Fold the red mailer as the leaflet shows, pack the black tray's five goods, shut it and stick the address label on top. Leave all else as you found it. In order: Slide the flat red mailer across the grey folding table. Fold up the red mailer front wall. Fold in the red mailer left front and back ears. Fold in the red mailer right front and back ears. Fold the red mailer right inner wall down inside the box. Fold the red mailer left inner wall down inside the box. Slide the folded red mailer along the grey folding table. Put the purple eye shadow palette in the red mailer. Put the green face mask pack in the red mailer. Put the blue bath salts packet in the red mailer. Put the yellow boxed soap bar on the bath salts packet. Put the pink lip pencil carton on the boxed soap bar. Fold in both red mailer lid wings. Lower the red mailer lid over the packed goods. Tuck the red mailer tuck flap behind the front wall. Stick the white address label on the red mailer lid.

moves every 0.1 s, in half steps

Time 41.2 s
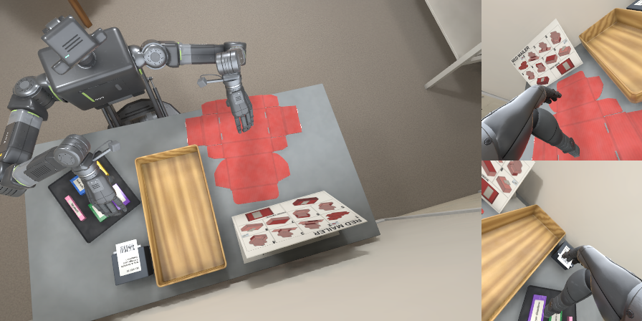C574 R411732284500600500541500409096t515488623i521606624m504606625r487607622l472604602e331718293 L510737359500600500459500591096t515512623i521394624m504394625r487393622l472396602e510743435

R498498501 L498498501
R497494502 L497492502
R497484502e494478506 L497484502e498482508
R495470503499500498500e488458512 L495470503499500498500e496464517
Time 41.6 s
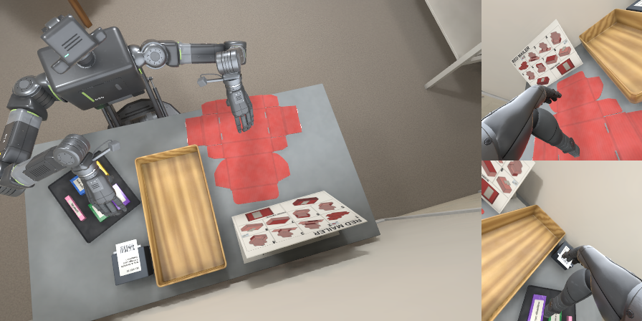C574 R411730284500600500542500409096t515488623i521606624m504606625r487607622l472604602e331717293 L510735359500600500459500591096t515512623i521394624m504394625r487393622l472396602e510742436

R496456505e487442517 L496458505e493450519
R496450505e488438519 L496450505e493444516
R497442502e492432521 L497442502e494440509
R497438499e492430521 L497436499e496442500
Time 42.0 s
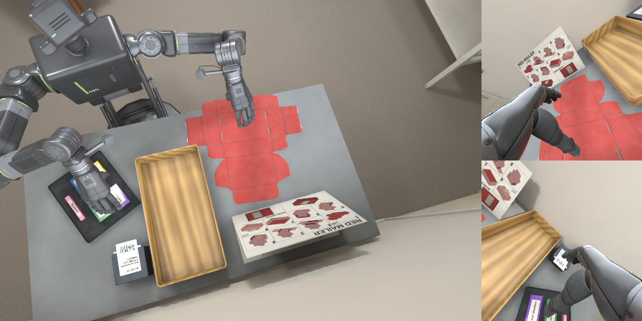C574 R411719285500600500541500409096t515488623i521606624m504606625r487607622l472604602e328704297 L510725360500600500459501591096t515512623i521394624m504394625r487393622l472396602e508731439

R497440499e494432520 L497440499e496446498
R498448501e494438518 L497446499e496450500
R497454502e495446515 L497452499e495456503
R498454501e495446515 L497450499e495454503
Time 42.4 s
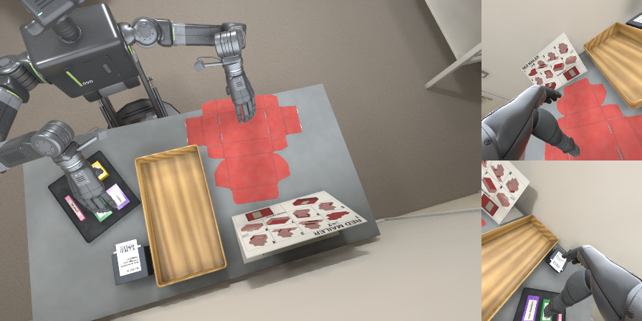C574 R411709285500600500541500409096t515488623i521606624m504606625r487607622l472604602e327691300 L510714360500600500459501591096t515512623i521394624m504394625r487393622l472396602e508721438

R497452499e495444515 L497450499e495454503
R497450499e497444514 L498450501e495452503
R496450500e497446514 L498452501e495454503
R497454499e497448511 L497452499e495454503
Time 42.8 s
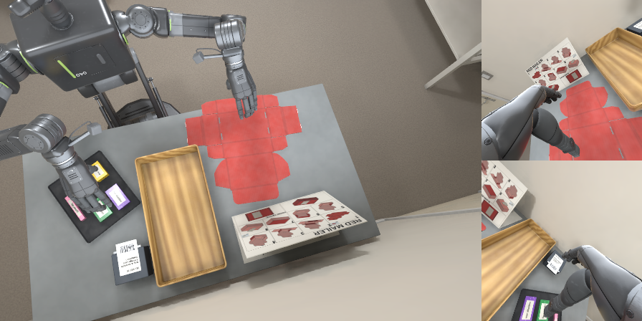C574 R411699284500600500541500409096t515488623i521606624m504606625r487607622l472604602e326680303 L510705360500600500459501591096t515512623i521394624m504394625r487393622l472396602e507711438

R497454499e497446511 L497452499e495452503
R498452501e497444511 L497452499e495450503
R498452501e499444510 L497450499e497450502
R497452499e499446510 L497448499e497452499
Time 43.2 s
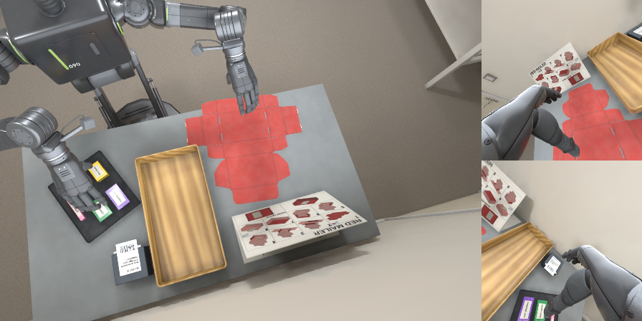C574 R411691284500600500541500409096t515488623i521606624m504606625r487607622l472604602e326669305 L510696359500600500459501591096t515512623i521394624m504394625r487393622l472396602e506701439

R497454499e500450507 L498452501e498454501
R497456499e500454507 L498458501e497458502
R497458499500500500500e500454504 L498458501e497458502
R497462499e499452506 L496460500e497456507
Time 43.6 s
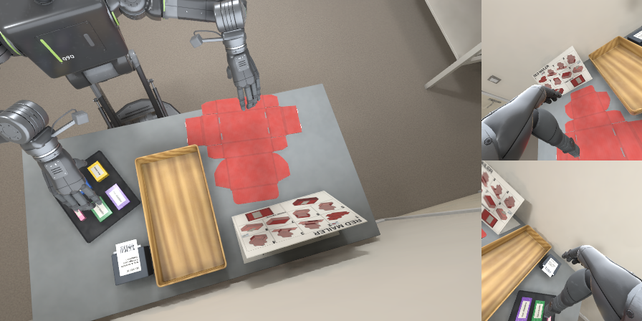C574 R411682284500600500541500409096t515488623i521606624m504606625r487607622l472604602e325660307 L510687359500600500459500591096t515512623i521394624m504394625r487393622l472396602e505693439

R497470502e498458504 L496466500e497458511
R497480502e497472502 L496478500e498472508
hold
hold
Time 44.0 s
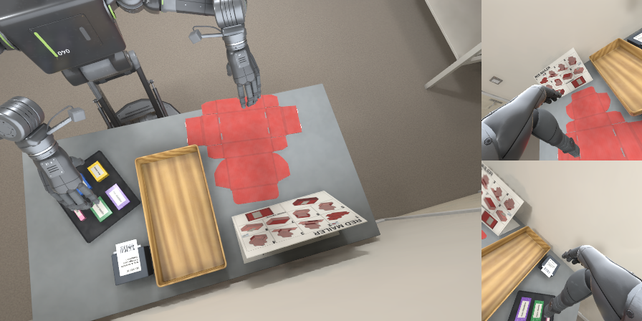C574 R411679284500600500541500409096t515488623i521606624m504606625r487607622l472604602e325654307 L510684359500600500459500591096t515512623i521394624m504394625r487393622l472396602e505687440

L498496501500500500500
hold
L497496502
hold
B500502500
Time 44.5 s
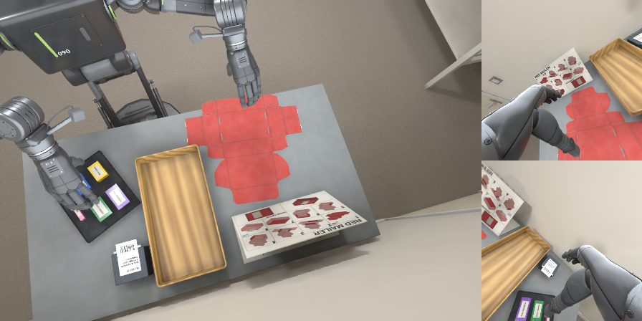C574 R411679284500600500541500409096t515488623i521606624m504606625r487607622l472604602e325654307 L510684359500600500459500591096t515512623i521394624m504394625r487393622l472396602e505687440

B500505499
B499510498
B498516498
B498522497
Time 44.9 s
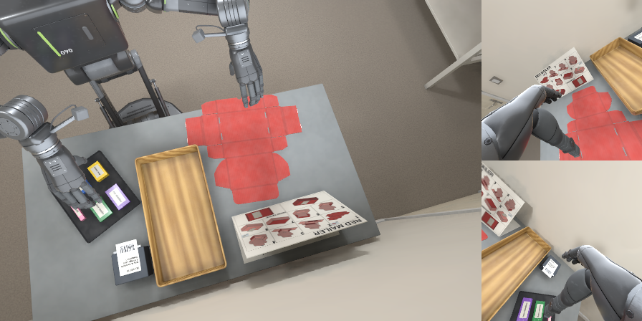C574 R414679285500600500541500409096t515488623i521606624m504606625r487607622l472604602e328654309 L513684360501600500459500591096t515512623i521394624m504394625r487393622l472396602e509687442

B498526496
B498530496
B498535495
B497539494
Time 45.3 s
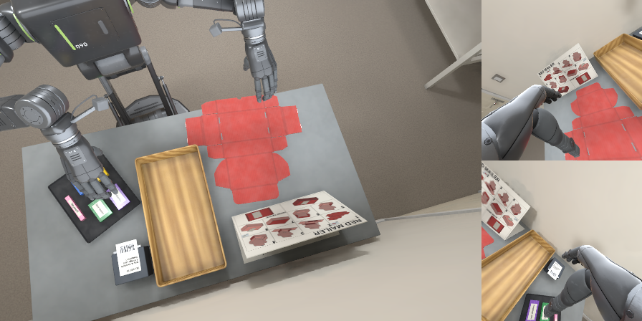C574 R424679291500600500540500408096t515488623i521606624m504606625r487607622l472604602e338654316 L524684365500600500460500592096t515512623i521394624m504394625r487393622l472396602e520687446

R498498501 B497543494
B497547494
B496550493
B496553492
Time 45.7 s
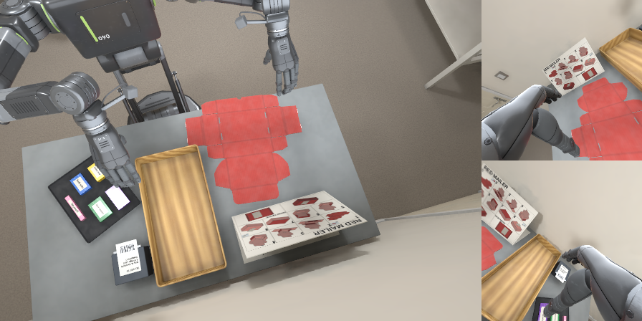C574 R439679300500600500538500408096t515488623i521606624m504606625r487607622l472604602e354654326 L541684371500600500462500593096t515512623i521394624m504394625r487393622l472396602e539687453

B496556492
B496558492
B496560491
B496560491
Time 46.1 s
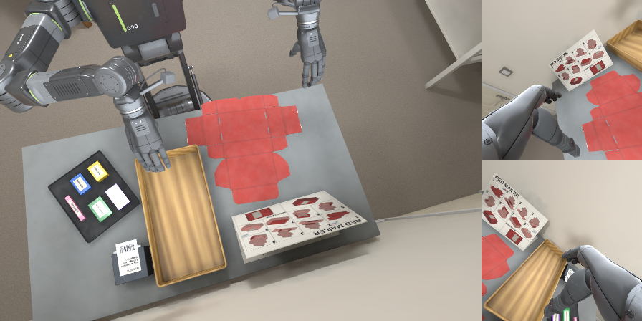C574 R459679310500600500536500407096t515488623i521606624m504606625r487607622l472604602e374654339 L562684379500600500464500593096t515512623i521394624m504394625r487393622l472396602e562687460

B496562491
B495563491
B495563491
B495563491
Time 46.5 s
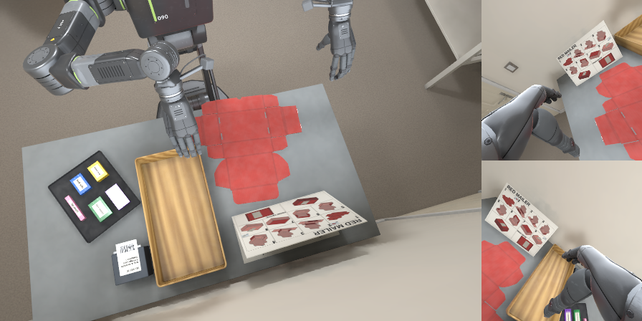C574 R480679321500600500533500406096t515488623i521606624m504606625r487607622l472604602e396654352 L585684387500600500467500594096t515512623i521394624m504394625r487393622l472396602e587687468

B496562491
B496560492
B496559492
B496558492
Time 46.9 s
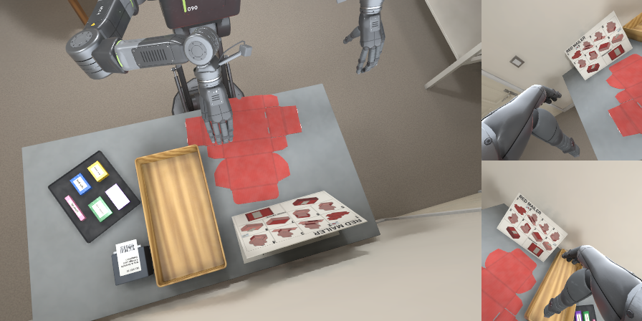C574 R501679331500600500531500405096t515488623i521606624m504606625r487607622l472604602e418654364 L608684394500600500469500595096t515512623i521394624m504394625r487393622l472396602e612687475

B496555492
B496553492
B496551492
B497547493
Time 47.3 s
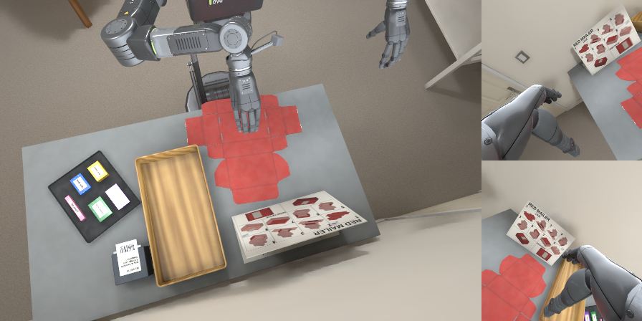C574 R520679339500600500528500404096t515488623i521606624m504606625r487607622l472604602e437654374 L628684400500600500472500596096t515512623i521394624m504394625r487393622l472396602e634687480

B497543494
B497538495
B497534495
B498530496
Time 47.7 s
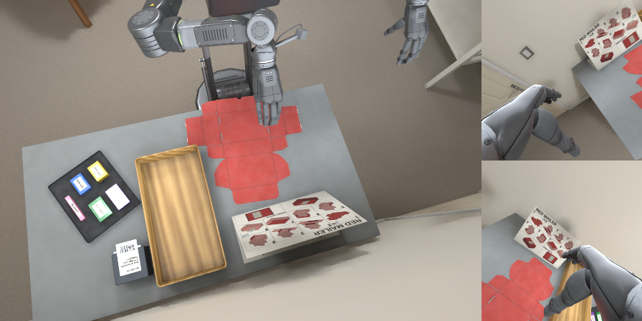C574 R534679344500600500527500404096t515488623i521606624m504606625r487607622l472604602e451654381 L643684403500600500473500596096t515512623i521394624m504394625r487393622l472396602e651687484

B498526496
B499521497
B499516498
B499510499
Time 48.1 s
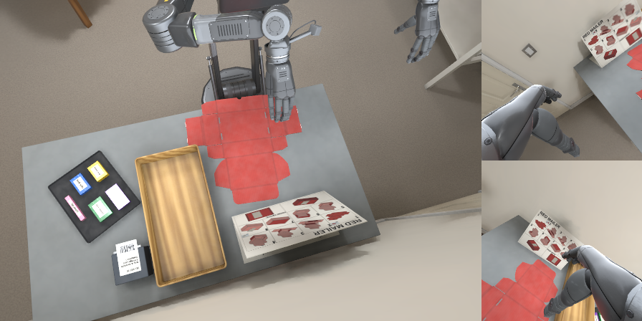C574 R542679348500600500526500403096t515488623i521606624m504606625r487607622l472604602e460654385 L652684405500600500474500597096t515512623i521394624m504394625r487393622l472396602e660687486

B499505499
hold
hold
hold
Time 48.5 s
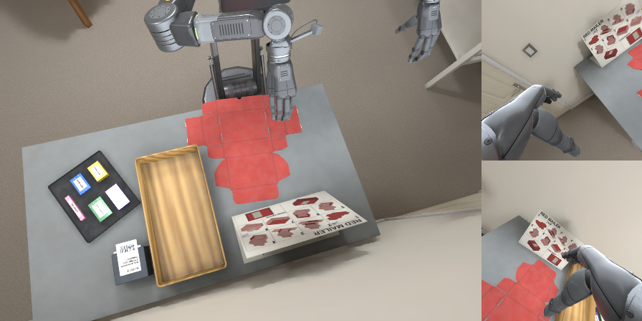C574 R542679348500600500526500403096t515488623i521606624m504606625r487607622l472604602e460654385 L652684406500600500475500597096t515512623i521394624m504394625r487393622l472396602e661687486

hold
hold
hold
hold
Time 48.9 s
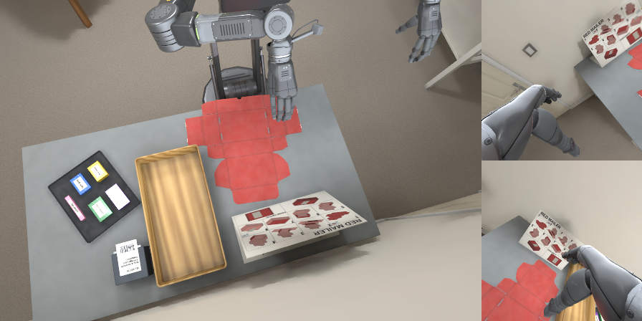C574 R543679348500600500526500403096t515488623i521606624m504606625r487607622l472604602e461654385 L653684406500600500475500597096t515512623i521394624m504394625r487393622l472396602e661687486

hold
R497498502
R500500504502500499500
R506508510506498494500
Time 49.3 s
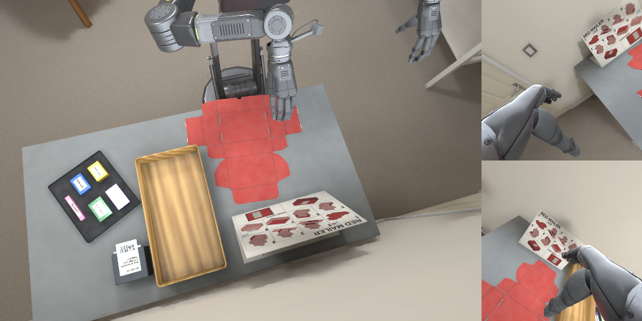C574 R543679348500600500526500403096t515488623i521606624m504606625r487607622l472604602e461654385 L652684406500600500475500597096t515512623i521394624m504394625r487393622l472396602e661687486

R516516518512498485500
R525524529520498479500
R534530540527496472500
R541534552535496465500e494538494
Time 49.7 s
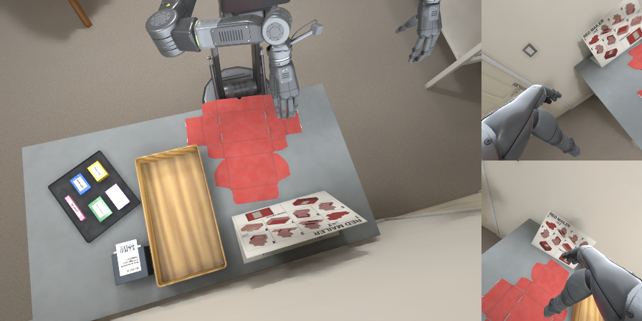C574 R548684354513598513528509404096t515488623i521606624m504606625r487607622l472604602e460659384 L653684406500600500474500597096t515512623i521394624m504394625r487393622l472396602e661687486

R549534564543498459500e488546496
R551528576553502453500e491556496
R552518585562504448500e485568498
R547502588573508443500e482578502
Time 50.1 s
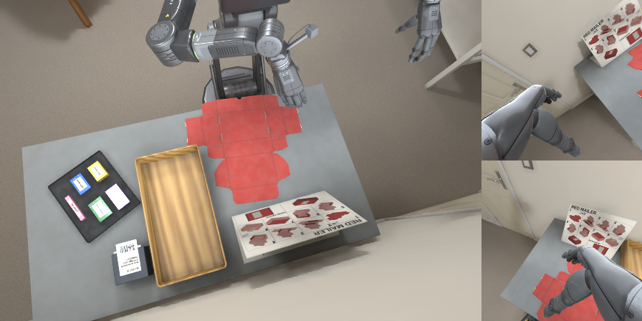C574 R560689369541580544534531411096t515488623i521606624m504606625r487607622l472604602e458670384 L653684406500600500475500597096t515512623i521394624m504394625r487393622l472396602e661687486

R542486587582510443500e478582506
R532466583593514441500e477586512
R520450570601518443500e471588518
R505434553613520443500e466592525
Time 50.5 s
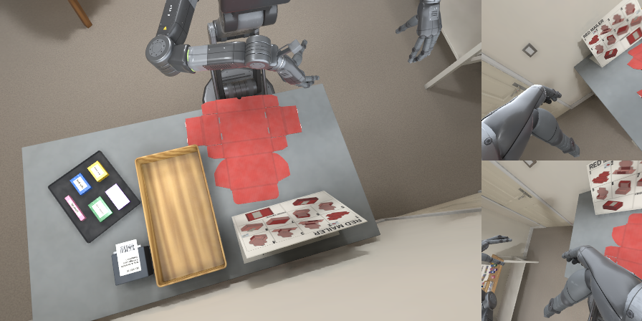C574 R569682386568521570545563437096t515488623i521606624m504606625r487607622l472604602e453686386 L653684406500600500475500597096t515512623i521394624m504394625r487393622l472396602e661687486

R487424529620520447500
R468422501629520449500
R450430472635520452500
R433444445642520455500
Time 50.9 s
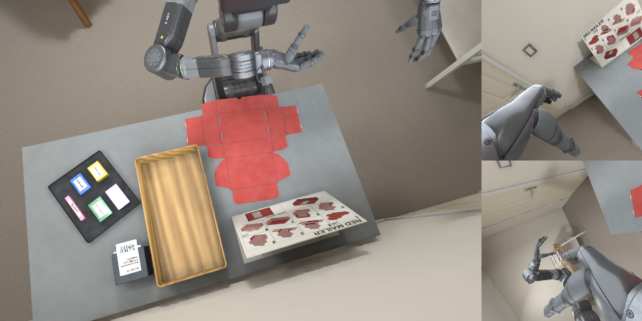C574 R564664387571443543565576493096t515488623i521606624m504606625r487607622l472604602e446704393 L653684406500600500475500597096t515512623i521394624m504394625r487393622l472396602e661687486

R421468421644516459500
R410496407646514460500
R402528401648512459500
R399560405645510461500
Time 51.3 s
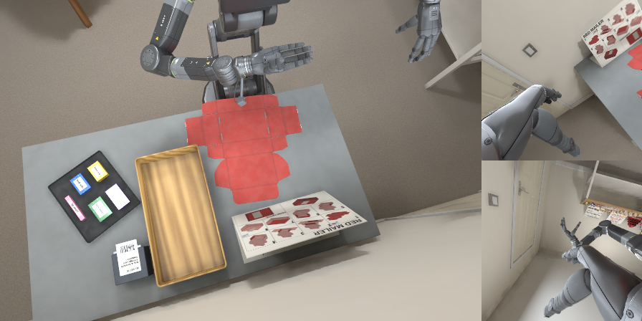C574 R547661366551423462583534544096t515488623i521606624m504606625r487607622l472604602e437719406 L652684406500600500475500597096t515512623i521394624m504394625r487393622l472396602e661687486

R400588413640508461500
R405612429639508462500
R410630452634508462500 L498498501
R417642476631510465500e457528583
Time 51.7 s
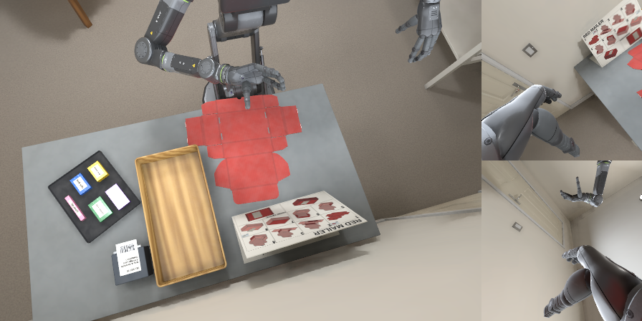C574 R528684350534478409586468540096t515488623i521606624m504606625r487607622l472604602e428727422 L652684406500600500475500597096t515512623i521394624m504394625r487393622l472396602e661687486

R425644499623510467500e460522581
R433642520618510470500e462512575
R441634538610512473500
R449624555601512478500
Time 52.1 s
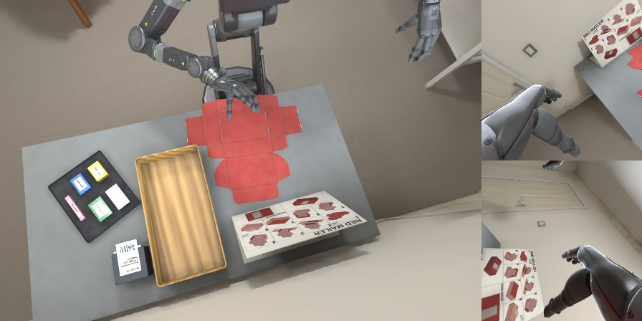C574 R515715353531545416576436493096t515488623i521606624m504606625r487607622l472604602e420730437 L653684406500600500475500597096t515512623i521394624m504394625r487393622l472396602e661687486

R458610566593512480500e470496558
R463592570584512484500e475494551
R468578571574512487500e478492544
R474566568565510491500e480490536
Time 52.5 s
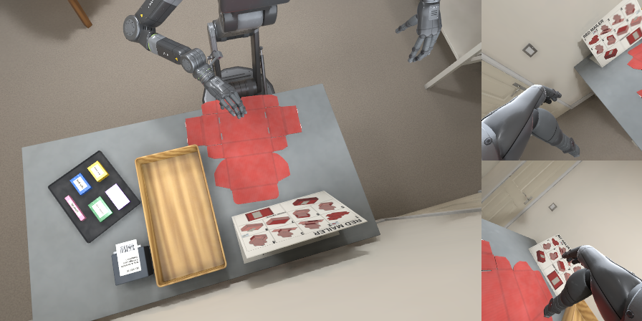C574 R507736368533582452566444450096t515488623i521606624m504606625r487607622l472604602e414728448 L652684406500600500475501597096t515512623i521394624m504394625r487393622l472396602e661687486

R479550562555508494500e483490529
R482540555546506495500e487490524
R488528545536504497500
R489520532525504499500
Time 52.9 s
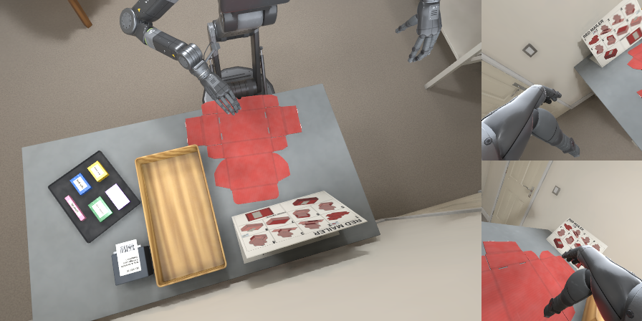C574 R504745380535591479561461431096t515488623i521606624m504606625r487607622l472604602e411727453 L652684406500600500475501597096t515512623i521394624m504394625r487393622l472396602e661687486

R494510518516502500500
R497504507
hold
hold
hold
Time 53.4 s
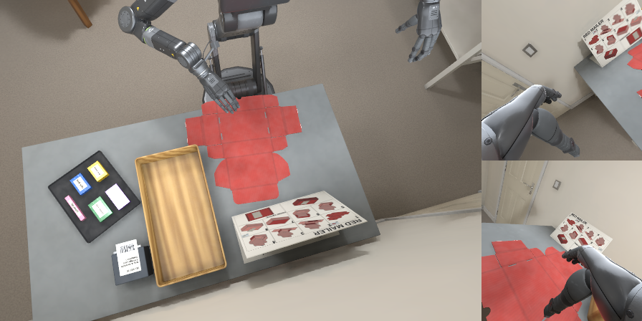C574 R503746383535593486561466428096t515488623i521606624m504606625r487607622l472604602e410726453 L652684406500600500475501597096t515512623i521394624m504394625r487393622l472396602e661687486

hold
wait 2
R499538498t500504501i500495501m500495500r500495500l500497502 L477530481497506502500t500496501i500505501m500505500r500505500l500503502
R499578498 L454560463490512504500
R497606499i500496501m500495500r500495500l500497502 L439580450489514505500i500504501m500505500r500505500l500503502
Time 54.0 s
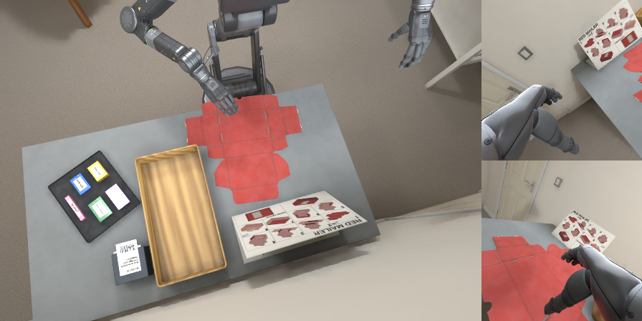C574 R503756383535593486561466428095t515492624i521601625m504602625r488602622l472602604e411727456 L647692402499600496479504598094t515508624i521399625m504398625r488398622l472398604e660690487

R497606499t500505501i500498500m500500501l500498501 L439578450489514505500t500495501i500502500m500500501l500502501
R499602498t500502500i500499500m500499500 L440578452490514506500t500498500i500501500m500501500
R499596498 L440578452489514505500
R499564498t500499500 L440580452487514506500t500501500i500499500
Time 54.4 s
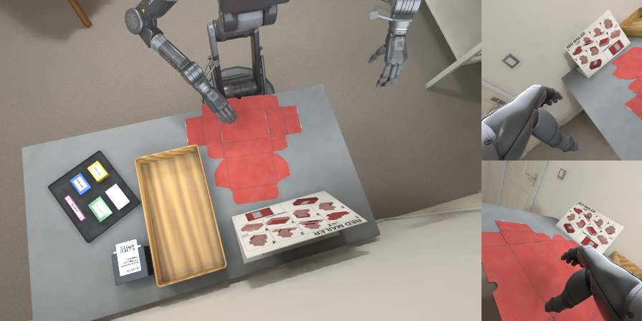C574 R503776383535593486561466428091t515494624i521600625m504601625r488601622l472600605e414731460 L635707392495599489489510599091t515506624i521400625m504400625r488399622l472400605e658699486

L441578454487516506500
R500502500 L441578454489514505500
L441578454489514505500
L441580454489514505500
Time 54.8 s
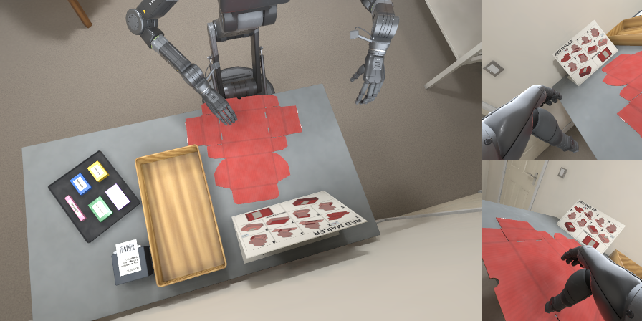C574 R503777383535593485561466428092t515493625i521600625m504600625r488601622l472600605e415732460 L623723382490598482498518598092t515507625i521400625m504400625r488399622l472400605e653710483

L442578456489514505500
L442578456489514505500
L442578456487514506500
L442580456487516506500
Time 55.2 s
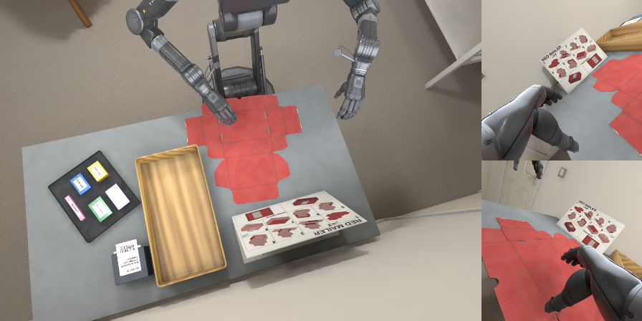C574 R503777383535593486561466428092t515493625i521600625m504600625r488601622l472600605e415732460 L612739373484596476507526596092t515506625i521400625m504400625r488399622l472400605e645721480

L442580456489514505500
L446582458489514505500
L452584464490512506500
L464594473493510504500
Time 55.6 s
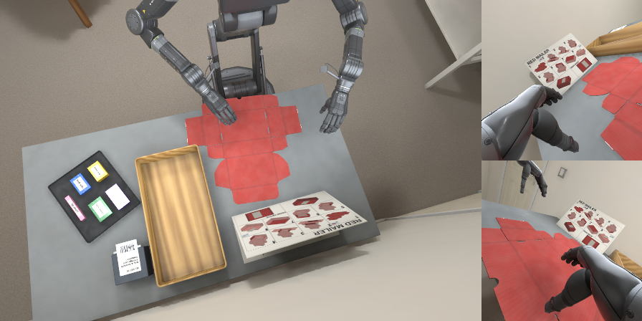C574 R503777383535593486561466428092t515493625i521600625m504600625r488601622l472600605e415732460 L601755365478593471515532593092t515506625i521400625m504400625r488399622l472400605e637730476

L475600482494506501500
L488606491
L496602498
L500568500
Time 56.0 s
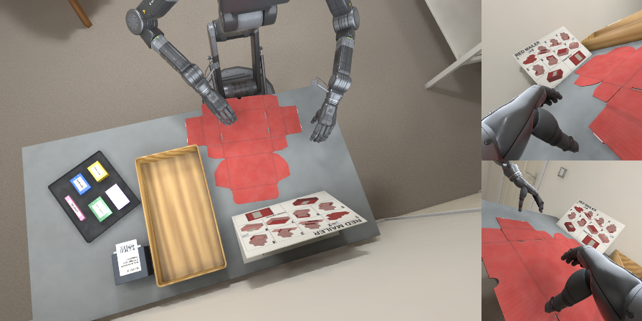C574 R503777383535593486561466428092t515493625i521600625m504600625r488601622l472600605e415732460 L599776363477593470517534592092t515506625i521400625m504400625r488399622l472400605e631735476

L503526501
hold
hold
hold
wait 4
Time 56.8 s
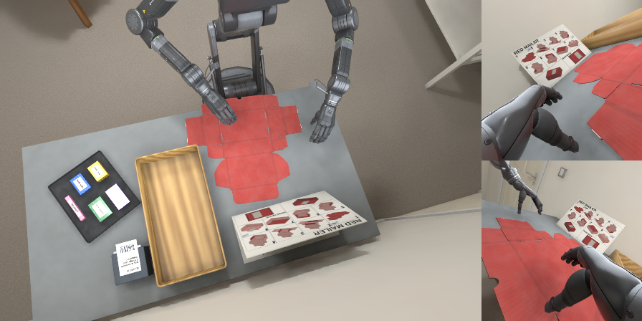C574 R503777383535593486561466428092t515493625i521600625m504600625r488601622l472600605e415732460 L599777363478593470517534592092t515506625i521400625m504400625r488399622l472400605e630736476

R470498493 L466498479
R438498487 L431498456501500502500
R416500481 L406498443
R416502481 L408498441
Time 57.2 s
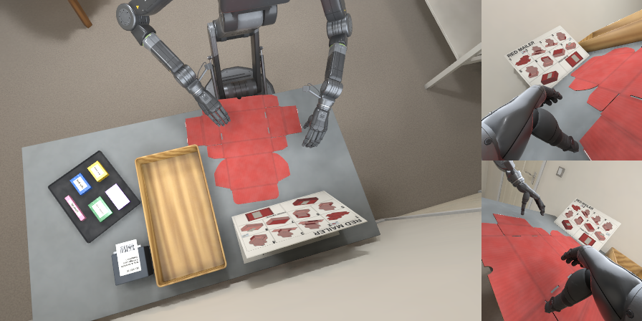C574 R493777381535593485561466428092t515493625i521600625m504600625r488601622l472600605e407722457 L588777357477593470516534593092t515506625i521400625m504400625r487399622l472400605e623739469

R419502482 L410500445
R427500484 L417500448
R450498488 L445500468
R478498495
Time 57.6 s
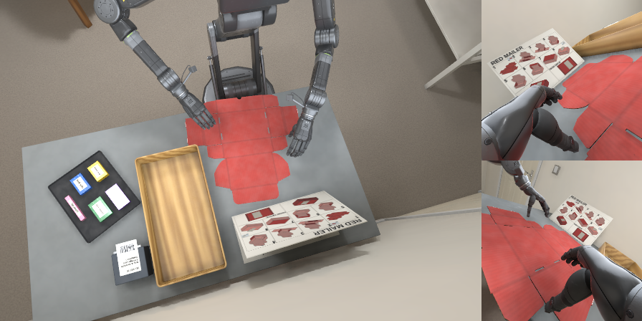C574 R479778378535593485560466428092t515493625i521600625m504600625r488601622l472600605e398702447 L572777347477593470516534593092t515506625i521400625m504400625r487399622l472400605e610741458

L500498500
hold
hold
hold
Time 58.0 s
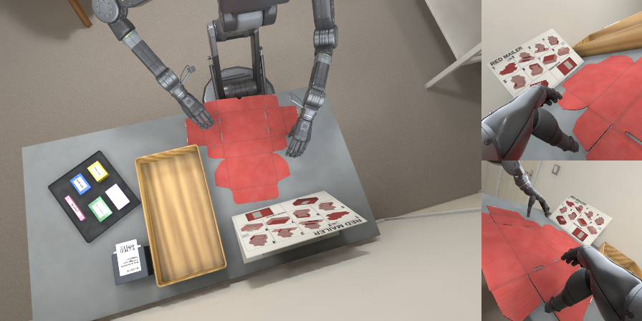C574 R478778378535593485560466428092t515493625i521600625m504600625r488601622l472600605e398701446 L572777347477593470516534593092t515506625i521400625m504400625r487399622l472400605e610742458

hold
hold
R504496502
hold
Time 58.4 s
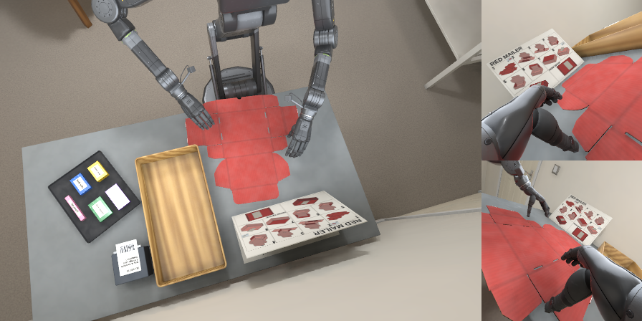C574 R478778377535593486560466428092t515493625i521600625m504600625r488601622l472600605e398701446 L572777347477593470516534593092t515506625i521400625m504400625r487399622l472400605e610742458

hold
hold
R501508502 L503508501
R501518502 L504518502
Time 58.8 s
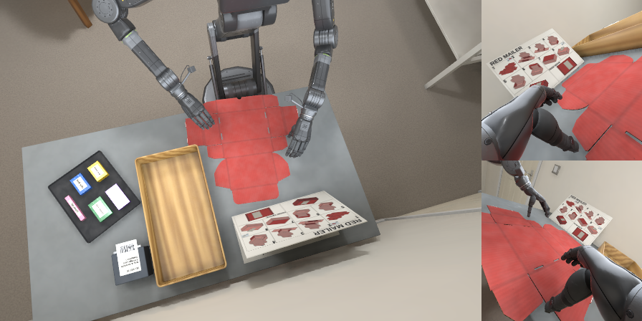C574 R478779378535593486560466428092t515493625i521600625m504600625r488601622l472600605e398702446 L572778347477593470516534593092t515506625i521400625m504400625r487399622l472400605e610742458

R504522500 L502524503
R510518496 L498520504
R513512494 L491514505
R516504492 L487508510
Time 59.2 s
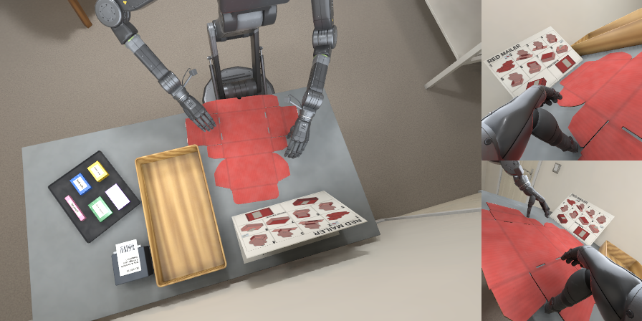C574 R480782377535593486560466428094t515492624i521600625m504600625r488601622l472600605e399704445 L571781347477593470516534593091t513506624i521400625m504400625r487399622l472400605e609742459

R523502500 L500506516
R528502504 L519506519
R536502509t501503500e524562544 L537506522
R542502512e530568545 L546506526t501504499
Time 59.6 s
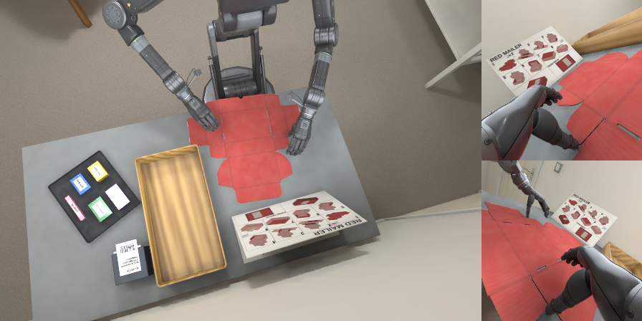C574 R485782377535593486561466428094t513491624i521600625m504600625r488601622l472600605e402713449 L574781351477593470516534593089t516503625i521400625m504400625r487399622l472400605e611743462

R548502513t503504501e535566542 L553506529t500505499
R550502512e537560534 L554506530t499505498
R552502513t504504501e539558530 L557506531t498506498
R554502512499502498500t504504501e543556528 L557506531t497505498
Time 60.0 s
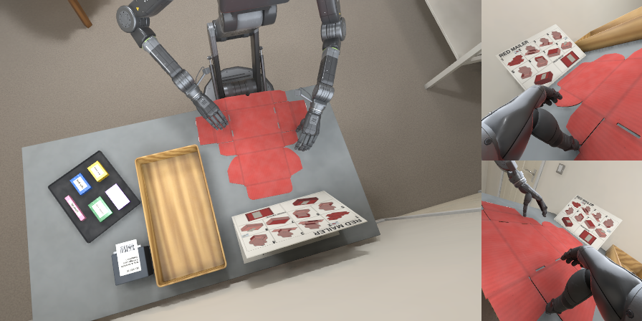C574 R494782380535593486561466428092t513493624i521600625m504600625r488601622l472600605e409725456 L585781356477593470516534593090t517505625i521400625m504400625r487399622l472400605e619741467

R554502512 L558506533
R552502513t504503501 L557506531t497505499
R550502512 L554506530t497504499
R546502510 L547506527t497504499
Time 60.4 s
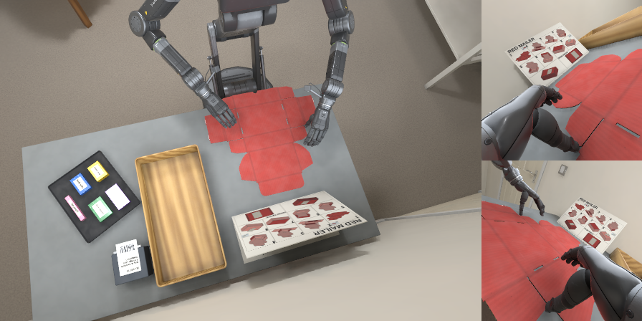C574 R504782382535593486560466428091t515494624i521600625m504600625r488601622l472600605e417734460 L595781362477593470516534593092t516507624i521400625m504400625r487399622l472400605e627738473

R540502508 L542508523
R533502508t503502501 L535508519t497504499
R521502504 L523508514
R510502501t503501501
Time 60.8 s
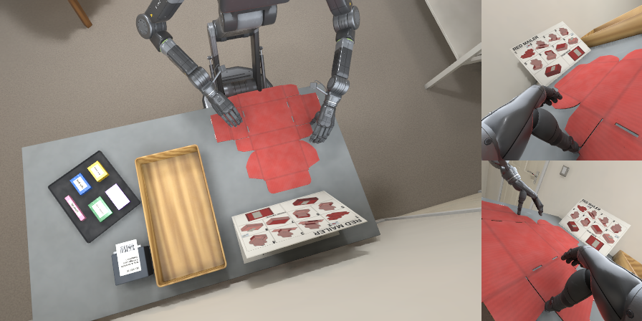C574 R509782383535593485561466428091t516494625i521600625m504600625r488601622l472600605e423738461 L600781365477593470516534593092t515507624i521400625m504400625r487399622l472400605e631735477

hold
Rt502501500 Lt498503499
hold
R500490512t501500500 L503498505501506497500t500496500i500506500m500506500r500506500l500501501
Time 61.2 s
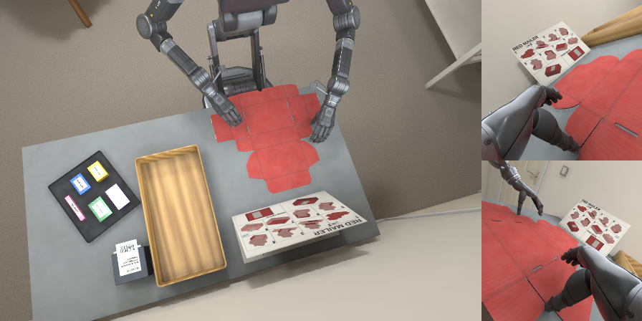C574 R509782383535593485560466428091t516494625i521600625m504600625r488601622l472600605e423739461 L600781365477593470516534593092t515507625i521400625m504400625r487399622l472400605e632735477

R499466529 L504482510502516496500t500490500i500511500m500511500r500511500l501506503
R511456549 L501474509503528493500t500489500i500511500m500511500r500511500l501508503
R535470565t498500500 L495476503502534492500t500491500i500504500m500505500r500505500l500504502
R555488574t498499499 L487490501504538491500t500497500i500502500m500503500r500503500l500503501
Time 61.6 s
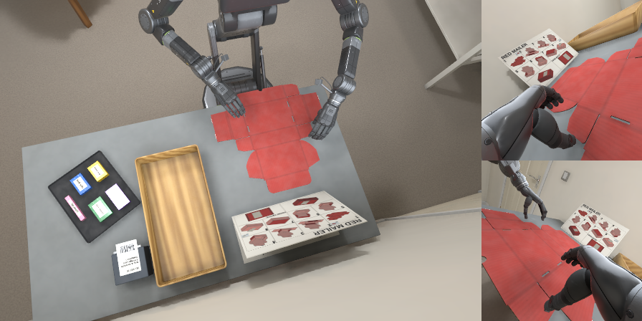C574 R514776393535592485560466428091t516494625i521600625m504600625r488601622l472600605e424739469 L600778367477594476535531588070t515495625i521411626m504411625r488410622l472406607e637729474

R560496576 L485496498506538491500t500498500i500502500l500503501
R563500572498504497500 L482498497506538491500t501491500i500507500m500504500r500501500
R565506564494510490500 L482498497505538490500t500499500i500501500m500501500
R565512556492516484500 L483500499505538490500
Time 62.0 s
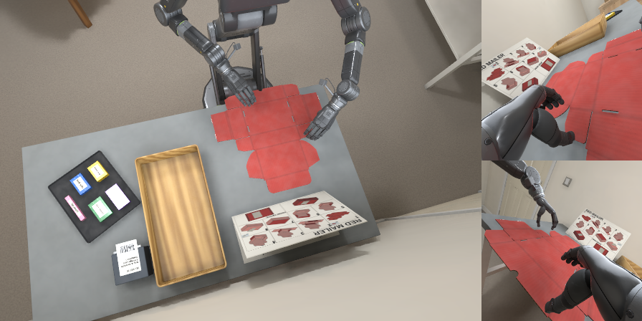C574 R526776407538590481555461426092t515493624i521600625m504600625r488601622l472600605e437744486 L597778367479597486559524577062t515491625i521415626m504413625r488411622l473410609e637727467

R566518554491520477500 L483500499505538490500i500497500
R553516540491516482500 L482500502506538491500m500499500
R529508520 L484500500505538490500
R507502503498502497500 L484502500505538490500
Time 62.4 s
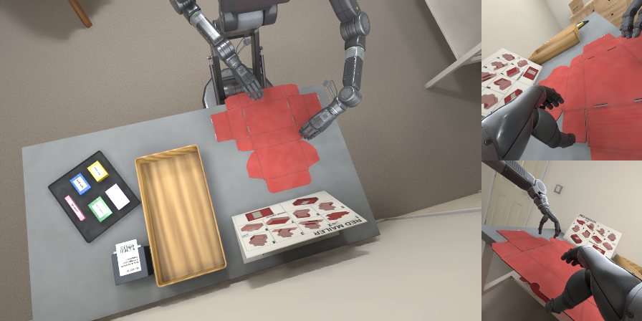C574 R535778413545585473545453424092t515493624i521600625m504600625r488601622l472600605e451743502 L594778368483598495578517560066t515494625i521412626m504412625r488411622l473410609e634725458

L483502499505538490500
L484502500507538489500
L485500502505538490500
L487502506505538490500
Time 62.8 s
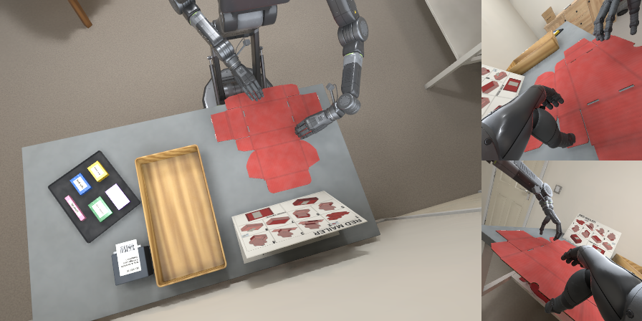C574 R535778413545585473544453424092t515493624i521600625m504600625r488601622l472600605e451743502 L591779369489599502592509538066t515494625i521412626m504412625r488411622l473410609e629722449

L489502505505538490500
L489502505507538489500
L489500505507538489500
L491500505505530492500
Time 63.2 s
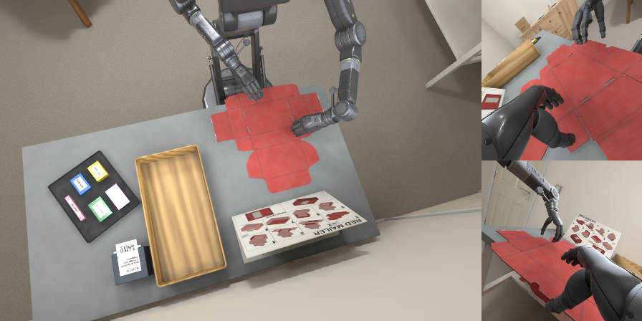C574 R535778413545585473544453424092t515493624i521600625m504600625r488601622l472600605e451743502 L589780370498600508599501513066t515494625i521412626m504412625r488411622l473410609e624719441

L497500502502516496500
hold
hold
hold
hold
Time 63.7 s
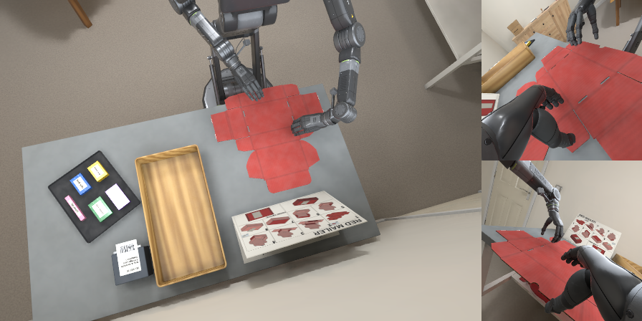C574 R535778413545585473544453424092t515493624i521600625m504600625r488601622l472600605e451743502 L589780370499600509600500509066t515494625i521412626m504412625r488411622l473410609e622718439

hold
R498500497 L497500499
hold
R497500499 L497500499
R498500501
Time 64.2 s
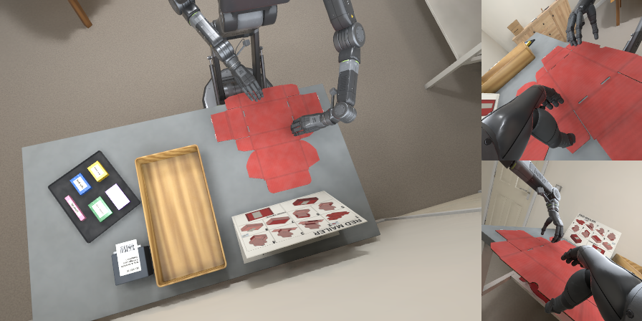C574 R535779413545585473544453424092t515493624i521600625m504600625r488601622l472600605e450743501 L589780370499600509600500509066t515494625i521412626m504412625r488411622l473410609e622718439

hold
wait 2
Re483502484
Re469504472
Re462504465
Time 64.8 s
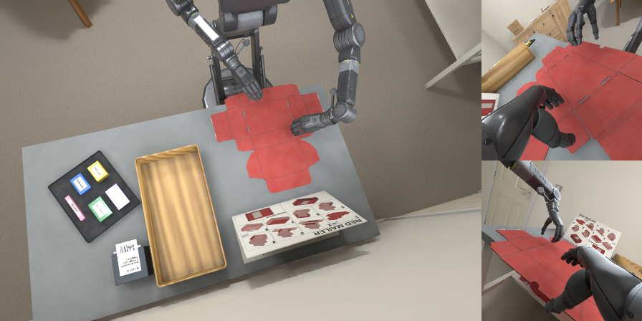C574 R535779413545585473544453424092t515493624i521600625m504600625r488601622l472600605e447743499 L589780370499600509600500509066t515494625i521412626m504412625r488411622l473410609e622718439

Re465502463
Re465502463
R500508500t500506500i500495500m500496500r500496500e474502469 L501504497
R499532503t500507500m500495500r500495500l500499500e493502488 L501516490498500501500
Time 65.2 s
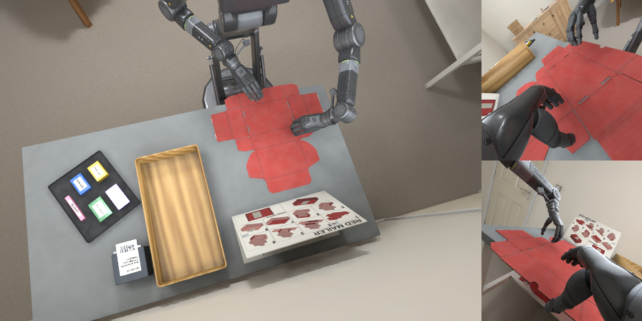C574 R535779413545585473544453424090t515494624i521598625m504600625r488600622l472600605e441744492 L589780370499600509600500509066t515494625i521412626m504412625r488411622l473410609e622718438

R500548500t500506500i500495500m500495500r500495500e509504499 L503528486
R500548488t500506500i500495500m500495500r500495500l500501500e515508493 L503536489498502501500
R503526477500502500500t500507500i500495500m500495500r500495500l500499501e512510485 L501534494
R501488476500506500500t500507500i500495500m500495500r500495500l501494503e510508489 L501518497497500499500
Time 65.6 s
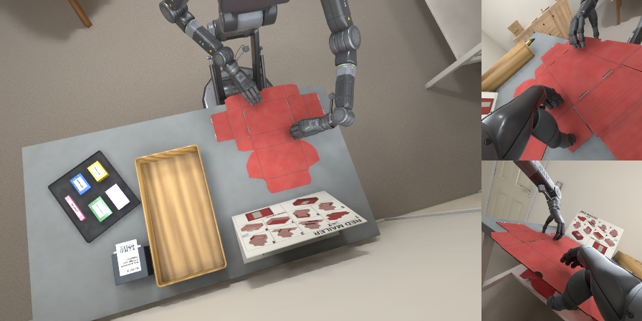C574 R535787411545585473544452424074t515503624i521591625m504593625r488593622l472600605e443745491 L589785368498600507600502508067t516495625i521412626m505413625r488411622l473410609e618718435

R503458477500510500500t500506500i500495500m500495500r500495500l500499501 L503518501
R503438477500514500500t500506500i500495500m500495500r500495500l500497501 Lm499498501
R506430475500514500500t500501500i500495500m500495500r500495500l500498501 Lm499498501
R507422470501516502500i500495500m500495500r500495500l500499501 Lt497499500
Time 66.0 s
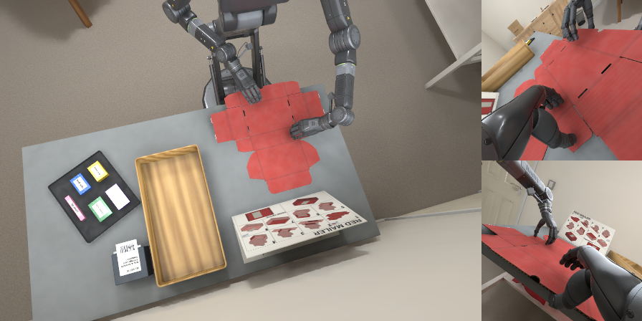C574 R535777407543585469537452420064t515507624i521585625m504587625r488587622l472596607e446746492 L589785367498600506600501509067t517495625i521412626m504413624r488411622l473410609e618718436

R508416463501516502500i500495500m500495500r500495500l500496502e528516481
R509418457503516501500i500495500m500495500r500495500e524522455 Lm499498502
R510422452506514501500i500495500m500495500r500495500l500495502e525526433
R513432448512512504500i500495500m500495500r500495500l500495501e530530411 Lt496499500m500498502
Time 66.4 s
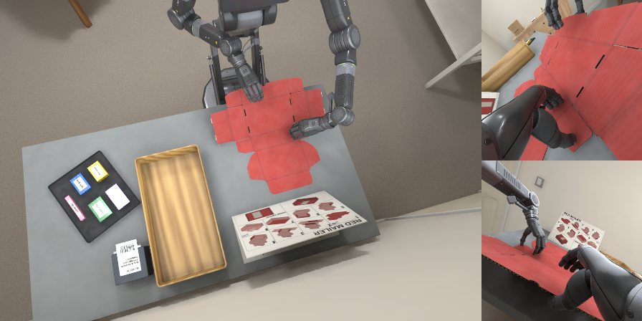C574 R536762400539586467529454416061t515504624i521579625m504581625r488581622l472591609e452750485 L589785367498600506600501509067t517495625i521412626m504413625r488411622l473410609e618718436

R514438447519510505500i500495500m500495500r500495500l501495501e531528382 Lm500497502
R515444444528508507500i500495500m500495500r500495500l500496500e535520354 Lt495498500
R515446439534506510500i500495500m500495500r500495500l500496500e541506334 Lt495498499
R516448434538506512500i500495500m500495500r500495500l500496500e548488323 L502518503
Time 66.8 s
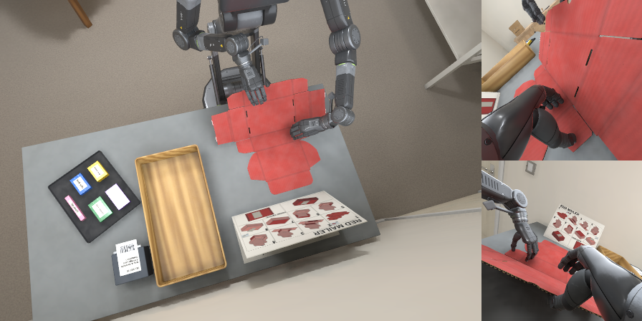C574 R538751390533592479526470408055t515504624i521573625m504574625r488575622l472585609e458754459 L589785367498600505600502509067t516494625i521412626m504413625r488411622l473410609e618718436

R518454430538504512500i500495500m500495500r500495500l500496500e551470323 Lt495499499m500497501
R520460429540502511500i500495500m500495500r500495500l500496500e546454334
R521466424540500511500i500495500m500495500r500495500l500496500e538438348 Lm500496502
R522472416540500511500i500495500m500495500r500495500l500496500e532426361
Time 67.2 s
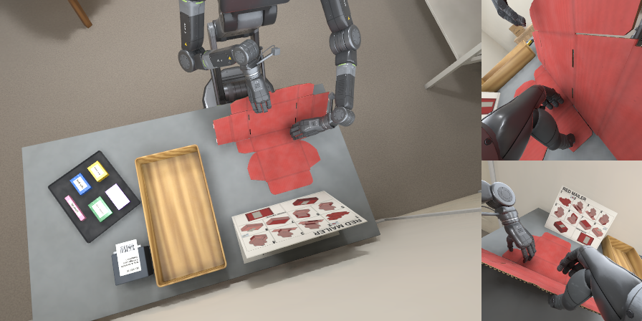C574 R542743378526597504525497403048t515505624i521566625m504568625r488568622l472579609e467746427 L589785367497600505600502509066t514494624i521412626m504413625r488411622l473410609e618719436

R517480421534500510500i500495500m500495500r500495500l500496500e525428391
R510490452522500505500i500495500m500495500r500495500l500496500e513456441 Lt498499501
Ri500494500m500495500r500495500l500496500
Ri500494500m500495500r500495500l500496500
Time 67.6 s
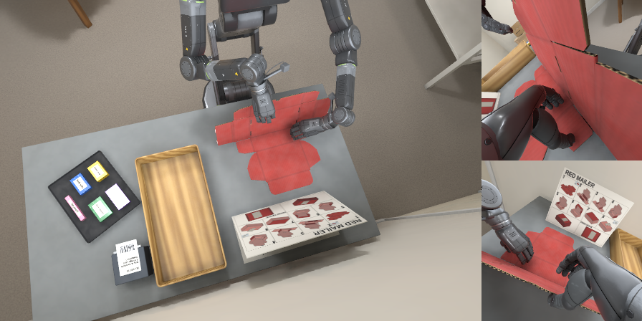C574 R544741368521596520525514404041t516505624i521560626m504562625r488562622l472574609e470736412 L589785367497600505600502509066t514494624i521412626m504412625r488411622l473410609e618718436

Ri500494500m500495500r500495500l500496500 Lt498500500
Ri500494500m500495500r500495500l500495500 Lt499500500m500495501
Ri500494500m500495500r500495500l500495500
Rm500495500r500495500l500495500
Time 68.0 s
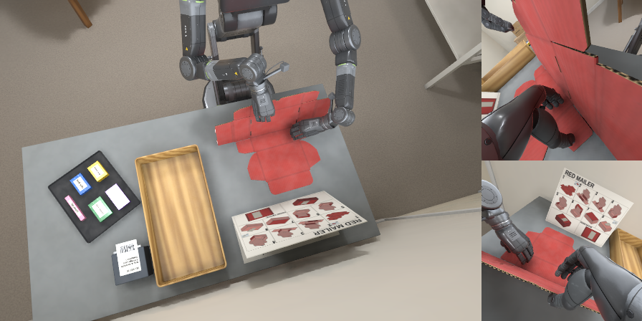C574 R544741368522596520525514404034t516506624i521553626m504556626r488556622l472569609e470736412 L589785367497600505600502509066t514494624i521412626m504412625r488411622l473410609e618718436

Rm500495499r500495500l500494500
Rt500517499i500493497m500498498r500493500l500491500 Lt500501500
Rt501533496i499486494m500496497l500487500 Lm499495501
Rt503546488i498480489m500493495l501487500
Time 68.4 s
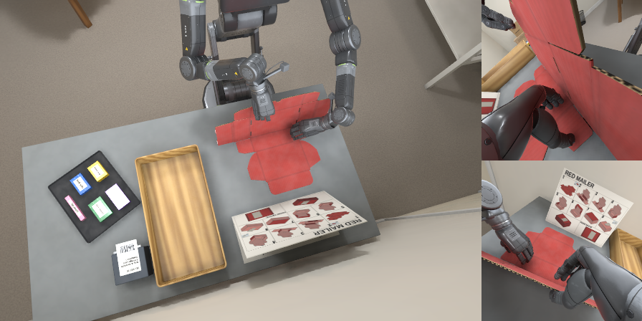C574 R544741368522596519525514404014t516519624i521544623m504551624r488549622l472559610e470736412 L589785367498600505600502509066t514494624i521412626m504412625r488411622l473410609e618718436

Rt503539486i498484490m500492495
Rt504534485i497482489m501488496r500499500l501495499
Ri497480488 Lt501501500
Rt504533485m501490498 Lm499494501
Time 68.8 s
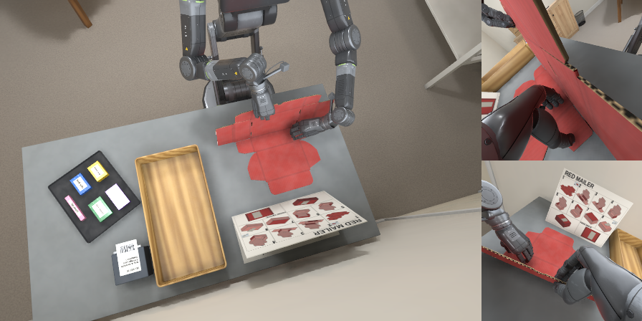C574 R544741368522596519525514404000t516530622i520541622m504544622r488547622l473549609e470736412 L589785367498600505600502508066t514494624i521412626m504412625r488411622l473410609e618718436

Rt504536483
Rt504538482m501491496 Lt501502500
Lt502502500
hold
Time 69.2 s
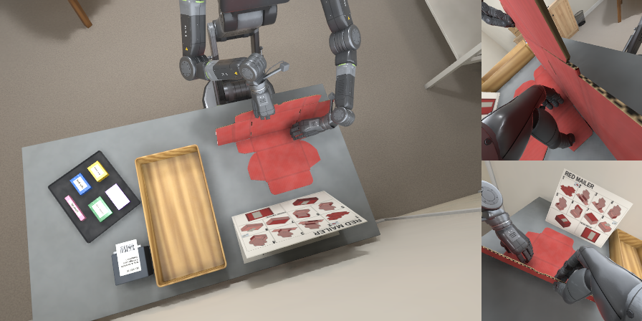C574 R544741368522596519525513404000t516530623i520541622m504544623r488547622l473549609e470736412 L589785367498600505600502508066t514494624i521412626m504412625r488411622l473410609e618718436

Rm501490494
R500502500
R497504507501500502500 L504508507
R490512537500496507500 L514472508503498498500m499494502
R482522567500494512500 L527434514503494498500t502502501
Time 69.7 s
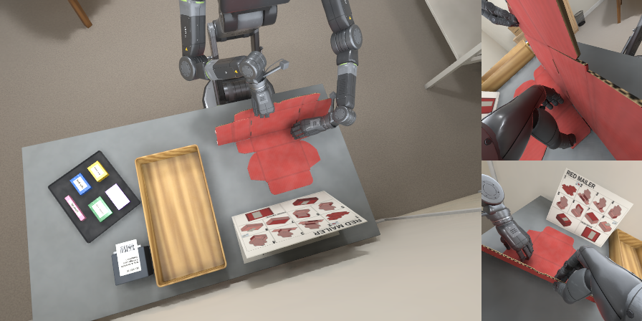C574 R543741372519596519527513405000t516530623i520541622m504544623r488547622l473549609e469737413 L591782368498600507600501509070t516495624i521412626m503407627r488411622l473410609e619718437

R478536586497494514500 L544414527500484496500t500500501m501501500e581480551
R477548589494496513500t505538482m501489493 L560426545498474492500t499499500m501505499
R480560583497498514500 L570444558496466490500
R485568575499500514500 L571456562495462491500m500503499
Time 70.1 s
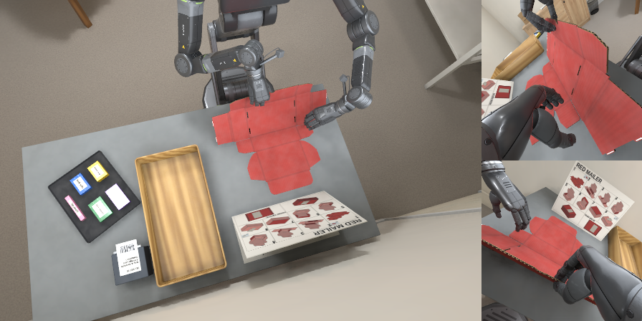C574 R539751388511598515528512405000t516530623i520542622m505544623r488547622l473549609e463742421 L603769376503600504596496527068t515495625i521412626m504411626r488411622l473410609e636715450

R488574564502500515500 L564464571495462491500
R490580556505500516500t505537482m501488492 L553468583498462492500
R490586546506500517500 L531474596500466496500
R494586536506500517500 L511482606501470497500
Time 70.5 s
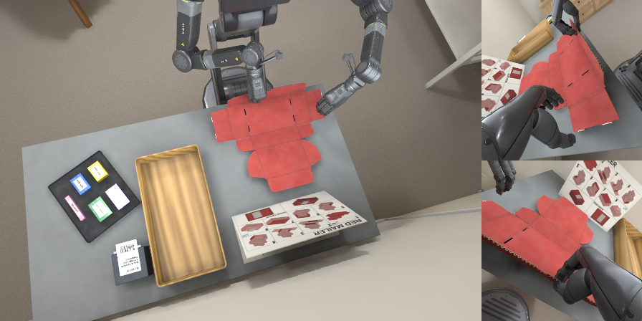C574 R537766398501599517526516405000t516530623i520542622m505544623r488547622l473549609e460747430 L613763393506600503586493550067t515495624i521412626m504412625r488411622l473410609e650711472

R497574523505500516500e498506515 L501492612503472498500
R500558512506500510500 L499502613502472499500
R498542501507500507500 L499520609502476499500
R499532498m501488491 L498534607502478499500
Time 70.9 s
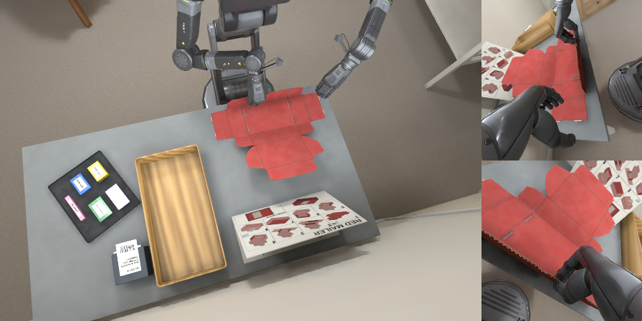C574 R537777400495598520525520405000t516530623i520542622m505543623r488547622l473549609e459748433 L613765415507600505576491565067t515495624i521412626m504412625r488411622l473410609e657701494

R498518497 L499540606501480502500
R497514499504500502500 L501540605501480502500
L503542604500480500500
L499538594502480499500
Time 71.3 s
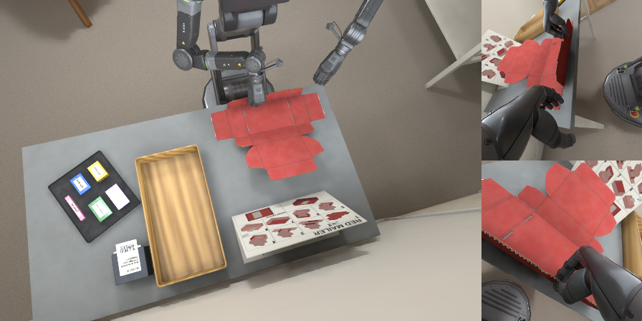C574 R537777399495598521525521405000t516530623i520541622m505542622r488547622l473549609e460748433 L613773437506600506566492575067t515495624i521412626m504412625r488411622l473410609e660686508

L498524558
hold
hold
hold
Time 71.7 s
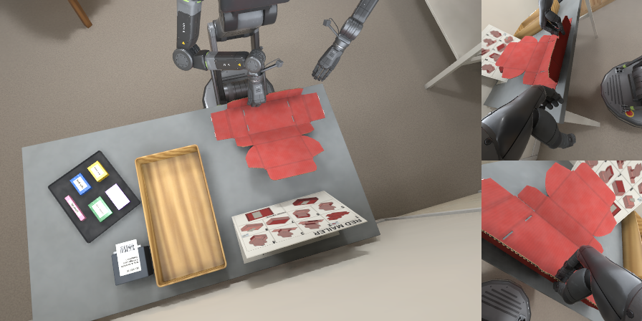C574 R537777399495598521525521406000t516530623i520541622m505542622r488547622l473549609e460748432 L613775442506600507563491577067t515495624i521412626m504412625r488411622l473410609e660681510

Rt506537482i497482488m501488491
L499498498
hold
L500498496
hold
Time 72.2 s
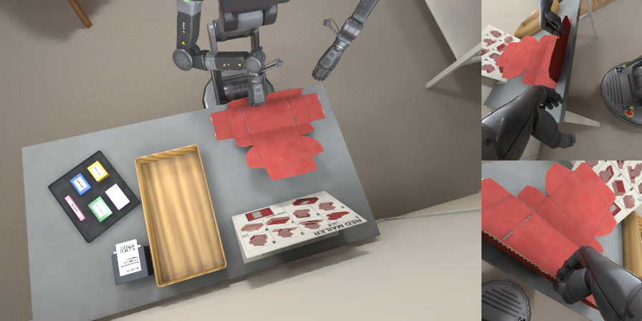C574 R537777399495598521525521406000t516530623i520541622m505542622r488547622l473549609e460748432 L613775442506600507563491577067t515495624i521412626m504412625r488411622l473410609e660681510

Ri497483489
hold
hold
Lt512512500i500492500m500509500r500509500l499504501
Lt518521497i500488499m500512502r499514501l497514503
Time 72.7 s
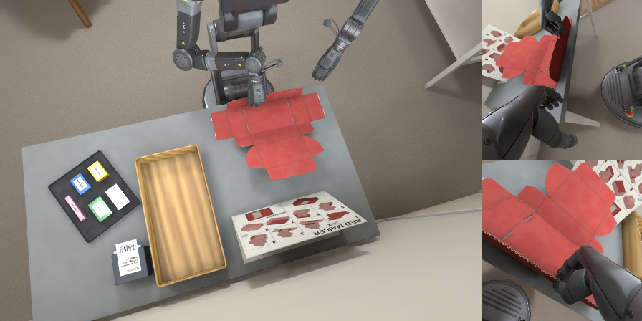C574 R537777399495598521525521406000t516530623i520541622m505542622r488547622l473549609e460748432 L613775442506600507563491577074t521501625i521408626m504416625r488416622l472412609e660681510

Rt506537483i497483490m501487491 Lt517526493i502481496m500516498r498518498l498518503
Lt518524489i503481495m500518495r499518496l499518502
Lt517515489i503482493m501518494r501517495l502517500
Lt516508492i502483492m501517493r502516494l504516498
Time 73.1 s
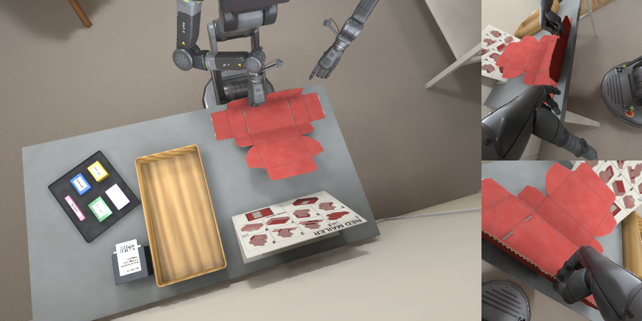C574 R537777399495598521525521406000t516530623i520541622m505542622r488547622l473549609e460747432 L613775442506600507563491577096t545526614i524385619m504438621r487439618l471435612e660681510

Rm502487489 Lt516504493i501486492m501516492r502516492l505515497
Lt513501495i501486491m500515491r502515491l506515496
Lt516500493i501488491m500514490r502514490l505514494
Lt518501489i501489490m501513488r502513489l505514493
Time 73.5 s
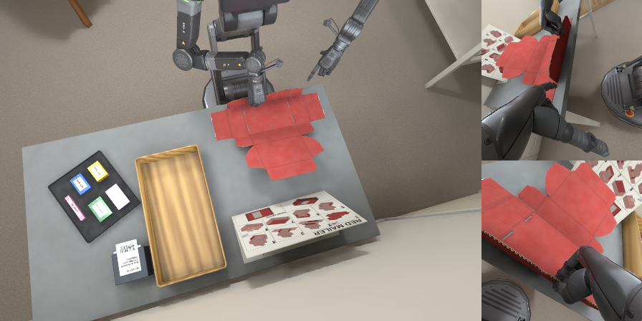C574 R537777399495598521525521406000t516530623i520541622m504542622r488547622l473549609e460747432 L613775442506600507563491577096t564524609i525368608m505457609r489458606l477455606e660681510

Lt518501488i501490491m501512488r502512489l505511493
Lt517501488i501491490m500510487r501510488l504508493
Lt513498490m500508487r501509487l504505495
L489514490500502500500t508500493i501497495m500505490r501508487l503503495
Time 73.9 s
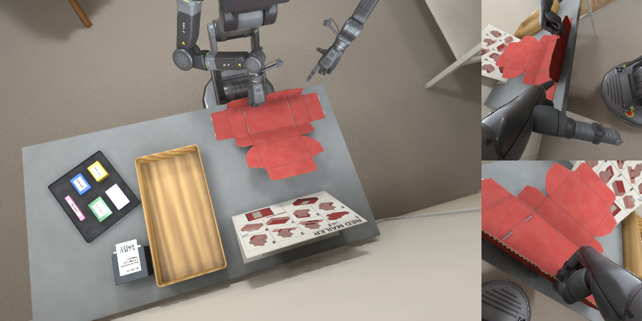C574 R537777399495598521525521406000t516530623i520541622m504542622r488547622l473549609e460747432 L613775441506600507563491577091t585521595i526359600m505470593r491471591l481465598e660681510

L473538475500508500500i501495494m500502492r501505489l503503495
L461546456500510500500m500500494r500502492
L464530442500508500500m500499494r500500494l502502495e485584464
L476512435500504500500i500500499m500498495r500499494l502501496e488562461
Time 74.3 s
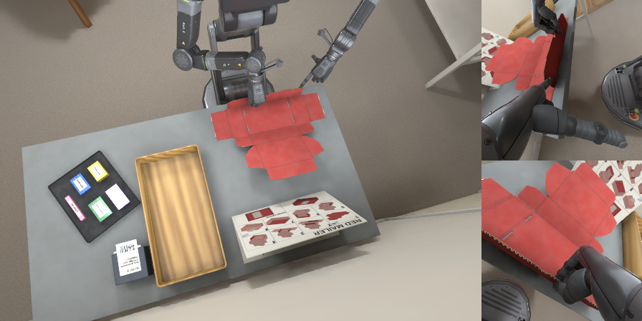C574 R537777399495598521525521406000t516529623i520541622m504542622r488547622l473549609e460748432 L607783433506600507567491574096t587523592i527354595m505470584r492473580l481469592e658696506

L491504428500504500500i500501501m500498495r500499495l502501495
L497502427500508500500m500498495r500498495l502501495
L492500425500512500500i498502502m500498495r500498495l502501495
L479500428500518500500i496502501m500498495r499498495l502501495
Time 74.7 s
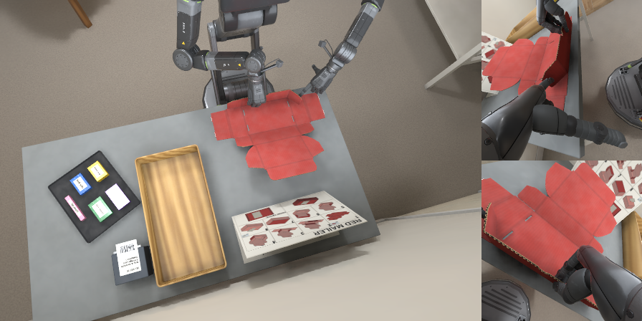C574 R537777399495598521525521406000t516530623i520541622m504542622r488547622l473549609e460748432 L605783419506600506572491569096t587523592i527358598m505468578r492471573l482470586e655706497

L465498432500522500500i496501500m500497495r499498495l502501495
L456498443500526500500i497499498m500497495r499497496l502500495
L450498456500530500500i499496496m500498497r500497496l502500495
Rm502486489 L450498468500534500500i501497498l502500495
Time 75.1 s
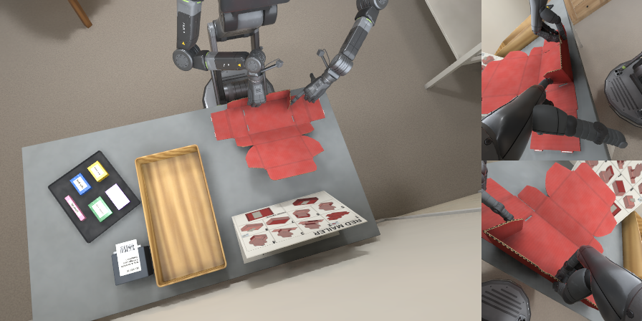C574 R537777399495598521525521406000t516529623i520541622m504542622r488547622l473549609e460748432 L597783409507600505584492554096t587523592i524357597m505464572r491468567l482471580e650715484

L451498478500536500500i504499500r500499499l502500495
L456498489500538500500i507500501l502500495
L460498499500538500500i509500500l501499495
L468498505500530500500i508500499l501499495
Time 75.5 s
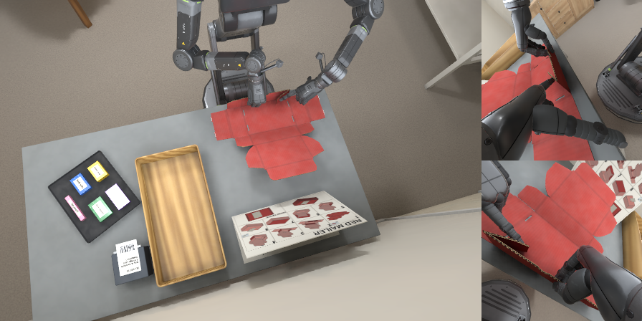C574 R537777399495598521525522406000t516529623i520541622m505542622r488547622l473549609e460748432 L589783407508600503595491531096t587523592i531357597m505464572r491467567l482471574e647718476

L481498507500516500500i504499498l501499495
L491500508i498495493l501499495
Li493494493l501499495
Li491494492l501498496
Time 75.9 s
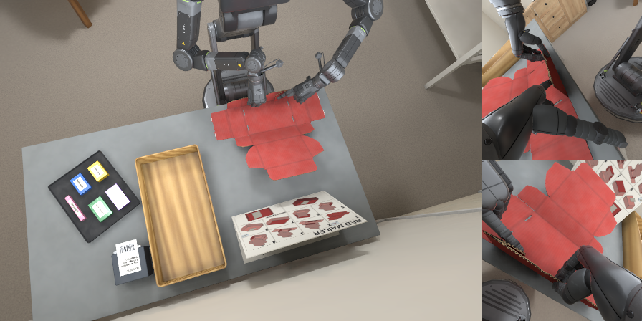C574 R537777399495598521525522406000t516529623i520541622m505542622r488547622l473549609e460748432 L587783408508600503596491527096t587523592i526355595m505464572r491467567l481469569e646719475

Li492495492l501498496
L499498498i497495492l500498496
Li505496493l500498496
Li513496493l500498497
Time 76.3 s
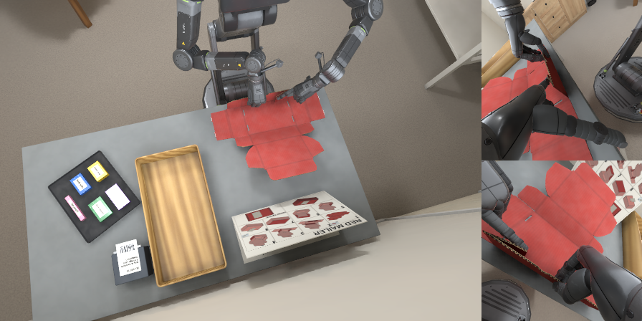C574 R537777399495598521525521406000t516529623i520541622m505542622r488547622l473549609e460748432 L587783408508600503596491527096t587523592i523351589m505464572r491467567l480467564e646719475

Rm502485488 L520496490500494500500i515497494l501499498
L554490477500482500500i515498494
L583486468499476498500i510500497
L594488466501474497500i500502504
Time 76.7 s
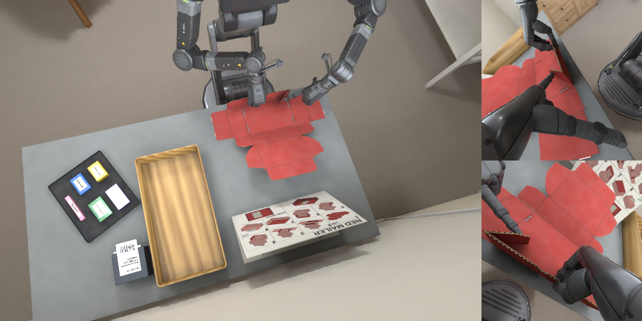C574 R537777399495598521525521406000t516529623i520541622m505542622r488547622l473549609e460748432 L598781404508600504592491538096t587523592i539351587m505464572r491467567l480467563e648716477

L592492467501474497500i492503506
L590496464501474497500i489503506
L584500458502474496500i492505507
L577506450502474496500
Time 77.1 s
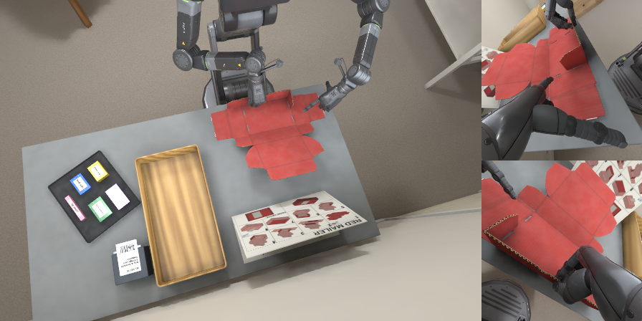C574 R537777399495598521525521406000t516529623i520541622m505542622r488547622l473549609e460748432 L616781397509599506583489554096t587523592i528355595m505464572r491467567l480467563e650713478

L567514445502474496500
L560520445502476496500
Ri498485491 L544528445502482496500
L526538447
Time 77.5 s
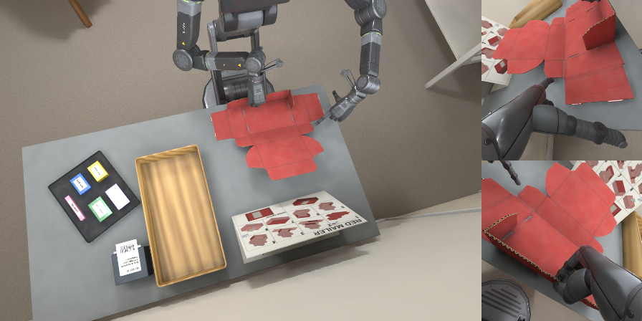C574 R537777399495598521525521406000t516529623i520541622m505542622r488547622l473549609e460748432 L627786386509599510574487565096t587523592i527357597m505464572r491467567l480467563e647715471

L500534458
L475520475499500498500
L458504486e493502488
L448498487
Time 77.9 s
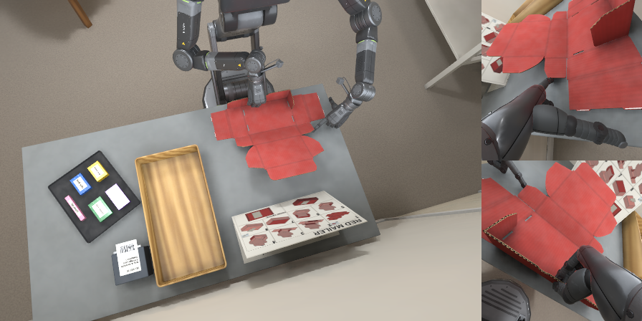C574 R537777399495598521525522406000t516529623i520541622m505542621r488547622l473549609e460748432 L623789381510599510574486566096t587523592i526357597m505464572r491467567l480467563e643718464

L456480497
Rt504539481i498482489m501494497 L467456515500504500500i501499499
L475442527i504498498
L466444528500506500500i507497496
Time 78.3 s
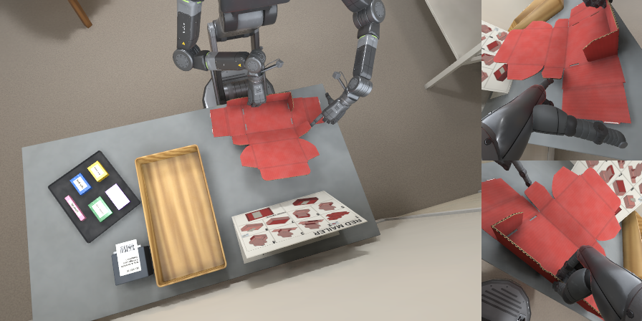C574 R537777399495598521525522406000t516530623i520542622m504541622r488547622l473549609e460748432 L616781384510599509575487565096t587523592i526356597m505464572r491467567l480467563e645716466

L459456521500508500500i507497496
L449466512500510500500
Rm501493496 L443480495500512500500i501499498
L441492480502516499500i497501501
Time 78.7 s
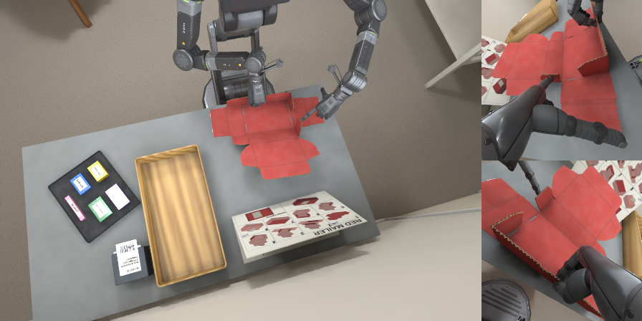C574 R537777399495598521525522406000t516530623i520542622m505541622r488547622l473549609e460748432 L607776386511599508579486560096t587523592i531355595m505464572r491467567l480467563e646715467

L444508466500518500500i493503504
L450520460500518500500i490504505
L459532460500516500500i491505505
L468538459500516500500i495503503
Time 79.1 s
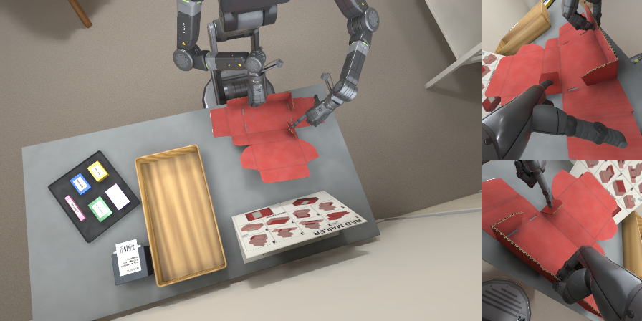C574 R537777399495598521525522406000t516530623i520541622m505541622r488547622l473549609e460748432 L598780378512599507586487550096t587523592i520360600m505464572r491467567l480467563e639718457

L477544462500516500500i502500499
L486544466500516500500i509496496
L493534476499512498500i515494492
Li515493490
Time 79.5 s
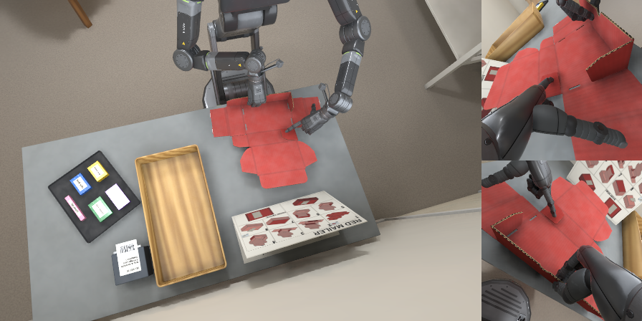C574 R537777399495598521525522406000t516530623i520541622m505541622r488547622l473549609e460748432 L595787372512599506590487542096t587523592i531355594m505464572r491467567l480467563e631721450

Rm501492495 Li512496493
Li503500500
Li490505508
Li485510514
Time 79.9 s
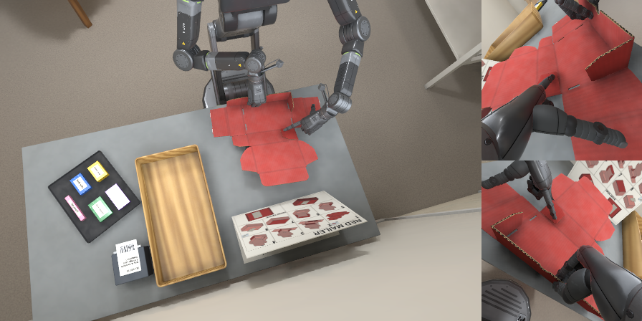C574 R537777399495598521525522406000t516530623i520541622m505541622r488547622l473549609e460748432 L595788373512599505590487541096t587523592i535353592m505464572r491467567l480467563e631721450

Lt497500503i485515517m500500504r500501504l501500502
R497514499501502502500 L503474501503500501500t467497523i489552532m499485541r498486540l498490532
R497514499501504502500 L502434503502504503500t434482531i493554527m499466552r496462554l492461546
R498514497501508502500m501494497 L499408506502512511500t436479525i498545517e531466500
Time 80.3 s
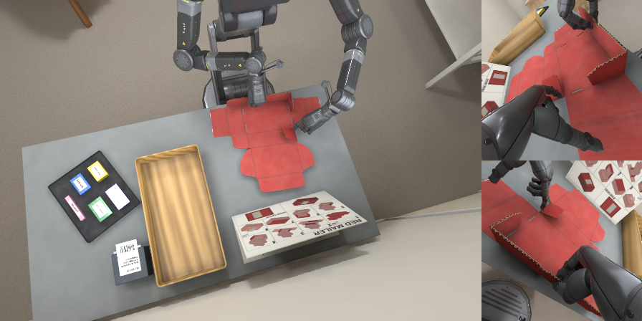C574 R537777399495598522523522405000t516529623i520541622m505541622r488547622l473549609e460748432 L595780373510599505591489539075t540515620i521403624m504444618r488446614l475447603e632719450

R499516498501510502500 L491408505502520518500t460482510i500521503r498473517
R498516497501510502500 L482424502504524526500t486485501i500514500
R498516497500510500500 L474440495506526529500t497488500i500512500
R499516498500508500500 L460454485510524531500t499489500i500512500
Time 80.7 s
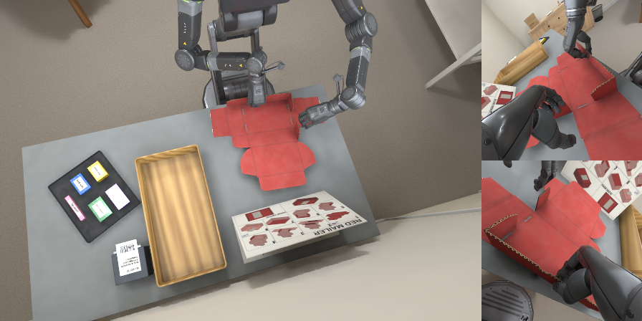C574 R537777399497597522517522404000t516529623i520540622m504541622r488547622l473549609e462748433 L591765374493600507597505523053t515494624i521422625m504431625r487430621l472428609e634715447

R499516498 L449464475513520532500t500488500i500510500
L455478476511514526500t500487500i500505500
L476490487t500487500i500503500
L493498497502502503500t500494499i500504499m500501500
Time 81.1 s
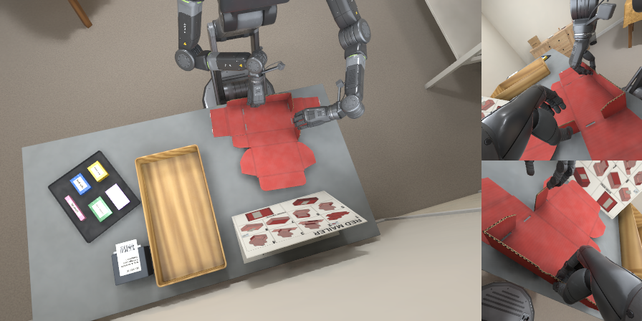C574 R537777399497597522517522404000t515529623i520540622m504541622r488547622l473549609e462748433 L583761371480597514597518516034t515480625i521430625m504431625r487430621l472428609e626714439

Lt501482496i500511498m500505499
Lt500499500i500499500m500499500
Lt501489498i500503499m500502499
Lt499505502i500494501m500497501
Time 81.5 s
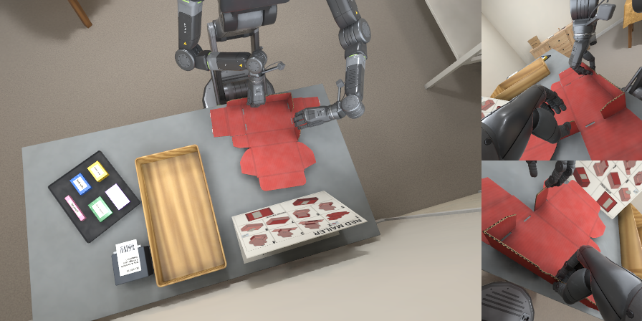C574 R537777399497597522516522404000t515529623i520540622m504541622r488547622l473549609e462748433 L583761371480597514597518516022t516471623i521434624m504432624r487430621l472428609e626714439

L502502496
hold
L502502496
Lt500501500
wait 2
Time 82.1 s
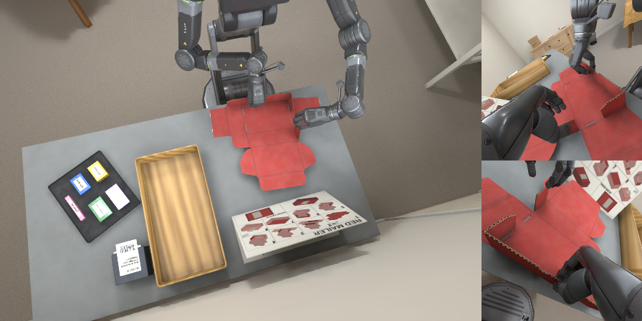C574 R537777399497597522516522404000t515529623i520540622m504541622r488547622l473549609e462748433 L583762371480597514597517516030t515476624i521430625m504430625r487430621l472428609e626714439

L500526484
L501550471
L499568468
L497566476
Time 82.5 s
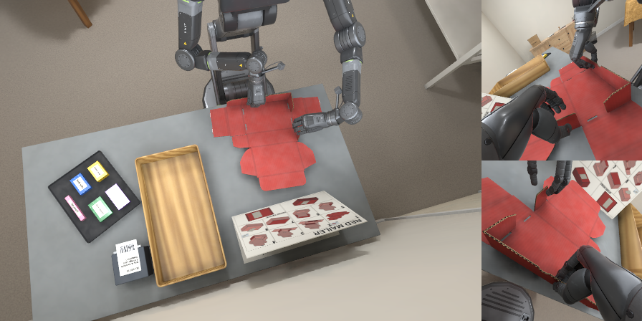C574 R537777399497597522516522404000t515529623i520540622m504541622r488547622l473549609e462748433 L583769366480597514597518516030t515476624i521430625m504430625r487430621l472428609e620715434

L497546488
hold
L501502497
hold
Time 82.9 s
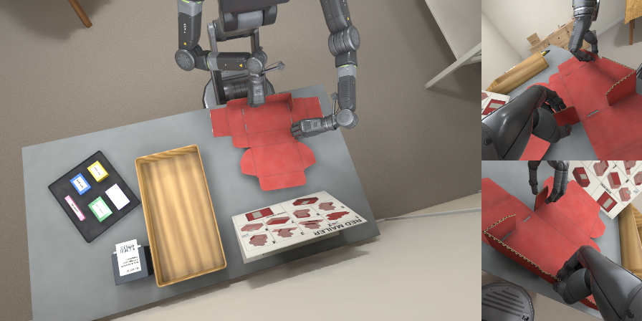C574 R537777399497597522516522404000t515529623i520540622m504541622r488547622l473549609e462748433 L583775365480597514597518516030t515476624i521430625m504430625r487430621l472428609e615715432

hold
Lt500495500i500504500m500505500r500505500l500505500
L501502497
Lt500495500i500504500m500505500r500505500l500505500
Lt500495500i500504500m500505500r500505500l500505500
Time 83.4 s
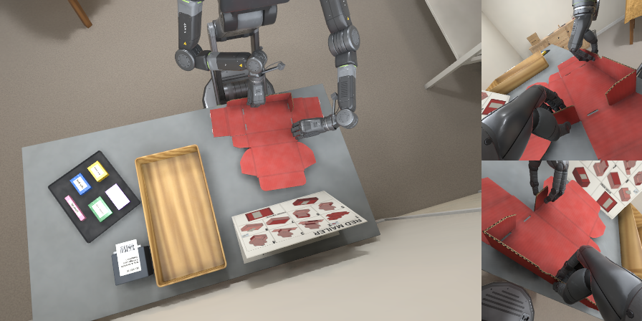C574 R537777399497597522516522404000t515529623i520540622m504541622r488547622l473549609e462748433 L583775365480597514597517516021t515471624i521434625m504435625r487435621l472433609e615715432

Lt500496500i500504500m500505500r500505500l500505500
Lt500496500i500504500m500505500r500505500l500505500
R499516498 Lt500496500i500504500m500505500r500505500l500505500
Lt500496500i500504500m500505500r500505500l500505500
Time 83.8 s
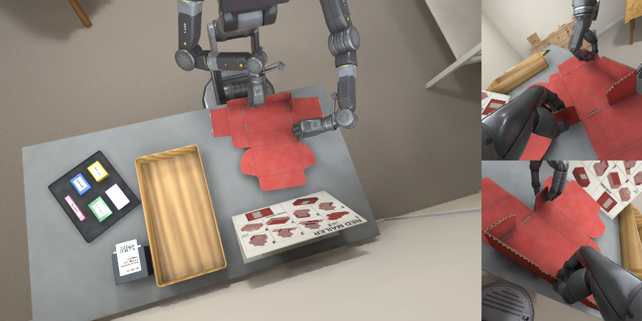C574 R537777399497597522516522404000t515529623i520540622m504541622r488547622l473549609e462748433 L583775365480597514597517516011t515466624i521439625m504441625r487441622l472439609e615715432

Lt500496500i500504500m500505500r500505500l500505500
Lt500495500i500504500m500505500r500505500l501505500
Lt500495500i500504500m500505500r500505500l501505500
Lt500495500i500505500
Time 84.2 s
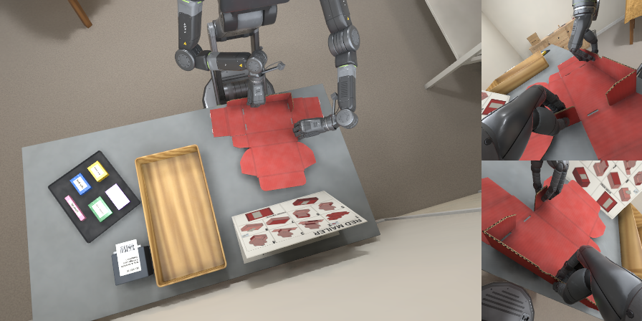C574 R537777399497597522516522404000t515529623i520540622m504541622r488547622l473549609e462748433 L583775365480597514597517516002t515462625i521444625m504447626r487446622l473445609e615715432

Lt500500499i500505500m500500499r501500500l500502500
Lt500498499m500502499r501502499l500501500
Lt502480493i499507497m500506497r501504498l500504500
Lt504464483i499514492m500511495
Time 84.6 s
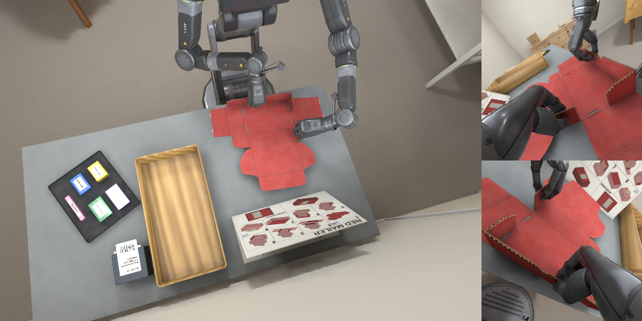C574 R537777398497597522516522404000t515529623i520540622m504541622r488547622l473549609e462748433 L583775365480597514597517516000t515462625i521448625m504448626r488447622l472448609e615715432

L499500503494498499500t507454472i498521488m501514493r501506497
L497498511482496494500t506457473m501514492r501507497
L496494521470496490500m503515492e571528574
L494494529465494489500
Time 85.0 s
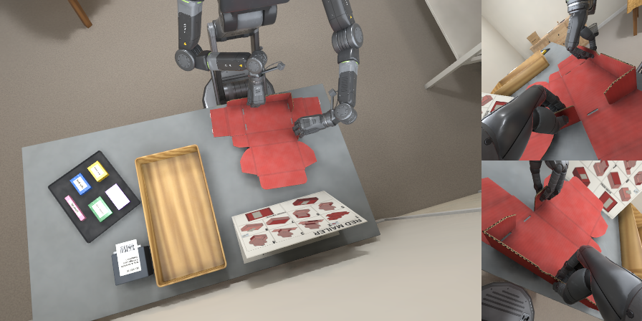C574 R537778398497597522516522404000t515529623i520540622m504541622r488547622l473549609e462748433 L583775366484599503598515515000t515458624i521447625m505447626r488446622l473451609e623719439

L494496532463494490500t506459474r501508496
L494498532463494490500
L494500529465494489500
L493502528463494490500
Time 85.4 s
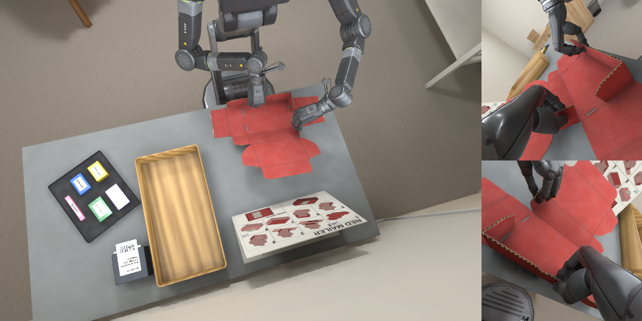C574 R537778398497597522516522404000t515529623i520540622m504541622r488547622l473549609e462748433 L582774371492597478598511515000t515458624i521447625m502447626r487447622l473451609e633723455

L494506529463494490500
L493508530462496488500
L493512530465496489500m504516490
L494514529465496489500
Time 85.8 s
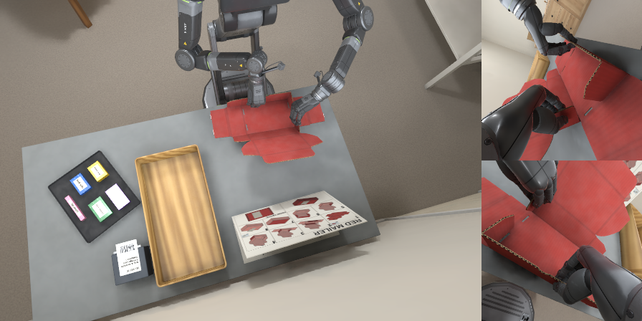C574 R537778398497597522516522404000t515529623i520540622m504541622r488547622l473549609e462748433 L581774376501588453599507515000t514458624i521447625m502447626r487447622l473451609e639725467

L496516528463496490500
L495520526463498490500
L495524526464498487500
L495526526466498486500
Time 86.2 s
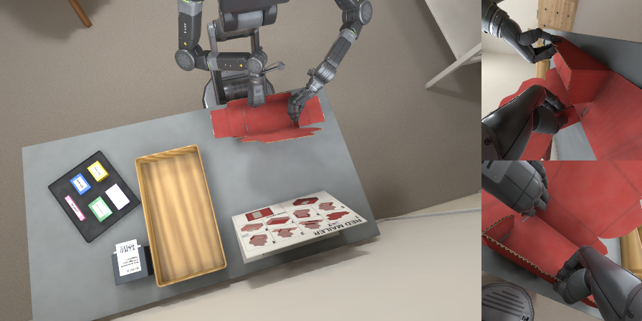C574 R537778398497597522516522404000t515529623i520540622m504541622r488547622l473549609e462748433 L580776380508573432599503515000t514458624i521447625m502447626r487447621l473451609e640728479

L492530526469498484500i498522488m503516491r501506497
L489534523478500479500
L485534518487500475500
L492524510497498483500m501515492r501503499
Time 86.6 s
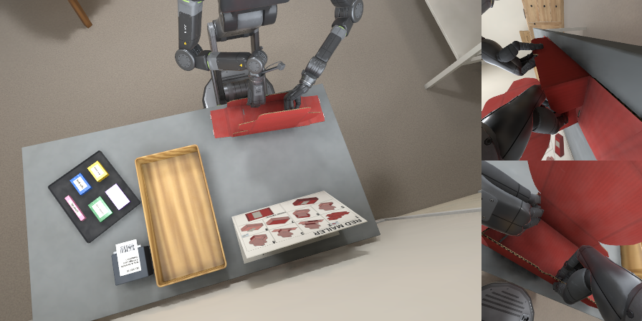C574 R537778398497598522516522404000t515529623i520540622m504541622r488547622l473549609e462748433 L578779384517557419599493515000t515458624i521446625m505448625r488449620l473451609e634735489

Li499524487
hold
hold
L499514503497500499500
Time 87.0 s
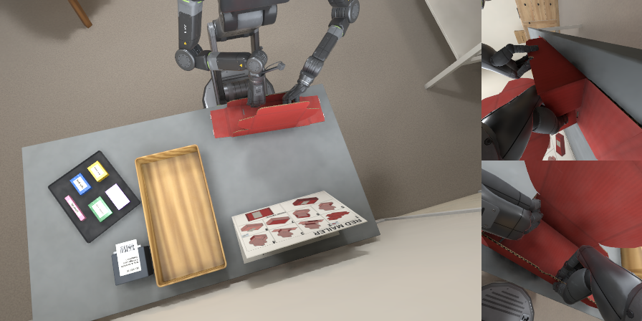C574 R537778398497598522516522404000t515529623i520540622m504541622r488547622l473549609e462748433 L578780384519555419598490516000t515458624i520446625m504448625r488450620l473451609e632737490

L500518504489498497500
L501520506483498496500
L504520507486498497500
L503518505492498498500
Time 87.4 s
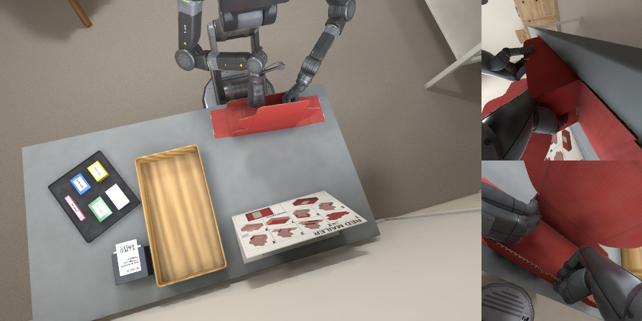C574 R537778398497598522516522404000t515529623i520540622m504541622r488547622l473549609e462748433 L578780384521546414598491518000t515458624i520446625m504448626r488449621l473451609e630739494

Lt507459474i500523488m501513493r500504498
hold
hold
hold
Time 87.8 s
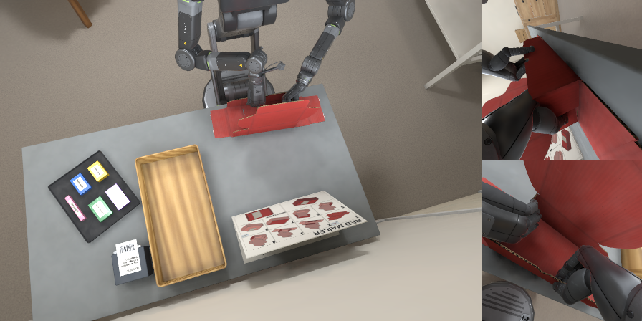C574 R537778398497598522516522404000t515529623i520540622m504541622r488547622l473549609e462748433 L578780384521547414598491519000t515458624i520446625m506448626r487449620l473451609e629739494

R499512498t502522493i499492495m501497498
R499508498t499500500i500499500m500499500
R499504498t500499500i500501500m499501500r500501500l500501500
R497496499499500498500t500499500i500501501m499502500r500502500l500502500 L503518505
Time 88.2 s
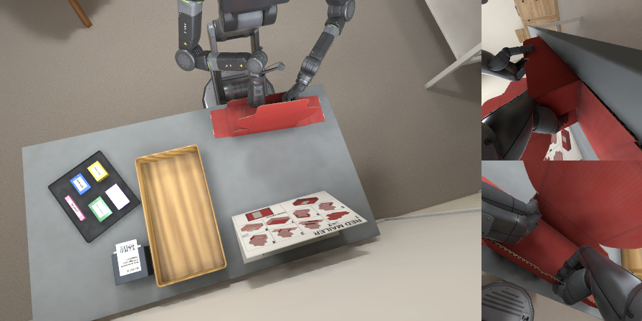C574 R537778398497597522516523404001t515526624i520541622m504542623r488547622l473549609e462749433 L578780384521547414598491519000t515458624i520446625m506448626r487449620l473451609e629739494

R495470508499494487500t500499499i500502501m499503500r500503500l500503500
R491442512498486473500t500499499i500502500m500503500r500504500l500504500
R485428518498480466500t500494500i501515501m499514501r500511500l500513500
R474434518497476469500t500491501i501525501m500522502r500522501l500517500
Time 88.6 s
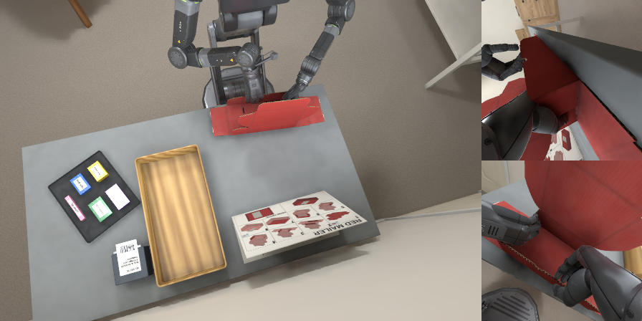C574 R535767401511597521529517406013t515523623i521551624m503551623r488555622l472558609e455748435 L578780385521547414598491519000t515458624i520446625m506448626r488450620l473451609e629739495

R449458517495472477500t500493502i500529499m500517502r500518500l500513501e400472512
R427482514494466487500t500498501i500516501m501513502r500510499l500510500e376454515
R408504514492462498500t500502501i500504501r500503499
R398516513491462505500t500505500i500497501m500504500
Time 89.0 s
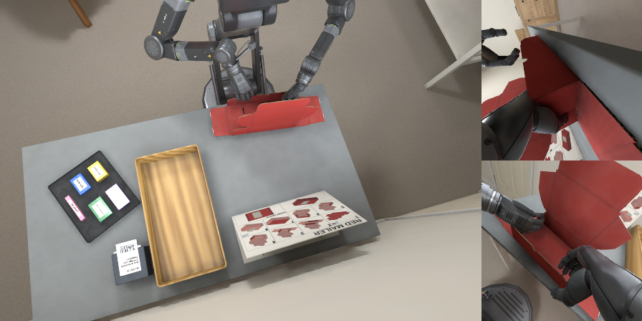C574 R520764405513597519551510415036t515519624i521572625m504568625r488570621l472571609e433740438 L578780385521547414598490519000t515458624i520446625m506448626r488450620l473451609e629739495

R393522514491462508500t500505500i500497501m500502500
R395522513489462509500
R395524513489462509500
R395524513489462509500
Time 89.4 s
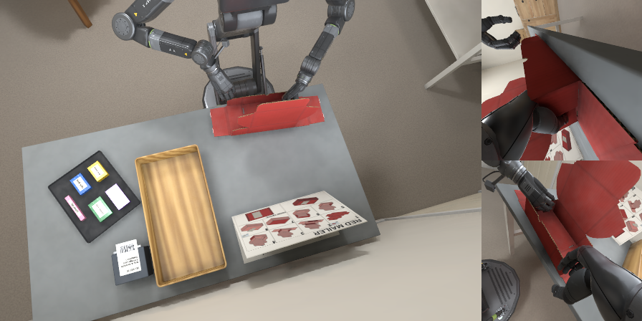C574 R499769407503599514571508430031t515524624i521570626m504569625r488570621l472572609e408720443 L578780385521547414598490519000t515458624i520446625m506448626r488450620l473451609e629739495

R393524514489460509500
R392524512489460509500
R395524513489462509500
R401522511491464508500
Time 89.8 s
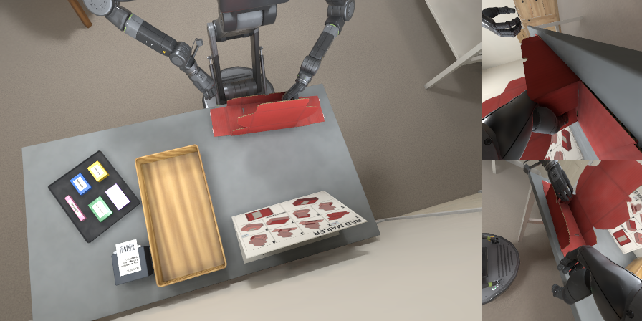C574 R477774410494600506587508451031t515524624i521570626m504569625r488570621l472572609e395690443 L578780385521547414598490519000t515458624i520446625m506448626r488450620l473451609e629739495

R436512506494476506500
R475504501
hold
hold
hold
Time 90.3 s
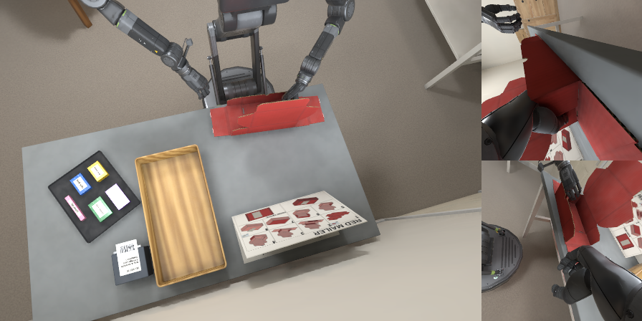C574 R471775410492600504590509458031t515524624i521570626m504569625r488570621l472572609e394680441 L578780385521547414598490519000t515458624i520446625m506448626r488450620l473451609e629739495

hold
hold
R506498499
hold
R506498499
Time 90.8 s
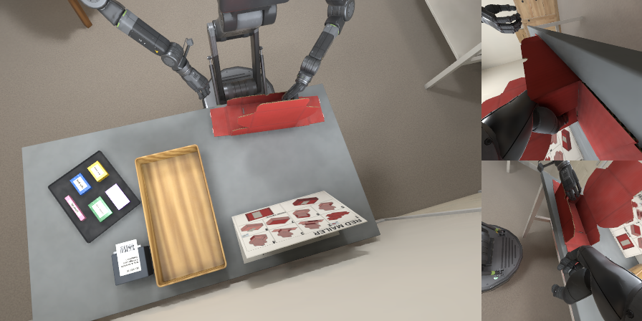C574 R471775410492600504590509457031t515524624i521570626m504569625r488570621l472572609e394680441 L578780385521547414598490519000t515458624i520446625m506448626r488450620l473451609e629739495

hold
hold
hold
Rt515484500i500513500m500490501r499490501l499489501
Rt516471500i500519501m500483493r500483494l501484497
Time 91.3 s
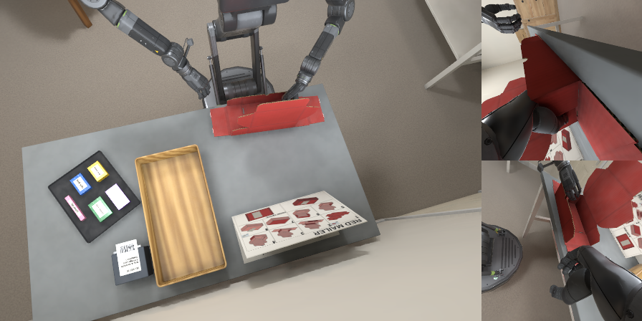C574 R471775410492600504590509457040t522516625i521576626m504565626r487566622l471566610e394680441 L578780385521547414598490519000t515458624i520446625m506448626r488450620l473451609e629739495

Rt515469498i500519500m501483492r501483494l502484497
Rt515470493i501519498m501484491r502484492l505486495
Rt515475489i502519496m501485489r502485491l506487494
Rt516480488i502519496m500486489r502486490l506488493
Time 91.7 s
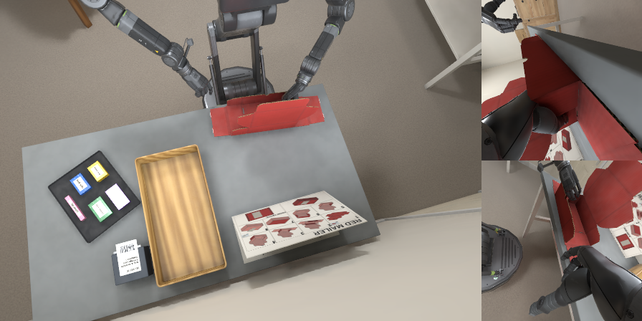C574 R471775410492600504590509457079t542479617i522602624m505542613r489543611l478547603e394680441 L578780385521547414598490519000t515458624i520446625m506448626r488450620l473451609e629739495

Rt517489489i502518494m500487488r502487489l505488492
Rt515496492i502518492m500489487r502488488l504489491
Rt516500493i502515492m500492488r501489487l505490490
Rt515501494i502515491m501495491r501492488l504493491
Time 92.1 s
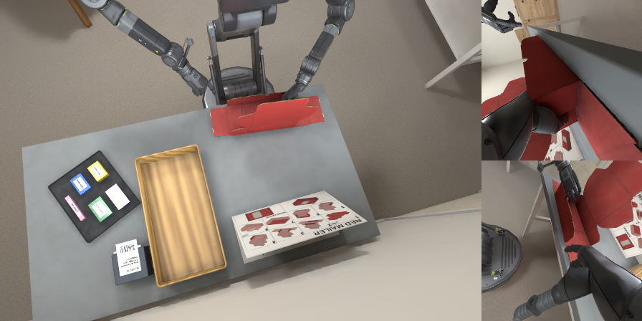C574 R471775410492600504590509457090t562472606i525623615m505529597r491528596l481533592e394680441 L578780385521547414598490519000t515458624i520446625m506448626r488450620l473451609e629739495

Rt513502494i501513491m501498493r500495491l503496493
Rt514502492i501511491m500500494r500498493l503498494
Rt513500490i501508492m500501494r500500494l503499494
R516514500t513502490i501508492m500501494r500501495l503499494
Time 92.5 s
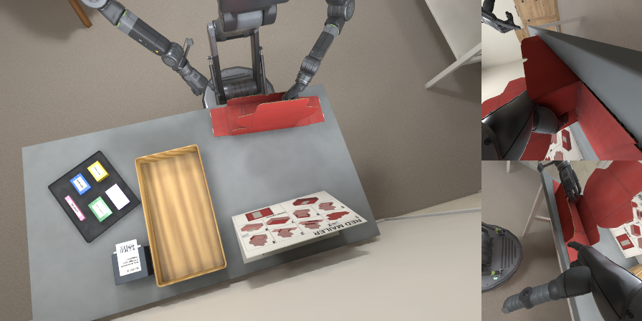C574 R472775410492600504590509457093t580475597i526637604m506529589r492525586l481530584e394680441 L578780385521547414598490519000t515458624i520446625m506448626r488450620l473451609e629739495

R541538498500496500500i501508491m500501494r500501495l503499494
R558546488m500501495r500501495l503500494
R563532469m500502495r499501495l502500495
R552512452500498500500i500501499m500502495r499502495l502500495
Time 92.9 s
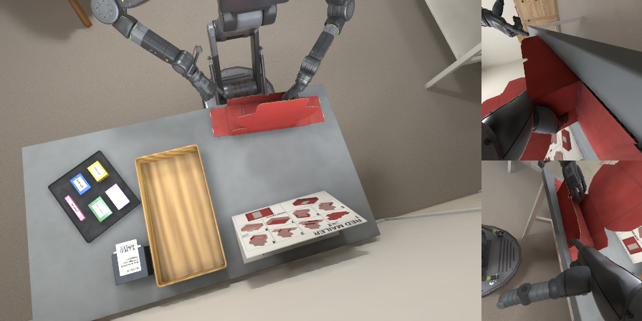C574 R482783407492600504591509459096t586477592i527643597m506531582r492526579l481529578e398700444 L578780385521547414598490519000t515458624i520446625m506448626r488450620l473451609e629739495

R538504439500494500500m500502495r499502495l502500495
R532502434498492501500m500502495r499502496l502501495
R537500435498488501500i499501499m500502495r499502496l502501495
R549500442500482500500i498501498m500503495r499503496l502501495
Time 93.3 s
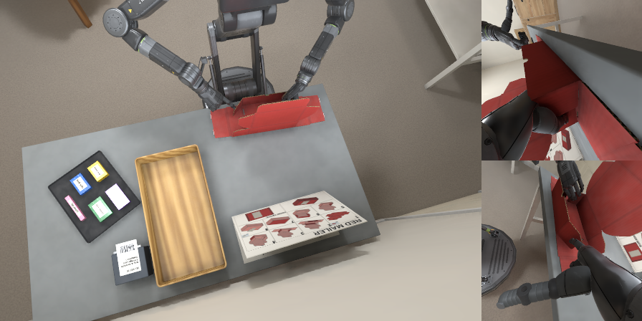C574 R489783395492600503594509466096t586477592i528643598m506534575r491529573l481530572e404711439 L578780385521547414598490519000t516458624i520446625m506448626r488450620l473451609e629739495

R559500450500478500500i496502497r500503496l502501495
R562500464500474500500r500503496l502502495
R565498479500470500500i497503497r499502497l501502495 Lt506458474r501502499
R560498491500466500500i500502497l501502496
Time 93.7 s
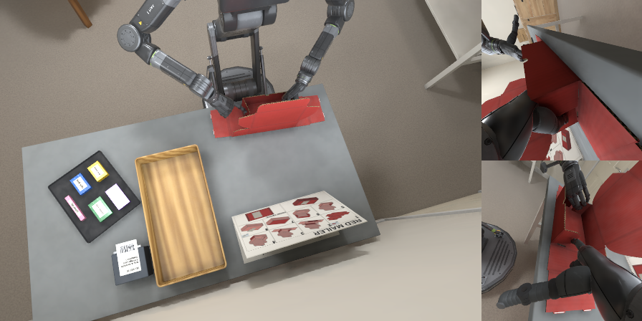C574 R501783388492600501598509484096t586477592i523645595m506535573r491532567l481532566e415720430 L578780385521547414598490519000t516458624i520446625m506448626r488450620l473451609e629739495

R554496500500464500500i504501499r499501499l500502496
R545498508500464500500i507500501l501502497
R537498515500462500500i509496504
R527498517500470500500i508495505
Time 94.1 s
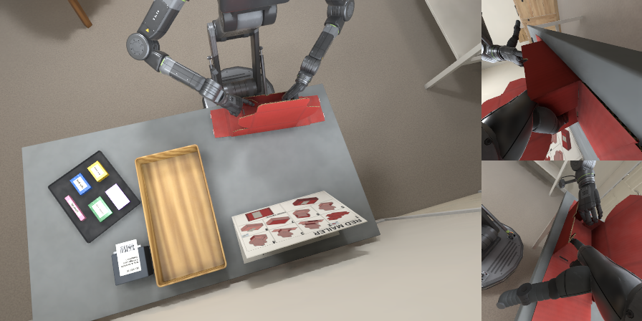C574 R509783390491600499599509509096t586477592i530643598m506535573r491533567l480534563e422724424 L578780385521547414598490519000t516458624i520445625m506448626r488449620l473451609e629739495

R515498517500484500500i504495505
R506498513i499499502
Ri493502499
Ri490505494
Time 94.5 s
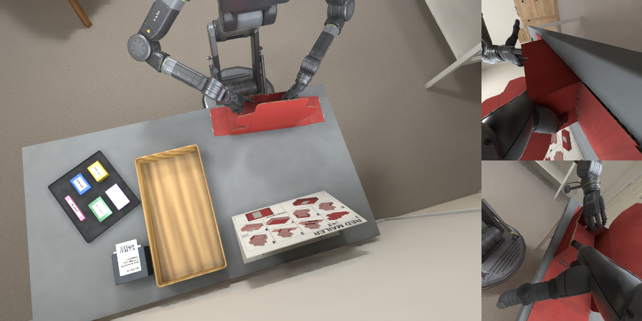C574 R510783392492600499599508513096t586477592i527642600m506535573r491533567l480534563e423724423 L578780385521547414598490519000t516457624i520445625m506447626r488449621l473451609e629739495

Ri489507491
hold
Ri500505493
Ri510504493
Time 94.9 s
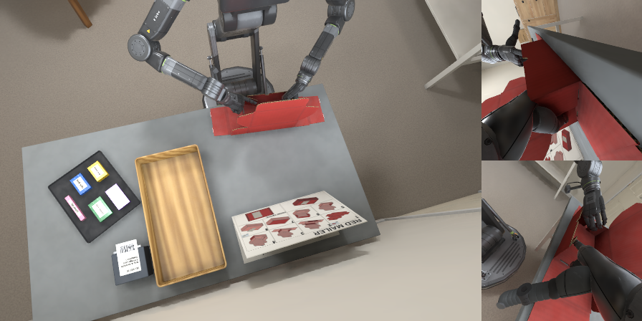C574 R510783392492600499599508513096t586477592i519647592m506535573r491533567l480534563e423724423 L578780385521547414598490518000t516457624i520445625m506447626r488449621l473451609e629739495

R501500497i515504493
Ri515504493
Ri515503492
R500498500i510503493
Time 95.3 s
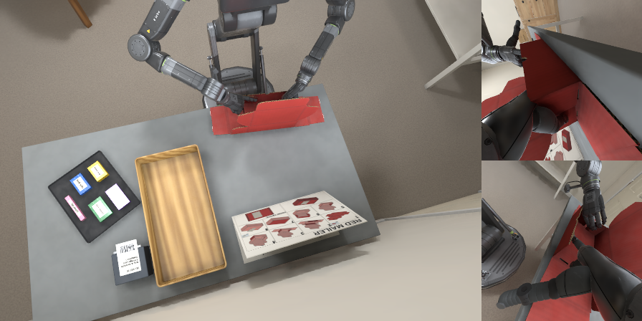C574 R510783392492600499599509513096t586477592i534650588m506535573r491533567l480534563e423724423 L578780385521547414598491518000t516457624i520445625m506447626r488449621l473451609e629739495

Ri504501497
Ri495500500
R500500500i487496507
R473496486500506500500i485488514
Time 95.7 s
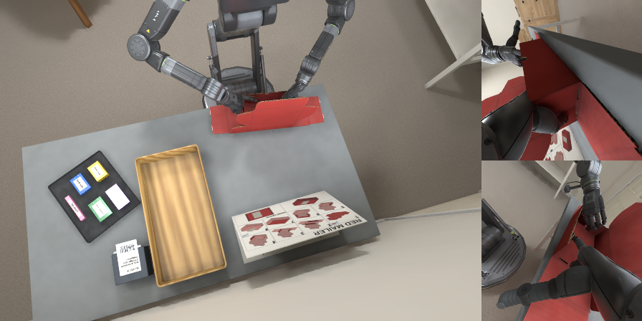C574 R509783392492600499599508513096t586477592i526648590m506535573r491533567l480534563e423724423 L578780385521547414598491518000t516457624i520445625m507447626r488449621l473451609e629739495

R437492466500516500500i485487514
R413488450500522500500i494489511
R409488443500522500500i504501500
R415494435500516500500i509505496
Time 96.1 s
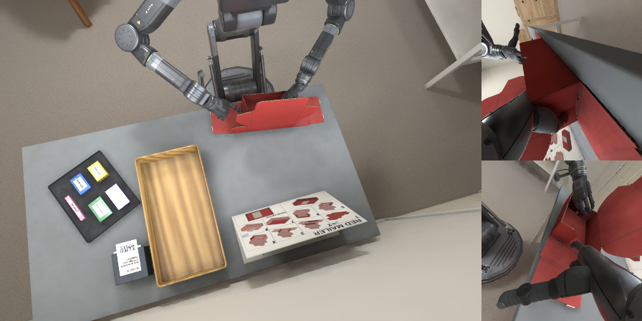C574 R492781383492600500600508499095t586477592i520639601m506535573r491533567l480534563e414717426 L578780385521547414598490518000t516457624i520445625m507447626r488449621l473451609e629739495

R420498420i508506494
R435500409
R448500403
R485504403
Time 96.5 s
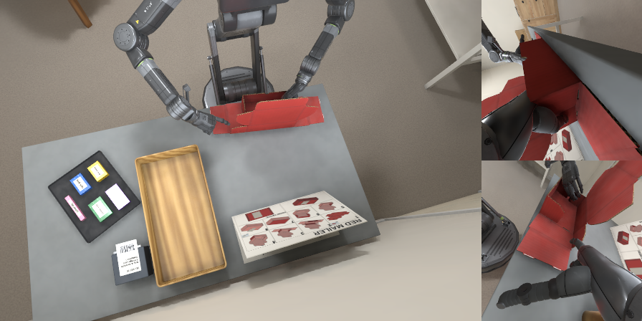C574 R479781365492600500600508497096t586477592i526643597m506535573r491533567l480534563e414714424 L578780385521547414598490518000t516457624i520445625m507447626r488449621l473451609e629739495

R523506411
R547506455
R550506509
R536504555499504503500
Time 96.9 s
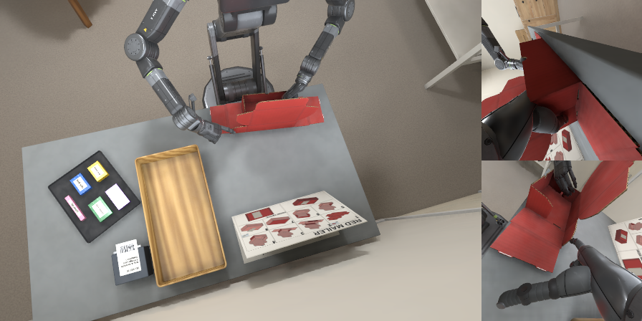C574 R487783359492600500600508497096t586477592i526643597m506535573r491533567l480534563e423718417 L578780385521547414598490518000t516457624i520445625m507447626r488449621l473451609e629739495

R521502576498512501500
R522500582500520500500i501501500
R537500583500524500500i503499502
R555500574500526500500i505499501
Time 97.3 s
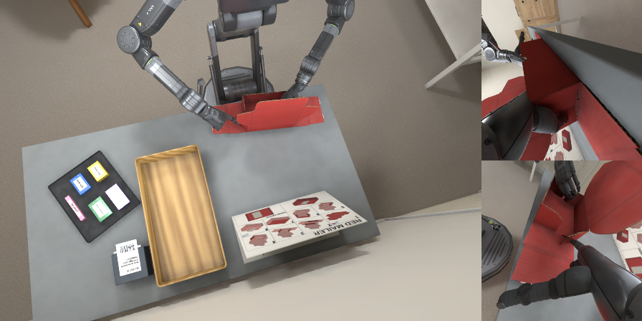C574 R492783375491600501598509483096t586477592i526643598m506535573r491533567l480534563e416718425 L578780385521546414598490518000t516457624i520445625m507447626r488449621l473451609e629739495

R565500561500528500500i506500500
R574498541502530499500i506502497
R577498523502528499500i503503495
R575498501500528500500i499505493
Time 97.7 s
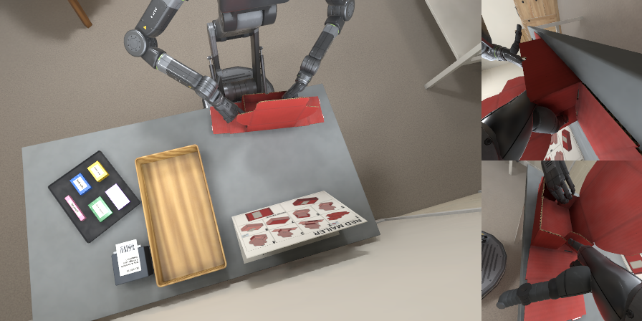C574 R506783383492600503593509464096t586477592i531642599m506535573r491533567l480534563e420724427 L578780385521546414598490518000t516457624i520445625m507447626r488449621l473451609e629739495

R570498488500528500500i494506492
R551498480500520500500i491506492
R530498479i490505492
R511500487i493505492
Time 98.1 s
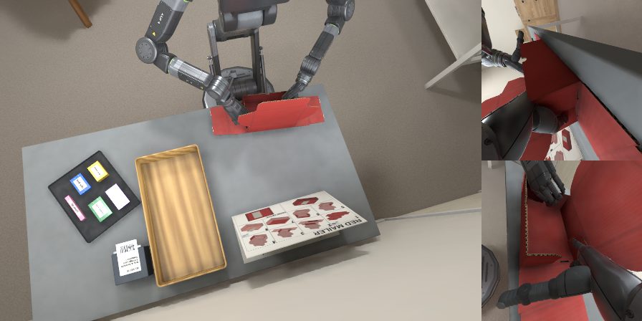C574 R515783380492600504588509454096t586477592i523646594m506535573r491533567l480534563e429730425 L578780385521546414598490519000t516457624i520445625m506447626r488449620l473451609e629739495

R502500492i498505492
Ri502505492
Ri506504493
Ri510504493
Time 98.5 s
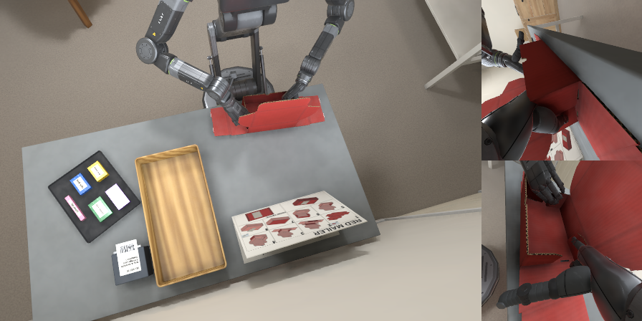C574 R515783379492600504589509454096t586477592i527648591m506535573r491533567l480534563e429730425 L578780385521546414598490519000t516457624i520445625m506447626r488449620l473451609e629739495

R487498501500500500500i510504493
R450494514500494500500i507503493
R414492524500488500500i500500499
R396490529500488500500i492495508
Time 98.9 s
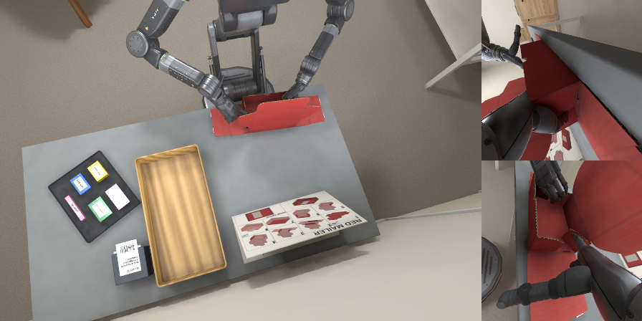C574 R503782383492600503591508459096t586477592i534651585m506535573r491533567l480534563e421726428 L578780385521547414598490519000t516457624i520445625m506447626r488449620l473451609e629739495

R395490531500490500500i492492512
R398490537
R402492539501502502500
R401492542503506501500
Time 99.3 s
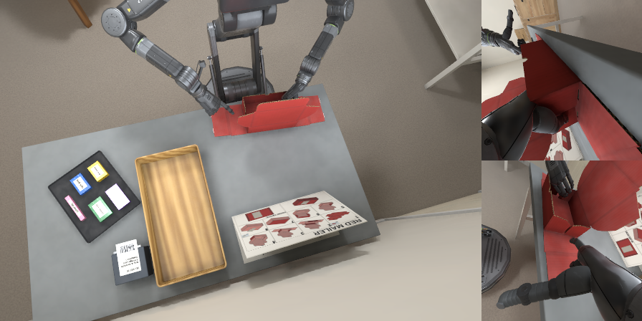C574 R483780390492600502591508460096t586477592i527643596m506535573r491533567l480534563e404709436 L578780385521547414598490519000t516457624i520445625m506447626r488449620l473451609e629739495

R401492542502506499500
R401496542500506500500 L507516503496502505500
R407508543501508502500 L508516502495502510500
R414526548501508502500 L511516503496502512500
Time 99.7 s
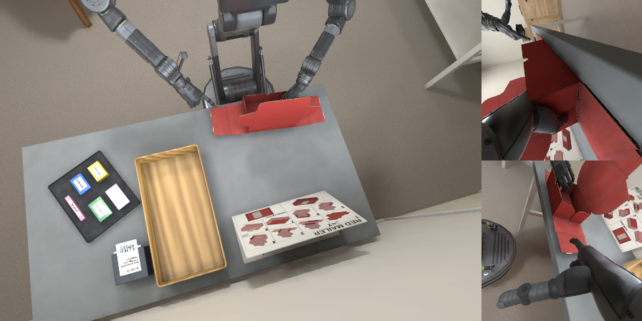C574 R463780399492600503589508456096t586477592i527643597m506535573r491533567l480534563e395685441 L578780385519547414598495519000t516457624i520445625m507447626r488449620l473451609e630738495

R429542546503508501500 L511516503495500510500
R456552532502510499500
R488548512500510500500 Lt505459474m499515492r500502499
R523530488 L506518501497502499500
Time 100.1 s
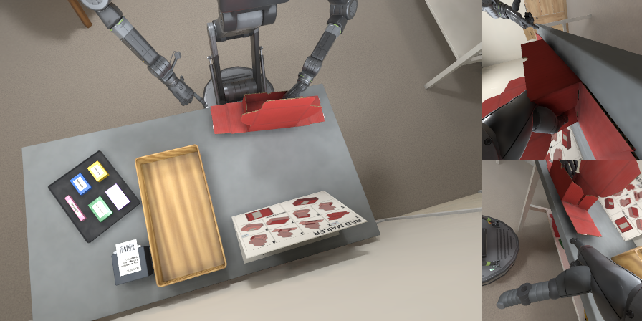C574 R456790404493600504587508451096t586477592i527643597m506535573r491533567l480534563e394682442 L579780385518547414598499519000t515457624i520445625m503447626r488449621l473451609e631737495

R546510467
R557500458 Li500525487m504515491
R549488458501494502500 L504516502497500495500
R533460459500482500500 L503518501498500485500
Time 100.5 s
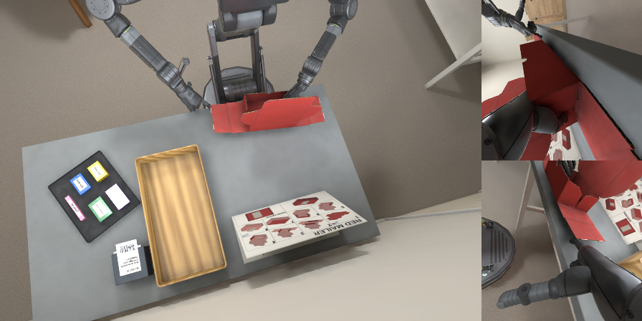C574 R465789397492600504588509453096t586477592i527643597m506535573r491533567l480534563e396693442 L579780385518547414598497519000t515457624i520445625m503448626r488449620l473451609e632737495

R523438460499470498500i499501500 L500518500500502477500
R525430461498464497500i499499501 L500518500501502471500
R538438463498460492500i499499501 L500518500502500468500
R550448463497460488500 L500518500502500468500
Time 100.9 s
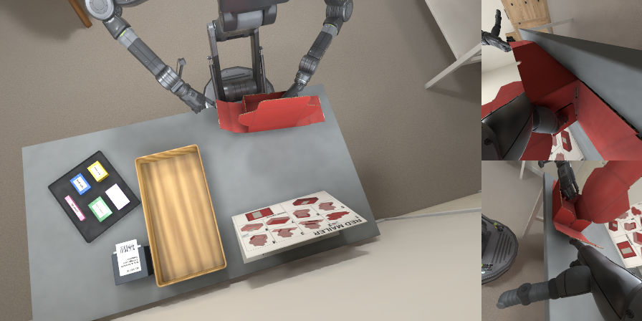C574 R471777390495600501597505476096t586477592i526641599m506535573r491533567l480534563e397692438 L578780385526545415596479518000t516457624i520444625m503449625r488451620l473451609e628740495

R555460464498462482500i500503497 L502518499502500473500
R561470465497464480500i501503497
R566478466499466479500i502504496
R574486468501466478500i502504495e544564461 L504516500498498497500t503459474m502513493r500501500
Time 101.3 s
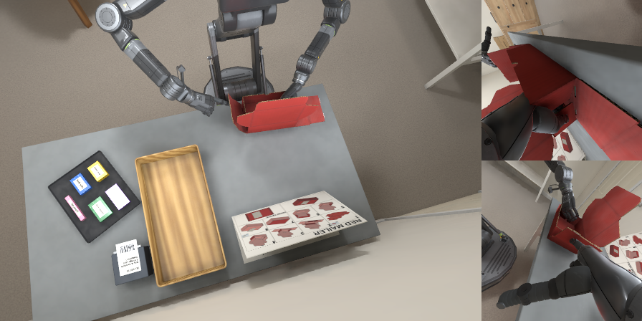C574 R483771383509600500600491500096t586477592i528644597m506535573r491533567l480534563e402702433 L578780385529544415594471517000t516457624i520444625m503449625r488451620l473451609e626741494

R569492474500470481500i501504495
R543496486500482488500i500503495
Ri498505492
Ri497505492 Lr500501500
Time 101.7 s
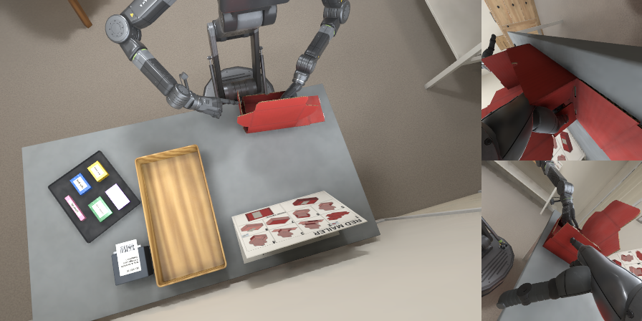C574 R491770381516599501598484511096t586477592i527646594m506535573r491533567l480534563e408710428 L578780385529544415594471517000t516457624i520444626m503450625r488452620l473451609e625742494

R502500499
R503500498t492500507i497499501m500502511r500500512l501499508
R519492500501500494500t461505526i496467528m499533548r497529549l498513535 Lt502460474m503513492r500502500
R539484507502496487500t430523531i496447533m498548550r497551553l493548545
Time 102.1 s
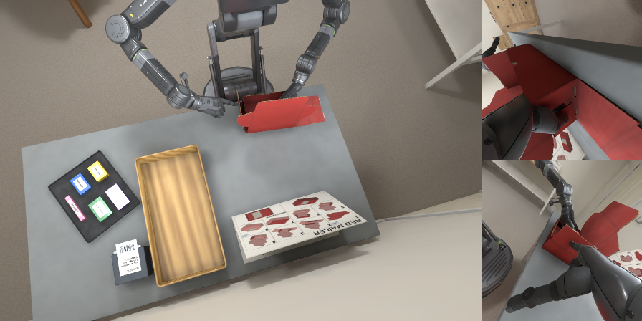C574 R493769381518598502598482511095t563478609i523629612m505547606r489542601l480537587e409710428 L578781385529544415594471517000t516457624i520444626m502450625r488453620l473451609e625742494

R553478510503494482500l492553534
R556476510503494482500r499530509 L504516500m504514491r500502499
R556476510503496482500t491511501i500489501
R556478510504496479500i500488500
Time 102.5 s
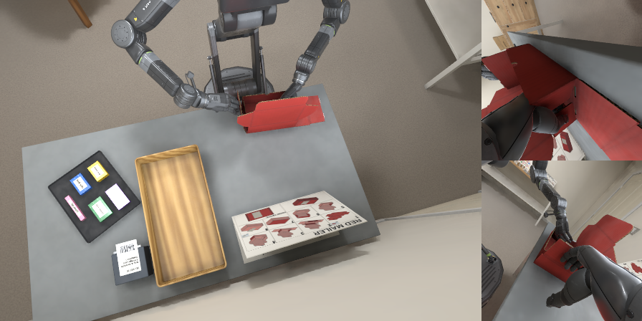C574 R504765384531595504594469515070t515502625i521591626m504582625r487584621l472585610e412714427 L578781385529544415594470517000t516457624i520444625m503450625r488454620l473451609e625742494

R555488509505496474500t500505499
R551502506506498468500t500507500i500497500 Lt501459474m502513492
R553514503506498471500t500504500i500499500
R557524501503500477500t500503500
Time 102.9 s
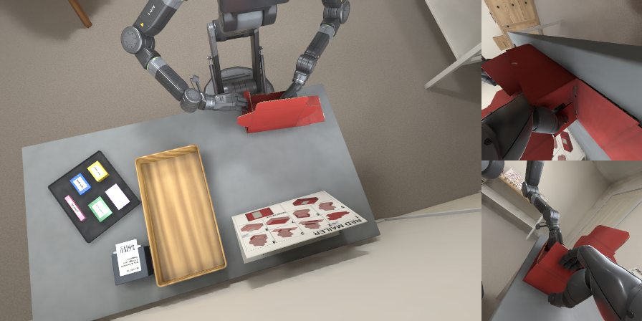C574 R514765385549587508586451515060t515508625i521582625m504583625r487584621l472586610e417723428 L578780385529543415594470517000t516458624i520444625m506449625r488454620l473451609e625742494

R557530498497502495500t500499500 Li499526486m499510495
R555536497489504513500t500505500i499499500m500499500 Lm499509496
R545536496481508526500t500511499i499496500m500497500e513494476 Lm499510495
R530534496475508532500t500513499i499495500 Lm501512493
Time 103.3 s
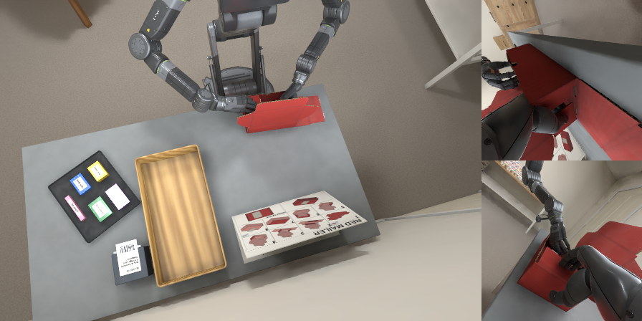C574 R523771385541591499590459516051t515515624i521580625m504581625r487584621l472586610e423727426 L578780385529543415594471517000t516457624i521444626m504449625r488454620l473451609e625742494

R517530497474508535500t500498499i500503500m500501500
R511524495474506535500i500506500 Lm502513492
R507518496476504533500i500506500
R504516495477504535500t500496500i500503500
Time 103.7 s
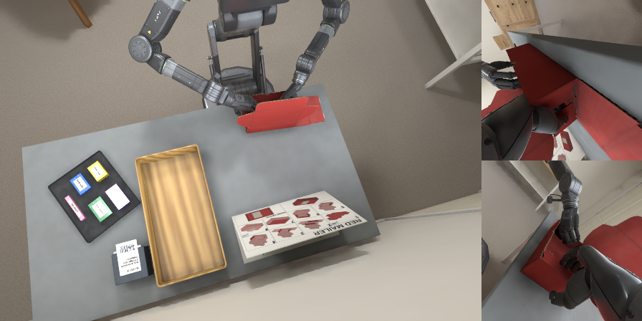C574 R524776384519597483597484518059t515511624i521585625m504583625r487584621l472586610e425724421 L578780385529543415594471518000t516458624i521444626m503450625r488454620l473451609e625742494

R501512494483504527500
hold
Ri501498501m500500501
hold
Ri500497500
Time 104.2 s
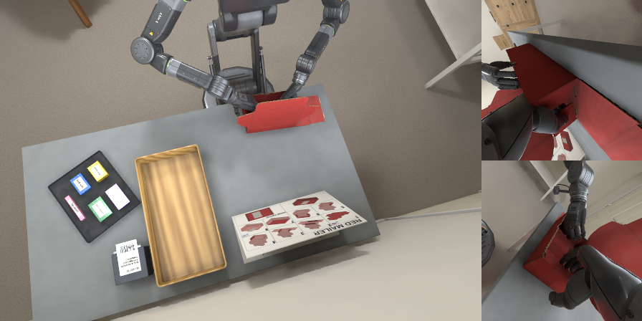C574 R524777383511597477598493517061t515510624i521587626m504584626r487584621l472586610e426724420 L578780385530543415594471518000t516458624i521444626m503450625r488454620l473451609e625742494

Ri500496500
R500510493501500502500t500506501i500502500m500495500r500495500l500497500 Lt500459474i498527486
R504524483502500508500t500511501m500490500r500490500l500491500
R504536476502500511500t500512501m500500499r500488500l500489500
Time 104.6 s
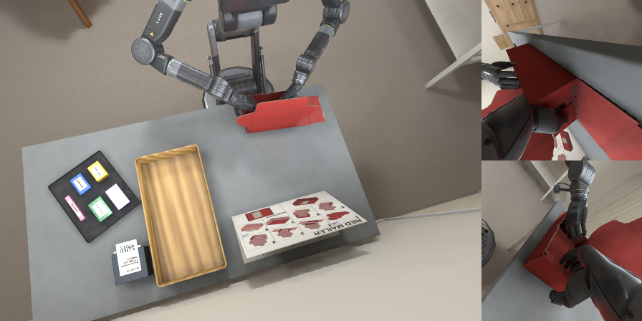C574 R524779383509597478598494517055t515515625i521587626m504581626r487580621l472582610e428725419 L578780385530543415594471518000t516458624i521444626m503450625r488454620l473451609e625742494

R500536474497500511500t500510500r500488500l500490500
R496530479493500507500t500511500i500501500r500488500l500490500
R496518486487500501500t500502499i500499500m500497500r500505500l500507500
R498508492483500499500t500505498i499495500m500493500r500507500l500508500
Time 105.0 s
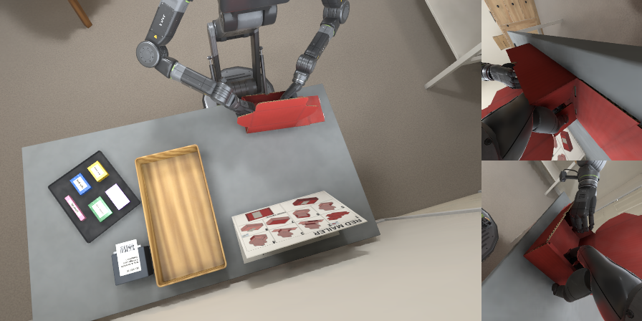C574 R524784379505596473599500517044t515527625i521588626m504582625r487571622l472572610e430727418 L578780385530544415594471518000t516458624i521444626m503450625r488454620l473451609e625742494

R498504492482500497500t500505498i499493500m500492500r500505500l500507499
R501502494482500497500t500506499r500499500
R500502496482500497500t500506499i500496500m500495500l500499500 Lt499459474i499527485
R500500496482500497500t500505499i500496500m500494500r500498499l500498500
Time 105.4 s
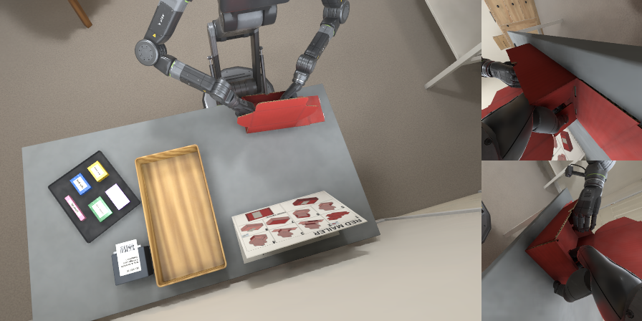C574 R524785378507592461598500517033t516532623i520582626m504577625r487576622l472579609e429728421 L578780385530544415594471518000t516458624i520444626m503449625r488454620l473451609e625742494

R500502496482502497500t500505499i500496499m500494499r500498499l500497500
R500502493485502498500i500496499m500494499
R500500496490500499500t500504499i500496499m500493499l500497500
Rt500506499i500496500r500499500
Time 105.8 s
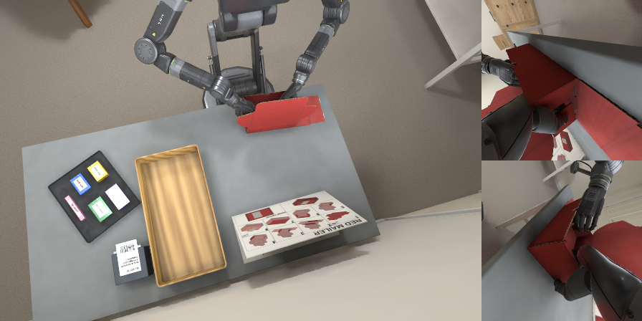C574 R524785377508587452599500517027t516535622i521579625m504575626r487574621l472575609e428729424 L578780385530544415594470518000t515458624i519444625m503449625r488454620l473451609e625742494

R500500496t501507498i500495500m500493499
Rt501508497i500494499m500492498l501499500
Rt501509497i500493499m500491498r500499500l501499500
Rt500510497
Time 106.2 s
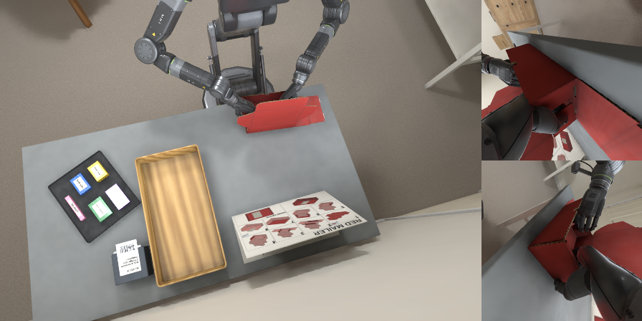C574 R524785377508587452598500517024t516536622i521577625m504574626r487573621l473574609e427729425 L578780385530544415594470518000t515458624i519444625m503449625r488454620l473451609e625742494

Rt501511496r500499500l500499500
Rt501513496i500493500m501492498r500498500
Rt501514495i500492499m501491498
Rt501515495l500499500 Lt498459474i500527486r501501500
Rt501516494i500491499m500490498r500498500
Rt501517493i500490498m500489497l500499500
Rt501518492i500489498l500499500
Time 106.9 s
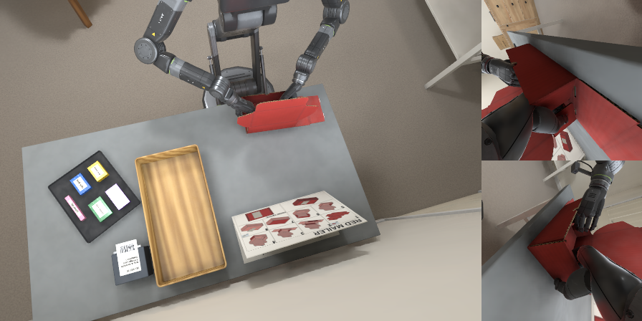C574 R524785377509587452598500517023t516537622i521576625m504573626r487571621l473572609e427729424 L578780385530544415594470518000t515458624i520444625m503449625r488453620l473451609e625742494

R501502497494500499500t501520492m500488497r501498500
R501504497485500498500
R500504500479500496500t502521491i499488498r500497500
R500506500477502497500t502522490i499487498m500488496l500499500
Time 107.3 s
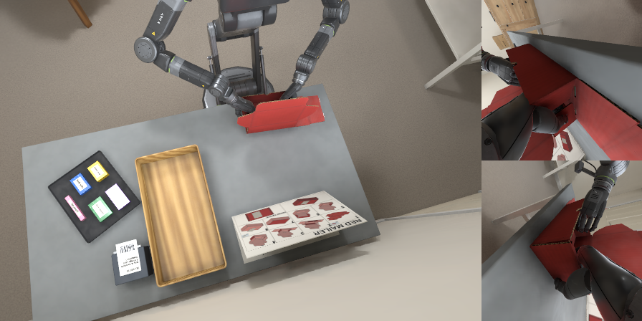C574 R524785377510583445598500518021t516538622i521575625m504573626r488570621l472571609e427730428 L578780385530544415594470518000t515458624i520444625m503449625r488453620l473451609e625742494

R500508500477502497500t502523489m500487496r500497499
R502512499477500497500t502524489i500487498r500496499
R503518501477500497500
R503526501477500497500
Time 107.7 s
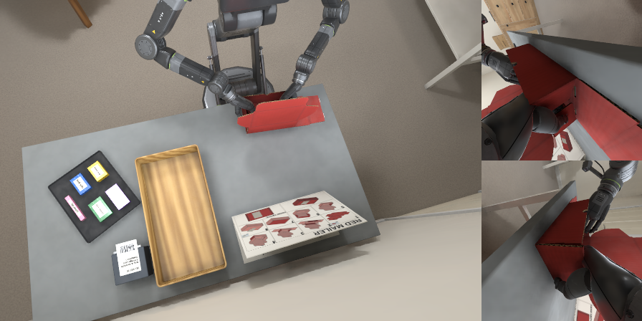C574 R524785377512574434599500517018t517538622i521572625m504569625r487567621l472570609e426734434 L578780385530544415594470518000t515458624i520444625m503449625r488453620l473451609e625742494

R501530502480500498500
Rt501525488i499489497r500498500l500499500
Rt501526488
hold
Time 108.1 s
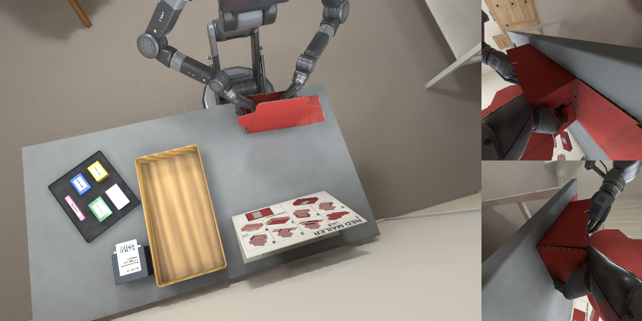C574 R525784377511572431599500516018t517537623i520570625m504568625r487565621l472570609e427735435 L578780385530544415594470518000t515458624i520444625m503449625r488453620l473451609e625742494

Rr501500500
hold
R496532498
R496534498
R496536498
R496538498
hold
hold
hold
R494540499
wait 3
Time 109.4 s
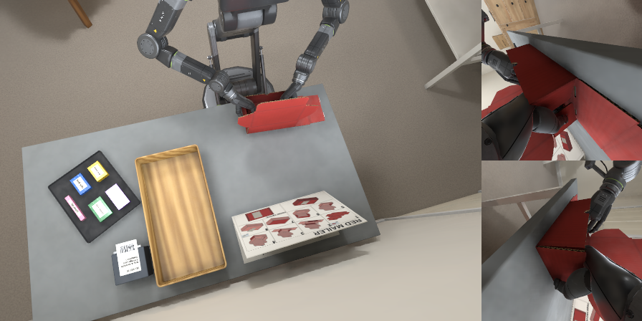C574 R525785377511572432599500516018t517536623i520570624m504568625r488566621l472570609e427735435 L578780385530544415594470518000t515458624i520444625m503449625r488453620l473451609e624742494

R494528499493496497500
R496516500500496500500
R496504500504498500500r500498500
R497494502507498500500
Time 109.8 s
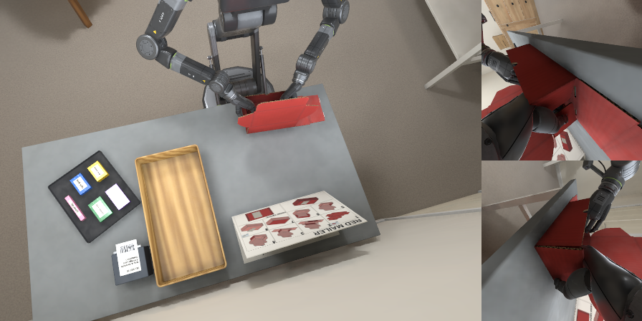C574 R524785377510576435599501516017t516538623i520570624m503568625r488566621l472570609e427734433 L578781385530544415594471518000t515458624i520444625m503450625r488454620l473451609e625742494

R498494504
R499494503t502525488i500488497m501489497r500496499l500498500
R503496501499498498500
R503496498502498499500
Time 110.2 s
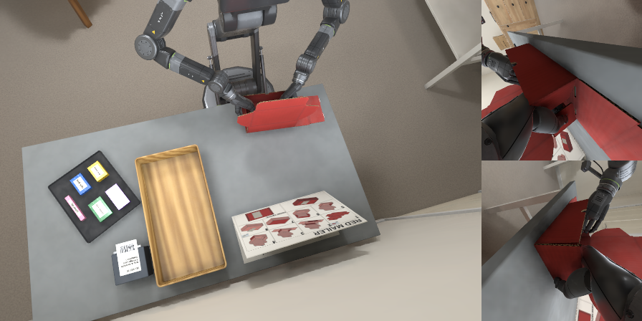C574 R524784377510577436599501517014t517539623i520568624m504567625r488565621l472568609e426733433 L578780385529544415594471517000t515458624i520444625m503449625r488453620l473451609e625742494

R504498495512498500500t501524489
R503500493520500502500t500522490i500492498m500492497
R504500491525500503500t500521491i500493499 Lt499459474m502512493r500502499
R504502491525500503500t500519492i501495499m500493498r500498500
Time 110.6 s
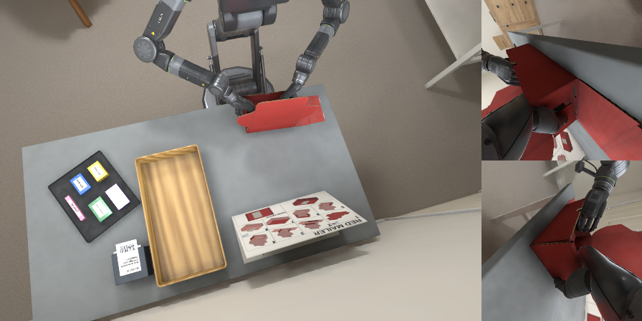C574 R524784377509584447598500517013t517539623i520568624m503566624r488564621l472568609e426730427 L578781385530544415594470517000t515458624i520444625m502450625r488454620l473451609e625742494

R505502492518500503500t499518493m501494499
Rt499516494i500496499m501495499r500499500 Lm503513492
R502502496t499515494i500497499r500498500
Rt499514495i500498500
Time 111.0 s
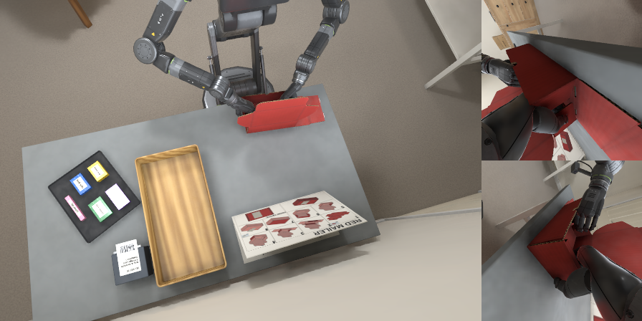C574 R524784377509587451598500518014t517538623i521568624m504566625r488565621l472568609e427728424 L578780385530544415594470518000t515458624i520444625m504449625r488454620l473451609e625742494

Rt498513495i500499500m500496499 Lt500459474m501511494
Rt500523489i500493498m500493498
R502504496t503536479i500484495m501489496r500496499
Rt503537478m501488496
Rt503537478i499483494m501487495r500494498l500498500
Rt503533480m500489496r501493498
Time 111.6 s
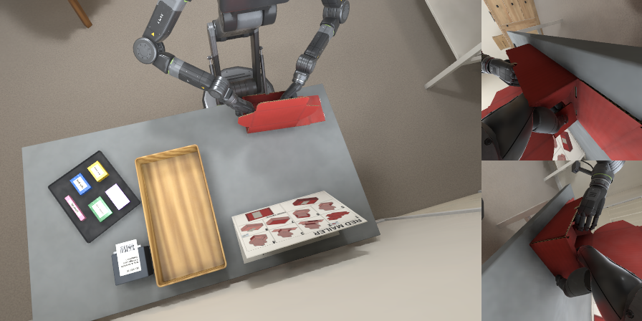C574 R523785376508587451598500517004t516544621i521562623m504563624r488563621l472567609e427728424 L578780385530543415594470518000t515458624i520444625m504449625r488454620l473451609e625742494

R507500500t503532481i499488496l500498500
hold
hold
R507500500497500499500r500493498
R507502500489500497500
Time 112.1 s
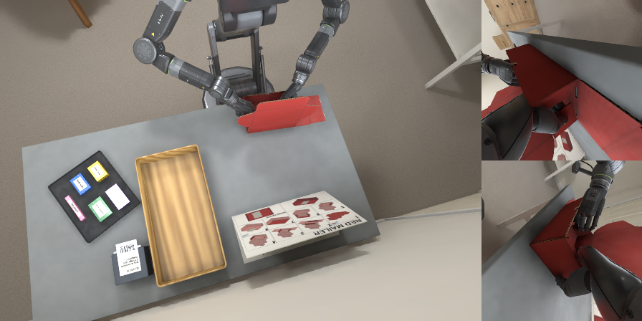C574 R523785377508587451598501518004t516544622i520562623m504562624r488562621l472566609e427728424 L578780385530543415594470518000t515458624i520444625m504449625r488454620l473451609e625742495

R506504501481500495500
R507506503478502495500
R507508503478502495500
R507510503478500495500
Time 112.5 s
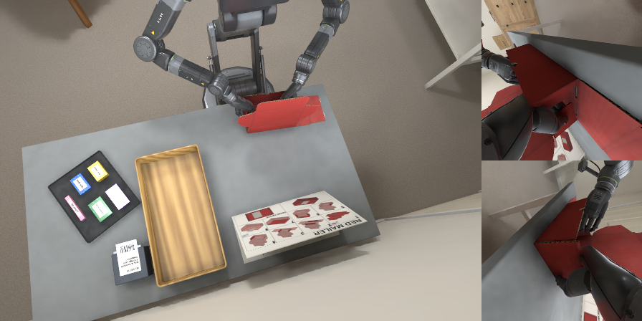C574 R523785377510579440599500517004t516544622i520562623m504562624r487562622l472566609e426731429 L578780385530543415594470518000t515458624i520444626m504449625r488454620l473451609e625742494

R506516501476500496500t504533480i500489496r501494498
R504526502472500496500r501495498
R504532502474498495500t504535478i500488495r500498499
hold
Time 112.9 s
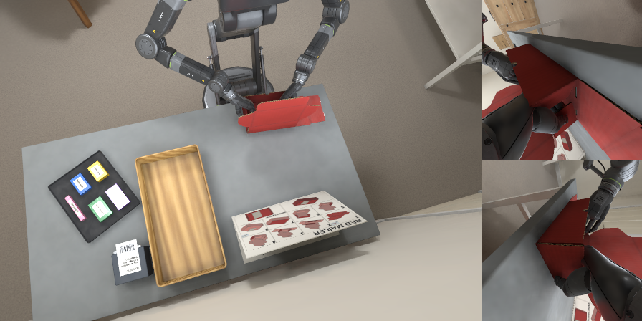C574 R524784377511573432599500516004t518542623i521560623m504560624r488561621l472566609e426734434 L578780385530543415594470518000t515458624i520444626m504449625r488454620l473451609e625742494

hold
Ri499490496r500498499
hold
Rt503534480i500491497
Rt502527486i500495499m500494498
Rt501520491i500499500m500496499r500499500
R501534502t500516493i500502500m500497499
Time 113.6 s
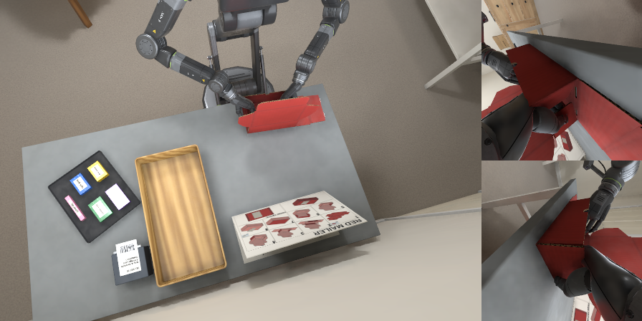C574 R524784377511573432599500516005t517540623i521560623m504560624r488561621l472566609e427734434 L578780385530543415594470518000t515458624i520444626m504449625r488454620l473451609e625742494

Rt500513494i500503500m500498499
Rt500512496i500504501m500499500r500501500
R497534499t500511496i500504501
Rt499510497i500503501m501500500
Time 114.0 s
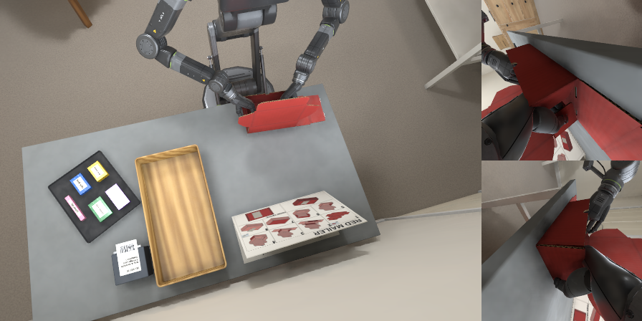C574 R525784377512572432599499516010t517538624i521565624m504560624r488562621l472566609e427735435 L578780385530543415594470518000t515458624i520444626m504449625r488454620l473451609e625742494

hold
Rt500510497i500502501m500501500
R494530499t501520492i500496499m500498499r500498500 Lt498478490i500515494m501506497r500501500
R494524499t503534482i500487496m500494497r500497499 L503514498t501500500i500501500m500501500r500501500
R501502497500500500500t505540476i500484494m500492496r500496499 L501500497500500500500t500501500i500499500m500499500r500499500l500499500
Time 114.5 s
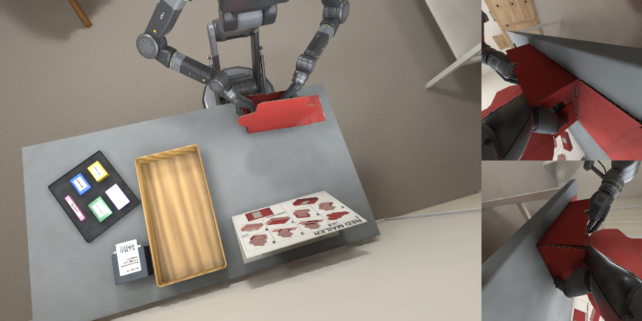C574 R524784377511573432599500516005t516540623i521559622m504559624r488560621l472566609e427735435 L578780385530544415594470518000t516460625i520444626m504449626r488454620l473451609e625742494

Rr500499500 Lt500501500i500498500m500498500r500498500l500498500
Rt505538477i499489496m500490496r501496499l500498500 Lt499500499i500498500m500497500r500496500l500497500
Rt505537478m501489496 Lt499501499i500497500m500497500r500496500l500496500
R501502502 Lt499509499i500492499m500491499r500489500l500489500
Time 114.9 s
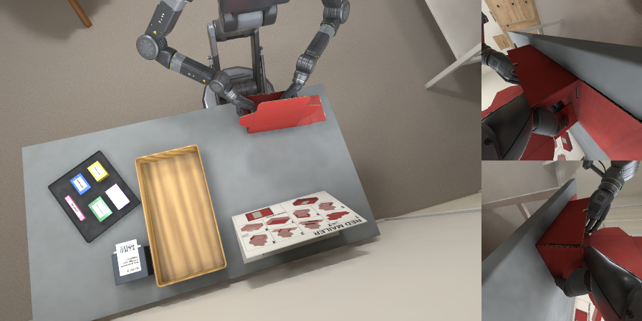C574 R525784376511574433599500516004t516541623i520559623m504560624r488561621l472564609e427734434 L578780385530544415594471518003t515462624i520440626m504446625r488450620l473447609e625742495

Rt505538477i500488495r500495498 L501500497501500502500t499516499i501487499m500486499r500484501l499487500
R499508503488496496500 L503486501503498512500t500521499i501486500m500485500r500480501l500484500
R496512505481494495500 L506468506506498525500t500518499i501492500m500489500
R494514506483496496500 L509454511508496533500t500511500i501499500m500494501l500491500
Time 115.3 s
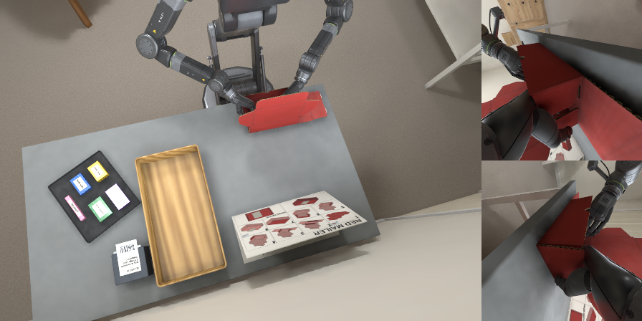C574 R525783377514569429598499518004t516542623i521560623m505560624r488561621l472564609e426735436 L579777386525549417596480518040t515483623i521427625m504429625r488429621l472430609e628740495

L513446513512496535500t500499501l500495500
L520444521518492533500t500494501
L528448527522488529500
L536456536526482519500
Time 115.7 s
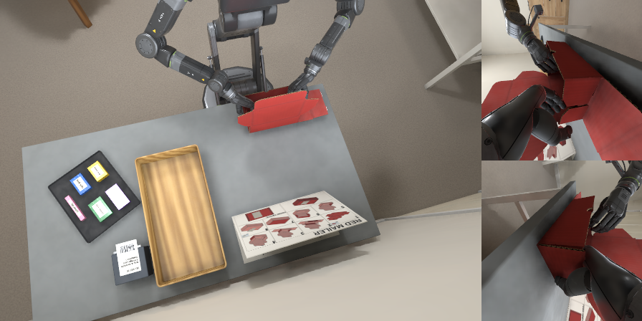C574 R525784377514569429598498518004t516542623i521560623m505560624r487561621l472564609e426735436 L583767391519564425597499523036t515479624i521428625m504428626r488428621l472426609e637732496

L542462542531480512500
L547466546533480508500
L549468545533480508500
L552476546533478508500
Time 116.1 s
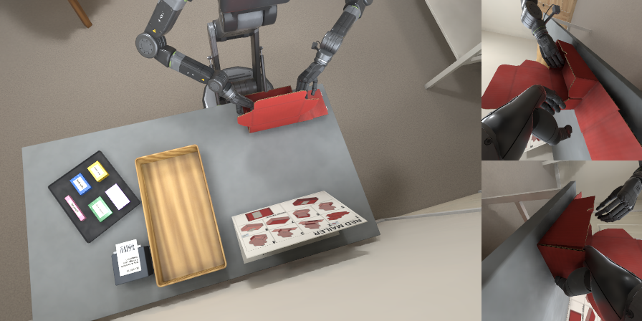C574 R525784377514569429598498518004t516542623i521560623m505560624r487561621l472564609e426734436 L592761401523579443593498536035t515478624i521428625m504428626r488428621l472426609e644725500

L555488548532478511500e530454526
L564504550531476512500
L570520553529476513500
L573530554527476514500
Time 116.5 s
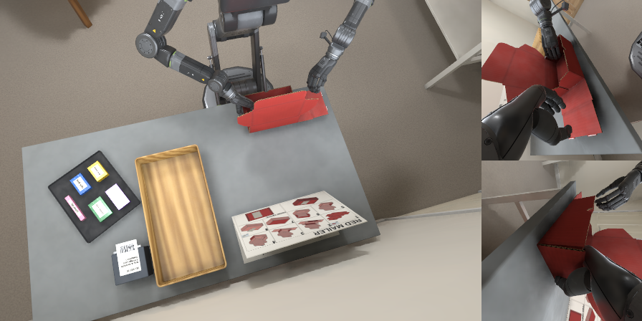C574 R525784377514569429598499518004t516542623i521560623m505560624r487561621l472564609e426734436 L605763413523591465587497550035t515478624i521428625m504428626r488428621l472426609e650714506

L576534555527476517500
L576536555527474517500
L577536553528474516500
L576536555528476516500
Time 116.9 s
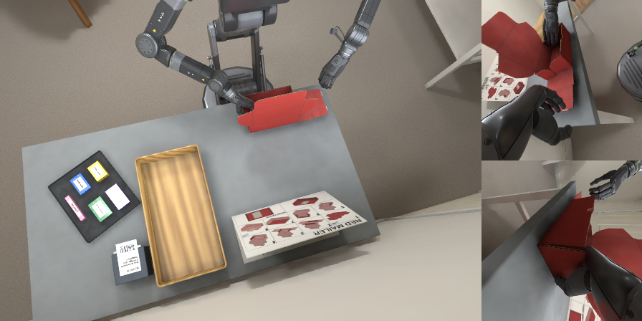C574 R525784377514569429598499518004t516542623i521560623m505560624r487561621l472564609e426734436 L620770425516598486577496563035t515478624i521428625m504428626r488428621l472426609e656698513

L577536556528476516500
L576536555526476515500
L574534551524476513500
L546522533517486508500
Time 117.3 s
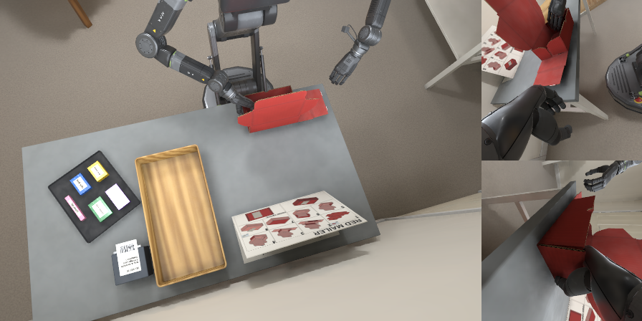C574 R525784377514569429598499518004t516542623i521560623m505560624r487561621l472564609e426734436 L634778436507600504567492574035t515478624i521428625m504428626r488428621l472426609e659685513

L517508513508494505500
L500498500
hold
L499498498
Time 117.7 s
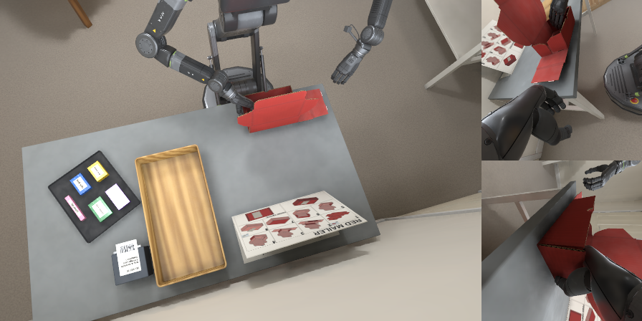C574 R525784377514569429598499518004t516542623i521560623m505560624r487561621l472564609e426734436 L635778437506600506566492574035t515478624i521428625m504428626r488428621l472426609e659684513

hold
Lt517520500i500484500m500510501r499509502l499512501
Lt516526501i499486501m500517493r500517494l501516498
Lt516530498i500481500m501517493r500517494l502516497
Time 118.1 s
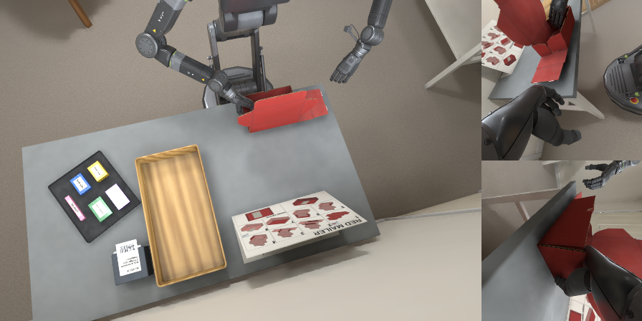C574 R525784377514569429598499518004t516542623i521560623m505560624r487561621l472564609e426734436 L635778437506600506566492574056t529499625i521415626m504441622r488441619l472439609e659684513

Lt515528492i501481497m501517491r501517493l505514496
Lt516526488i502481497m501515490r502515491l505513494
Lt516518488i502481495m500514489r502514490l505513493
Lt516509490i502482493m501513488r502513489l505512492
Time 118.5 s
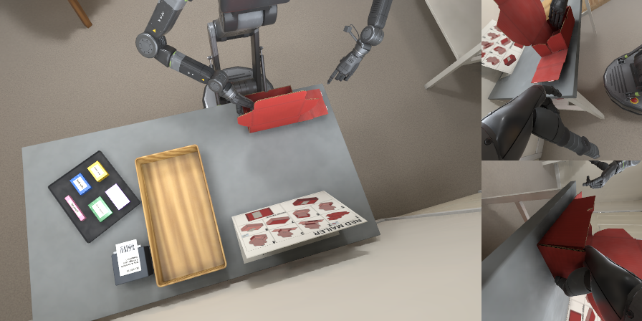C574 R525784377514569429598499518004t516542623i521560623m505560624r487561621l472564609e426734436 L635778437506600506566492574084t548525614i523391622m505459610r490459608l478456601e659684513

Lt516506491i502482492m500512487r501512488l504511491
Lt513501494i502483491m500511487r502511488l505510490
Lt514500493i502484489m500506489r501510487l505508491
Lt516501490i501488491m500503492r501506489l504506492
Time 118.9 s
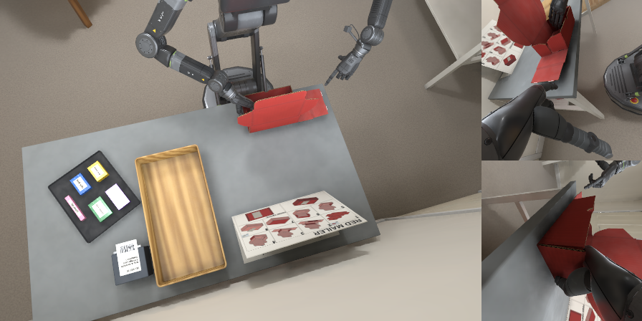C574 R525784377514569429598499518004t516542623i521560623m505560624r487561621l472564609e426734436 L635778437506600506566492574091t567526605i525370610m505471594r492473593l481468590e659684513

Lt516499490i501489490m500500493r500503492l503503493
Lt516498488i501489489m500500494r500500494l503502494
Li501492491m500499494r500499495l503501495
Lm500499494r500499495l503501495
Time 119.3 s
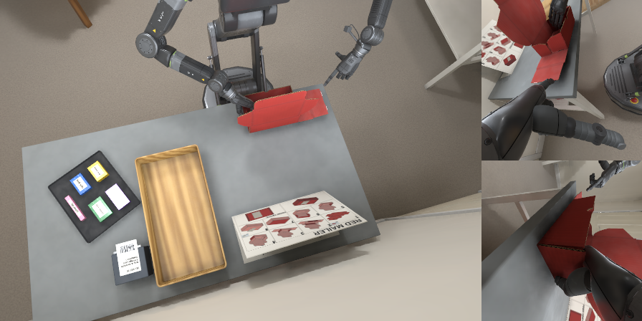C574 R525784377514569429598499518004t516542623i521560623m505560624r487561621l472564609e426734436 L635778437506600506566492574094t585524593i526357598m505471586r492474584l481471583e659684513

L497498499m500499494r500499495l503500495
Lt501500500m500498495r499499495l502500495
L497498499502500499500m500498495r499498495l502500495
Lm500498495r499498495l502499495
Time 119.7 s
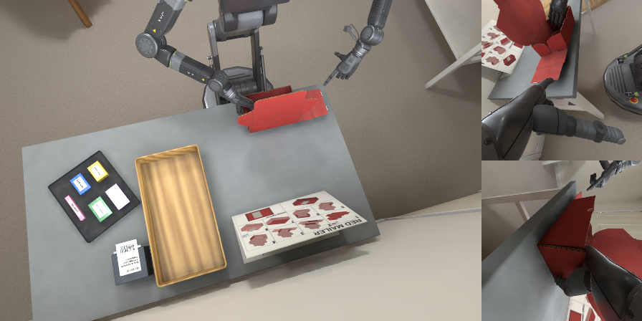C574 R525784377514569429598499518004t516542623i521560623m505560624r487561621l472564609e426734436 L635778437506600506566491574092t587520594i527357597m505468579r492473576l481471578e659684513

Lm500498495r499498496l502499495
Lm500497495r499497496l502499495
L497502502500498500500m500497496r499497496l502499495
L492526521500492500500m500498497r500497496l502499495
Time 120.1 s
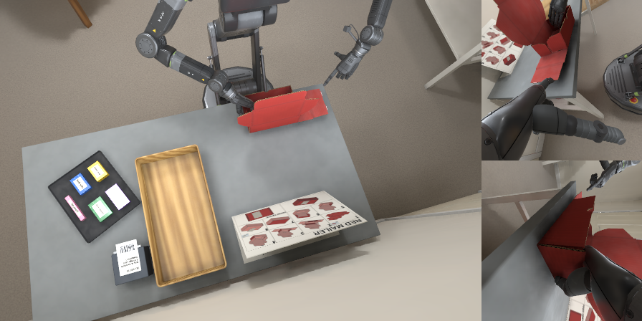C574 R525784377514569429598499518004t516542623i521560623m505560624r487561621l472564609e426734436 L635778438506600506566491575094t587520594i527357597m505465573r491469570l481470572e659684513

L487550541500488500500r500497496l501499495
L487560541500486500500l501499495
L489552521500488500500l501498495
L483534487l501498496
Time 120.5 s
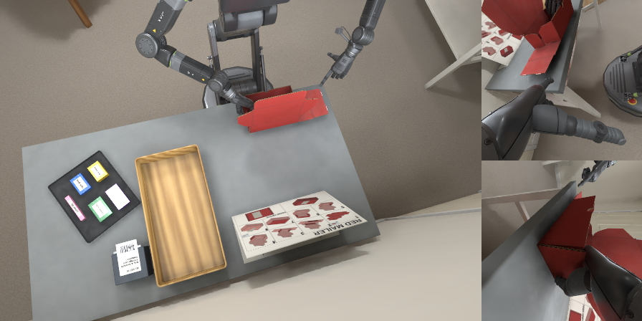C574 R525784377514569429598499518004t516542623i521560623m505560624r487561621l472564609e426734436 L633789444505600507559491580095t587521594i527357597m505465572r491467567l481468566e658687515

L474514457l500498496
L466502441
L467500443
L479500461
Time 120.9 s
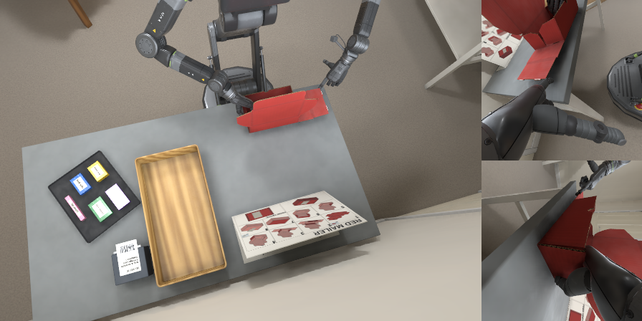C574 R525784377514569429598499518004t517542623i521560623m505560624r487560621l472564609e426734436 L627791434505600507559491580095t587521594i527357597m505465572r491467567l480467563e654702515

hold
L498498497
Li500499500
hold
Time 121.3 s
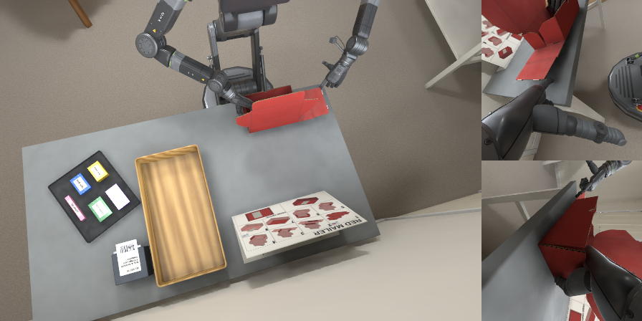C574 R525784377514569429598499518004t517542623i521560623m505560624r487560621l472564609e426734436 L626791433505600507559491580096t587521593i527356596m505465572r491467567l480467563e653704514

R499500498500500500500
hold
hold
hold
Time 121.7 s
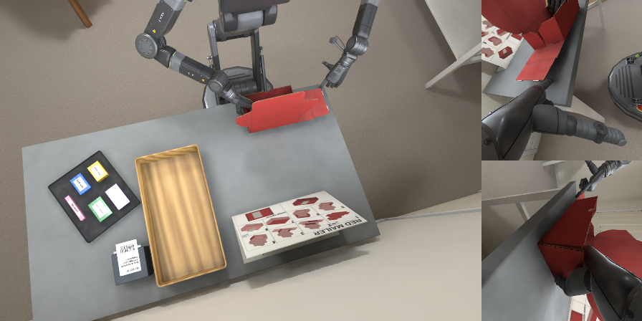C574 R525784377514570430598499518003t517542623i521561623m505560624r488560621l472564609e426734435 L626790433505600507559491580096t587522593i527356597m505465572r491467567l480467563e653704514

Rt504537476r500497499
hold
R499500498500500500500
hold
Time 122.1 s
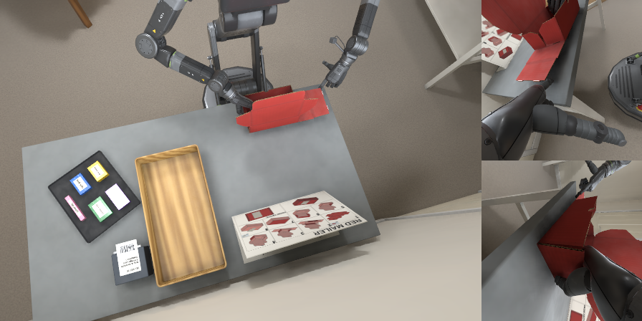C574 R525784377514570430598499518003t517542623i521561623m505560624r487560621l472564609e426734435 L626790433505600507559491580096t587522593i527356597m505465572r491467567l480467563e653704514

hold
hold
R498508501494500501500t502524488i500492497m500493497r500498500
R498514501488500503500t500504499i500499500m500499500r500499500
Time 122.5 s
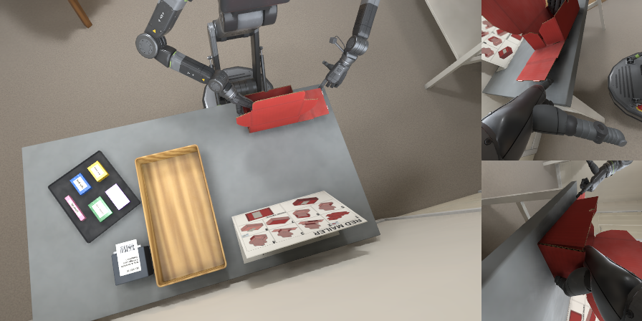C574 R525784377513569429598500518004t517542623i521561623m504560624r487560621l472564609e426734436 L626790433505600507559491580096t587522593i527356597m505465572r491467567l480467563e653704514

R497514502490500506500t500499500i500501500m500501500r500501500l500501500
R497514502491500508500t500499499i500502500m500502500r500502500l500502500 Li500499498
R498510501494500509500t500499499i500502500m500502500r500503500l500503500 Li500500499
R498510501495500508500t500499499i500502500m500503500r500504500l500503500 Li500501500
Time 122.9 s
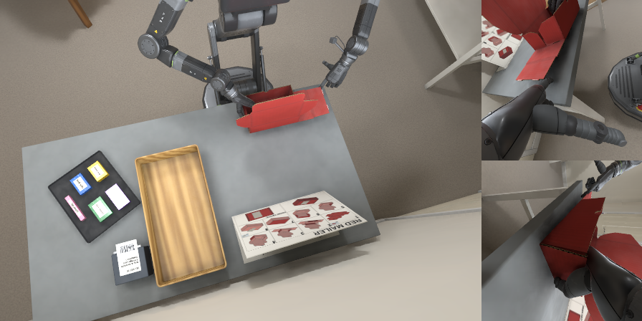C574 R525784377510568427598506518009t517539623i521563623m504562625r487562621l472566609e427736437 L627791433505600507559491580096t587522593i527356596m505465572r491467567l480467563e653704514

R501506502508498509500t499489500i500509501m500507500r500508500l500507500
R506500501522496510500t498478501i500516502m500513501r500512500l500511500 Li500501501
R509496499532496511500t498470500i500524502m500517500r500516501l500515500 Li500500501
R510496501537496510500t499479500i501529501m500515500r500514501l501514500 Li500502503
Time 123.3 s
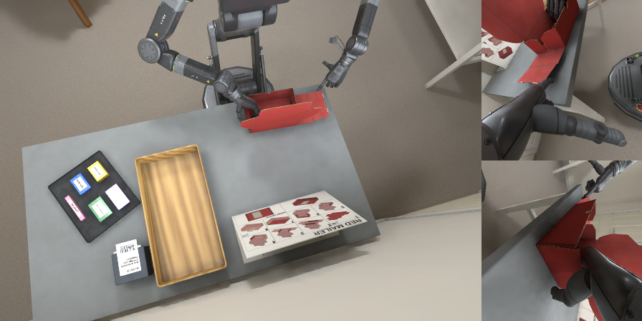C574 R527784378506579439597509522049t515515624i520580625m504578625r487577622l472580610e429733429 L626790433505600507559491580096t587522593i527357597m505465572r491467567l480467563e653704514

R507498500538498512500t500490500i501526499r500510500 Li500501502
R506500499537500515500t500499501i502520498 Li501500500
R506504499538502516500i502513498 Li500499498
R504508500538504516500 Li500499498
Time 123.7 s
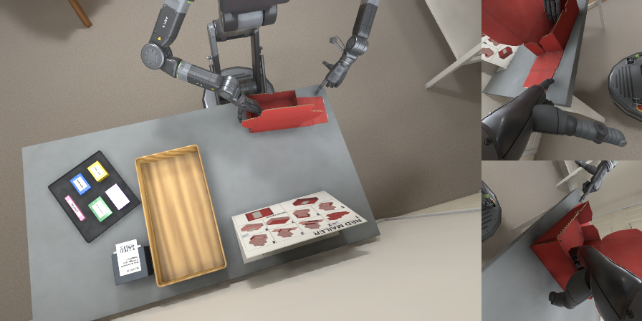C574 R528784379498592461596512524067t515510624i519599624m504584625r487584621l473586609e434729418 L626790433505600507559491580096t587522593i527358598m505465572r491467567l480467563e653704514

R502510499538506519500i503503500
R502514499535504519500i504502500
R501514502526502515500i504500501
Ri504499501
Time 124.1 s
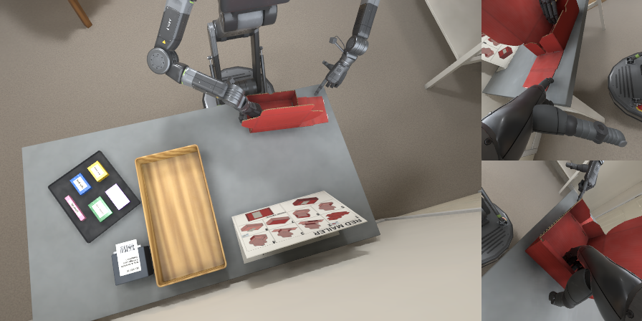C574 R528784379491598480596514524066t515510625i518598624m504584625r487584621l473586609e441728412 L626791433505600507559491580096t587522593i527357597m505465572r491467567l480467563e653704514

Ri505498501
Ri505498501
Ri505497501
Ri506496501
Ri506495501
Ri506494501
Ri506494501
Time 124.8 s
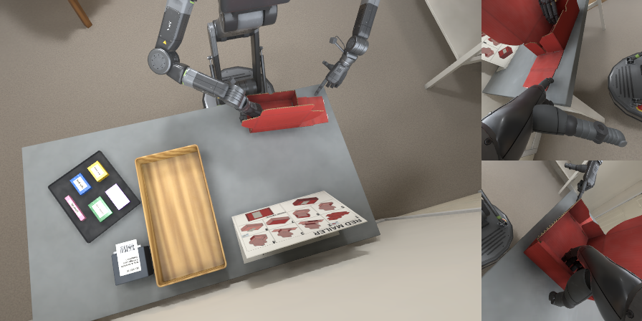C574 R529784379491598480596513523065t515510625i519595625m504584625r487584621l473586609e441728412 L627791433505600507559491580096t587522593i527357597m505465572r491467567l480467563e653704514

Ri507493501
hold
Ri505495501m500499501r500499500
R489516505493500504500t500504500i500493501m500495501r500495500l500496500 L507498507500502500500
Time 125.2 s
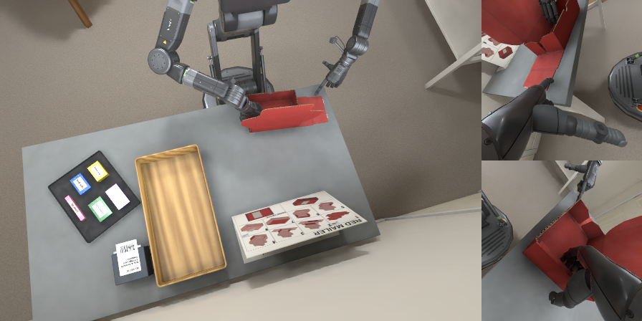C574 R529784379491598481596513524064t515510625i522593625m504584625r487584621l473586609e441728412 L627791433505600507559491580096t587522593i527357597m505465572r491467567l480467563e653704514

R489516505485500498500i499493500m500495500 L518496522500508500500
R487514506477500493500t500504500i499494500m500495500r500495500l500496500 L525494534500512500500
R489512502474502492500t500504500m500494500r500495500l500496500 L526494535500512500500
R490510499474504492500i501492501r500495500 L517496525500508500500
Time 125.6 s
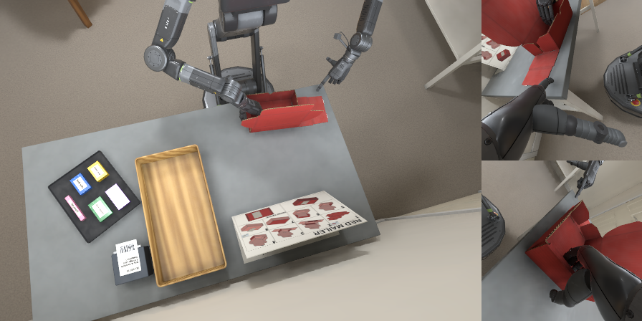C574 R529784380498595469597509521056t515515625i520593625m504577626r487578621l473581609e436729417 L631790439506600506564492577096t587522593i527357597m505465572r491467567l480467563e656697515

R492508498473504491500t500503500m500495500r500495500l500496500 L508498509
R491506496473502491500t500503500m500494500r500495500l500496500
R492504498472502489500t500504500i500493501m500494500r500495500
R494502499474502488500t500504500i500494500m500494500r500495500l500496500
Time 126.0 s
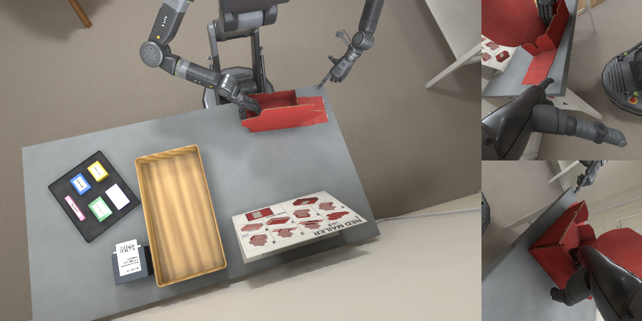C574 R528784380505588453598505518045t515518625i521587625m504570626r487571621l473576609e431731423 L632790440506600506565492576096t587522593i527357597m505465572r491467567l480467563e656695515

R496500500474502488500t500504500m500494500r500495500l500496500
R497500499472502489500t500504500i500496500m500494500r500495500l500496500
R498500501472502489500t500504500i500495500m500494500r500495500l500496500
R500502500473502491500t500505500i500495500m500494500r500495500l500495500
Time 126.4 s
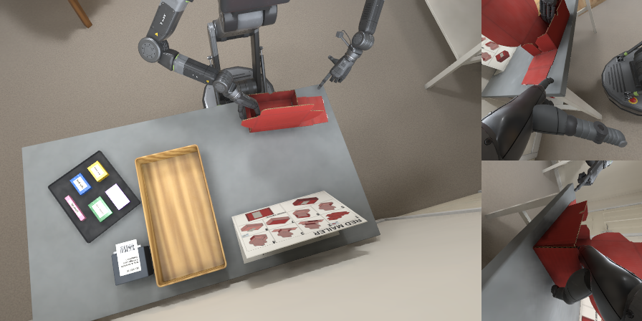C574 R528784379511578438599500517034t515523625i521581625m504563626r487565621l473571609e429734432 L632790440506600506565492576096t587522593i527357597m505465572r491467567l480467563e656695515

R499502498472500493500t500505500i500495500m500494500r500495500l500495500
R498504497479500496500t500505500i500495500m500494500r500495500l500495500
R496508498487500498500t500505500i500495500m500494500r500495500l500495500
R496512498t500505500i500495500m500494500r500495500l500494500
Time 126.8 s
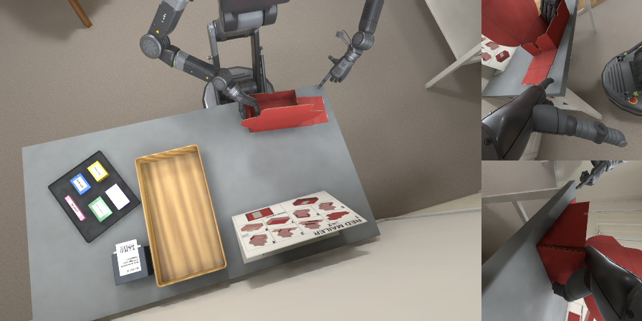C574 R529783379513568428599498516022t516529625i521575625m504555626r487559621l472565610e429737438 L632790440506600506565492576096t587522593i527357597m505465572r491467567l480467563e656695515

R496514498496500500500t499505500i500495500m500495499r500495500l500494500
R494516499t499505500i500495500m500499499r500495500l500494500
Rt500500499i500495500r500495500l500494500
Rt500500499i500495500l500494500
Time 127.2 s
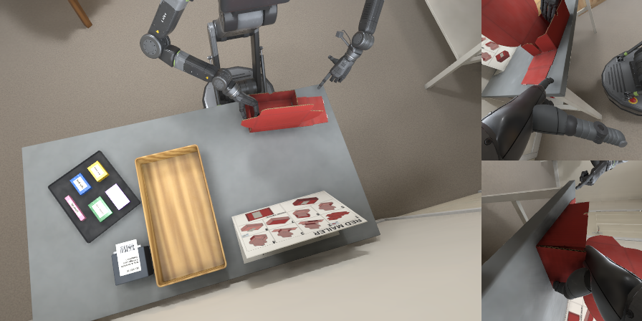C574 R529783379513568428599498516015t515531625i521569625m504554626r487554622l472557610e429737438 L632790440506600506565492576096t587523593i527357597m505465572r491467567l480467563e656695515

Ri500495500r501500500
Ri500495500
Ri500495500
Ri500495500
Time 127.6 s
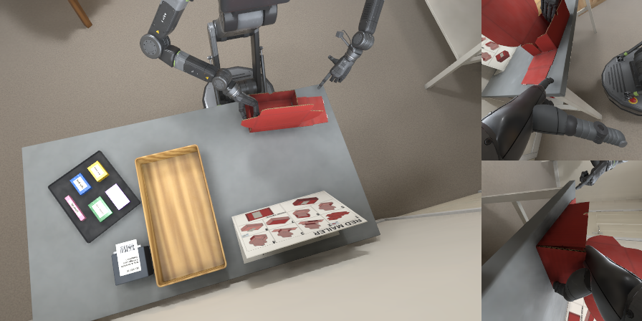C574 R529784379513568428599498517013t515530624i521563626m504554626r488554622l472553610e429737438 L632790440506600506565492576096t587523593i527357597m505465572r491467567l480467563e656695515

Ri500494500
R494514499494500499500i500494500
R493514497494500494500i500494500
R492514498496500493500i500494500
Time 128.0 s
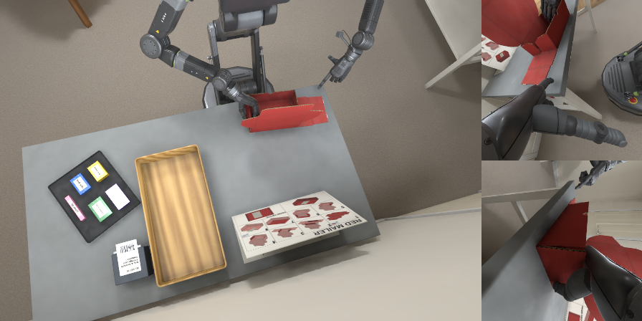C574 R529783379514568428599496516010t515530624i521556626m504554626r488554622l472553610e429737438 L632790440506600506565492576096t587523593i527357597m505465572r491467567l480467563e656695515

R492514498496500493500t500504499i500497499l500498500
Rt502522493i500491495m500494497r500497499
Rt504537484i499483491m500490495r500495498l501497499
Rt506544476i499480489m500488493r501494497l502496498
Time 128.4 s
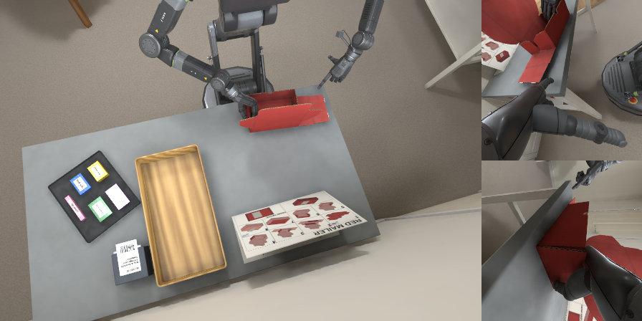C574 R529783378516568429598494516004t515533624i521552624m504552625r488553622l472553610e428737438 L632790440506600506565492576096t587523593i527357597m505465572r491467567l480467563e656695515

Rt506542477m501489494r501494497
Rt506542476i498479489m502487493
R496514498494500499500 L500500493
R496514498495500496500l501498499 L501502486502502499500
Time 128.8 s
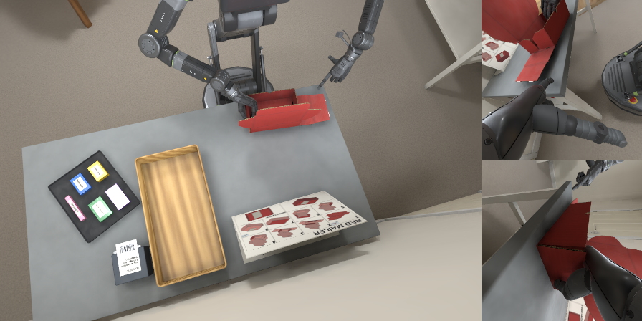C574 R528784378516568429598494517003t515534624i521552624m505552625r488552621l472552609e427737438 L632790440506600506565492576096t587523593i527357597m505465572r491467567l480467563e656696515

R494514499496500493500 L502502480
R494514499496502493500 L504502476
L502500468
R497514499 L498500459
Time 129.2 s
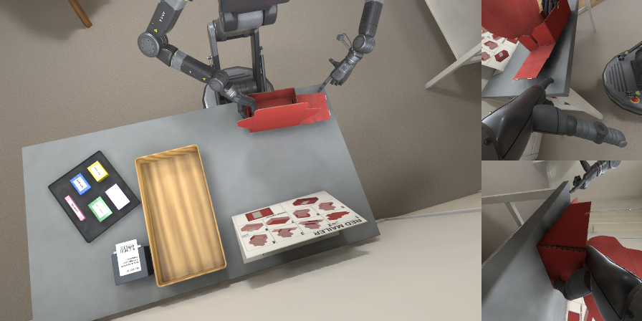C574 R528783378518568429598490516003t515534624i521552624m505552625r488552621l472552609e427736439 L633790436506600507566491575096t587523593i527357597m505465572r491467567l480467563e655701514

L495500449
L495500447
L497498445
L500498446
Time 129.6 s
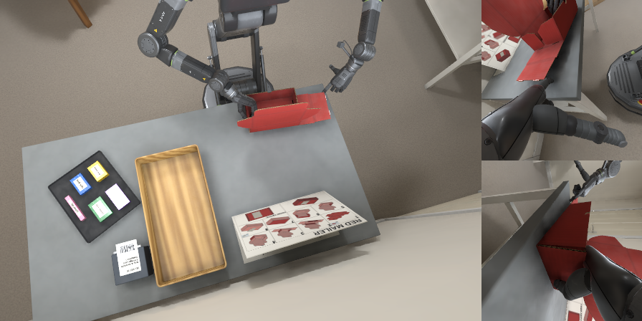C574 R528783378518568429598491516003t515534624i521552624m505552625r488552621l472552609e427736439 L632791426506600507566491575096t587523593i527357597m505465572r491467567l480467563e652710509

R497514499496500498500 L501498460i500499500
hold
hold
hold
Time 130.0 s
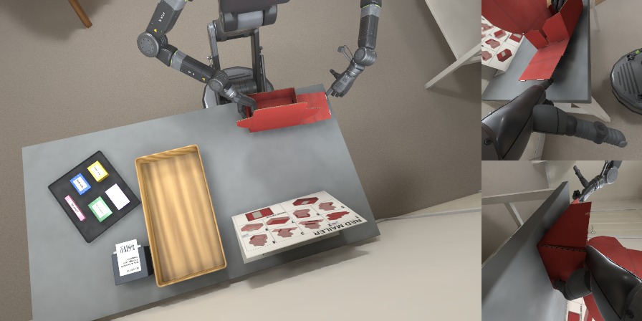C574 R528783378519568429598490517003t515534624i521552624m505552625r488552621l472552609e427736439 L632790421506600507566491575096t587523593i527356597m505465572r491467567l480467563e651713505

Rl502497499 Li500500499
R499500498500500500500
Li500499498
Li500497496
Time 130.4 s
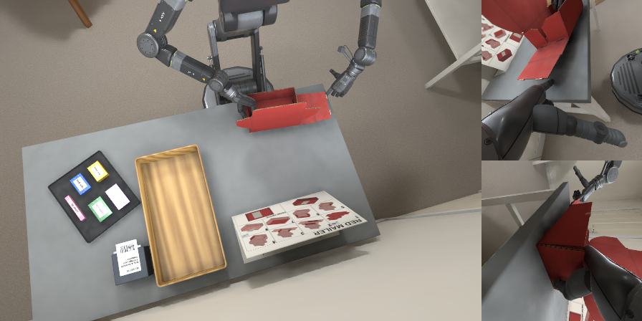C574 R528783378519569430598490517003t516534624i521552625m505552625r488552621l473551609e426736438 L633790421506600507566491575096t587523593i527358599m505465572r491467567l480467563e651713506

Li501495493
hold
R499500498500500500500 Li500497496
hold
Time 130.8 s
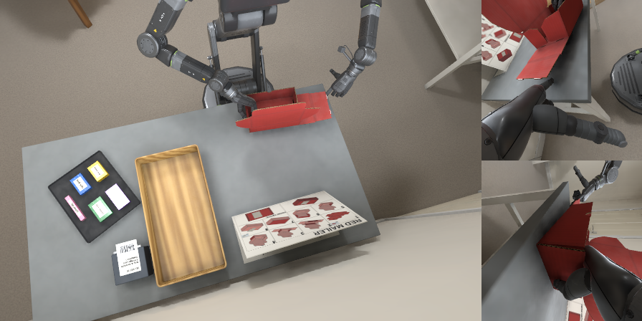C574 R528783378519569430598490517003t516534624i521552625m505552625r488552621l473551609e426736438 L633790421506600507566491575096t587523593i527356596m505465572r491467567l480467563e651713506

hold
Li500499498
R500502500t502527489i499487494m500492496r500497499l501499500
R500508500495502503500t500505499i500498499m500499499r500499500l500499500
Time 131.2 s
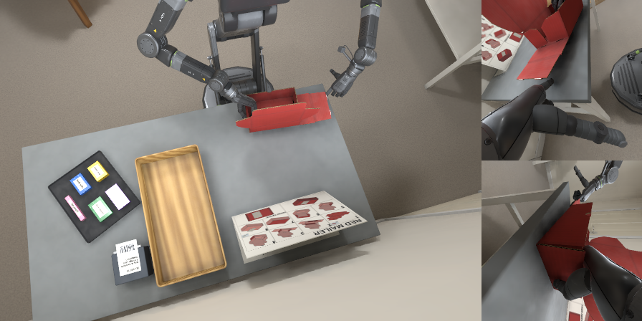C574 R528783378519568429598491517004t516534624i522552625m506552625r488552621l473551609e426736438 L633790421506600507566491575096t587523593i526357598m505465572r491467567l480467563e651713506

R500514500491502505500t500499500i500501500m500501500r500501500l500501500
R500514500493502507500t500499500i499502500m500502500r500502500l500502500
R497514499496500509500t500499499i500502500m500502500r500503500 Li501497496
R497512499496500509500t500499499i500503500m500503500r500503500l500503500 Li501496494
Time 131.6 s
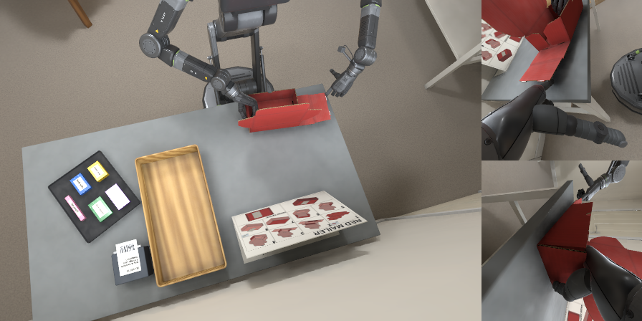C574 R528784379515568428599496516009t516531624i522555625m506554625r488554621l473553609e428737439 L633790421506600507566491575096t587523593i527357598m505465572r491467567l480467563e651713506

R497510499499500510500t500495499i500508500m500509500r500509500l500510500 L498498497i501495493
R500506500513502513500t499490500i500514500m499515500r500515500l498516500 Li501495493
R501502502525502518500t499487501i500518501m499515501r500519500l499521500 Li501495493
R502496503530502519500t500485501i500519501m499517501r500519500l498520500 Li501495493
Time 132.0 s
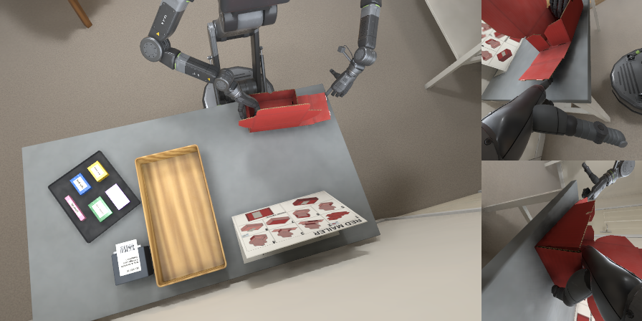C574 R528784379507577437599504515034t515520624i521568625m505570625r488571621l472572609e430736433 L633790421506600507566491575096t587523593i527353592m505465572r491467567l480467563e651713506

R502496503535502519500t500487501i500521501m499516501r500516500l500517500 Li501495493
R502498503537504518500t500492500i500519500m499511500l501510500 Li501496493
R503500501537504515500t500497500i500516500l501505500 Li501498496
R502504499539504514500i501511499l501502500 Li500499498
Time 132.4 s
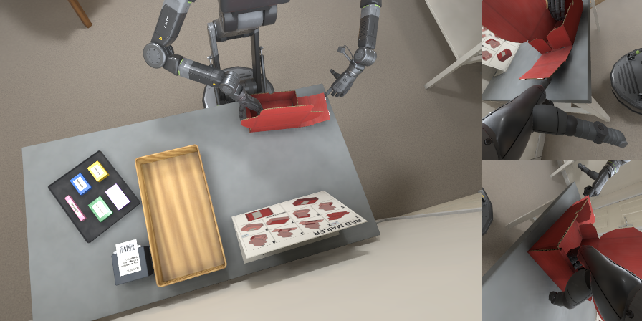C574 R529784381496590457598511515059t515510624i520585625m504583626r488584621l472586609e434733423 L633790421506600507566491575096t587523593i528350589m505465572r491467567l480467563e651713506

R501508497539504514500 Li500499499
R503512498540506515500 Li499499499
R502512499534504514500 Li499500500
R499512503522502510500i503506501 Li499502504
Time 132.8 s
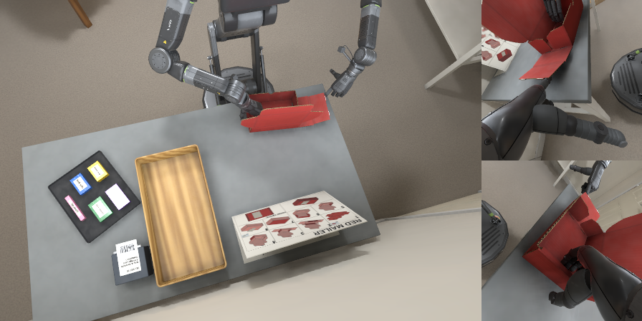C574 R529784380489597479598515515059t515510625i518585624m504583626r488584621l473586609e441731416 L633790421506600507566491575096t587523593i527351590m505465572r491467567l480467563e651713506

Li499503505
Ri503506501 Li500503504
Ri504506501 Li500503504
Li501499499
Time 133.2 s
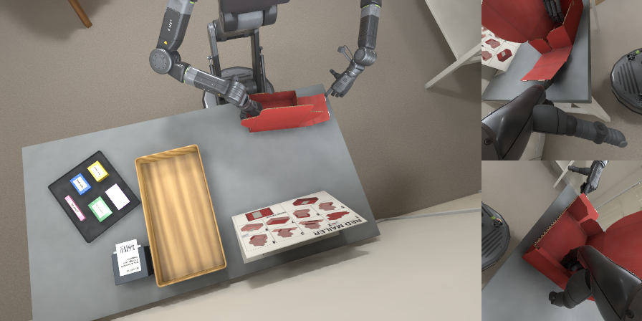C574 R529784380488598481598514515059t515510625i518584625m504583626r488584621l473586609e442731415 L632790421506600507566491575096t587523593i526356597m505465572r491467567l480467563e651713506

Li502495493
Ri505506501 L501486497498506501500i502495493
L504458495498520501500i502495493
Ri506506501 L500434488498534501500i501496493
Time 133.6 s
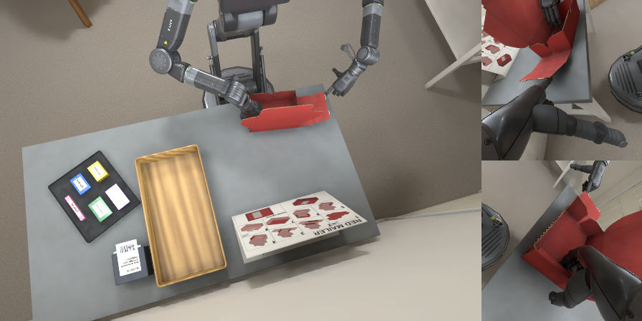C574 R530784380489598481598514514058t515510625i519584626m504583626r488584621l473586609e442731415 L633786420506600505572492569096t587523593i529351590m505465572r491467567l480467563e652712505

R494516506i506506500 L488428472498540504500i500496494
Ri506506500 L475438459495540508500i498497494
L464450449494538513500i497498496
Ri505505500 L457460449493538516500i496503504
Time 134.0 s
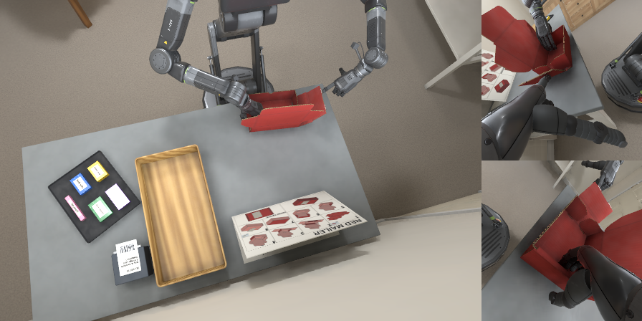C574 R530784380489598481598514515059t515510625i521584626m504583626r488584621l473586609e442731415 L628774412501600501588499547096t587523593i526350587m505465572r491467567l480467563e652713497

L452468448493536519500i497512514
L445478449493534519500i499511514
L438488449494534520500i502510511
Ri504505500 L444492459494530518500i504505507
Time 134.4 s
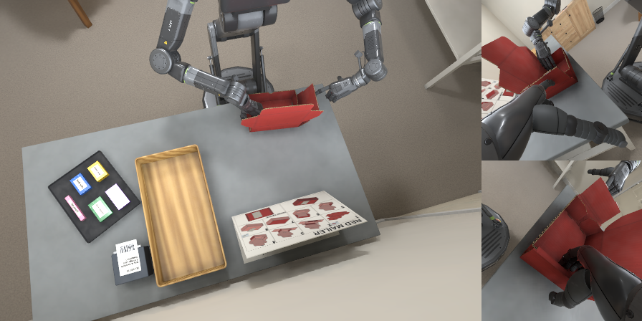C574 R530784380489598481598514514059t515510625i522584625m504583626r488584621l473586609e442731415 L617771402488599497596513525093t587523593i526364604m505465572r491467567l480467563e647720484

L467496476i505501502
Ri503504501 L489498493i505493493
Ri503504501 Li503493492
Li499494494
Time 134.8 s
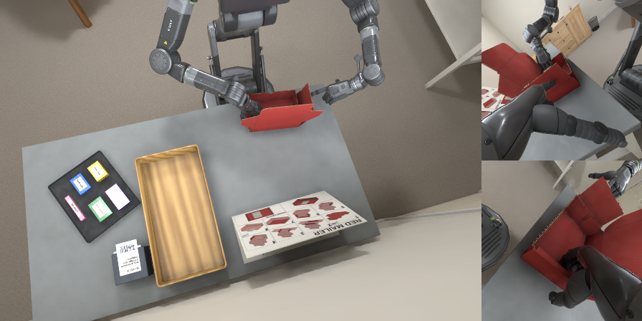C574 R530784380489598482598514515059t515510625i522584626m504583626r488584621l473586609e442731415 L614771400485599497597515520095t587523593i530361603m505465572r491467567l480467563e645722479

Ri503504500 L498498501500500500500i495494493
Ri502504500 Li492494493
L490494499499500503500t473499519i493519515m500485536r498487536l500495525
L470486497499502510500t440486531i496546525m499452553r496449555l495468546
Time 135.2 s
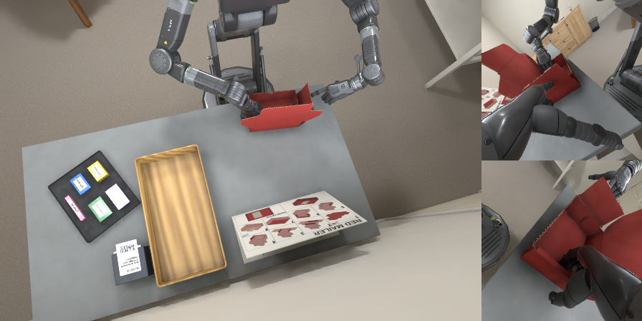C574 R530784380489598482598514515059t515510625i521584625m504583626r488584621l473586609e442731415 L613770400484599496597517520093t573523603i522369610m505461593r489465588l481467577e645722479

L450480495498504515500t433477527i498544522l492446541
L440476494497506518500t454479513l493452520
L440476494495506519500t481487503i500513501
L441476496495506519500t495492501i500512501
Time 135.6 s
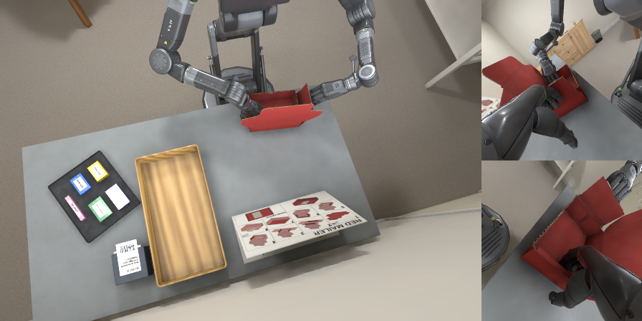C574 R530784380489598482598514515059t515510625i521584625m504583626r488584621l473586609e442731415 L602766399472596495594529516071t516500626i521409625m504418625r487416622l473415609e642725478

L443480495496504524500i500506500
L445490494495502531500t500495499i500505500
Ri503503501 L447506490497502533500t500496500i500499500
L445520487495502526500t500492500i500506500m500502500
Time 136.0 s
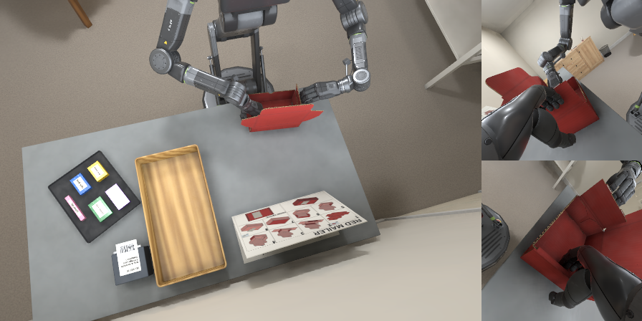C574 R530784380489598482598514515058t515510625i521584626m504583626r488584621l473586609e442731415 L591765398453588493587547513062t515494625i521416625m504417625r487416622l473414609e637730477

L446526484495500515500t501477498i500514499m500506499
L447532483494496494500t502463493i499520497m500510498
L455536483492494475500t500503499i500495500m500497500
L467538488490492464500t499516501i500488501e504498507
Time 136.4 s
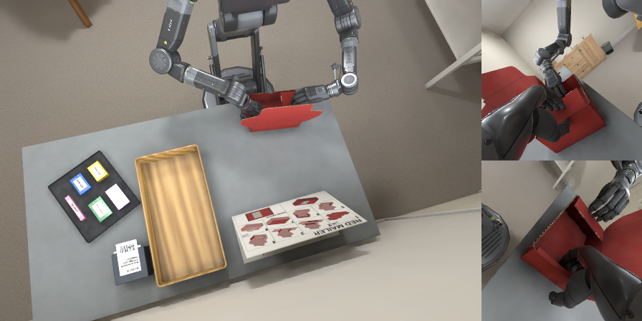C574 R530784380489598482598514515058t515510625i521584626m504583626r488584621l473586609e442731415 L582770395458590488589543513036t516475623i521425625m504421624r487416622l473414609e632734475

Ri503503500 L480534491487492459500t499524502i500482501
L490526495486492457500t499510500i500490500
L494520494487494459500t500502500
L497518495487496459500i500502501
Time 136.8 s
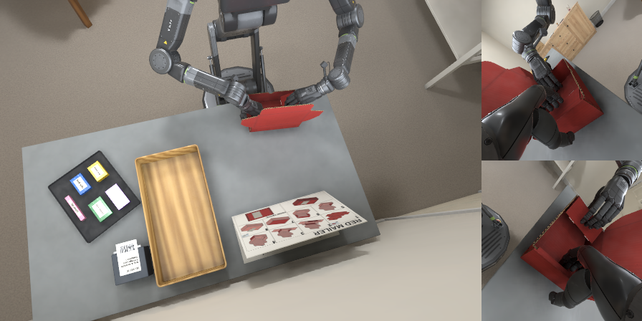C574 R530784380489598482598514515059t515510625i521584625m504583626r488584621l473586609e442731415 L581776393485596478597518514062t515490624i521411625m504415625r487416622l473414609e634733476

L498514497491498466500i500505501
L499506498495498480500i500505500m499501501
Li500504500
Li500504499
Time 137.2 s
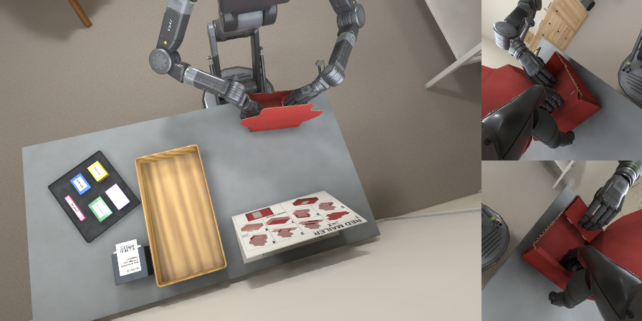C574 R530784380489598482598514515059t515510625i521584625m504583626r488584621l473586609e442731415 L581777393497597475599507515059t515490624i521415625m503416626r487416622l473414609e635732476

Ri502502500
L502502499t500497500i500501500m501503500r500502500l500502500
Ri502501500 L501516490504500495500t500492500i500500501m501508499r500508500l500508500
Ri503501500 L505532481506500491500t500488500m501502499r500512500l500512500
L505538478504500491500t500489500m500499500r500512500l500511500
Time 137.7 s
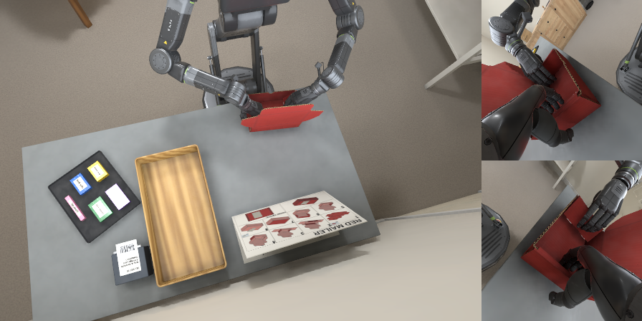C574 R530784380489598482598514515059t515510625i521584625m504583626r488584621l473586609e442731415 L581780391500597477599504515051t515483624i521415626m504420625r487423622l473422609e633732474

L509532480496500490500t500490500i500499499r500513500l500512500
Ri503501501 L509520488489500493500t500491500r500499499l500505500
L506510494485500495500t500499500i500501500m500502500r500493499l500491500
L503504498482500497500t501487496i500511500m500508499r500494499l500490500
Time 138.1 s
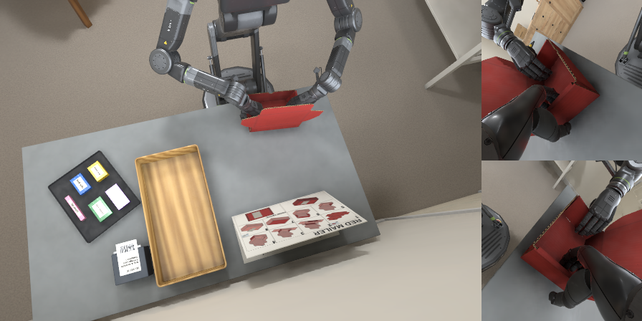C574 R530784380489598482598514515059t515510625i521584625m504583626r488584621l473586609e442731415 L583785388504596471599500514042t515473624i521414625m504418626r487425622l472429610e632733473

Ri503500501 L501502497482500497500t502476491i499518499m500512498r500501500l500493500
L502504496481500495500t502483494i499514499m500509498r500503500
Ri503500501 L502504496481500495500t501485496i500511499m500508499r500503500l500502500
L498504497482500497500t500485495i501508499m500506499r500503500l500504500
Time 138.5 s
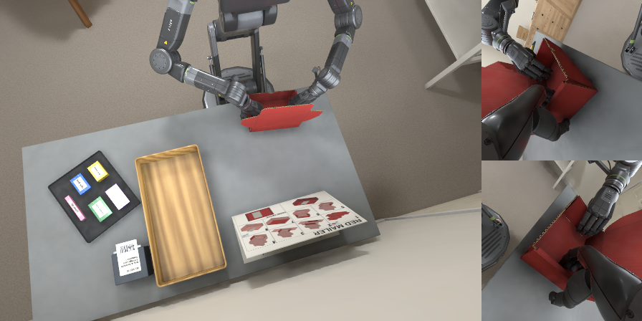C574 R530784380489598481598514515058t515510625i521583625m504583626r488584621l473586609e442731415 L583785387506591459599500514024t517465622i520424625m504426624r487426621l472422609e633734478

L498504497483500496500t499484495i501509499
L497504495488500496500t499483494i500510499m500506499r500503500l500503500
Lt499482493i500510499m500506499r500503499l500502500
Lt499480492i500511499m500507499r500503499l500502500
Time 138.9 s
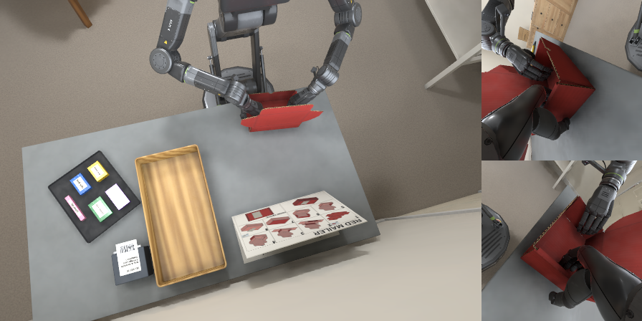C574 R530784381489598481598514515058t515510625i521583626m504583626r488584621l473586609e442731415 L583784387507587452599500514022t517464622i520426625m504428625r487429621l472427609e633735481

Lt499479491i500511498m500507498r501503500
Ri503502501 Lt499478491i500512498m500508498l500501500
Lt499476490i500513498l500501500
Lt499476489m500508498r500503499
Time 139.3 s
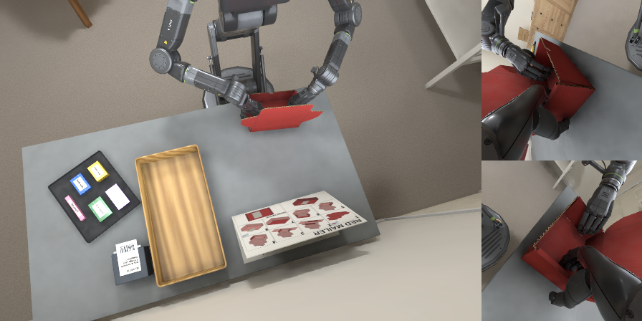C574 R530784381489598482598514515058t515510625i521583626m504583626r488584621l473586609e442731415 L583784387507587452599500514021t517463622i520427625m504429625r488431621l472428609e633735481

L498504492t500474488i501514497m500509498r500504499l500501500
Ri503503500 L498504492500500500500
Lt500472487i501515497m501509498l500501500
L496502493
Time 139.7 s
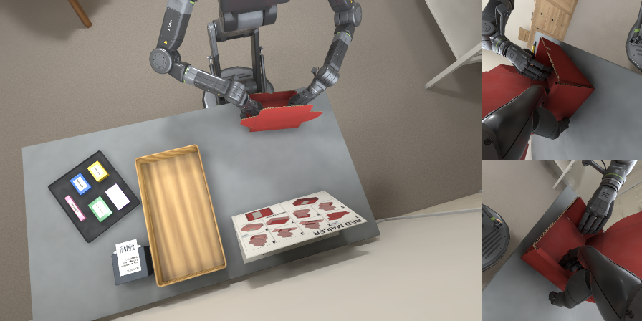C574 R530784381489598482598514515058t515510625i521582626m504583626r488584621l473586609e442731415 L584784387506587452599500514016t517462622i521430624m504431625r488433621l472429609e633735481

Lt500471486i500514497m500509498r500503499l500502500
Ri503504500 Lt500470485i500514497m500509497r500504499l501503500
L493504497497500499500t500470484i500514496m500509497
Ri502506500 L493504500489500497500t501470483i500513496m500509497r500504499l500502500
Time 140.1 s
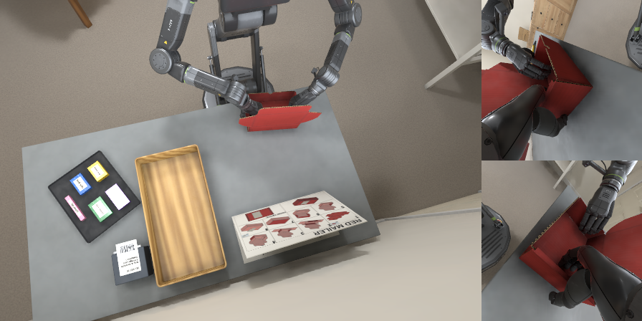C574 R530784381489598482598514515056t515510625i522579625m504583626r488584621l473586609e442731415 L584785386507586450599500514004t516456621i521437623m504436624r488435620l473432610e633735481

L489506502482500497500t501473484i500510497m500508497r500505499l500502500
Ri501509500 L492508502477500497500t502472484
L492510502477500497500t502470482i500511497m501509497r500505499l500502500
Ri501510501 L492512502476500496500t503468481r501505499
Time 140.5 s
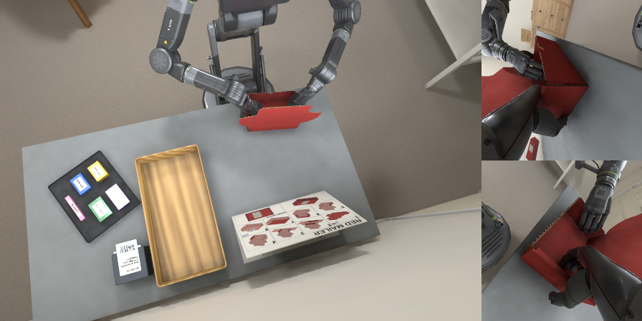C574 R529784381488598482598514515057t515510625i521580625m504583626r488584621l473586609e442731415 L584785386509579439599500514004t516456621i521438623m505437624r487436621l472434610e633735486

Ri501510501 L492518502476502496500
Ri501511501 L492526502474502495500t505467479i499515495m500510496l500501500
L495532503475502497500t505466479r500504499
Ri502511500 L496534505480504498500
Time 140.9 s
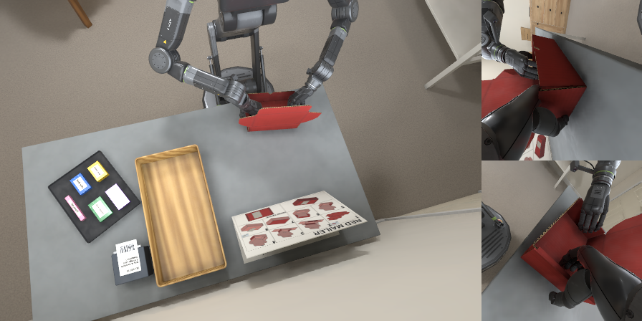C574 R529784381489598482598514515058t515510625i521582626m504583626r488584621l473586609e442731415 L584784386512573433599499517004t518457622i522439623m505438624r488437621l472435610e632737489

Ri502511500 L495534503483506499500
Lr500504499
Ri502511500
Lt503467480i499513495m500508497
Lt502474486i499508497m500506498r500503499
Ri503512500 Lt501481491i499504498m500504498r500502500
Lt500486494i499502499m499503499
Lt500488495i499500500m499502499r500501500
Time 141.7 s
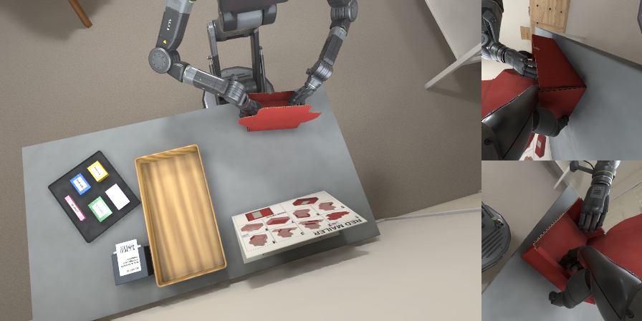C574 R529784381489598482598514515058t515510625i521582626m504583626r488584621l473586609e442731415 L583784386512573433599499517005t517459622i521438623m504438624r488437621l472435610e632737489

Ri502513499 Lt499490497i500499501m500501500
Lt499491497i500498501
Lt499492497
Lt499493497
Li500499500m499500500
R500496504502504499500t500501500i501503501m500499500r500497500l500497500 L498532504488508496500t500484494i500504499m500502499r500502499
R500454512502510487500t500509499i500496500m500497499 L496526505488508488500t502470485i500511496m500506497r500504499
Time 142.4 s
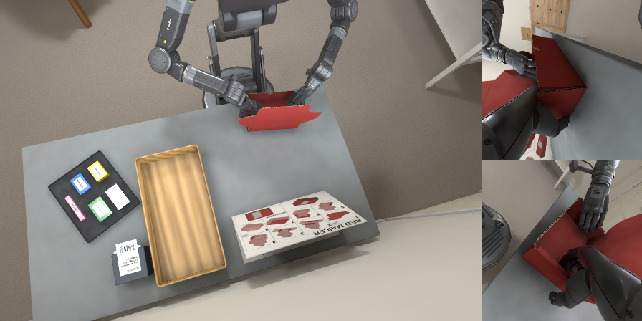C574 R529784382489598483598514515060t515510625i522586625m504583626r488584621l473586609e441731415 L583784386512572432599499516007t517460623i521437624m504438624r488438621l472435610e632737489

R501416513501516476500t501517498i499487499m500495499 L493520504489508481500t504463478i499516494m500509496r500505499
R499400514502522468500t502526495i499482498m500493498 L490514504489506478500
R500410516505526469500t500495500i500501500m500501500 L490510504490504480500t504464477i499516494m500510496r501505499l500502500
R503424517506528471500t499487501m500503501
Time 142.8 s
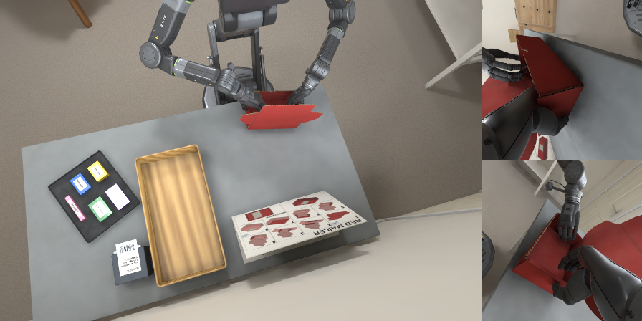C574 R529767385505599484600495501034t516525623i521572624m504577624r488581621l473583609e432729419 L583784386519569431598486514003t517457622i519439623m503439624r488440621l472435610e629739490

R506434517506530475500t499483502
R506444517507532477500t499493501
R506448517505534478500t500499500
R506450517505534478500t500502500
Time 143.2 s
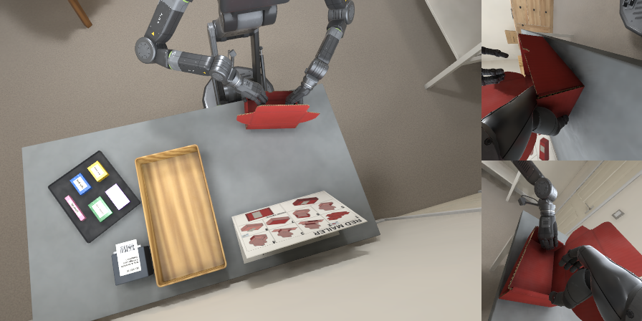C574 R531755388518597486595479479055t515511625i521580625m504581625r488581621l473583609e428730425 L582784386520569430598485513003t517457622i519438623m503439624r488440621l472437610e629739490

R506450517505532478500t500502500
R506450517507532477500
R508450516505532478500e515536547
R510452513503534477500e525542548
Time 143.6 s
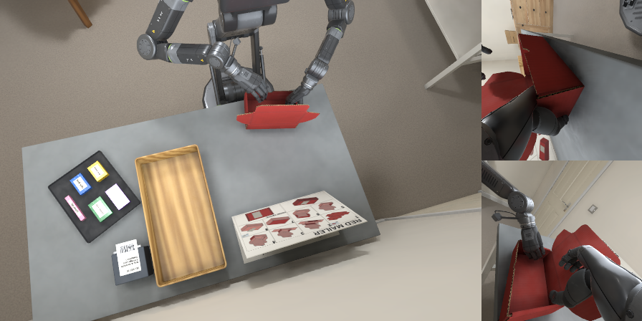C574 R532745392530594484584466458053t515512625i521580625m504581625r488581621l473583609e429735433 L582784386520569430598485513003t517457622i519438623m503439624r488440621l472437610e629739490

R512454504498534478500e535544546
R515454493494534478500
R520456483490532480500
R524458478489532481500
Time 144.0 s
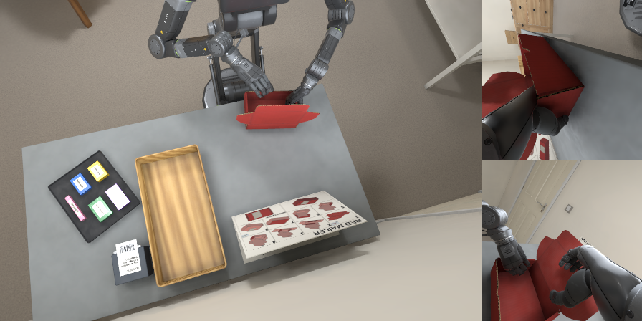C574 R535735391539588473566453441053t515513625i521580625m504581625r488581621l473583609e437744442 L582784386520568430598485513003t517457622i519438623m503439624r488440621l472437610e629739490

R525460475486532481500
R525460475483532480500
R524462474484532482500
R524462474484532482500e583526540
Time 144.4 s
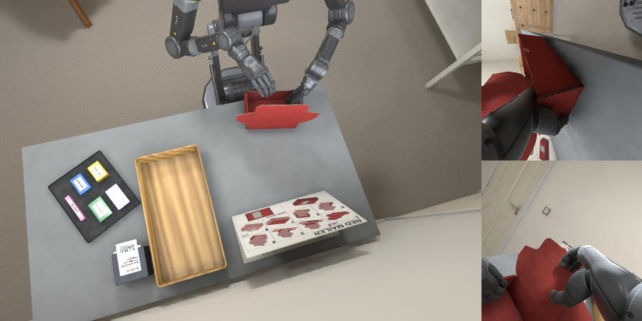C574 R540727386543579456545439435053t515513625i521580625m504581625r488581621l473583609e453752450 L582784386520568430598485513003t517457622i519438623m503439624r488440621l472437610e629739490

R525462473484532482500e576518528
R525460473484532482500e570512518
R526460470484532482500e566506504
R527460464484532482500e558502488
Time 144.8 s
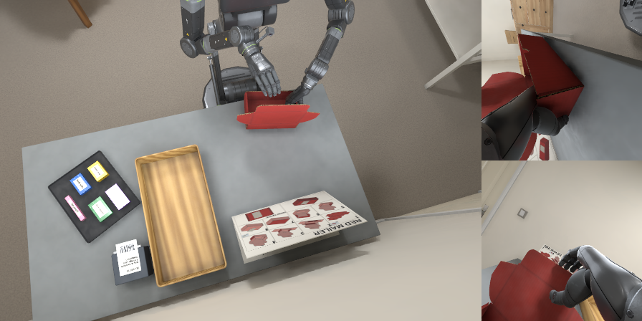C574 R545719380541568439522428434053t515513625i521580625m504581625r488581621l473583609e467754454 L583784386520568430598485513003t517457622i519438623m503439624r488440621l472437610e629739490

R525472449485528483500e538494458
R522494428491518489500e503484421
R514522423496510493500e471478410
R505548447e452480438
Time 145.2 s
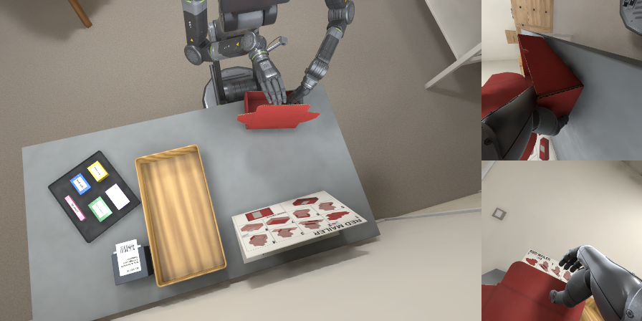C574 R550717368537560429507422437053t515513625i521580625m504581625r488581621l473583609e470752441 L583784386520568430598485513003t517457622i519438623m503439624r488440621l472437610e629739490

R499552475e460490477
R499534494e478498499
hold
hold
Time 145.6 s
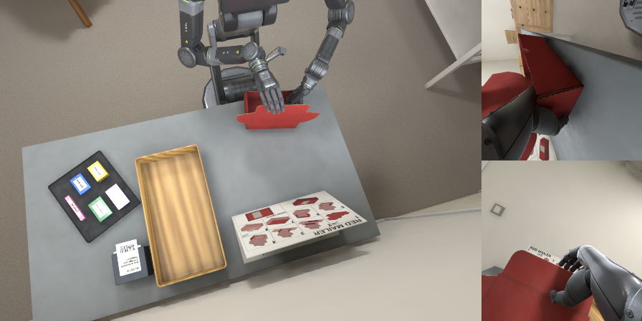C574 R550724365537560429506422438053t515513625i521580625m504581625r488581621l473583609e464751439 L583784386520568430598485513003t517457622i519438623m503439624r488440621l472437610e629739490

hold
hold
hold
R499498498
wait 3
R497502499t500505500i500495500m500495500r500495500l500496500
R497502502500502500500
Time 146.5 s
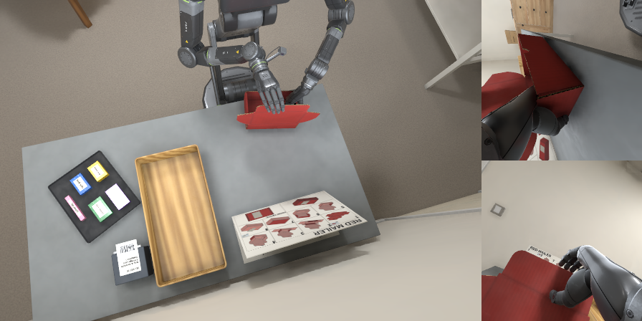C574 R550724365537560429506422437052t515513625i521580625m504580625r488580621l473582609e464751439 L583784386520568430598485513003t517457622i519438623m503439624r488440621l472437610e629739490

R496504505m500495500r500495500l500496500
R497504507501502502500t500504500i500496500m500495500r500495500l500496500
R496504505501504502500t500504500i500496500m500495500r500495500l500496500
R496502505t500504500i500496500m500495500r500495500l500496500
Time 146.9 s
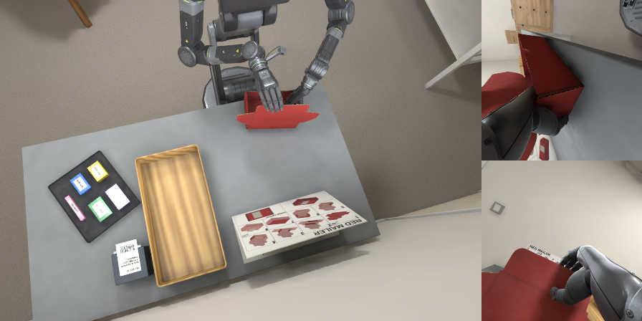C574 R549725366535560428506422437039t515519625i521573625m504573625r488573621l473577609e465751440 L583784386520568430598485513003t517457622i519438623m503439624r488440621l472437610e629739490

R498504504t500505500i500496500m500495500r500495500l500496500
R499504506501502502500t500505500i500496500m500495500r500496500l500496500
R496504505t500505500i500496500m500495500r500496500l500496500
R496502505500502500500t500505500i500496500m500495500r500496500l500495500
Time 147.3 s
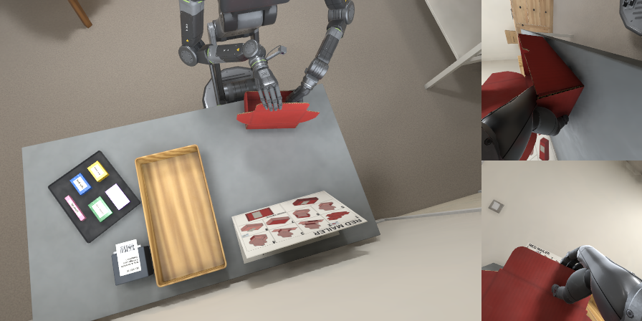C574 R549725367533561428505423437029t515524625i521569625m504567625r488568621l473572609e465752442 L582784386520568430598485513003t517457622i519438623m503439624r488440621l472437610e629739490

R496504505500502500500t500505500i500501500m500495500r500496500l500495500e497500499
R499504506503504501500t500505500m500495500r500496500l500495500e495498491
R498504504t500505500m500495500r500496500l500500499e492494486
R498504504t500505500m500495500r500496500l500501500e491494489
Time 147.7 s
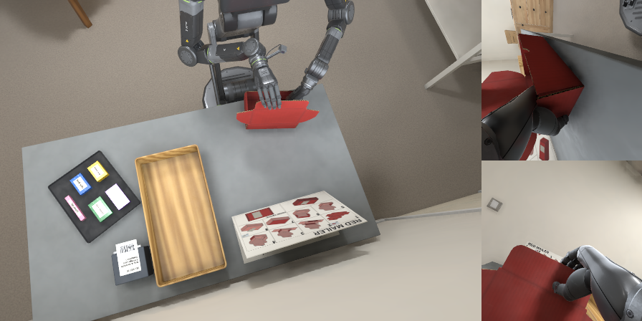C574 R548726369532562428504423436021t515530625i521570625m504561626r488563621l473568609e464751441 L582784386520568430598484513003t517457622i519438623m503439624r488440621l472437610e629739490

R497504502500502500500t500503500m500494500r500496500e493498493
Rt499499500m500494500r500496500
Rm500494499r500496500l500499500
Rt500509498i500497500m500498499r500498500
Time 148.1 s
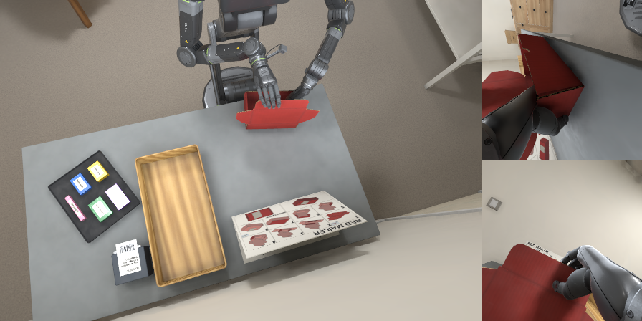C574 R548726369531562428504423436017t515531625i521570625m504554626r488558621l473570609e463751440 L582784386520568430598485513003t517457622i519438623m503439624r488440621l472437610e629740490

Rt503527490i499488497m501496497l500499500
Rt505541479i499480493m501492495l500498500
Rt505539477i499480493m501489494r500499500l500496500
R499500498t504532481m501485492l500495499
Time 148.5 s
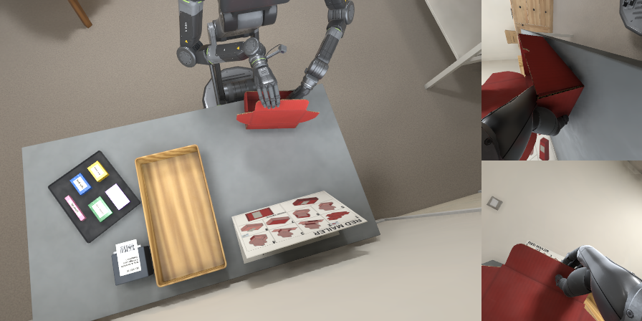C574 R548727370531562428504424435000t517545621i520562623m504555626r488557621l473569609e463751440 L582784386520568430598484513003t517457622i519438623m503439624r488440621l472437610e629740490

Rt503529483m501484491l500495499
Rm499483490r500499500l500496499
Rm499483490l500497500
hold
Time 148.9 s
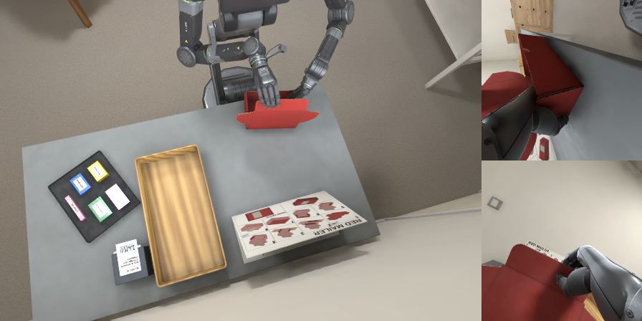C574 R548727370531562428504424435000t517545621i520560623m504554625r488556622l473565608e463751440 L583784386521568430598484513003t517457622i519438623m503439624r488440621l472437610e628740490

hold
R499512491483502499500t502529482l501497500
R499526487467502497500
R499540487458502497500
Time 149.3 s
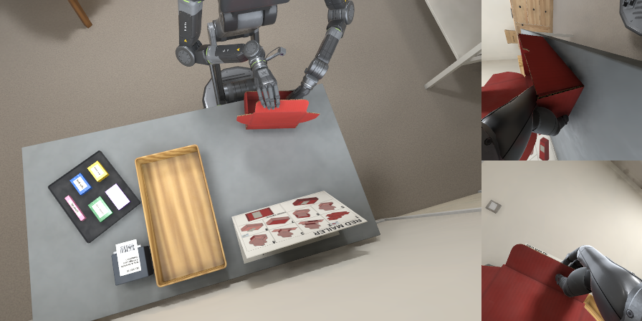C574 R548728368532555422503418443000t517545621i520560623m502554625r488556622l473565609e461751441 L583784386520568430598484513003t517457622i519438623m503439624r488440621l472437610e628740490

R499548487458500497500t501528484m503483490l501496499
R499556487458500497500i500485495m503480489r501493497
R501558486461500498500
R502560487463500497500t500523487m503477487l500499500
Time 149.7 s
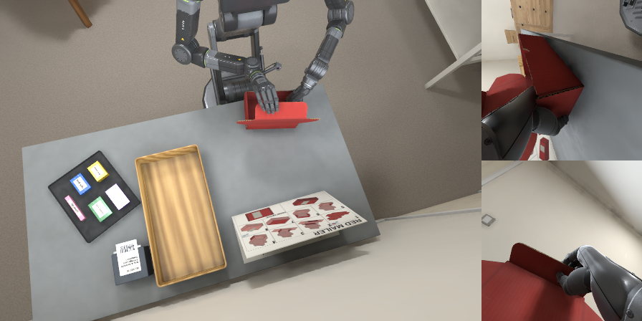C574 R548734366532529410502405470000t517549620i520561624m504558627r488558622l473562608e457751442 L583784386521568430598484514003t517457622i519438623m503439624r488440621l472437610e628740490

R501558490466500498500
R501544494477498497500m502475485l499500501
Rt500527484i500487495r501491496 Lt504465478i501516494r499504498
hold
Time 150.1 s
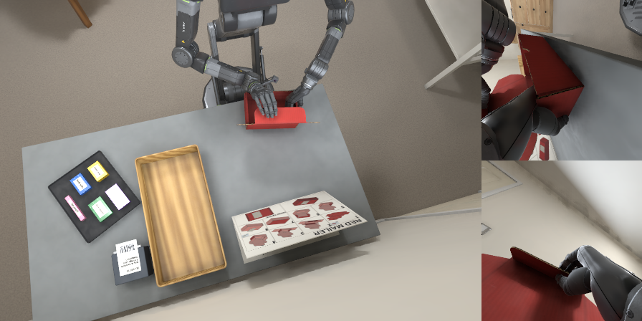C574 R548739364533511406502401488000t516546622i520558623m503558627r488558622l473562609e458750438 L582784386521568430598484513003t517457622i520438623m503439624r488440621l472437610e629740490

Ri500489495l500498500
hold
R501508502511500498500t500515493i500494498m501486494r500495498l500499500
R500500504519500500500t500500501i500500501m500499500r500500501l500501500
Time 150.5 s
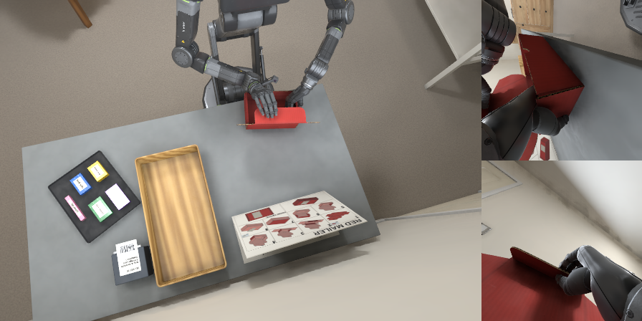C574 R548739364533513406502401487000t517545622i521558623m504558627r488558622l473560609e458750438 L582784386520568430598485514003t518457622i521438623m503439624r487440621l472437610e629740490

R500492507526500500500t500499500i500501500m500501500r500501500l500503500
R500486507529500501500t500499500i500502500m500501500r500501500l500504500
R501482506528500499500t500498499i500502499m500501499r500502499l500504500
R500482504528500499500t500497500i500502500m500501499r500502499l500503500
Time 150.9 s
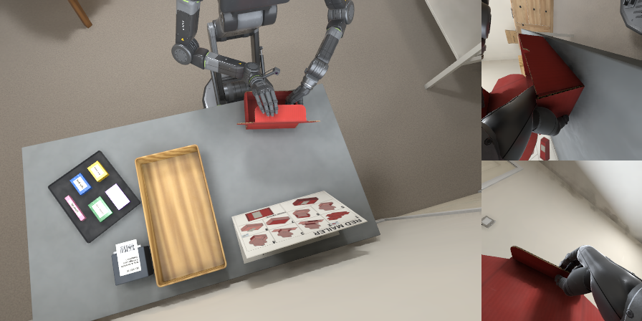C574 R548737366532528410502404471003t517543622i521561624m503561628r488561623l473564609e457751443 L582784386520568430598485514003t518457622i521438623m503439624r487440621l472437610e629740490

R500482504528500499500t499487501i500510501m501510499r500509499l500508500
R501478506526500500500t499481502i500518502m501515498r500513499l500512500e510504513
R499476529525498503500t499477502i500521502m501515499r500512500l500517500
R494478567525492503500t499477501i500520501m500516499r500513500l500518500
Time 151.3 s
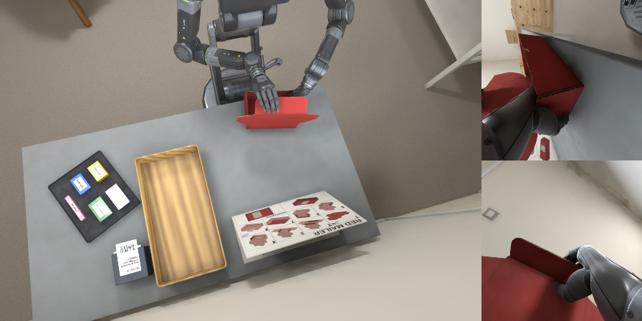C574 R548733369532544416503411454036t516526624i521578625m504574625r488573622l473577609e459752447 L582784386520568430598485513003t518457622i521438623m503439624r487440621l472437610e629739490

R489480596525490503500t499482501i500514500m500512500r500514500l500511500
R483480606524490501500t500489500i500507500l500503500e475504555
R463488581524498501500i500501500l500501500e472500550
R430502536527512498500i500497500e465496543
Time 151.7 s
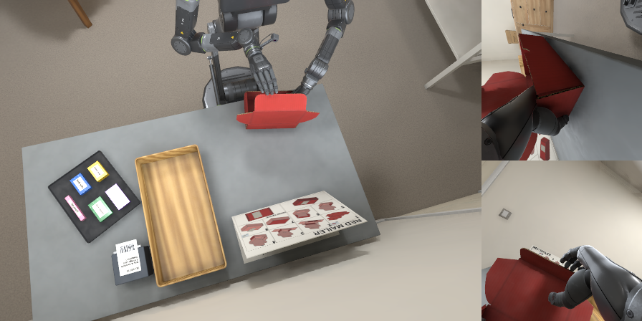C574 R544730388536558427507420440065t515508625i521591626m504586625r488587622l473588609e455753458 L582784386520568429598485514003t518457622i521438623m503439624r487440621l472437610e629739490

R404514493526524496500i500496500e462492533
R395518470525530494500i500496500e461490524
R394520464525530494500e464490517
R394520462525532494500e467490511
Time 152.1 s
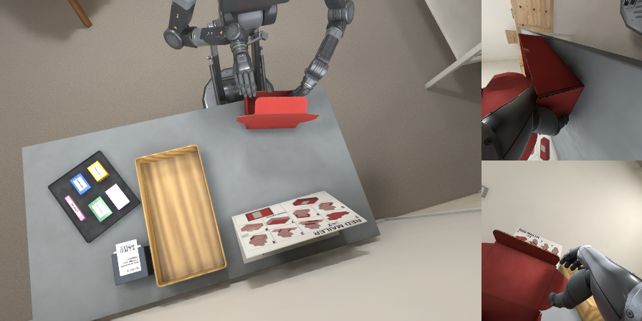C574 R524734386526569433493432427064t515508624i521586626m504586625r488587622l473589609e447751463 L582784386520568429598485513003t518457622i521439623m503439624r487440621l472437610e629739490

R394520462523532495500e466488506
R394518462522532494500e469488503
R392518461523532495500e469488500 L499510503497498499500
R394520462523530495500e474490495 L499510503497496499500
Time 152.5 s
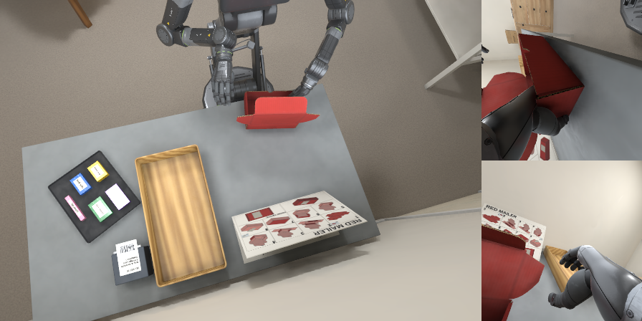C574 R502738379516579440474445421064t515508624i521586626m504586625r488587622l473589609e440749464 L582784386521568430598485514003t518457622i521438623m503439624r487440621l472437610e628740490

R394520462523530495500e473488491 L498510504497494499500
R394520462523532495500e476488487 L497510507496492500500t502465479m501510496r501504499
R394518462523532495500e478488483 L495510508497488499500
R394518462523532495500e481488481 L493510507497486499500
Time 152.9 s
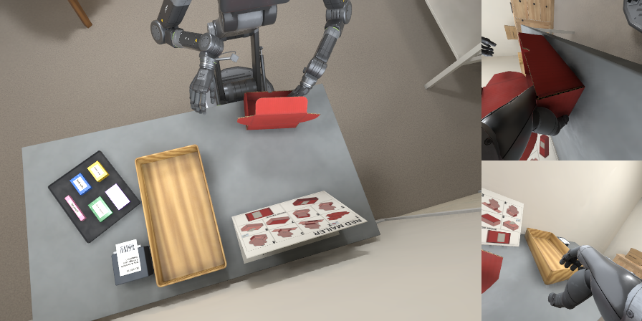C574 R481742372508587451455459420064t515508624i521586626m504586625r488587622l473589609e434746462 L582784386524568431597485518003t517457623i521439623m504439624r487439621l472437610e626741492

R392520461523532495500e482488478 L493510507497486499500
R392518461523530495500e484488474 L493510507497486499500
R392518461523530495500e485490472 L493510507497486499500
R393518460525530494500e489490467 L493510507497488499500
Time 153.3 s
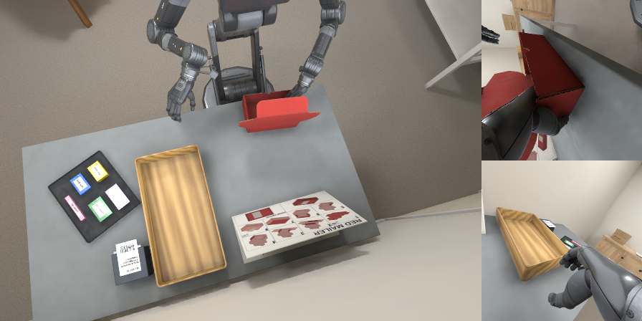C574 R459746365502594465438474426064t515508624i521586626m504586625r488587622l473589609e431744457 L582784387529568433595485526003t517457623i521439623m504439624r487439621l472437610e621744494

R394520462523530495500e489488462 L493510507496488498500
R394520462523532495500e488486458 L494510506496488498500
R394520462523532495500e489484455
R392518461523532495500e489480451
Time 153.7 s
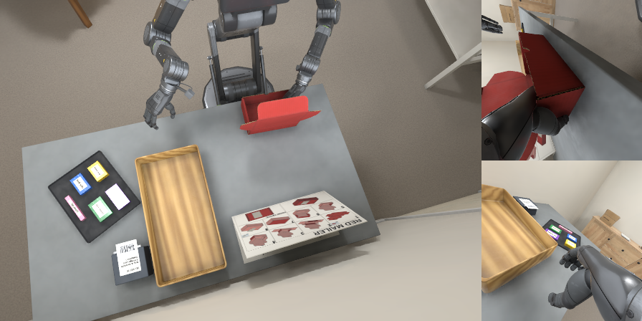C574 R438751358501598480423488438064t515508624i521586626m504586625r488587622l473589609e429741449 L581784388533568434594485531003t517457623i521439623m504438624r487439621l472437610e618746496

R392520461523530495500 L497510502
R394520462523530495500
R416514470518524496500
R455506483
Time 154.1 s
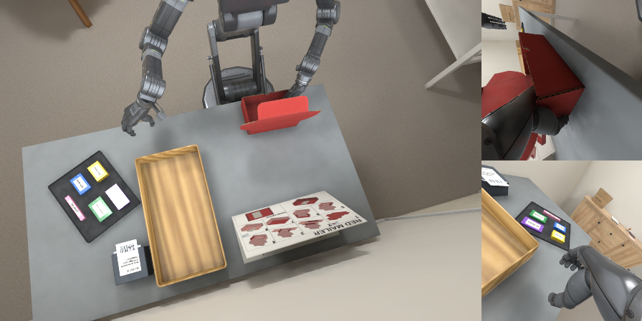C574 R417755352502600495412500453064t515508624i521586626m504586625r488587622l473589609e427736438 L581784388533568434594485531003t517457623i521439623m504439624r487439621l472437610e617746496

hold
hold
hold
hold
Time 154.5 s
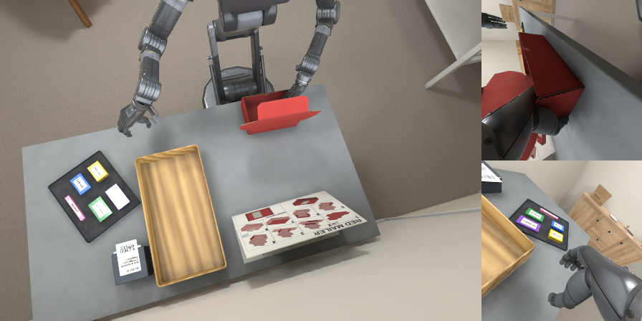C574 R416755352502600496411500455064t515508624i521586626m504586625r488587622l473589609e427736438 L581784388533568434594485532003t517457623i521439623m504439624r487439621l472437610e617746496

hold
R503500498
hold
R503500498
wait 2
Lt503465478m501511495r501506498 B500498501
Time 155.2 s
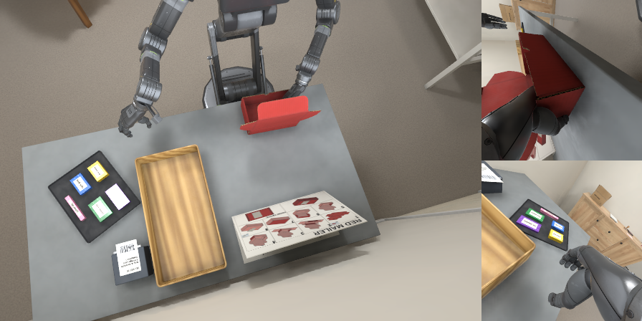C574 R416755351502600496411500454064t515508624i521586626m504586625r488587622l473589609e427736438 L581784388533568434594485532003t517457623i521439623m504439624r487439621l472437610e617746497

B502491505
B504480510
B507469515
B509461520
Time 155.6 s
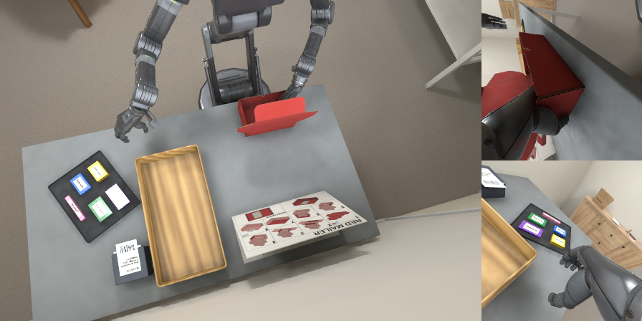C574 R412755344502600495413499451064t515508624i521586626m504586625r488587622l473589609e421736431 L576784386535568435593486535003t517457623i521439623m505439624r487439621l472437610e610746495

B511454524
B512447527
B513443529
B514442529
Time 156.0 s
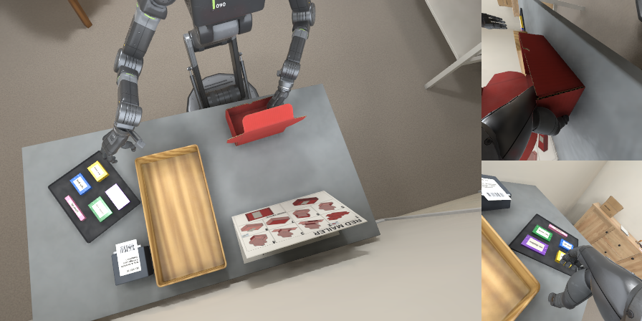C574 R403755323502600496417500444064t515508624i521586626m504586625r488587622l473589609e405736412 L562784379540568438589485542003t517457623i521439623m505439624r487440621l472437610e589746491

R502500499 B514441530
B514442530
B513445528
B511451525
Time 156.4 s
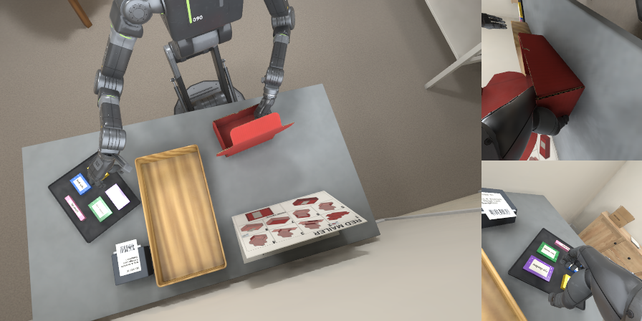C574 R395755300503600496422500437064t515508624i521586626m504586625r488587622l473589609e390736390 L549784370546568442585485550003t517457623i521439623m505439624r487440621l472437610e565746484

B509458521
B508467517
B506476512
B503486507
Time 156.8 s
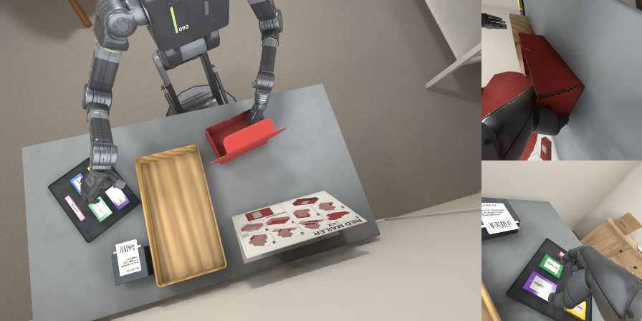C574 R391755288503600496425500434064t515508624i521586626m504586625r488587622l473589609e381736375 L542784365548568444583485554003t517457623i521439623m505439624r487440621l472437610e551746479

hold
hold
hold
hold
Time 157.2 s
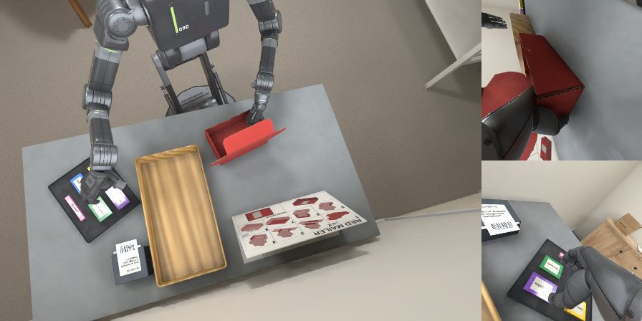C574 R392755288503600496425500434064t515508624i521586626m504586625r488587622l473589609e380736374 L542784365548568445583485554003t517457623i521439623m505439624r487440621l472437610e550746479

L498510501499498498500
hold
hold
L502500499500500500500
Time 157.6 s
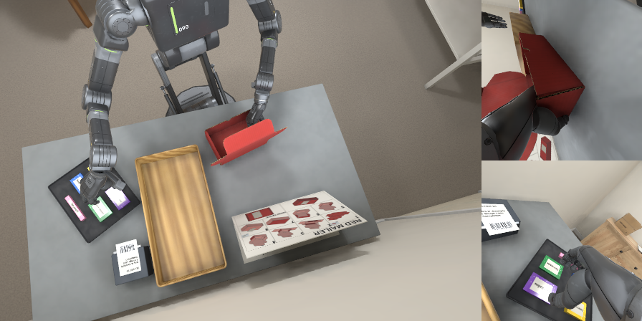C574 R391755288503600496425500434064t515508624i521586626m504586625r488587622l473589609e380736374 L542784365548568445583485555003t517457623i521439623m505439624r487440621l472437610e550747479

hold
L502500499
hold
L503500501500500500500
hold
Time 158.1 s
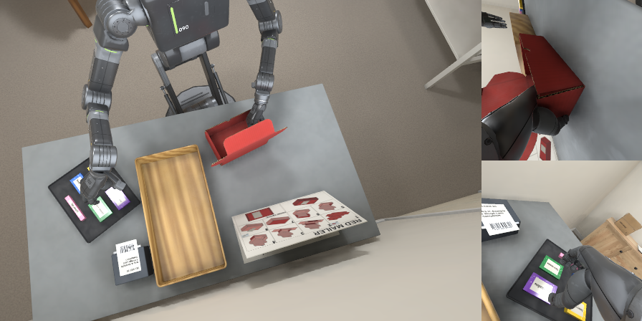C574 R391755288503600496425500434064t515508624i521586626m504586625r488587622l473589609e380736374 L542784365548568445583485554003t518457623i521439623m505439624r488440621l472437610e550746478

hold
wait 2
R501514502 Lt501479490i499509497m500506498r500502499
R501530502 Lt500498499i500501500m500501500r500501500
R502540503 Lt500501500i500499500m500499500r500499500l500499500
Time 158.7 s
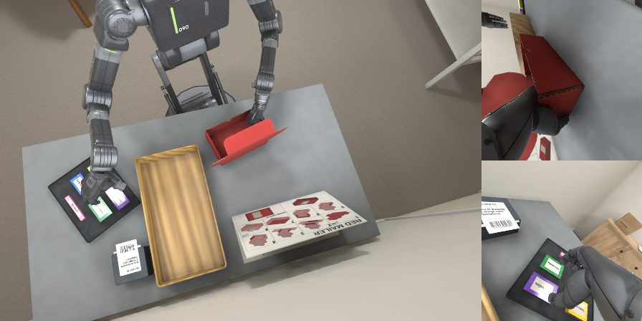C574 R391758288503600496425500434064t515508624i521586626m504586625r488587622l473589609e381737375 L542784365548569445583485554005t518458623i521438624m504438624r487440621l472437610e550746478

R502540503 Lt500501500i500498500m500498500r500498500l500498500
R500540504 L502500499t500501500i500498500m500498500r500497500l500497500
R500540504 L502498499t500501499i500497500m500497500r500497500l500496500
R499538503501502502500 L502490499t499513500i501489501m500492500r500492500l500491500
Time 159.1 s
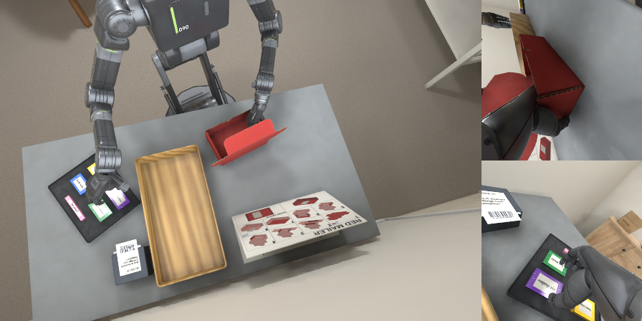C574 R391766288503600496425500434064t515508624i521586626m504586625r488587622l473589609e381739378 L542784365548569445583485554010t518461623i521436624m504436624r487437621l472434610e550746478

R501540502 L501476502498500501500t498524500i500480501m500486500r500488500l500488500
R503538501 L500442504498506513500t497532500i500479501m500483501r500484500l500485500
R502538503 L500414512499510524500t498518501i500488501m500489501
R501522502 L513404520503502531500t499506501i500497501m500496501
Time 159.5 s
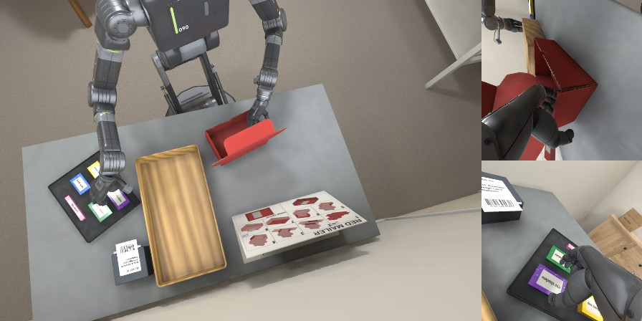C574 R391774289503600497425500434064t515508624i521586626m504586625r488587622l473589609e383741380 L541774365541571443585492551058t515489624i521414625m504419625r487421621l472418610e556743479

L525416529510492531500i500503500
L536438532515482528500i500504500e527480509
L541458533519476523500i500504500
L544468534520472521500
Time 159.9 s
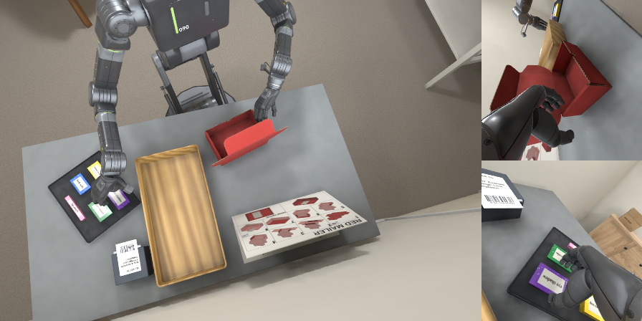C574 R391776289502600497425500434064t515508624i521586626m504586625r488587622l473589609e383741381 L547762372531583453580503560054t515488625i521418625m504419626r487419621l472417610e563738481

L545470531519472519500
L544470527517472520500
L543468525515472521500
L542466519513472525500
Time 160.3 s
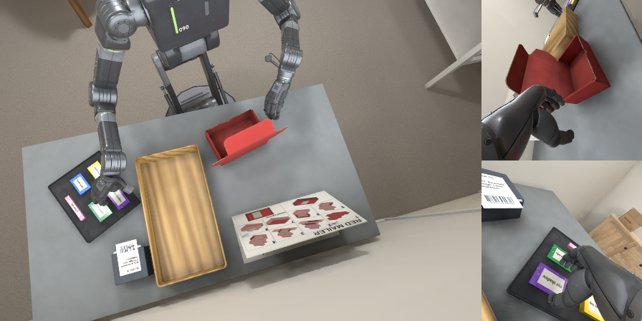C574 R391775289502600497425500434064t515508624i521586626m504586625r488587622l473589609e383741381 L555756378526591469567506574053t515488625i521419626m504419626r487419621l472417610e566735482

L541466513511472526500
L537466508510474527500
L537466503508474528500
L537464503506474529500
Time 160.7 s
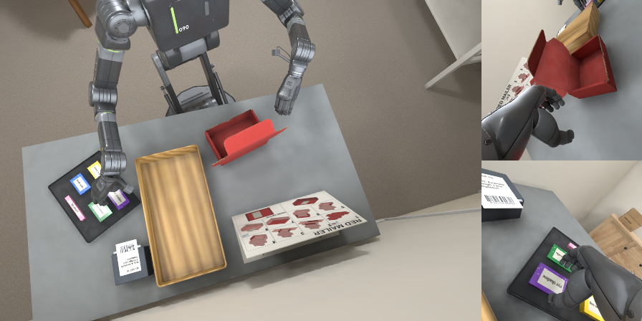C574 R391775289502600497425500434064t515508624i521586626m504586625r488587622l473589609e383741381 L562749381513597479550511586053t515488625i521419626m504419626r487419621l472417610e569733481

L536464501503474528500e504500491
L536464501503474528500
L532468502504476526500
L522478501503484517500
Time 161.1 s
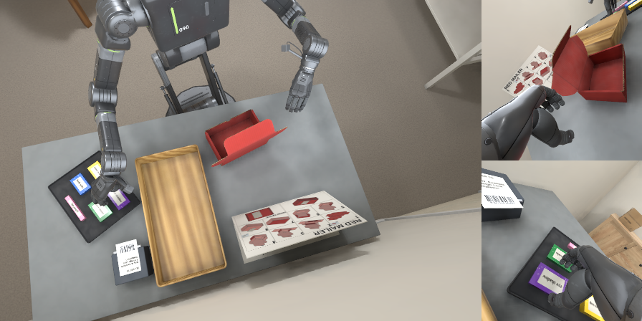C574 R391775289502600497425500434064t515508624i521586626m504586625r488587622l473589609e383741381 L568743381498598483532517593053t515488625i521419626m504419626r487419621l472417610e570733480

hold
hold
R500500500 L500500500500500500500
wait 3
R501498502 L503500501
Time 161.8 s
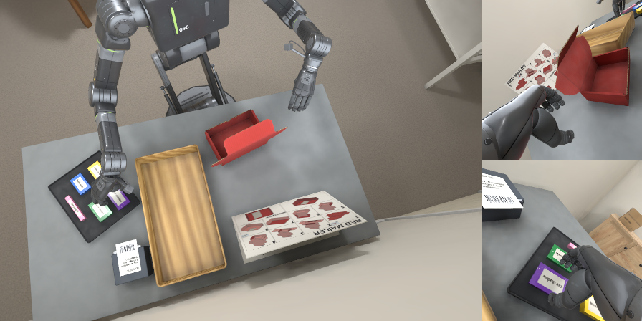C574 R391776289502600497425500434064t515508624i521586626m504586625r488587622l473589609e383741381 L569742381495598483529517594053t515488625i521419626m504419626r487419621l472417610e571732479

R499498503
hold
hold
hold
R500520500
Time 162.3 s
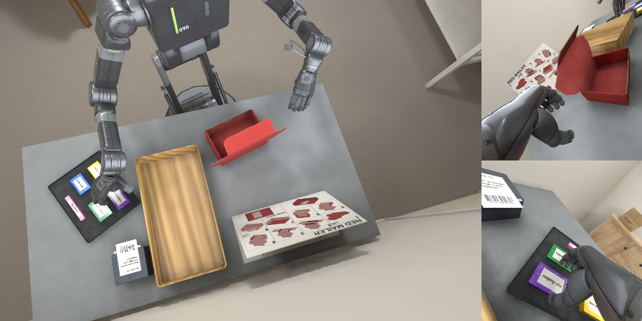C574 R391776289502600497425500434064t515508624i521586626m504586625r488587622l473589609e383741381 L569742381495598483529517594053t515488625i521419626m504419626r487419621l472417610e571732480

R500538500
R503542501
R502530499e500500504
R500522500
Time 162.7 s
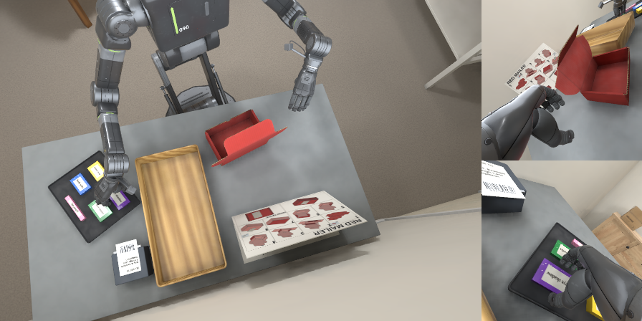C574 R391783289503600497425500434064t515508624i521586626m504586625r488587622l473589609e384742382 L569742381495598483529517594053t515488625i521419626m504419626r487419621l472417610e571732480

R498520501
hold
R502504499
hold
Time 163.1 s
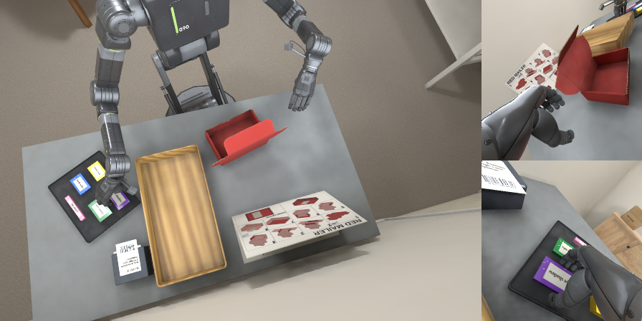C574 R391785289502600497425499434063t515508624i521586626m504586625r488587622l473589609e384742383 L569742382495598483529517594053t515488625i521419626m504419626r487419621l472417610e570732480

hold
R500502500t500505500i500496500m500495500r500494500l500496500
Ri500490500r500490500l500491500
Rm500495500r500495500l500491500
Rt500504500i500496500m500495500r500495500l499497500
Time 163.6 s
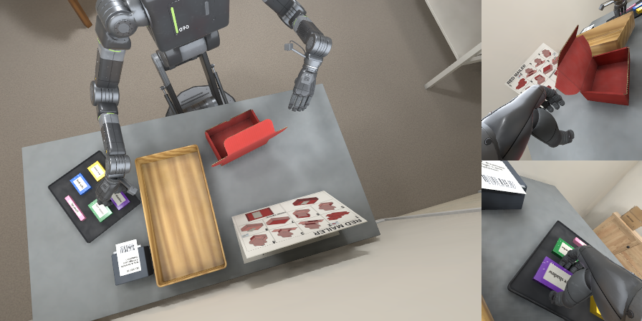C574 R391785289502600496425499434055t515511624i521579626m504583625r488579622l473581609e384742383 L569742381495598483529517594053t515488625i521419626m504419626r487419621l472417610e570732480

Rt500499500i500500499m500495500l499498500
Rm500495500
Rt499500500m500499500r500499500
Rt500509500i500495500m500499500r500499500l500497500
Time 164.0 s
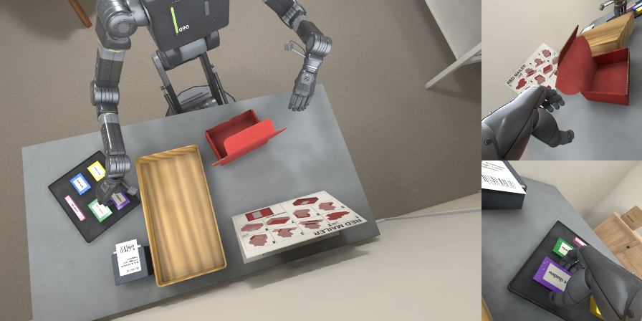C574 R391785289502600496425499434055t515510624i521579625m504580625r487578622l472579609e384742382 L569742381495598483529517594053t515488625i521419626m504419626r487419621l472417610e570732480

R503478501t501518498i500491499m500497499r500498500
R502434499t501524496i500488498m500495499r500497499
R503396501499498498500i500488498r500496499
R510382505500496500500t501522496i500486498m500494499l500498500
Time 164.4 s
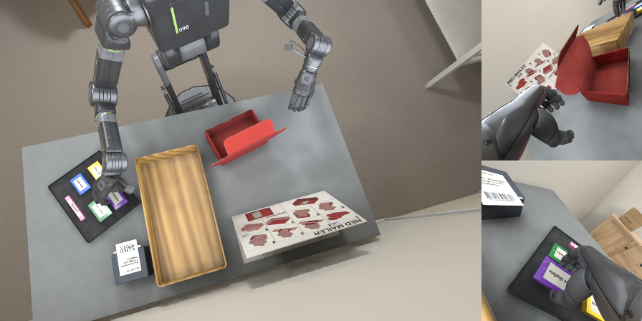C574 R391775289503600496425500434050t516514624i521578625m504579625r487578622l472576610e382741381 L569742381495598483529517594053t515488625i521419626m504419626r487419621l472417610e570732480

R529394517502490499500i500485498e486482481
R555414529500482500500t500522496e490490487
R580446542500472500500e498500501
R595474552502466499500e507510512
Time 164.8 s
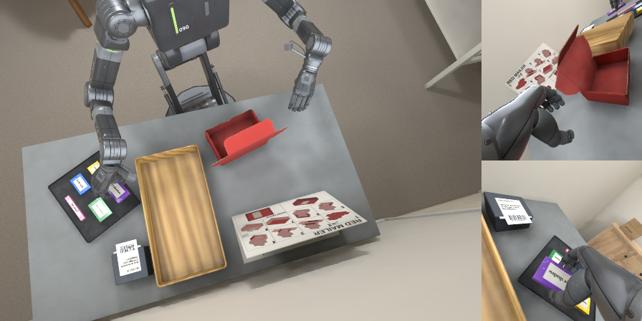C574 R401758294503600496433499426050t516514624i521578625m504578625r487578621l472575610e381739379 L569742381495598483529517594053t515488625i521419626m504419626r487419621l472417610e571732480

R603490557502464499500e512514516
R604498556500464500500e514514515
R604498556500464500500e516514511
R603498557502464499500e521512508
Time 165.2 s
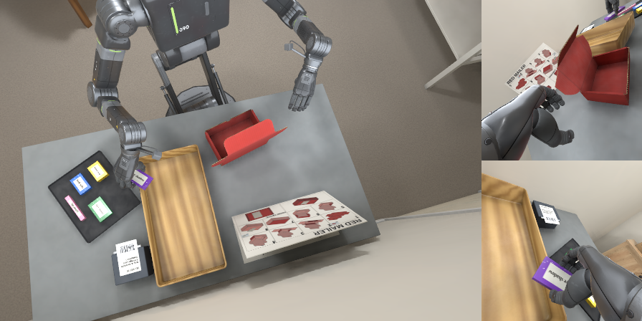C574 R421757305503600497453499412050t516513624i521578625m504578625r487578621l472574610e383742382 L569742381495598483529517594053t515488625i521419626m504419626r487419621l472417610e571732480

R602498555502466499500e524512504
R602500555502466499500
R603500554502464499500
R604500556502464499500
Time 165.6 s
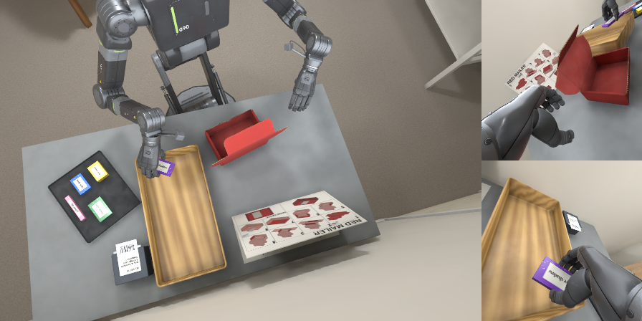C574 R441757317504600499475500403050t516513624i521578625m504578625r487578621l472574610e389744382 L569742381495598483529517594053t515488625i521419626m504419626r487419621l472417610e570732480

R602498555500464500500
R602498555500464500500
R602498555499464498500e543510490
R602500555501464497500
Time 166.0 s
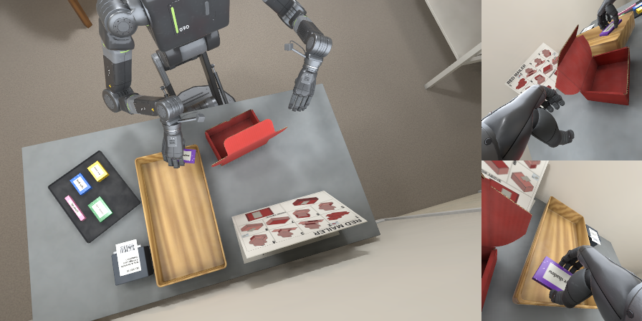C574 R462757328504600500500500400050t516513624i521578625m504578625r487578621l472574610e397747381 L570742381495598483529517594053t515488625i521419626m504419626r487419621l472417610e570732480

R602500555502464499500
R602498555502464499500
R602498555502464499500
R602498555502464499500t499522496r501496500
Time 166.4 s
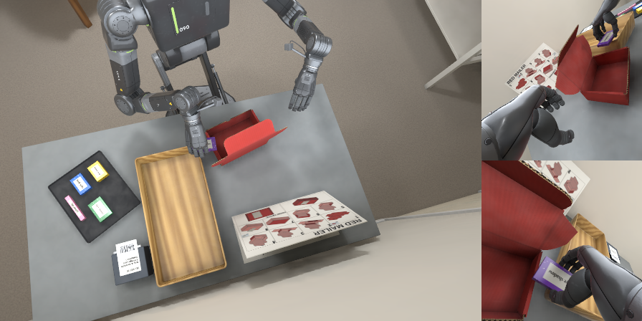C574 R482757339504600501524500403050t516513624i521578625m504578625r487578621l472574610e409749380 L570742381495598483529517594053t515488625i521419626m504419626r487419621l472417610e571732480

R601506553500466500500
R595516552499468498500e551500499
R578542544501472497500
R546574526501482497500
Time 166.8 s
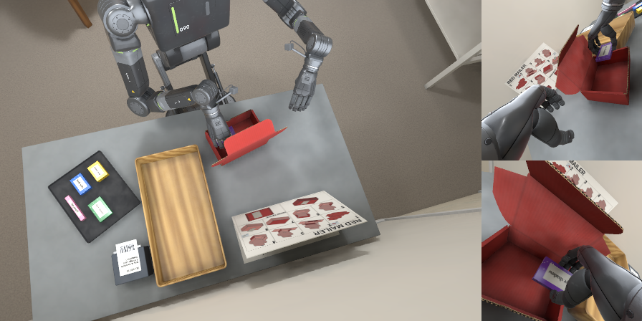C574 R501760349503600502545500411050t515513624i521578625m504578625r488578622l472574610e419749380 L570742382495598483529517594053t515488625i521419626m504419626r487419621l472417610e571732480

R520604514
R504614502500498500500
R497600499
R494568499
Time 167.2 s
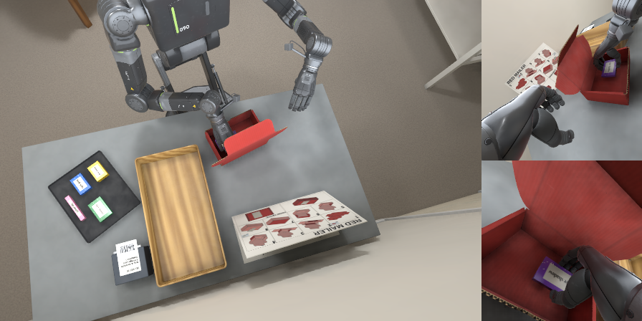C574 R504781351503600502548501413050t515513624i521578625m504578625r488578622l472574610e415751385 L570742382495598483529517594053t515488625i521419626m504419626r487419621l472417610e570732480

R496536500
hold
hold
hold
hold
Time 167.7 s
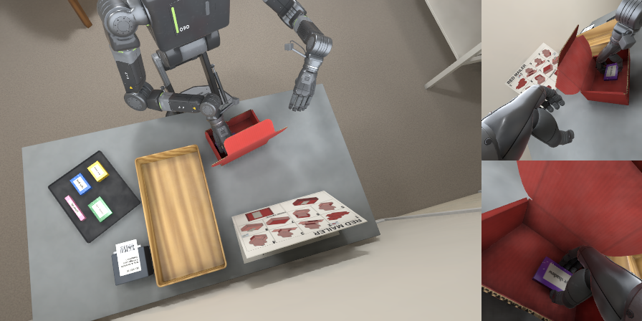C574 R504785351503600502548500412050t515513624i521578625m504578625r488578622l472574610e414751387 L570742382495598483528517594053t515488625i521419626m504419626r487419621l472417610e570732480

hold
R495500496
hold
hold
Rt501522497i499486498
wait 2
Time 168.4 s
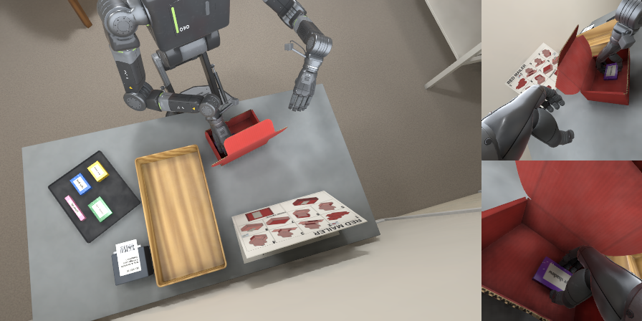C574 R504785350503600502548500412050t515513624i521577625m504578625r488578622l472574610e413751387 L570742382495598483529517594053t515488625i521419626m504419626r487419621l472417610e570732480

Rt501512499i500493499m500498500r500498500
R499498498t500501500i501500500m500501500r500501500
Rt500499500i500501500l500501500
Rt500499500i500502500m500502500r500502500l500502500
Rt500499500i500502500m500502500r500503500l500503500
Rt500498500i500503500m500503500r500503500l500504500
Rt500493499i500508500m500507500r500508500l500512500
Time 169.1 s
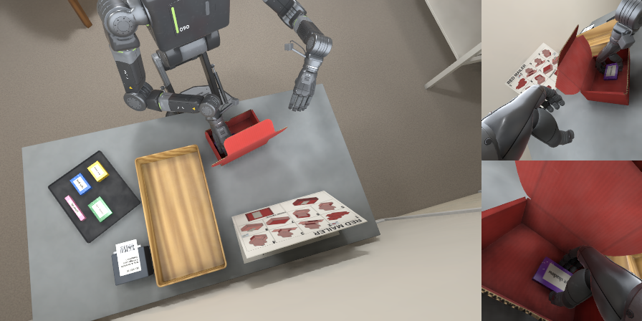C574 R504785350503600502548500412057t515510625i521581625m504582625r488582622l472579610e414751387 L570742382495598483529517594053t515488625i521419626m504419626r487419621l472417610e570732480

Rt500495500l500512499
Rt500497500l500509499
Rm500502500
R497474499e500496488
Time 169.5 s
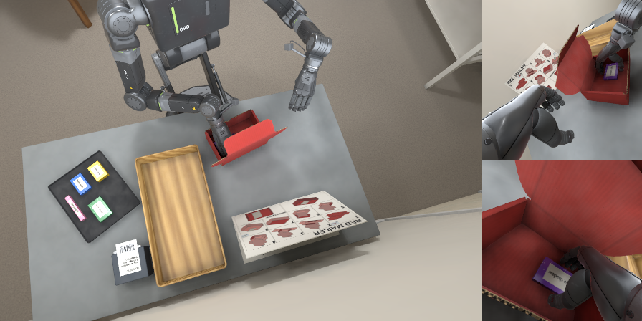C574 R504785350503600502548500412067t515505624i521588625m504587625r488588622l472591609e414751387 L570742382495598483529517594053t515488625i521419626m504419626r487419621l472417610e570732480

R497430499e510494478
R496394498e522492470
R496382498e533490470
R477392486500506500500e522488470
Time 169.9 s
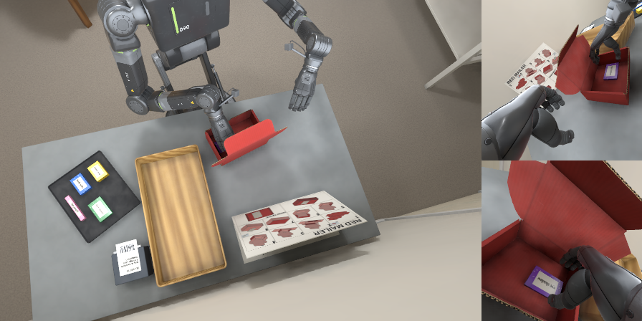C574 R503765350504600502548500412067t515505624i521588625m504588625r488588622l472590609e417750382 L570742382495598483529517594053t515488625i521419626m504419626r487419621l472417610e571732480

R448418469500516500500e497490476
R418452454502524499500e467494485
R403476445502528499500e446494493
R395492440500530500500e436494499
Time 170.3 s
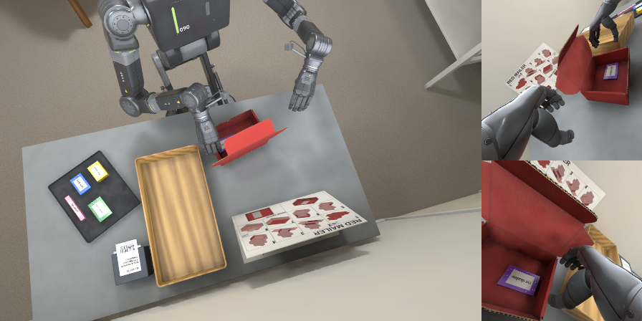C574 R487756341505600502533500406067t515505624i521588625m504588625r488588622l472590609e412748379 L570742381495598483529517594053t515488625i521419626m504419626r487419621l472417610e571732480

R395500440501532502500e436492502
R395500440501532502500e435490505
R398500441500532500500e437488504
R398500441498530501500e440486506
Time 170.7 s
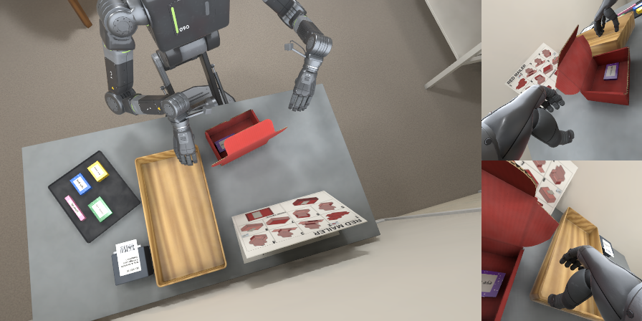C574 R467757329505600501512500401067t515505624i521588625m504588625r488588622l472590609e399746379 L570742382495598483529517594053t515488625i521419626m504419626r487419621l472417610e570732480

R395500440498532501500e443486507
R396498442500532500500e448484506
R398498441500532500500
R398498441501530502500
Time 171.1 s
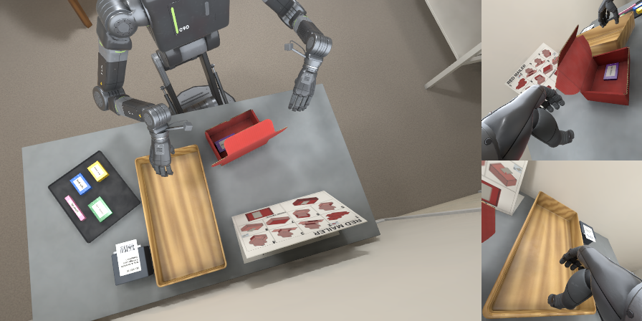C574 R447756317505600500490500400067t515505624i521588625m504588625r488588622l472590609e388744381 L569742382495598483529517594053t515488625i521419626m504419626r487419621l472417610e571732480

R397500439499530503500
R396500442498530501500
R398500441498532501500
R398498441500532500500e471482494
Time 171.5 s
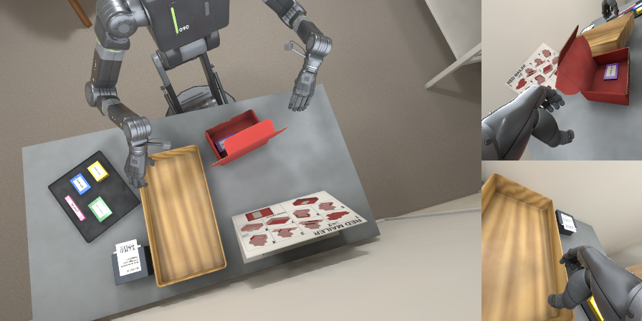C574 R426757306504600499469500405067t515505624i521588625m504588625r488588622l472590609e381741382 L569742381495598483529517594053t515488625i521419626m504419626r487419621l472417610e571732480

R400498440500532500500
R398498441499530503500
R399500442499530503500
R398498441498532501500
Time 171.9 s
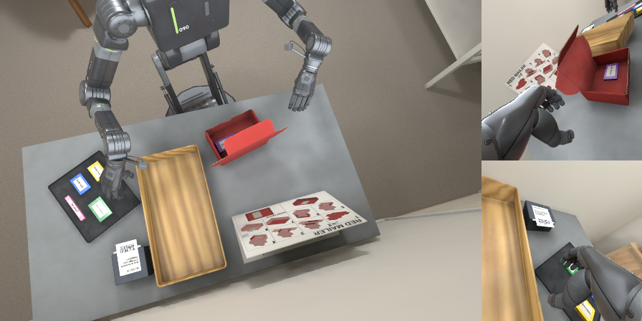C574 R406757294504600498450500413067t515505624i521588625m504588625r488588622l472590609e377737379 L569742381495598483529517594053t515488625i521419626m504419626r487419621l472417610e571732480

R398498441500532500500
R398500441500532500500e490476473
R398502441498530501500
R404516444498530501500
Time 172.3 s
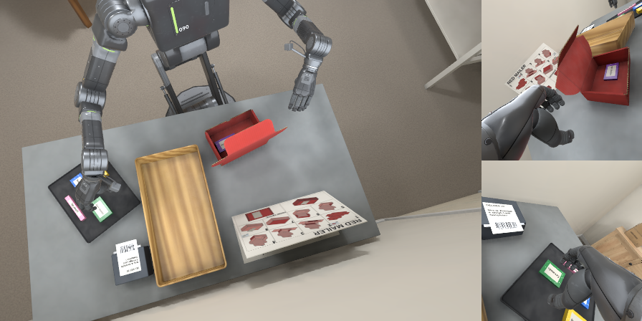C574 R385757282504600497433501426067t515505624i521588625m504588625r488588622l472590609e376733374 L569742381495598483529517594053t515488625i521419626m504419626r487419621l472417610e570732480

R416538451498526501500
R441568466499520503500
R469596484499510503500
R492590495
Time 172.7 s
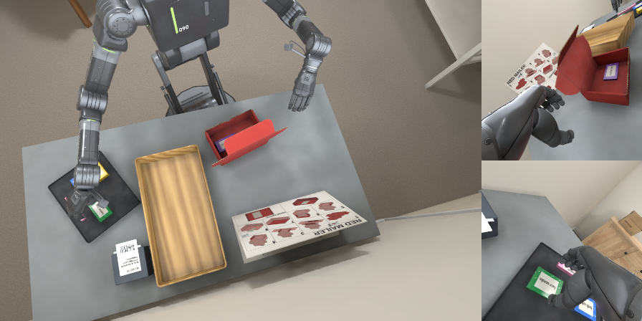C574 R375772276503600498425501434067t515505624i521588625m504588625r488588622l472590609e378733371 L569742381495598483529517594053t515488625i521419626m504419626r487419621l472417610e570732480

R503552501
hold
R504500502
hold
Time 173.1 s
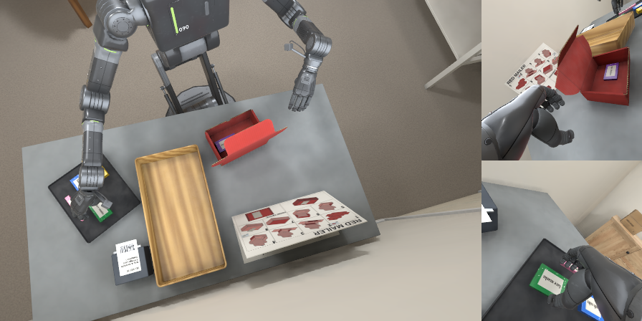C574 R375776276503600497425500434067t515505624i521588625m504588625r488588622l472590609e380734372 L569742381495598483529517594053t515488625i521419626m504419626r487419621l472417610e570732480

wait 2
R504498502
hold
R504498502
hold
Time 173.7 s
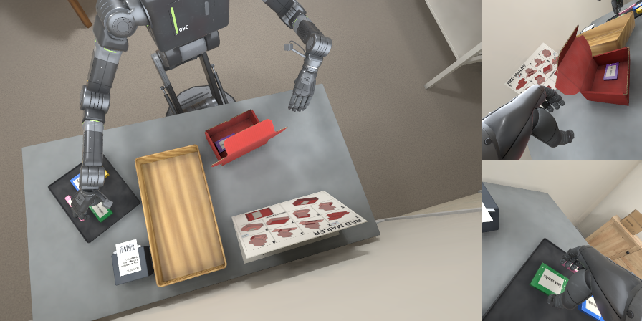C574 R375776276503600497425500434067t515505624i521588625m504588625r488588622l472590609e380734372 L569742381495598483529517594053t515488625i521419626m504419626r487419621l472417610e570732480

hold
hold
R500518500t500496500i500504500m500505500r500505500l500504499
R500536500
R503540501
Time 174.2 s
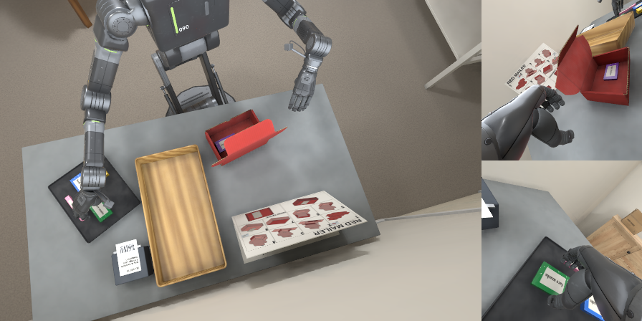C574 R375779276503600497425500434073t515503624i521591625m504591625r488592622l473592608e381735373 L569742381495598483529517594053t515488625i521419626m504419626r487419621l472417610e570732480

R502528499
R502522499i500501500
R500520500
R501512502
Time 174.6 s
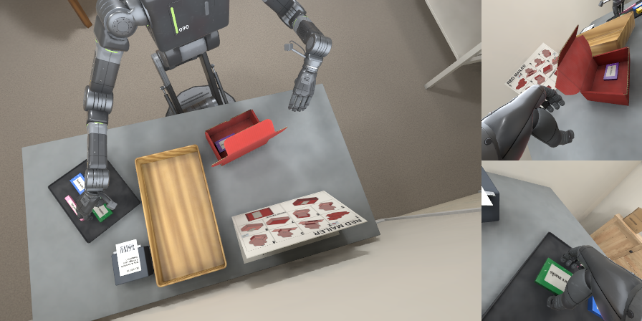C574 R375785276503600497425500434076t515502624i521592625m504592625r488593622l473592608e382736373 L569742381495598483529517594053t515488625i521419626m504419626r487419621l472417610e570732480

hold
hold
Rt500505500i500494500m500494501r500495500l500494501
Rt500511500i500489500m500488501r500490500l500488501
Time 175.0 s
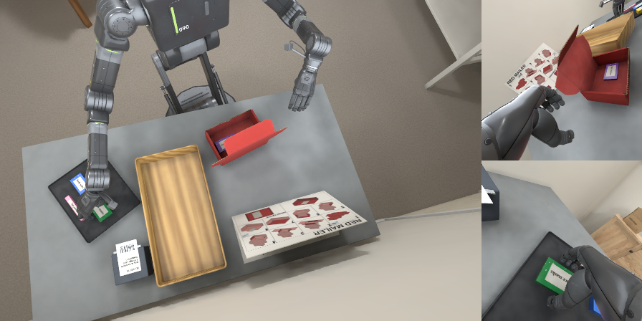C574 R375785276502600497425500434072t515504624i521589625m504591625r488590622l473588610e382736373 L569742381495598483529517594053t515488625i521419626m504419626r487419621l472417610e570732480

Rt500512500i500488500r500489500
Rt500510500i500495500m500489500r500490500
Rt500503500m500495500r500495500
Rt500499500m500500499r500500499l500499500
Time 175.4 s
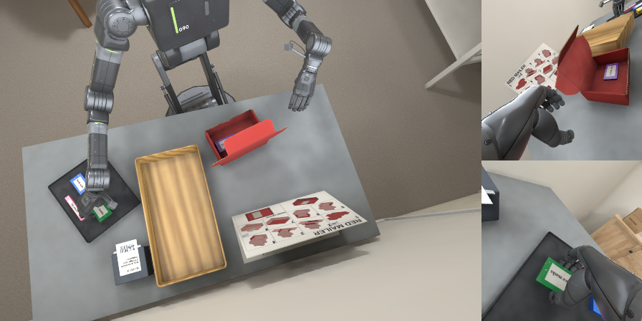C574 R375785276502600497425500434057t515510625i521582625m504582625r488581622l473580609e382736373 L569742381495598483529517594053t515488625i521419626m504419626r487419621l472417610e570732480

Rt500507500i500495500m500499500r500499499
Rt501517498i500491499m500497499r500498500
Rt501522497i499488499m500495500
Rr500497500
Rt501522496i499486498m500492499l500497500
hold
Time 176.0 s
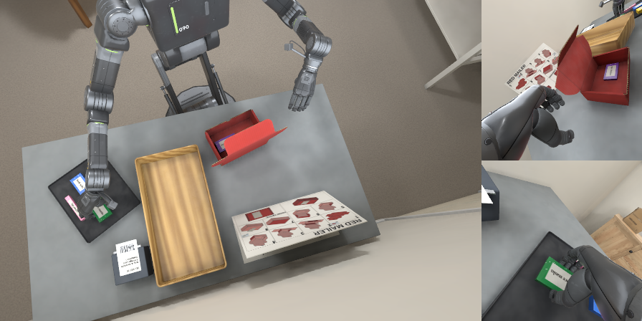C574 R375785276502600497425500434053t516514624i521581625m504582625r487581622l473578609e382736373 L569742381495598483529517594053t515488625i521419626m504419626r487419621l472417610e570732480

Ri500485498
Rt500521496
R500476500
R500432500e478484495
R503392501
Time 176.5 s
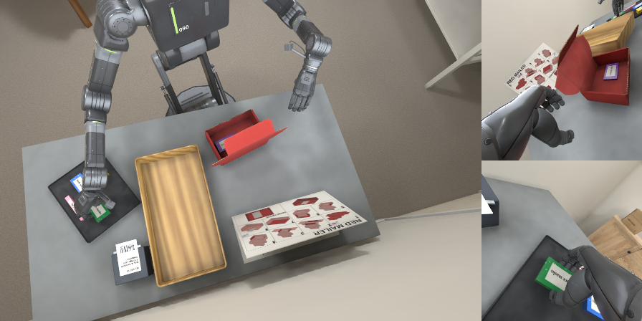C574 R375777276502600497425500434053t515513624i521581625m504581625r487581622l473576609e381735373 L569742381495598483529517594053t515488625i521419626m504419626r487419621l472417610e570732480

R511380507500496500500
R533392520500490500500
R561416535500482500500
R586448548502474499500
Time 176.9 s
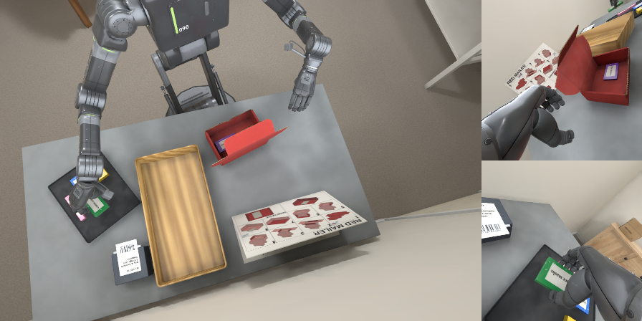C574 R383758281503600496431499428053t515513624i521581625m504581625r487581622l473576609e377733372 L569742381495598483529517594053t515488625i521419626m504419626r487419621l472417610e570732480

R600474556502470499500e497514525
R605490560502468499500
R606498562500468500500
R606500562502468499500
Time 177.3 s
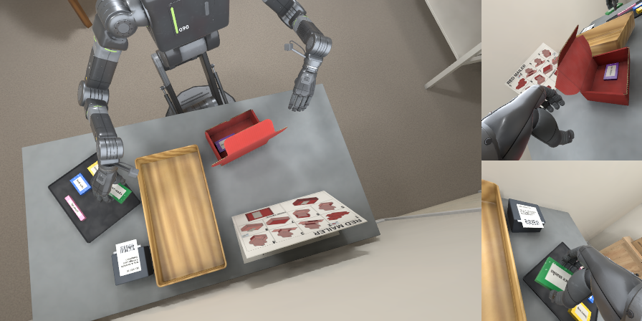C574 R404756293503600497447499415053t515513624i521581625m504581625r487581622l473576609e377736378 L569742381495598483529517594053t515488625i521419626m504419626r487419621l472417610e571732480

R605500560502468499500
R605498560502468499500
R605500560500468500500e515514509
R605500560500468500500e519512505
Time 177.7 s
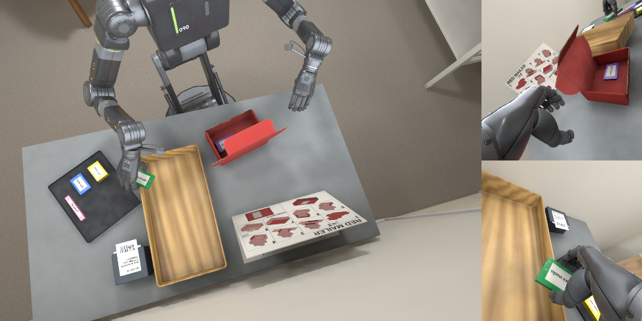C574 R424757305503600498467499406053t515513624i521581625m504581625r487581622l473576609e380740381 L569742381495598483529517594053t515488625i521419626m504419626r487419621l472417610e571732480

R604500558502468499500e524514501
R607498559502468499500e532516499
R604498558502468499500e536516497
R605498560502468499500e539516495
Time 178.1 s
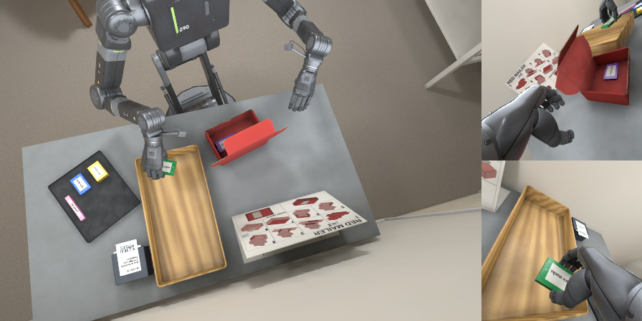C574 R445756316504600500488500401053t515513624i521581625m504581625r487581622l473576609e386742381 L569742381495598483529517594053t515488625i521419626m504419626r487419621l472417610e570732480

R604498558501468497500
R604500558499468498500
R602500559500468500500t499522496i500487498m500494499r500497500
R602498559500470500500
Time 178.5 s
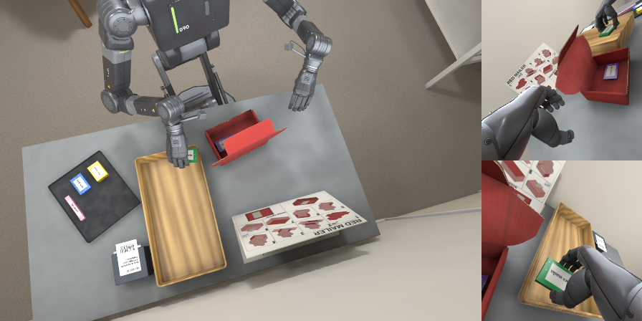C574 R465757328504600500510500401053t514513624i521580625m504581625r487581622l473576609e396746380 L570742381495598483529517594053t515488625i521419626m504419626r487419621l472417610e570732480

R605498560502470499500
R605498560502468499500e565510491
R602500559502468499500e562506490
R601502558502468499500
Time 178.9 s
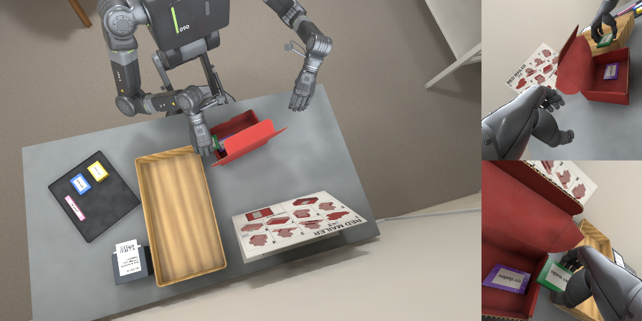C574 R486757340503600501531500405053t514513624i521580625m504581625r487581622l473576609e409748378 L570742382495598483529517594053t515488625i521419626m504419626r487419621l472417610e570732480

R601504558502468499500
R588524552499472498500
R567558541499480498500
R541592524502488499500t502522497
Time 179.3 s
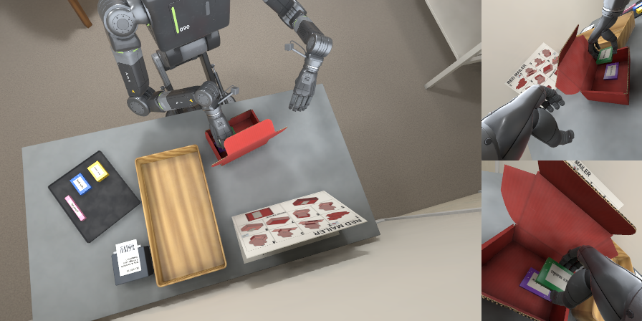C574 R503764350503600502547500412053t514513624i521580625m504581625r487581622l473576609e419749380 L570742382495598483529517594053t515488625i521419626m504419626r487419621l472417610e570732480

R515608509502494499500
R501600502e469508522
R494572499
R494538499
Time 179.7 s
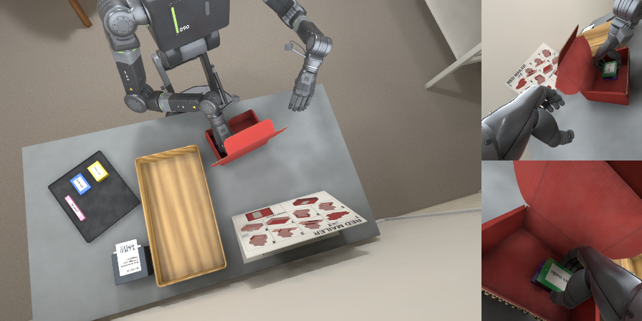C574 R504781351503600502549501413053t515513624i521580625m504581625r487581622l473576609e415751384 L570742381495598483529517594053t515488625i521419626m504419626r487419621l472417610e571732480

hold
hold
hold
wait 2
R496500498
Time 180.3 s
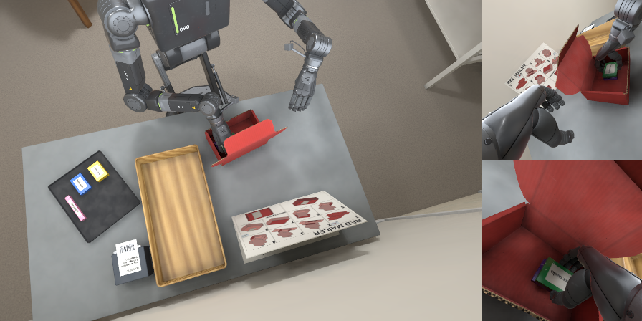C574 R504782351503600502548500412053t515513624i521580625m504581625r487581622l473576609e414751385 L570742382495598483529517594053t515488625i521419626m504419626r487419621l472417610e570732480

R495500496
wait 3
Rt500512499i500494500m500497500r500498500
Rt499500500i500499500m500499500r500499500
Rt500499500i500501500m500501500r500501500l500501500
R497498499t500499500i500502500m500502500r500502500l500502500
Rt500499500i500502500m500503500r500503500l500503500
Rt500498500i500503500m500503500r500504500l500504500
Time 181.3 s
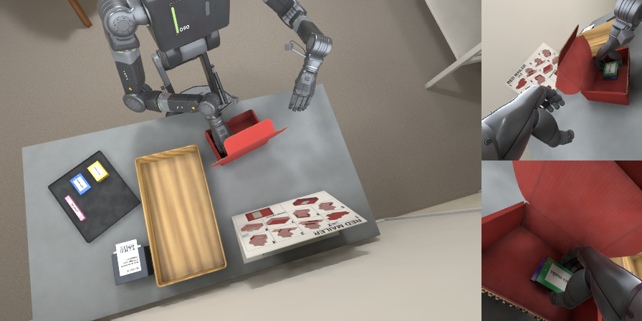C574 R503782350503600502548500412058t514510624i521583625m504583625r487583622l473578609e413751385 L570742382495598483529517594053t515488625i521419626m504419626r487419621l472417610e570732480

R500498500t500493500i500507500m500507500r500507500l500512500
Rt501494500i500506500m500505500l500512499
Rm500504500l500508499
Rt501499500
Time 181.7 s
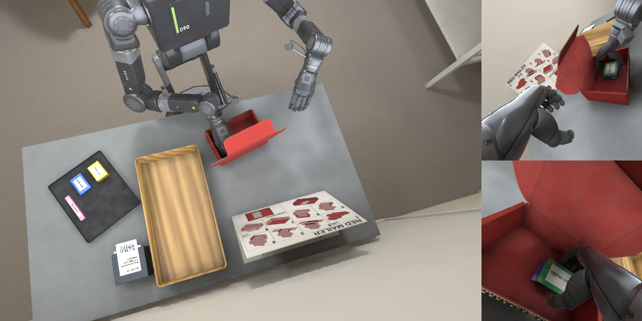C574 R503782350503600502548500412070t515504624i521589625m504589625r487589622l473590609e414751385 L570742382495598483529517594053t515488625i521419626m504419626r487419621l472417610e570732480

R499474498
R499432498
R493398497
R485386495500502500500
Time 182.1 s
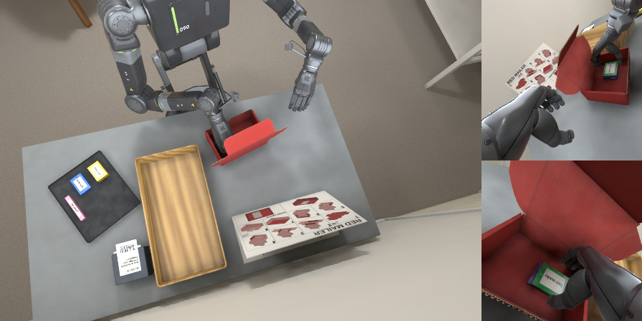C574 R503771350504600502548500412070t515504624i521589625m504589625r487589622l473591608e416750383 L570742382495598483529517594053t515488625i521419626m504419626r487419621l472417610e570732480

R462404488500510500500
R432434476500518500500e479492480
R404466470500524500500e445494491
R389486465501528502500e427494503
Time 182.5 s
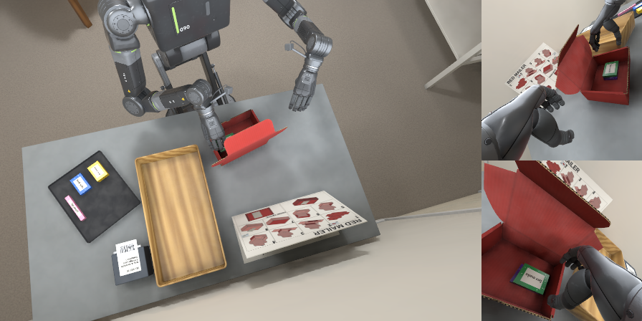C574 R492757346504600501539500408070t515504624i521589625m504589625r487589622l473591608e413749379 L570742382495598483528517594053t515488625i521419626m504419626r487419621l472417610e571732480

R388496463501528502500e421494513
R388500463500528500500e419490517
R389500465500528500500e420488519
R389500465500530500500e421484520
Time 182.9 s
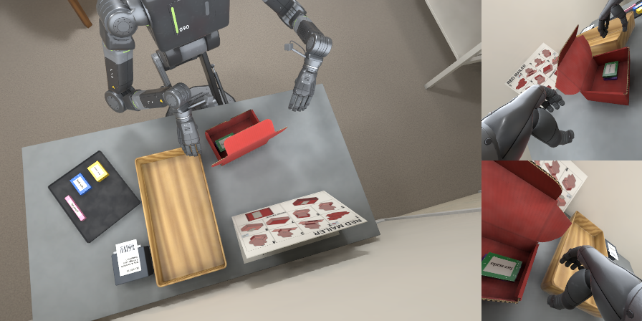C574 R470757339505600501520500402070t515504624i521589625m504589625r487589622l473591608e396747383 L570742382495598483529517594053t515488625i521419626m504419626r487419621l472417610e570732480

R389498465501530502500
R391500464499528503500
R390500462498528501500
R388500463500528500500
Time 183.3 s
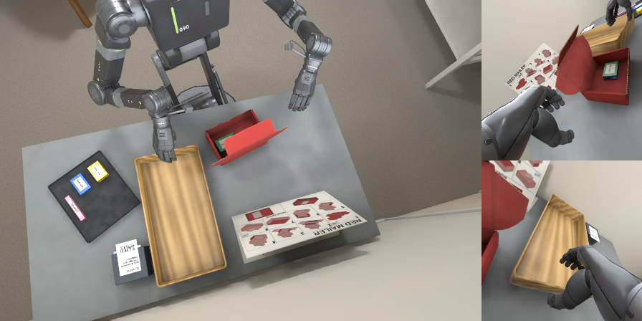C574 R448757332504600500500500400070t515504624i521589625m504589625r487589622l473591608e381743388 L570742382495598483529517594053t515488625i521419626m504419626r487419621l472417610e571732480

R389498465500528500500
R392498465501528502500
R391500464499528503500e448472530
R391500464498530501500e455472530
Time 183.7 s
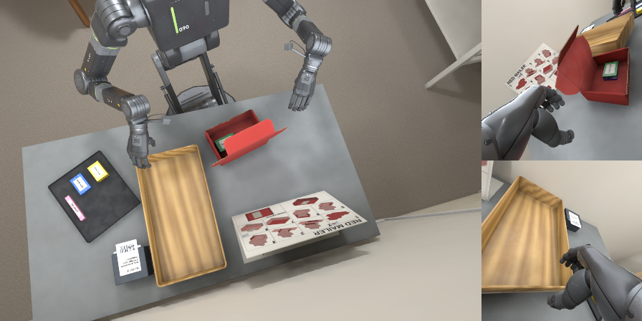C574 R426756325505600500481500402070t515504624i521589625m504589625r487589622l473591608e370738394 L569742382495598483529517594053t515488625i521419626m504419626r487419621l472417610e571732480

R388500463498530501500
R391498464500528500500
R391500464501528502500
R391500464501528502500
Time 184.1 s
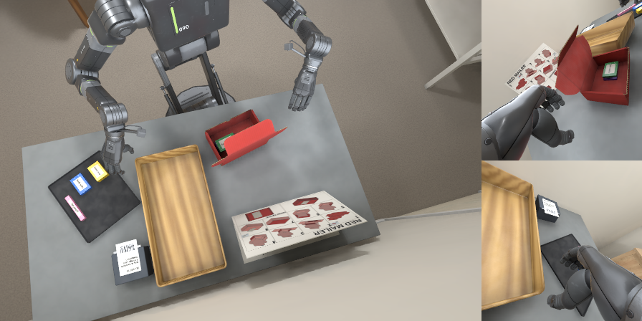C574 R404756318505600499462500407070t515504624i521589625m504589625r487589622l473591608e364734400 L569742382495598483529517594053t515488625i521419626m504419626r487419621l472417610e570732480

R391500464499528503500
R392498465498530501500e485488507
R389498465498530501500
R391498464500528500500
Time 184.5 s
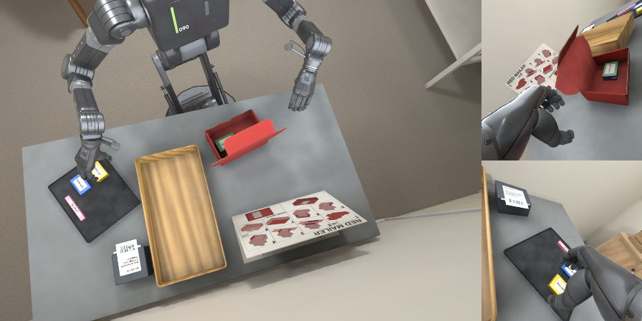C574 R382756311504600497445500417070t515504624i521589625m504589625r487589622l473591608e361732401 L569742382495598483529517594053t515488625i521419626m504419626r487419621l472417610e570732480

R392500465501528502500
R394502464499528503500
R399518466499528503500e494490483
R411540470498524501500
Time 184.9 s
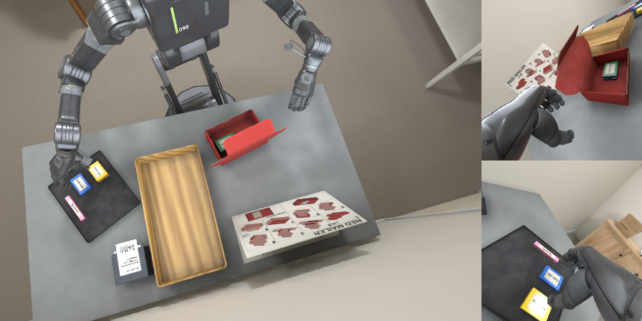C574 R360758304503600497430500429070t515504624i521589625m504589625r487589622l473591608e360730398 L569742382495598483529517594053t515488625i521419626m504419626r487419621l472417610e571732480

R437568478498518501500
R469594488
R493586497
R506550501
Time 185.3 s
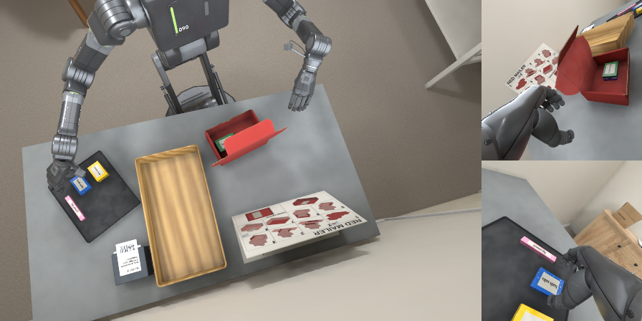C574 R351773301503600497424500435070t515504624i521589625m504589625r487589622l473591608e363733398 L569742381495598483529517594053t515488625i521419626m504419626r487419621l472417610e570732480

hold
hold
hold
hold
hold
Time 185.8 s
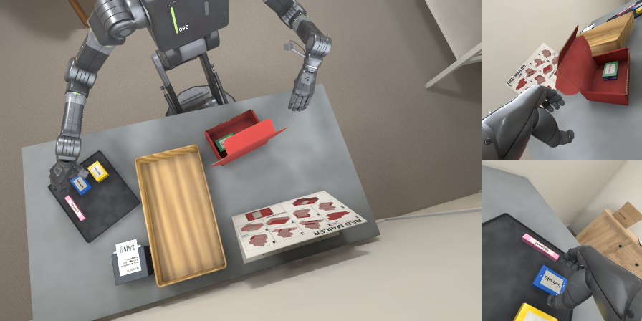C574 R352775302503600496424500434070t515504624i521589625m504589625r487589622l473591608e364733399 L569742381495598483529517594053t515488625i521419626m504419626r487419621l472417610e571732480

hold
R504498500
hold
hold
hold
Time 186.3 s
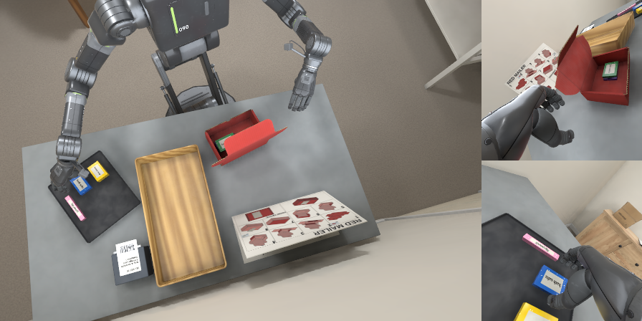C574 R352775302503600496424500434070t515504624i521589625m504589625r487589622l473591608e364734399 L569742381495598483529517594053t515488625i521419626m504419626r487419621l472417610e571732480

R503518501
R503538501
R503542501
R502530499
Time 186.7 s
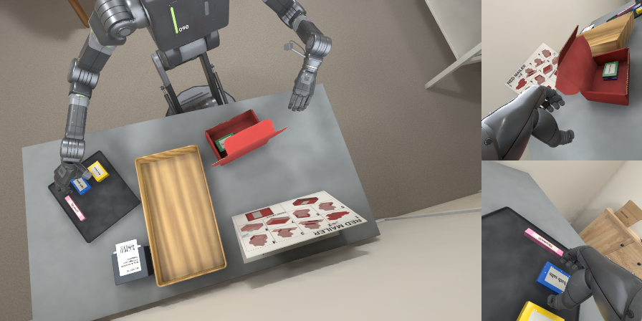C574 R353782302503600496424500434070t515504624i521589625m504589625r487589622l473591608e365735399 L569742381495598483529517594053t515488625i521419626m504419626r487419621l472417610e571732480

R502522499
R502520499e499500498
R502512499e497498499
hold
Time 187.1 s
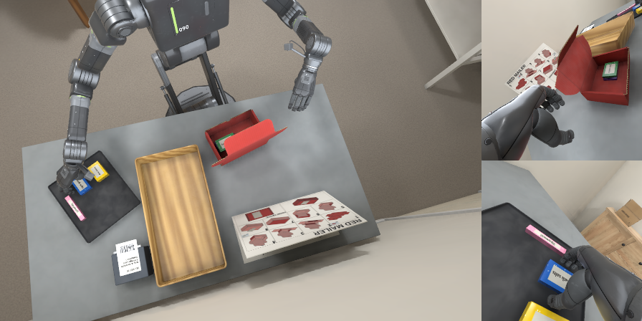C574 R353785302503600496424499434070t515504624i521589625m504589625r487589622l473591608e366735399 L569742382495598483529517594053t515488625i521419626m504419626r487419621l472417610e571732480

hold
Rt500506500i500494500m500494500r500495500l500493501
Rt500511500i500489500m500489500r500489500l500488501
R500500500502500499500t500512500i500488500m500488500r500489500l499488500
Rt500511500i500494500m500489500r500490500l499496500
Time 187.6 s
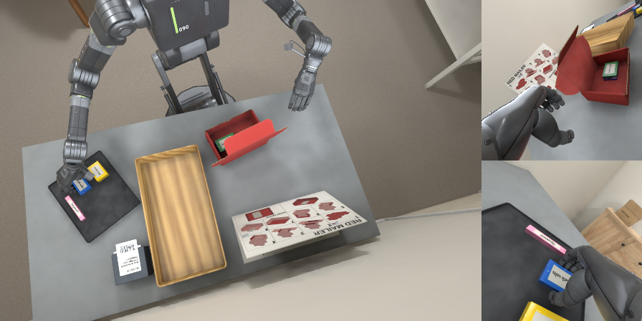C574 R352785302503600496424499434052t515513625i521579625m504581625r487580622l473580609e366735399 L569742382495598483529517594053t515488625i521419626m504419626r487419621l472417610e571732480

Rt500503500i500495500m500495500l500497500
Rt500497500i499500500m500496500r500499500l500498500
Rt500506499i500496500m500499500r500499499l500496500
Rt500516498i500493499m500498500r500498499
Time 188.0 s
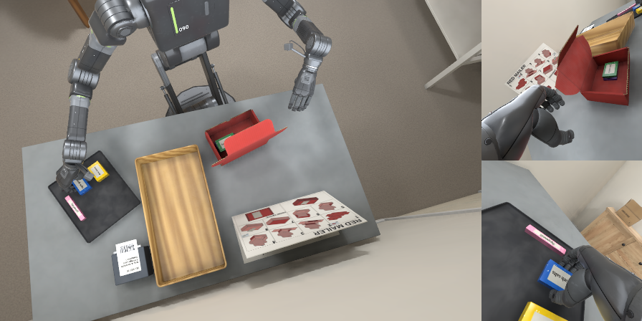C574 R352785302503600497424500434047t516514624i521576626m504577625r487576622l472576609e365735399 L569742382495598483529517594053t515488625i521419626m504419626r487419621l472417610e571732480

Rt501523496i500489498m500497499r500497499l500498500
Rt501521496m500496499
R502478499t501522496i499486498m500493499l500497500
R502434499
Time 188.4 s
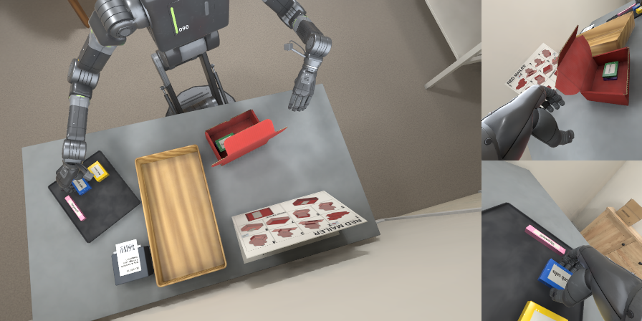C574 R352783302503600497424500435045t516517624i521576625m504577625r487576621l473573609e365735399 L569742381495598483529517594053t515488625i521419626m504419626r487419621l472417610e571732480

R504396500
R511382503500498500500r501497500
R532394511500492500500
R561414519500486500500e484484500
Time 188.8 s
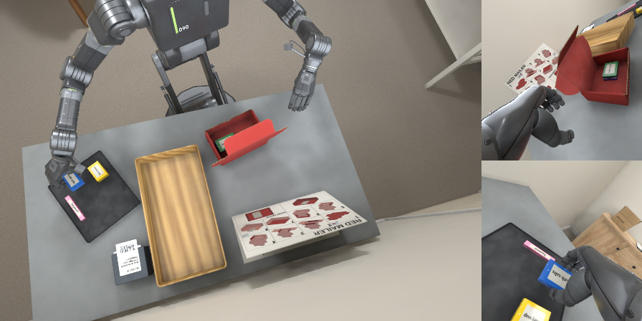C574 R356762303503600496427500432045t516516625i520576626m504576625r488576622l473572609e361731398 L569742381495598483529517594053t515488625i521419626m504419626r487419621l472417610e571732480

R588442528501480502500t500520496i500488498e491492508
R603470533501478502500e499502514
R609490536502476499500e507510515
R610498538502476499500t500519496m501495499e510512513
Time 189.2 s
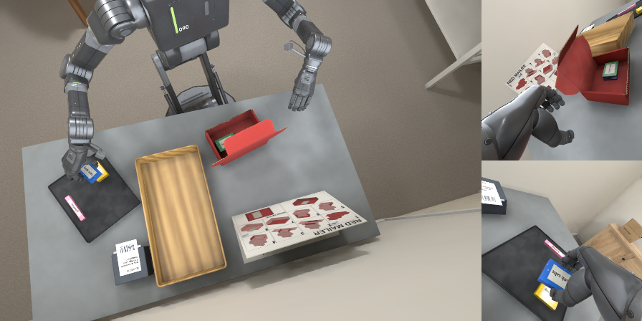C574 R376756310503600497438499422045t516516624i521576626m504576625r488576622l473572609e361731400 L569742382495598483529517594053t515488625i521419626m504419626r487419621l472417610e571732480

R613498539502474499500e511512507
R612498537500474500500e513512502
R612500537502474499500e514512496
R612500537502476499500t500521496m500494499e517514490
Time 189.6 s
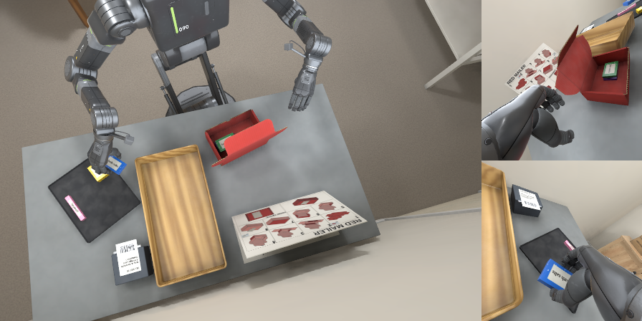C574 R398757318503600498452500412045t516516624i521576626m504576625r488576622l473572609e363733401 L569742382495598483529517594053t515488625i521419626m504419626r487419621l472417610e570732480

R612498537501476497500e520514483
R609498536499476498500
R609498536500474500500
R610500538502474499500
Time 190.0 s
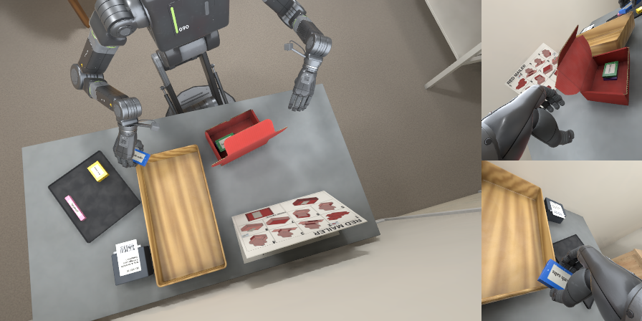C574 R419756325503600498467499405045t516516624i521576626m504576625r488576622l473572609e368737397 L569742382495598483529517594053t515488625i521419626m504419626r487419621l472417610e570732480

R609500536502476499500
R609498536502476499500
R610498538500476500500t500520497e556526466
R610498538500474500500e562524467
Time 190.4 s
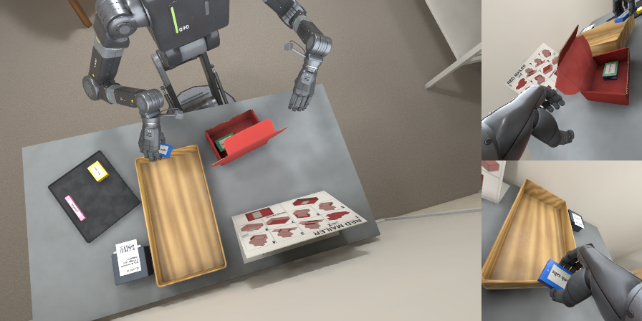C574 R441756333503600499483499401045t516516624i521576626m504576625r488576622l473572609e378742391 L569742382495598483529517594053t515488625i521419626m504419626r487419621l472417610e570732480

R609500536502474499500e568526470
R609500536502474499500e576526475
R609500536502476499500t500518497i500489498m500495499r500497500e578524478
R607498537501476497500e580520481
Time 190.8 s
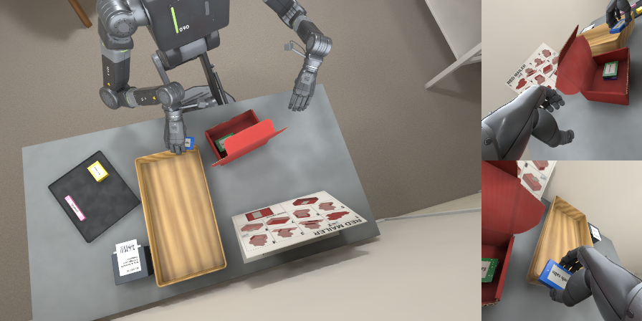C574 R463757340504600500501500400045t516516625i521576626m504576625r488576622l473572609e393747385 L570742382495598483529517594053t515488625i521419626m504419626r487419621l472417610e570732480

R607498537502476499500t500517497e581516483
R607498537500476500500i500490498
R609498536500474500500
R607500537501474497500
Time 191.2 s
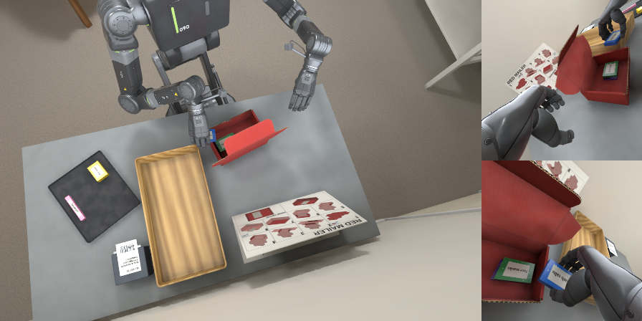C574 R484757348503600501518500402045t516516625i521576625m504576625r488576622l473572609e410750382 L570742382495598483529517594053t515488625i521419626m504419626r487419621l472417610e570732480

R607498537501476497500
R607498537499476498500t500519496i500489498e582498492
R607498537500476500500e580492493
R607500537502474499500e580488496
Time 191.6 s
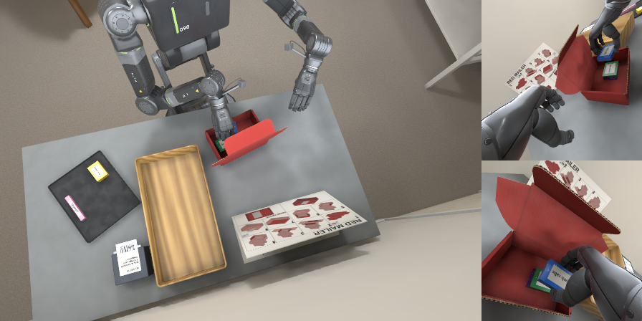C574 R506757356503600501534500406045t516516624i521576625m504576625r488576622l473572609e426749381 L570742382495598483529517594053t515488625i521419626m504419626r487419621l472417610e571732480

R605504537502476499500t500520496m500494498
R599518535499478498500t500521496i499488498
R581544528499482498500r500496499
R548578517501488497500t500522496
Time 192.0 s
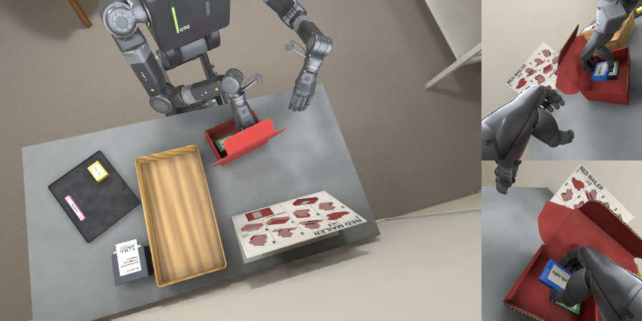C574 R525762362503600501547500412045t516516624i521576625m504576625r487575622l473572609e439747383 L570742382495598483528517594053t515488625i521419626m504419626r487419621l472417610e571732480

R519602507502494499500i500487498
R501614502e467514515
R496598498m501494499r500497500
R494568499i500488498
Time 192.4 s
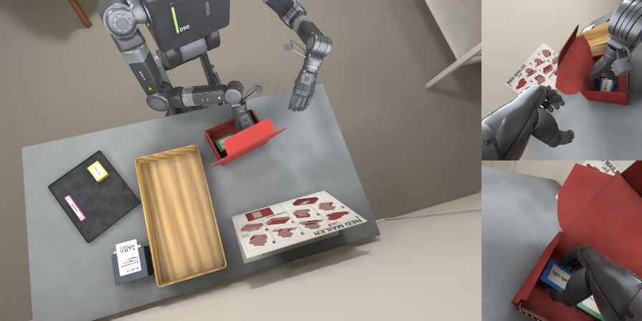C574 R526782363503600502548500412045t516516624i521576626m504576625r487576622l473572609e435749386 L570742381495598483529517594053t515488625i521419626m504419626r487419621l472417610e571732479

R494534499
hold
R497502499t500520496
Ri500489498
Rm500495499
Rt500515498i500492499m500496499r500497499
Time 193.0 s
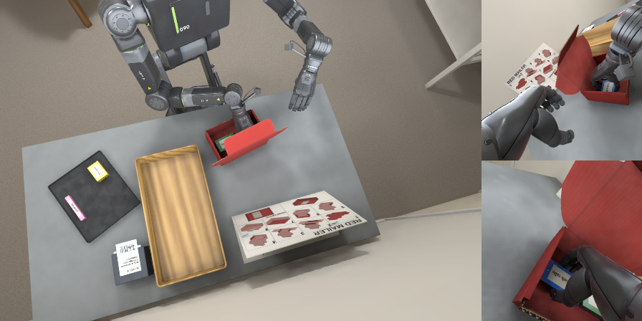C574 R526785363503600502548500412045t516516625i521576626m504576625r487576622l473572609e434750387 L570742382495598483529517594053t515488625i521419626m504419626r487419621l472417610e570732480

Rt500505500i500497500m500499500r500499500
R499498498t500499500i500501500m500501500r500501500l500501500
Rt500499500i500501500r500502500l500502500
Rt500499500i500502500m500502500r500502500l500503500
Rt500498500i500502500m500503500r500503500l500503500
Rt500495500i500506500m500506500r500507500l500507500
Rt500494500i500508500m500508500r500508500l500510500
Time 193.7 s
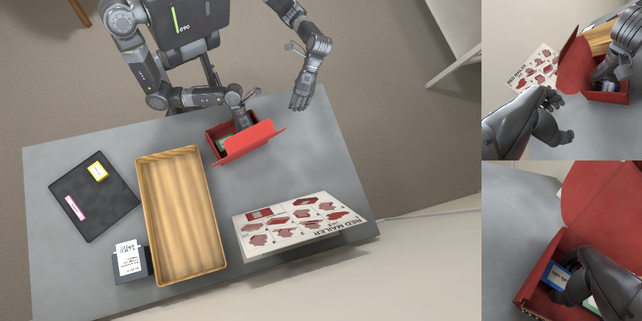C574 R526785363503600502548500412053t516512625i521579626m504580625r487580622l473577610e434750387 L570742382495598483529517594053t515488625i521419626m504419626r487419621l472417610e571732480

Rt499496500i500506500m500506500
hold
R497492499l500503500
R497454499l500503500
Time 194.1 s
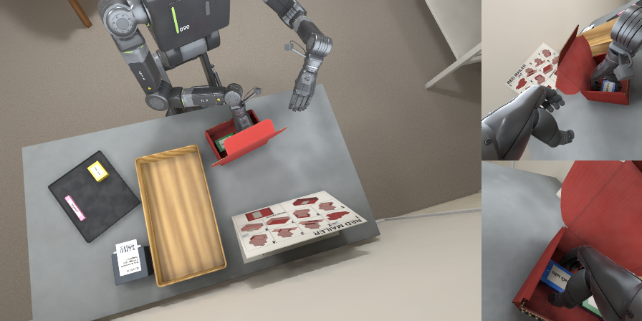C574 R526785363503600502548500412063t515508625i521585626m504586625r487586622l473586609e434750387 L570742382495598483529517594053t515488625i521419626m504419626r487419621l472417610e571732480

R497414499
R499386498
R489388497500502500500e529484478
R463406490500508500500e510490478
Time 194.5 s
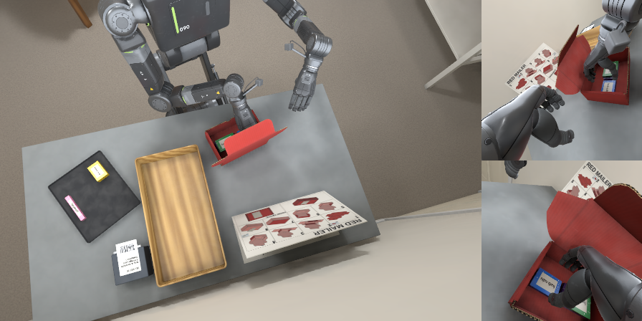C574 R525766362504600502548500412063t515508625i521585626m504586625r487586622l473588609e438748384 L570742382495598483529517594053t515488625i521419626m504419626r487419621l472417610e570732480

R434430480500516500500e482498483
R407462470500522500500e455508492
R393484467500526500500e435512498
R386498467501528502500e426512501
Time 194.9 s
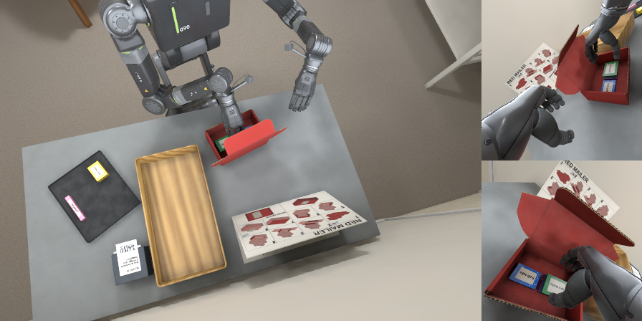C574 R510757358504600501536499407063t515508625i521585626m504586625r487586622l473588609e431749382 L570742381495598483529517594053t515488625i521419626m504419626r487419621l472417610e571732479

R388500466501528502500
R388500466501528502500
R389500467500528500500
R389500467500528500500
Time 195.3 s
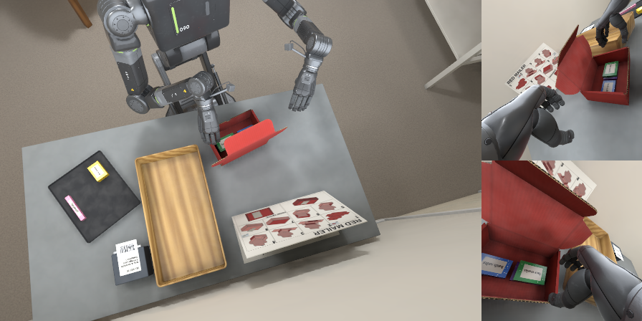C574 R488756351505600501517500401063t515508625i521585626m504586625r487586622l473588609e415750384 L570742382495598483529518594053t515488625i521419626m504419626r487419621l472417610e570732480

R389500467501526502500e418494508
R390500466501526502500e418490508
R388500466498528501500e416486512
R390500466498528501500
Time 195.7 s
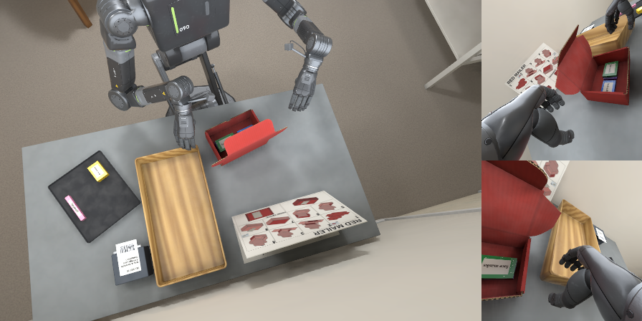C574 R466756345505600500499500400063t515508625i521585626m504586625r487586622l473588609e398749386 L570742382495598483529518594053t515488625i521419626m504419626r487419621l472417610e570732480

R389500465501528502500
R389500465501528502500
R388500466500528500500
R389500467498526501500e423468531
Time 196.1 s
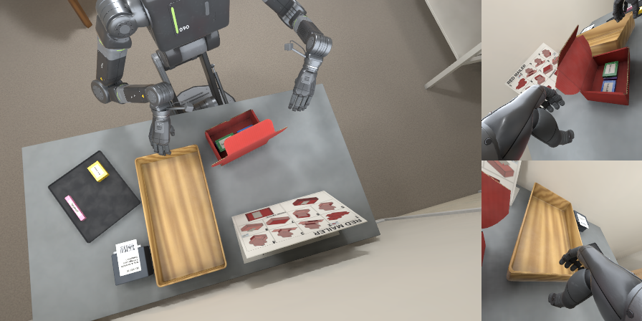C574 R444757338505600499480500402063t515508625i521585626m504586625r487586622l473588609e383745391 L570742382495598483529517594053t515488625i521419626m504419626r487419621l472417610e571732480

R390498466498526501500e429466529
R392498465499526503500e439468530
R390500466501528502500e448472534
R390500466500528500500e455474534
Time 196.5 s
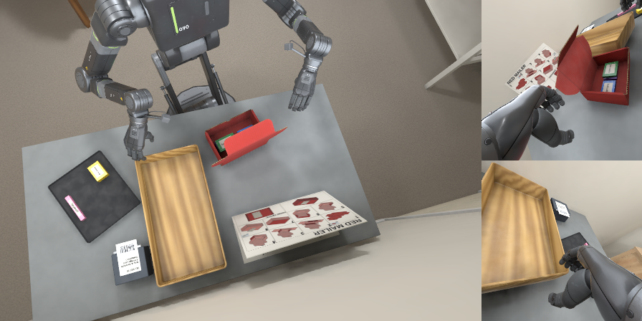C574 R422756332504600499463500407063t515508625i521585626m504586625r487586622l473588609e370739398 L569742382495598483529517594053t515488625i521419626m504419626r487419621l472417610e570732480

R390500466500528500500e463478535
R390498466498528501500e471480529
R390498466499528503500e476482526
R390500466499528503500e482486520
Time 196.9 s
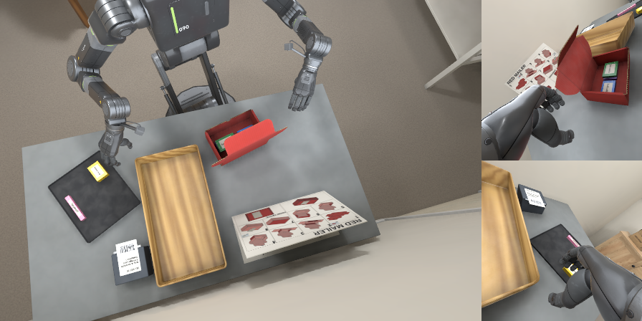C574 R400756325504600498446500416063t515508625i521585626m504586625r487586622l473588609e364735404 L569742382495598483529517594053t515488625i521419626m504419626r487419621l472417610e571732480

R392500465501526502500e485488514
R390502466500528500500e488490507
R395506466498526501500e490492504
R405530471498524501500e497498507
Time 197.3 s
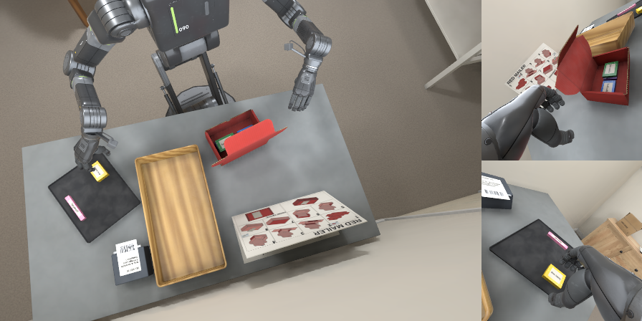C574 R379757319504600497431500427063t515508625i521585626m504586625r487586622l473588609e361732406 L569742382495598483529517594053t515488625i521419626m504419626r487419621l472417610e570732480

R423556477501520502500
R456584485501512502500
R484596493
R502570499
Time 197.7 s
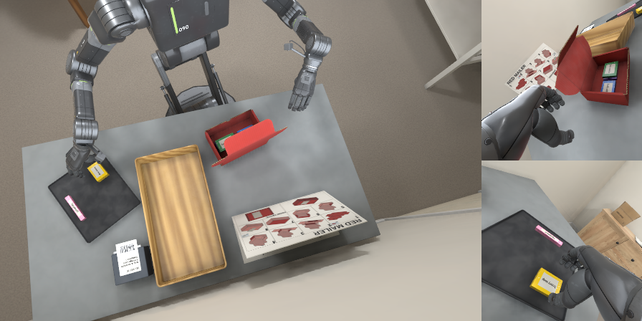C574 R368772315503600498425501434063t515508625i521585626m504586625r487586622l473588609e363735408 L569742382495598483529517594053t515488625i521419626m504419626r487419621l472417610e571732480

hold
R504504500
hold
hold
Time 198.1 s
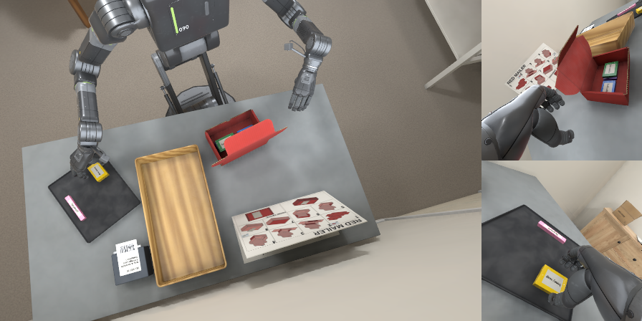C574 R368775315503600497425500434063t515508625i521585626m504586625r487586622l473588609e365736409 L569742382495598483529517594053t515488625i521419626m504419626r487419621l472417610e571732480

R502520499t500498500i500503500m500503500r500503500l500503499
R502540499
R502542499m500502500e509506506
R502532499e505502504
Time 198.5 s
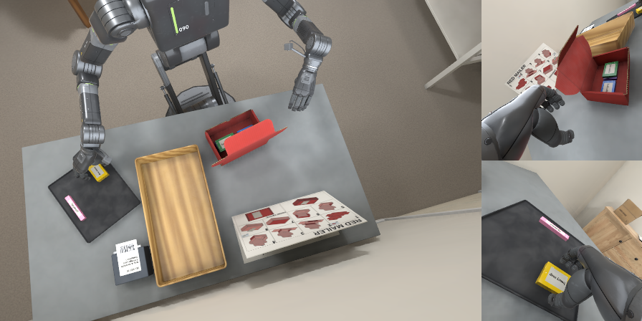C574 R368781315503600497425500434067t515506625i521588626m504588625r487588622l473591609e366737410 L569742382495598483529517594053t515488625i521419626m504419626r487419621l472417610e571732480

R502524499498500501500e505502504
R502522499
R502512499
hold
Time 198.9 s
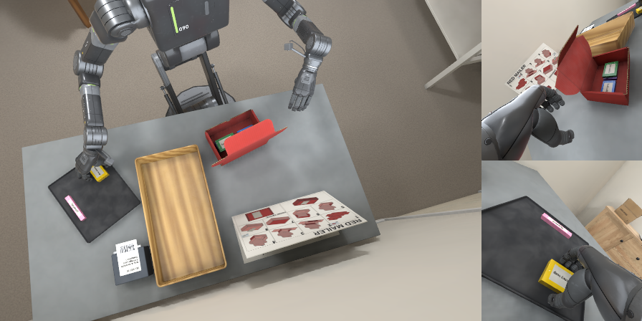C574 R368785315502600496425499434067t515506625i521588626m504588625r487589622l473591609e367737411 L569742382495598483529517594053t515488625i521419626m504419626r487419621l472417610e570732480

hold
Rt500504500i500496500m500494501r500495500l500493501
Rt500510500i500490500m500489501r500490500l500487501
Rt500511500i500490500m500488500r500489500l500487500
Rt500510500i500490500m500488500r500494500l500497500
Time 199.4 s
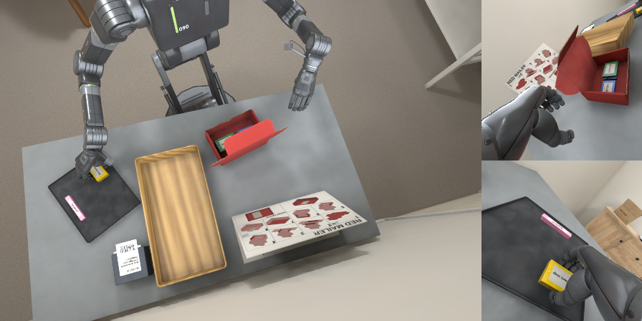C574 R368785315502600496425499434052t515514625i521580626m504581626r487580622l473579610e367737411 L569742382495598483529517594053t515488625i521419626m504419626r487419621l472417610e570732480

Rt500503499i500498499m500498499r500496500l500499500
Rt501512498i499494499m500498499r500496500l500498500
R502480499t502520496i499491498m500496499
R500438500t502521496i500490498m500495499r500497499
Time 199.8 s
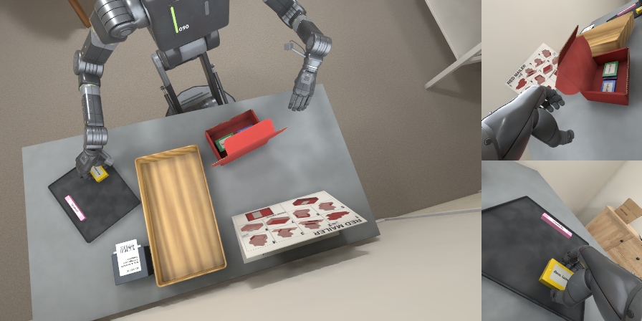C574 R368784316503600497425500434046t515517624i521577625m504578625r487577622l473576609e367737411 L569742382495598483529517594053t515488625i521419626m504419626r487419621l472417610e570732480

R503398498t501521496i500487498m500493499r501496499l500497500
R511384503500498500500e471476480
R533394508500492500500t500521496e476478480
R563416518502486499500e485486483
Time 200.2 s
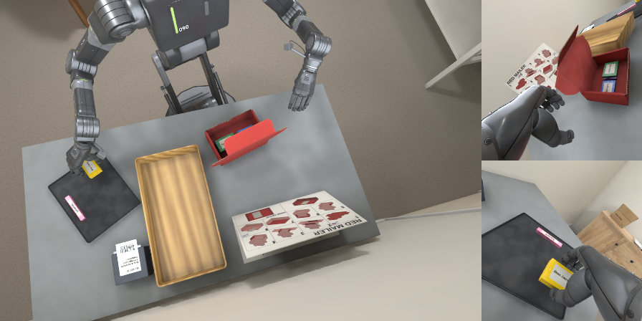C574 R370764316502600496426499433045t516517624i521577625m504577625r488576622l473574609e362733408 L569742382495598483529517594053t515488625i521419626m504419626r487419621l472417610e571732480

R587442524502480499500e497496488
R602470529502474499500e504502491
R610490531500472500500e508506490
R613498532500472500500
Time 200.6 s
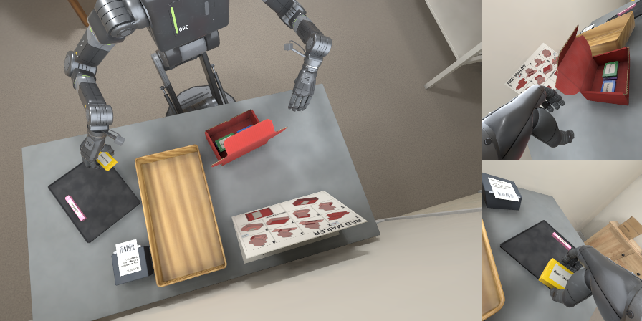C574 R389757322503600497438499422045t516517624i521577625m504576625r488576622l473574609e362733406 L569742382495598483529517594053t515488625i521419626m504419626r487419621l472417610e571732480

R610498531500472500500
R613498532502472499500
R613500532502472499500e525516468
R613500532502472499500e530518465
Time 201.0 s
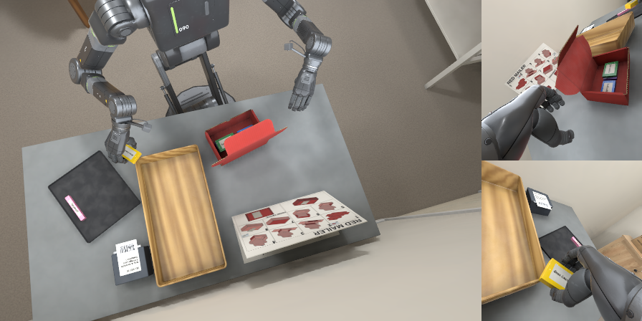C574 R411757328503600497453499411045t516517624i521577625m504576625r488576622l473574609e367737401 L569742382495598483529517594053t515488625i521419626m504419626r487419621l472417610e571732480

R610500531502472499500t499522496e538522463
R610498531502474499500e548526464
R613498532500472500500e557528463
R611498533500472500500e562528464
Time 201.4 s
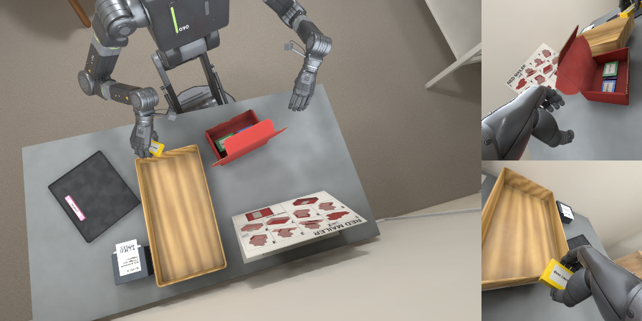C574 R433757335503600498471499404045t515517624i521576625m504576625r488576622l473574609e376741394 L569742382495598483529517594053t515488625i521419626m504419626r487419621l472417610e570732480

R611500533502472499500e569530467
R610500531501474497500e573528469
R610500531501472497500
R609500532500472500500
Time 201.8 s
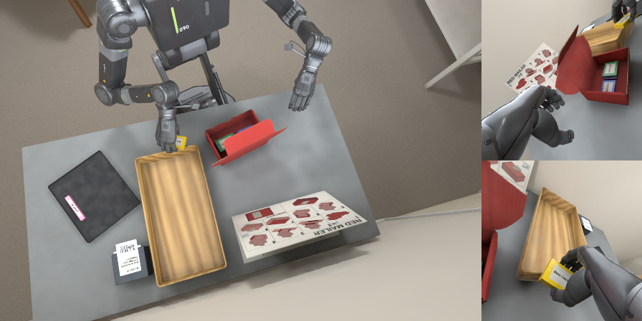C574 R455757341504600499489499401045t515517624i521576625m504576625r488576622l473574609e390747388 L569742382495598483529517594053t515488625i521419626m504419626r487419621l472417610e571732480

R609498532500472500500
R609498532502474499500
R611498533502472499500e583508482
R610498531502472499500e581504483
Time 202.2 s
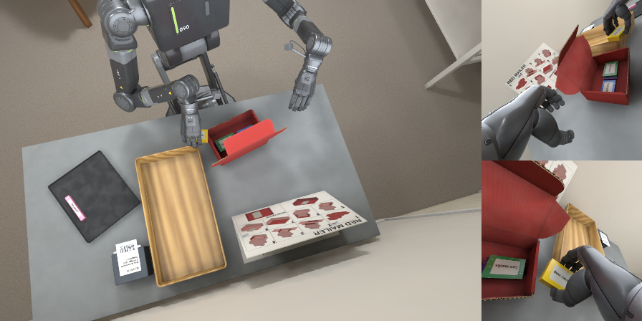C574 R477757348504600500508500400045t515517624i521576625m504576625r488576622l473574609e407750384 L570742382495598483529517594053t515488625i521419626m504419626r487419621l472417610e571732480

R610498531499472498500e580500486
R609500532501472497500e581500490
R609498532502472499500e580496493
R609498532502474499500e580492496
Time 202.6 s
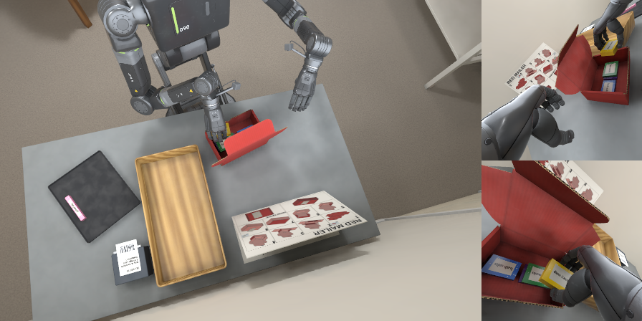C574 R499757354503600501527500404045t515517624i521576625m504576625r488576622l473574609e423750382 L570742382495598483529517594053t515488625i521419626m504419626r487419621l472417610e571732480

R609500532499474498500e576488498
R606504531499474498500e573486500
R592524528499476498500e554490504
R572558522502480499500
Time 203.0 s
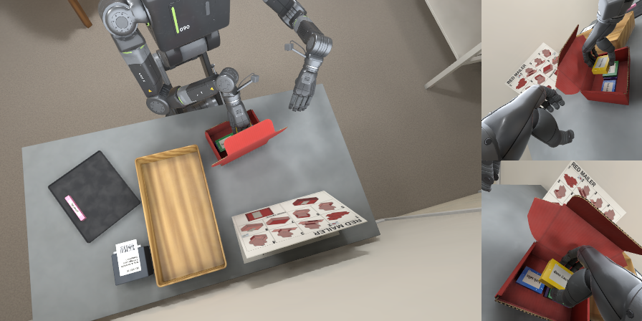C574 R521759361503600501543500410045t515517624i521576625m504576625r488576622l473574609e438747381 L570742382495598483528517594053t515488625i521419626m504419626r487419621l472417610e571732480

R541590513502488499500
R515606505
R500594500
R494566499
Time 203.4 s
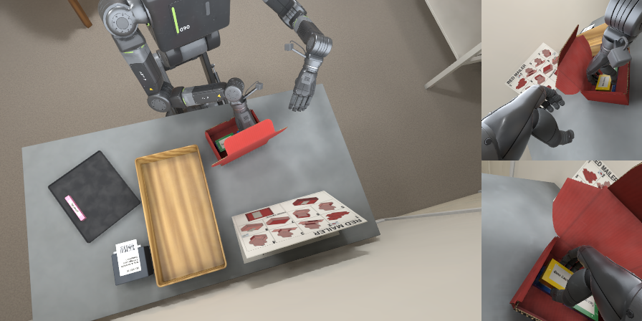C574 R526777363503600502548501412045t515517624i521576625m504576625r488576622l473574609e436749385 L570742381495598483529517594053t515488625i521419626m504419626r487419621l472417610e571732479

R496534498
hold
R497502499
hold
hold
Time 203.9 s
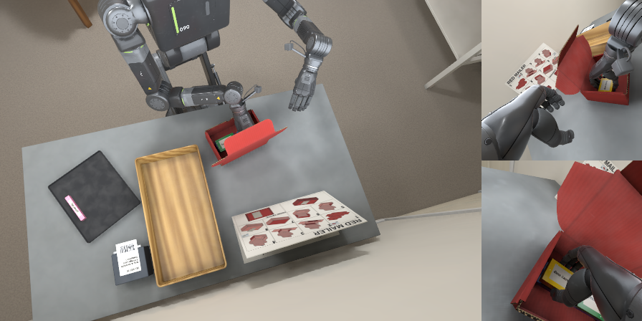C574 R526781362504600502548500412045t515516624i521576625m504576625r488576622l473574609e435750386 L570742382495598483529517594053t515488625i521419626m504419626r487419621l472417610e571732480

Rt499511498i500494499m500497499r500498500
Rt500501500i500499500m500499500r500499500
R496500498t500499500i500501500m500501500r500501500l500501500
Rt500499500i500502500m500502500r500502500l500502500
R497500499t500499500i500502500m500503500r500503500l500503500
Rt500498500i500503500m500503500r500503500l500504500
Rt500492500i500507500m500507500r500508500l501509500
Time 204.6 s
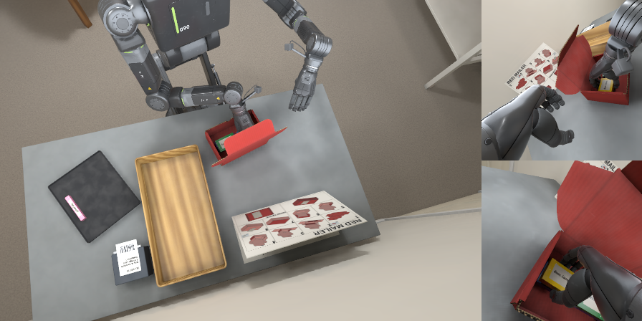C574 R526782362503600502548500412052t515513624i521580625m504580625r488579622l473578609e434750386 L570742382495598483529517594053t515488625i521419626m504419626r487419621l472417610e571732480

Rt500494500i500506500
Rl500506500
Rl500503500
R499474498l499503500
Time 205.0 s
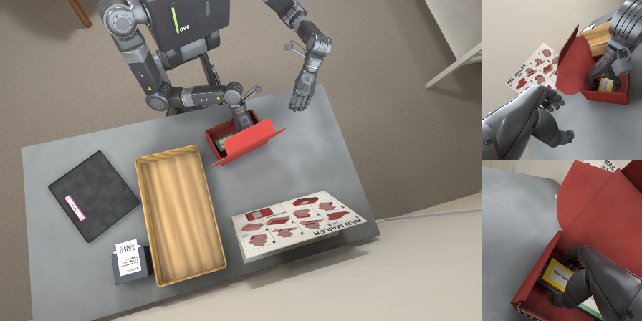C574 R526782362503600502548500412063t515508624i521585625m504585625r488586622l473586609e435750386 L570742382495598483529517594053t515488625i521419626m504419626r487419621l472417610e571732480

R499432498e516490483
R493398497t500501500e523486476
R484388493500502500500e525484475
R461408482500508500500e508490479
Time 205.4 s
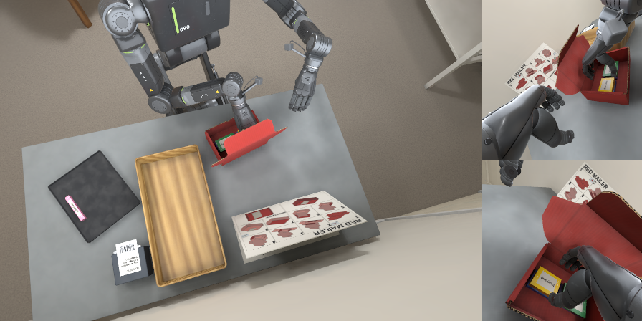C574 R524763361504600502547500412062t515508624i521585625m504585625r488586622l472587609e438748383 L570742382495598483529517594053t515488625i521419626m504419626r487419621l472417610e571732480

R431438467500516500500e477498481
R405470455501522502500e447506486
R394488450501524502500e431508491
R393498448500524500500e425508492
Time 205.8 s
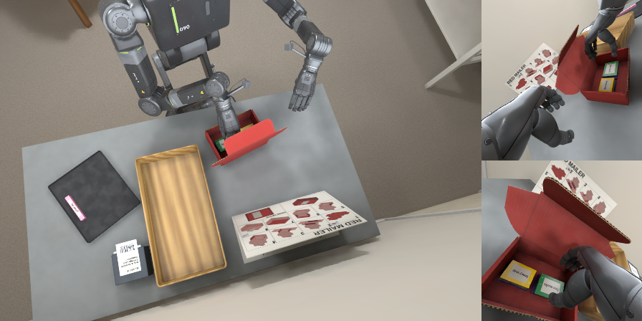C574 R506757353504600501534500406062t515508624i521585625m504585625r488586622l472587609e429748380 L570742381495598483529517594053t515488625i521419626m504419626r487419621l472417610e570732480

R394500450500522500500
R394500450500522500500
R396498449501524502500
R396500449499524503500
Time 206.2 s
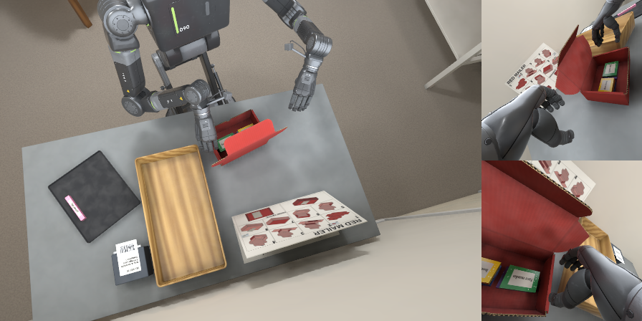C574 R486757343505600501518500402062t515508624i521585625m504585625r488586622l472587609e414749379 L570742382495598483529518594053t515488625i521419626m504419626r487419621l472417610e571732480

R394500450498524501500e423490500
R394500450500524500500e419486502
R395498447500524500500e423484505
R396498449500522500500e427482507
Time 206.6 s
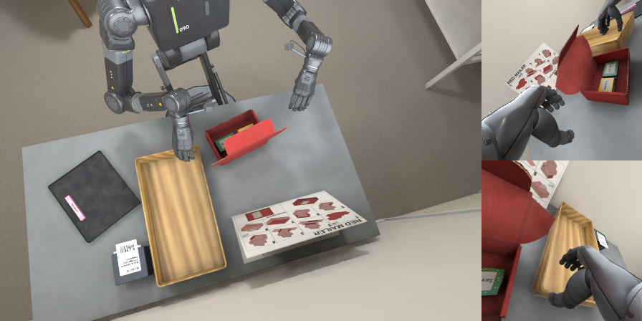C574 R465757333505600500502500400062t515508624i521585625m504585625r488586622l472587609e398747380 L570742382495598483529517594053t515488625i521419626m504419626r487419621l472417610e571732480

R394498450500522500500e428480509
R394500450501524502500e432478511
R396500449499524503500
R396500449498524501500
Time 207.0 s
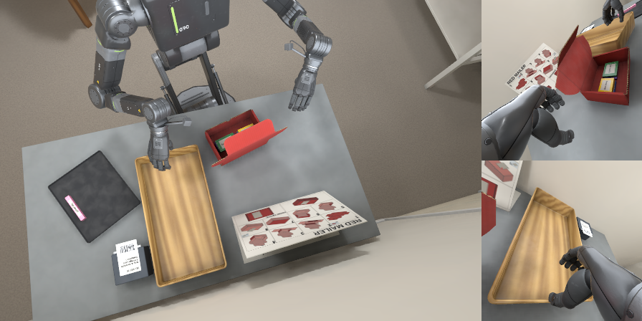C574 R444757323504600499487500401062t515508624i521585625m504585625r488586622l472587609e385742382 L570742382495598483529517594053t515488625i521419626m504419626r487419621l472417610e570732480

R396500449500524500500
R396498449500524500500
R396498449498522501500
R397500451498522501500
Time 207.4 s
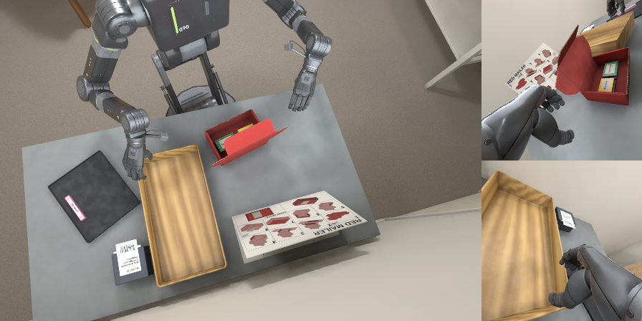C574 R424757313504600498471500404062t515508624i521585625m504585625r488586622l472587609e375738386 L569742381495598483529517594053t515488625i521419626m504419626r487419621l472417610e570732480

R397500451501524502500e464476506
R396498449500524500500
R396498449498524501500
R396498449498524501500
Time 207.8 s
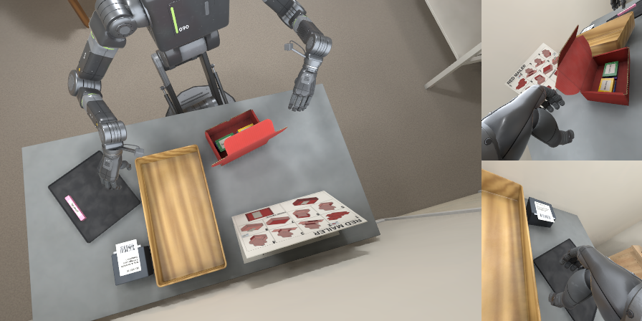C574 R403757303504600498456500410062t515508624i521585625m504585625r488586622l472587609e368734387 L569742381495598483529517594053t515488625i521419626m504419626r487419621l472417610e570732480

R397498451501524502500
R397498451501524502500
R396498449498524501500e485480483
R399498449498524501500e486480481
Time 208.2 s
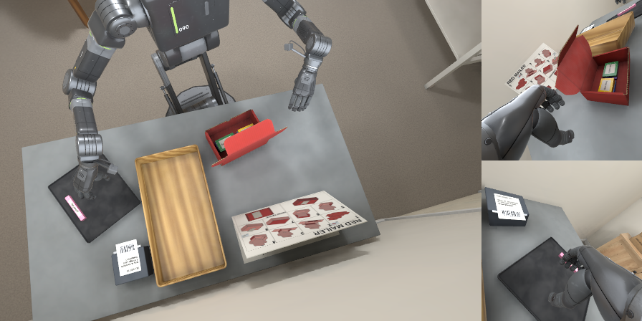C574 R382757293504600498442500419062t515508624i521585625m504585625r488586622l472587609e366731385 L569742381495598483529517594053t515488625i521419626m504419626r487419621l472417610e570732480

R397498451498524501500e490478476
R397500451498524501500e494478471
R399502449498522501500
R405518452501522502500
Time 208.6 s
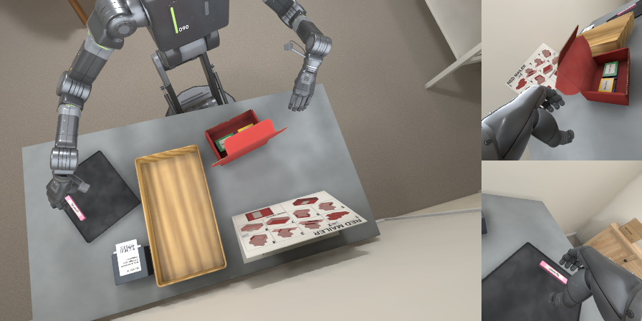C574 R362757283504600497430500429062t515508624i521585625m504585625r488586622l472587609e364726379 L569742381495598483529517594053t515488625i521419626m504419626r487419621l472417610e570732480

R418540459501518502500
R443568472499514503500
R473592486
R496586498498502501500
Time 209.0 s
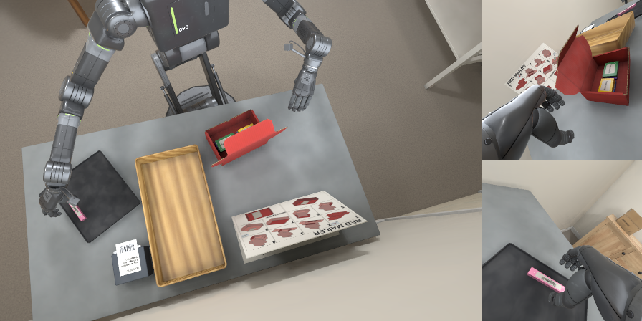C574 R351772278503600497424501435062t515508624i521585625m504585625r488586622l472587609e367726375 L569742381495598483529517594053t515488625i521419626m504419626r487419621l472417610e570732480

R504550502
hold
hold
hold
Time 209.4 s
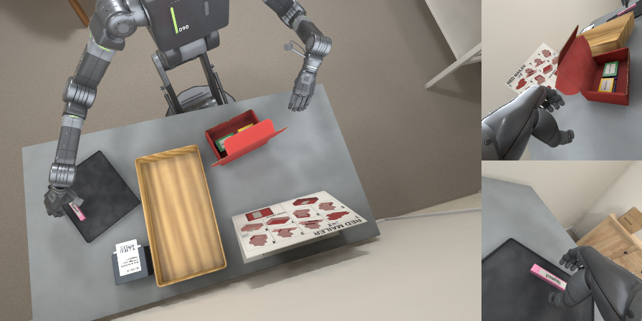C574 R351776278503600497424500435062t515508624i521585625m504585625r488586622l472587609e369728375 L569742381495598483529517594053t515488625i521419626m504419626r487419621l472417610e570732480

R502516499t500503500i500497500m500497500r500497500l500498500
R502532499t500508500i500491500m500492500r500492500l500492500
R503534501t500512500i500488500m500488500r500488500l500489500
R503524501t500501500i500499500m501500500r500494500l500495500
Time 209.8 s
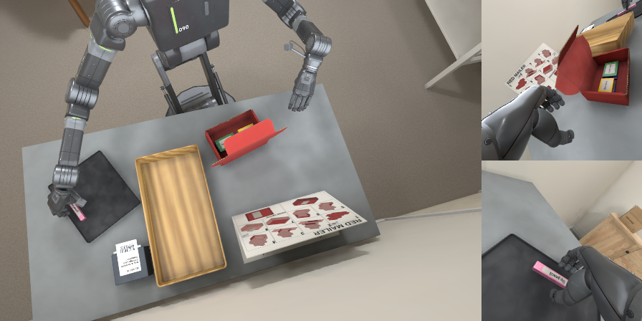C574 R351781278503600497424500435044t515517625i521576625m504576625r488577622l472578610e370729375 L569742381495598483529517594053t515488625i521419626m504419626r487419621l472417610e570732480

R503516501t501508499i500496500m500499500r500495500l500495500
R503516501t500502500i500497500m500496500r500497500l500498500
R502516499t500504500m500495500l500497500
R502514499t500502500m500495500
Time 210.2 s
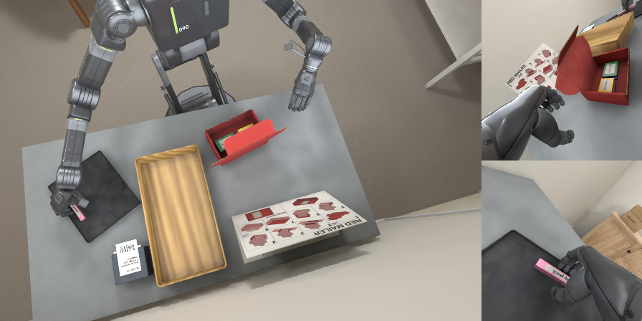C574 R352785278503600497424500435039t515520624i521573625m504574625r488573622l472575610e371730375 L569742381495598483529517594053t515488625i521419626m504419626r487419621l472417610e570732480

R500508500t500507499i500496500m500499500
Rt501515497i500492499m500498500
Rt501516496i500492498m500497499
Rt500495501i500503500m500499500
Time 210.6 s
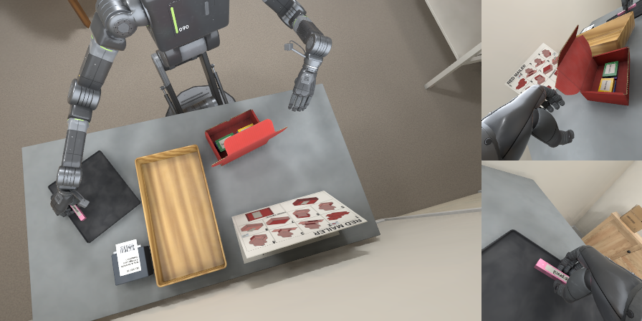C574 R351785278503600496424500434020t516534622i521565624m504572624r488573622l472575610e372730375 L569742381495598483529517594053t515488625i521419626m504419626r487419621l472417610e570732480

Rm500500501
Rt499488503
Rt499502501i500496501m500497501r500494500l500496500
R500502500t500510500i500489500m500491500r500489500l500490500
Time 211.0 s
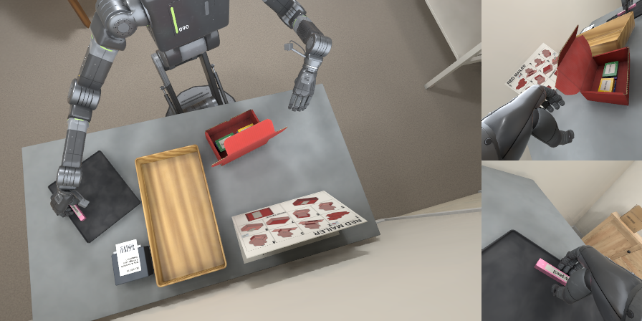C574 R351785278503600496424499435031t515525625i521569626m504571625r488570622l472573610e372730375 L569742382495598483529517594053t515488625i521419626m504419626r487419621l472417610e570732480

Rt500512500i500488500m500488500r500487500l500489500
R499504498t500506500i500494500m500488500r500494500l500489500
R496504498t500505500i500495500m500495500r500495500
R495504496t500505499i500498500m500501500r500498499l501494499
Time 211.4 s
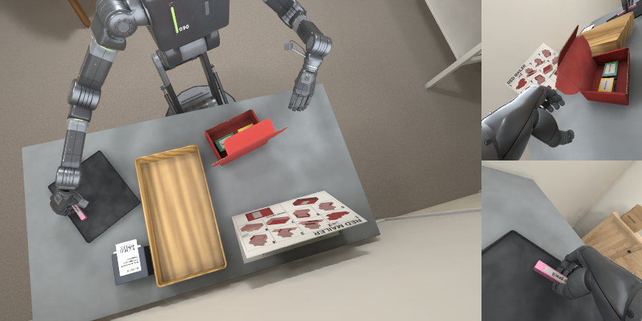C574 R351785277503600496424500435016t515529626i521560626m504560626r488560622l472560610e372730374 L569742382495598483529517594053t515488625i521419626m504419626r487419621l472417610e570732480

R496484498t501514496i500494498m500500499r500498499
R497442499t502522492i499492497m500497498r500497499
R503398501t502523492i499489496m500495498e467474504
R512380504500498500500t501522492i499486495m500494498l500499500
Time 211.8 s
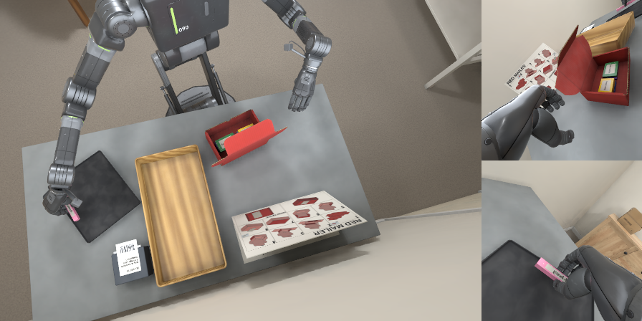C574 R351772277503600496424500435013t516534624i521561626m504561625r487559622l473558609e369728375 L569742381495598483529517594053t515488625i521419626m504419626r487419621l472417610e570732480

R531390516500494500500t501520493r501496499
R560414529500486500500
R586444541501480502500
R602472548502476499500
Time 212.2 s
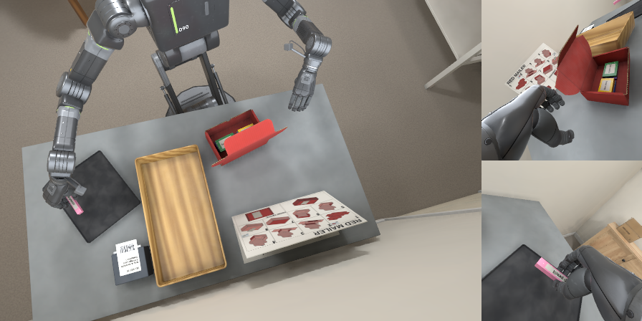C574 R363757283502600496431499427013t516533624i521561626m503560625r488558622l473557609e364726378 L569742381495598483529517594053t515488625i521419626m504419626r487419621l472417610e570732480

R608490554502476499500e499520533
R611498554502476499500t500521492m501495498r500497499e501518532
R612500553502474499500
R610500553502474499500
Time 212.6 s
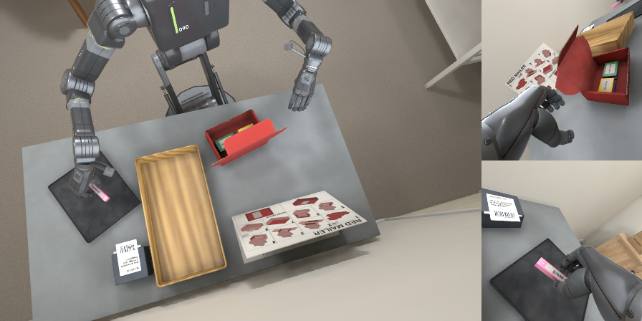C574 R384757293503600497444499417012t516533624i521561626m504560625r488558622l473557609e365730384 L569742381495598483529517594053t515488625i521419626m504419626r487419621l472417610e571732480

R610502553502474499500
R610500553502474499500
R611500551502474499500
R611498551500476500500t499521493e516514500
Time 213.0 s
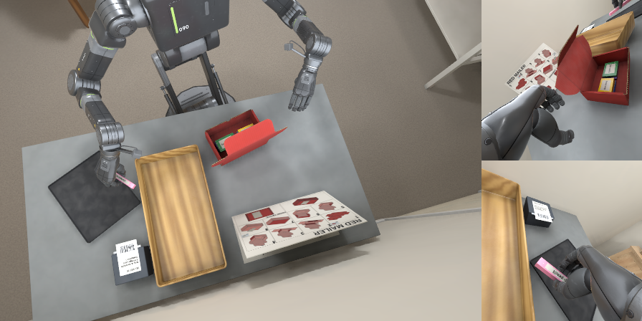C574 R406757304503600498460500409012t516533624i521561626m504560625r488558622l473557609e368734387 L569742381495598483529517594053t515488625i521419626m504419626r487419621l472417610e570732480

R610498553500476500500
R609500551502474499500
R609500551502474499500
R609500551501476497500t499520493
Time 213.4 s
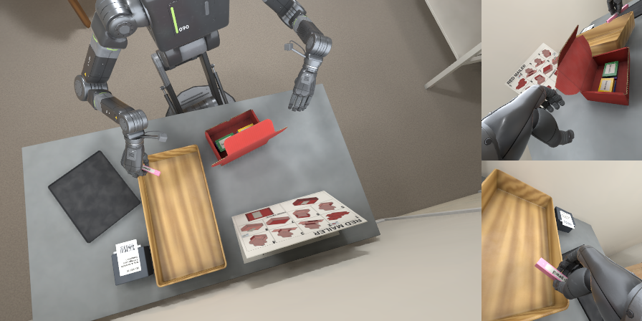C574 R427757314503600499476500403013t516533625i521561626m504560625r488558622l473557609e373737386 L569742381495598483529517594053t515488625i521419626m504419626r487419621l472417610e570732480

R609498551499476498500
R609500551502476499500
R609500551502474499500t498519493i500487495e555522478
R606500550502474499500e557520479
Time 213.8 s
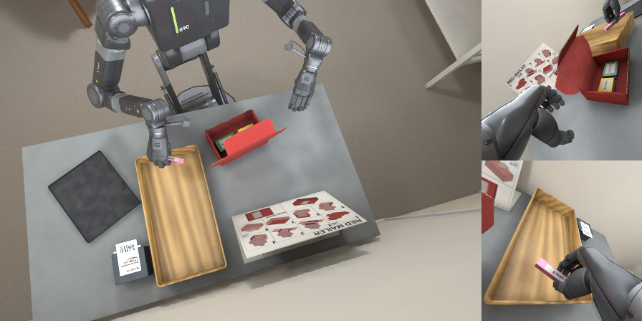C574 R449757325504600499492500400013t516533625i521560626m504560625r488558622l473557609e384742383 L569742382495598483529517594053t515488625i521419626m504419626r487419621l472417610e570732480

R607500552500474500500e564520482
R609498551500476500500
R607498552500476500500t499522492
R607500552502474499500
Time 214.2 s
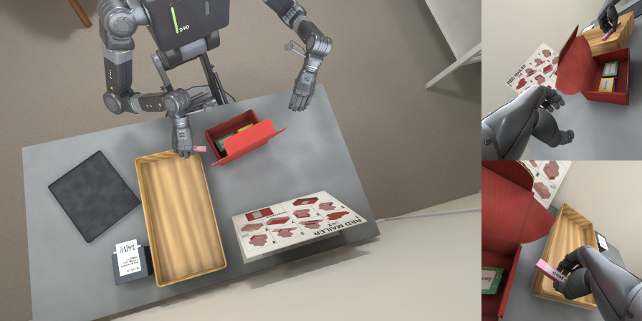C574 R470757335504600500509500400013t515532625i522560625m504560625r488559622l473557609e398746379 L570742381495598483529517594053t515488625i521419626m504419626r487419621l472417610e571732480

R607500552502474499500
R607500552502474499500
R606498550499476498500e578504494
R607498552499476498500e578500494
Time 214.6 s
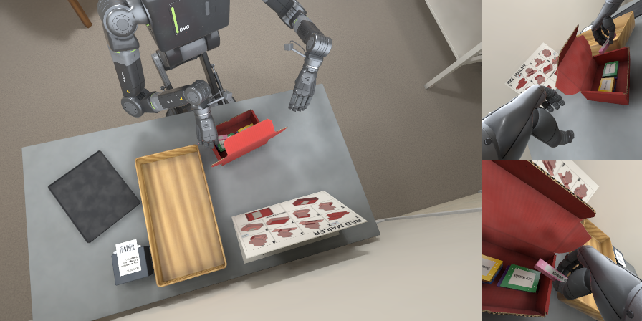C574 R492757345504600500526500403013t515532625i522560625m504560625r488559622l473557609e414748379 L570742382495598483529517594053t515488625i521419626m504419626r487419621l472417610e571732480

R606498550500476500500
R607500552502474499500
R603508549502476499500
R596524546501478497500
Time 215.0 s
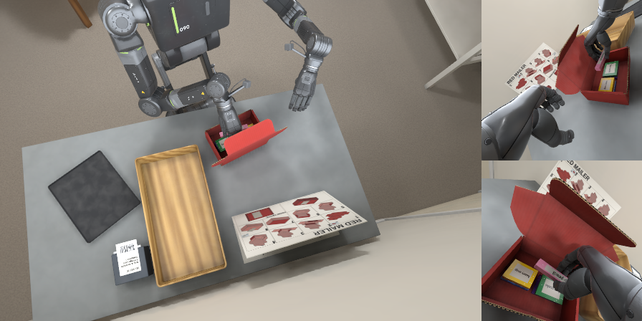C574 R513758356503600502542500409013t515532625i522560625m504560625r488559622l473557609e430748379 L570742382495598483528517594053t515488625i521419626m504419626r487419621l472417610e570732480

R576552536499482498500
R541584522499488498500e497508518 L497498499
R512594509e476510515
R497572499
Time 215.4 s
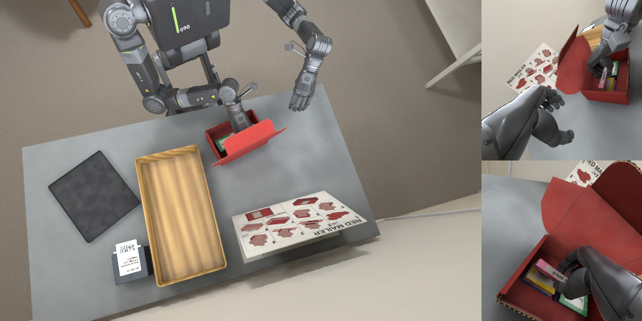C574 R521774360503600501548500412013t515532625i522560625m504560625r488559622l473557609e432749382 L570742382495598483529517594053t515488625i521419626m504419626r487419621l472417610e570732480

R496538498
R497516499
hold
hold
hold
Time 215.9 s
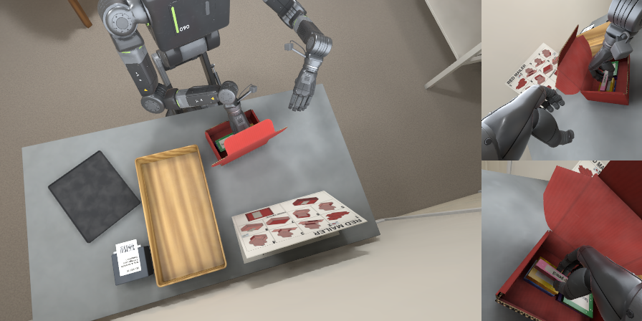C574 R521776359504600501548499412013t515532625i522560625m504560625r488559622l473557609e431749383 L570742382495598483529518594053t515488625i521419626m504419626r487419621l472417610e570732480

R499498498
hold
hold
R497500499t501522492
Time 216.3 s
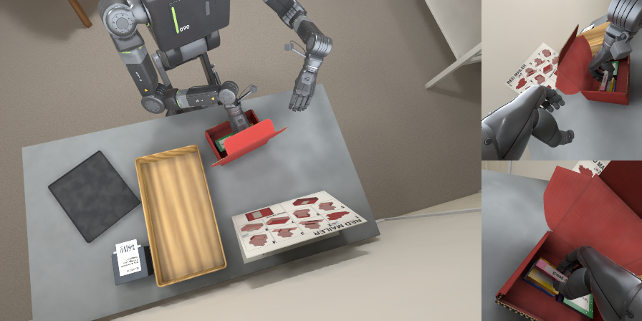C574 R521776359504600501548500412013t515532625i522560625m504560625r488559622l473557609e431749383 L570742382495598483529517594053t515488625i521419626m504419626r487419621l472417610e570732480

Rt501521492 Li500499500m500499500r500499500l501499500
Rt500510497i499494498m500498499r500498499 L498500497493506497500
R496500500t499500500i499500500m500501500r500501500 L498504492483518492500
R494474499t500499500i500501500l500501500 L496508490477526486500
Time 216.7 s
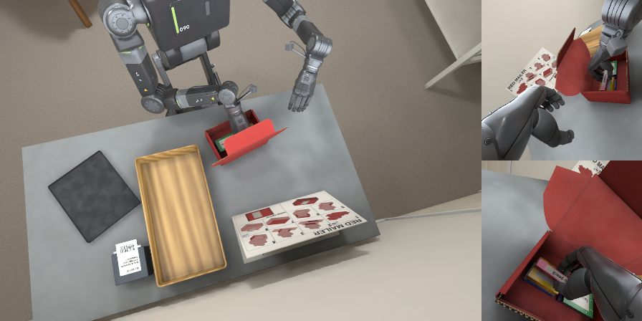C574 R521776359504600501548500412015t515531625i521561626m504561625r487560622l473557609e431749383 L570743381497597477536523590054t515488625i521418626m504418626r487418621l473416610e570733481

R492434498500498500500t500498500i501502500m500502500r500502500l500502500 L495508489473528483500
R481416488493490497500t500498500i501502500m500502500r500502500l500503500 L494508487472528484500
R461432479485478498500t500497500i500503500m500503500r500504500l500504500 L495510489472528484500
R446458472479470496500t500492500i500508500m500509500r500510500l500509501 L497510488472528484500
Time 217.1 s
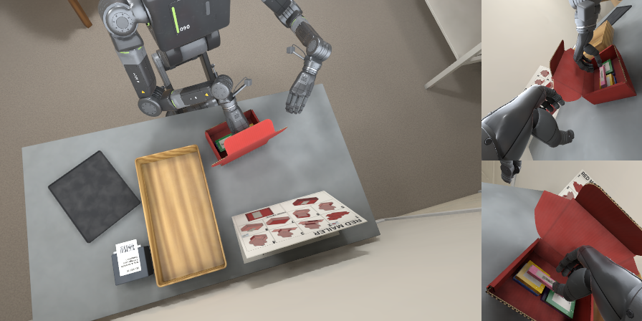C574 R516763357505600495556493417021t515528625i522564626m504564625r487563622l473561609e429748379 L569745378501591459555533576054t515488625i521418626m504418626r487418621l473416610e567735483

R442474470477468497500t500488499i499513500m500514500r500510500l498517501e413486457 L497510488473528483500
R441482468477468497500t500485499i499516500m500517500r500514500l500518500e404480458 L497510488473528483500
R442484470476468496500m500511500r500512500l500514500 L497510488472528484500
R443484472478468495500t500494500r500510500l501509499 L499510487472526484500
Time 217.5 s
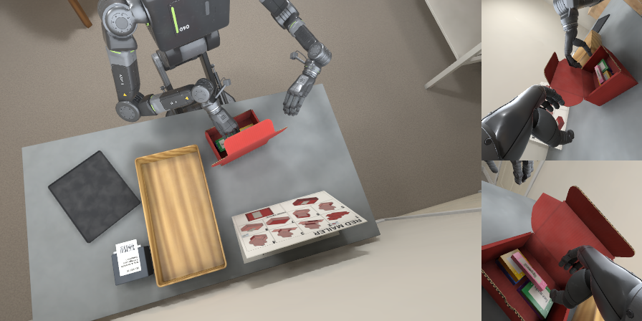C574 R505759350510598481572479434053t515513624i521580626m504581625r487579622l472580610e410744372 L569746375501582442572539557054t515488625i521418626m504418626r487418621l473416610e564737483

R442484470478468495500 L499510487472528484500
R441482468479468496500 L499510487473528483500
R439484469479468496500l500501500 L499510487473528483500
R441484468476468496500 L499510487473528483500
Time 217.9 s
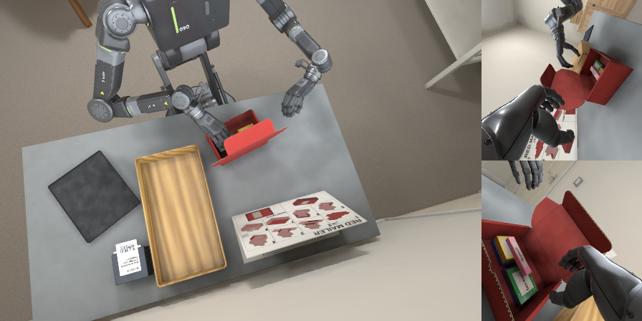C574 R494756344518593469584469456054t515512624i521581626m504581625r487582622l472584609e390736366 L569748372497570428585539534054t515488625i521418626m504418626r487418621l473416610e562739480

R441484468476468496500 L499510487473528483500
R441484468478468495500 L499512487473528483500
R441486468479468496500 L501512486472528484500
R454490472478468495500 L501512486472528484500
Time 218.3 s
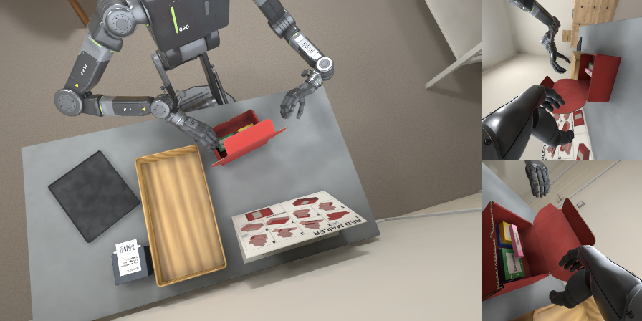C574 R482753337529587460590461481054t515512624i521581626m504581625r487582622l472584609e370720364 L569750369489555417594534510054t515488625i521418626m504418626r487418621l473416610e561741474

R475496475478468495500 L501510486474528485500
R489500478476466496500 L501512486473528483500
R495502477476466496500 L501512483473526483500
R495502477478466495500 L496512479473526483500
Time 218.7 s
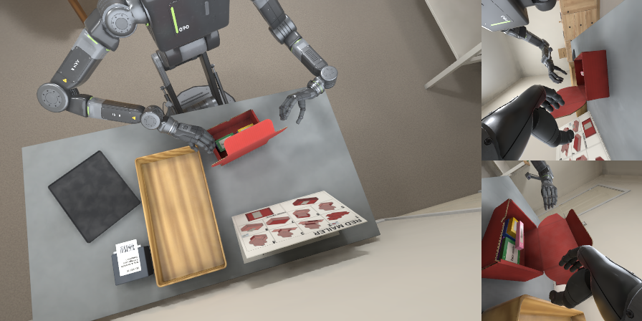C574 R481752333541579455590458508054t515512624i521581626m504581625r487582622l472584609e363710362 L568752365478541412596523487054t515488625i521418626m504418626r487418621l473416610e562741466

R495502477478466495500 L492512475473526483500
R495502477478466495500 L480510468477522486500
R495502477476466496500 L466508460482516490500
R494502478475466494500 L453504454490506492500
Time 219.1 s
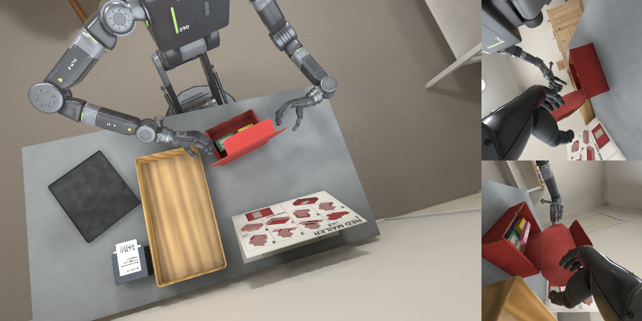C574 R480753328555570454584458535054t515512624i521581626m504581625r487582622l472584609e363701356 L563754358469530410595511471054t515488625i521418626m504418626r487418621l473416610e562740457

R494502478476466496500 L445502452495498496500
R492502479478466495500 L457500465
R494500478478466495500 L479500485
R495502480478466495500 L496498498
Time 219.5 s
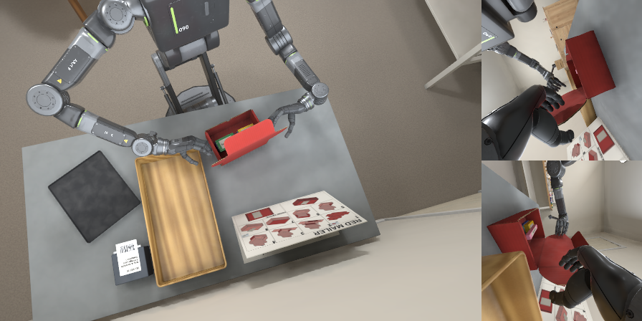C574 R479753323568560458571463560054t515512624i521581626m504581625r487582622l472584609e366695352 L556754352471530409596510473054t515488625i521418626m504418626r487418621l473416610e557742454

R498502478477466497500
R498502478477466497500
R495502477476466496500
R496502479476466496500
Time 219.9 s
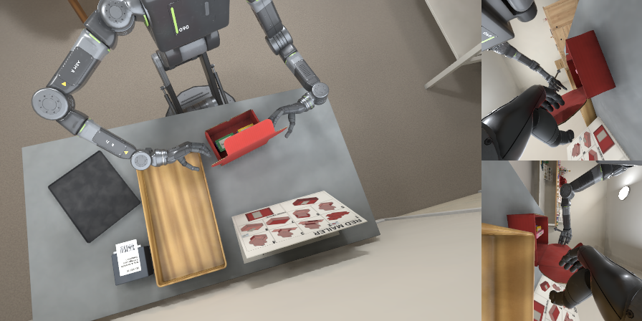C574 R479753319578552466553472580054t515512624i521581626m504581625r487582622l472584609e371695348 L556754352471530409596510473054t515488625i521418626m504418626r487418621l473416610e557742454

R498502478476466496500
R505502478476466496500
R510500478476468496500
R525500487479474496500
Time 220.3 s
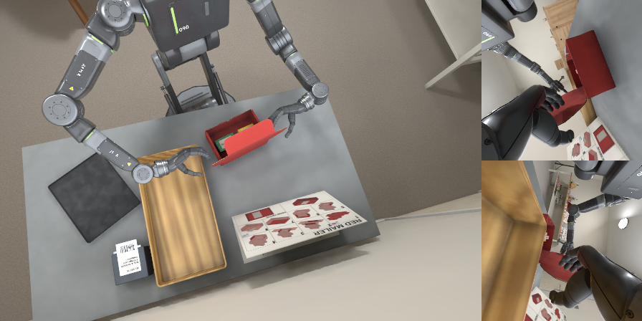C574 R480754315586545477533485593054t515512624i521581626m504581625r487582622l472584609e378697344 L556754352471530409596510473054t515488625i521418626m504418626r487418621l473416610e558742454

R546500498485482498500
R561502512490492499500
R568500519496500500500
R554498519498504501500
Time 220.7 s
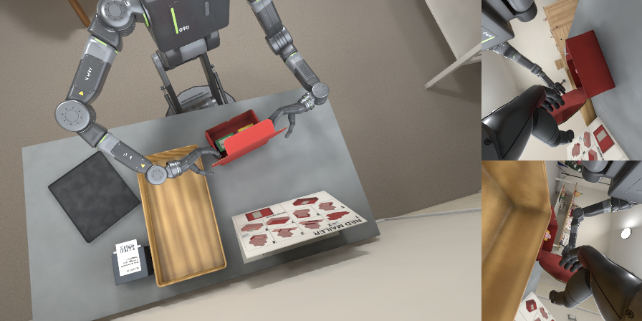C574 R492754317588543479528490596054t515512624i521581626m504581625r487582622l472584609e386699340 L556754352471530409596510473054t515488625i521418626m504418626r487418621l473416610e558742454

R528498511
hold
hold
hold
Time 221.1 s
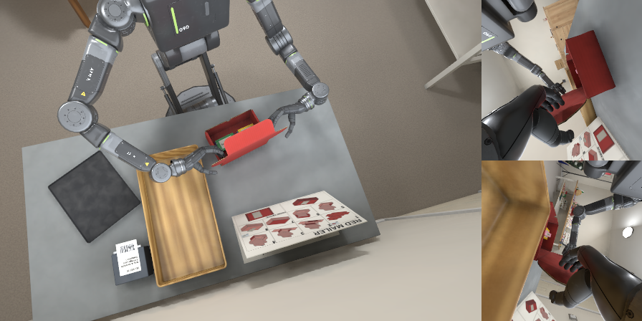C574 R494754317587543478529491595054t515512624i521581626m504581625r487582622l472584609e387700340 L556754352471530409596510473054t515488625i521418626m504418626r487418621l473416610e558742454

hold
hold
R498496504 L499498503
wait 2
R499498503 L499496503
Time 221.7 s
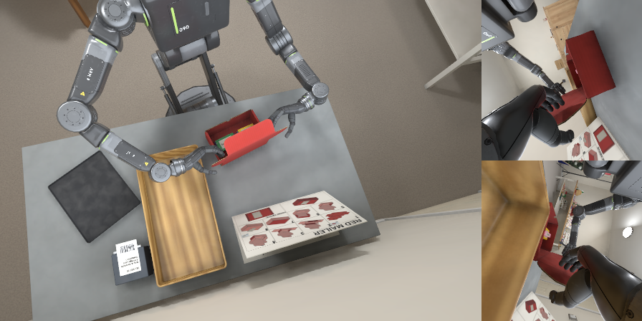C574 R493754318587543478529491595054t515512624i521581626m504581625r487582622l472584609e387699340 L556754352471530409596510473054t515488625i521418626m504418626r487418621l473416610e557742454

hold
Rt500501500r500499500l500499500 Li500501500m500501500l500499500
R499498506500502500500t500505500i500495500m500495500r500495500l500495500 L497498507499498498500t500495500i500505500m500505500r500505500l500503500
R497496514497504499500l500495500 L493498511499494498500
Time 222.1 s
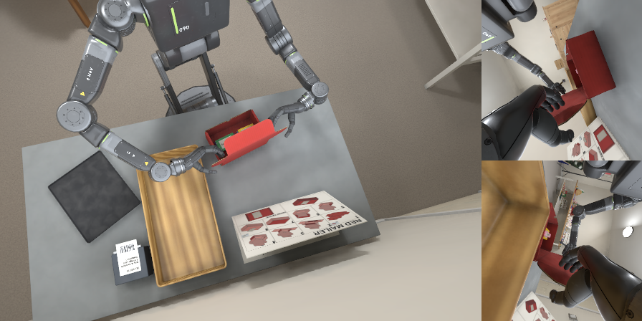C574 R493754318587543477529491595050t515514624i521579626m504579625r487580622l472581609e387699340 L556754353472530409596509473049t515486625i521421626m504421626r487421621l473417610e557742454

R495494519497508499500t500505500i500495500m500495500r500495499l500495500 L489496513499492498500i500505500m500505500r500505500
R495494519497508499500t500504500i500495500m500495500r500494499l500495500 L488496515499492498500t500496500i500506500m500505500r500505500l500503499
R497496518498508501500t500504500i500494500m500495500r500495500l500495500 L487496513499492498500t500496500i500506500m500505500r500505500
R498498515498508501500t500504500i500494500m500495500r500495500l500495500 L487496510499490498500t500496500i500506500m500505500r500505500l500503500
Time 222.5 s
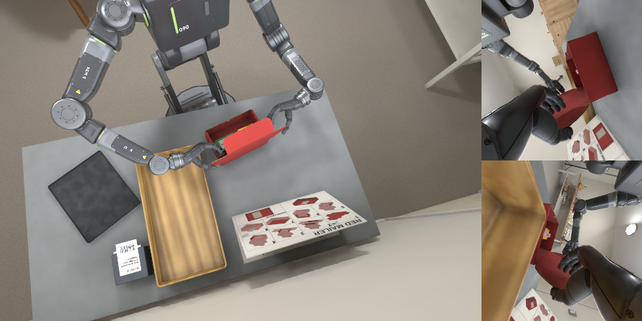C574 R493753321586543472535492593039t515519624i521572626m504572625r487573622l472575609e383699342 L554753355478530407597508479039t515482625i521428626m504427626r487427621l473421609e555745459

R500498516498510501500t500498500i500494500m500495500r500495500l500495500 L487496510499490498500t500501500i500506500m500505500r500504500l500505500
R500496516500510500500i500494500m500495500r500495500l500495500 L487496510500492500500i500506500m500505500r500504500l500506500
R502496518499516498500i500494500m500495500r500495500l500495500 L484498508502484499500i500506500m500506500r500504500
R504496518496524498500i500494500m500495500r500495500l500495500 L480498505502472496500i500506500m500506500r500504500l500505500
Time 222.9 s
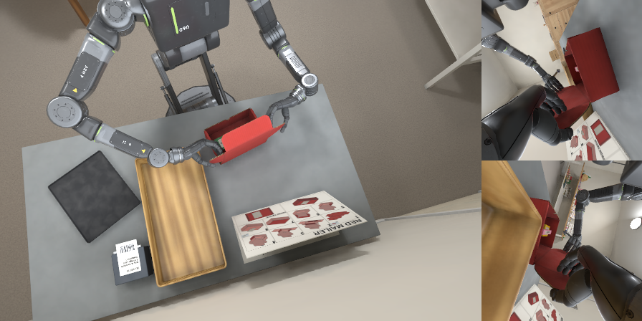C574 R493753324583543463543493590035t515515624i521565626m504566625r487567622l472569609e380699343 L552753356487530406599507489034t515484625i521435626m504434626r487432621l473427609e552747464

R506498522493532497500i500494500m500495500r500495500l500495500 L475498506502462496500i500506500m500506500r500504500l500505500
R508496521493536497500t500502500i500494500m500495500r500498500l500495500 L474496507501458494500i500506500m500506500r500504500l500505500
R509496523493536497500i500494500m500495500r500501500l500495500 L474496504501458494500i500506500m500501500r500504500l500505500
R513496520493536497500t500504500i500495500m500495500l500495500 L474496500502458496500t501485498i500505498m500502498r500508500l500508500
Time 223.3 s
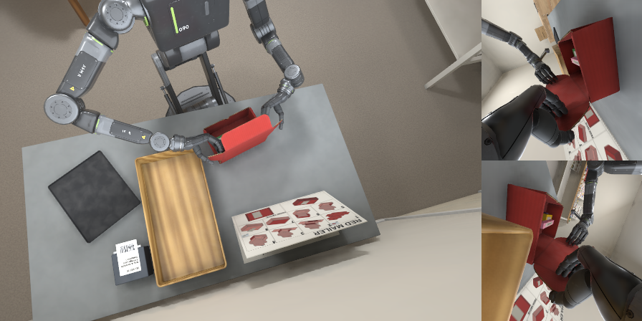C574 R493753326572539443564496577033t515511624i521558626m504560625r487565622l472562609e375702348 L549753357515532406599503517033t515489625i521443626m504439626r487437621l473434609e542750474

R515498521492536498500t500514499i500495498m500498499r500499500l500493500 L472496496502458496500t502467493i499512495m500506497r500508500l500509500
R517498520492536498500t502532494i499488494m500495497r500497499 L472498493502458496500t504452484i499518490m500510495l500507500
R518498517492536498500t504547485i499481490m500492495r500495498 L474500492502458496500t505457483i499516491m500509496e426514510
R517500516492536498500t504541484i499483491m500492496r501495498 L478498490502458496500t503470486i498516493m500510497r500502500l500503500e428512504
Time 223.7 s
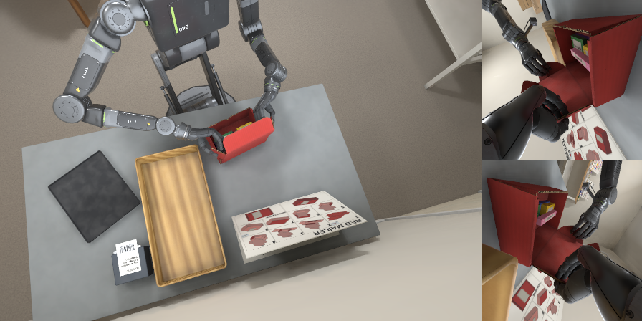C574 R495753329556535425580499559001t516535621i520548622m504553621r488562620l472556609e374713354 L545753356541533415590501544000t517463620i522450622m504447621r487444621l473442609e528753477

R519500512493536500500t503529486i499483492m500490497l501499500 L477500489501458494500i496518492r500506500l500506500e419510494
R521500511494536501500t504528487i499479491r500498500l501494500 L480500486501458494500t504473487i498523490m501510498r500507500l500507500e402508482
R521500508494538501500t504529486i498476489m501491498l500493500 L485500488502468496500t504470485i498525488m501511496r500507500l500507500e419504482
R520500506495538503500t504532484i497475488m501490497r500499500 L493500493502482499500m501511496r501506497e456500489
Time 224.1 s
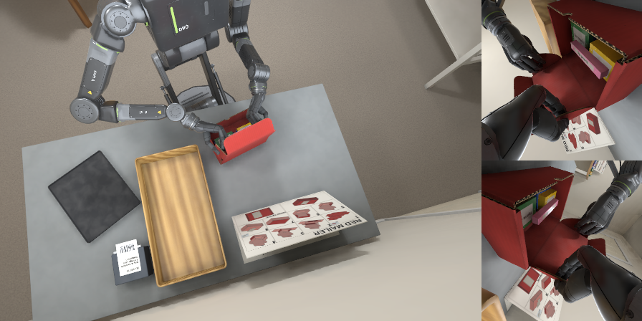C574 R498753331536532412592501538000t516534622i520547624m504549622r488559620l472550609e380725360 L542752355561532428577498564000t516464622i521452624m505451623r487450622l472450609e512755475

R518502506498528504500t504532485 Lt504472487i498519491m500509496r501505498e486500497
R510502501499516503500t503527489i498481491m501493498 Lt503478491i498515493m499506497
Rt502520493i498486493m502496499r500501501 Lt502484494i499512495m498504498r500501500
R501502497t501513496i499490495m501498499r500502501 Lt501488497i499509496m499503499
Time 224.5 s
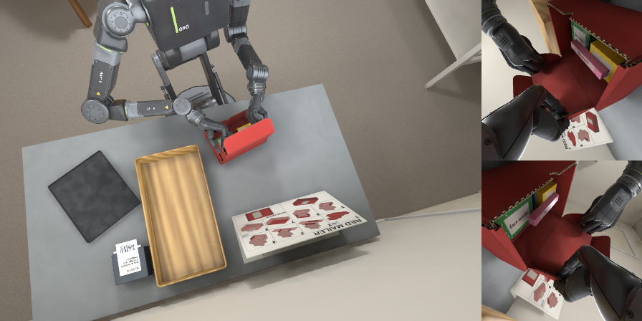C574 R499753331526532409596503529000t516533623i521545624m505547624r488559620l472549609e386731363 L542753355562533429576498565000t515466623i519453624m504451624r487451622l472451609e511755475

Rt501509498i499493497m499500500 Lt501493499i499506498m500501500r501500500
Rt500505499i500494498m500501500 Lt501495499i501504498r500499500
Rt501502500i501496499m500501501r500502501 L502500499t501498499i499502499m500499500r500501499
R502500499500498500500t501502500i500497499r500501501 L503500501500502500500t501498499r500501500
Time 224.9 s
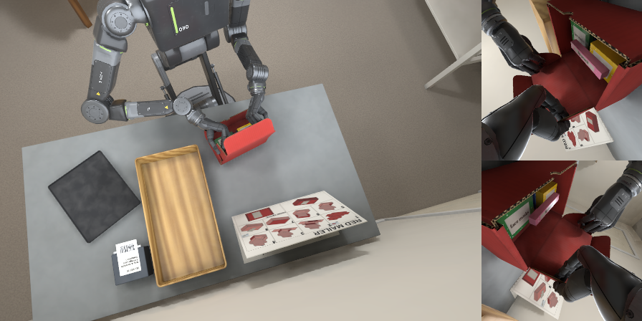C574 R499753331526532409596503529002t515530624i521545624m504549624r488561621l472549609e386731363 L542752355562532429576498565001t515469624i520453624m504451624r487451621l472451609e511755475

R493502497499488498500t500502500i499500500r499500500 L506500506498512501500t500499500i500501500
R485502498501476497500t500501499i500501500m500500499r500499499 L513500513498524501500t500499500i501500500r500499501e610490538
R477500497502468496500t500500499i500502500m500501499r500500499l500502500 L517502520498532504500t500499500i501499500m500499500r500498500l500498500e644478548
R474498500502466496500t500499499i500502500m500502499r501502500l500503500 L517500525498534504500t500501499i500497500m500498500r500497500l500497500
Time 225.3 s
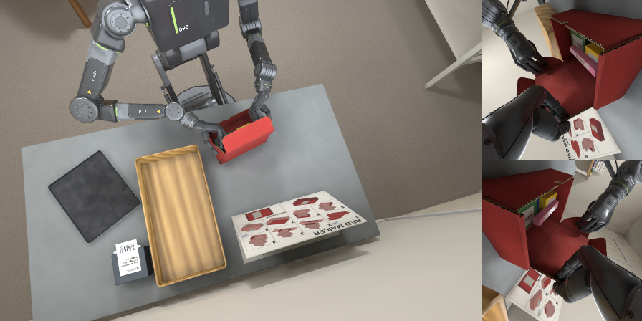C574 R496753331541532415590501544004t515529624i520546624m504549624r488561620l472550609e379726361 L543753357549532419585500552003t515470624i521453624m504450624r487450622l472450609e528753481

R463496509502466496500t500499500i500504501m500503500r500503500l500504500 L516496537498534504500t500502500m500497500r500497500l500496500
R453492519502466496500t500497500i499508500m499506500r500506500l500505500 L511492549498534504500t500504500i500492500m500494500r500493500l500495500
R447488528501466497500t500492500i500522499m500515501r500511501l500516500 L507490561498534504500t500509500i501479499m500485501r500481501l499485500e625416562
R446486531503468498500t500485500i500529496m500520501r500513501l500521500 L506488564500532504500t500515500i501472496m500480501r500480500l500478500e600416556
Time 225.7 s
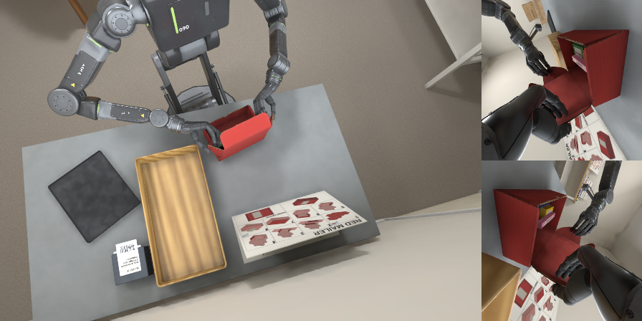C574 R487752336560532427577498563023t515523624i520560624m504560624r488569621l472561609e367715362 L544751367529532410595502531022t515477624i521440624m504439625r487437623l472439609e554740492

R457486517514480501500t500483500i501526499m500521501r500515501l500522500 L512486547507518515500t500516500i500474499m500479501r501484499l500479501e569438535
R471484494527498502500t500488501i501515502m500516501r500514500l499515500 L521482520515500524500i499485501m500484500r500486499l500485500e541464510
R482484478536510501500t500496500r500509500l501510500 L527482502522490529500t500504500l501490500e526482496
R484484474539512502500t500501500i500501501r500503500l501505500 L531484500524488528500t500499500
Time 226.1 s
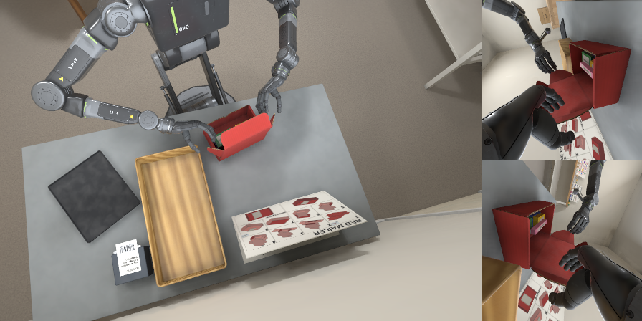C574 R482749335561545435576486563056t515509624i521581625m504580625r488585622l472581609e362705361 L548749372522545414594514531055t515490624i521419625m504420625r488420622l472419610e565731496

R485486476538512505500t500504500i500499500r500498500 L532486502523488530500t500497501r500499500
R483484475538512505500t500504500r500496500 L530486503523488530500
R483486475538514505500 L532486502523486530500t500498500
R482486474538514505500 L532486502523486530500
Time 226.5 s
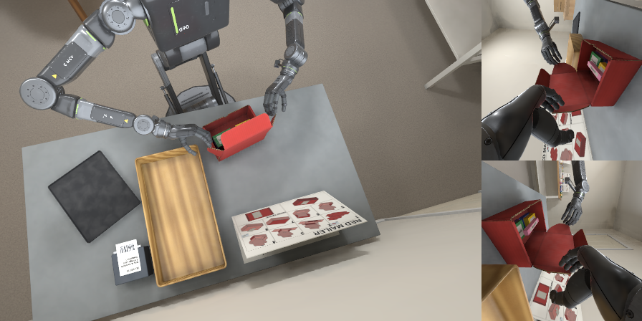C574 R478747331554563444582474551052t515513624i521580625m504580626r488581622l473583609e361695356 L554747373518563424587527542052t515487624i521419625m504419625r488419622l473417610e569728494

R483486473537514503500 L533486501523486530500
R483488473537512503500 L532488499524488528500
R488490472538512505500 L532490495524488528500
R492490467536514506500 L531490490522486529500
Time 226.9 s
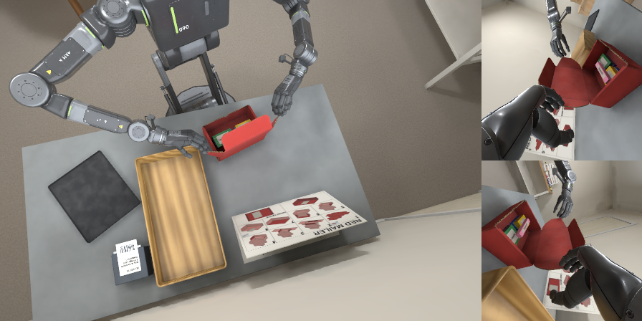C574 R475745326548577458587465535052t515513624i521580625m504580626r488581622l473583609e362683351 L560745373510577437576535554052t515487624i521419625m504419625r488419622l473417610e573725491

R498490466536516506500 L530492484522484529500
R502492466536516506500 L528492481524484528500
R507492465535516507500 L525492475524484528500
R512494462535516507500 L524494471524484528500
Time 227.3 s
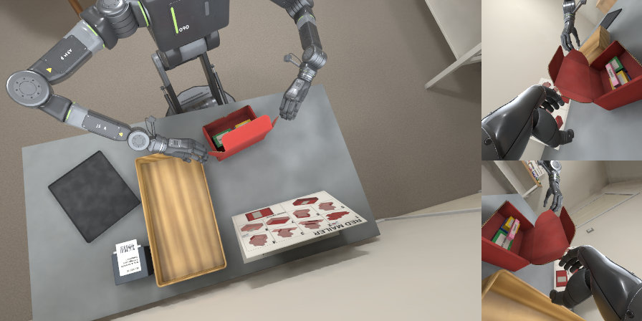C574 R475745320541587473591462516052t515513624i521580625m504580626r488581622l473583609e368673346 L565744369500587451562539568052t515487624i521419625m504419625r488420622l473417610e576724484

R515496463535516507500 L522496468524482528500
R516496462535518507500 L524496467525482525500
R516496462535518507500 L524496467525482525500
R516496465532518506500 L522496468522484524500
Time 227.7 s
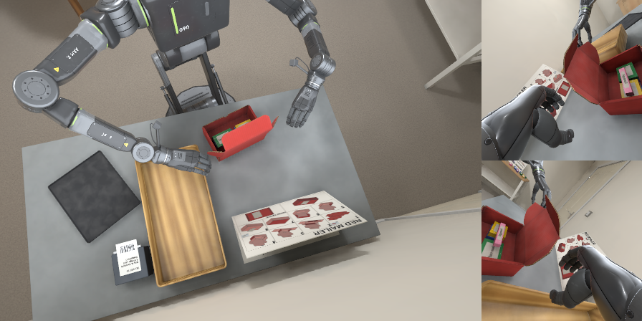C574 R478744313535593491593464496052t515513624i521580625m504580626r488581622l473583609e379664340 L569744363489593465546536581052t515487624i521419625m504419625r488420622l473417610e579724474

R509498476522512505500 L515496479515488517500
R504498491
hold
hold
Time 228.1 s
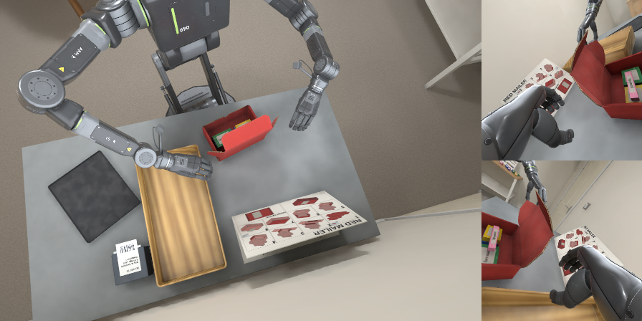C574 R479744311533594496594466490052t515513624i521580625m504580626r488581622l473583609e384660338 L570744361485594469541534584052t515487624i521419625m504419625r488420622l473417610e579724469

hold
R512498504512508497500 L490498492505492511500
R524496509524516497500 L481498484511484522500
R534496514530520496500 L469498477514480527500
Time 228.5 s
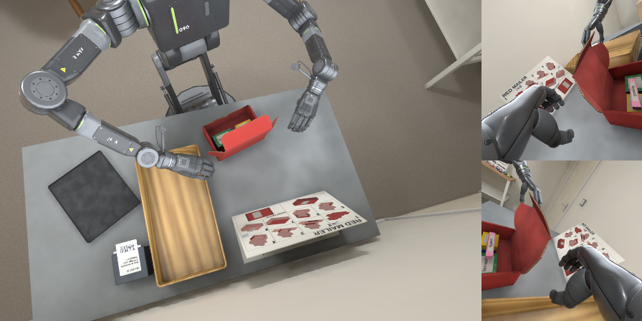C574 R482744312535594503592467480052t515513624i521580625m504580626r488581622l473583609e385660337 L568744359478594472532533589052t515487624i521419625m504419625r488420622l473417610e579725468

R543496521528522497500 L458498474513478525500
R560496536520522497500 L439498469509476518500
R570496549511522498500 L422496468505476511500
R559496551503516498500 L424496476
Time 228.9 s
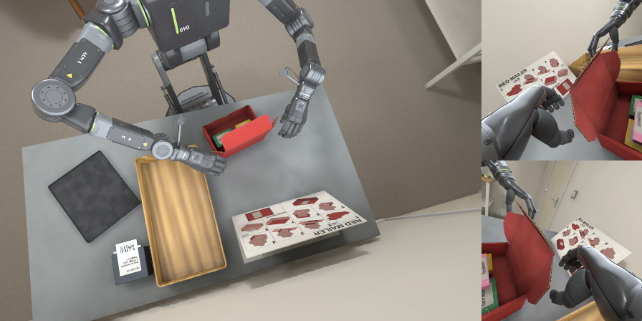C574 R494744319537592510587469463052t515513624i521580625m504580626r488581622l473583609e389666335 L555744353472592474514531594052t515487624i521419625m504419625r488420622l473417610e576728463

R543496547 L433498487500494500500
R531498547497502499500 L441498496499498498500
R527500552496500498500 L445500506496500498500
R515502554492500498500 L449502517492500495500
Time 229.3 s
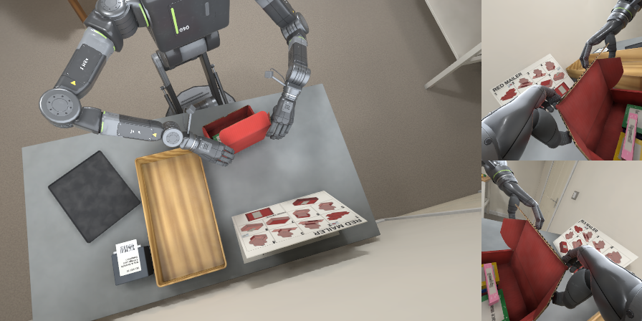C574 R500744328538592507586468462053t513512624i521580625m504580626r488581622l473583609e389676334 L544744352473592472514532594053t513488624i521419625m504419625r488420622l473417610e572732461

R502504557488500496500 L452506529490500492500
R489508558482500494500t504501501 L457508541487498487500
R479510557480500494500t505502501 L461512547483498484500t504498501
R475514555477502493500t506503501 L466516551483498484500t505497501
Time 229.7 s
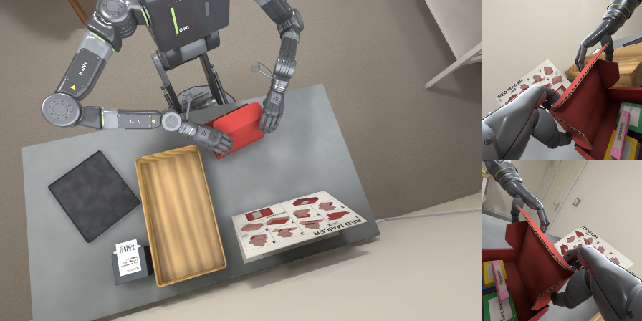C574 R497746338540591496585461466054t512512624i521580625m504580626r488581622l473583609e383687338 L537746359482591463516539591054t512488624i521419625m504419625r488420622l473417610e569735469

R477518554478502495500t507503501 L468520550484500486500t506497501
R477524551480502494500t507503500 L471524548484500486500
R478528549482500494500t506503500e479544527 L474528546485500488500t506497500
R477532547484500493500e480544529 L475532543487500489500i501501501
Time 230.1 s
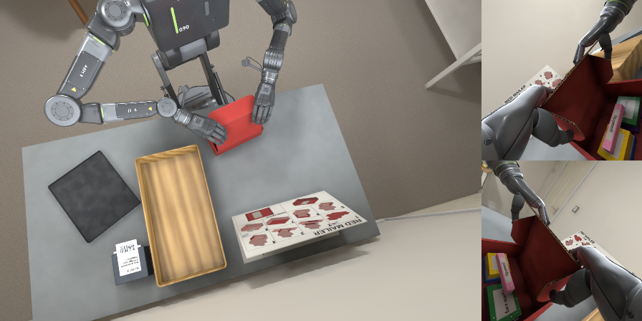C574 R493750347543589483584453471052t516513625i521580625m504580626r488581622l473583609e378697344 L531750368490588454520547586052t515487625i521419625m504419625r488420622l473417610e563738482

R479534543483500492500e481544530 L477536542485500491500
R479540543485500491500 L477540540485500491500
R482538537485496491500 L480540536485502491500i500502500
R488526519490486495500t502502500 L490528522490512495500
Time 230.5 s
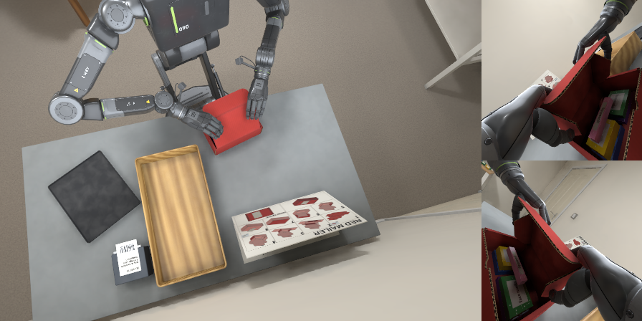C574 R489757354549583475581446477052t517514625i521581625m504580626r488581622l473583609e374705350 L527757375495583445523554581052t517486625i521418626m504419625r488420622l473417610e556738494

R493512500496474498500 L504516510496526498500t501499500i500503500
R496502486500468500500t501502500 L515504498500534500500
R497502483500468500500t500502500 L517502494502534499500
R497500488500472500500t499502500 L516502495502526499500t499498500i500501500r500501500
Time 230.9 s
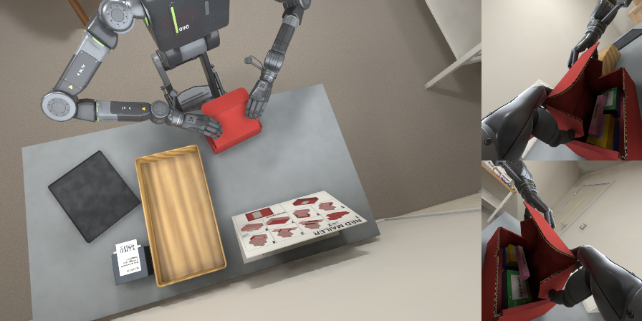C574 R488758353554583484583445495052t518513625i521581625m504580626r488581622l473583609e370703351 L529758375484583447541555573053t517487625i521418626m504419625r488420622l473417610e574724490

R498500492502478499500 L511502498500520500500t498494499i500503499m500501500r500504500l500504500e565430460
R499498494500482500500t498502500 L502498499499520503500t499490499i500505499m500502500e559430455
R498500492500486500500t498500500 L506498499501516502500t500489499i500507500m500503500
R499500494500490500500t498499500 L511500498t501494500i500505500m500501500
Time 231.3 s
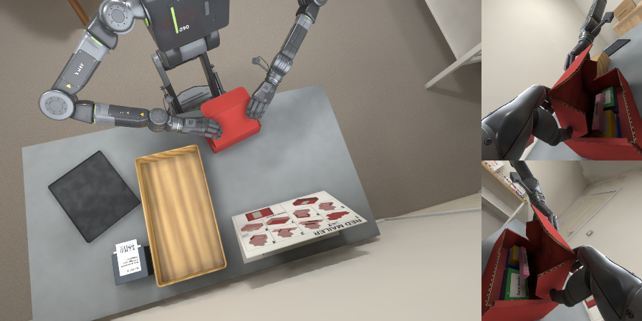C574 R488758351555583491583445505051t516515625i521581625m504580626r488581622l473583609e369702352 L530758375478583449548555568043t516479624i521420625m504422625r488423622l473421610e587710482

R498500497t499498500 L507502500i500505500m500503500r500503500l500504500
Lt499499500m500503500r500504500l500505500
Lt499509500i501499500m500498500r500495500l500496500
hold
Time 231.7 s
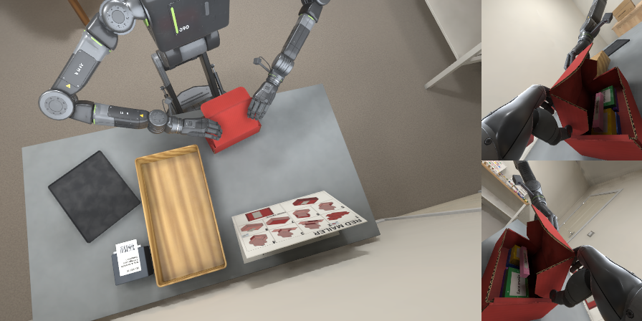C574 R488758351555583492583445506052t515513625i521581625m504580626r488581622l473583609e369703352 L531758375477583449548555568045t515481624i521420625m504422625r488423622l472421610e589707480

Lr500494500
hold
L499500498499502498500 B499500501
R501500497i500499500 L500498496 B498500502
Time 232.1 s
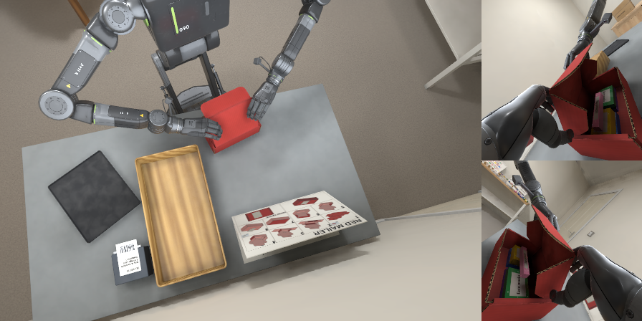C574 R488758351555583492583445506052t515513625i521580625m504580626r488581622l473583609e369703352 L531758375478583449549555568052t515486624i521419625m504420625r488419622l473418610e589706480

R499498494500502500500 L499498491500502500500 B497499504
R498498492 L499498487500504500500e513474468 B496498506
R495498489500504500500 L500498484500504500500e518464454 B495498508
R496500486500504500500 L500498481500504500500 B493498509
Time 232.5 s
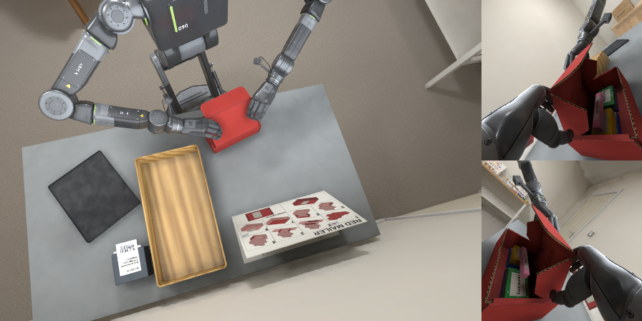C574 R488758351555583492583445506052t515513625i521580625m504580626r488581622l473583609e369703352 L531758375477583449549555568052t515486624i521419625m504420625r488419622l473418610e590702477

R497500483500506500500i501499500 L501500478500504500500 B492498511
R497498483500506500500 L501500476500506500500i500501500 B492498512
R497498483500506500500 L500498474502506499500 B491498513
R497498480500506500500 L503498470502506499500 B490497514
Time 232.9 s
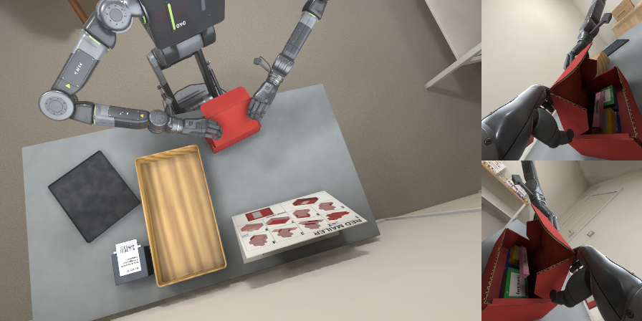C574 R488758351555583492583445505052t515513625i522580625m504580626r488581622l473583609e369703352 L531758375477583450548555568052t515487624i521419625m504420625r488419622l473418610e589695474

R496498482500506500500 L500498469500506500500 B490497515
R495498480500506500500 L502498468499508498500i500502500 B490497515
R496500479500506500500i500500501 L502498468500508500500 B489497514
R496500479500506500500 L503498470500506500500 B489497514
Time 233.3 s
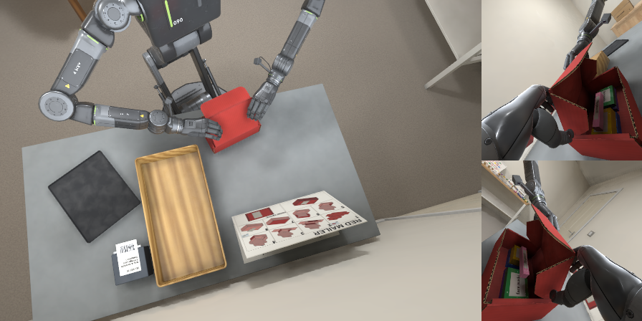C574 R488758351555583492583445505052t515513625i522580626m504580626r488581622l473583609e369703351 L531758375477583449549555568052t515487624i521420625m504420625r488419622l473418610e585689472

R496498482498506501500i499500500 L501498471500506500500 B490498514
R497498483498506501500 L502500473 B491498514
R498498482500506500500 L504498472500506500500 B491497513
R498498482500506500500 L503500475500506500500 B491497512
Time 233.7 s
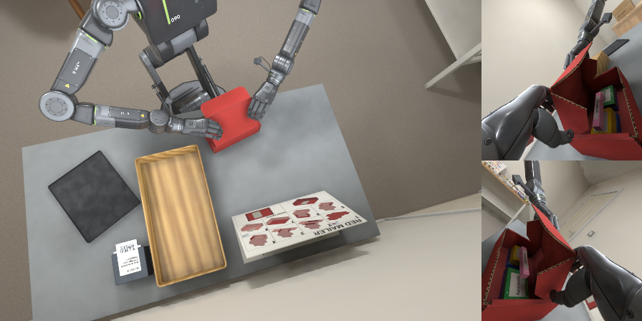C574 R488758351555583492583445505052t515513625i521580626m504580626r488581622l473583609e370702350 L531758375477583449548555568052t515487624i521420625m504420625r488419622l473418610e581686472

R497498483500504500500 L500498477i500502500 B492498511
R496498486500504500500 L498498482499504498500 B494499509
R498500489 L501498486 B495499508
R500498493500502500500 L504500488500504500500 B496499506
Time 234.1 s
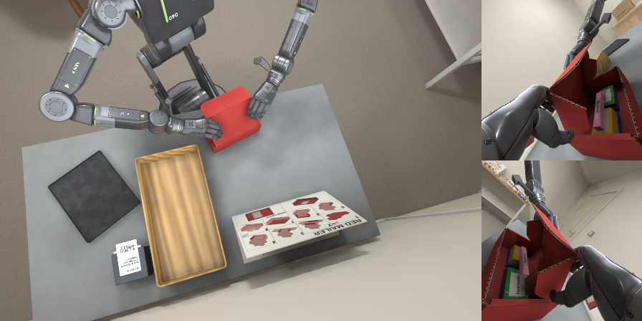C574 R488758351555583492584445506052t515513625i521580626m504580626r488581622l473583609e370702350 L531758375478583449548555568051t515487624i521420625m504420625r488419622l473418610e577684471

R500498496500502500500 L502500492 B497499504
B498499502
hold
hold
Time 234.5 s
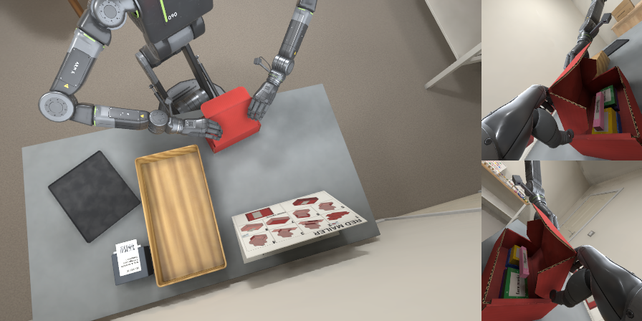C574 R488758351555583492584445505052t515513625i521580626m504580626r488581622l473583609e370702350 L531758375477583449549555568051t515487624i521420625m504420625r488419622l473418610e576683471

Ri501500500 Li501501500
hold
Li501500500
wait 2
R495504508 L495504508t500504501i500496500m500495501r500495500l500495500
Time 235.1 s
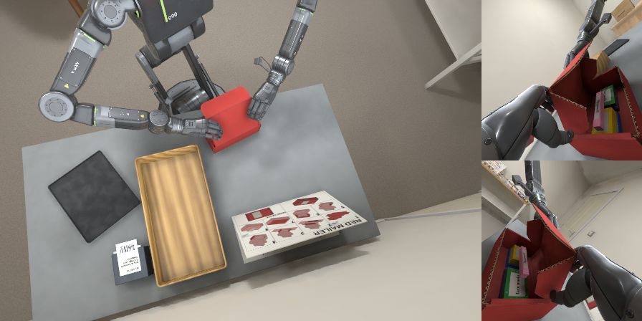C574 R488758351555583492584445505052t515513625i521581626m504580626r488581622l473583609e370702350 L531758375477583449549555568052t515487624i521420625m504420625r488419622l473418610e576683471

R492510514 L492508514t500506501i500493500m500494501r500494500l500494500
R492514517 L492512517t500505500i500493500m500495500
R493512516 L493508516500498500500i500495500
R495508510 L500480512503490501500
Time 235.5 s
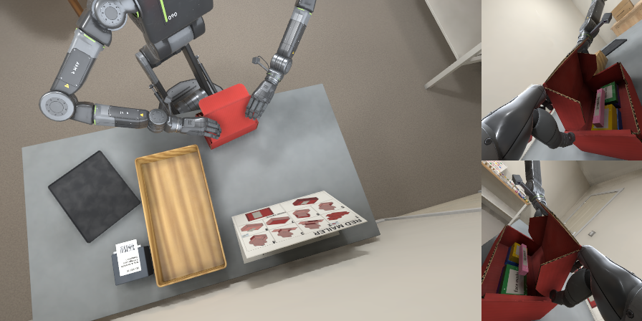C574 R487761354555583492583445505053t515513625i521581626m504580626r488581622l473583609e368705352 L530760377478583449548555569064t515492624i521412625m504414625r488414622l472412610e576686473

Ri500498500 L506448510506480501500l500499499
L510430508507476503500i500502500l500500499
L506440510506480501500
L505452509504486502500
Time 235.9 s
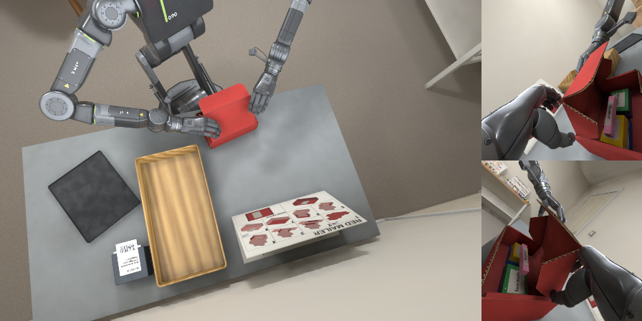C574 R486761354555583492583445505053t515513625i521581626m504580626r488581622l473583609e368705352 L531749379484585451537552577063t515492624i521413625m504414625r488414622l473415610e575693488

L509460506503486501500i500501500l500498499
Ri500497499 L509458504503486501500l500498499
L508462505503486501500l500498499
L493460504506482501500l499498499
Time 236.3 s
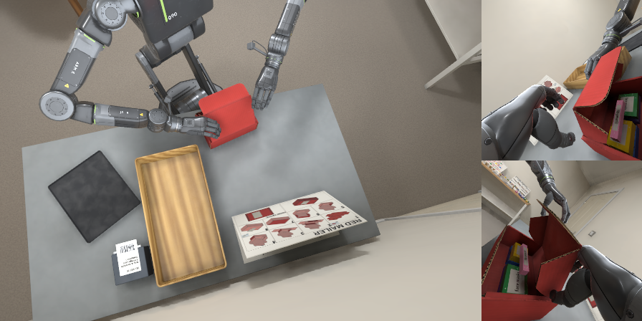C574 R486761354555583493583445505052t515513625i521581625m504580626r488581622l473583609e368705353 L533741380488587451529550582063t515492624i521414625m504414625r488414622l474417611e572702495

Ri500497500 L476460503508472502500l499498499
L457464503508464502500
L444474501508462502500
Ri500497500 L434484500511462503500
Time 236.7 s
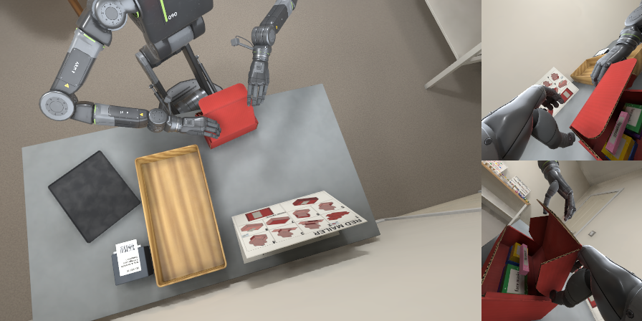C574 R486761354555583492583445505052t515513625i521581625m504580626r488581622l473583609e368705353 L525736381497589455509545589063t515492624i521414625m504414625r488414622l474418611e566715494

L432488500511462503500
L429488499511462503500
Rt501502500 L426488498509462504500
Ri500502501 L425488499511464503500t507495501
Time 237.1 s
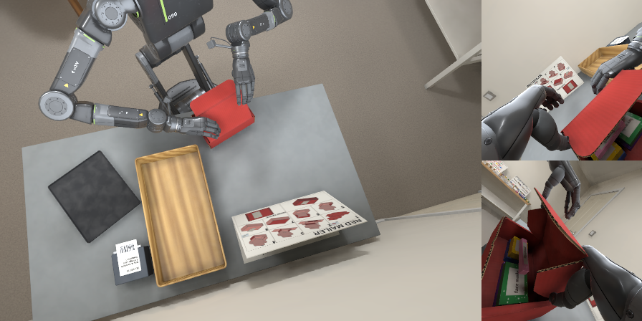C574 R486761354555583493584446505055t514509625i521578625m504580626r488581622l473583609e368705353 L512734381506592462483538591067t509496623i521414625m504414625r488414622l474418611e555729478

Rt501506500 L425490499511464503500t508494501
Rt502507500 L425502497510466501500t510493501e416536394
Rt501507500 L423518489508470502500t516492502e414530410
Rt501506500 L430536482506480501500t523491503e428526441
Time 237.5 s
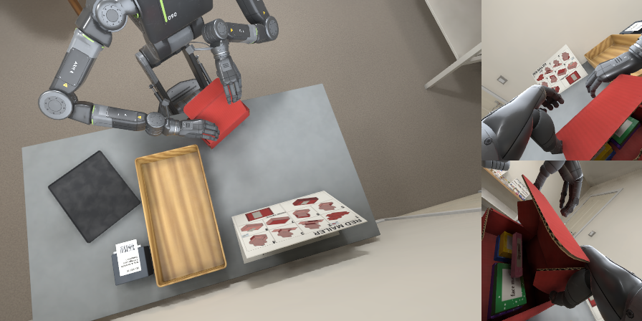C574 R484762352555583496583445506053t514513624i521580626m504580626r488581622l473583609e366707355 L501735382513595472464531588069t489498619i521414625m504414625r488414622l474418611e541737461

R511500522 L443550476501488502500t530489505e446522472
Rt502504500 L454558472t540485506
R504500500500500500500t502503500i503500500m500499500r500498500l500498500 L504498500500500500500t549487509i500496500m500495500r500495500l499493498
Rt501506499i503498500m500498499r500497500l500497500 L511484498t555484511
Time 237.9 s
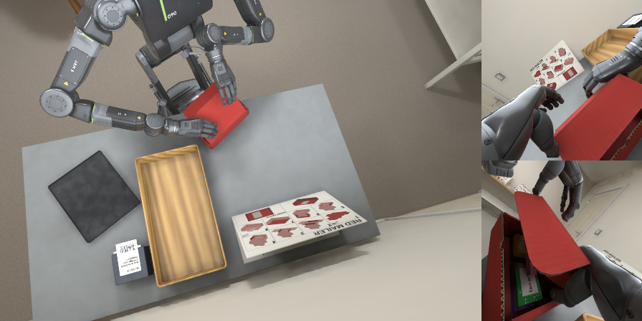C574 R481766357554584505584446506056t515516624i516592625m502584626r488580622l473581609e365710357 L499738384513596474464529589078t495505620i521412626m504412625r488411622l474417611e537739461

Rt501510499i504493500m501496499 Lt550480507l499493498
Rt501510499i505488501 L490504483t538474501r500499500l499493498
Ri504489501 Lt538473500l499493498
Rt500503500i503491501 Lt537473499l499494498
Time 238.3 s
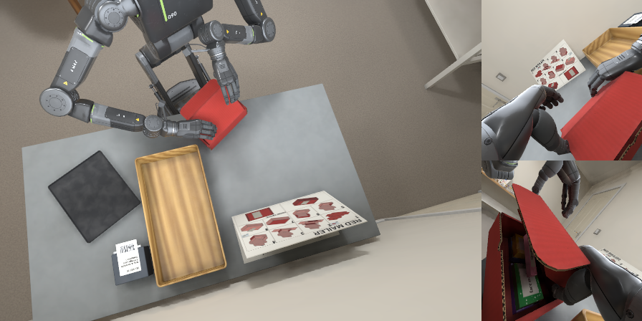C574 R481766355554584504584445505047t515524623i518591625m504582625r488578622l473580609e364712359 L500738384514596475464528589078t504503623i521410625m504409625r488409622l473410609e538738460

Rt500499501i503492501m500496500
Rt500496501i503493501m501496500 Lt535472498
Rt500495501i503493501m501496500 Lt534471498
hold
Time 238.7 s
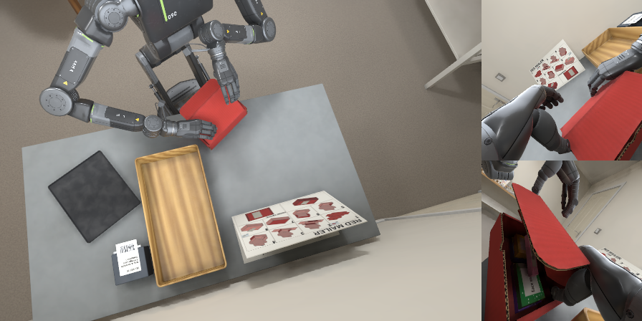C574 R481766356554584505584446505054t514519624i517593625m502584625r488578622l473580609e364712360 L500738385514596475464528589077t506502623i521410625m504409625r488409622l473410609e539738461

Rt501501500i504491501m502494500 Lt533470498
Rt501507499i504488501m502493500 L491502482
Rt502513498i504485501m502491500 L495502489t533469497
Rt502513498 L500502496
Rt501508499 L502502499t532469497
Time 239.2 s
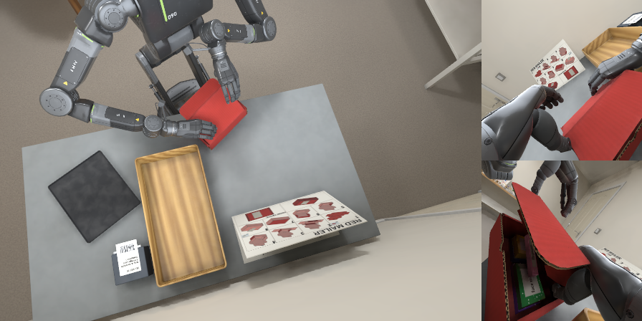C574 R481766356554584505584446505046t515527623i517592625m502583625r488578622l473580609e364712360 L501738386513596475464528589074t511499624i521410625m504409625r488409622l473410609e539738463

Rt501500500i504488501m502493499 L503506501t529470496
Rt500495501i504491501m501494499 L506514501
Rt500493501i503493500m501496499 L508520505
Rt500494501i502495500 L509524506t518479497
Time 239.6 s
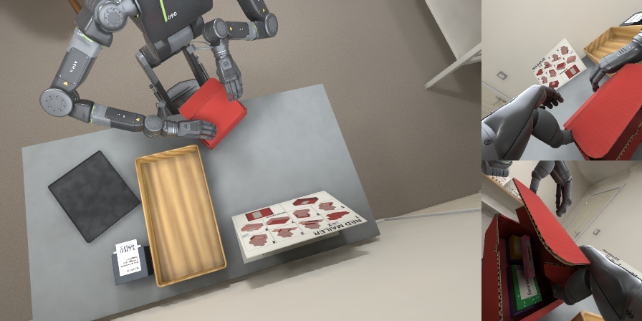C574 R482765354555583503583445505044t515523623i520586625m504577625r488578622l473580609e364711359 L504740388513596474463529588060t524485623i521410625m504409625r488409622l473410609e542739468

Rt500495501i501499500m500501501 L510526508t515486498
Rt500492501i500496500m500503501r499503500l500503500 L508526509t510493499
Rt500492500 L507526512t507499500
R500498500500500500500t500494500 L499492498500500500500t503503501
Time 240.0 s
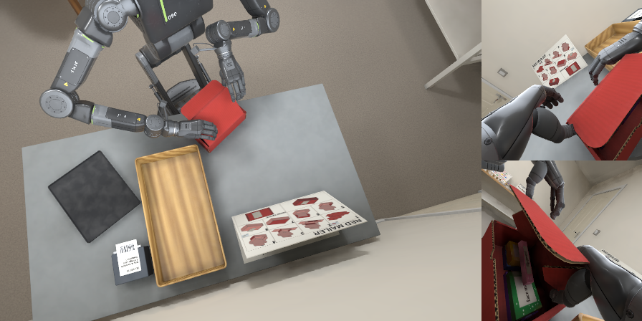C574 R483765354554584501584446506052t515513624i521582625m504580626r487580622l472582609e365710357 L506745391513595473462530588054t531479624i521410625m504409625r488409622l473410609e543739475

Rt500497500r500501500 Lt500506501
Lt497508501
Lt495509500
Rt501501500 Lt494509500
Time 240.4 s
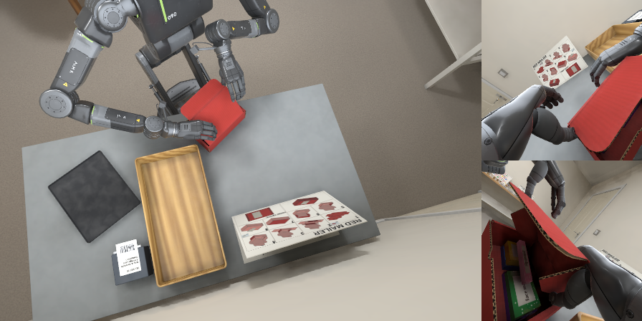C574 R482765354554584503584445506056t515510624i521581625m504580626r487581622l472582609e365710358 L506742390513595473462530588064t528488625i521410625m504409625r488409622l473409609e543739473

Rt501502500 L501500502t493508500
Rt501503500 L506506510503502498500t495507500
Rt501504500 L513512520t493504500
Rt500504500 L515518524503502498500t494502500
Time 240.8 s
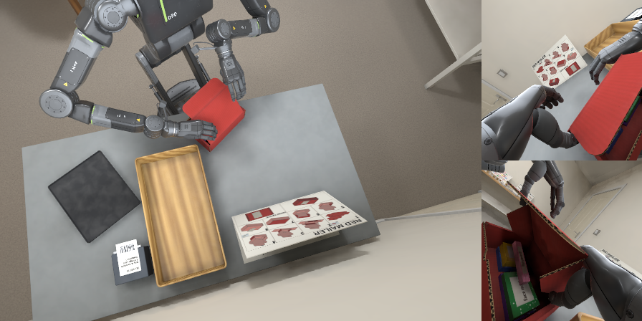C574 R482765354554584502584446506055t516511624i521580625m504580626r487581622l472582609e365710357 L507744392514596474464529589073t521498625i521410625m504409625r488409622l473409609e544739475

Rt500504500 L517520520t494500500
L519514519t497499500
Rt500504500 L519506519
L513500513
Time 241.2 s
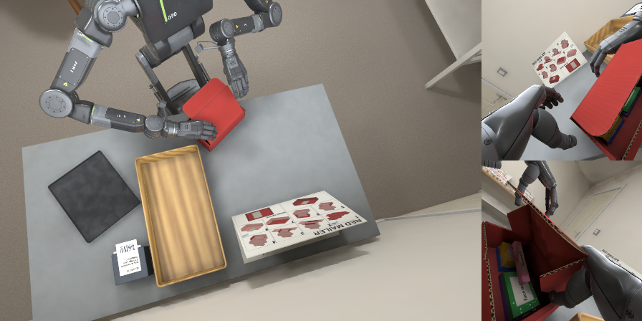C574 R482765354554584502584446506053t515512624i521580625m504580626r487581622l472582609e365710357 L510746395514596475464529589073t515498625i521410625m504409625r488409622l473409609e546737481

Rt499504500
hold
Rt500504500
hold
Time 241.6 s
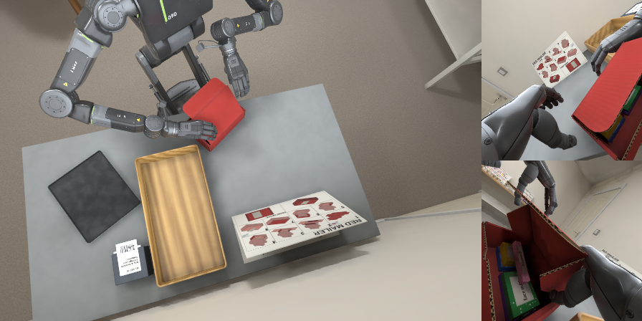C574 R482765354554584502584446506052t515514624i521580625m504580626r487581622l472582609e365710358 L510747396514596475464529589073t515498625i521410625m504409625r488409622l473409609e547737482

hold
hold
L504500500
hold
hold
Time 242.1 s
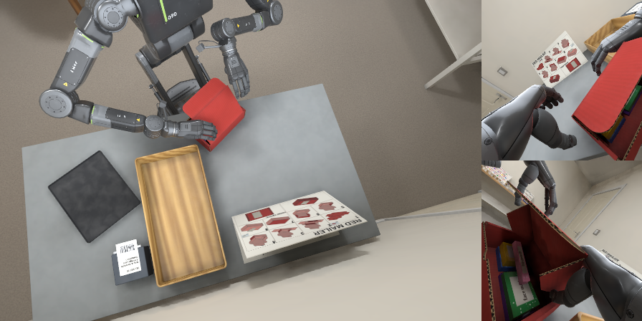C574 R482765354554584502584446506051t515514625i521580625m504580626r487581622l472582609e365710358 L511747396514596475464529589073t515498625i521410625m504409625r488409622l473409609e547737482

Rt501502500
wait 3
R505498504 L504500502 B499499501
R507498503 L507500503 B499497501
R509498504 L508498502 B498496502
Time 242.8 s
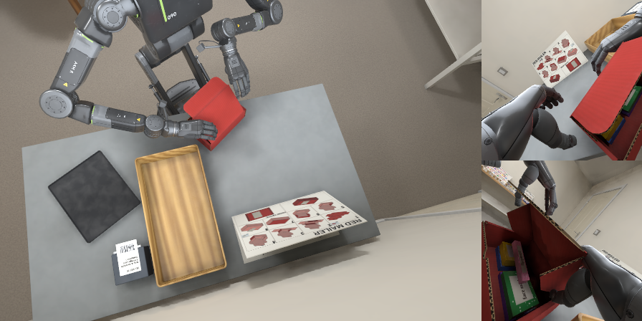C574 R483765354554584502584446506051t516514625i521580625m504580626r487581622l472582609e365710357 L511747396514596475464529589073t515498625i521410625m504409625r488409622l473409609e547737483

R508500502500502500500t500501500 L510498501501502502500 B498494502
R511500503 L513498502 B497493503
R514498503499502498500 L515500502500502500500 B496492504
R517498504499502498500 L518498503 B496491505
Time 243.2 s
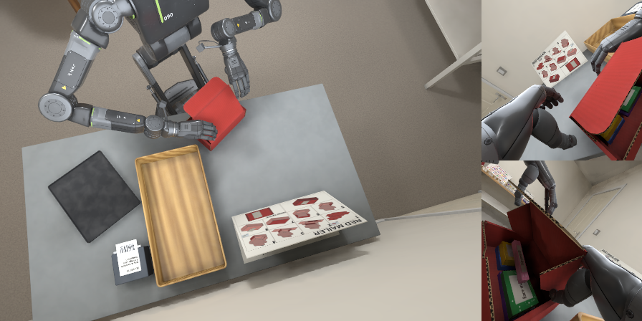C574 R483765354555584502584445506051t516515625i521580625m504580626r487581622l472582609e364710354 L511747396514596475464528589073t515498625i521410625m504409625r488409622l473409609e545735485

R516498507500502500500t499499499 L521498504500502500500 B496490505
R518498506500502500500 L522500501 B495489505
R520498506500504500500 L524500501500504500500e523480519 B495487506
R520498506t499499500 L524498504e521478520 B495487507
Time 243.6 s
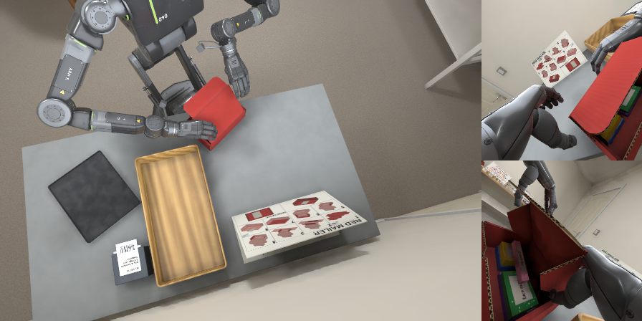C574 R483765354555584502584445506052t516514624i521580625m504580626r487581622l472582609e364710349 L511747396514596475464528589073t515498625i521410625m504409625r488409622l473409609e543733488

R520498506500504500500 L525498503500504500500e521478522 B494486507
R522500505t498499500 L528500504e516480523 B493486507
R523500507497504499500 L528500504500502500500 B493485507
R523500507 L528498504500502500500 B494485507
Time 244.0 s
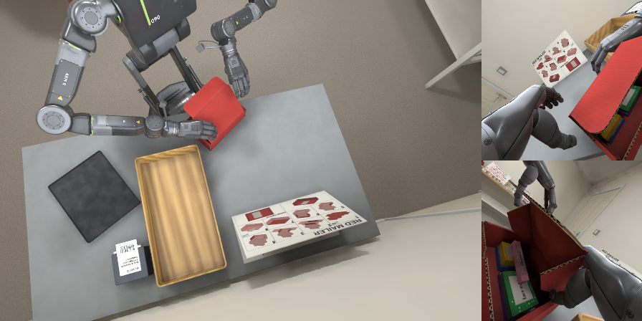C574 R482765354555584502583445506052t516514624i521580625m504580626r487581622l472582609e365709342 L510747396514596475464528589073t515498625i521410625m504409625r488409622l473409609e539729492

R523498507498504501500t498499501 L528498504500504500500 B494485507
R524498504 L530498503 B493485507
R524498504500504500500 L530498503500504500500 B493485507
R522500505t497499500 L528498504 B494485508
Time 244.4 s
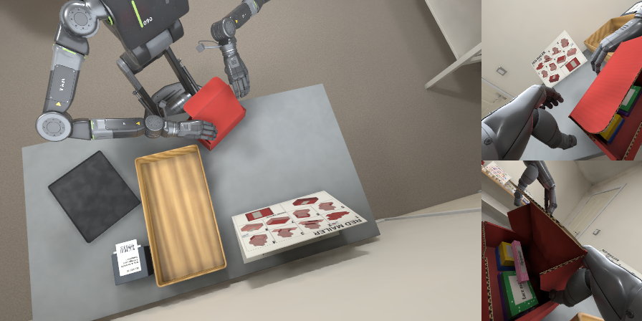C574 R482765354555584502584445506052t516514625i521580625m504580626r487581622l472582609e366708336 L511747396514596476464528589073t515498625i521410625m504409625r488409622l473409609e534724497

R522500505499504498500 L527500502498504501500 B494485508
R522500505 L527500502 B494485507
R522498505 L527498502500504500500 B494486506
R519498505498502501500t497498499 L524498501 B494487506
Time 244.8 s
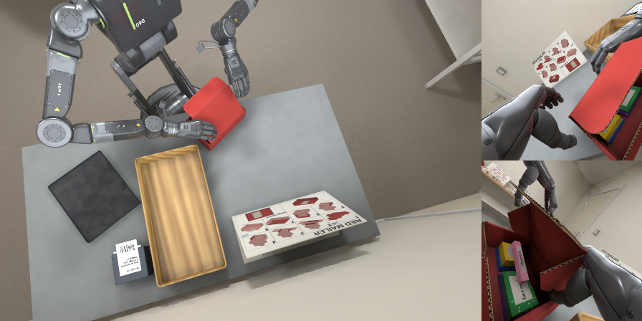C574 R482765354555584502583445506052t516514625i521580625m504580626r487581622l472582609e366709331 L510747395514596475464528589073t515498625i521410625m504409625r488409622l473409609e528720500

R519498505498504501500 L523500503500502500500 B495488506
R518498506 L521500504 B495489506
R518498506 L521498504500502500500 B496490505
R515498505500502500500t497499500 L518498503500502500500 B496491504
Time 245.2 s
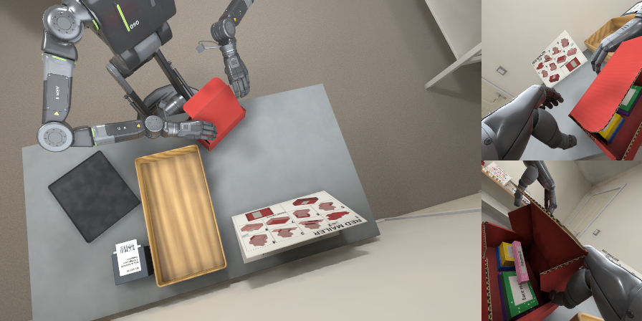C574 R482765354555584502584445506053t515513624i521580625m504580626r487581622l472582609e367709327 L511747396514596475464528589073t515498625i521410625m504409625r488409622l473409609e524718503

R512500504 L515498502 B497492504
R509500504 L513500502500502500500 B497493504
R508500502t497500500 L510498501 B497495503
R506500501497502499500 L508498502 B498496502
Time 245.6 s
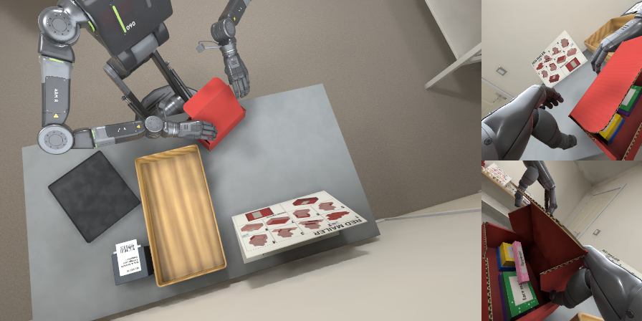C574 R482765354555584503584445506053t515513624i521580625m504580626r487581622l472582609e368709325 L510747396514596475464528589073t515498625i521410625m504409625r488409622l473409609e521716504

R504498502
R503498501 L503500501 B500499500
hold
Rt497500500
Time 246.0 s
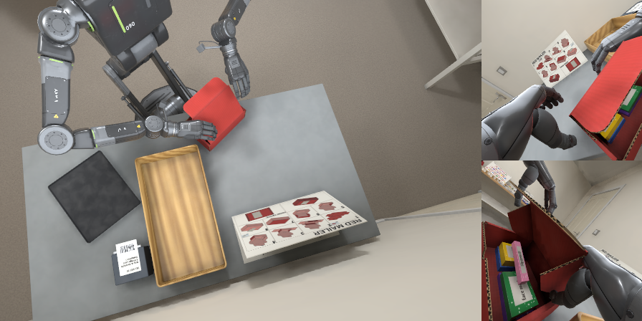C574 R483765354555584502583445506053t515513624i521580625m504580626r487581622l472582609e368709325 L511747395514596475464528589073t515498625i521410625m504409625r488409622l473409609e520715504

hold
hold
R500498500500500500500 L503452501t500498500i500504500m500504500r500504500l500502501
L505408497t500497500m500505500r500505500
L494388490500496500500t499497500r500504500
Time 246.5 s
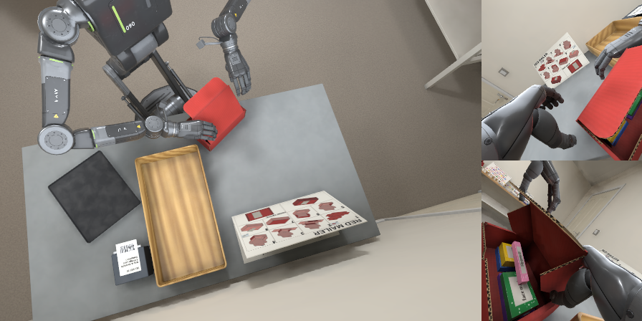C574 R483765354555584503583445506053t515513624i521580625m504580626r487581622l472582609e368709325 L511738395514596475464528589068t516496625i521413625m504412625r488412622l473411609e522713503

Rt498501500 L471406480500490500500t499496500
L439442465498480501500i500502500
L411476451496470500500t501489500i500507500m500503500e482556344
L395494443496466500500t500501500i499500500m501500500
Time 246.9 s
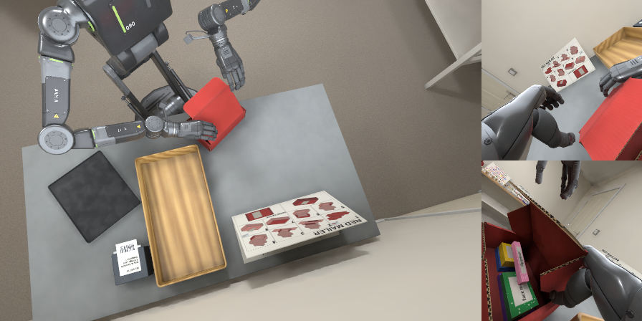C574 R483765354555584503583445506053t514513624i521580625m504580626r487581622l472582609e368709325 L502726389516596476453529583061t515491625i521416625m504415625r488413622l473411609e524717482

L393500441496466500500t500501500i500498500
L404514451497470499500
Rt498501500 L421528464497476499500m500499500
Rt498501500 L454546482498486501500e460526461
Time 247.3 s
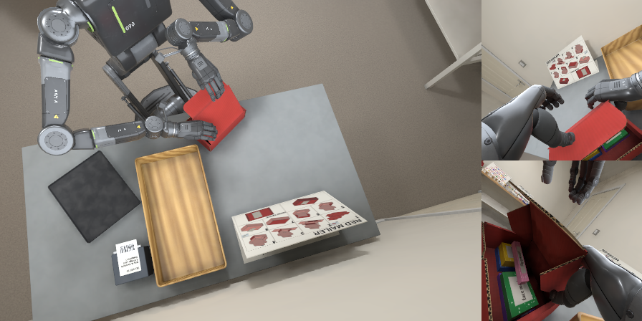C574 R483765353555584503583445505052t515513625i521580625m504580626r487581622l472582609e368709325 L483729379521595477437531571062t515492625i521414625m504414625r488413622l473411609e511727453

R499498503 L481558495e484520508
L496564505
L499560506
L498540504
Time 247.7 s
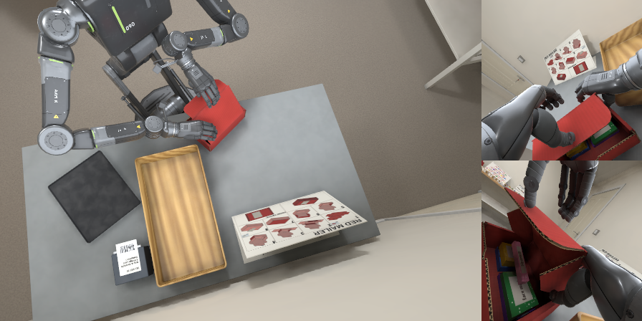C574 R482765354555584502583445506052t514513625i521580625m504580626r487581622l472582609e368709325 L481740378521595478435531570062t515492625i521414625m504414625r488413622l473411609e508731457

hold
Rt499501500 L499502503t500501499
hold
hold
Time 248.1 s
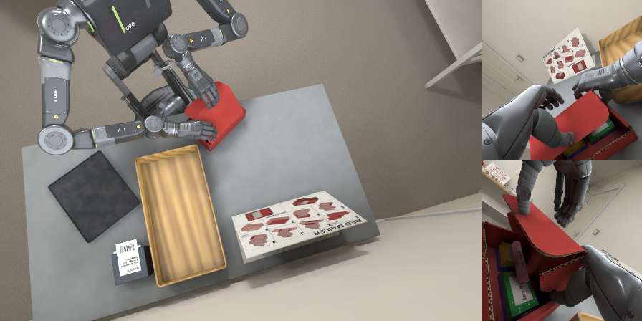C574 R482765354555584502583445506052t514514625i521580625m504580626r487581622l472582609e368710325 L480743379521595477435530570063t515492624i521414625m504414625r488413622l473411609e508732458

Rt500500499 L503508501499500498500t500495500i500505500m500505500r500505500l500504500
L503516501t500489500i500511500m500511500r500511500l500509500
L503522501t500487501i500512500m500512500r500512500l500510500
L502520499t500495500i500502500m500501500r500505500l499505499
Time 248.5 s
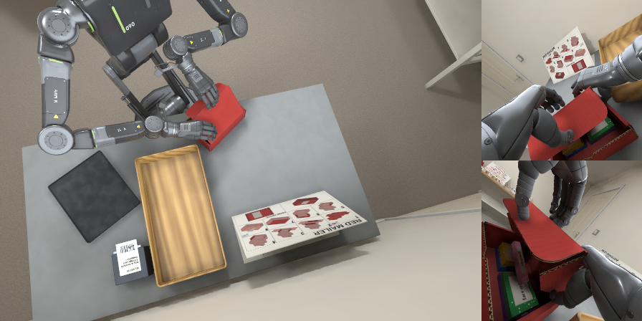C574 R482765353555584502583445506052t515514624i521580625m504580626r487581622l472582609e368710325 L480745378521595477435531570047t515486624i521423626m504423625r488423622l473420610e508733459

L503520498t501485498i500505499m500502499r500504500l500504500
R498498501 L502522499499500498500t501493499i500502500m500499500
R490492492 L499518503495500496500i500504500m500502500r500503500l500504500
R481486484t500500501 L496514505491500494500t500495500i500504500m500502500r500503500l500504500e501502509
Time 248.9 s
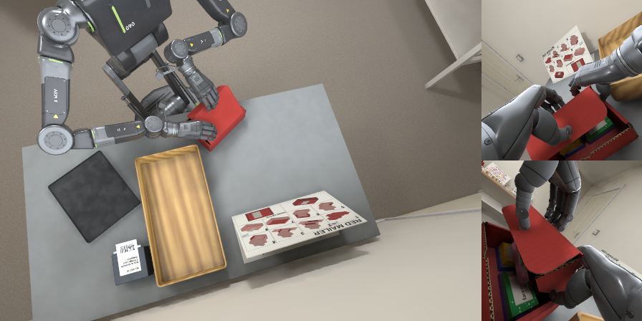C574 R482764353555583502583445506051t515514624i521580625m504580626r487581622l472582609e367709325 L481749378522594476436533569041t515480624i521424626m504424625r488427622l473424609e507734461

R478480479 L496510505491500494500m500503500r500503500e501502509
R480476482 L498510504493500493500t500494499i500504499r500503500l500502500e498502508
R485468488 Lt501493499i500505499m500503500r500501500l500502500e497502507
R489464493 L499504503r500501500l500502500
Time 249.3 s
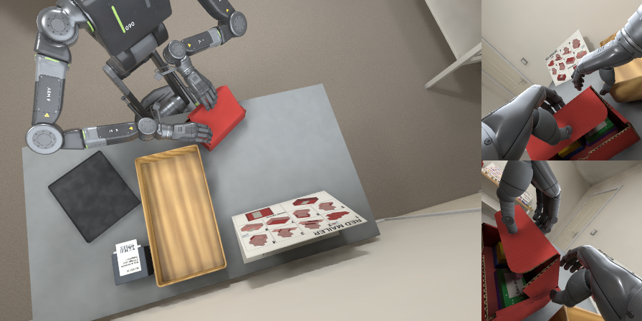C574 R478760349555583502583445506052t515514625i521580625m504580626r487581622l472582609e362705324 L480750379527592472437539567038t515479624i521426625m504426625r488429622l473428609e507734463

R491462494 Lr500502499
R491462494 Ll500501500
R491464494 Lt501494499l500501500
R491466496 Lr500501500
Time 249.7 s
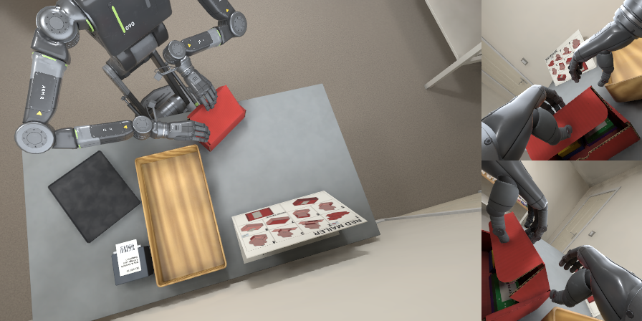C574 R476752348555584502583445506052t515514625i521580625m504580626r487581622l472582609e360698322 L480751379527592472437539567037t515478624i521426625m504427625r488430621l473429609e507734463

R494476499 Li500504500m500502500r500500501
hold
Lr500501500
Lt500494499i500505499m500502499r500502499l500501500
hold
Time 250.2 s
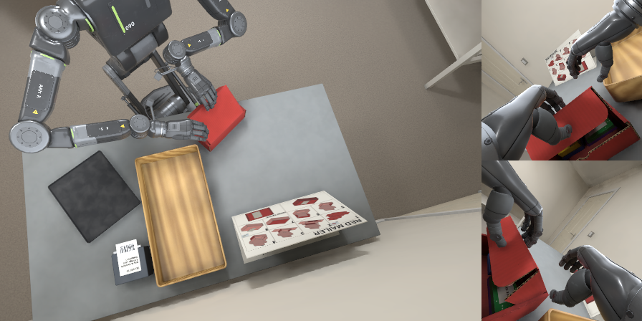C574 R475750348555584502583445506052t515514625i521580625m504580626r487581622l472582609e359696321 L480751379527592472437539567035t515478624i521427625m504428625r488430621l472430609e507734463

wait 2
R503498501 Lt500493499
hold
R503498501
Lm500502500
hold
Lt500494499
L499506503494500494500
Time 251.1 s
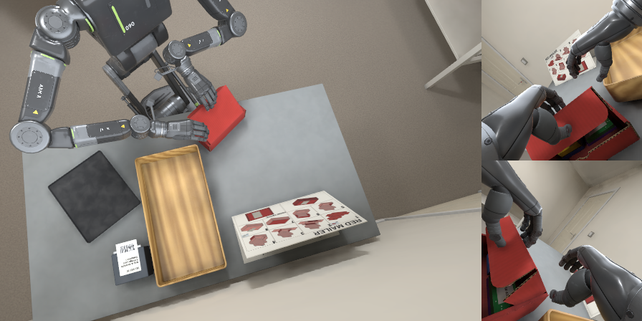C574 R475750347555584502583445506052t515514625i521580625m504580626r487581622l472582609e359696321 L480751379527592472437539567034t515477624i521427625m504428625r487431621l472431609e507734463

L495516508485500488500t500496500i499503500m500501500
L491526512480500482500
L489530513478500479500t501497500i500502500
L491532512476500477500t500498500i500501500e489512521
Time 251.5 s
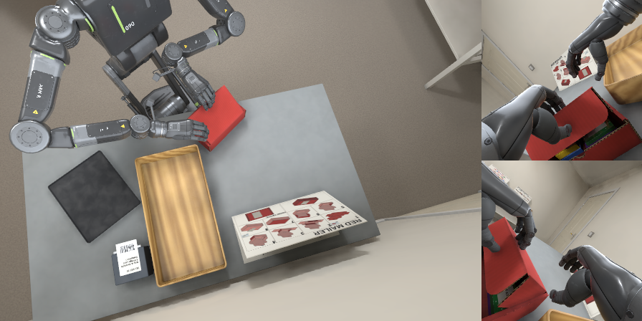C574 R475750347555584502583445506052t515514625i521580625m504580626r487581622l472582609e359696321 L478754380536585462442552562033t515477624i521428625m504428625r488431621l472431609e505737467

L492532510474500476500t500499500e489512516
L494532509474500476500r500499500e488512515
L494532509474500476500t501500500i500501500m500499500e484514512
L494532509475500478500e484512508
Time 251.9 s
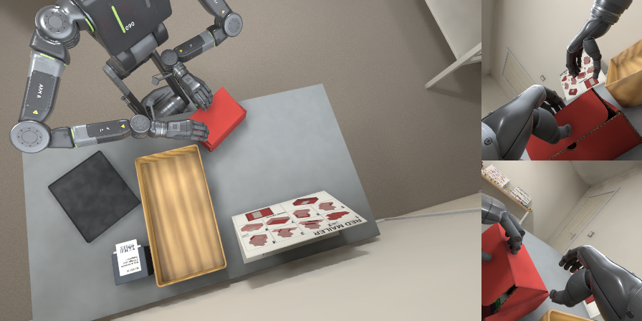C574 R475750347555584502583445506052t515514625i521580625m504580626r487581622l472582609e359696321 L477760381549571449452571552034t515477624i521428625m504428625r487430621l472431609e503739470

L494532509480500482500t500501500
L495524508485500488500
L498512504m500501500
Li500501500r500499500
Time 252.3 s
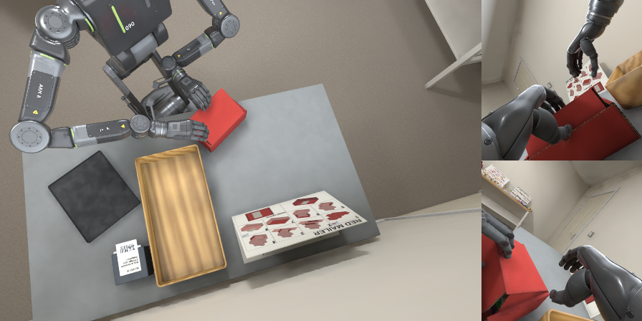C574 R475750347555584502583445506052t515514625i521580625m504580626r487581622l472582609e359696321 L476764382555560442459580544035t515477624i521427626m504427625r487429621l472431609e500741470

L501502502
hold
L501502502503500501500
L503500501512500512500t500502500i500501499m500500499r500499500l500498500
L503500501524500523500t500504500i500499499m500499499r500497500l500494500
L503498501529500529500t500505500i500498500m500498500r500496500l500492500
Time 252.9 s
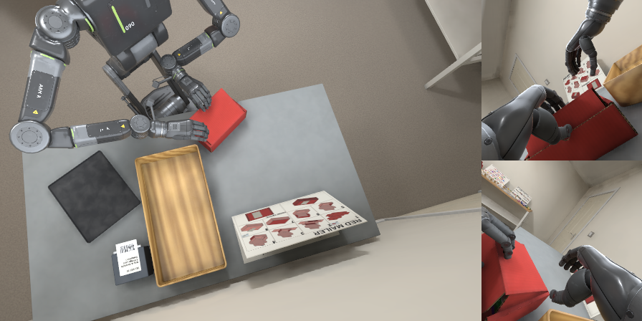C574 R475750347555584502583445506052t515514625i521580625m504580626r487581622l472582609e359696321 L476764382550568446453574549036t515477624i521426625m504426625r487427621l472428609e501740471

L503500501532500530500t500505500l500493500e511492495
L504500500532500530500t500505500m500499500r500498500
L505498497532500530500t500502501m500500501
L505500497532498530500t500501500
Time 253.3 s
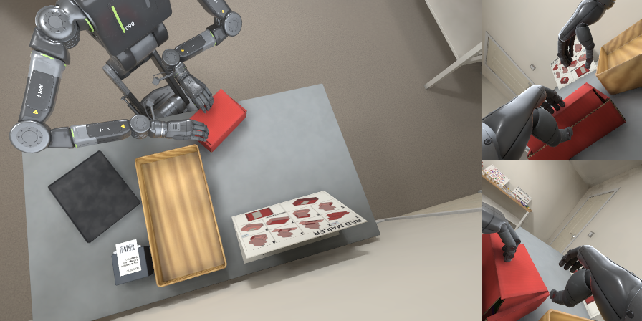C574 R475750347555584502583445506052t515514625i521580625m504580626r487581622l472582609e359696321 L476765383535586463441551563044t515483624i521424626m504423625r487424621l472422609e503739470

L503502498530498531500e508492483
L504506500530500531500t500499500m499501500
L504510500528500527500
L503514501522500521500
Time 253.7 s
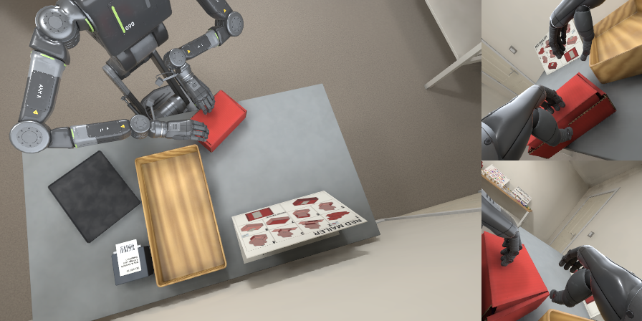C574 R475750347555584502583445506052t515514625i521580625m504580626r487581622l472582609e359696321 L476766383517597482433524570043t515482624i521424626m504423626r487424621l472422609e504738467

L501516502514500515500
L499516503507500507500
L499516503505500504500m500502499
hold
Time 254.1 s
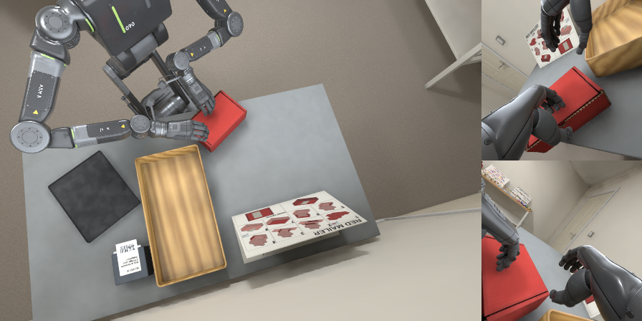C574 R475750347555584502583445506052t515514625i521580625m504580626r487581622l472582609e359696321 L475769383510599489432515572043t515482624i521424626m503423626r487424621l472422609e503738467

Lm501502499
hold
hold
R477496467499514498500t500505500i500495501m500494500r500495500l500496500 L502506508489500490500m500499501
R453492430498530497500i500495501 L505506516480500479500i500501500
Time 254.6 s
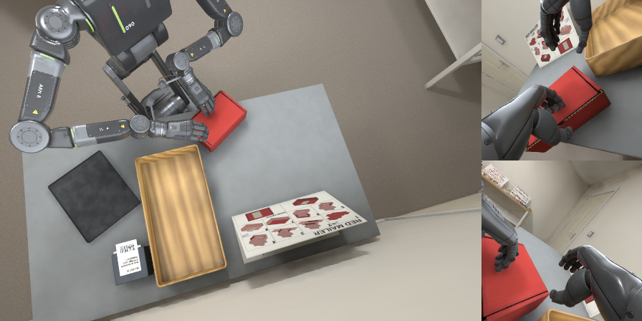C574 R474749345555583500583445504050t515514625i521579625m504579626r487580622l473582609e357696322 L475770383512598487432517571042t515482624i521424626m504425625r487424621l472422609e503738467

R436490410498538497500t500505500i500495500r500495500l500496500e425486520 L505506520474500473500e501504532
R436488410498538497500t501504499r500497500l500497500e434480519 L503504520472500473500e500504531
R440490410497538495500t501511498i500494499m500497499e443478518 L506504517469500472500e497504530
R440492410498540497500t500501500i500499500m500499500 L508506516471500476500e495504526
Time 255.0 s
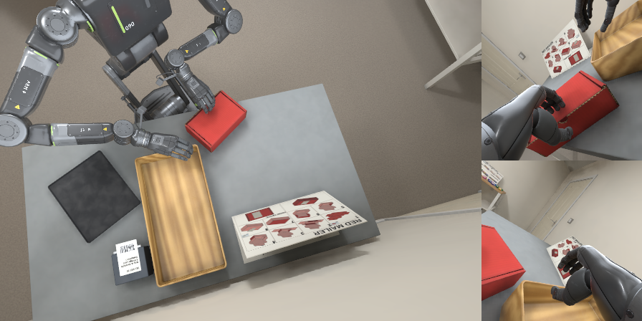C574 R461748326556582485580442483037t515522624i521574625m504574625r487575622l472577609e344693326 L477770386530591469438543566043t515482624i521424626m504424626r487424621l472422609e503739474

R441490412498540497500 L513506506481500484500
R440490410498538497500 L517504494490500492500
R441490407495538496500 L523500481
R440492406495540496500t500499500 L529500475
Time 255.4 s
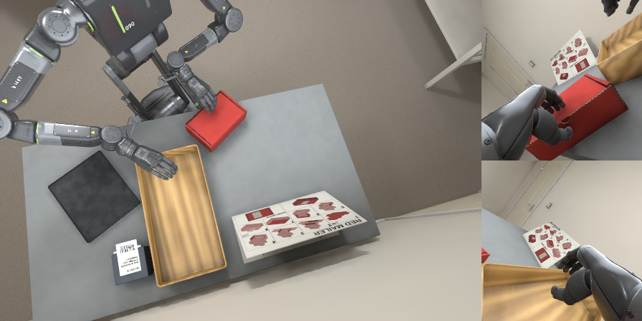C574 R449746308552580469571440464038t515521625i521573626m504573626r487574622l472577609e336688329 L480771385536585462441553561043t515482624i521424626m504424626r487424621l472422609e503739475

R442490409498540497500 L533498473
R443490411498538497500 L534500475
R443494411498538497500 L534500475e515488486
R442502409498538497500 L532498476e514488484
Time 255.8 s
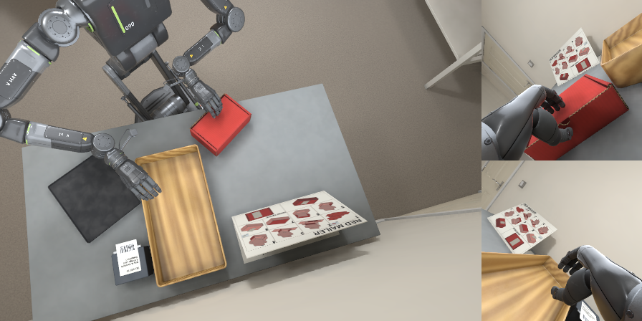C574 R437744289544578455557437447039t515520625i521573626m504573626r487574622l472577609e332686331 L486771380536585462441553561043t515483625i521424626m504424626r487424621l472422609e506737474

R442514409498538497500 L523498484
R443524411496536498500 L510494494t501499500
R446538416496534498500 L500476512
R447546417496532498500e524524490 L497454523
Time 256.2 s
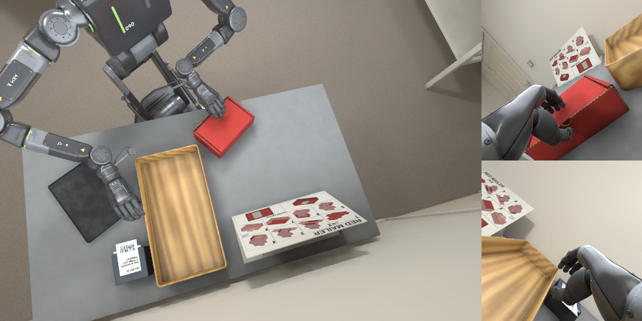C574 R425749271533576444542435436039t515520625i521573626m504573626r487574622l472577609e333688330 L488770378536585462441553561044t515483625i521424626m504424626r487424621l472422609e507736473

R450554418498532497500 L501438525
R452554422498532497500 L510438517502502499500
R450560423499530498500 L522456510507514500500e539464514
R453554428499528498500 L534476505511526503500e554444528
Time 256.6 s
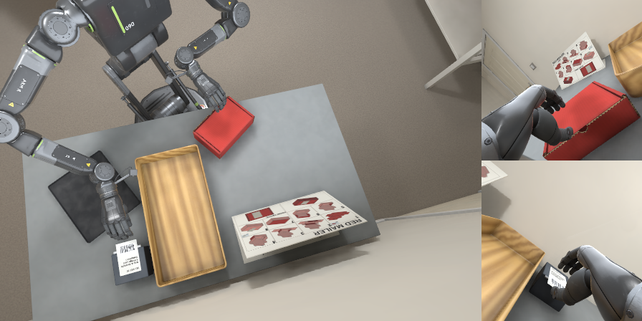C574 R414760254523575438526434430039t515520625i521573626m504573626r487574622l472577609e339694328 L490759381535586462443552564043t516482625i521424626m504424626r487424621l472422609e512732475

R469534453497520499500 L542488503514534503500t499500500
R490512483 L543492502517536504500
R500500500 L542492503517536504500
L540490504515536505500
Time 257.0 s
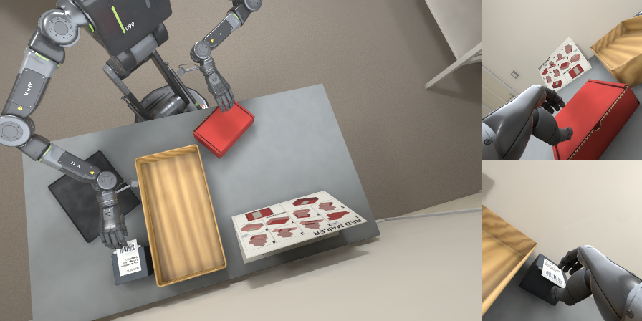C574 R410765248517574435519433429039t515520625i521573626m504573626r487574622l472577609e343698328 L497757382525590465460543581043t515482625i521424626m504424626r487424621l472422609e523719483

L539490502514536503500
L540490501515536502500
L540492501517536504500
L540492501515536505500e531420509
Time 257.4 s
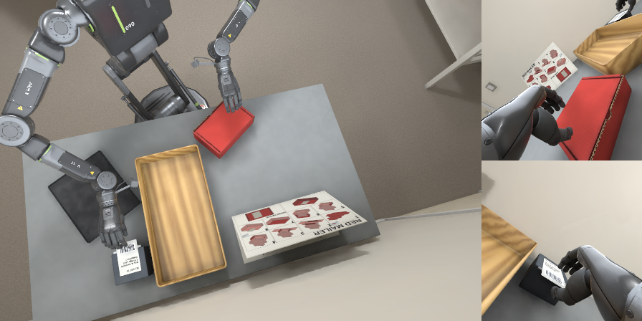C574 R410765248517574435519433429039t515520625i521573626m504573626r487574622l472577609e343698328 L505756382515594470481533593043t515482625i521424626m504424626r487424621l472422609e530705488

L540490501515536505500e529418501
L542490503517536504500
L539490502517536504500
L536492501515534505500
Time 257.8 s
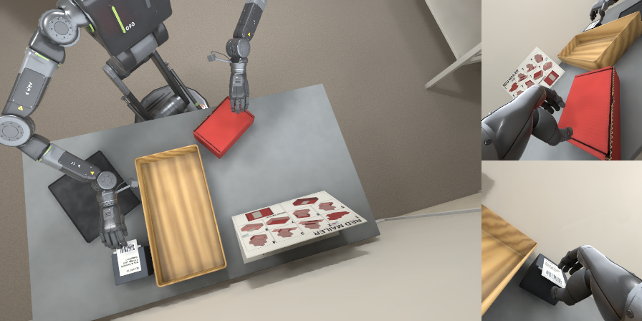C574 R410765248517574435519433429039t515520625i521573626m504573626r487574622l472577609e343698328 L512755382506597478504522597043t515482625i521424626m504424626r487424621l472422609e535688487

L529492501512528504500
L524492501508520502500
L517496504508516502500
Re502500499 L512496504508516502500e499432456
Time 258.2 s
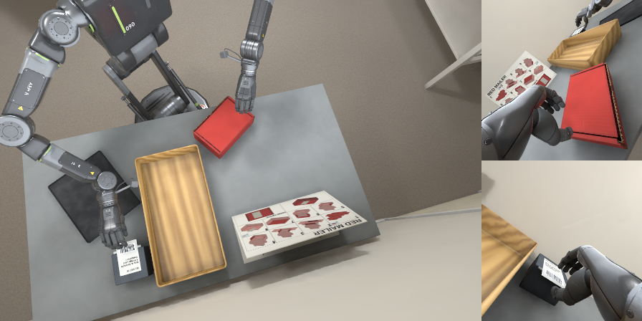C574 R410765248517574435519433428039t515520625i521573626m504573626r487574622l472577609e343698328 L517754382500599484519516597043t515482625i521424626m504424626r487424621l472422609e537672480

Re502500499 L523494500507516500500e498456466
L529492498510518501500e500512493
L529494501511524503500e502548511
L519494505508522505500
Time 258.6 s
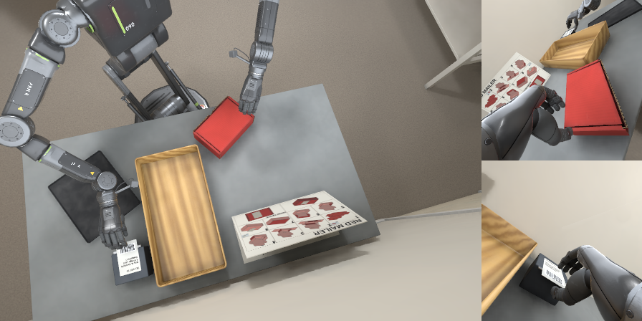C574 R410765248517574435519433428039t515520625i521573626m504573626r487574622l472577609e343698328 L522753382498600491531509594043t515482625i521424626m504424626r487424621l472422609e537671477

hold
hold
hold
hold
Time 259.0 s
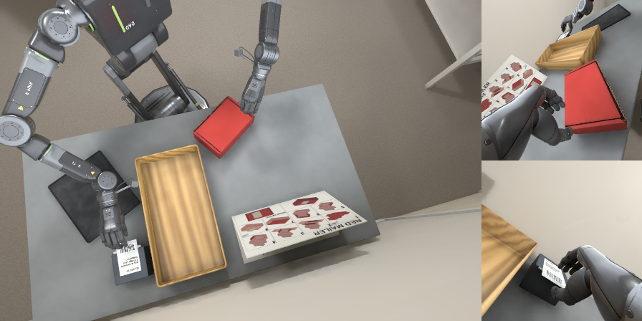C574 R410765248517574435519433428039t515520625i521573626m504573626r487574622l472577609e343698328 L523753382497600492536509593043t515482625i521424626m504424626r487424621l472422609e537674477

hold
hold
R499494503 L498498504
hold
L498496504
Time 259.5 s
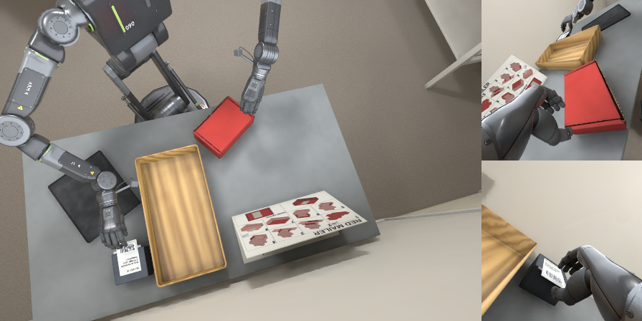C574 R410765248517574435519433428039t515520625i521573626m504573626r487574622l472577609e343698328 L522753382497600492536509593043t515482625i521424626m504424626r487424621l472422609e537674478

hold
hold
hold
R501510497
R504524491
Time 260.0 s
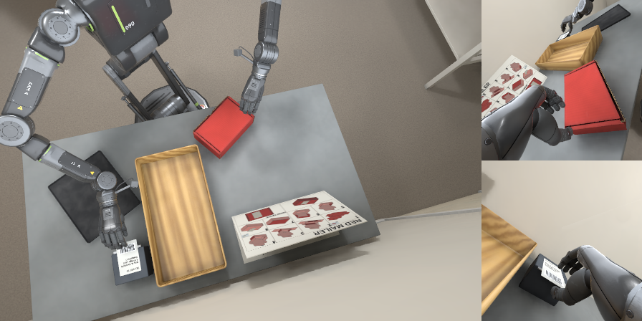C574 R410765247517574435519433429039t515520625i521573626m504573626r487574622l472577609e343698328 L522753382497600492536509593043t515482625i521424626m504424626r487424621l472422609e537674478

R506530482
R509522476
R510512470
R510502470
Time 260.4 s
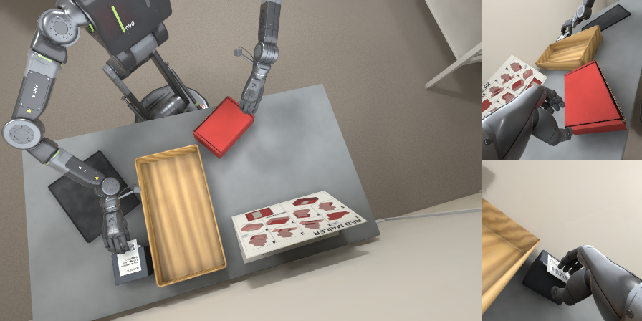C574 R411771242517574435519433428039t515520625i521573626m504573626r487574622l472577609e348703327 L522753382497600492536509593043t515482625i521424626m504424626r487424621l472422609e537674478

R505496481500500500500
hold
R498496501
hold
hold
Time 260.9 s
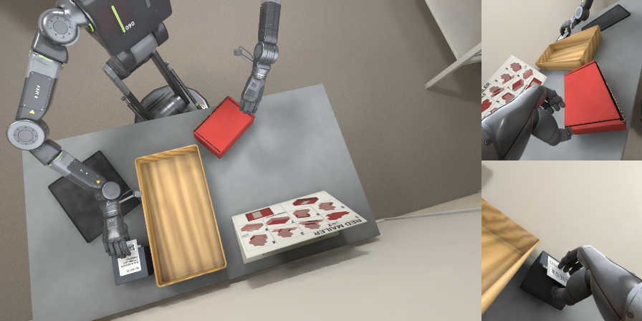C574 R412771240517574435519433428039t515520625i521573626m504573626r487574622l472577609e350704327 L522753382497600492536509593043t515482625i521424626m504424626r487424621l472422609e537674478

R500494504t500505500i500495500m500494500r500495500l500496500
R500492504
R499488506t500505500i500494500m500494500r500495500l500496500
R499488506t500505500i500494500m500494500r500495500l500495500
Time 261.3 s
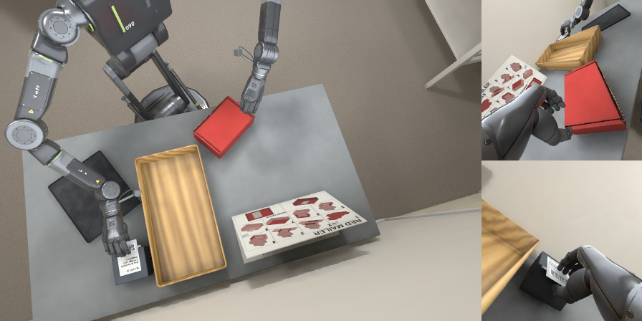C574 R412770240517574435519433428028t515525625i521568626m504567626r487569622l472572609e350703327 L522753382497600492536509593043t515482625i521424626m504424626r487424621l472422609e537674478

R499488506t500505500i500494500m500494500r500495500l500495500
R500490507t500505500i500494500m500494500r500495500l500495500
R499490506t500505500i500494500m500494500r500495500l500495500
R499488506t500504500i500494500m500494500r500495500l500494500
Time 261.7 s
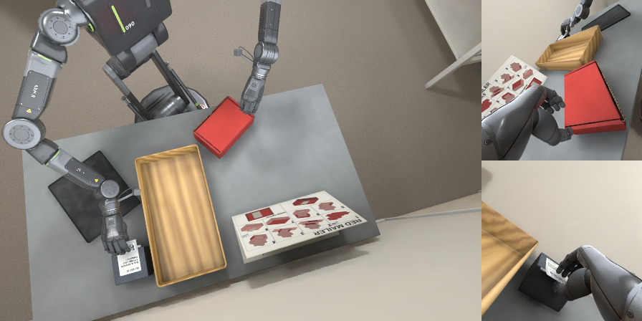C574 R412768241517574435519433428014t515531625i521560626m504560626r487563622l472566609e348702327 L522753382497600492536509593043t515482625i521424626m504424626r487424621l472422609e537674478

R499488506t500505500i500494500m500494500r500495500l500494500
R500488504t500505500i500494500m500494500r500495500l500494500
R500488504t500505500i500494500m500494500r500495500l500494500
R500488504t500505500i500494500r500495500l500494500
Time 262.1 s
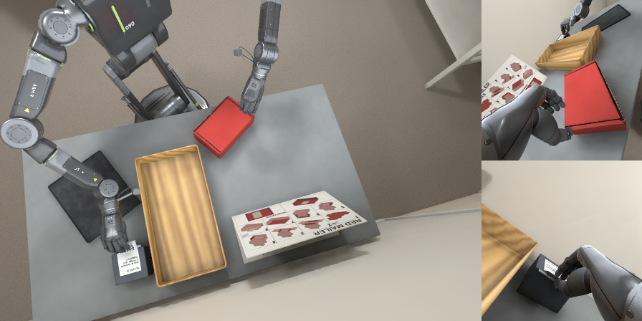C574 R412767241517574435519433428001t515537625i521553626m504552626r487557622l472558610e347701327 L522753382497600492536509593043t515482625i521424626m504424626r487424621l472422609e537674478

R499488506t500505499m500497499r500494500l500494500
R499490506t500506500r500495500
R498492504t500505498i500495498m500497498r500493500l501494500
Rt501512496i500492497m500496498
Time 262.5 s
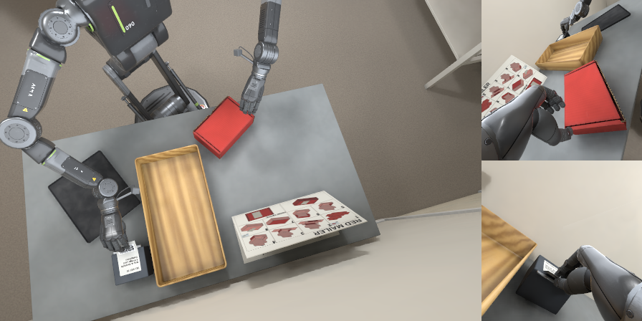C574 R411765241517574435519433428000t515537625i521550625m504551625r487549622l472552610e347700327 L522753382497600492536509593043t515482625i521424626m504424626r487424621l472422609e537674478

Rt502518493i499490496m500494498
Rt502520492
Rm501496498r501497498
R500490504r501496498
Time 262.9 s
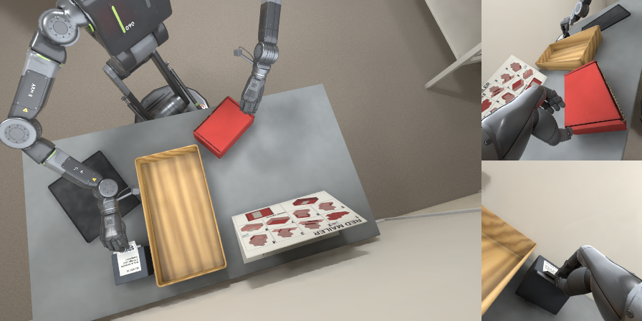C574 R411765241517574435519433428000t515538625i521549625m504550625r487548622l473549610e347700327 L522753382497600492536509593043t515482625i521424626m504424626r487424621l472422609e537674478

R499478503
R500468500t501518493r500498499
R502464499
R502456499
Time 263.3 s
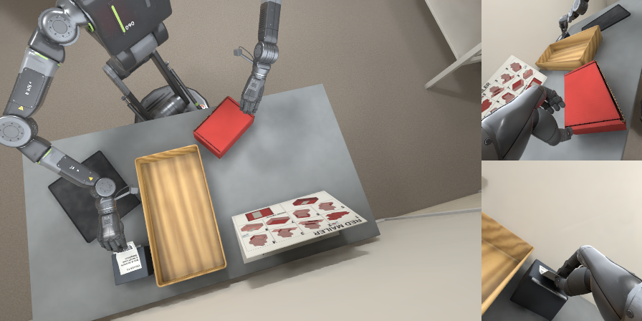C574 R411760241517574435519433428000t515539624i520548625m504550625r487545621l473549610e345698327 L522753382497600492536509593043t515482625i521424626m504424626r487424621l472422609e537674478

R499446506
R497438511
R497434514
R497432514
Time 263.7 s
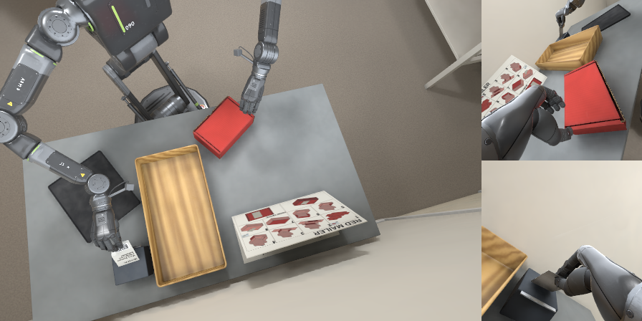C574 R411748242517574435519433428000t515539624i520548625m504551625r487545621l473549610e340692328 L522753382497600492536509593043t515482625i521424626m504424626r487424621l472422609e537674478

R497434514
R497446511
R500470507
hold
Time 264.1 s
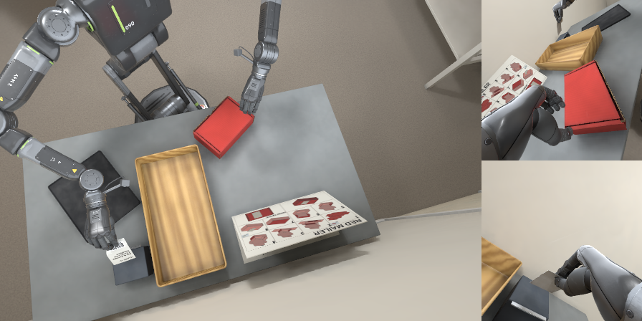C574 R411740244517574435519433428000t515539624i520548625m504551625r487545621l473549610e336687329 L522753382497600492536509593043t515482625i521424626m504424626r487424621l472422609e537674478

hold
hold
R522484536496494498500 Lt500495500i500506500m500506500r500505500l500504500
R544470572493488497500 Lm500511500r500510500l500510500
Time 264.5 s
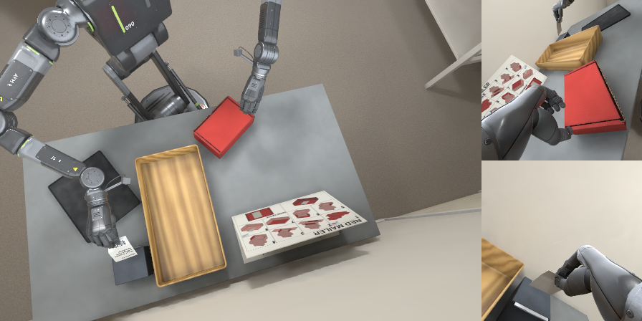C574 R413739247520573435520432430000t515539624i520548625m504551625r487545621l473549610e336687329 L522753382497600492536509593038t515480625i521427626m504427626r487426621l472424610e537674478

R557462594492484495500 Lt500495500i500506500m500506500r500505500
R557466594492484495500 Lt500495500i500506500m500505500r500505500l500504500
R560476594491484494500e501498497 Lt500495500r500503500l500502500
R561484592492484495500 Lt500498500i500501500m500501500r500503500
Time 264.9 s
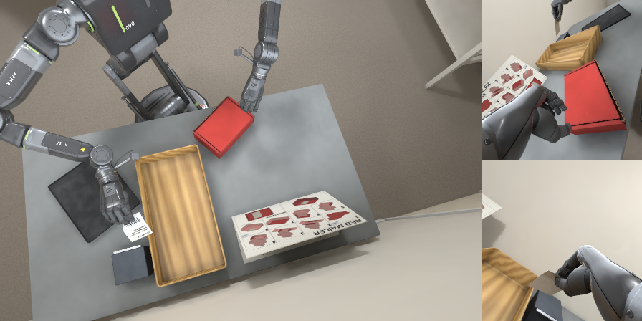C574 R425733266529569434525427436000t515539624i520548625m504551625r487545621l473549610e334686329 L522753382497600492536509593025t515474625i521434626m504434626r487433621l472431610e537674478

R562490593492484495500 Lt501493498i500504499m500503499
R563496595492486495500 Lt500498500i500501500m500501500
R561500596492486495500
R561502596492486495500 Li500499500
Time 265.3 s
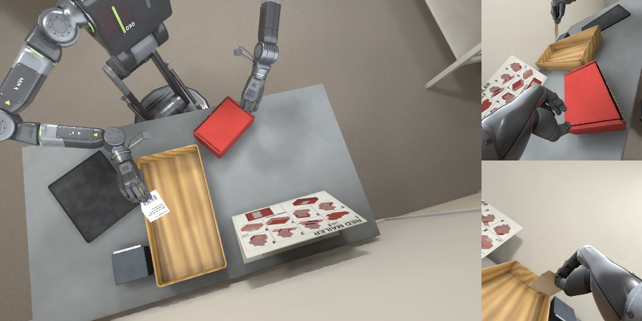C574 R438732284538564433529424443000t515539624i520548625m504551625r487545621l473549610e338690328 L522753382497600492536509593022t515472624i521435626m504435626r487434621l472432610e537674478

R561502596492486495500
R560502594494486494500e543538490
R562500593494484494500t503518493i500493497m500495498
R562498593492484495500 L500500500502502499500
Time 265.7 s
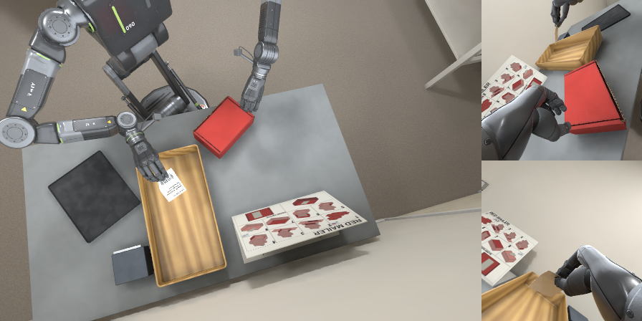C574 R451733303546560435532420449000t515539624i521548625m504551626r487545621l473549610e347698326 L522753382497600492536509593022t515472625i521435625m504435626r487434621l472432610e537674478

R560502594493486497500 L499504491509514495500
R560502594493486497500 L499506479514526492500
R560502594492486495500e566552504 L498508471520534490500
R561502592492486495500e570548507 L499510472520532490500
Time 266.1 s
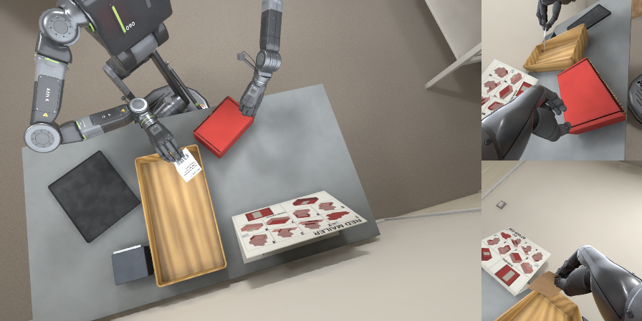C574 R463733321554555437534417456000t515539624i522548625m504551626r487545621l473549610e358709327 L523754378501600502552497585022t515472625i521435625m504435626r487434621l472432610e536675470

R562502593492486495500e571550513 L498506482512522493500
R562504593492486495500e573552519
R560508594494486494500e573552523
R560514594495488496500e574550530 L498498504500500500500
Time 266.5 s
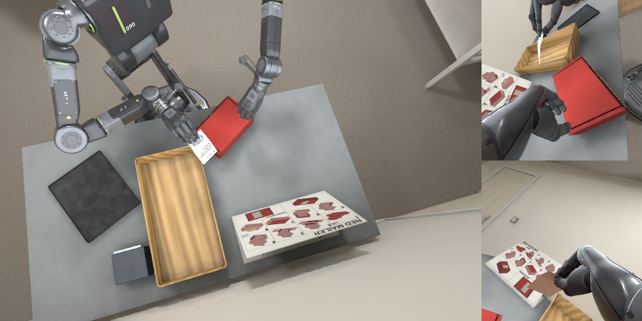C574 R476735339561551440535414463000t515539624i522548625m504551626r487545621l473549610e372719330 L523755377504600505557493582022t515472625i521435625m504435626r487434621l472432610e535676464

R561522592496490498500e577550537 L498498501
R563528588496490498500e578548544
R564536585496492498500e577546549
R561538585496494498500e574544556
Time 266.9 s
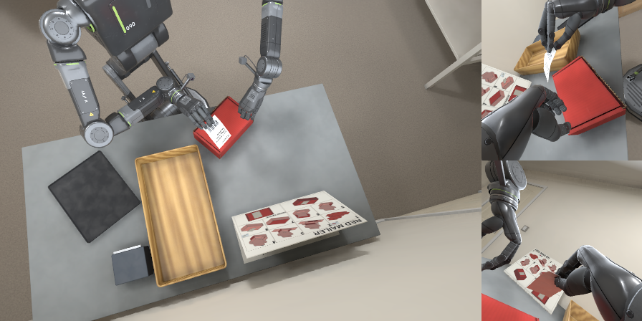C574 R489741357565548442536412468000t515539624i522548625m504551626r487545621l473549610e388729338 L523755377504600506558493582022t515472625i521435625m504435626r487434621l472432610e535676463

R559540586497494499500e570540560
R555536579499494498500e564532559
R537522552499496498500
hold
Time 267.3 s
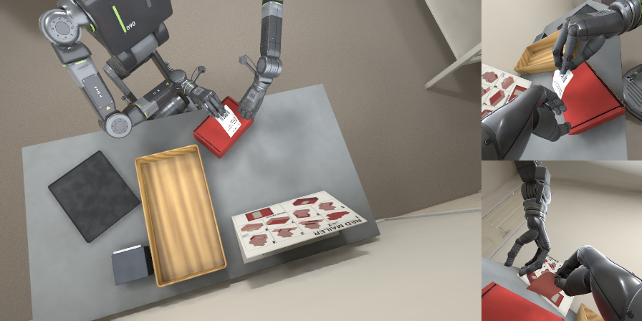C574 R498747370567547443536412470000t515539624i522548625m504551626r487545621l473549610e400735349 L523755377504600505557493582022t515472625i521435625m504435626r487434621l472432610e535676463

hold
R496498498
hold
hold
R497498499
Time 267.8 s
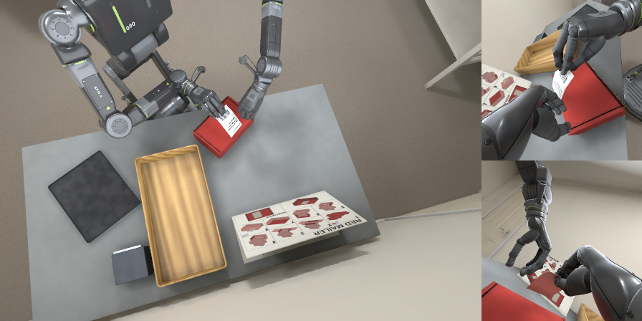C574 R498747370567547443536412470000t515539624i522548625m504551626r487545621l473549610e400735350 L523755377504600506558493582022t515472625i521435625m504435626r487434621l472432610e535676463

R496500498
L497498499
hold
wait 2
R497512502 Lt500498500i500502500m500502500r500502500l500503500
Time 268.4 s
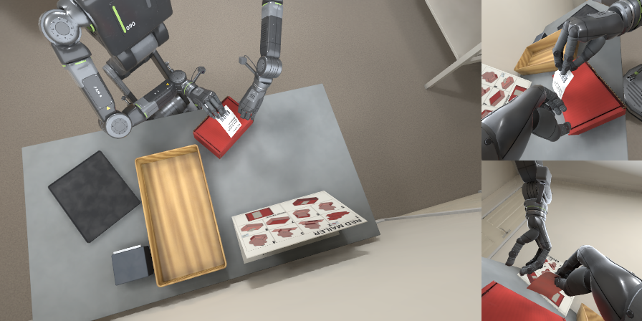C574 R498748369567547443536412470000t515539624i522548625m504551626r487545621l473549610e400735349 L523755377504600506557493582022t515472625i521435625m504435626r487434621l472432610e535676463

R493528504500502500500 Lt500495499m500502499
R488536507 Lt500498500m500502500
R485534509 L492498495m500501500r500501500
R482532513 L463510471
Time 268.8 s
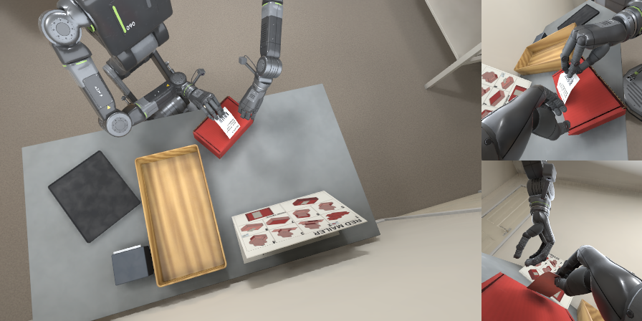C574 R497754370567547442536412470000t515539624i522548625m504551626r487545621l473549610e399738352 L523755377504600506557493582017t515469624i521437625m504437625r487436621l472434610e535676463

R482532516 L433524445e484504435
R482532513t503518493i499494498m500494497 L417534434e477508420
R483532510 L419534437e474510422
R485532509 L441536461
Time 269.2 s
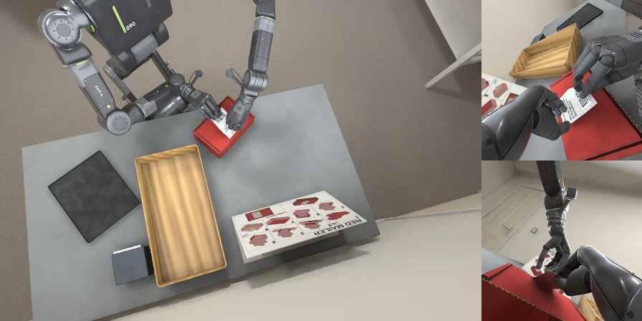C574 R493761373567547442536412469000t515539624i522549625m503550626r487545621l473549610e397740355 L509761365504600506558493581017t515470625i521437625m504437625r487436621l472435610e531677449

R489528509 L463536485
R495516508e503502505 L479534504
Ri498492497 L486528508
L493518507
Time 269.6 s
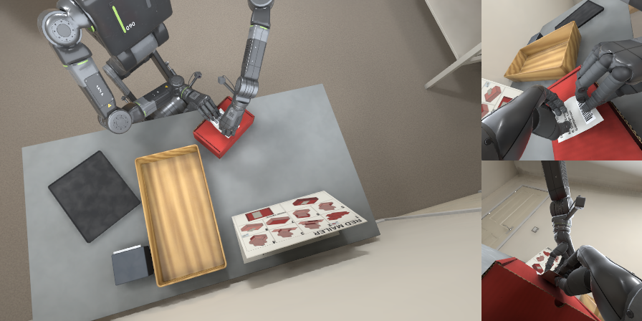C574 R492765374567547442536412470000t515539624i521549625m503550626r487546621l473549610e397741356 L504767363504600505557494582017t515470625i520439624m504437625r487436621l472435610e529680446

R498498501 L494516509
Li501497502
Li501495502
Lm500499500
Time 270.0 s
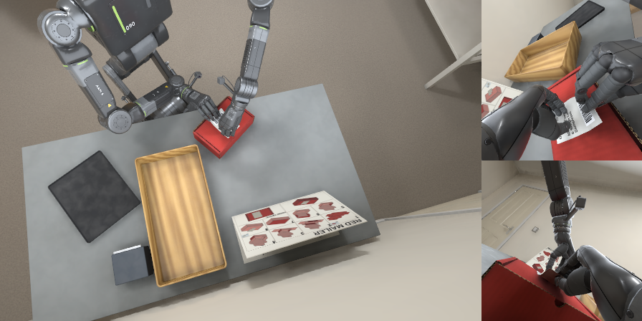C574 R492765374567547442536412469000t515539624i520550625m503550625r487546621l473549610e397741356 L503767363504600504557495582015t515470625i520441624m504438625r487436621l472435610e529681446

Rt501509497i500496499m501498499 Li501494502m500499500
R497496499t499500500i500501500m500501500 Li501493502
R497494499t500499500r500501500l500501500 Li502492502
Rt500499500i500502501m499502500r500502500l500502500
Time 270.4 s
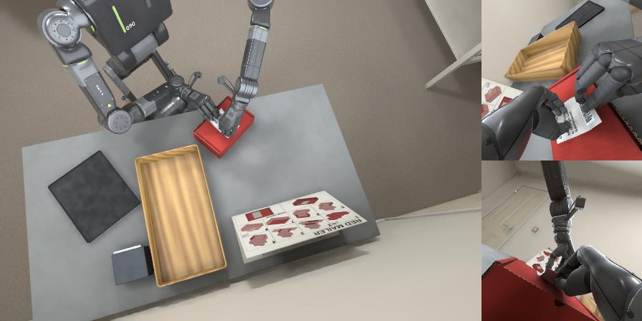C574 R492764374567547442536412469000t515536625i520549625m503550625r487546621l473549610e397741356 L503767363503600504557495582016t515470625i521440624m504437625r487436621l472435610e529681446

R498494501t500499499i500504501m500503500r500503500l500503500 Li501491503
Rt500500499i500506501m500503500r500504500l500504500
R498494504t500494499i500513501m500510500r500511501l499512500 Li501491503
Rt500491499i500516501m500512500r500516501l500515500 Li501490502
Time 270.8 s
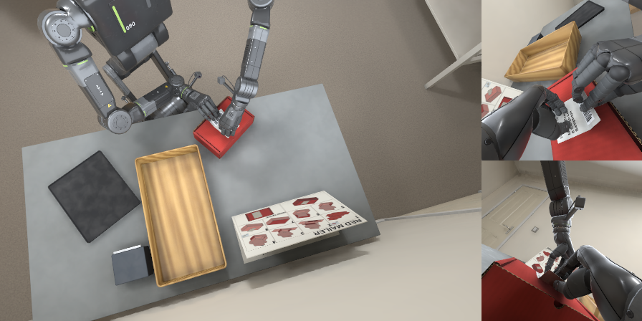C574 R492764374567547442536412470008t515531625i520553626m503555625r487552621l473555610e397741356 L503767363503600504557494582016t515469625i521440625m504437625r487436621l472435610e529681446

R498494504t501492499i501513500m501510500r500512500l500512500 Lt500500499
Rt501495499i501506499r500508500 Li501489502
R497496502r500503500 Lm500499501
Rt501501499 Lt500500501i501489502
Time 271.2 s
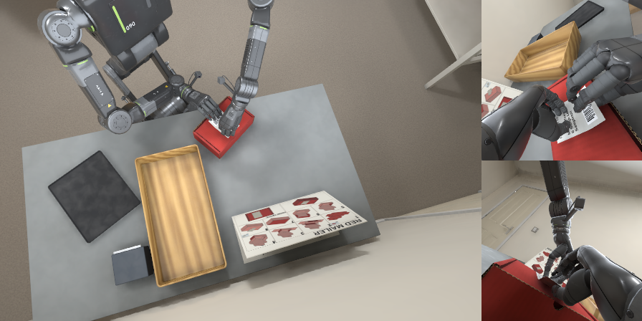C574 R492764374567547442536412470028t515522624i521565626m504565625r487565621l473567610e397741356 L503768363503600504557494582016t515469624i521439625m504437625r487436621l472435610e529681446

Rt501502499 Li501488502
R495498503t501503499
R491496508t501504500
R486496511
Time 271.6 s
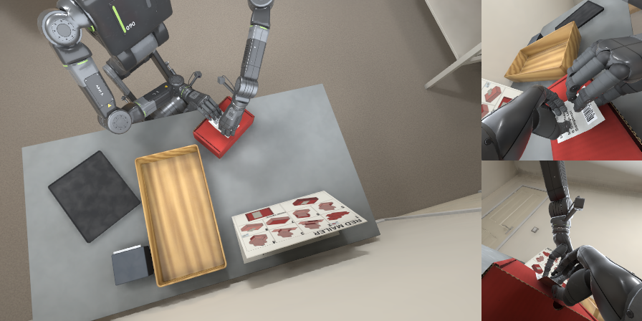C574 R492764374567547442536412470027t515523624i521565625m504565625r487565621l473567610e397741356 L503767363503600504557495582018t515469625i521436625m504437625r487436621l472435610e529681446

R483494515t500505500 Lt500500499i500490502
R480494517
R476494522t500506499 Li500492502
R472492527
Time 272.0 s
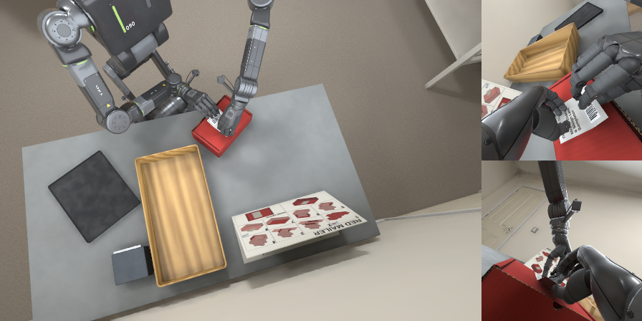C574 R489763376567547442536412470026t515524624i521565625m504565625r487565621l473567610e395742356 L502767363503600505558495582018t515469624i522434625m504438625r487436621l472435610e529681446

R466488533 Li499494502
R461494528501500502500t500501501e486506504
R454512524508494509500t500501501e472502493 Li499495502
R448530515516490518500e458496481 Li500495502m499499501
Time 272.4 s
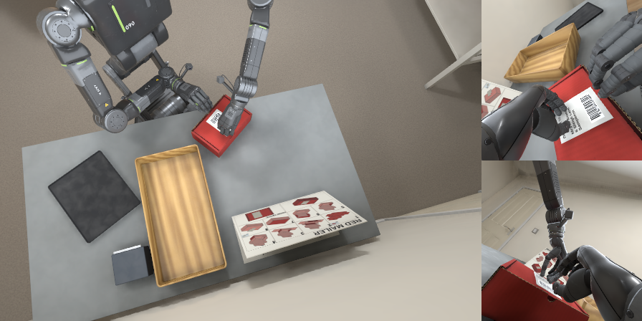C574 R481762383567549444538413469022t515528624i521565625m504565625r487565621l473567610e392743357 L502767364503600504558495582019t515469624i521434626m504437626r487436621l472435610e529681446

R454542505520486525500 Li500496501m500499500
R467546499519486528500 L505516504m500500499
R485548491519486528500
R499546487519486528500 Li500496501m500501500
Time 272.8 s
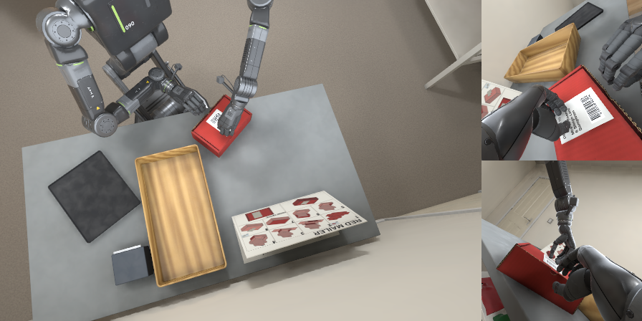C574 R474772384561567458556426462021t515529625i521565625m504565625r487565621l473567610e384741352 L502767363503600504558495582018t515469624i521435626m504436625r487436621l472435610e529681446

R513530483513490518500
R521512480e509488485 Li500497500
R524502478501500502500e516490488
R526502477
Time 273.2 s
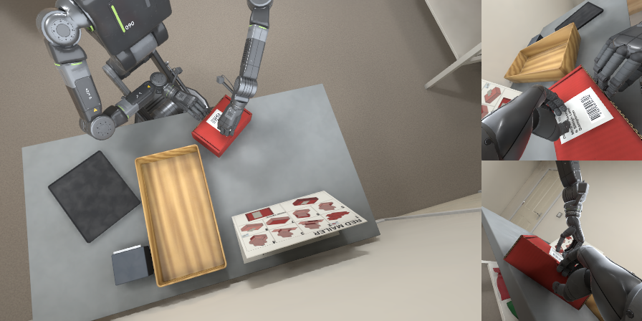C574 R476776381557574464563433461019t515529625i521565625m504562624r487565621l473567610e384738348 L502767363503600504557495582018t515469624i521435626m504437625r487436621l472435610e529681446

R519504481 Li500499501
R509502485m499506503
R480484486502496503500m499507503 Li501499501m500499500
R452460483503490505500m499508504r500502501
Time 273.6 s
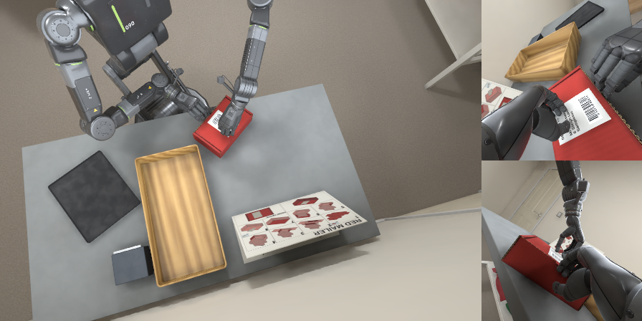C574 R476775379557574465563433461020t515529625i521564625m504563625r487565621l473567610e383737347 L503767363503600504557495582017t515469624i521436626m504437625r487436621l472435610e529681446

R441434473504484507500m500506502 Li501499501
R447422460505482509500m500499500e436424426
R462422439504480510500m500497499e438404421
R475432424502480508500r500499500e435394428
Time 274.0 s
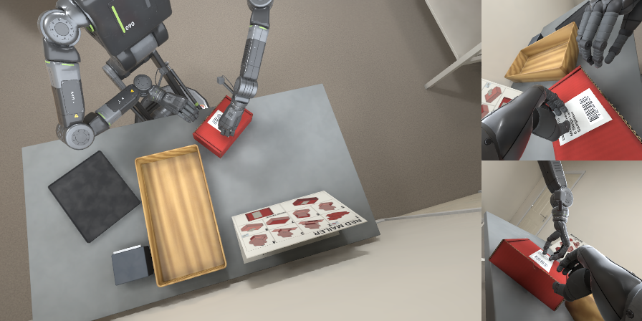C574 R466761372556578474571438467021t515529625i521565625m504566626r487566622l473567610e371723333 L503767363503600504557495582017t515469624i521437626m504437625r487436621l472435610e529681446

R486442412501482506500e432392443 Li500497500
R494450405503484505500
R498452401503482505500
R499458407503484505500
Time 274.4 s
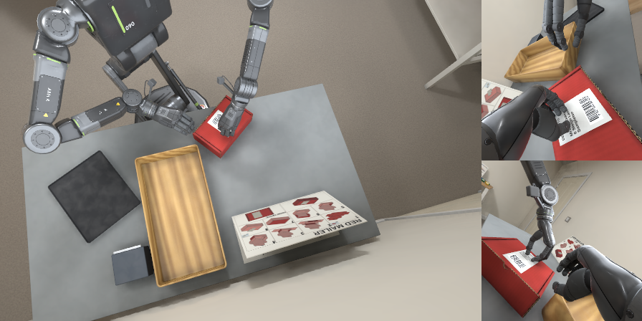C574 R464751353556581482577441475021t515529625i521565625m504565626r487565622l473567610e357703324 L503768363503600504557495582017t515469624i521437625m504437625r487436621l472435610e529681446

R498470440
R500486477500496500500
Lm500500501
hold
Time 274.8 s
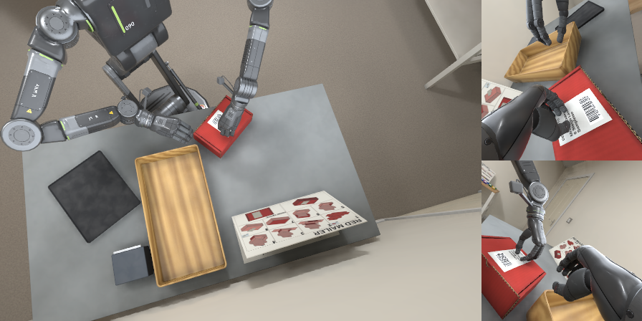C574 R464748346556582485579442478021t515529625i521565625m504565626r487565622l473567610e352696323 L503768363503600504557495582017t515469624i521437625m504437625r487436621l472435610e529681446

Li501497502
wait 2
R504502502
hold
R504500502
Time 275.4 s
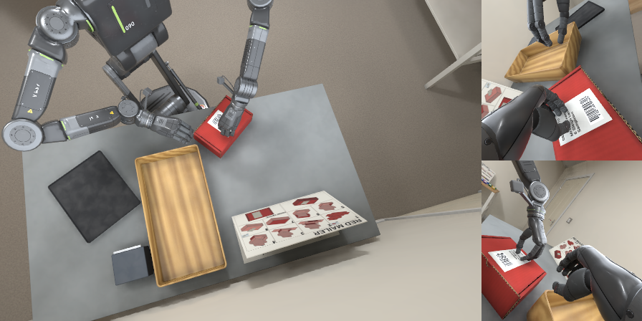C574 R464748346556582485579442478021t515529625i521565625m504565626r487565622l473567610e352696323 L503767363503600504557495582017t515469624i521438626m504437625r487436621l472435610e529681446

Li500496501
hold
Lm500499500
L506506506503498498500t500505500i500490500m501494500r500496500l500495500
L513492499503492498500m501493500
L517492494502490499500i500490500m501493500r500496500
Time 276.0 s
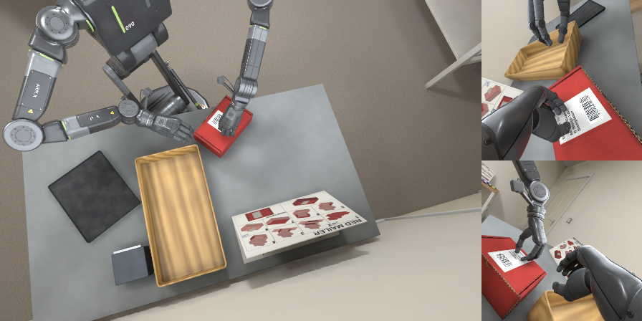C574 R464748346556582485579442478021t515529625i521565625m504565626r487565622l473567610e353697323 L504767363504600505555494583025t515473624i521431626m505433625r487434621l472431610e529680446

L514502492i500496500m500497500
L501512502i500503500m499501500
L483512515i500505500m499502500
L469514530502500499500i500504500e501480497
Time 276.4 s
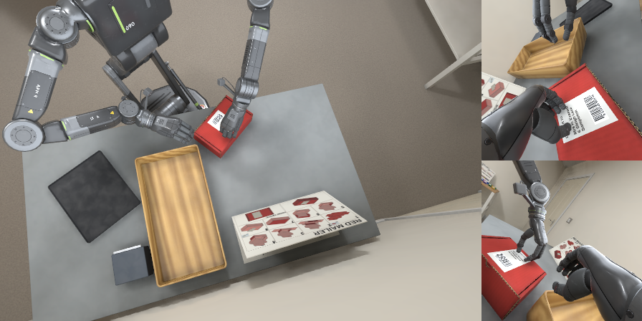C574 R464748346556582485579442478021t515529625i521565625m504565626r487565622l473567610e353696323 L504767362503600505553494585028t515474624i521431625m504432625r487432621l472430610e529680445

L459514539i500503500
L454512544m500500501
L453512545i501499501e503484505
L452512544i501497501e502490503
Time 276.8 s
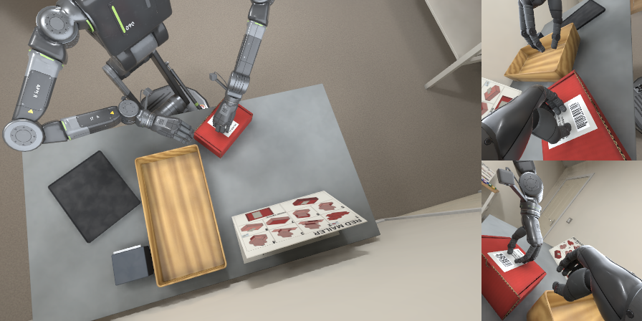C574 R464748346556582485579442478021t515529625i521565625m504565626r487565622l473567610e353697323 L496768368504600504553494585024t515474624i520436624m504434624r487432621l472430610e530674446

L452512544i501496502m500498502e504498510
L461510536i501495501m500496502e502500503
L477510524e501504502
Li501495501e501506502
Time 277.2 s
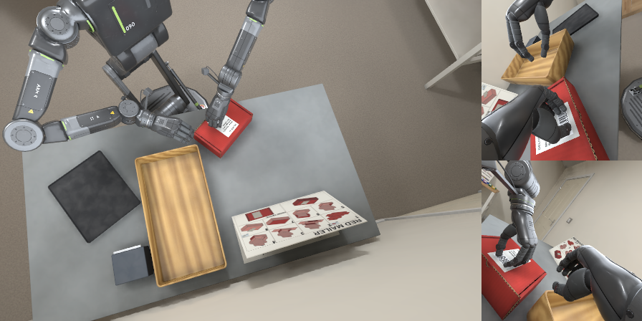C574 R464748346556582485579442478021t515529625i521565625m504565626r487565622l473567610e353697323 L489768373503600504553494585024t515474624i521435625m504435625r487432621l472430610e530673447

Li501494502m500496502
Lm500496502
R499496498499500503500t500498500i500502500m500502499r500503500l500502500 L498504508t500503501i501490501m501492502r500497500l500497500
R494482478502496511500t500492500i500508500m500508499r500508500l500508500 L503470512502498499500t500509500i501483500m501485501r500491500l500491500e509496523
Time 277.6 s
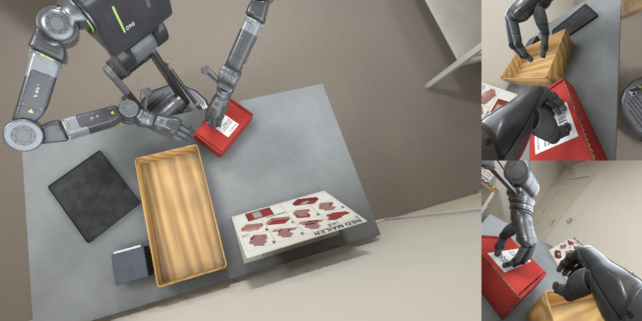C574 R464748346555582485579443478021t515529625i521565625m504565626r487565622l473567610e352696323 L489768374503600505553494585026t515475624i521433626m504433625r487431621l472429610e530673447

R488464453504494518500t500487500i500513500m500513500r500511500l500513500 L509434518498494501500t500514500i500476499m501480500r500487500l501487500e518478548
R483452442505492523500t500483500i500516500m500517500r500512500l501514500 L531420535492484502500t500515500i499484499m500482499r500486500l501487500e526468580
R483452445505492523500t500485500i500514500m501514500r500513500l500514500 L552436558486474504500i499495500m499493499r500490500
R489468467505494516500r500511499 L565456572484468505500
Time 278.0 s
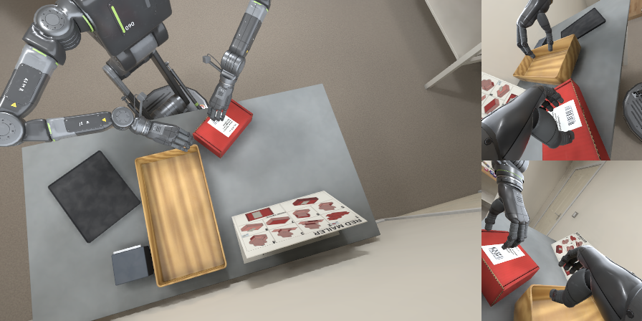C574 R461741335544589490587455481055t515512625i521582626m504582625r487579622l473584610e348683322 L494756379502600501544499590064t515490624i521411625m504411625r487416622l473414610e535669462

L567464574482466504500i500503500m500502500l500498500
Rm500501500 L565466572482466504500
Rr500501500 L565466572482466504500m500501500
L564466571483466506500
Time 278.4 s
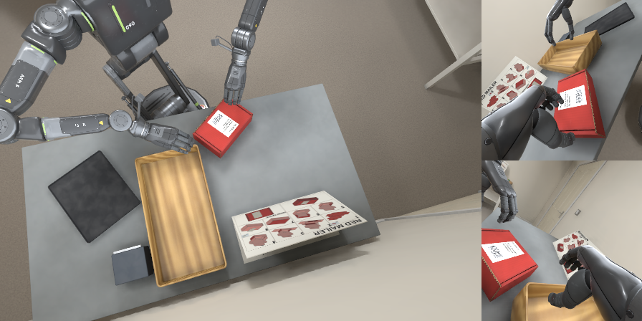C574 R461739334541591492589458481063t515508625i521586625m504586625r487586621l472588610e347681322 L508749393500599488522512597063t515492624i521414625m504413625r487414622l473412609e536671490

R500498500 L564466571483466506500l500499500
L564468571482466504500
L561470566483468503500
L539480544489478502500l499498499
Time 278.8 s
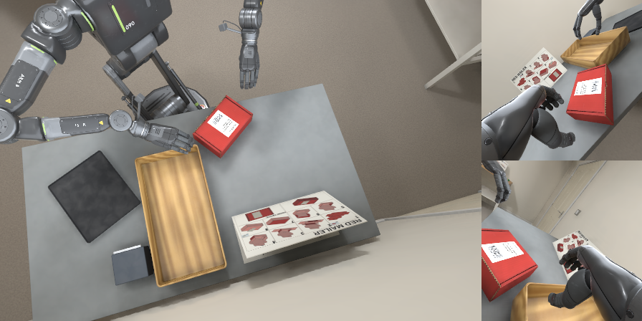C574 R461739334541591492589458481063t515507625i521586625m504586625r487587621l472588610e347681322 L520742406501597476499524597063t515492624i521414625m504414625r487414622l473412609e529674514

hold
hold
L501500497
hold
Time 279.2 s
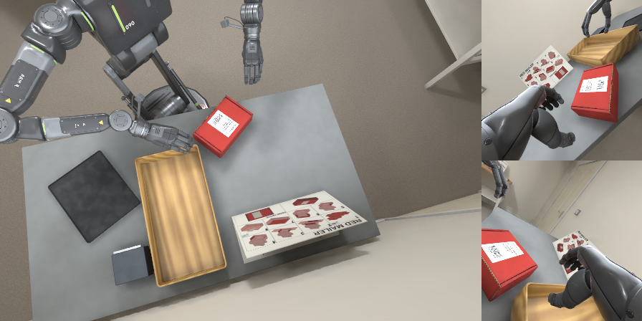C574 R461739334541591492589458481063t515507625i521586625m504586625r487587621l472588610e347681322 L523741409502597474495526596063t515492624i521414625m504414625r487414622l473413610e527674517

hold
hold
R498498501
R497498499
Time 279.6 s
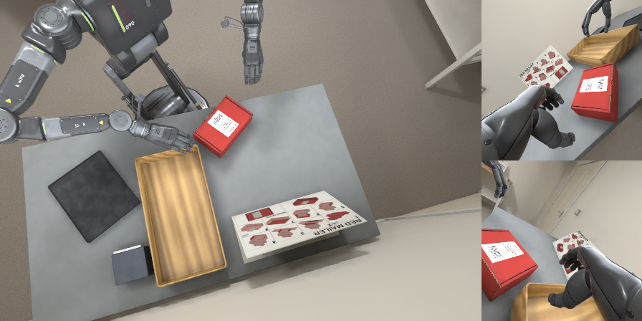C574 R461739334541591492589458481063t515507625i521586625m504586625r487587621l472588610e347681322 L523741409502597474495526596063t515492624i521414625m504414625r487414622l473413610e527674517

hold
hold
hold
hold
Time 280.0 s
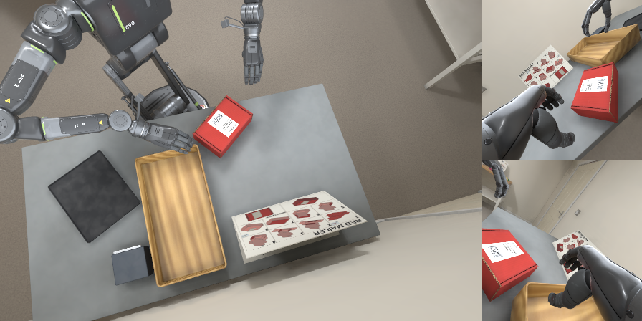C574 R460739334541591492589458481063t515507625i521586625m504586625r487587621l472588610e347680322 L523741409502597474495526596063t515492624i521414625m504414625r487414622l473413610e527674517

hold
hold
hold
hold
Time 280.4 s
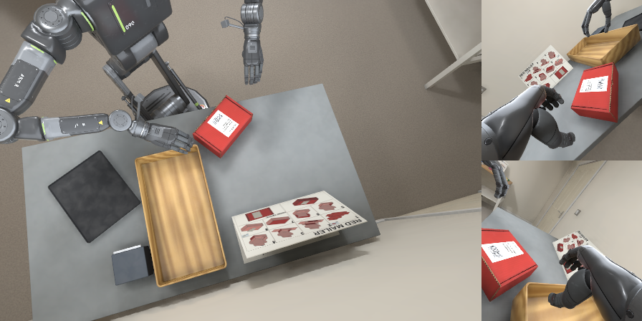C574 R460739334541591492589458481063t515507625i521586625m504586625r487587621l472588610e347680322 L523741409502597474495526596063t515492624i521414625m504414625r487414622l473413610e527674517

done
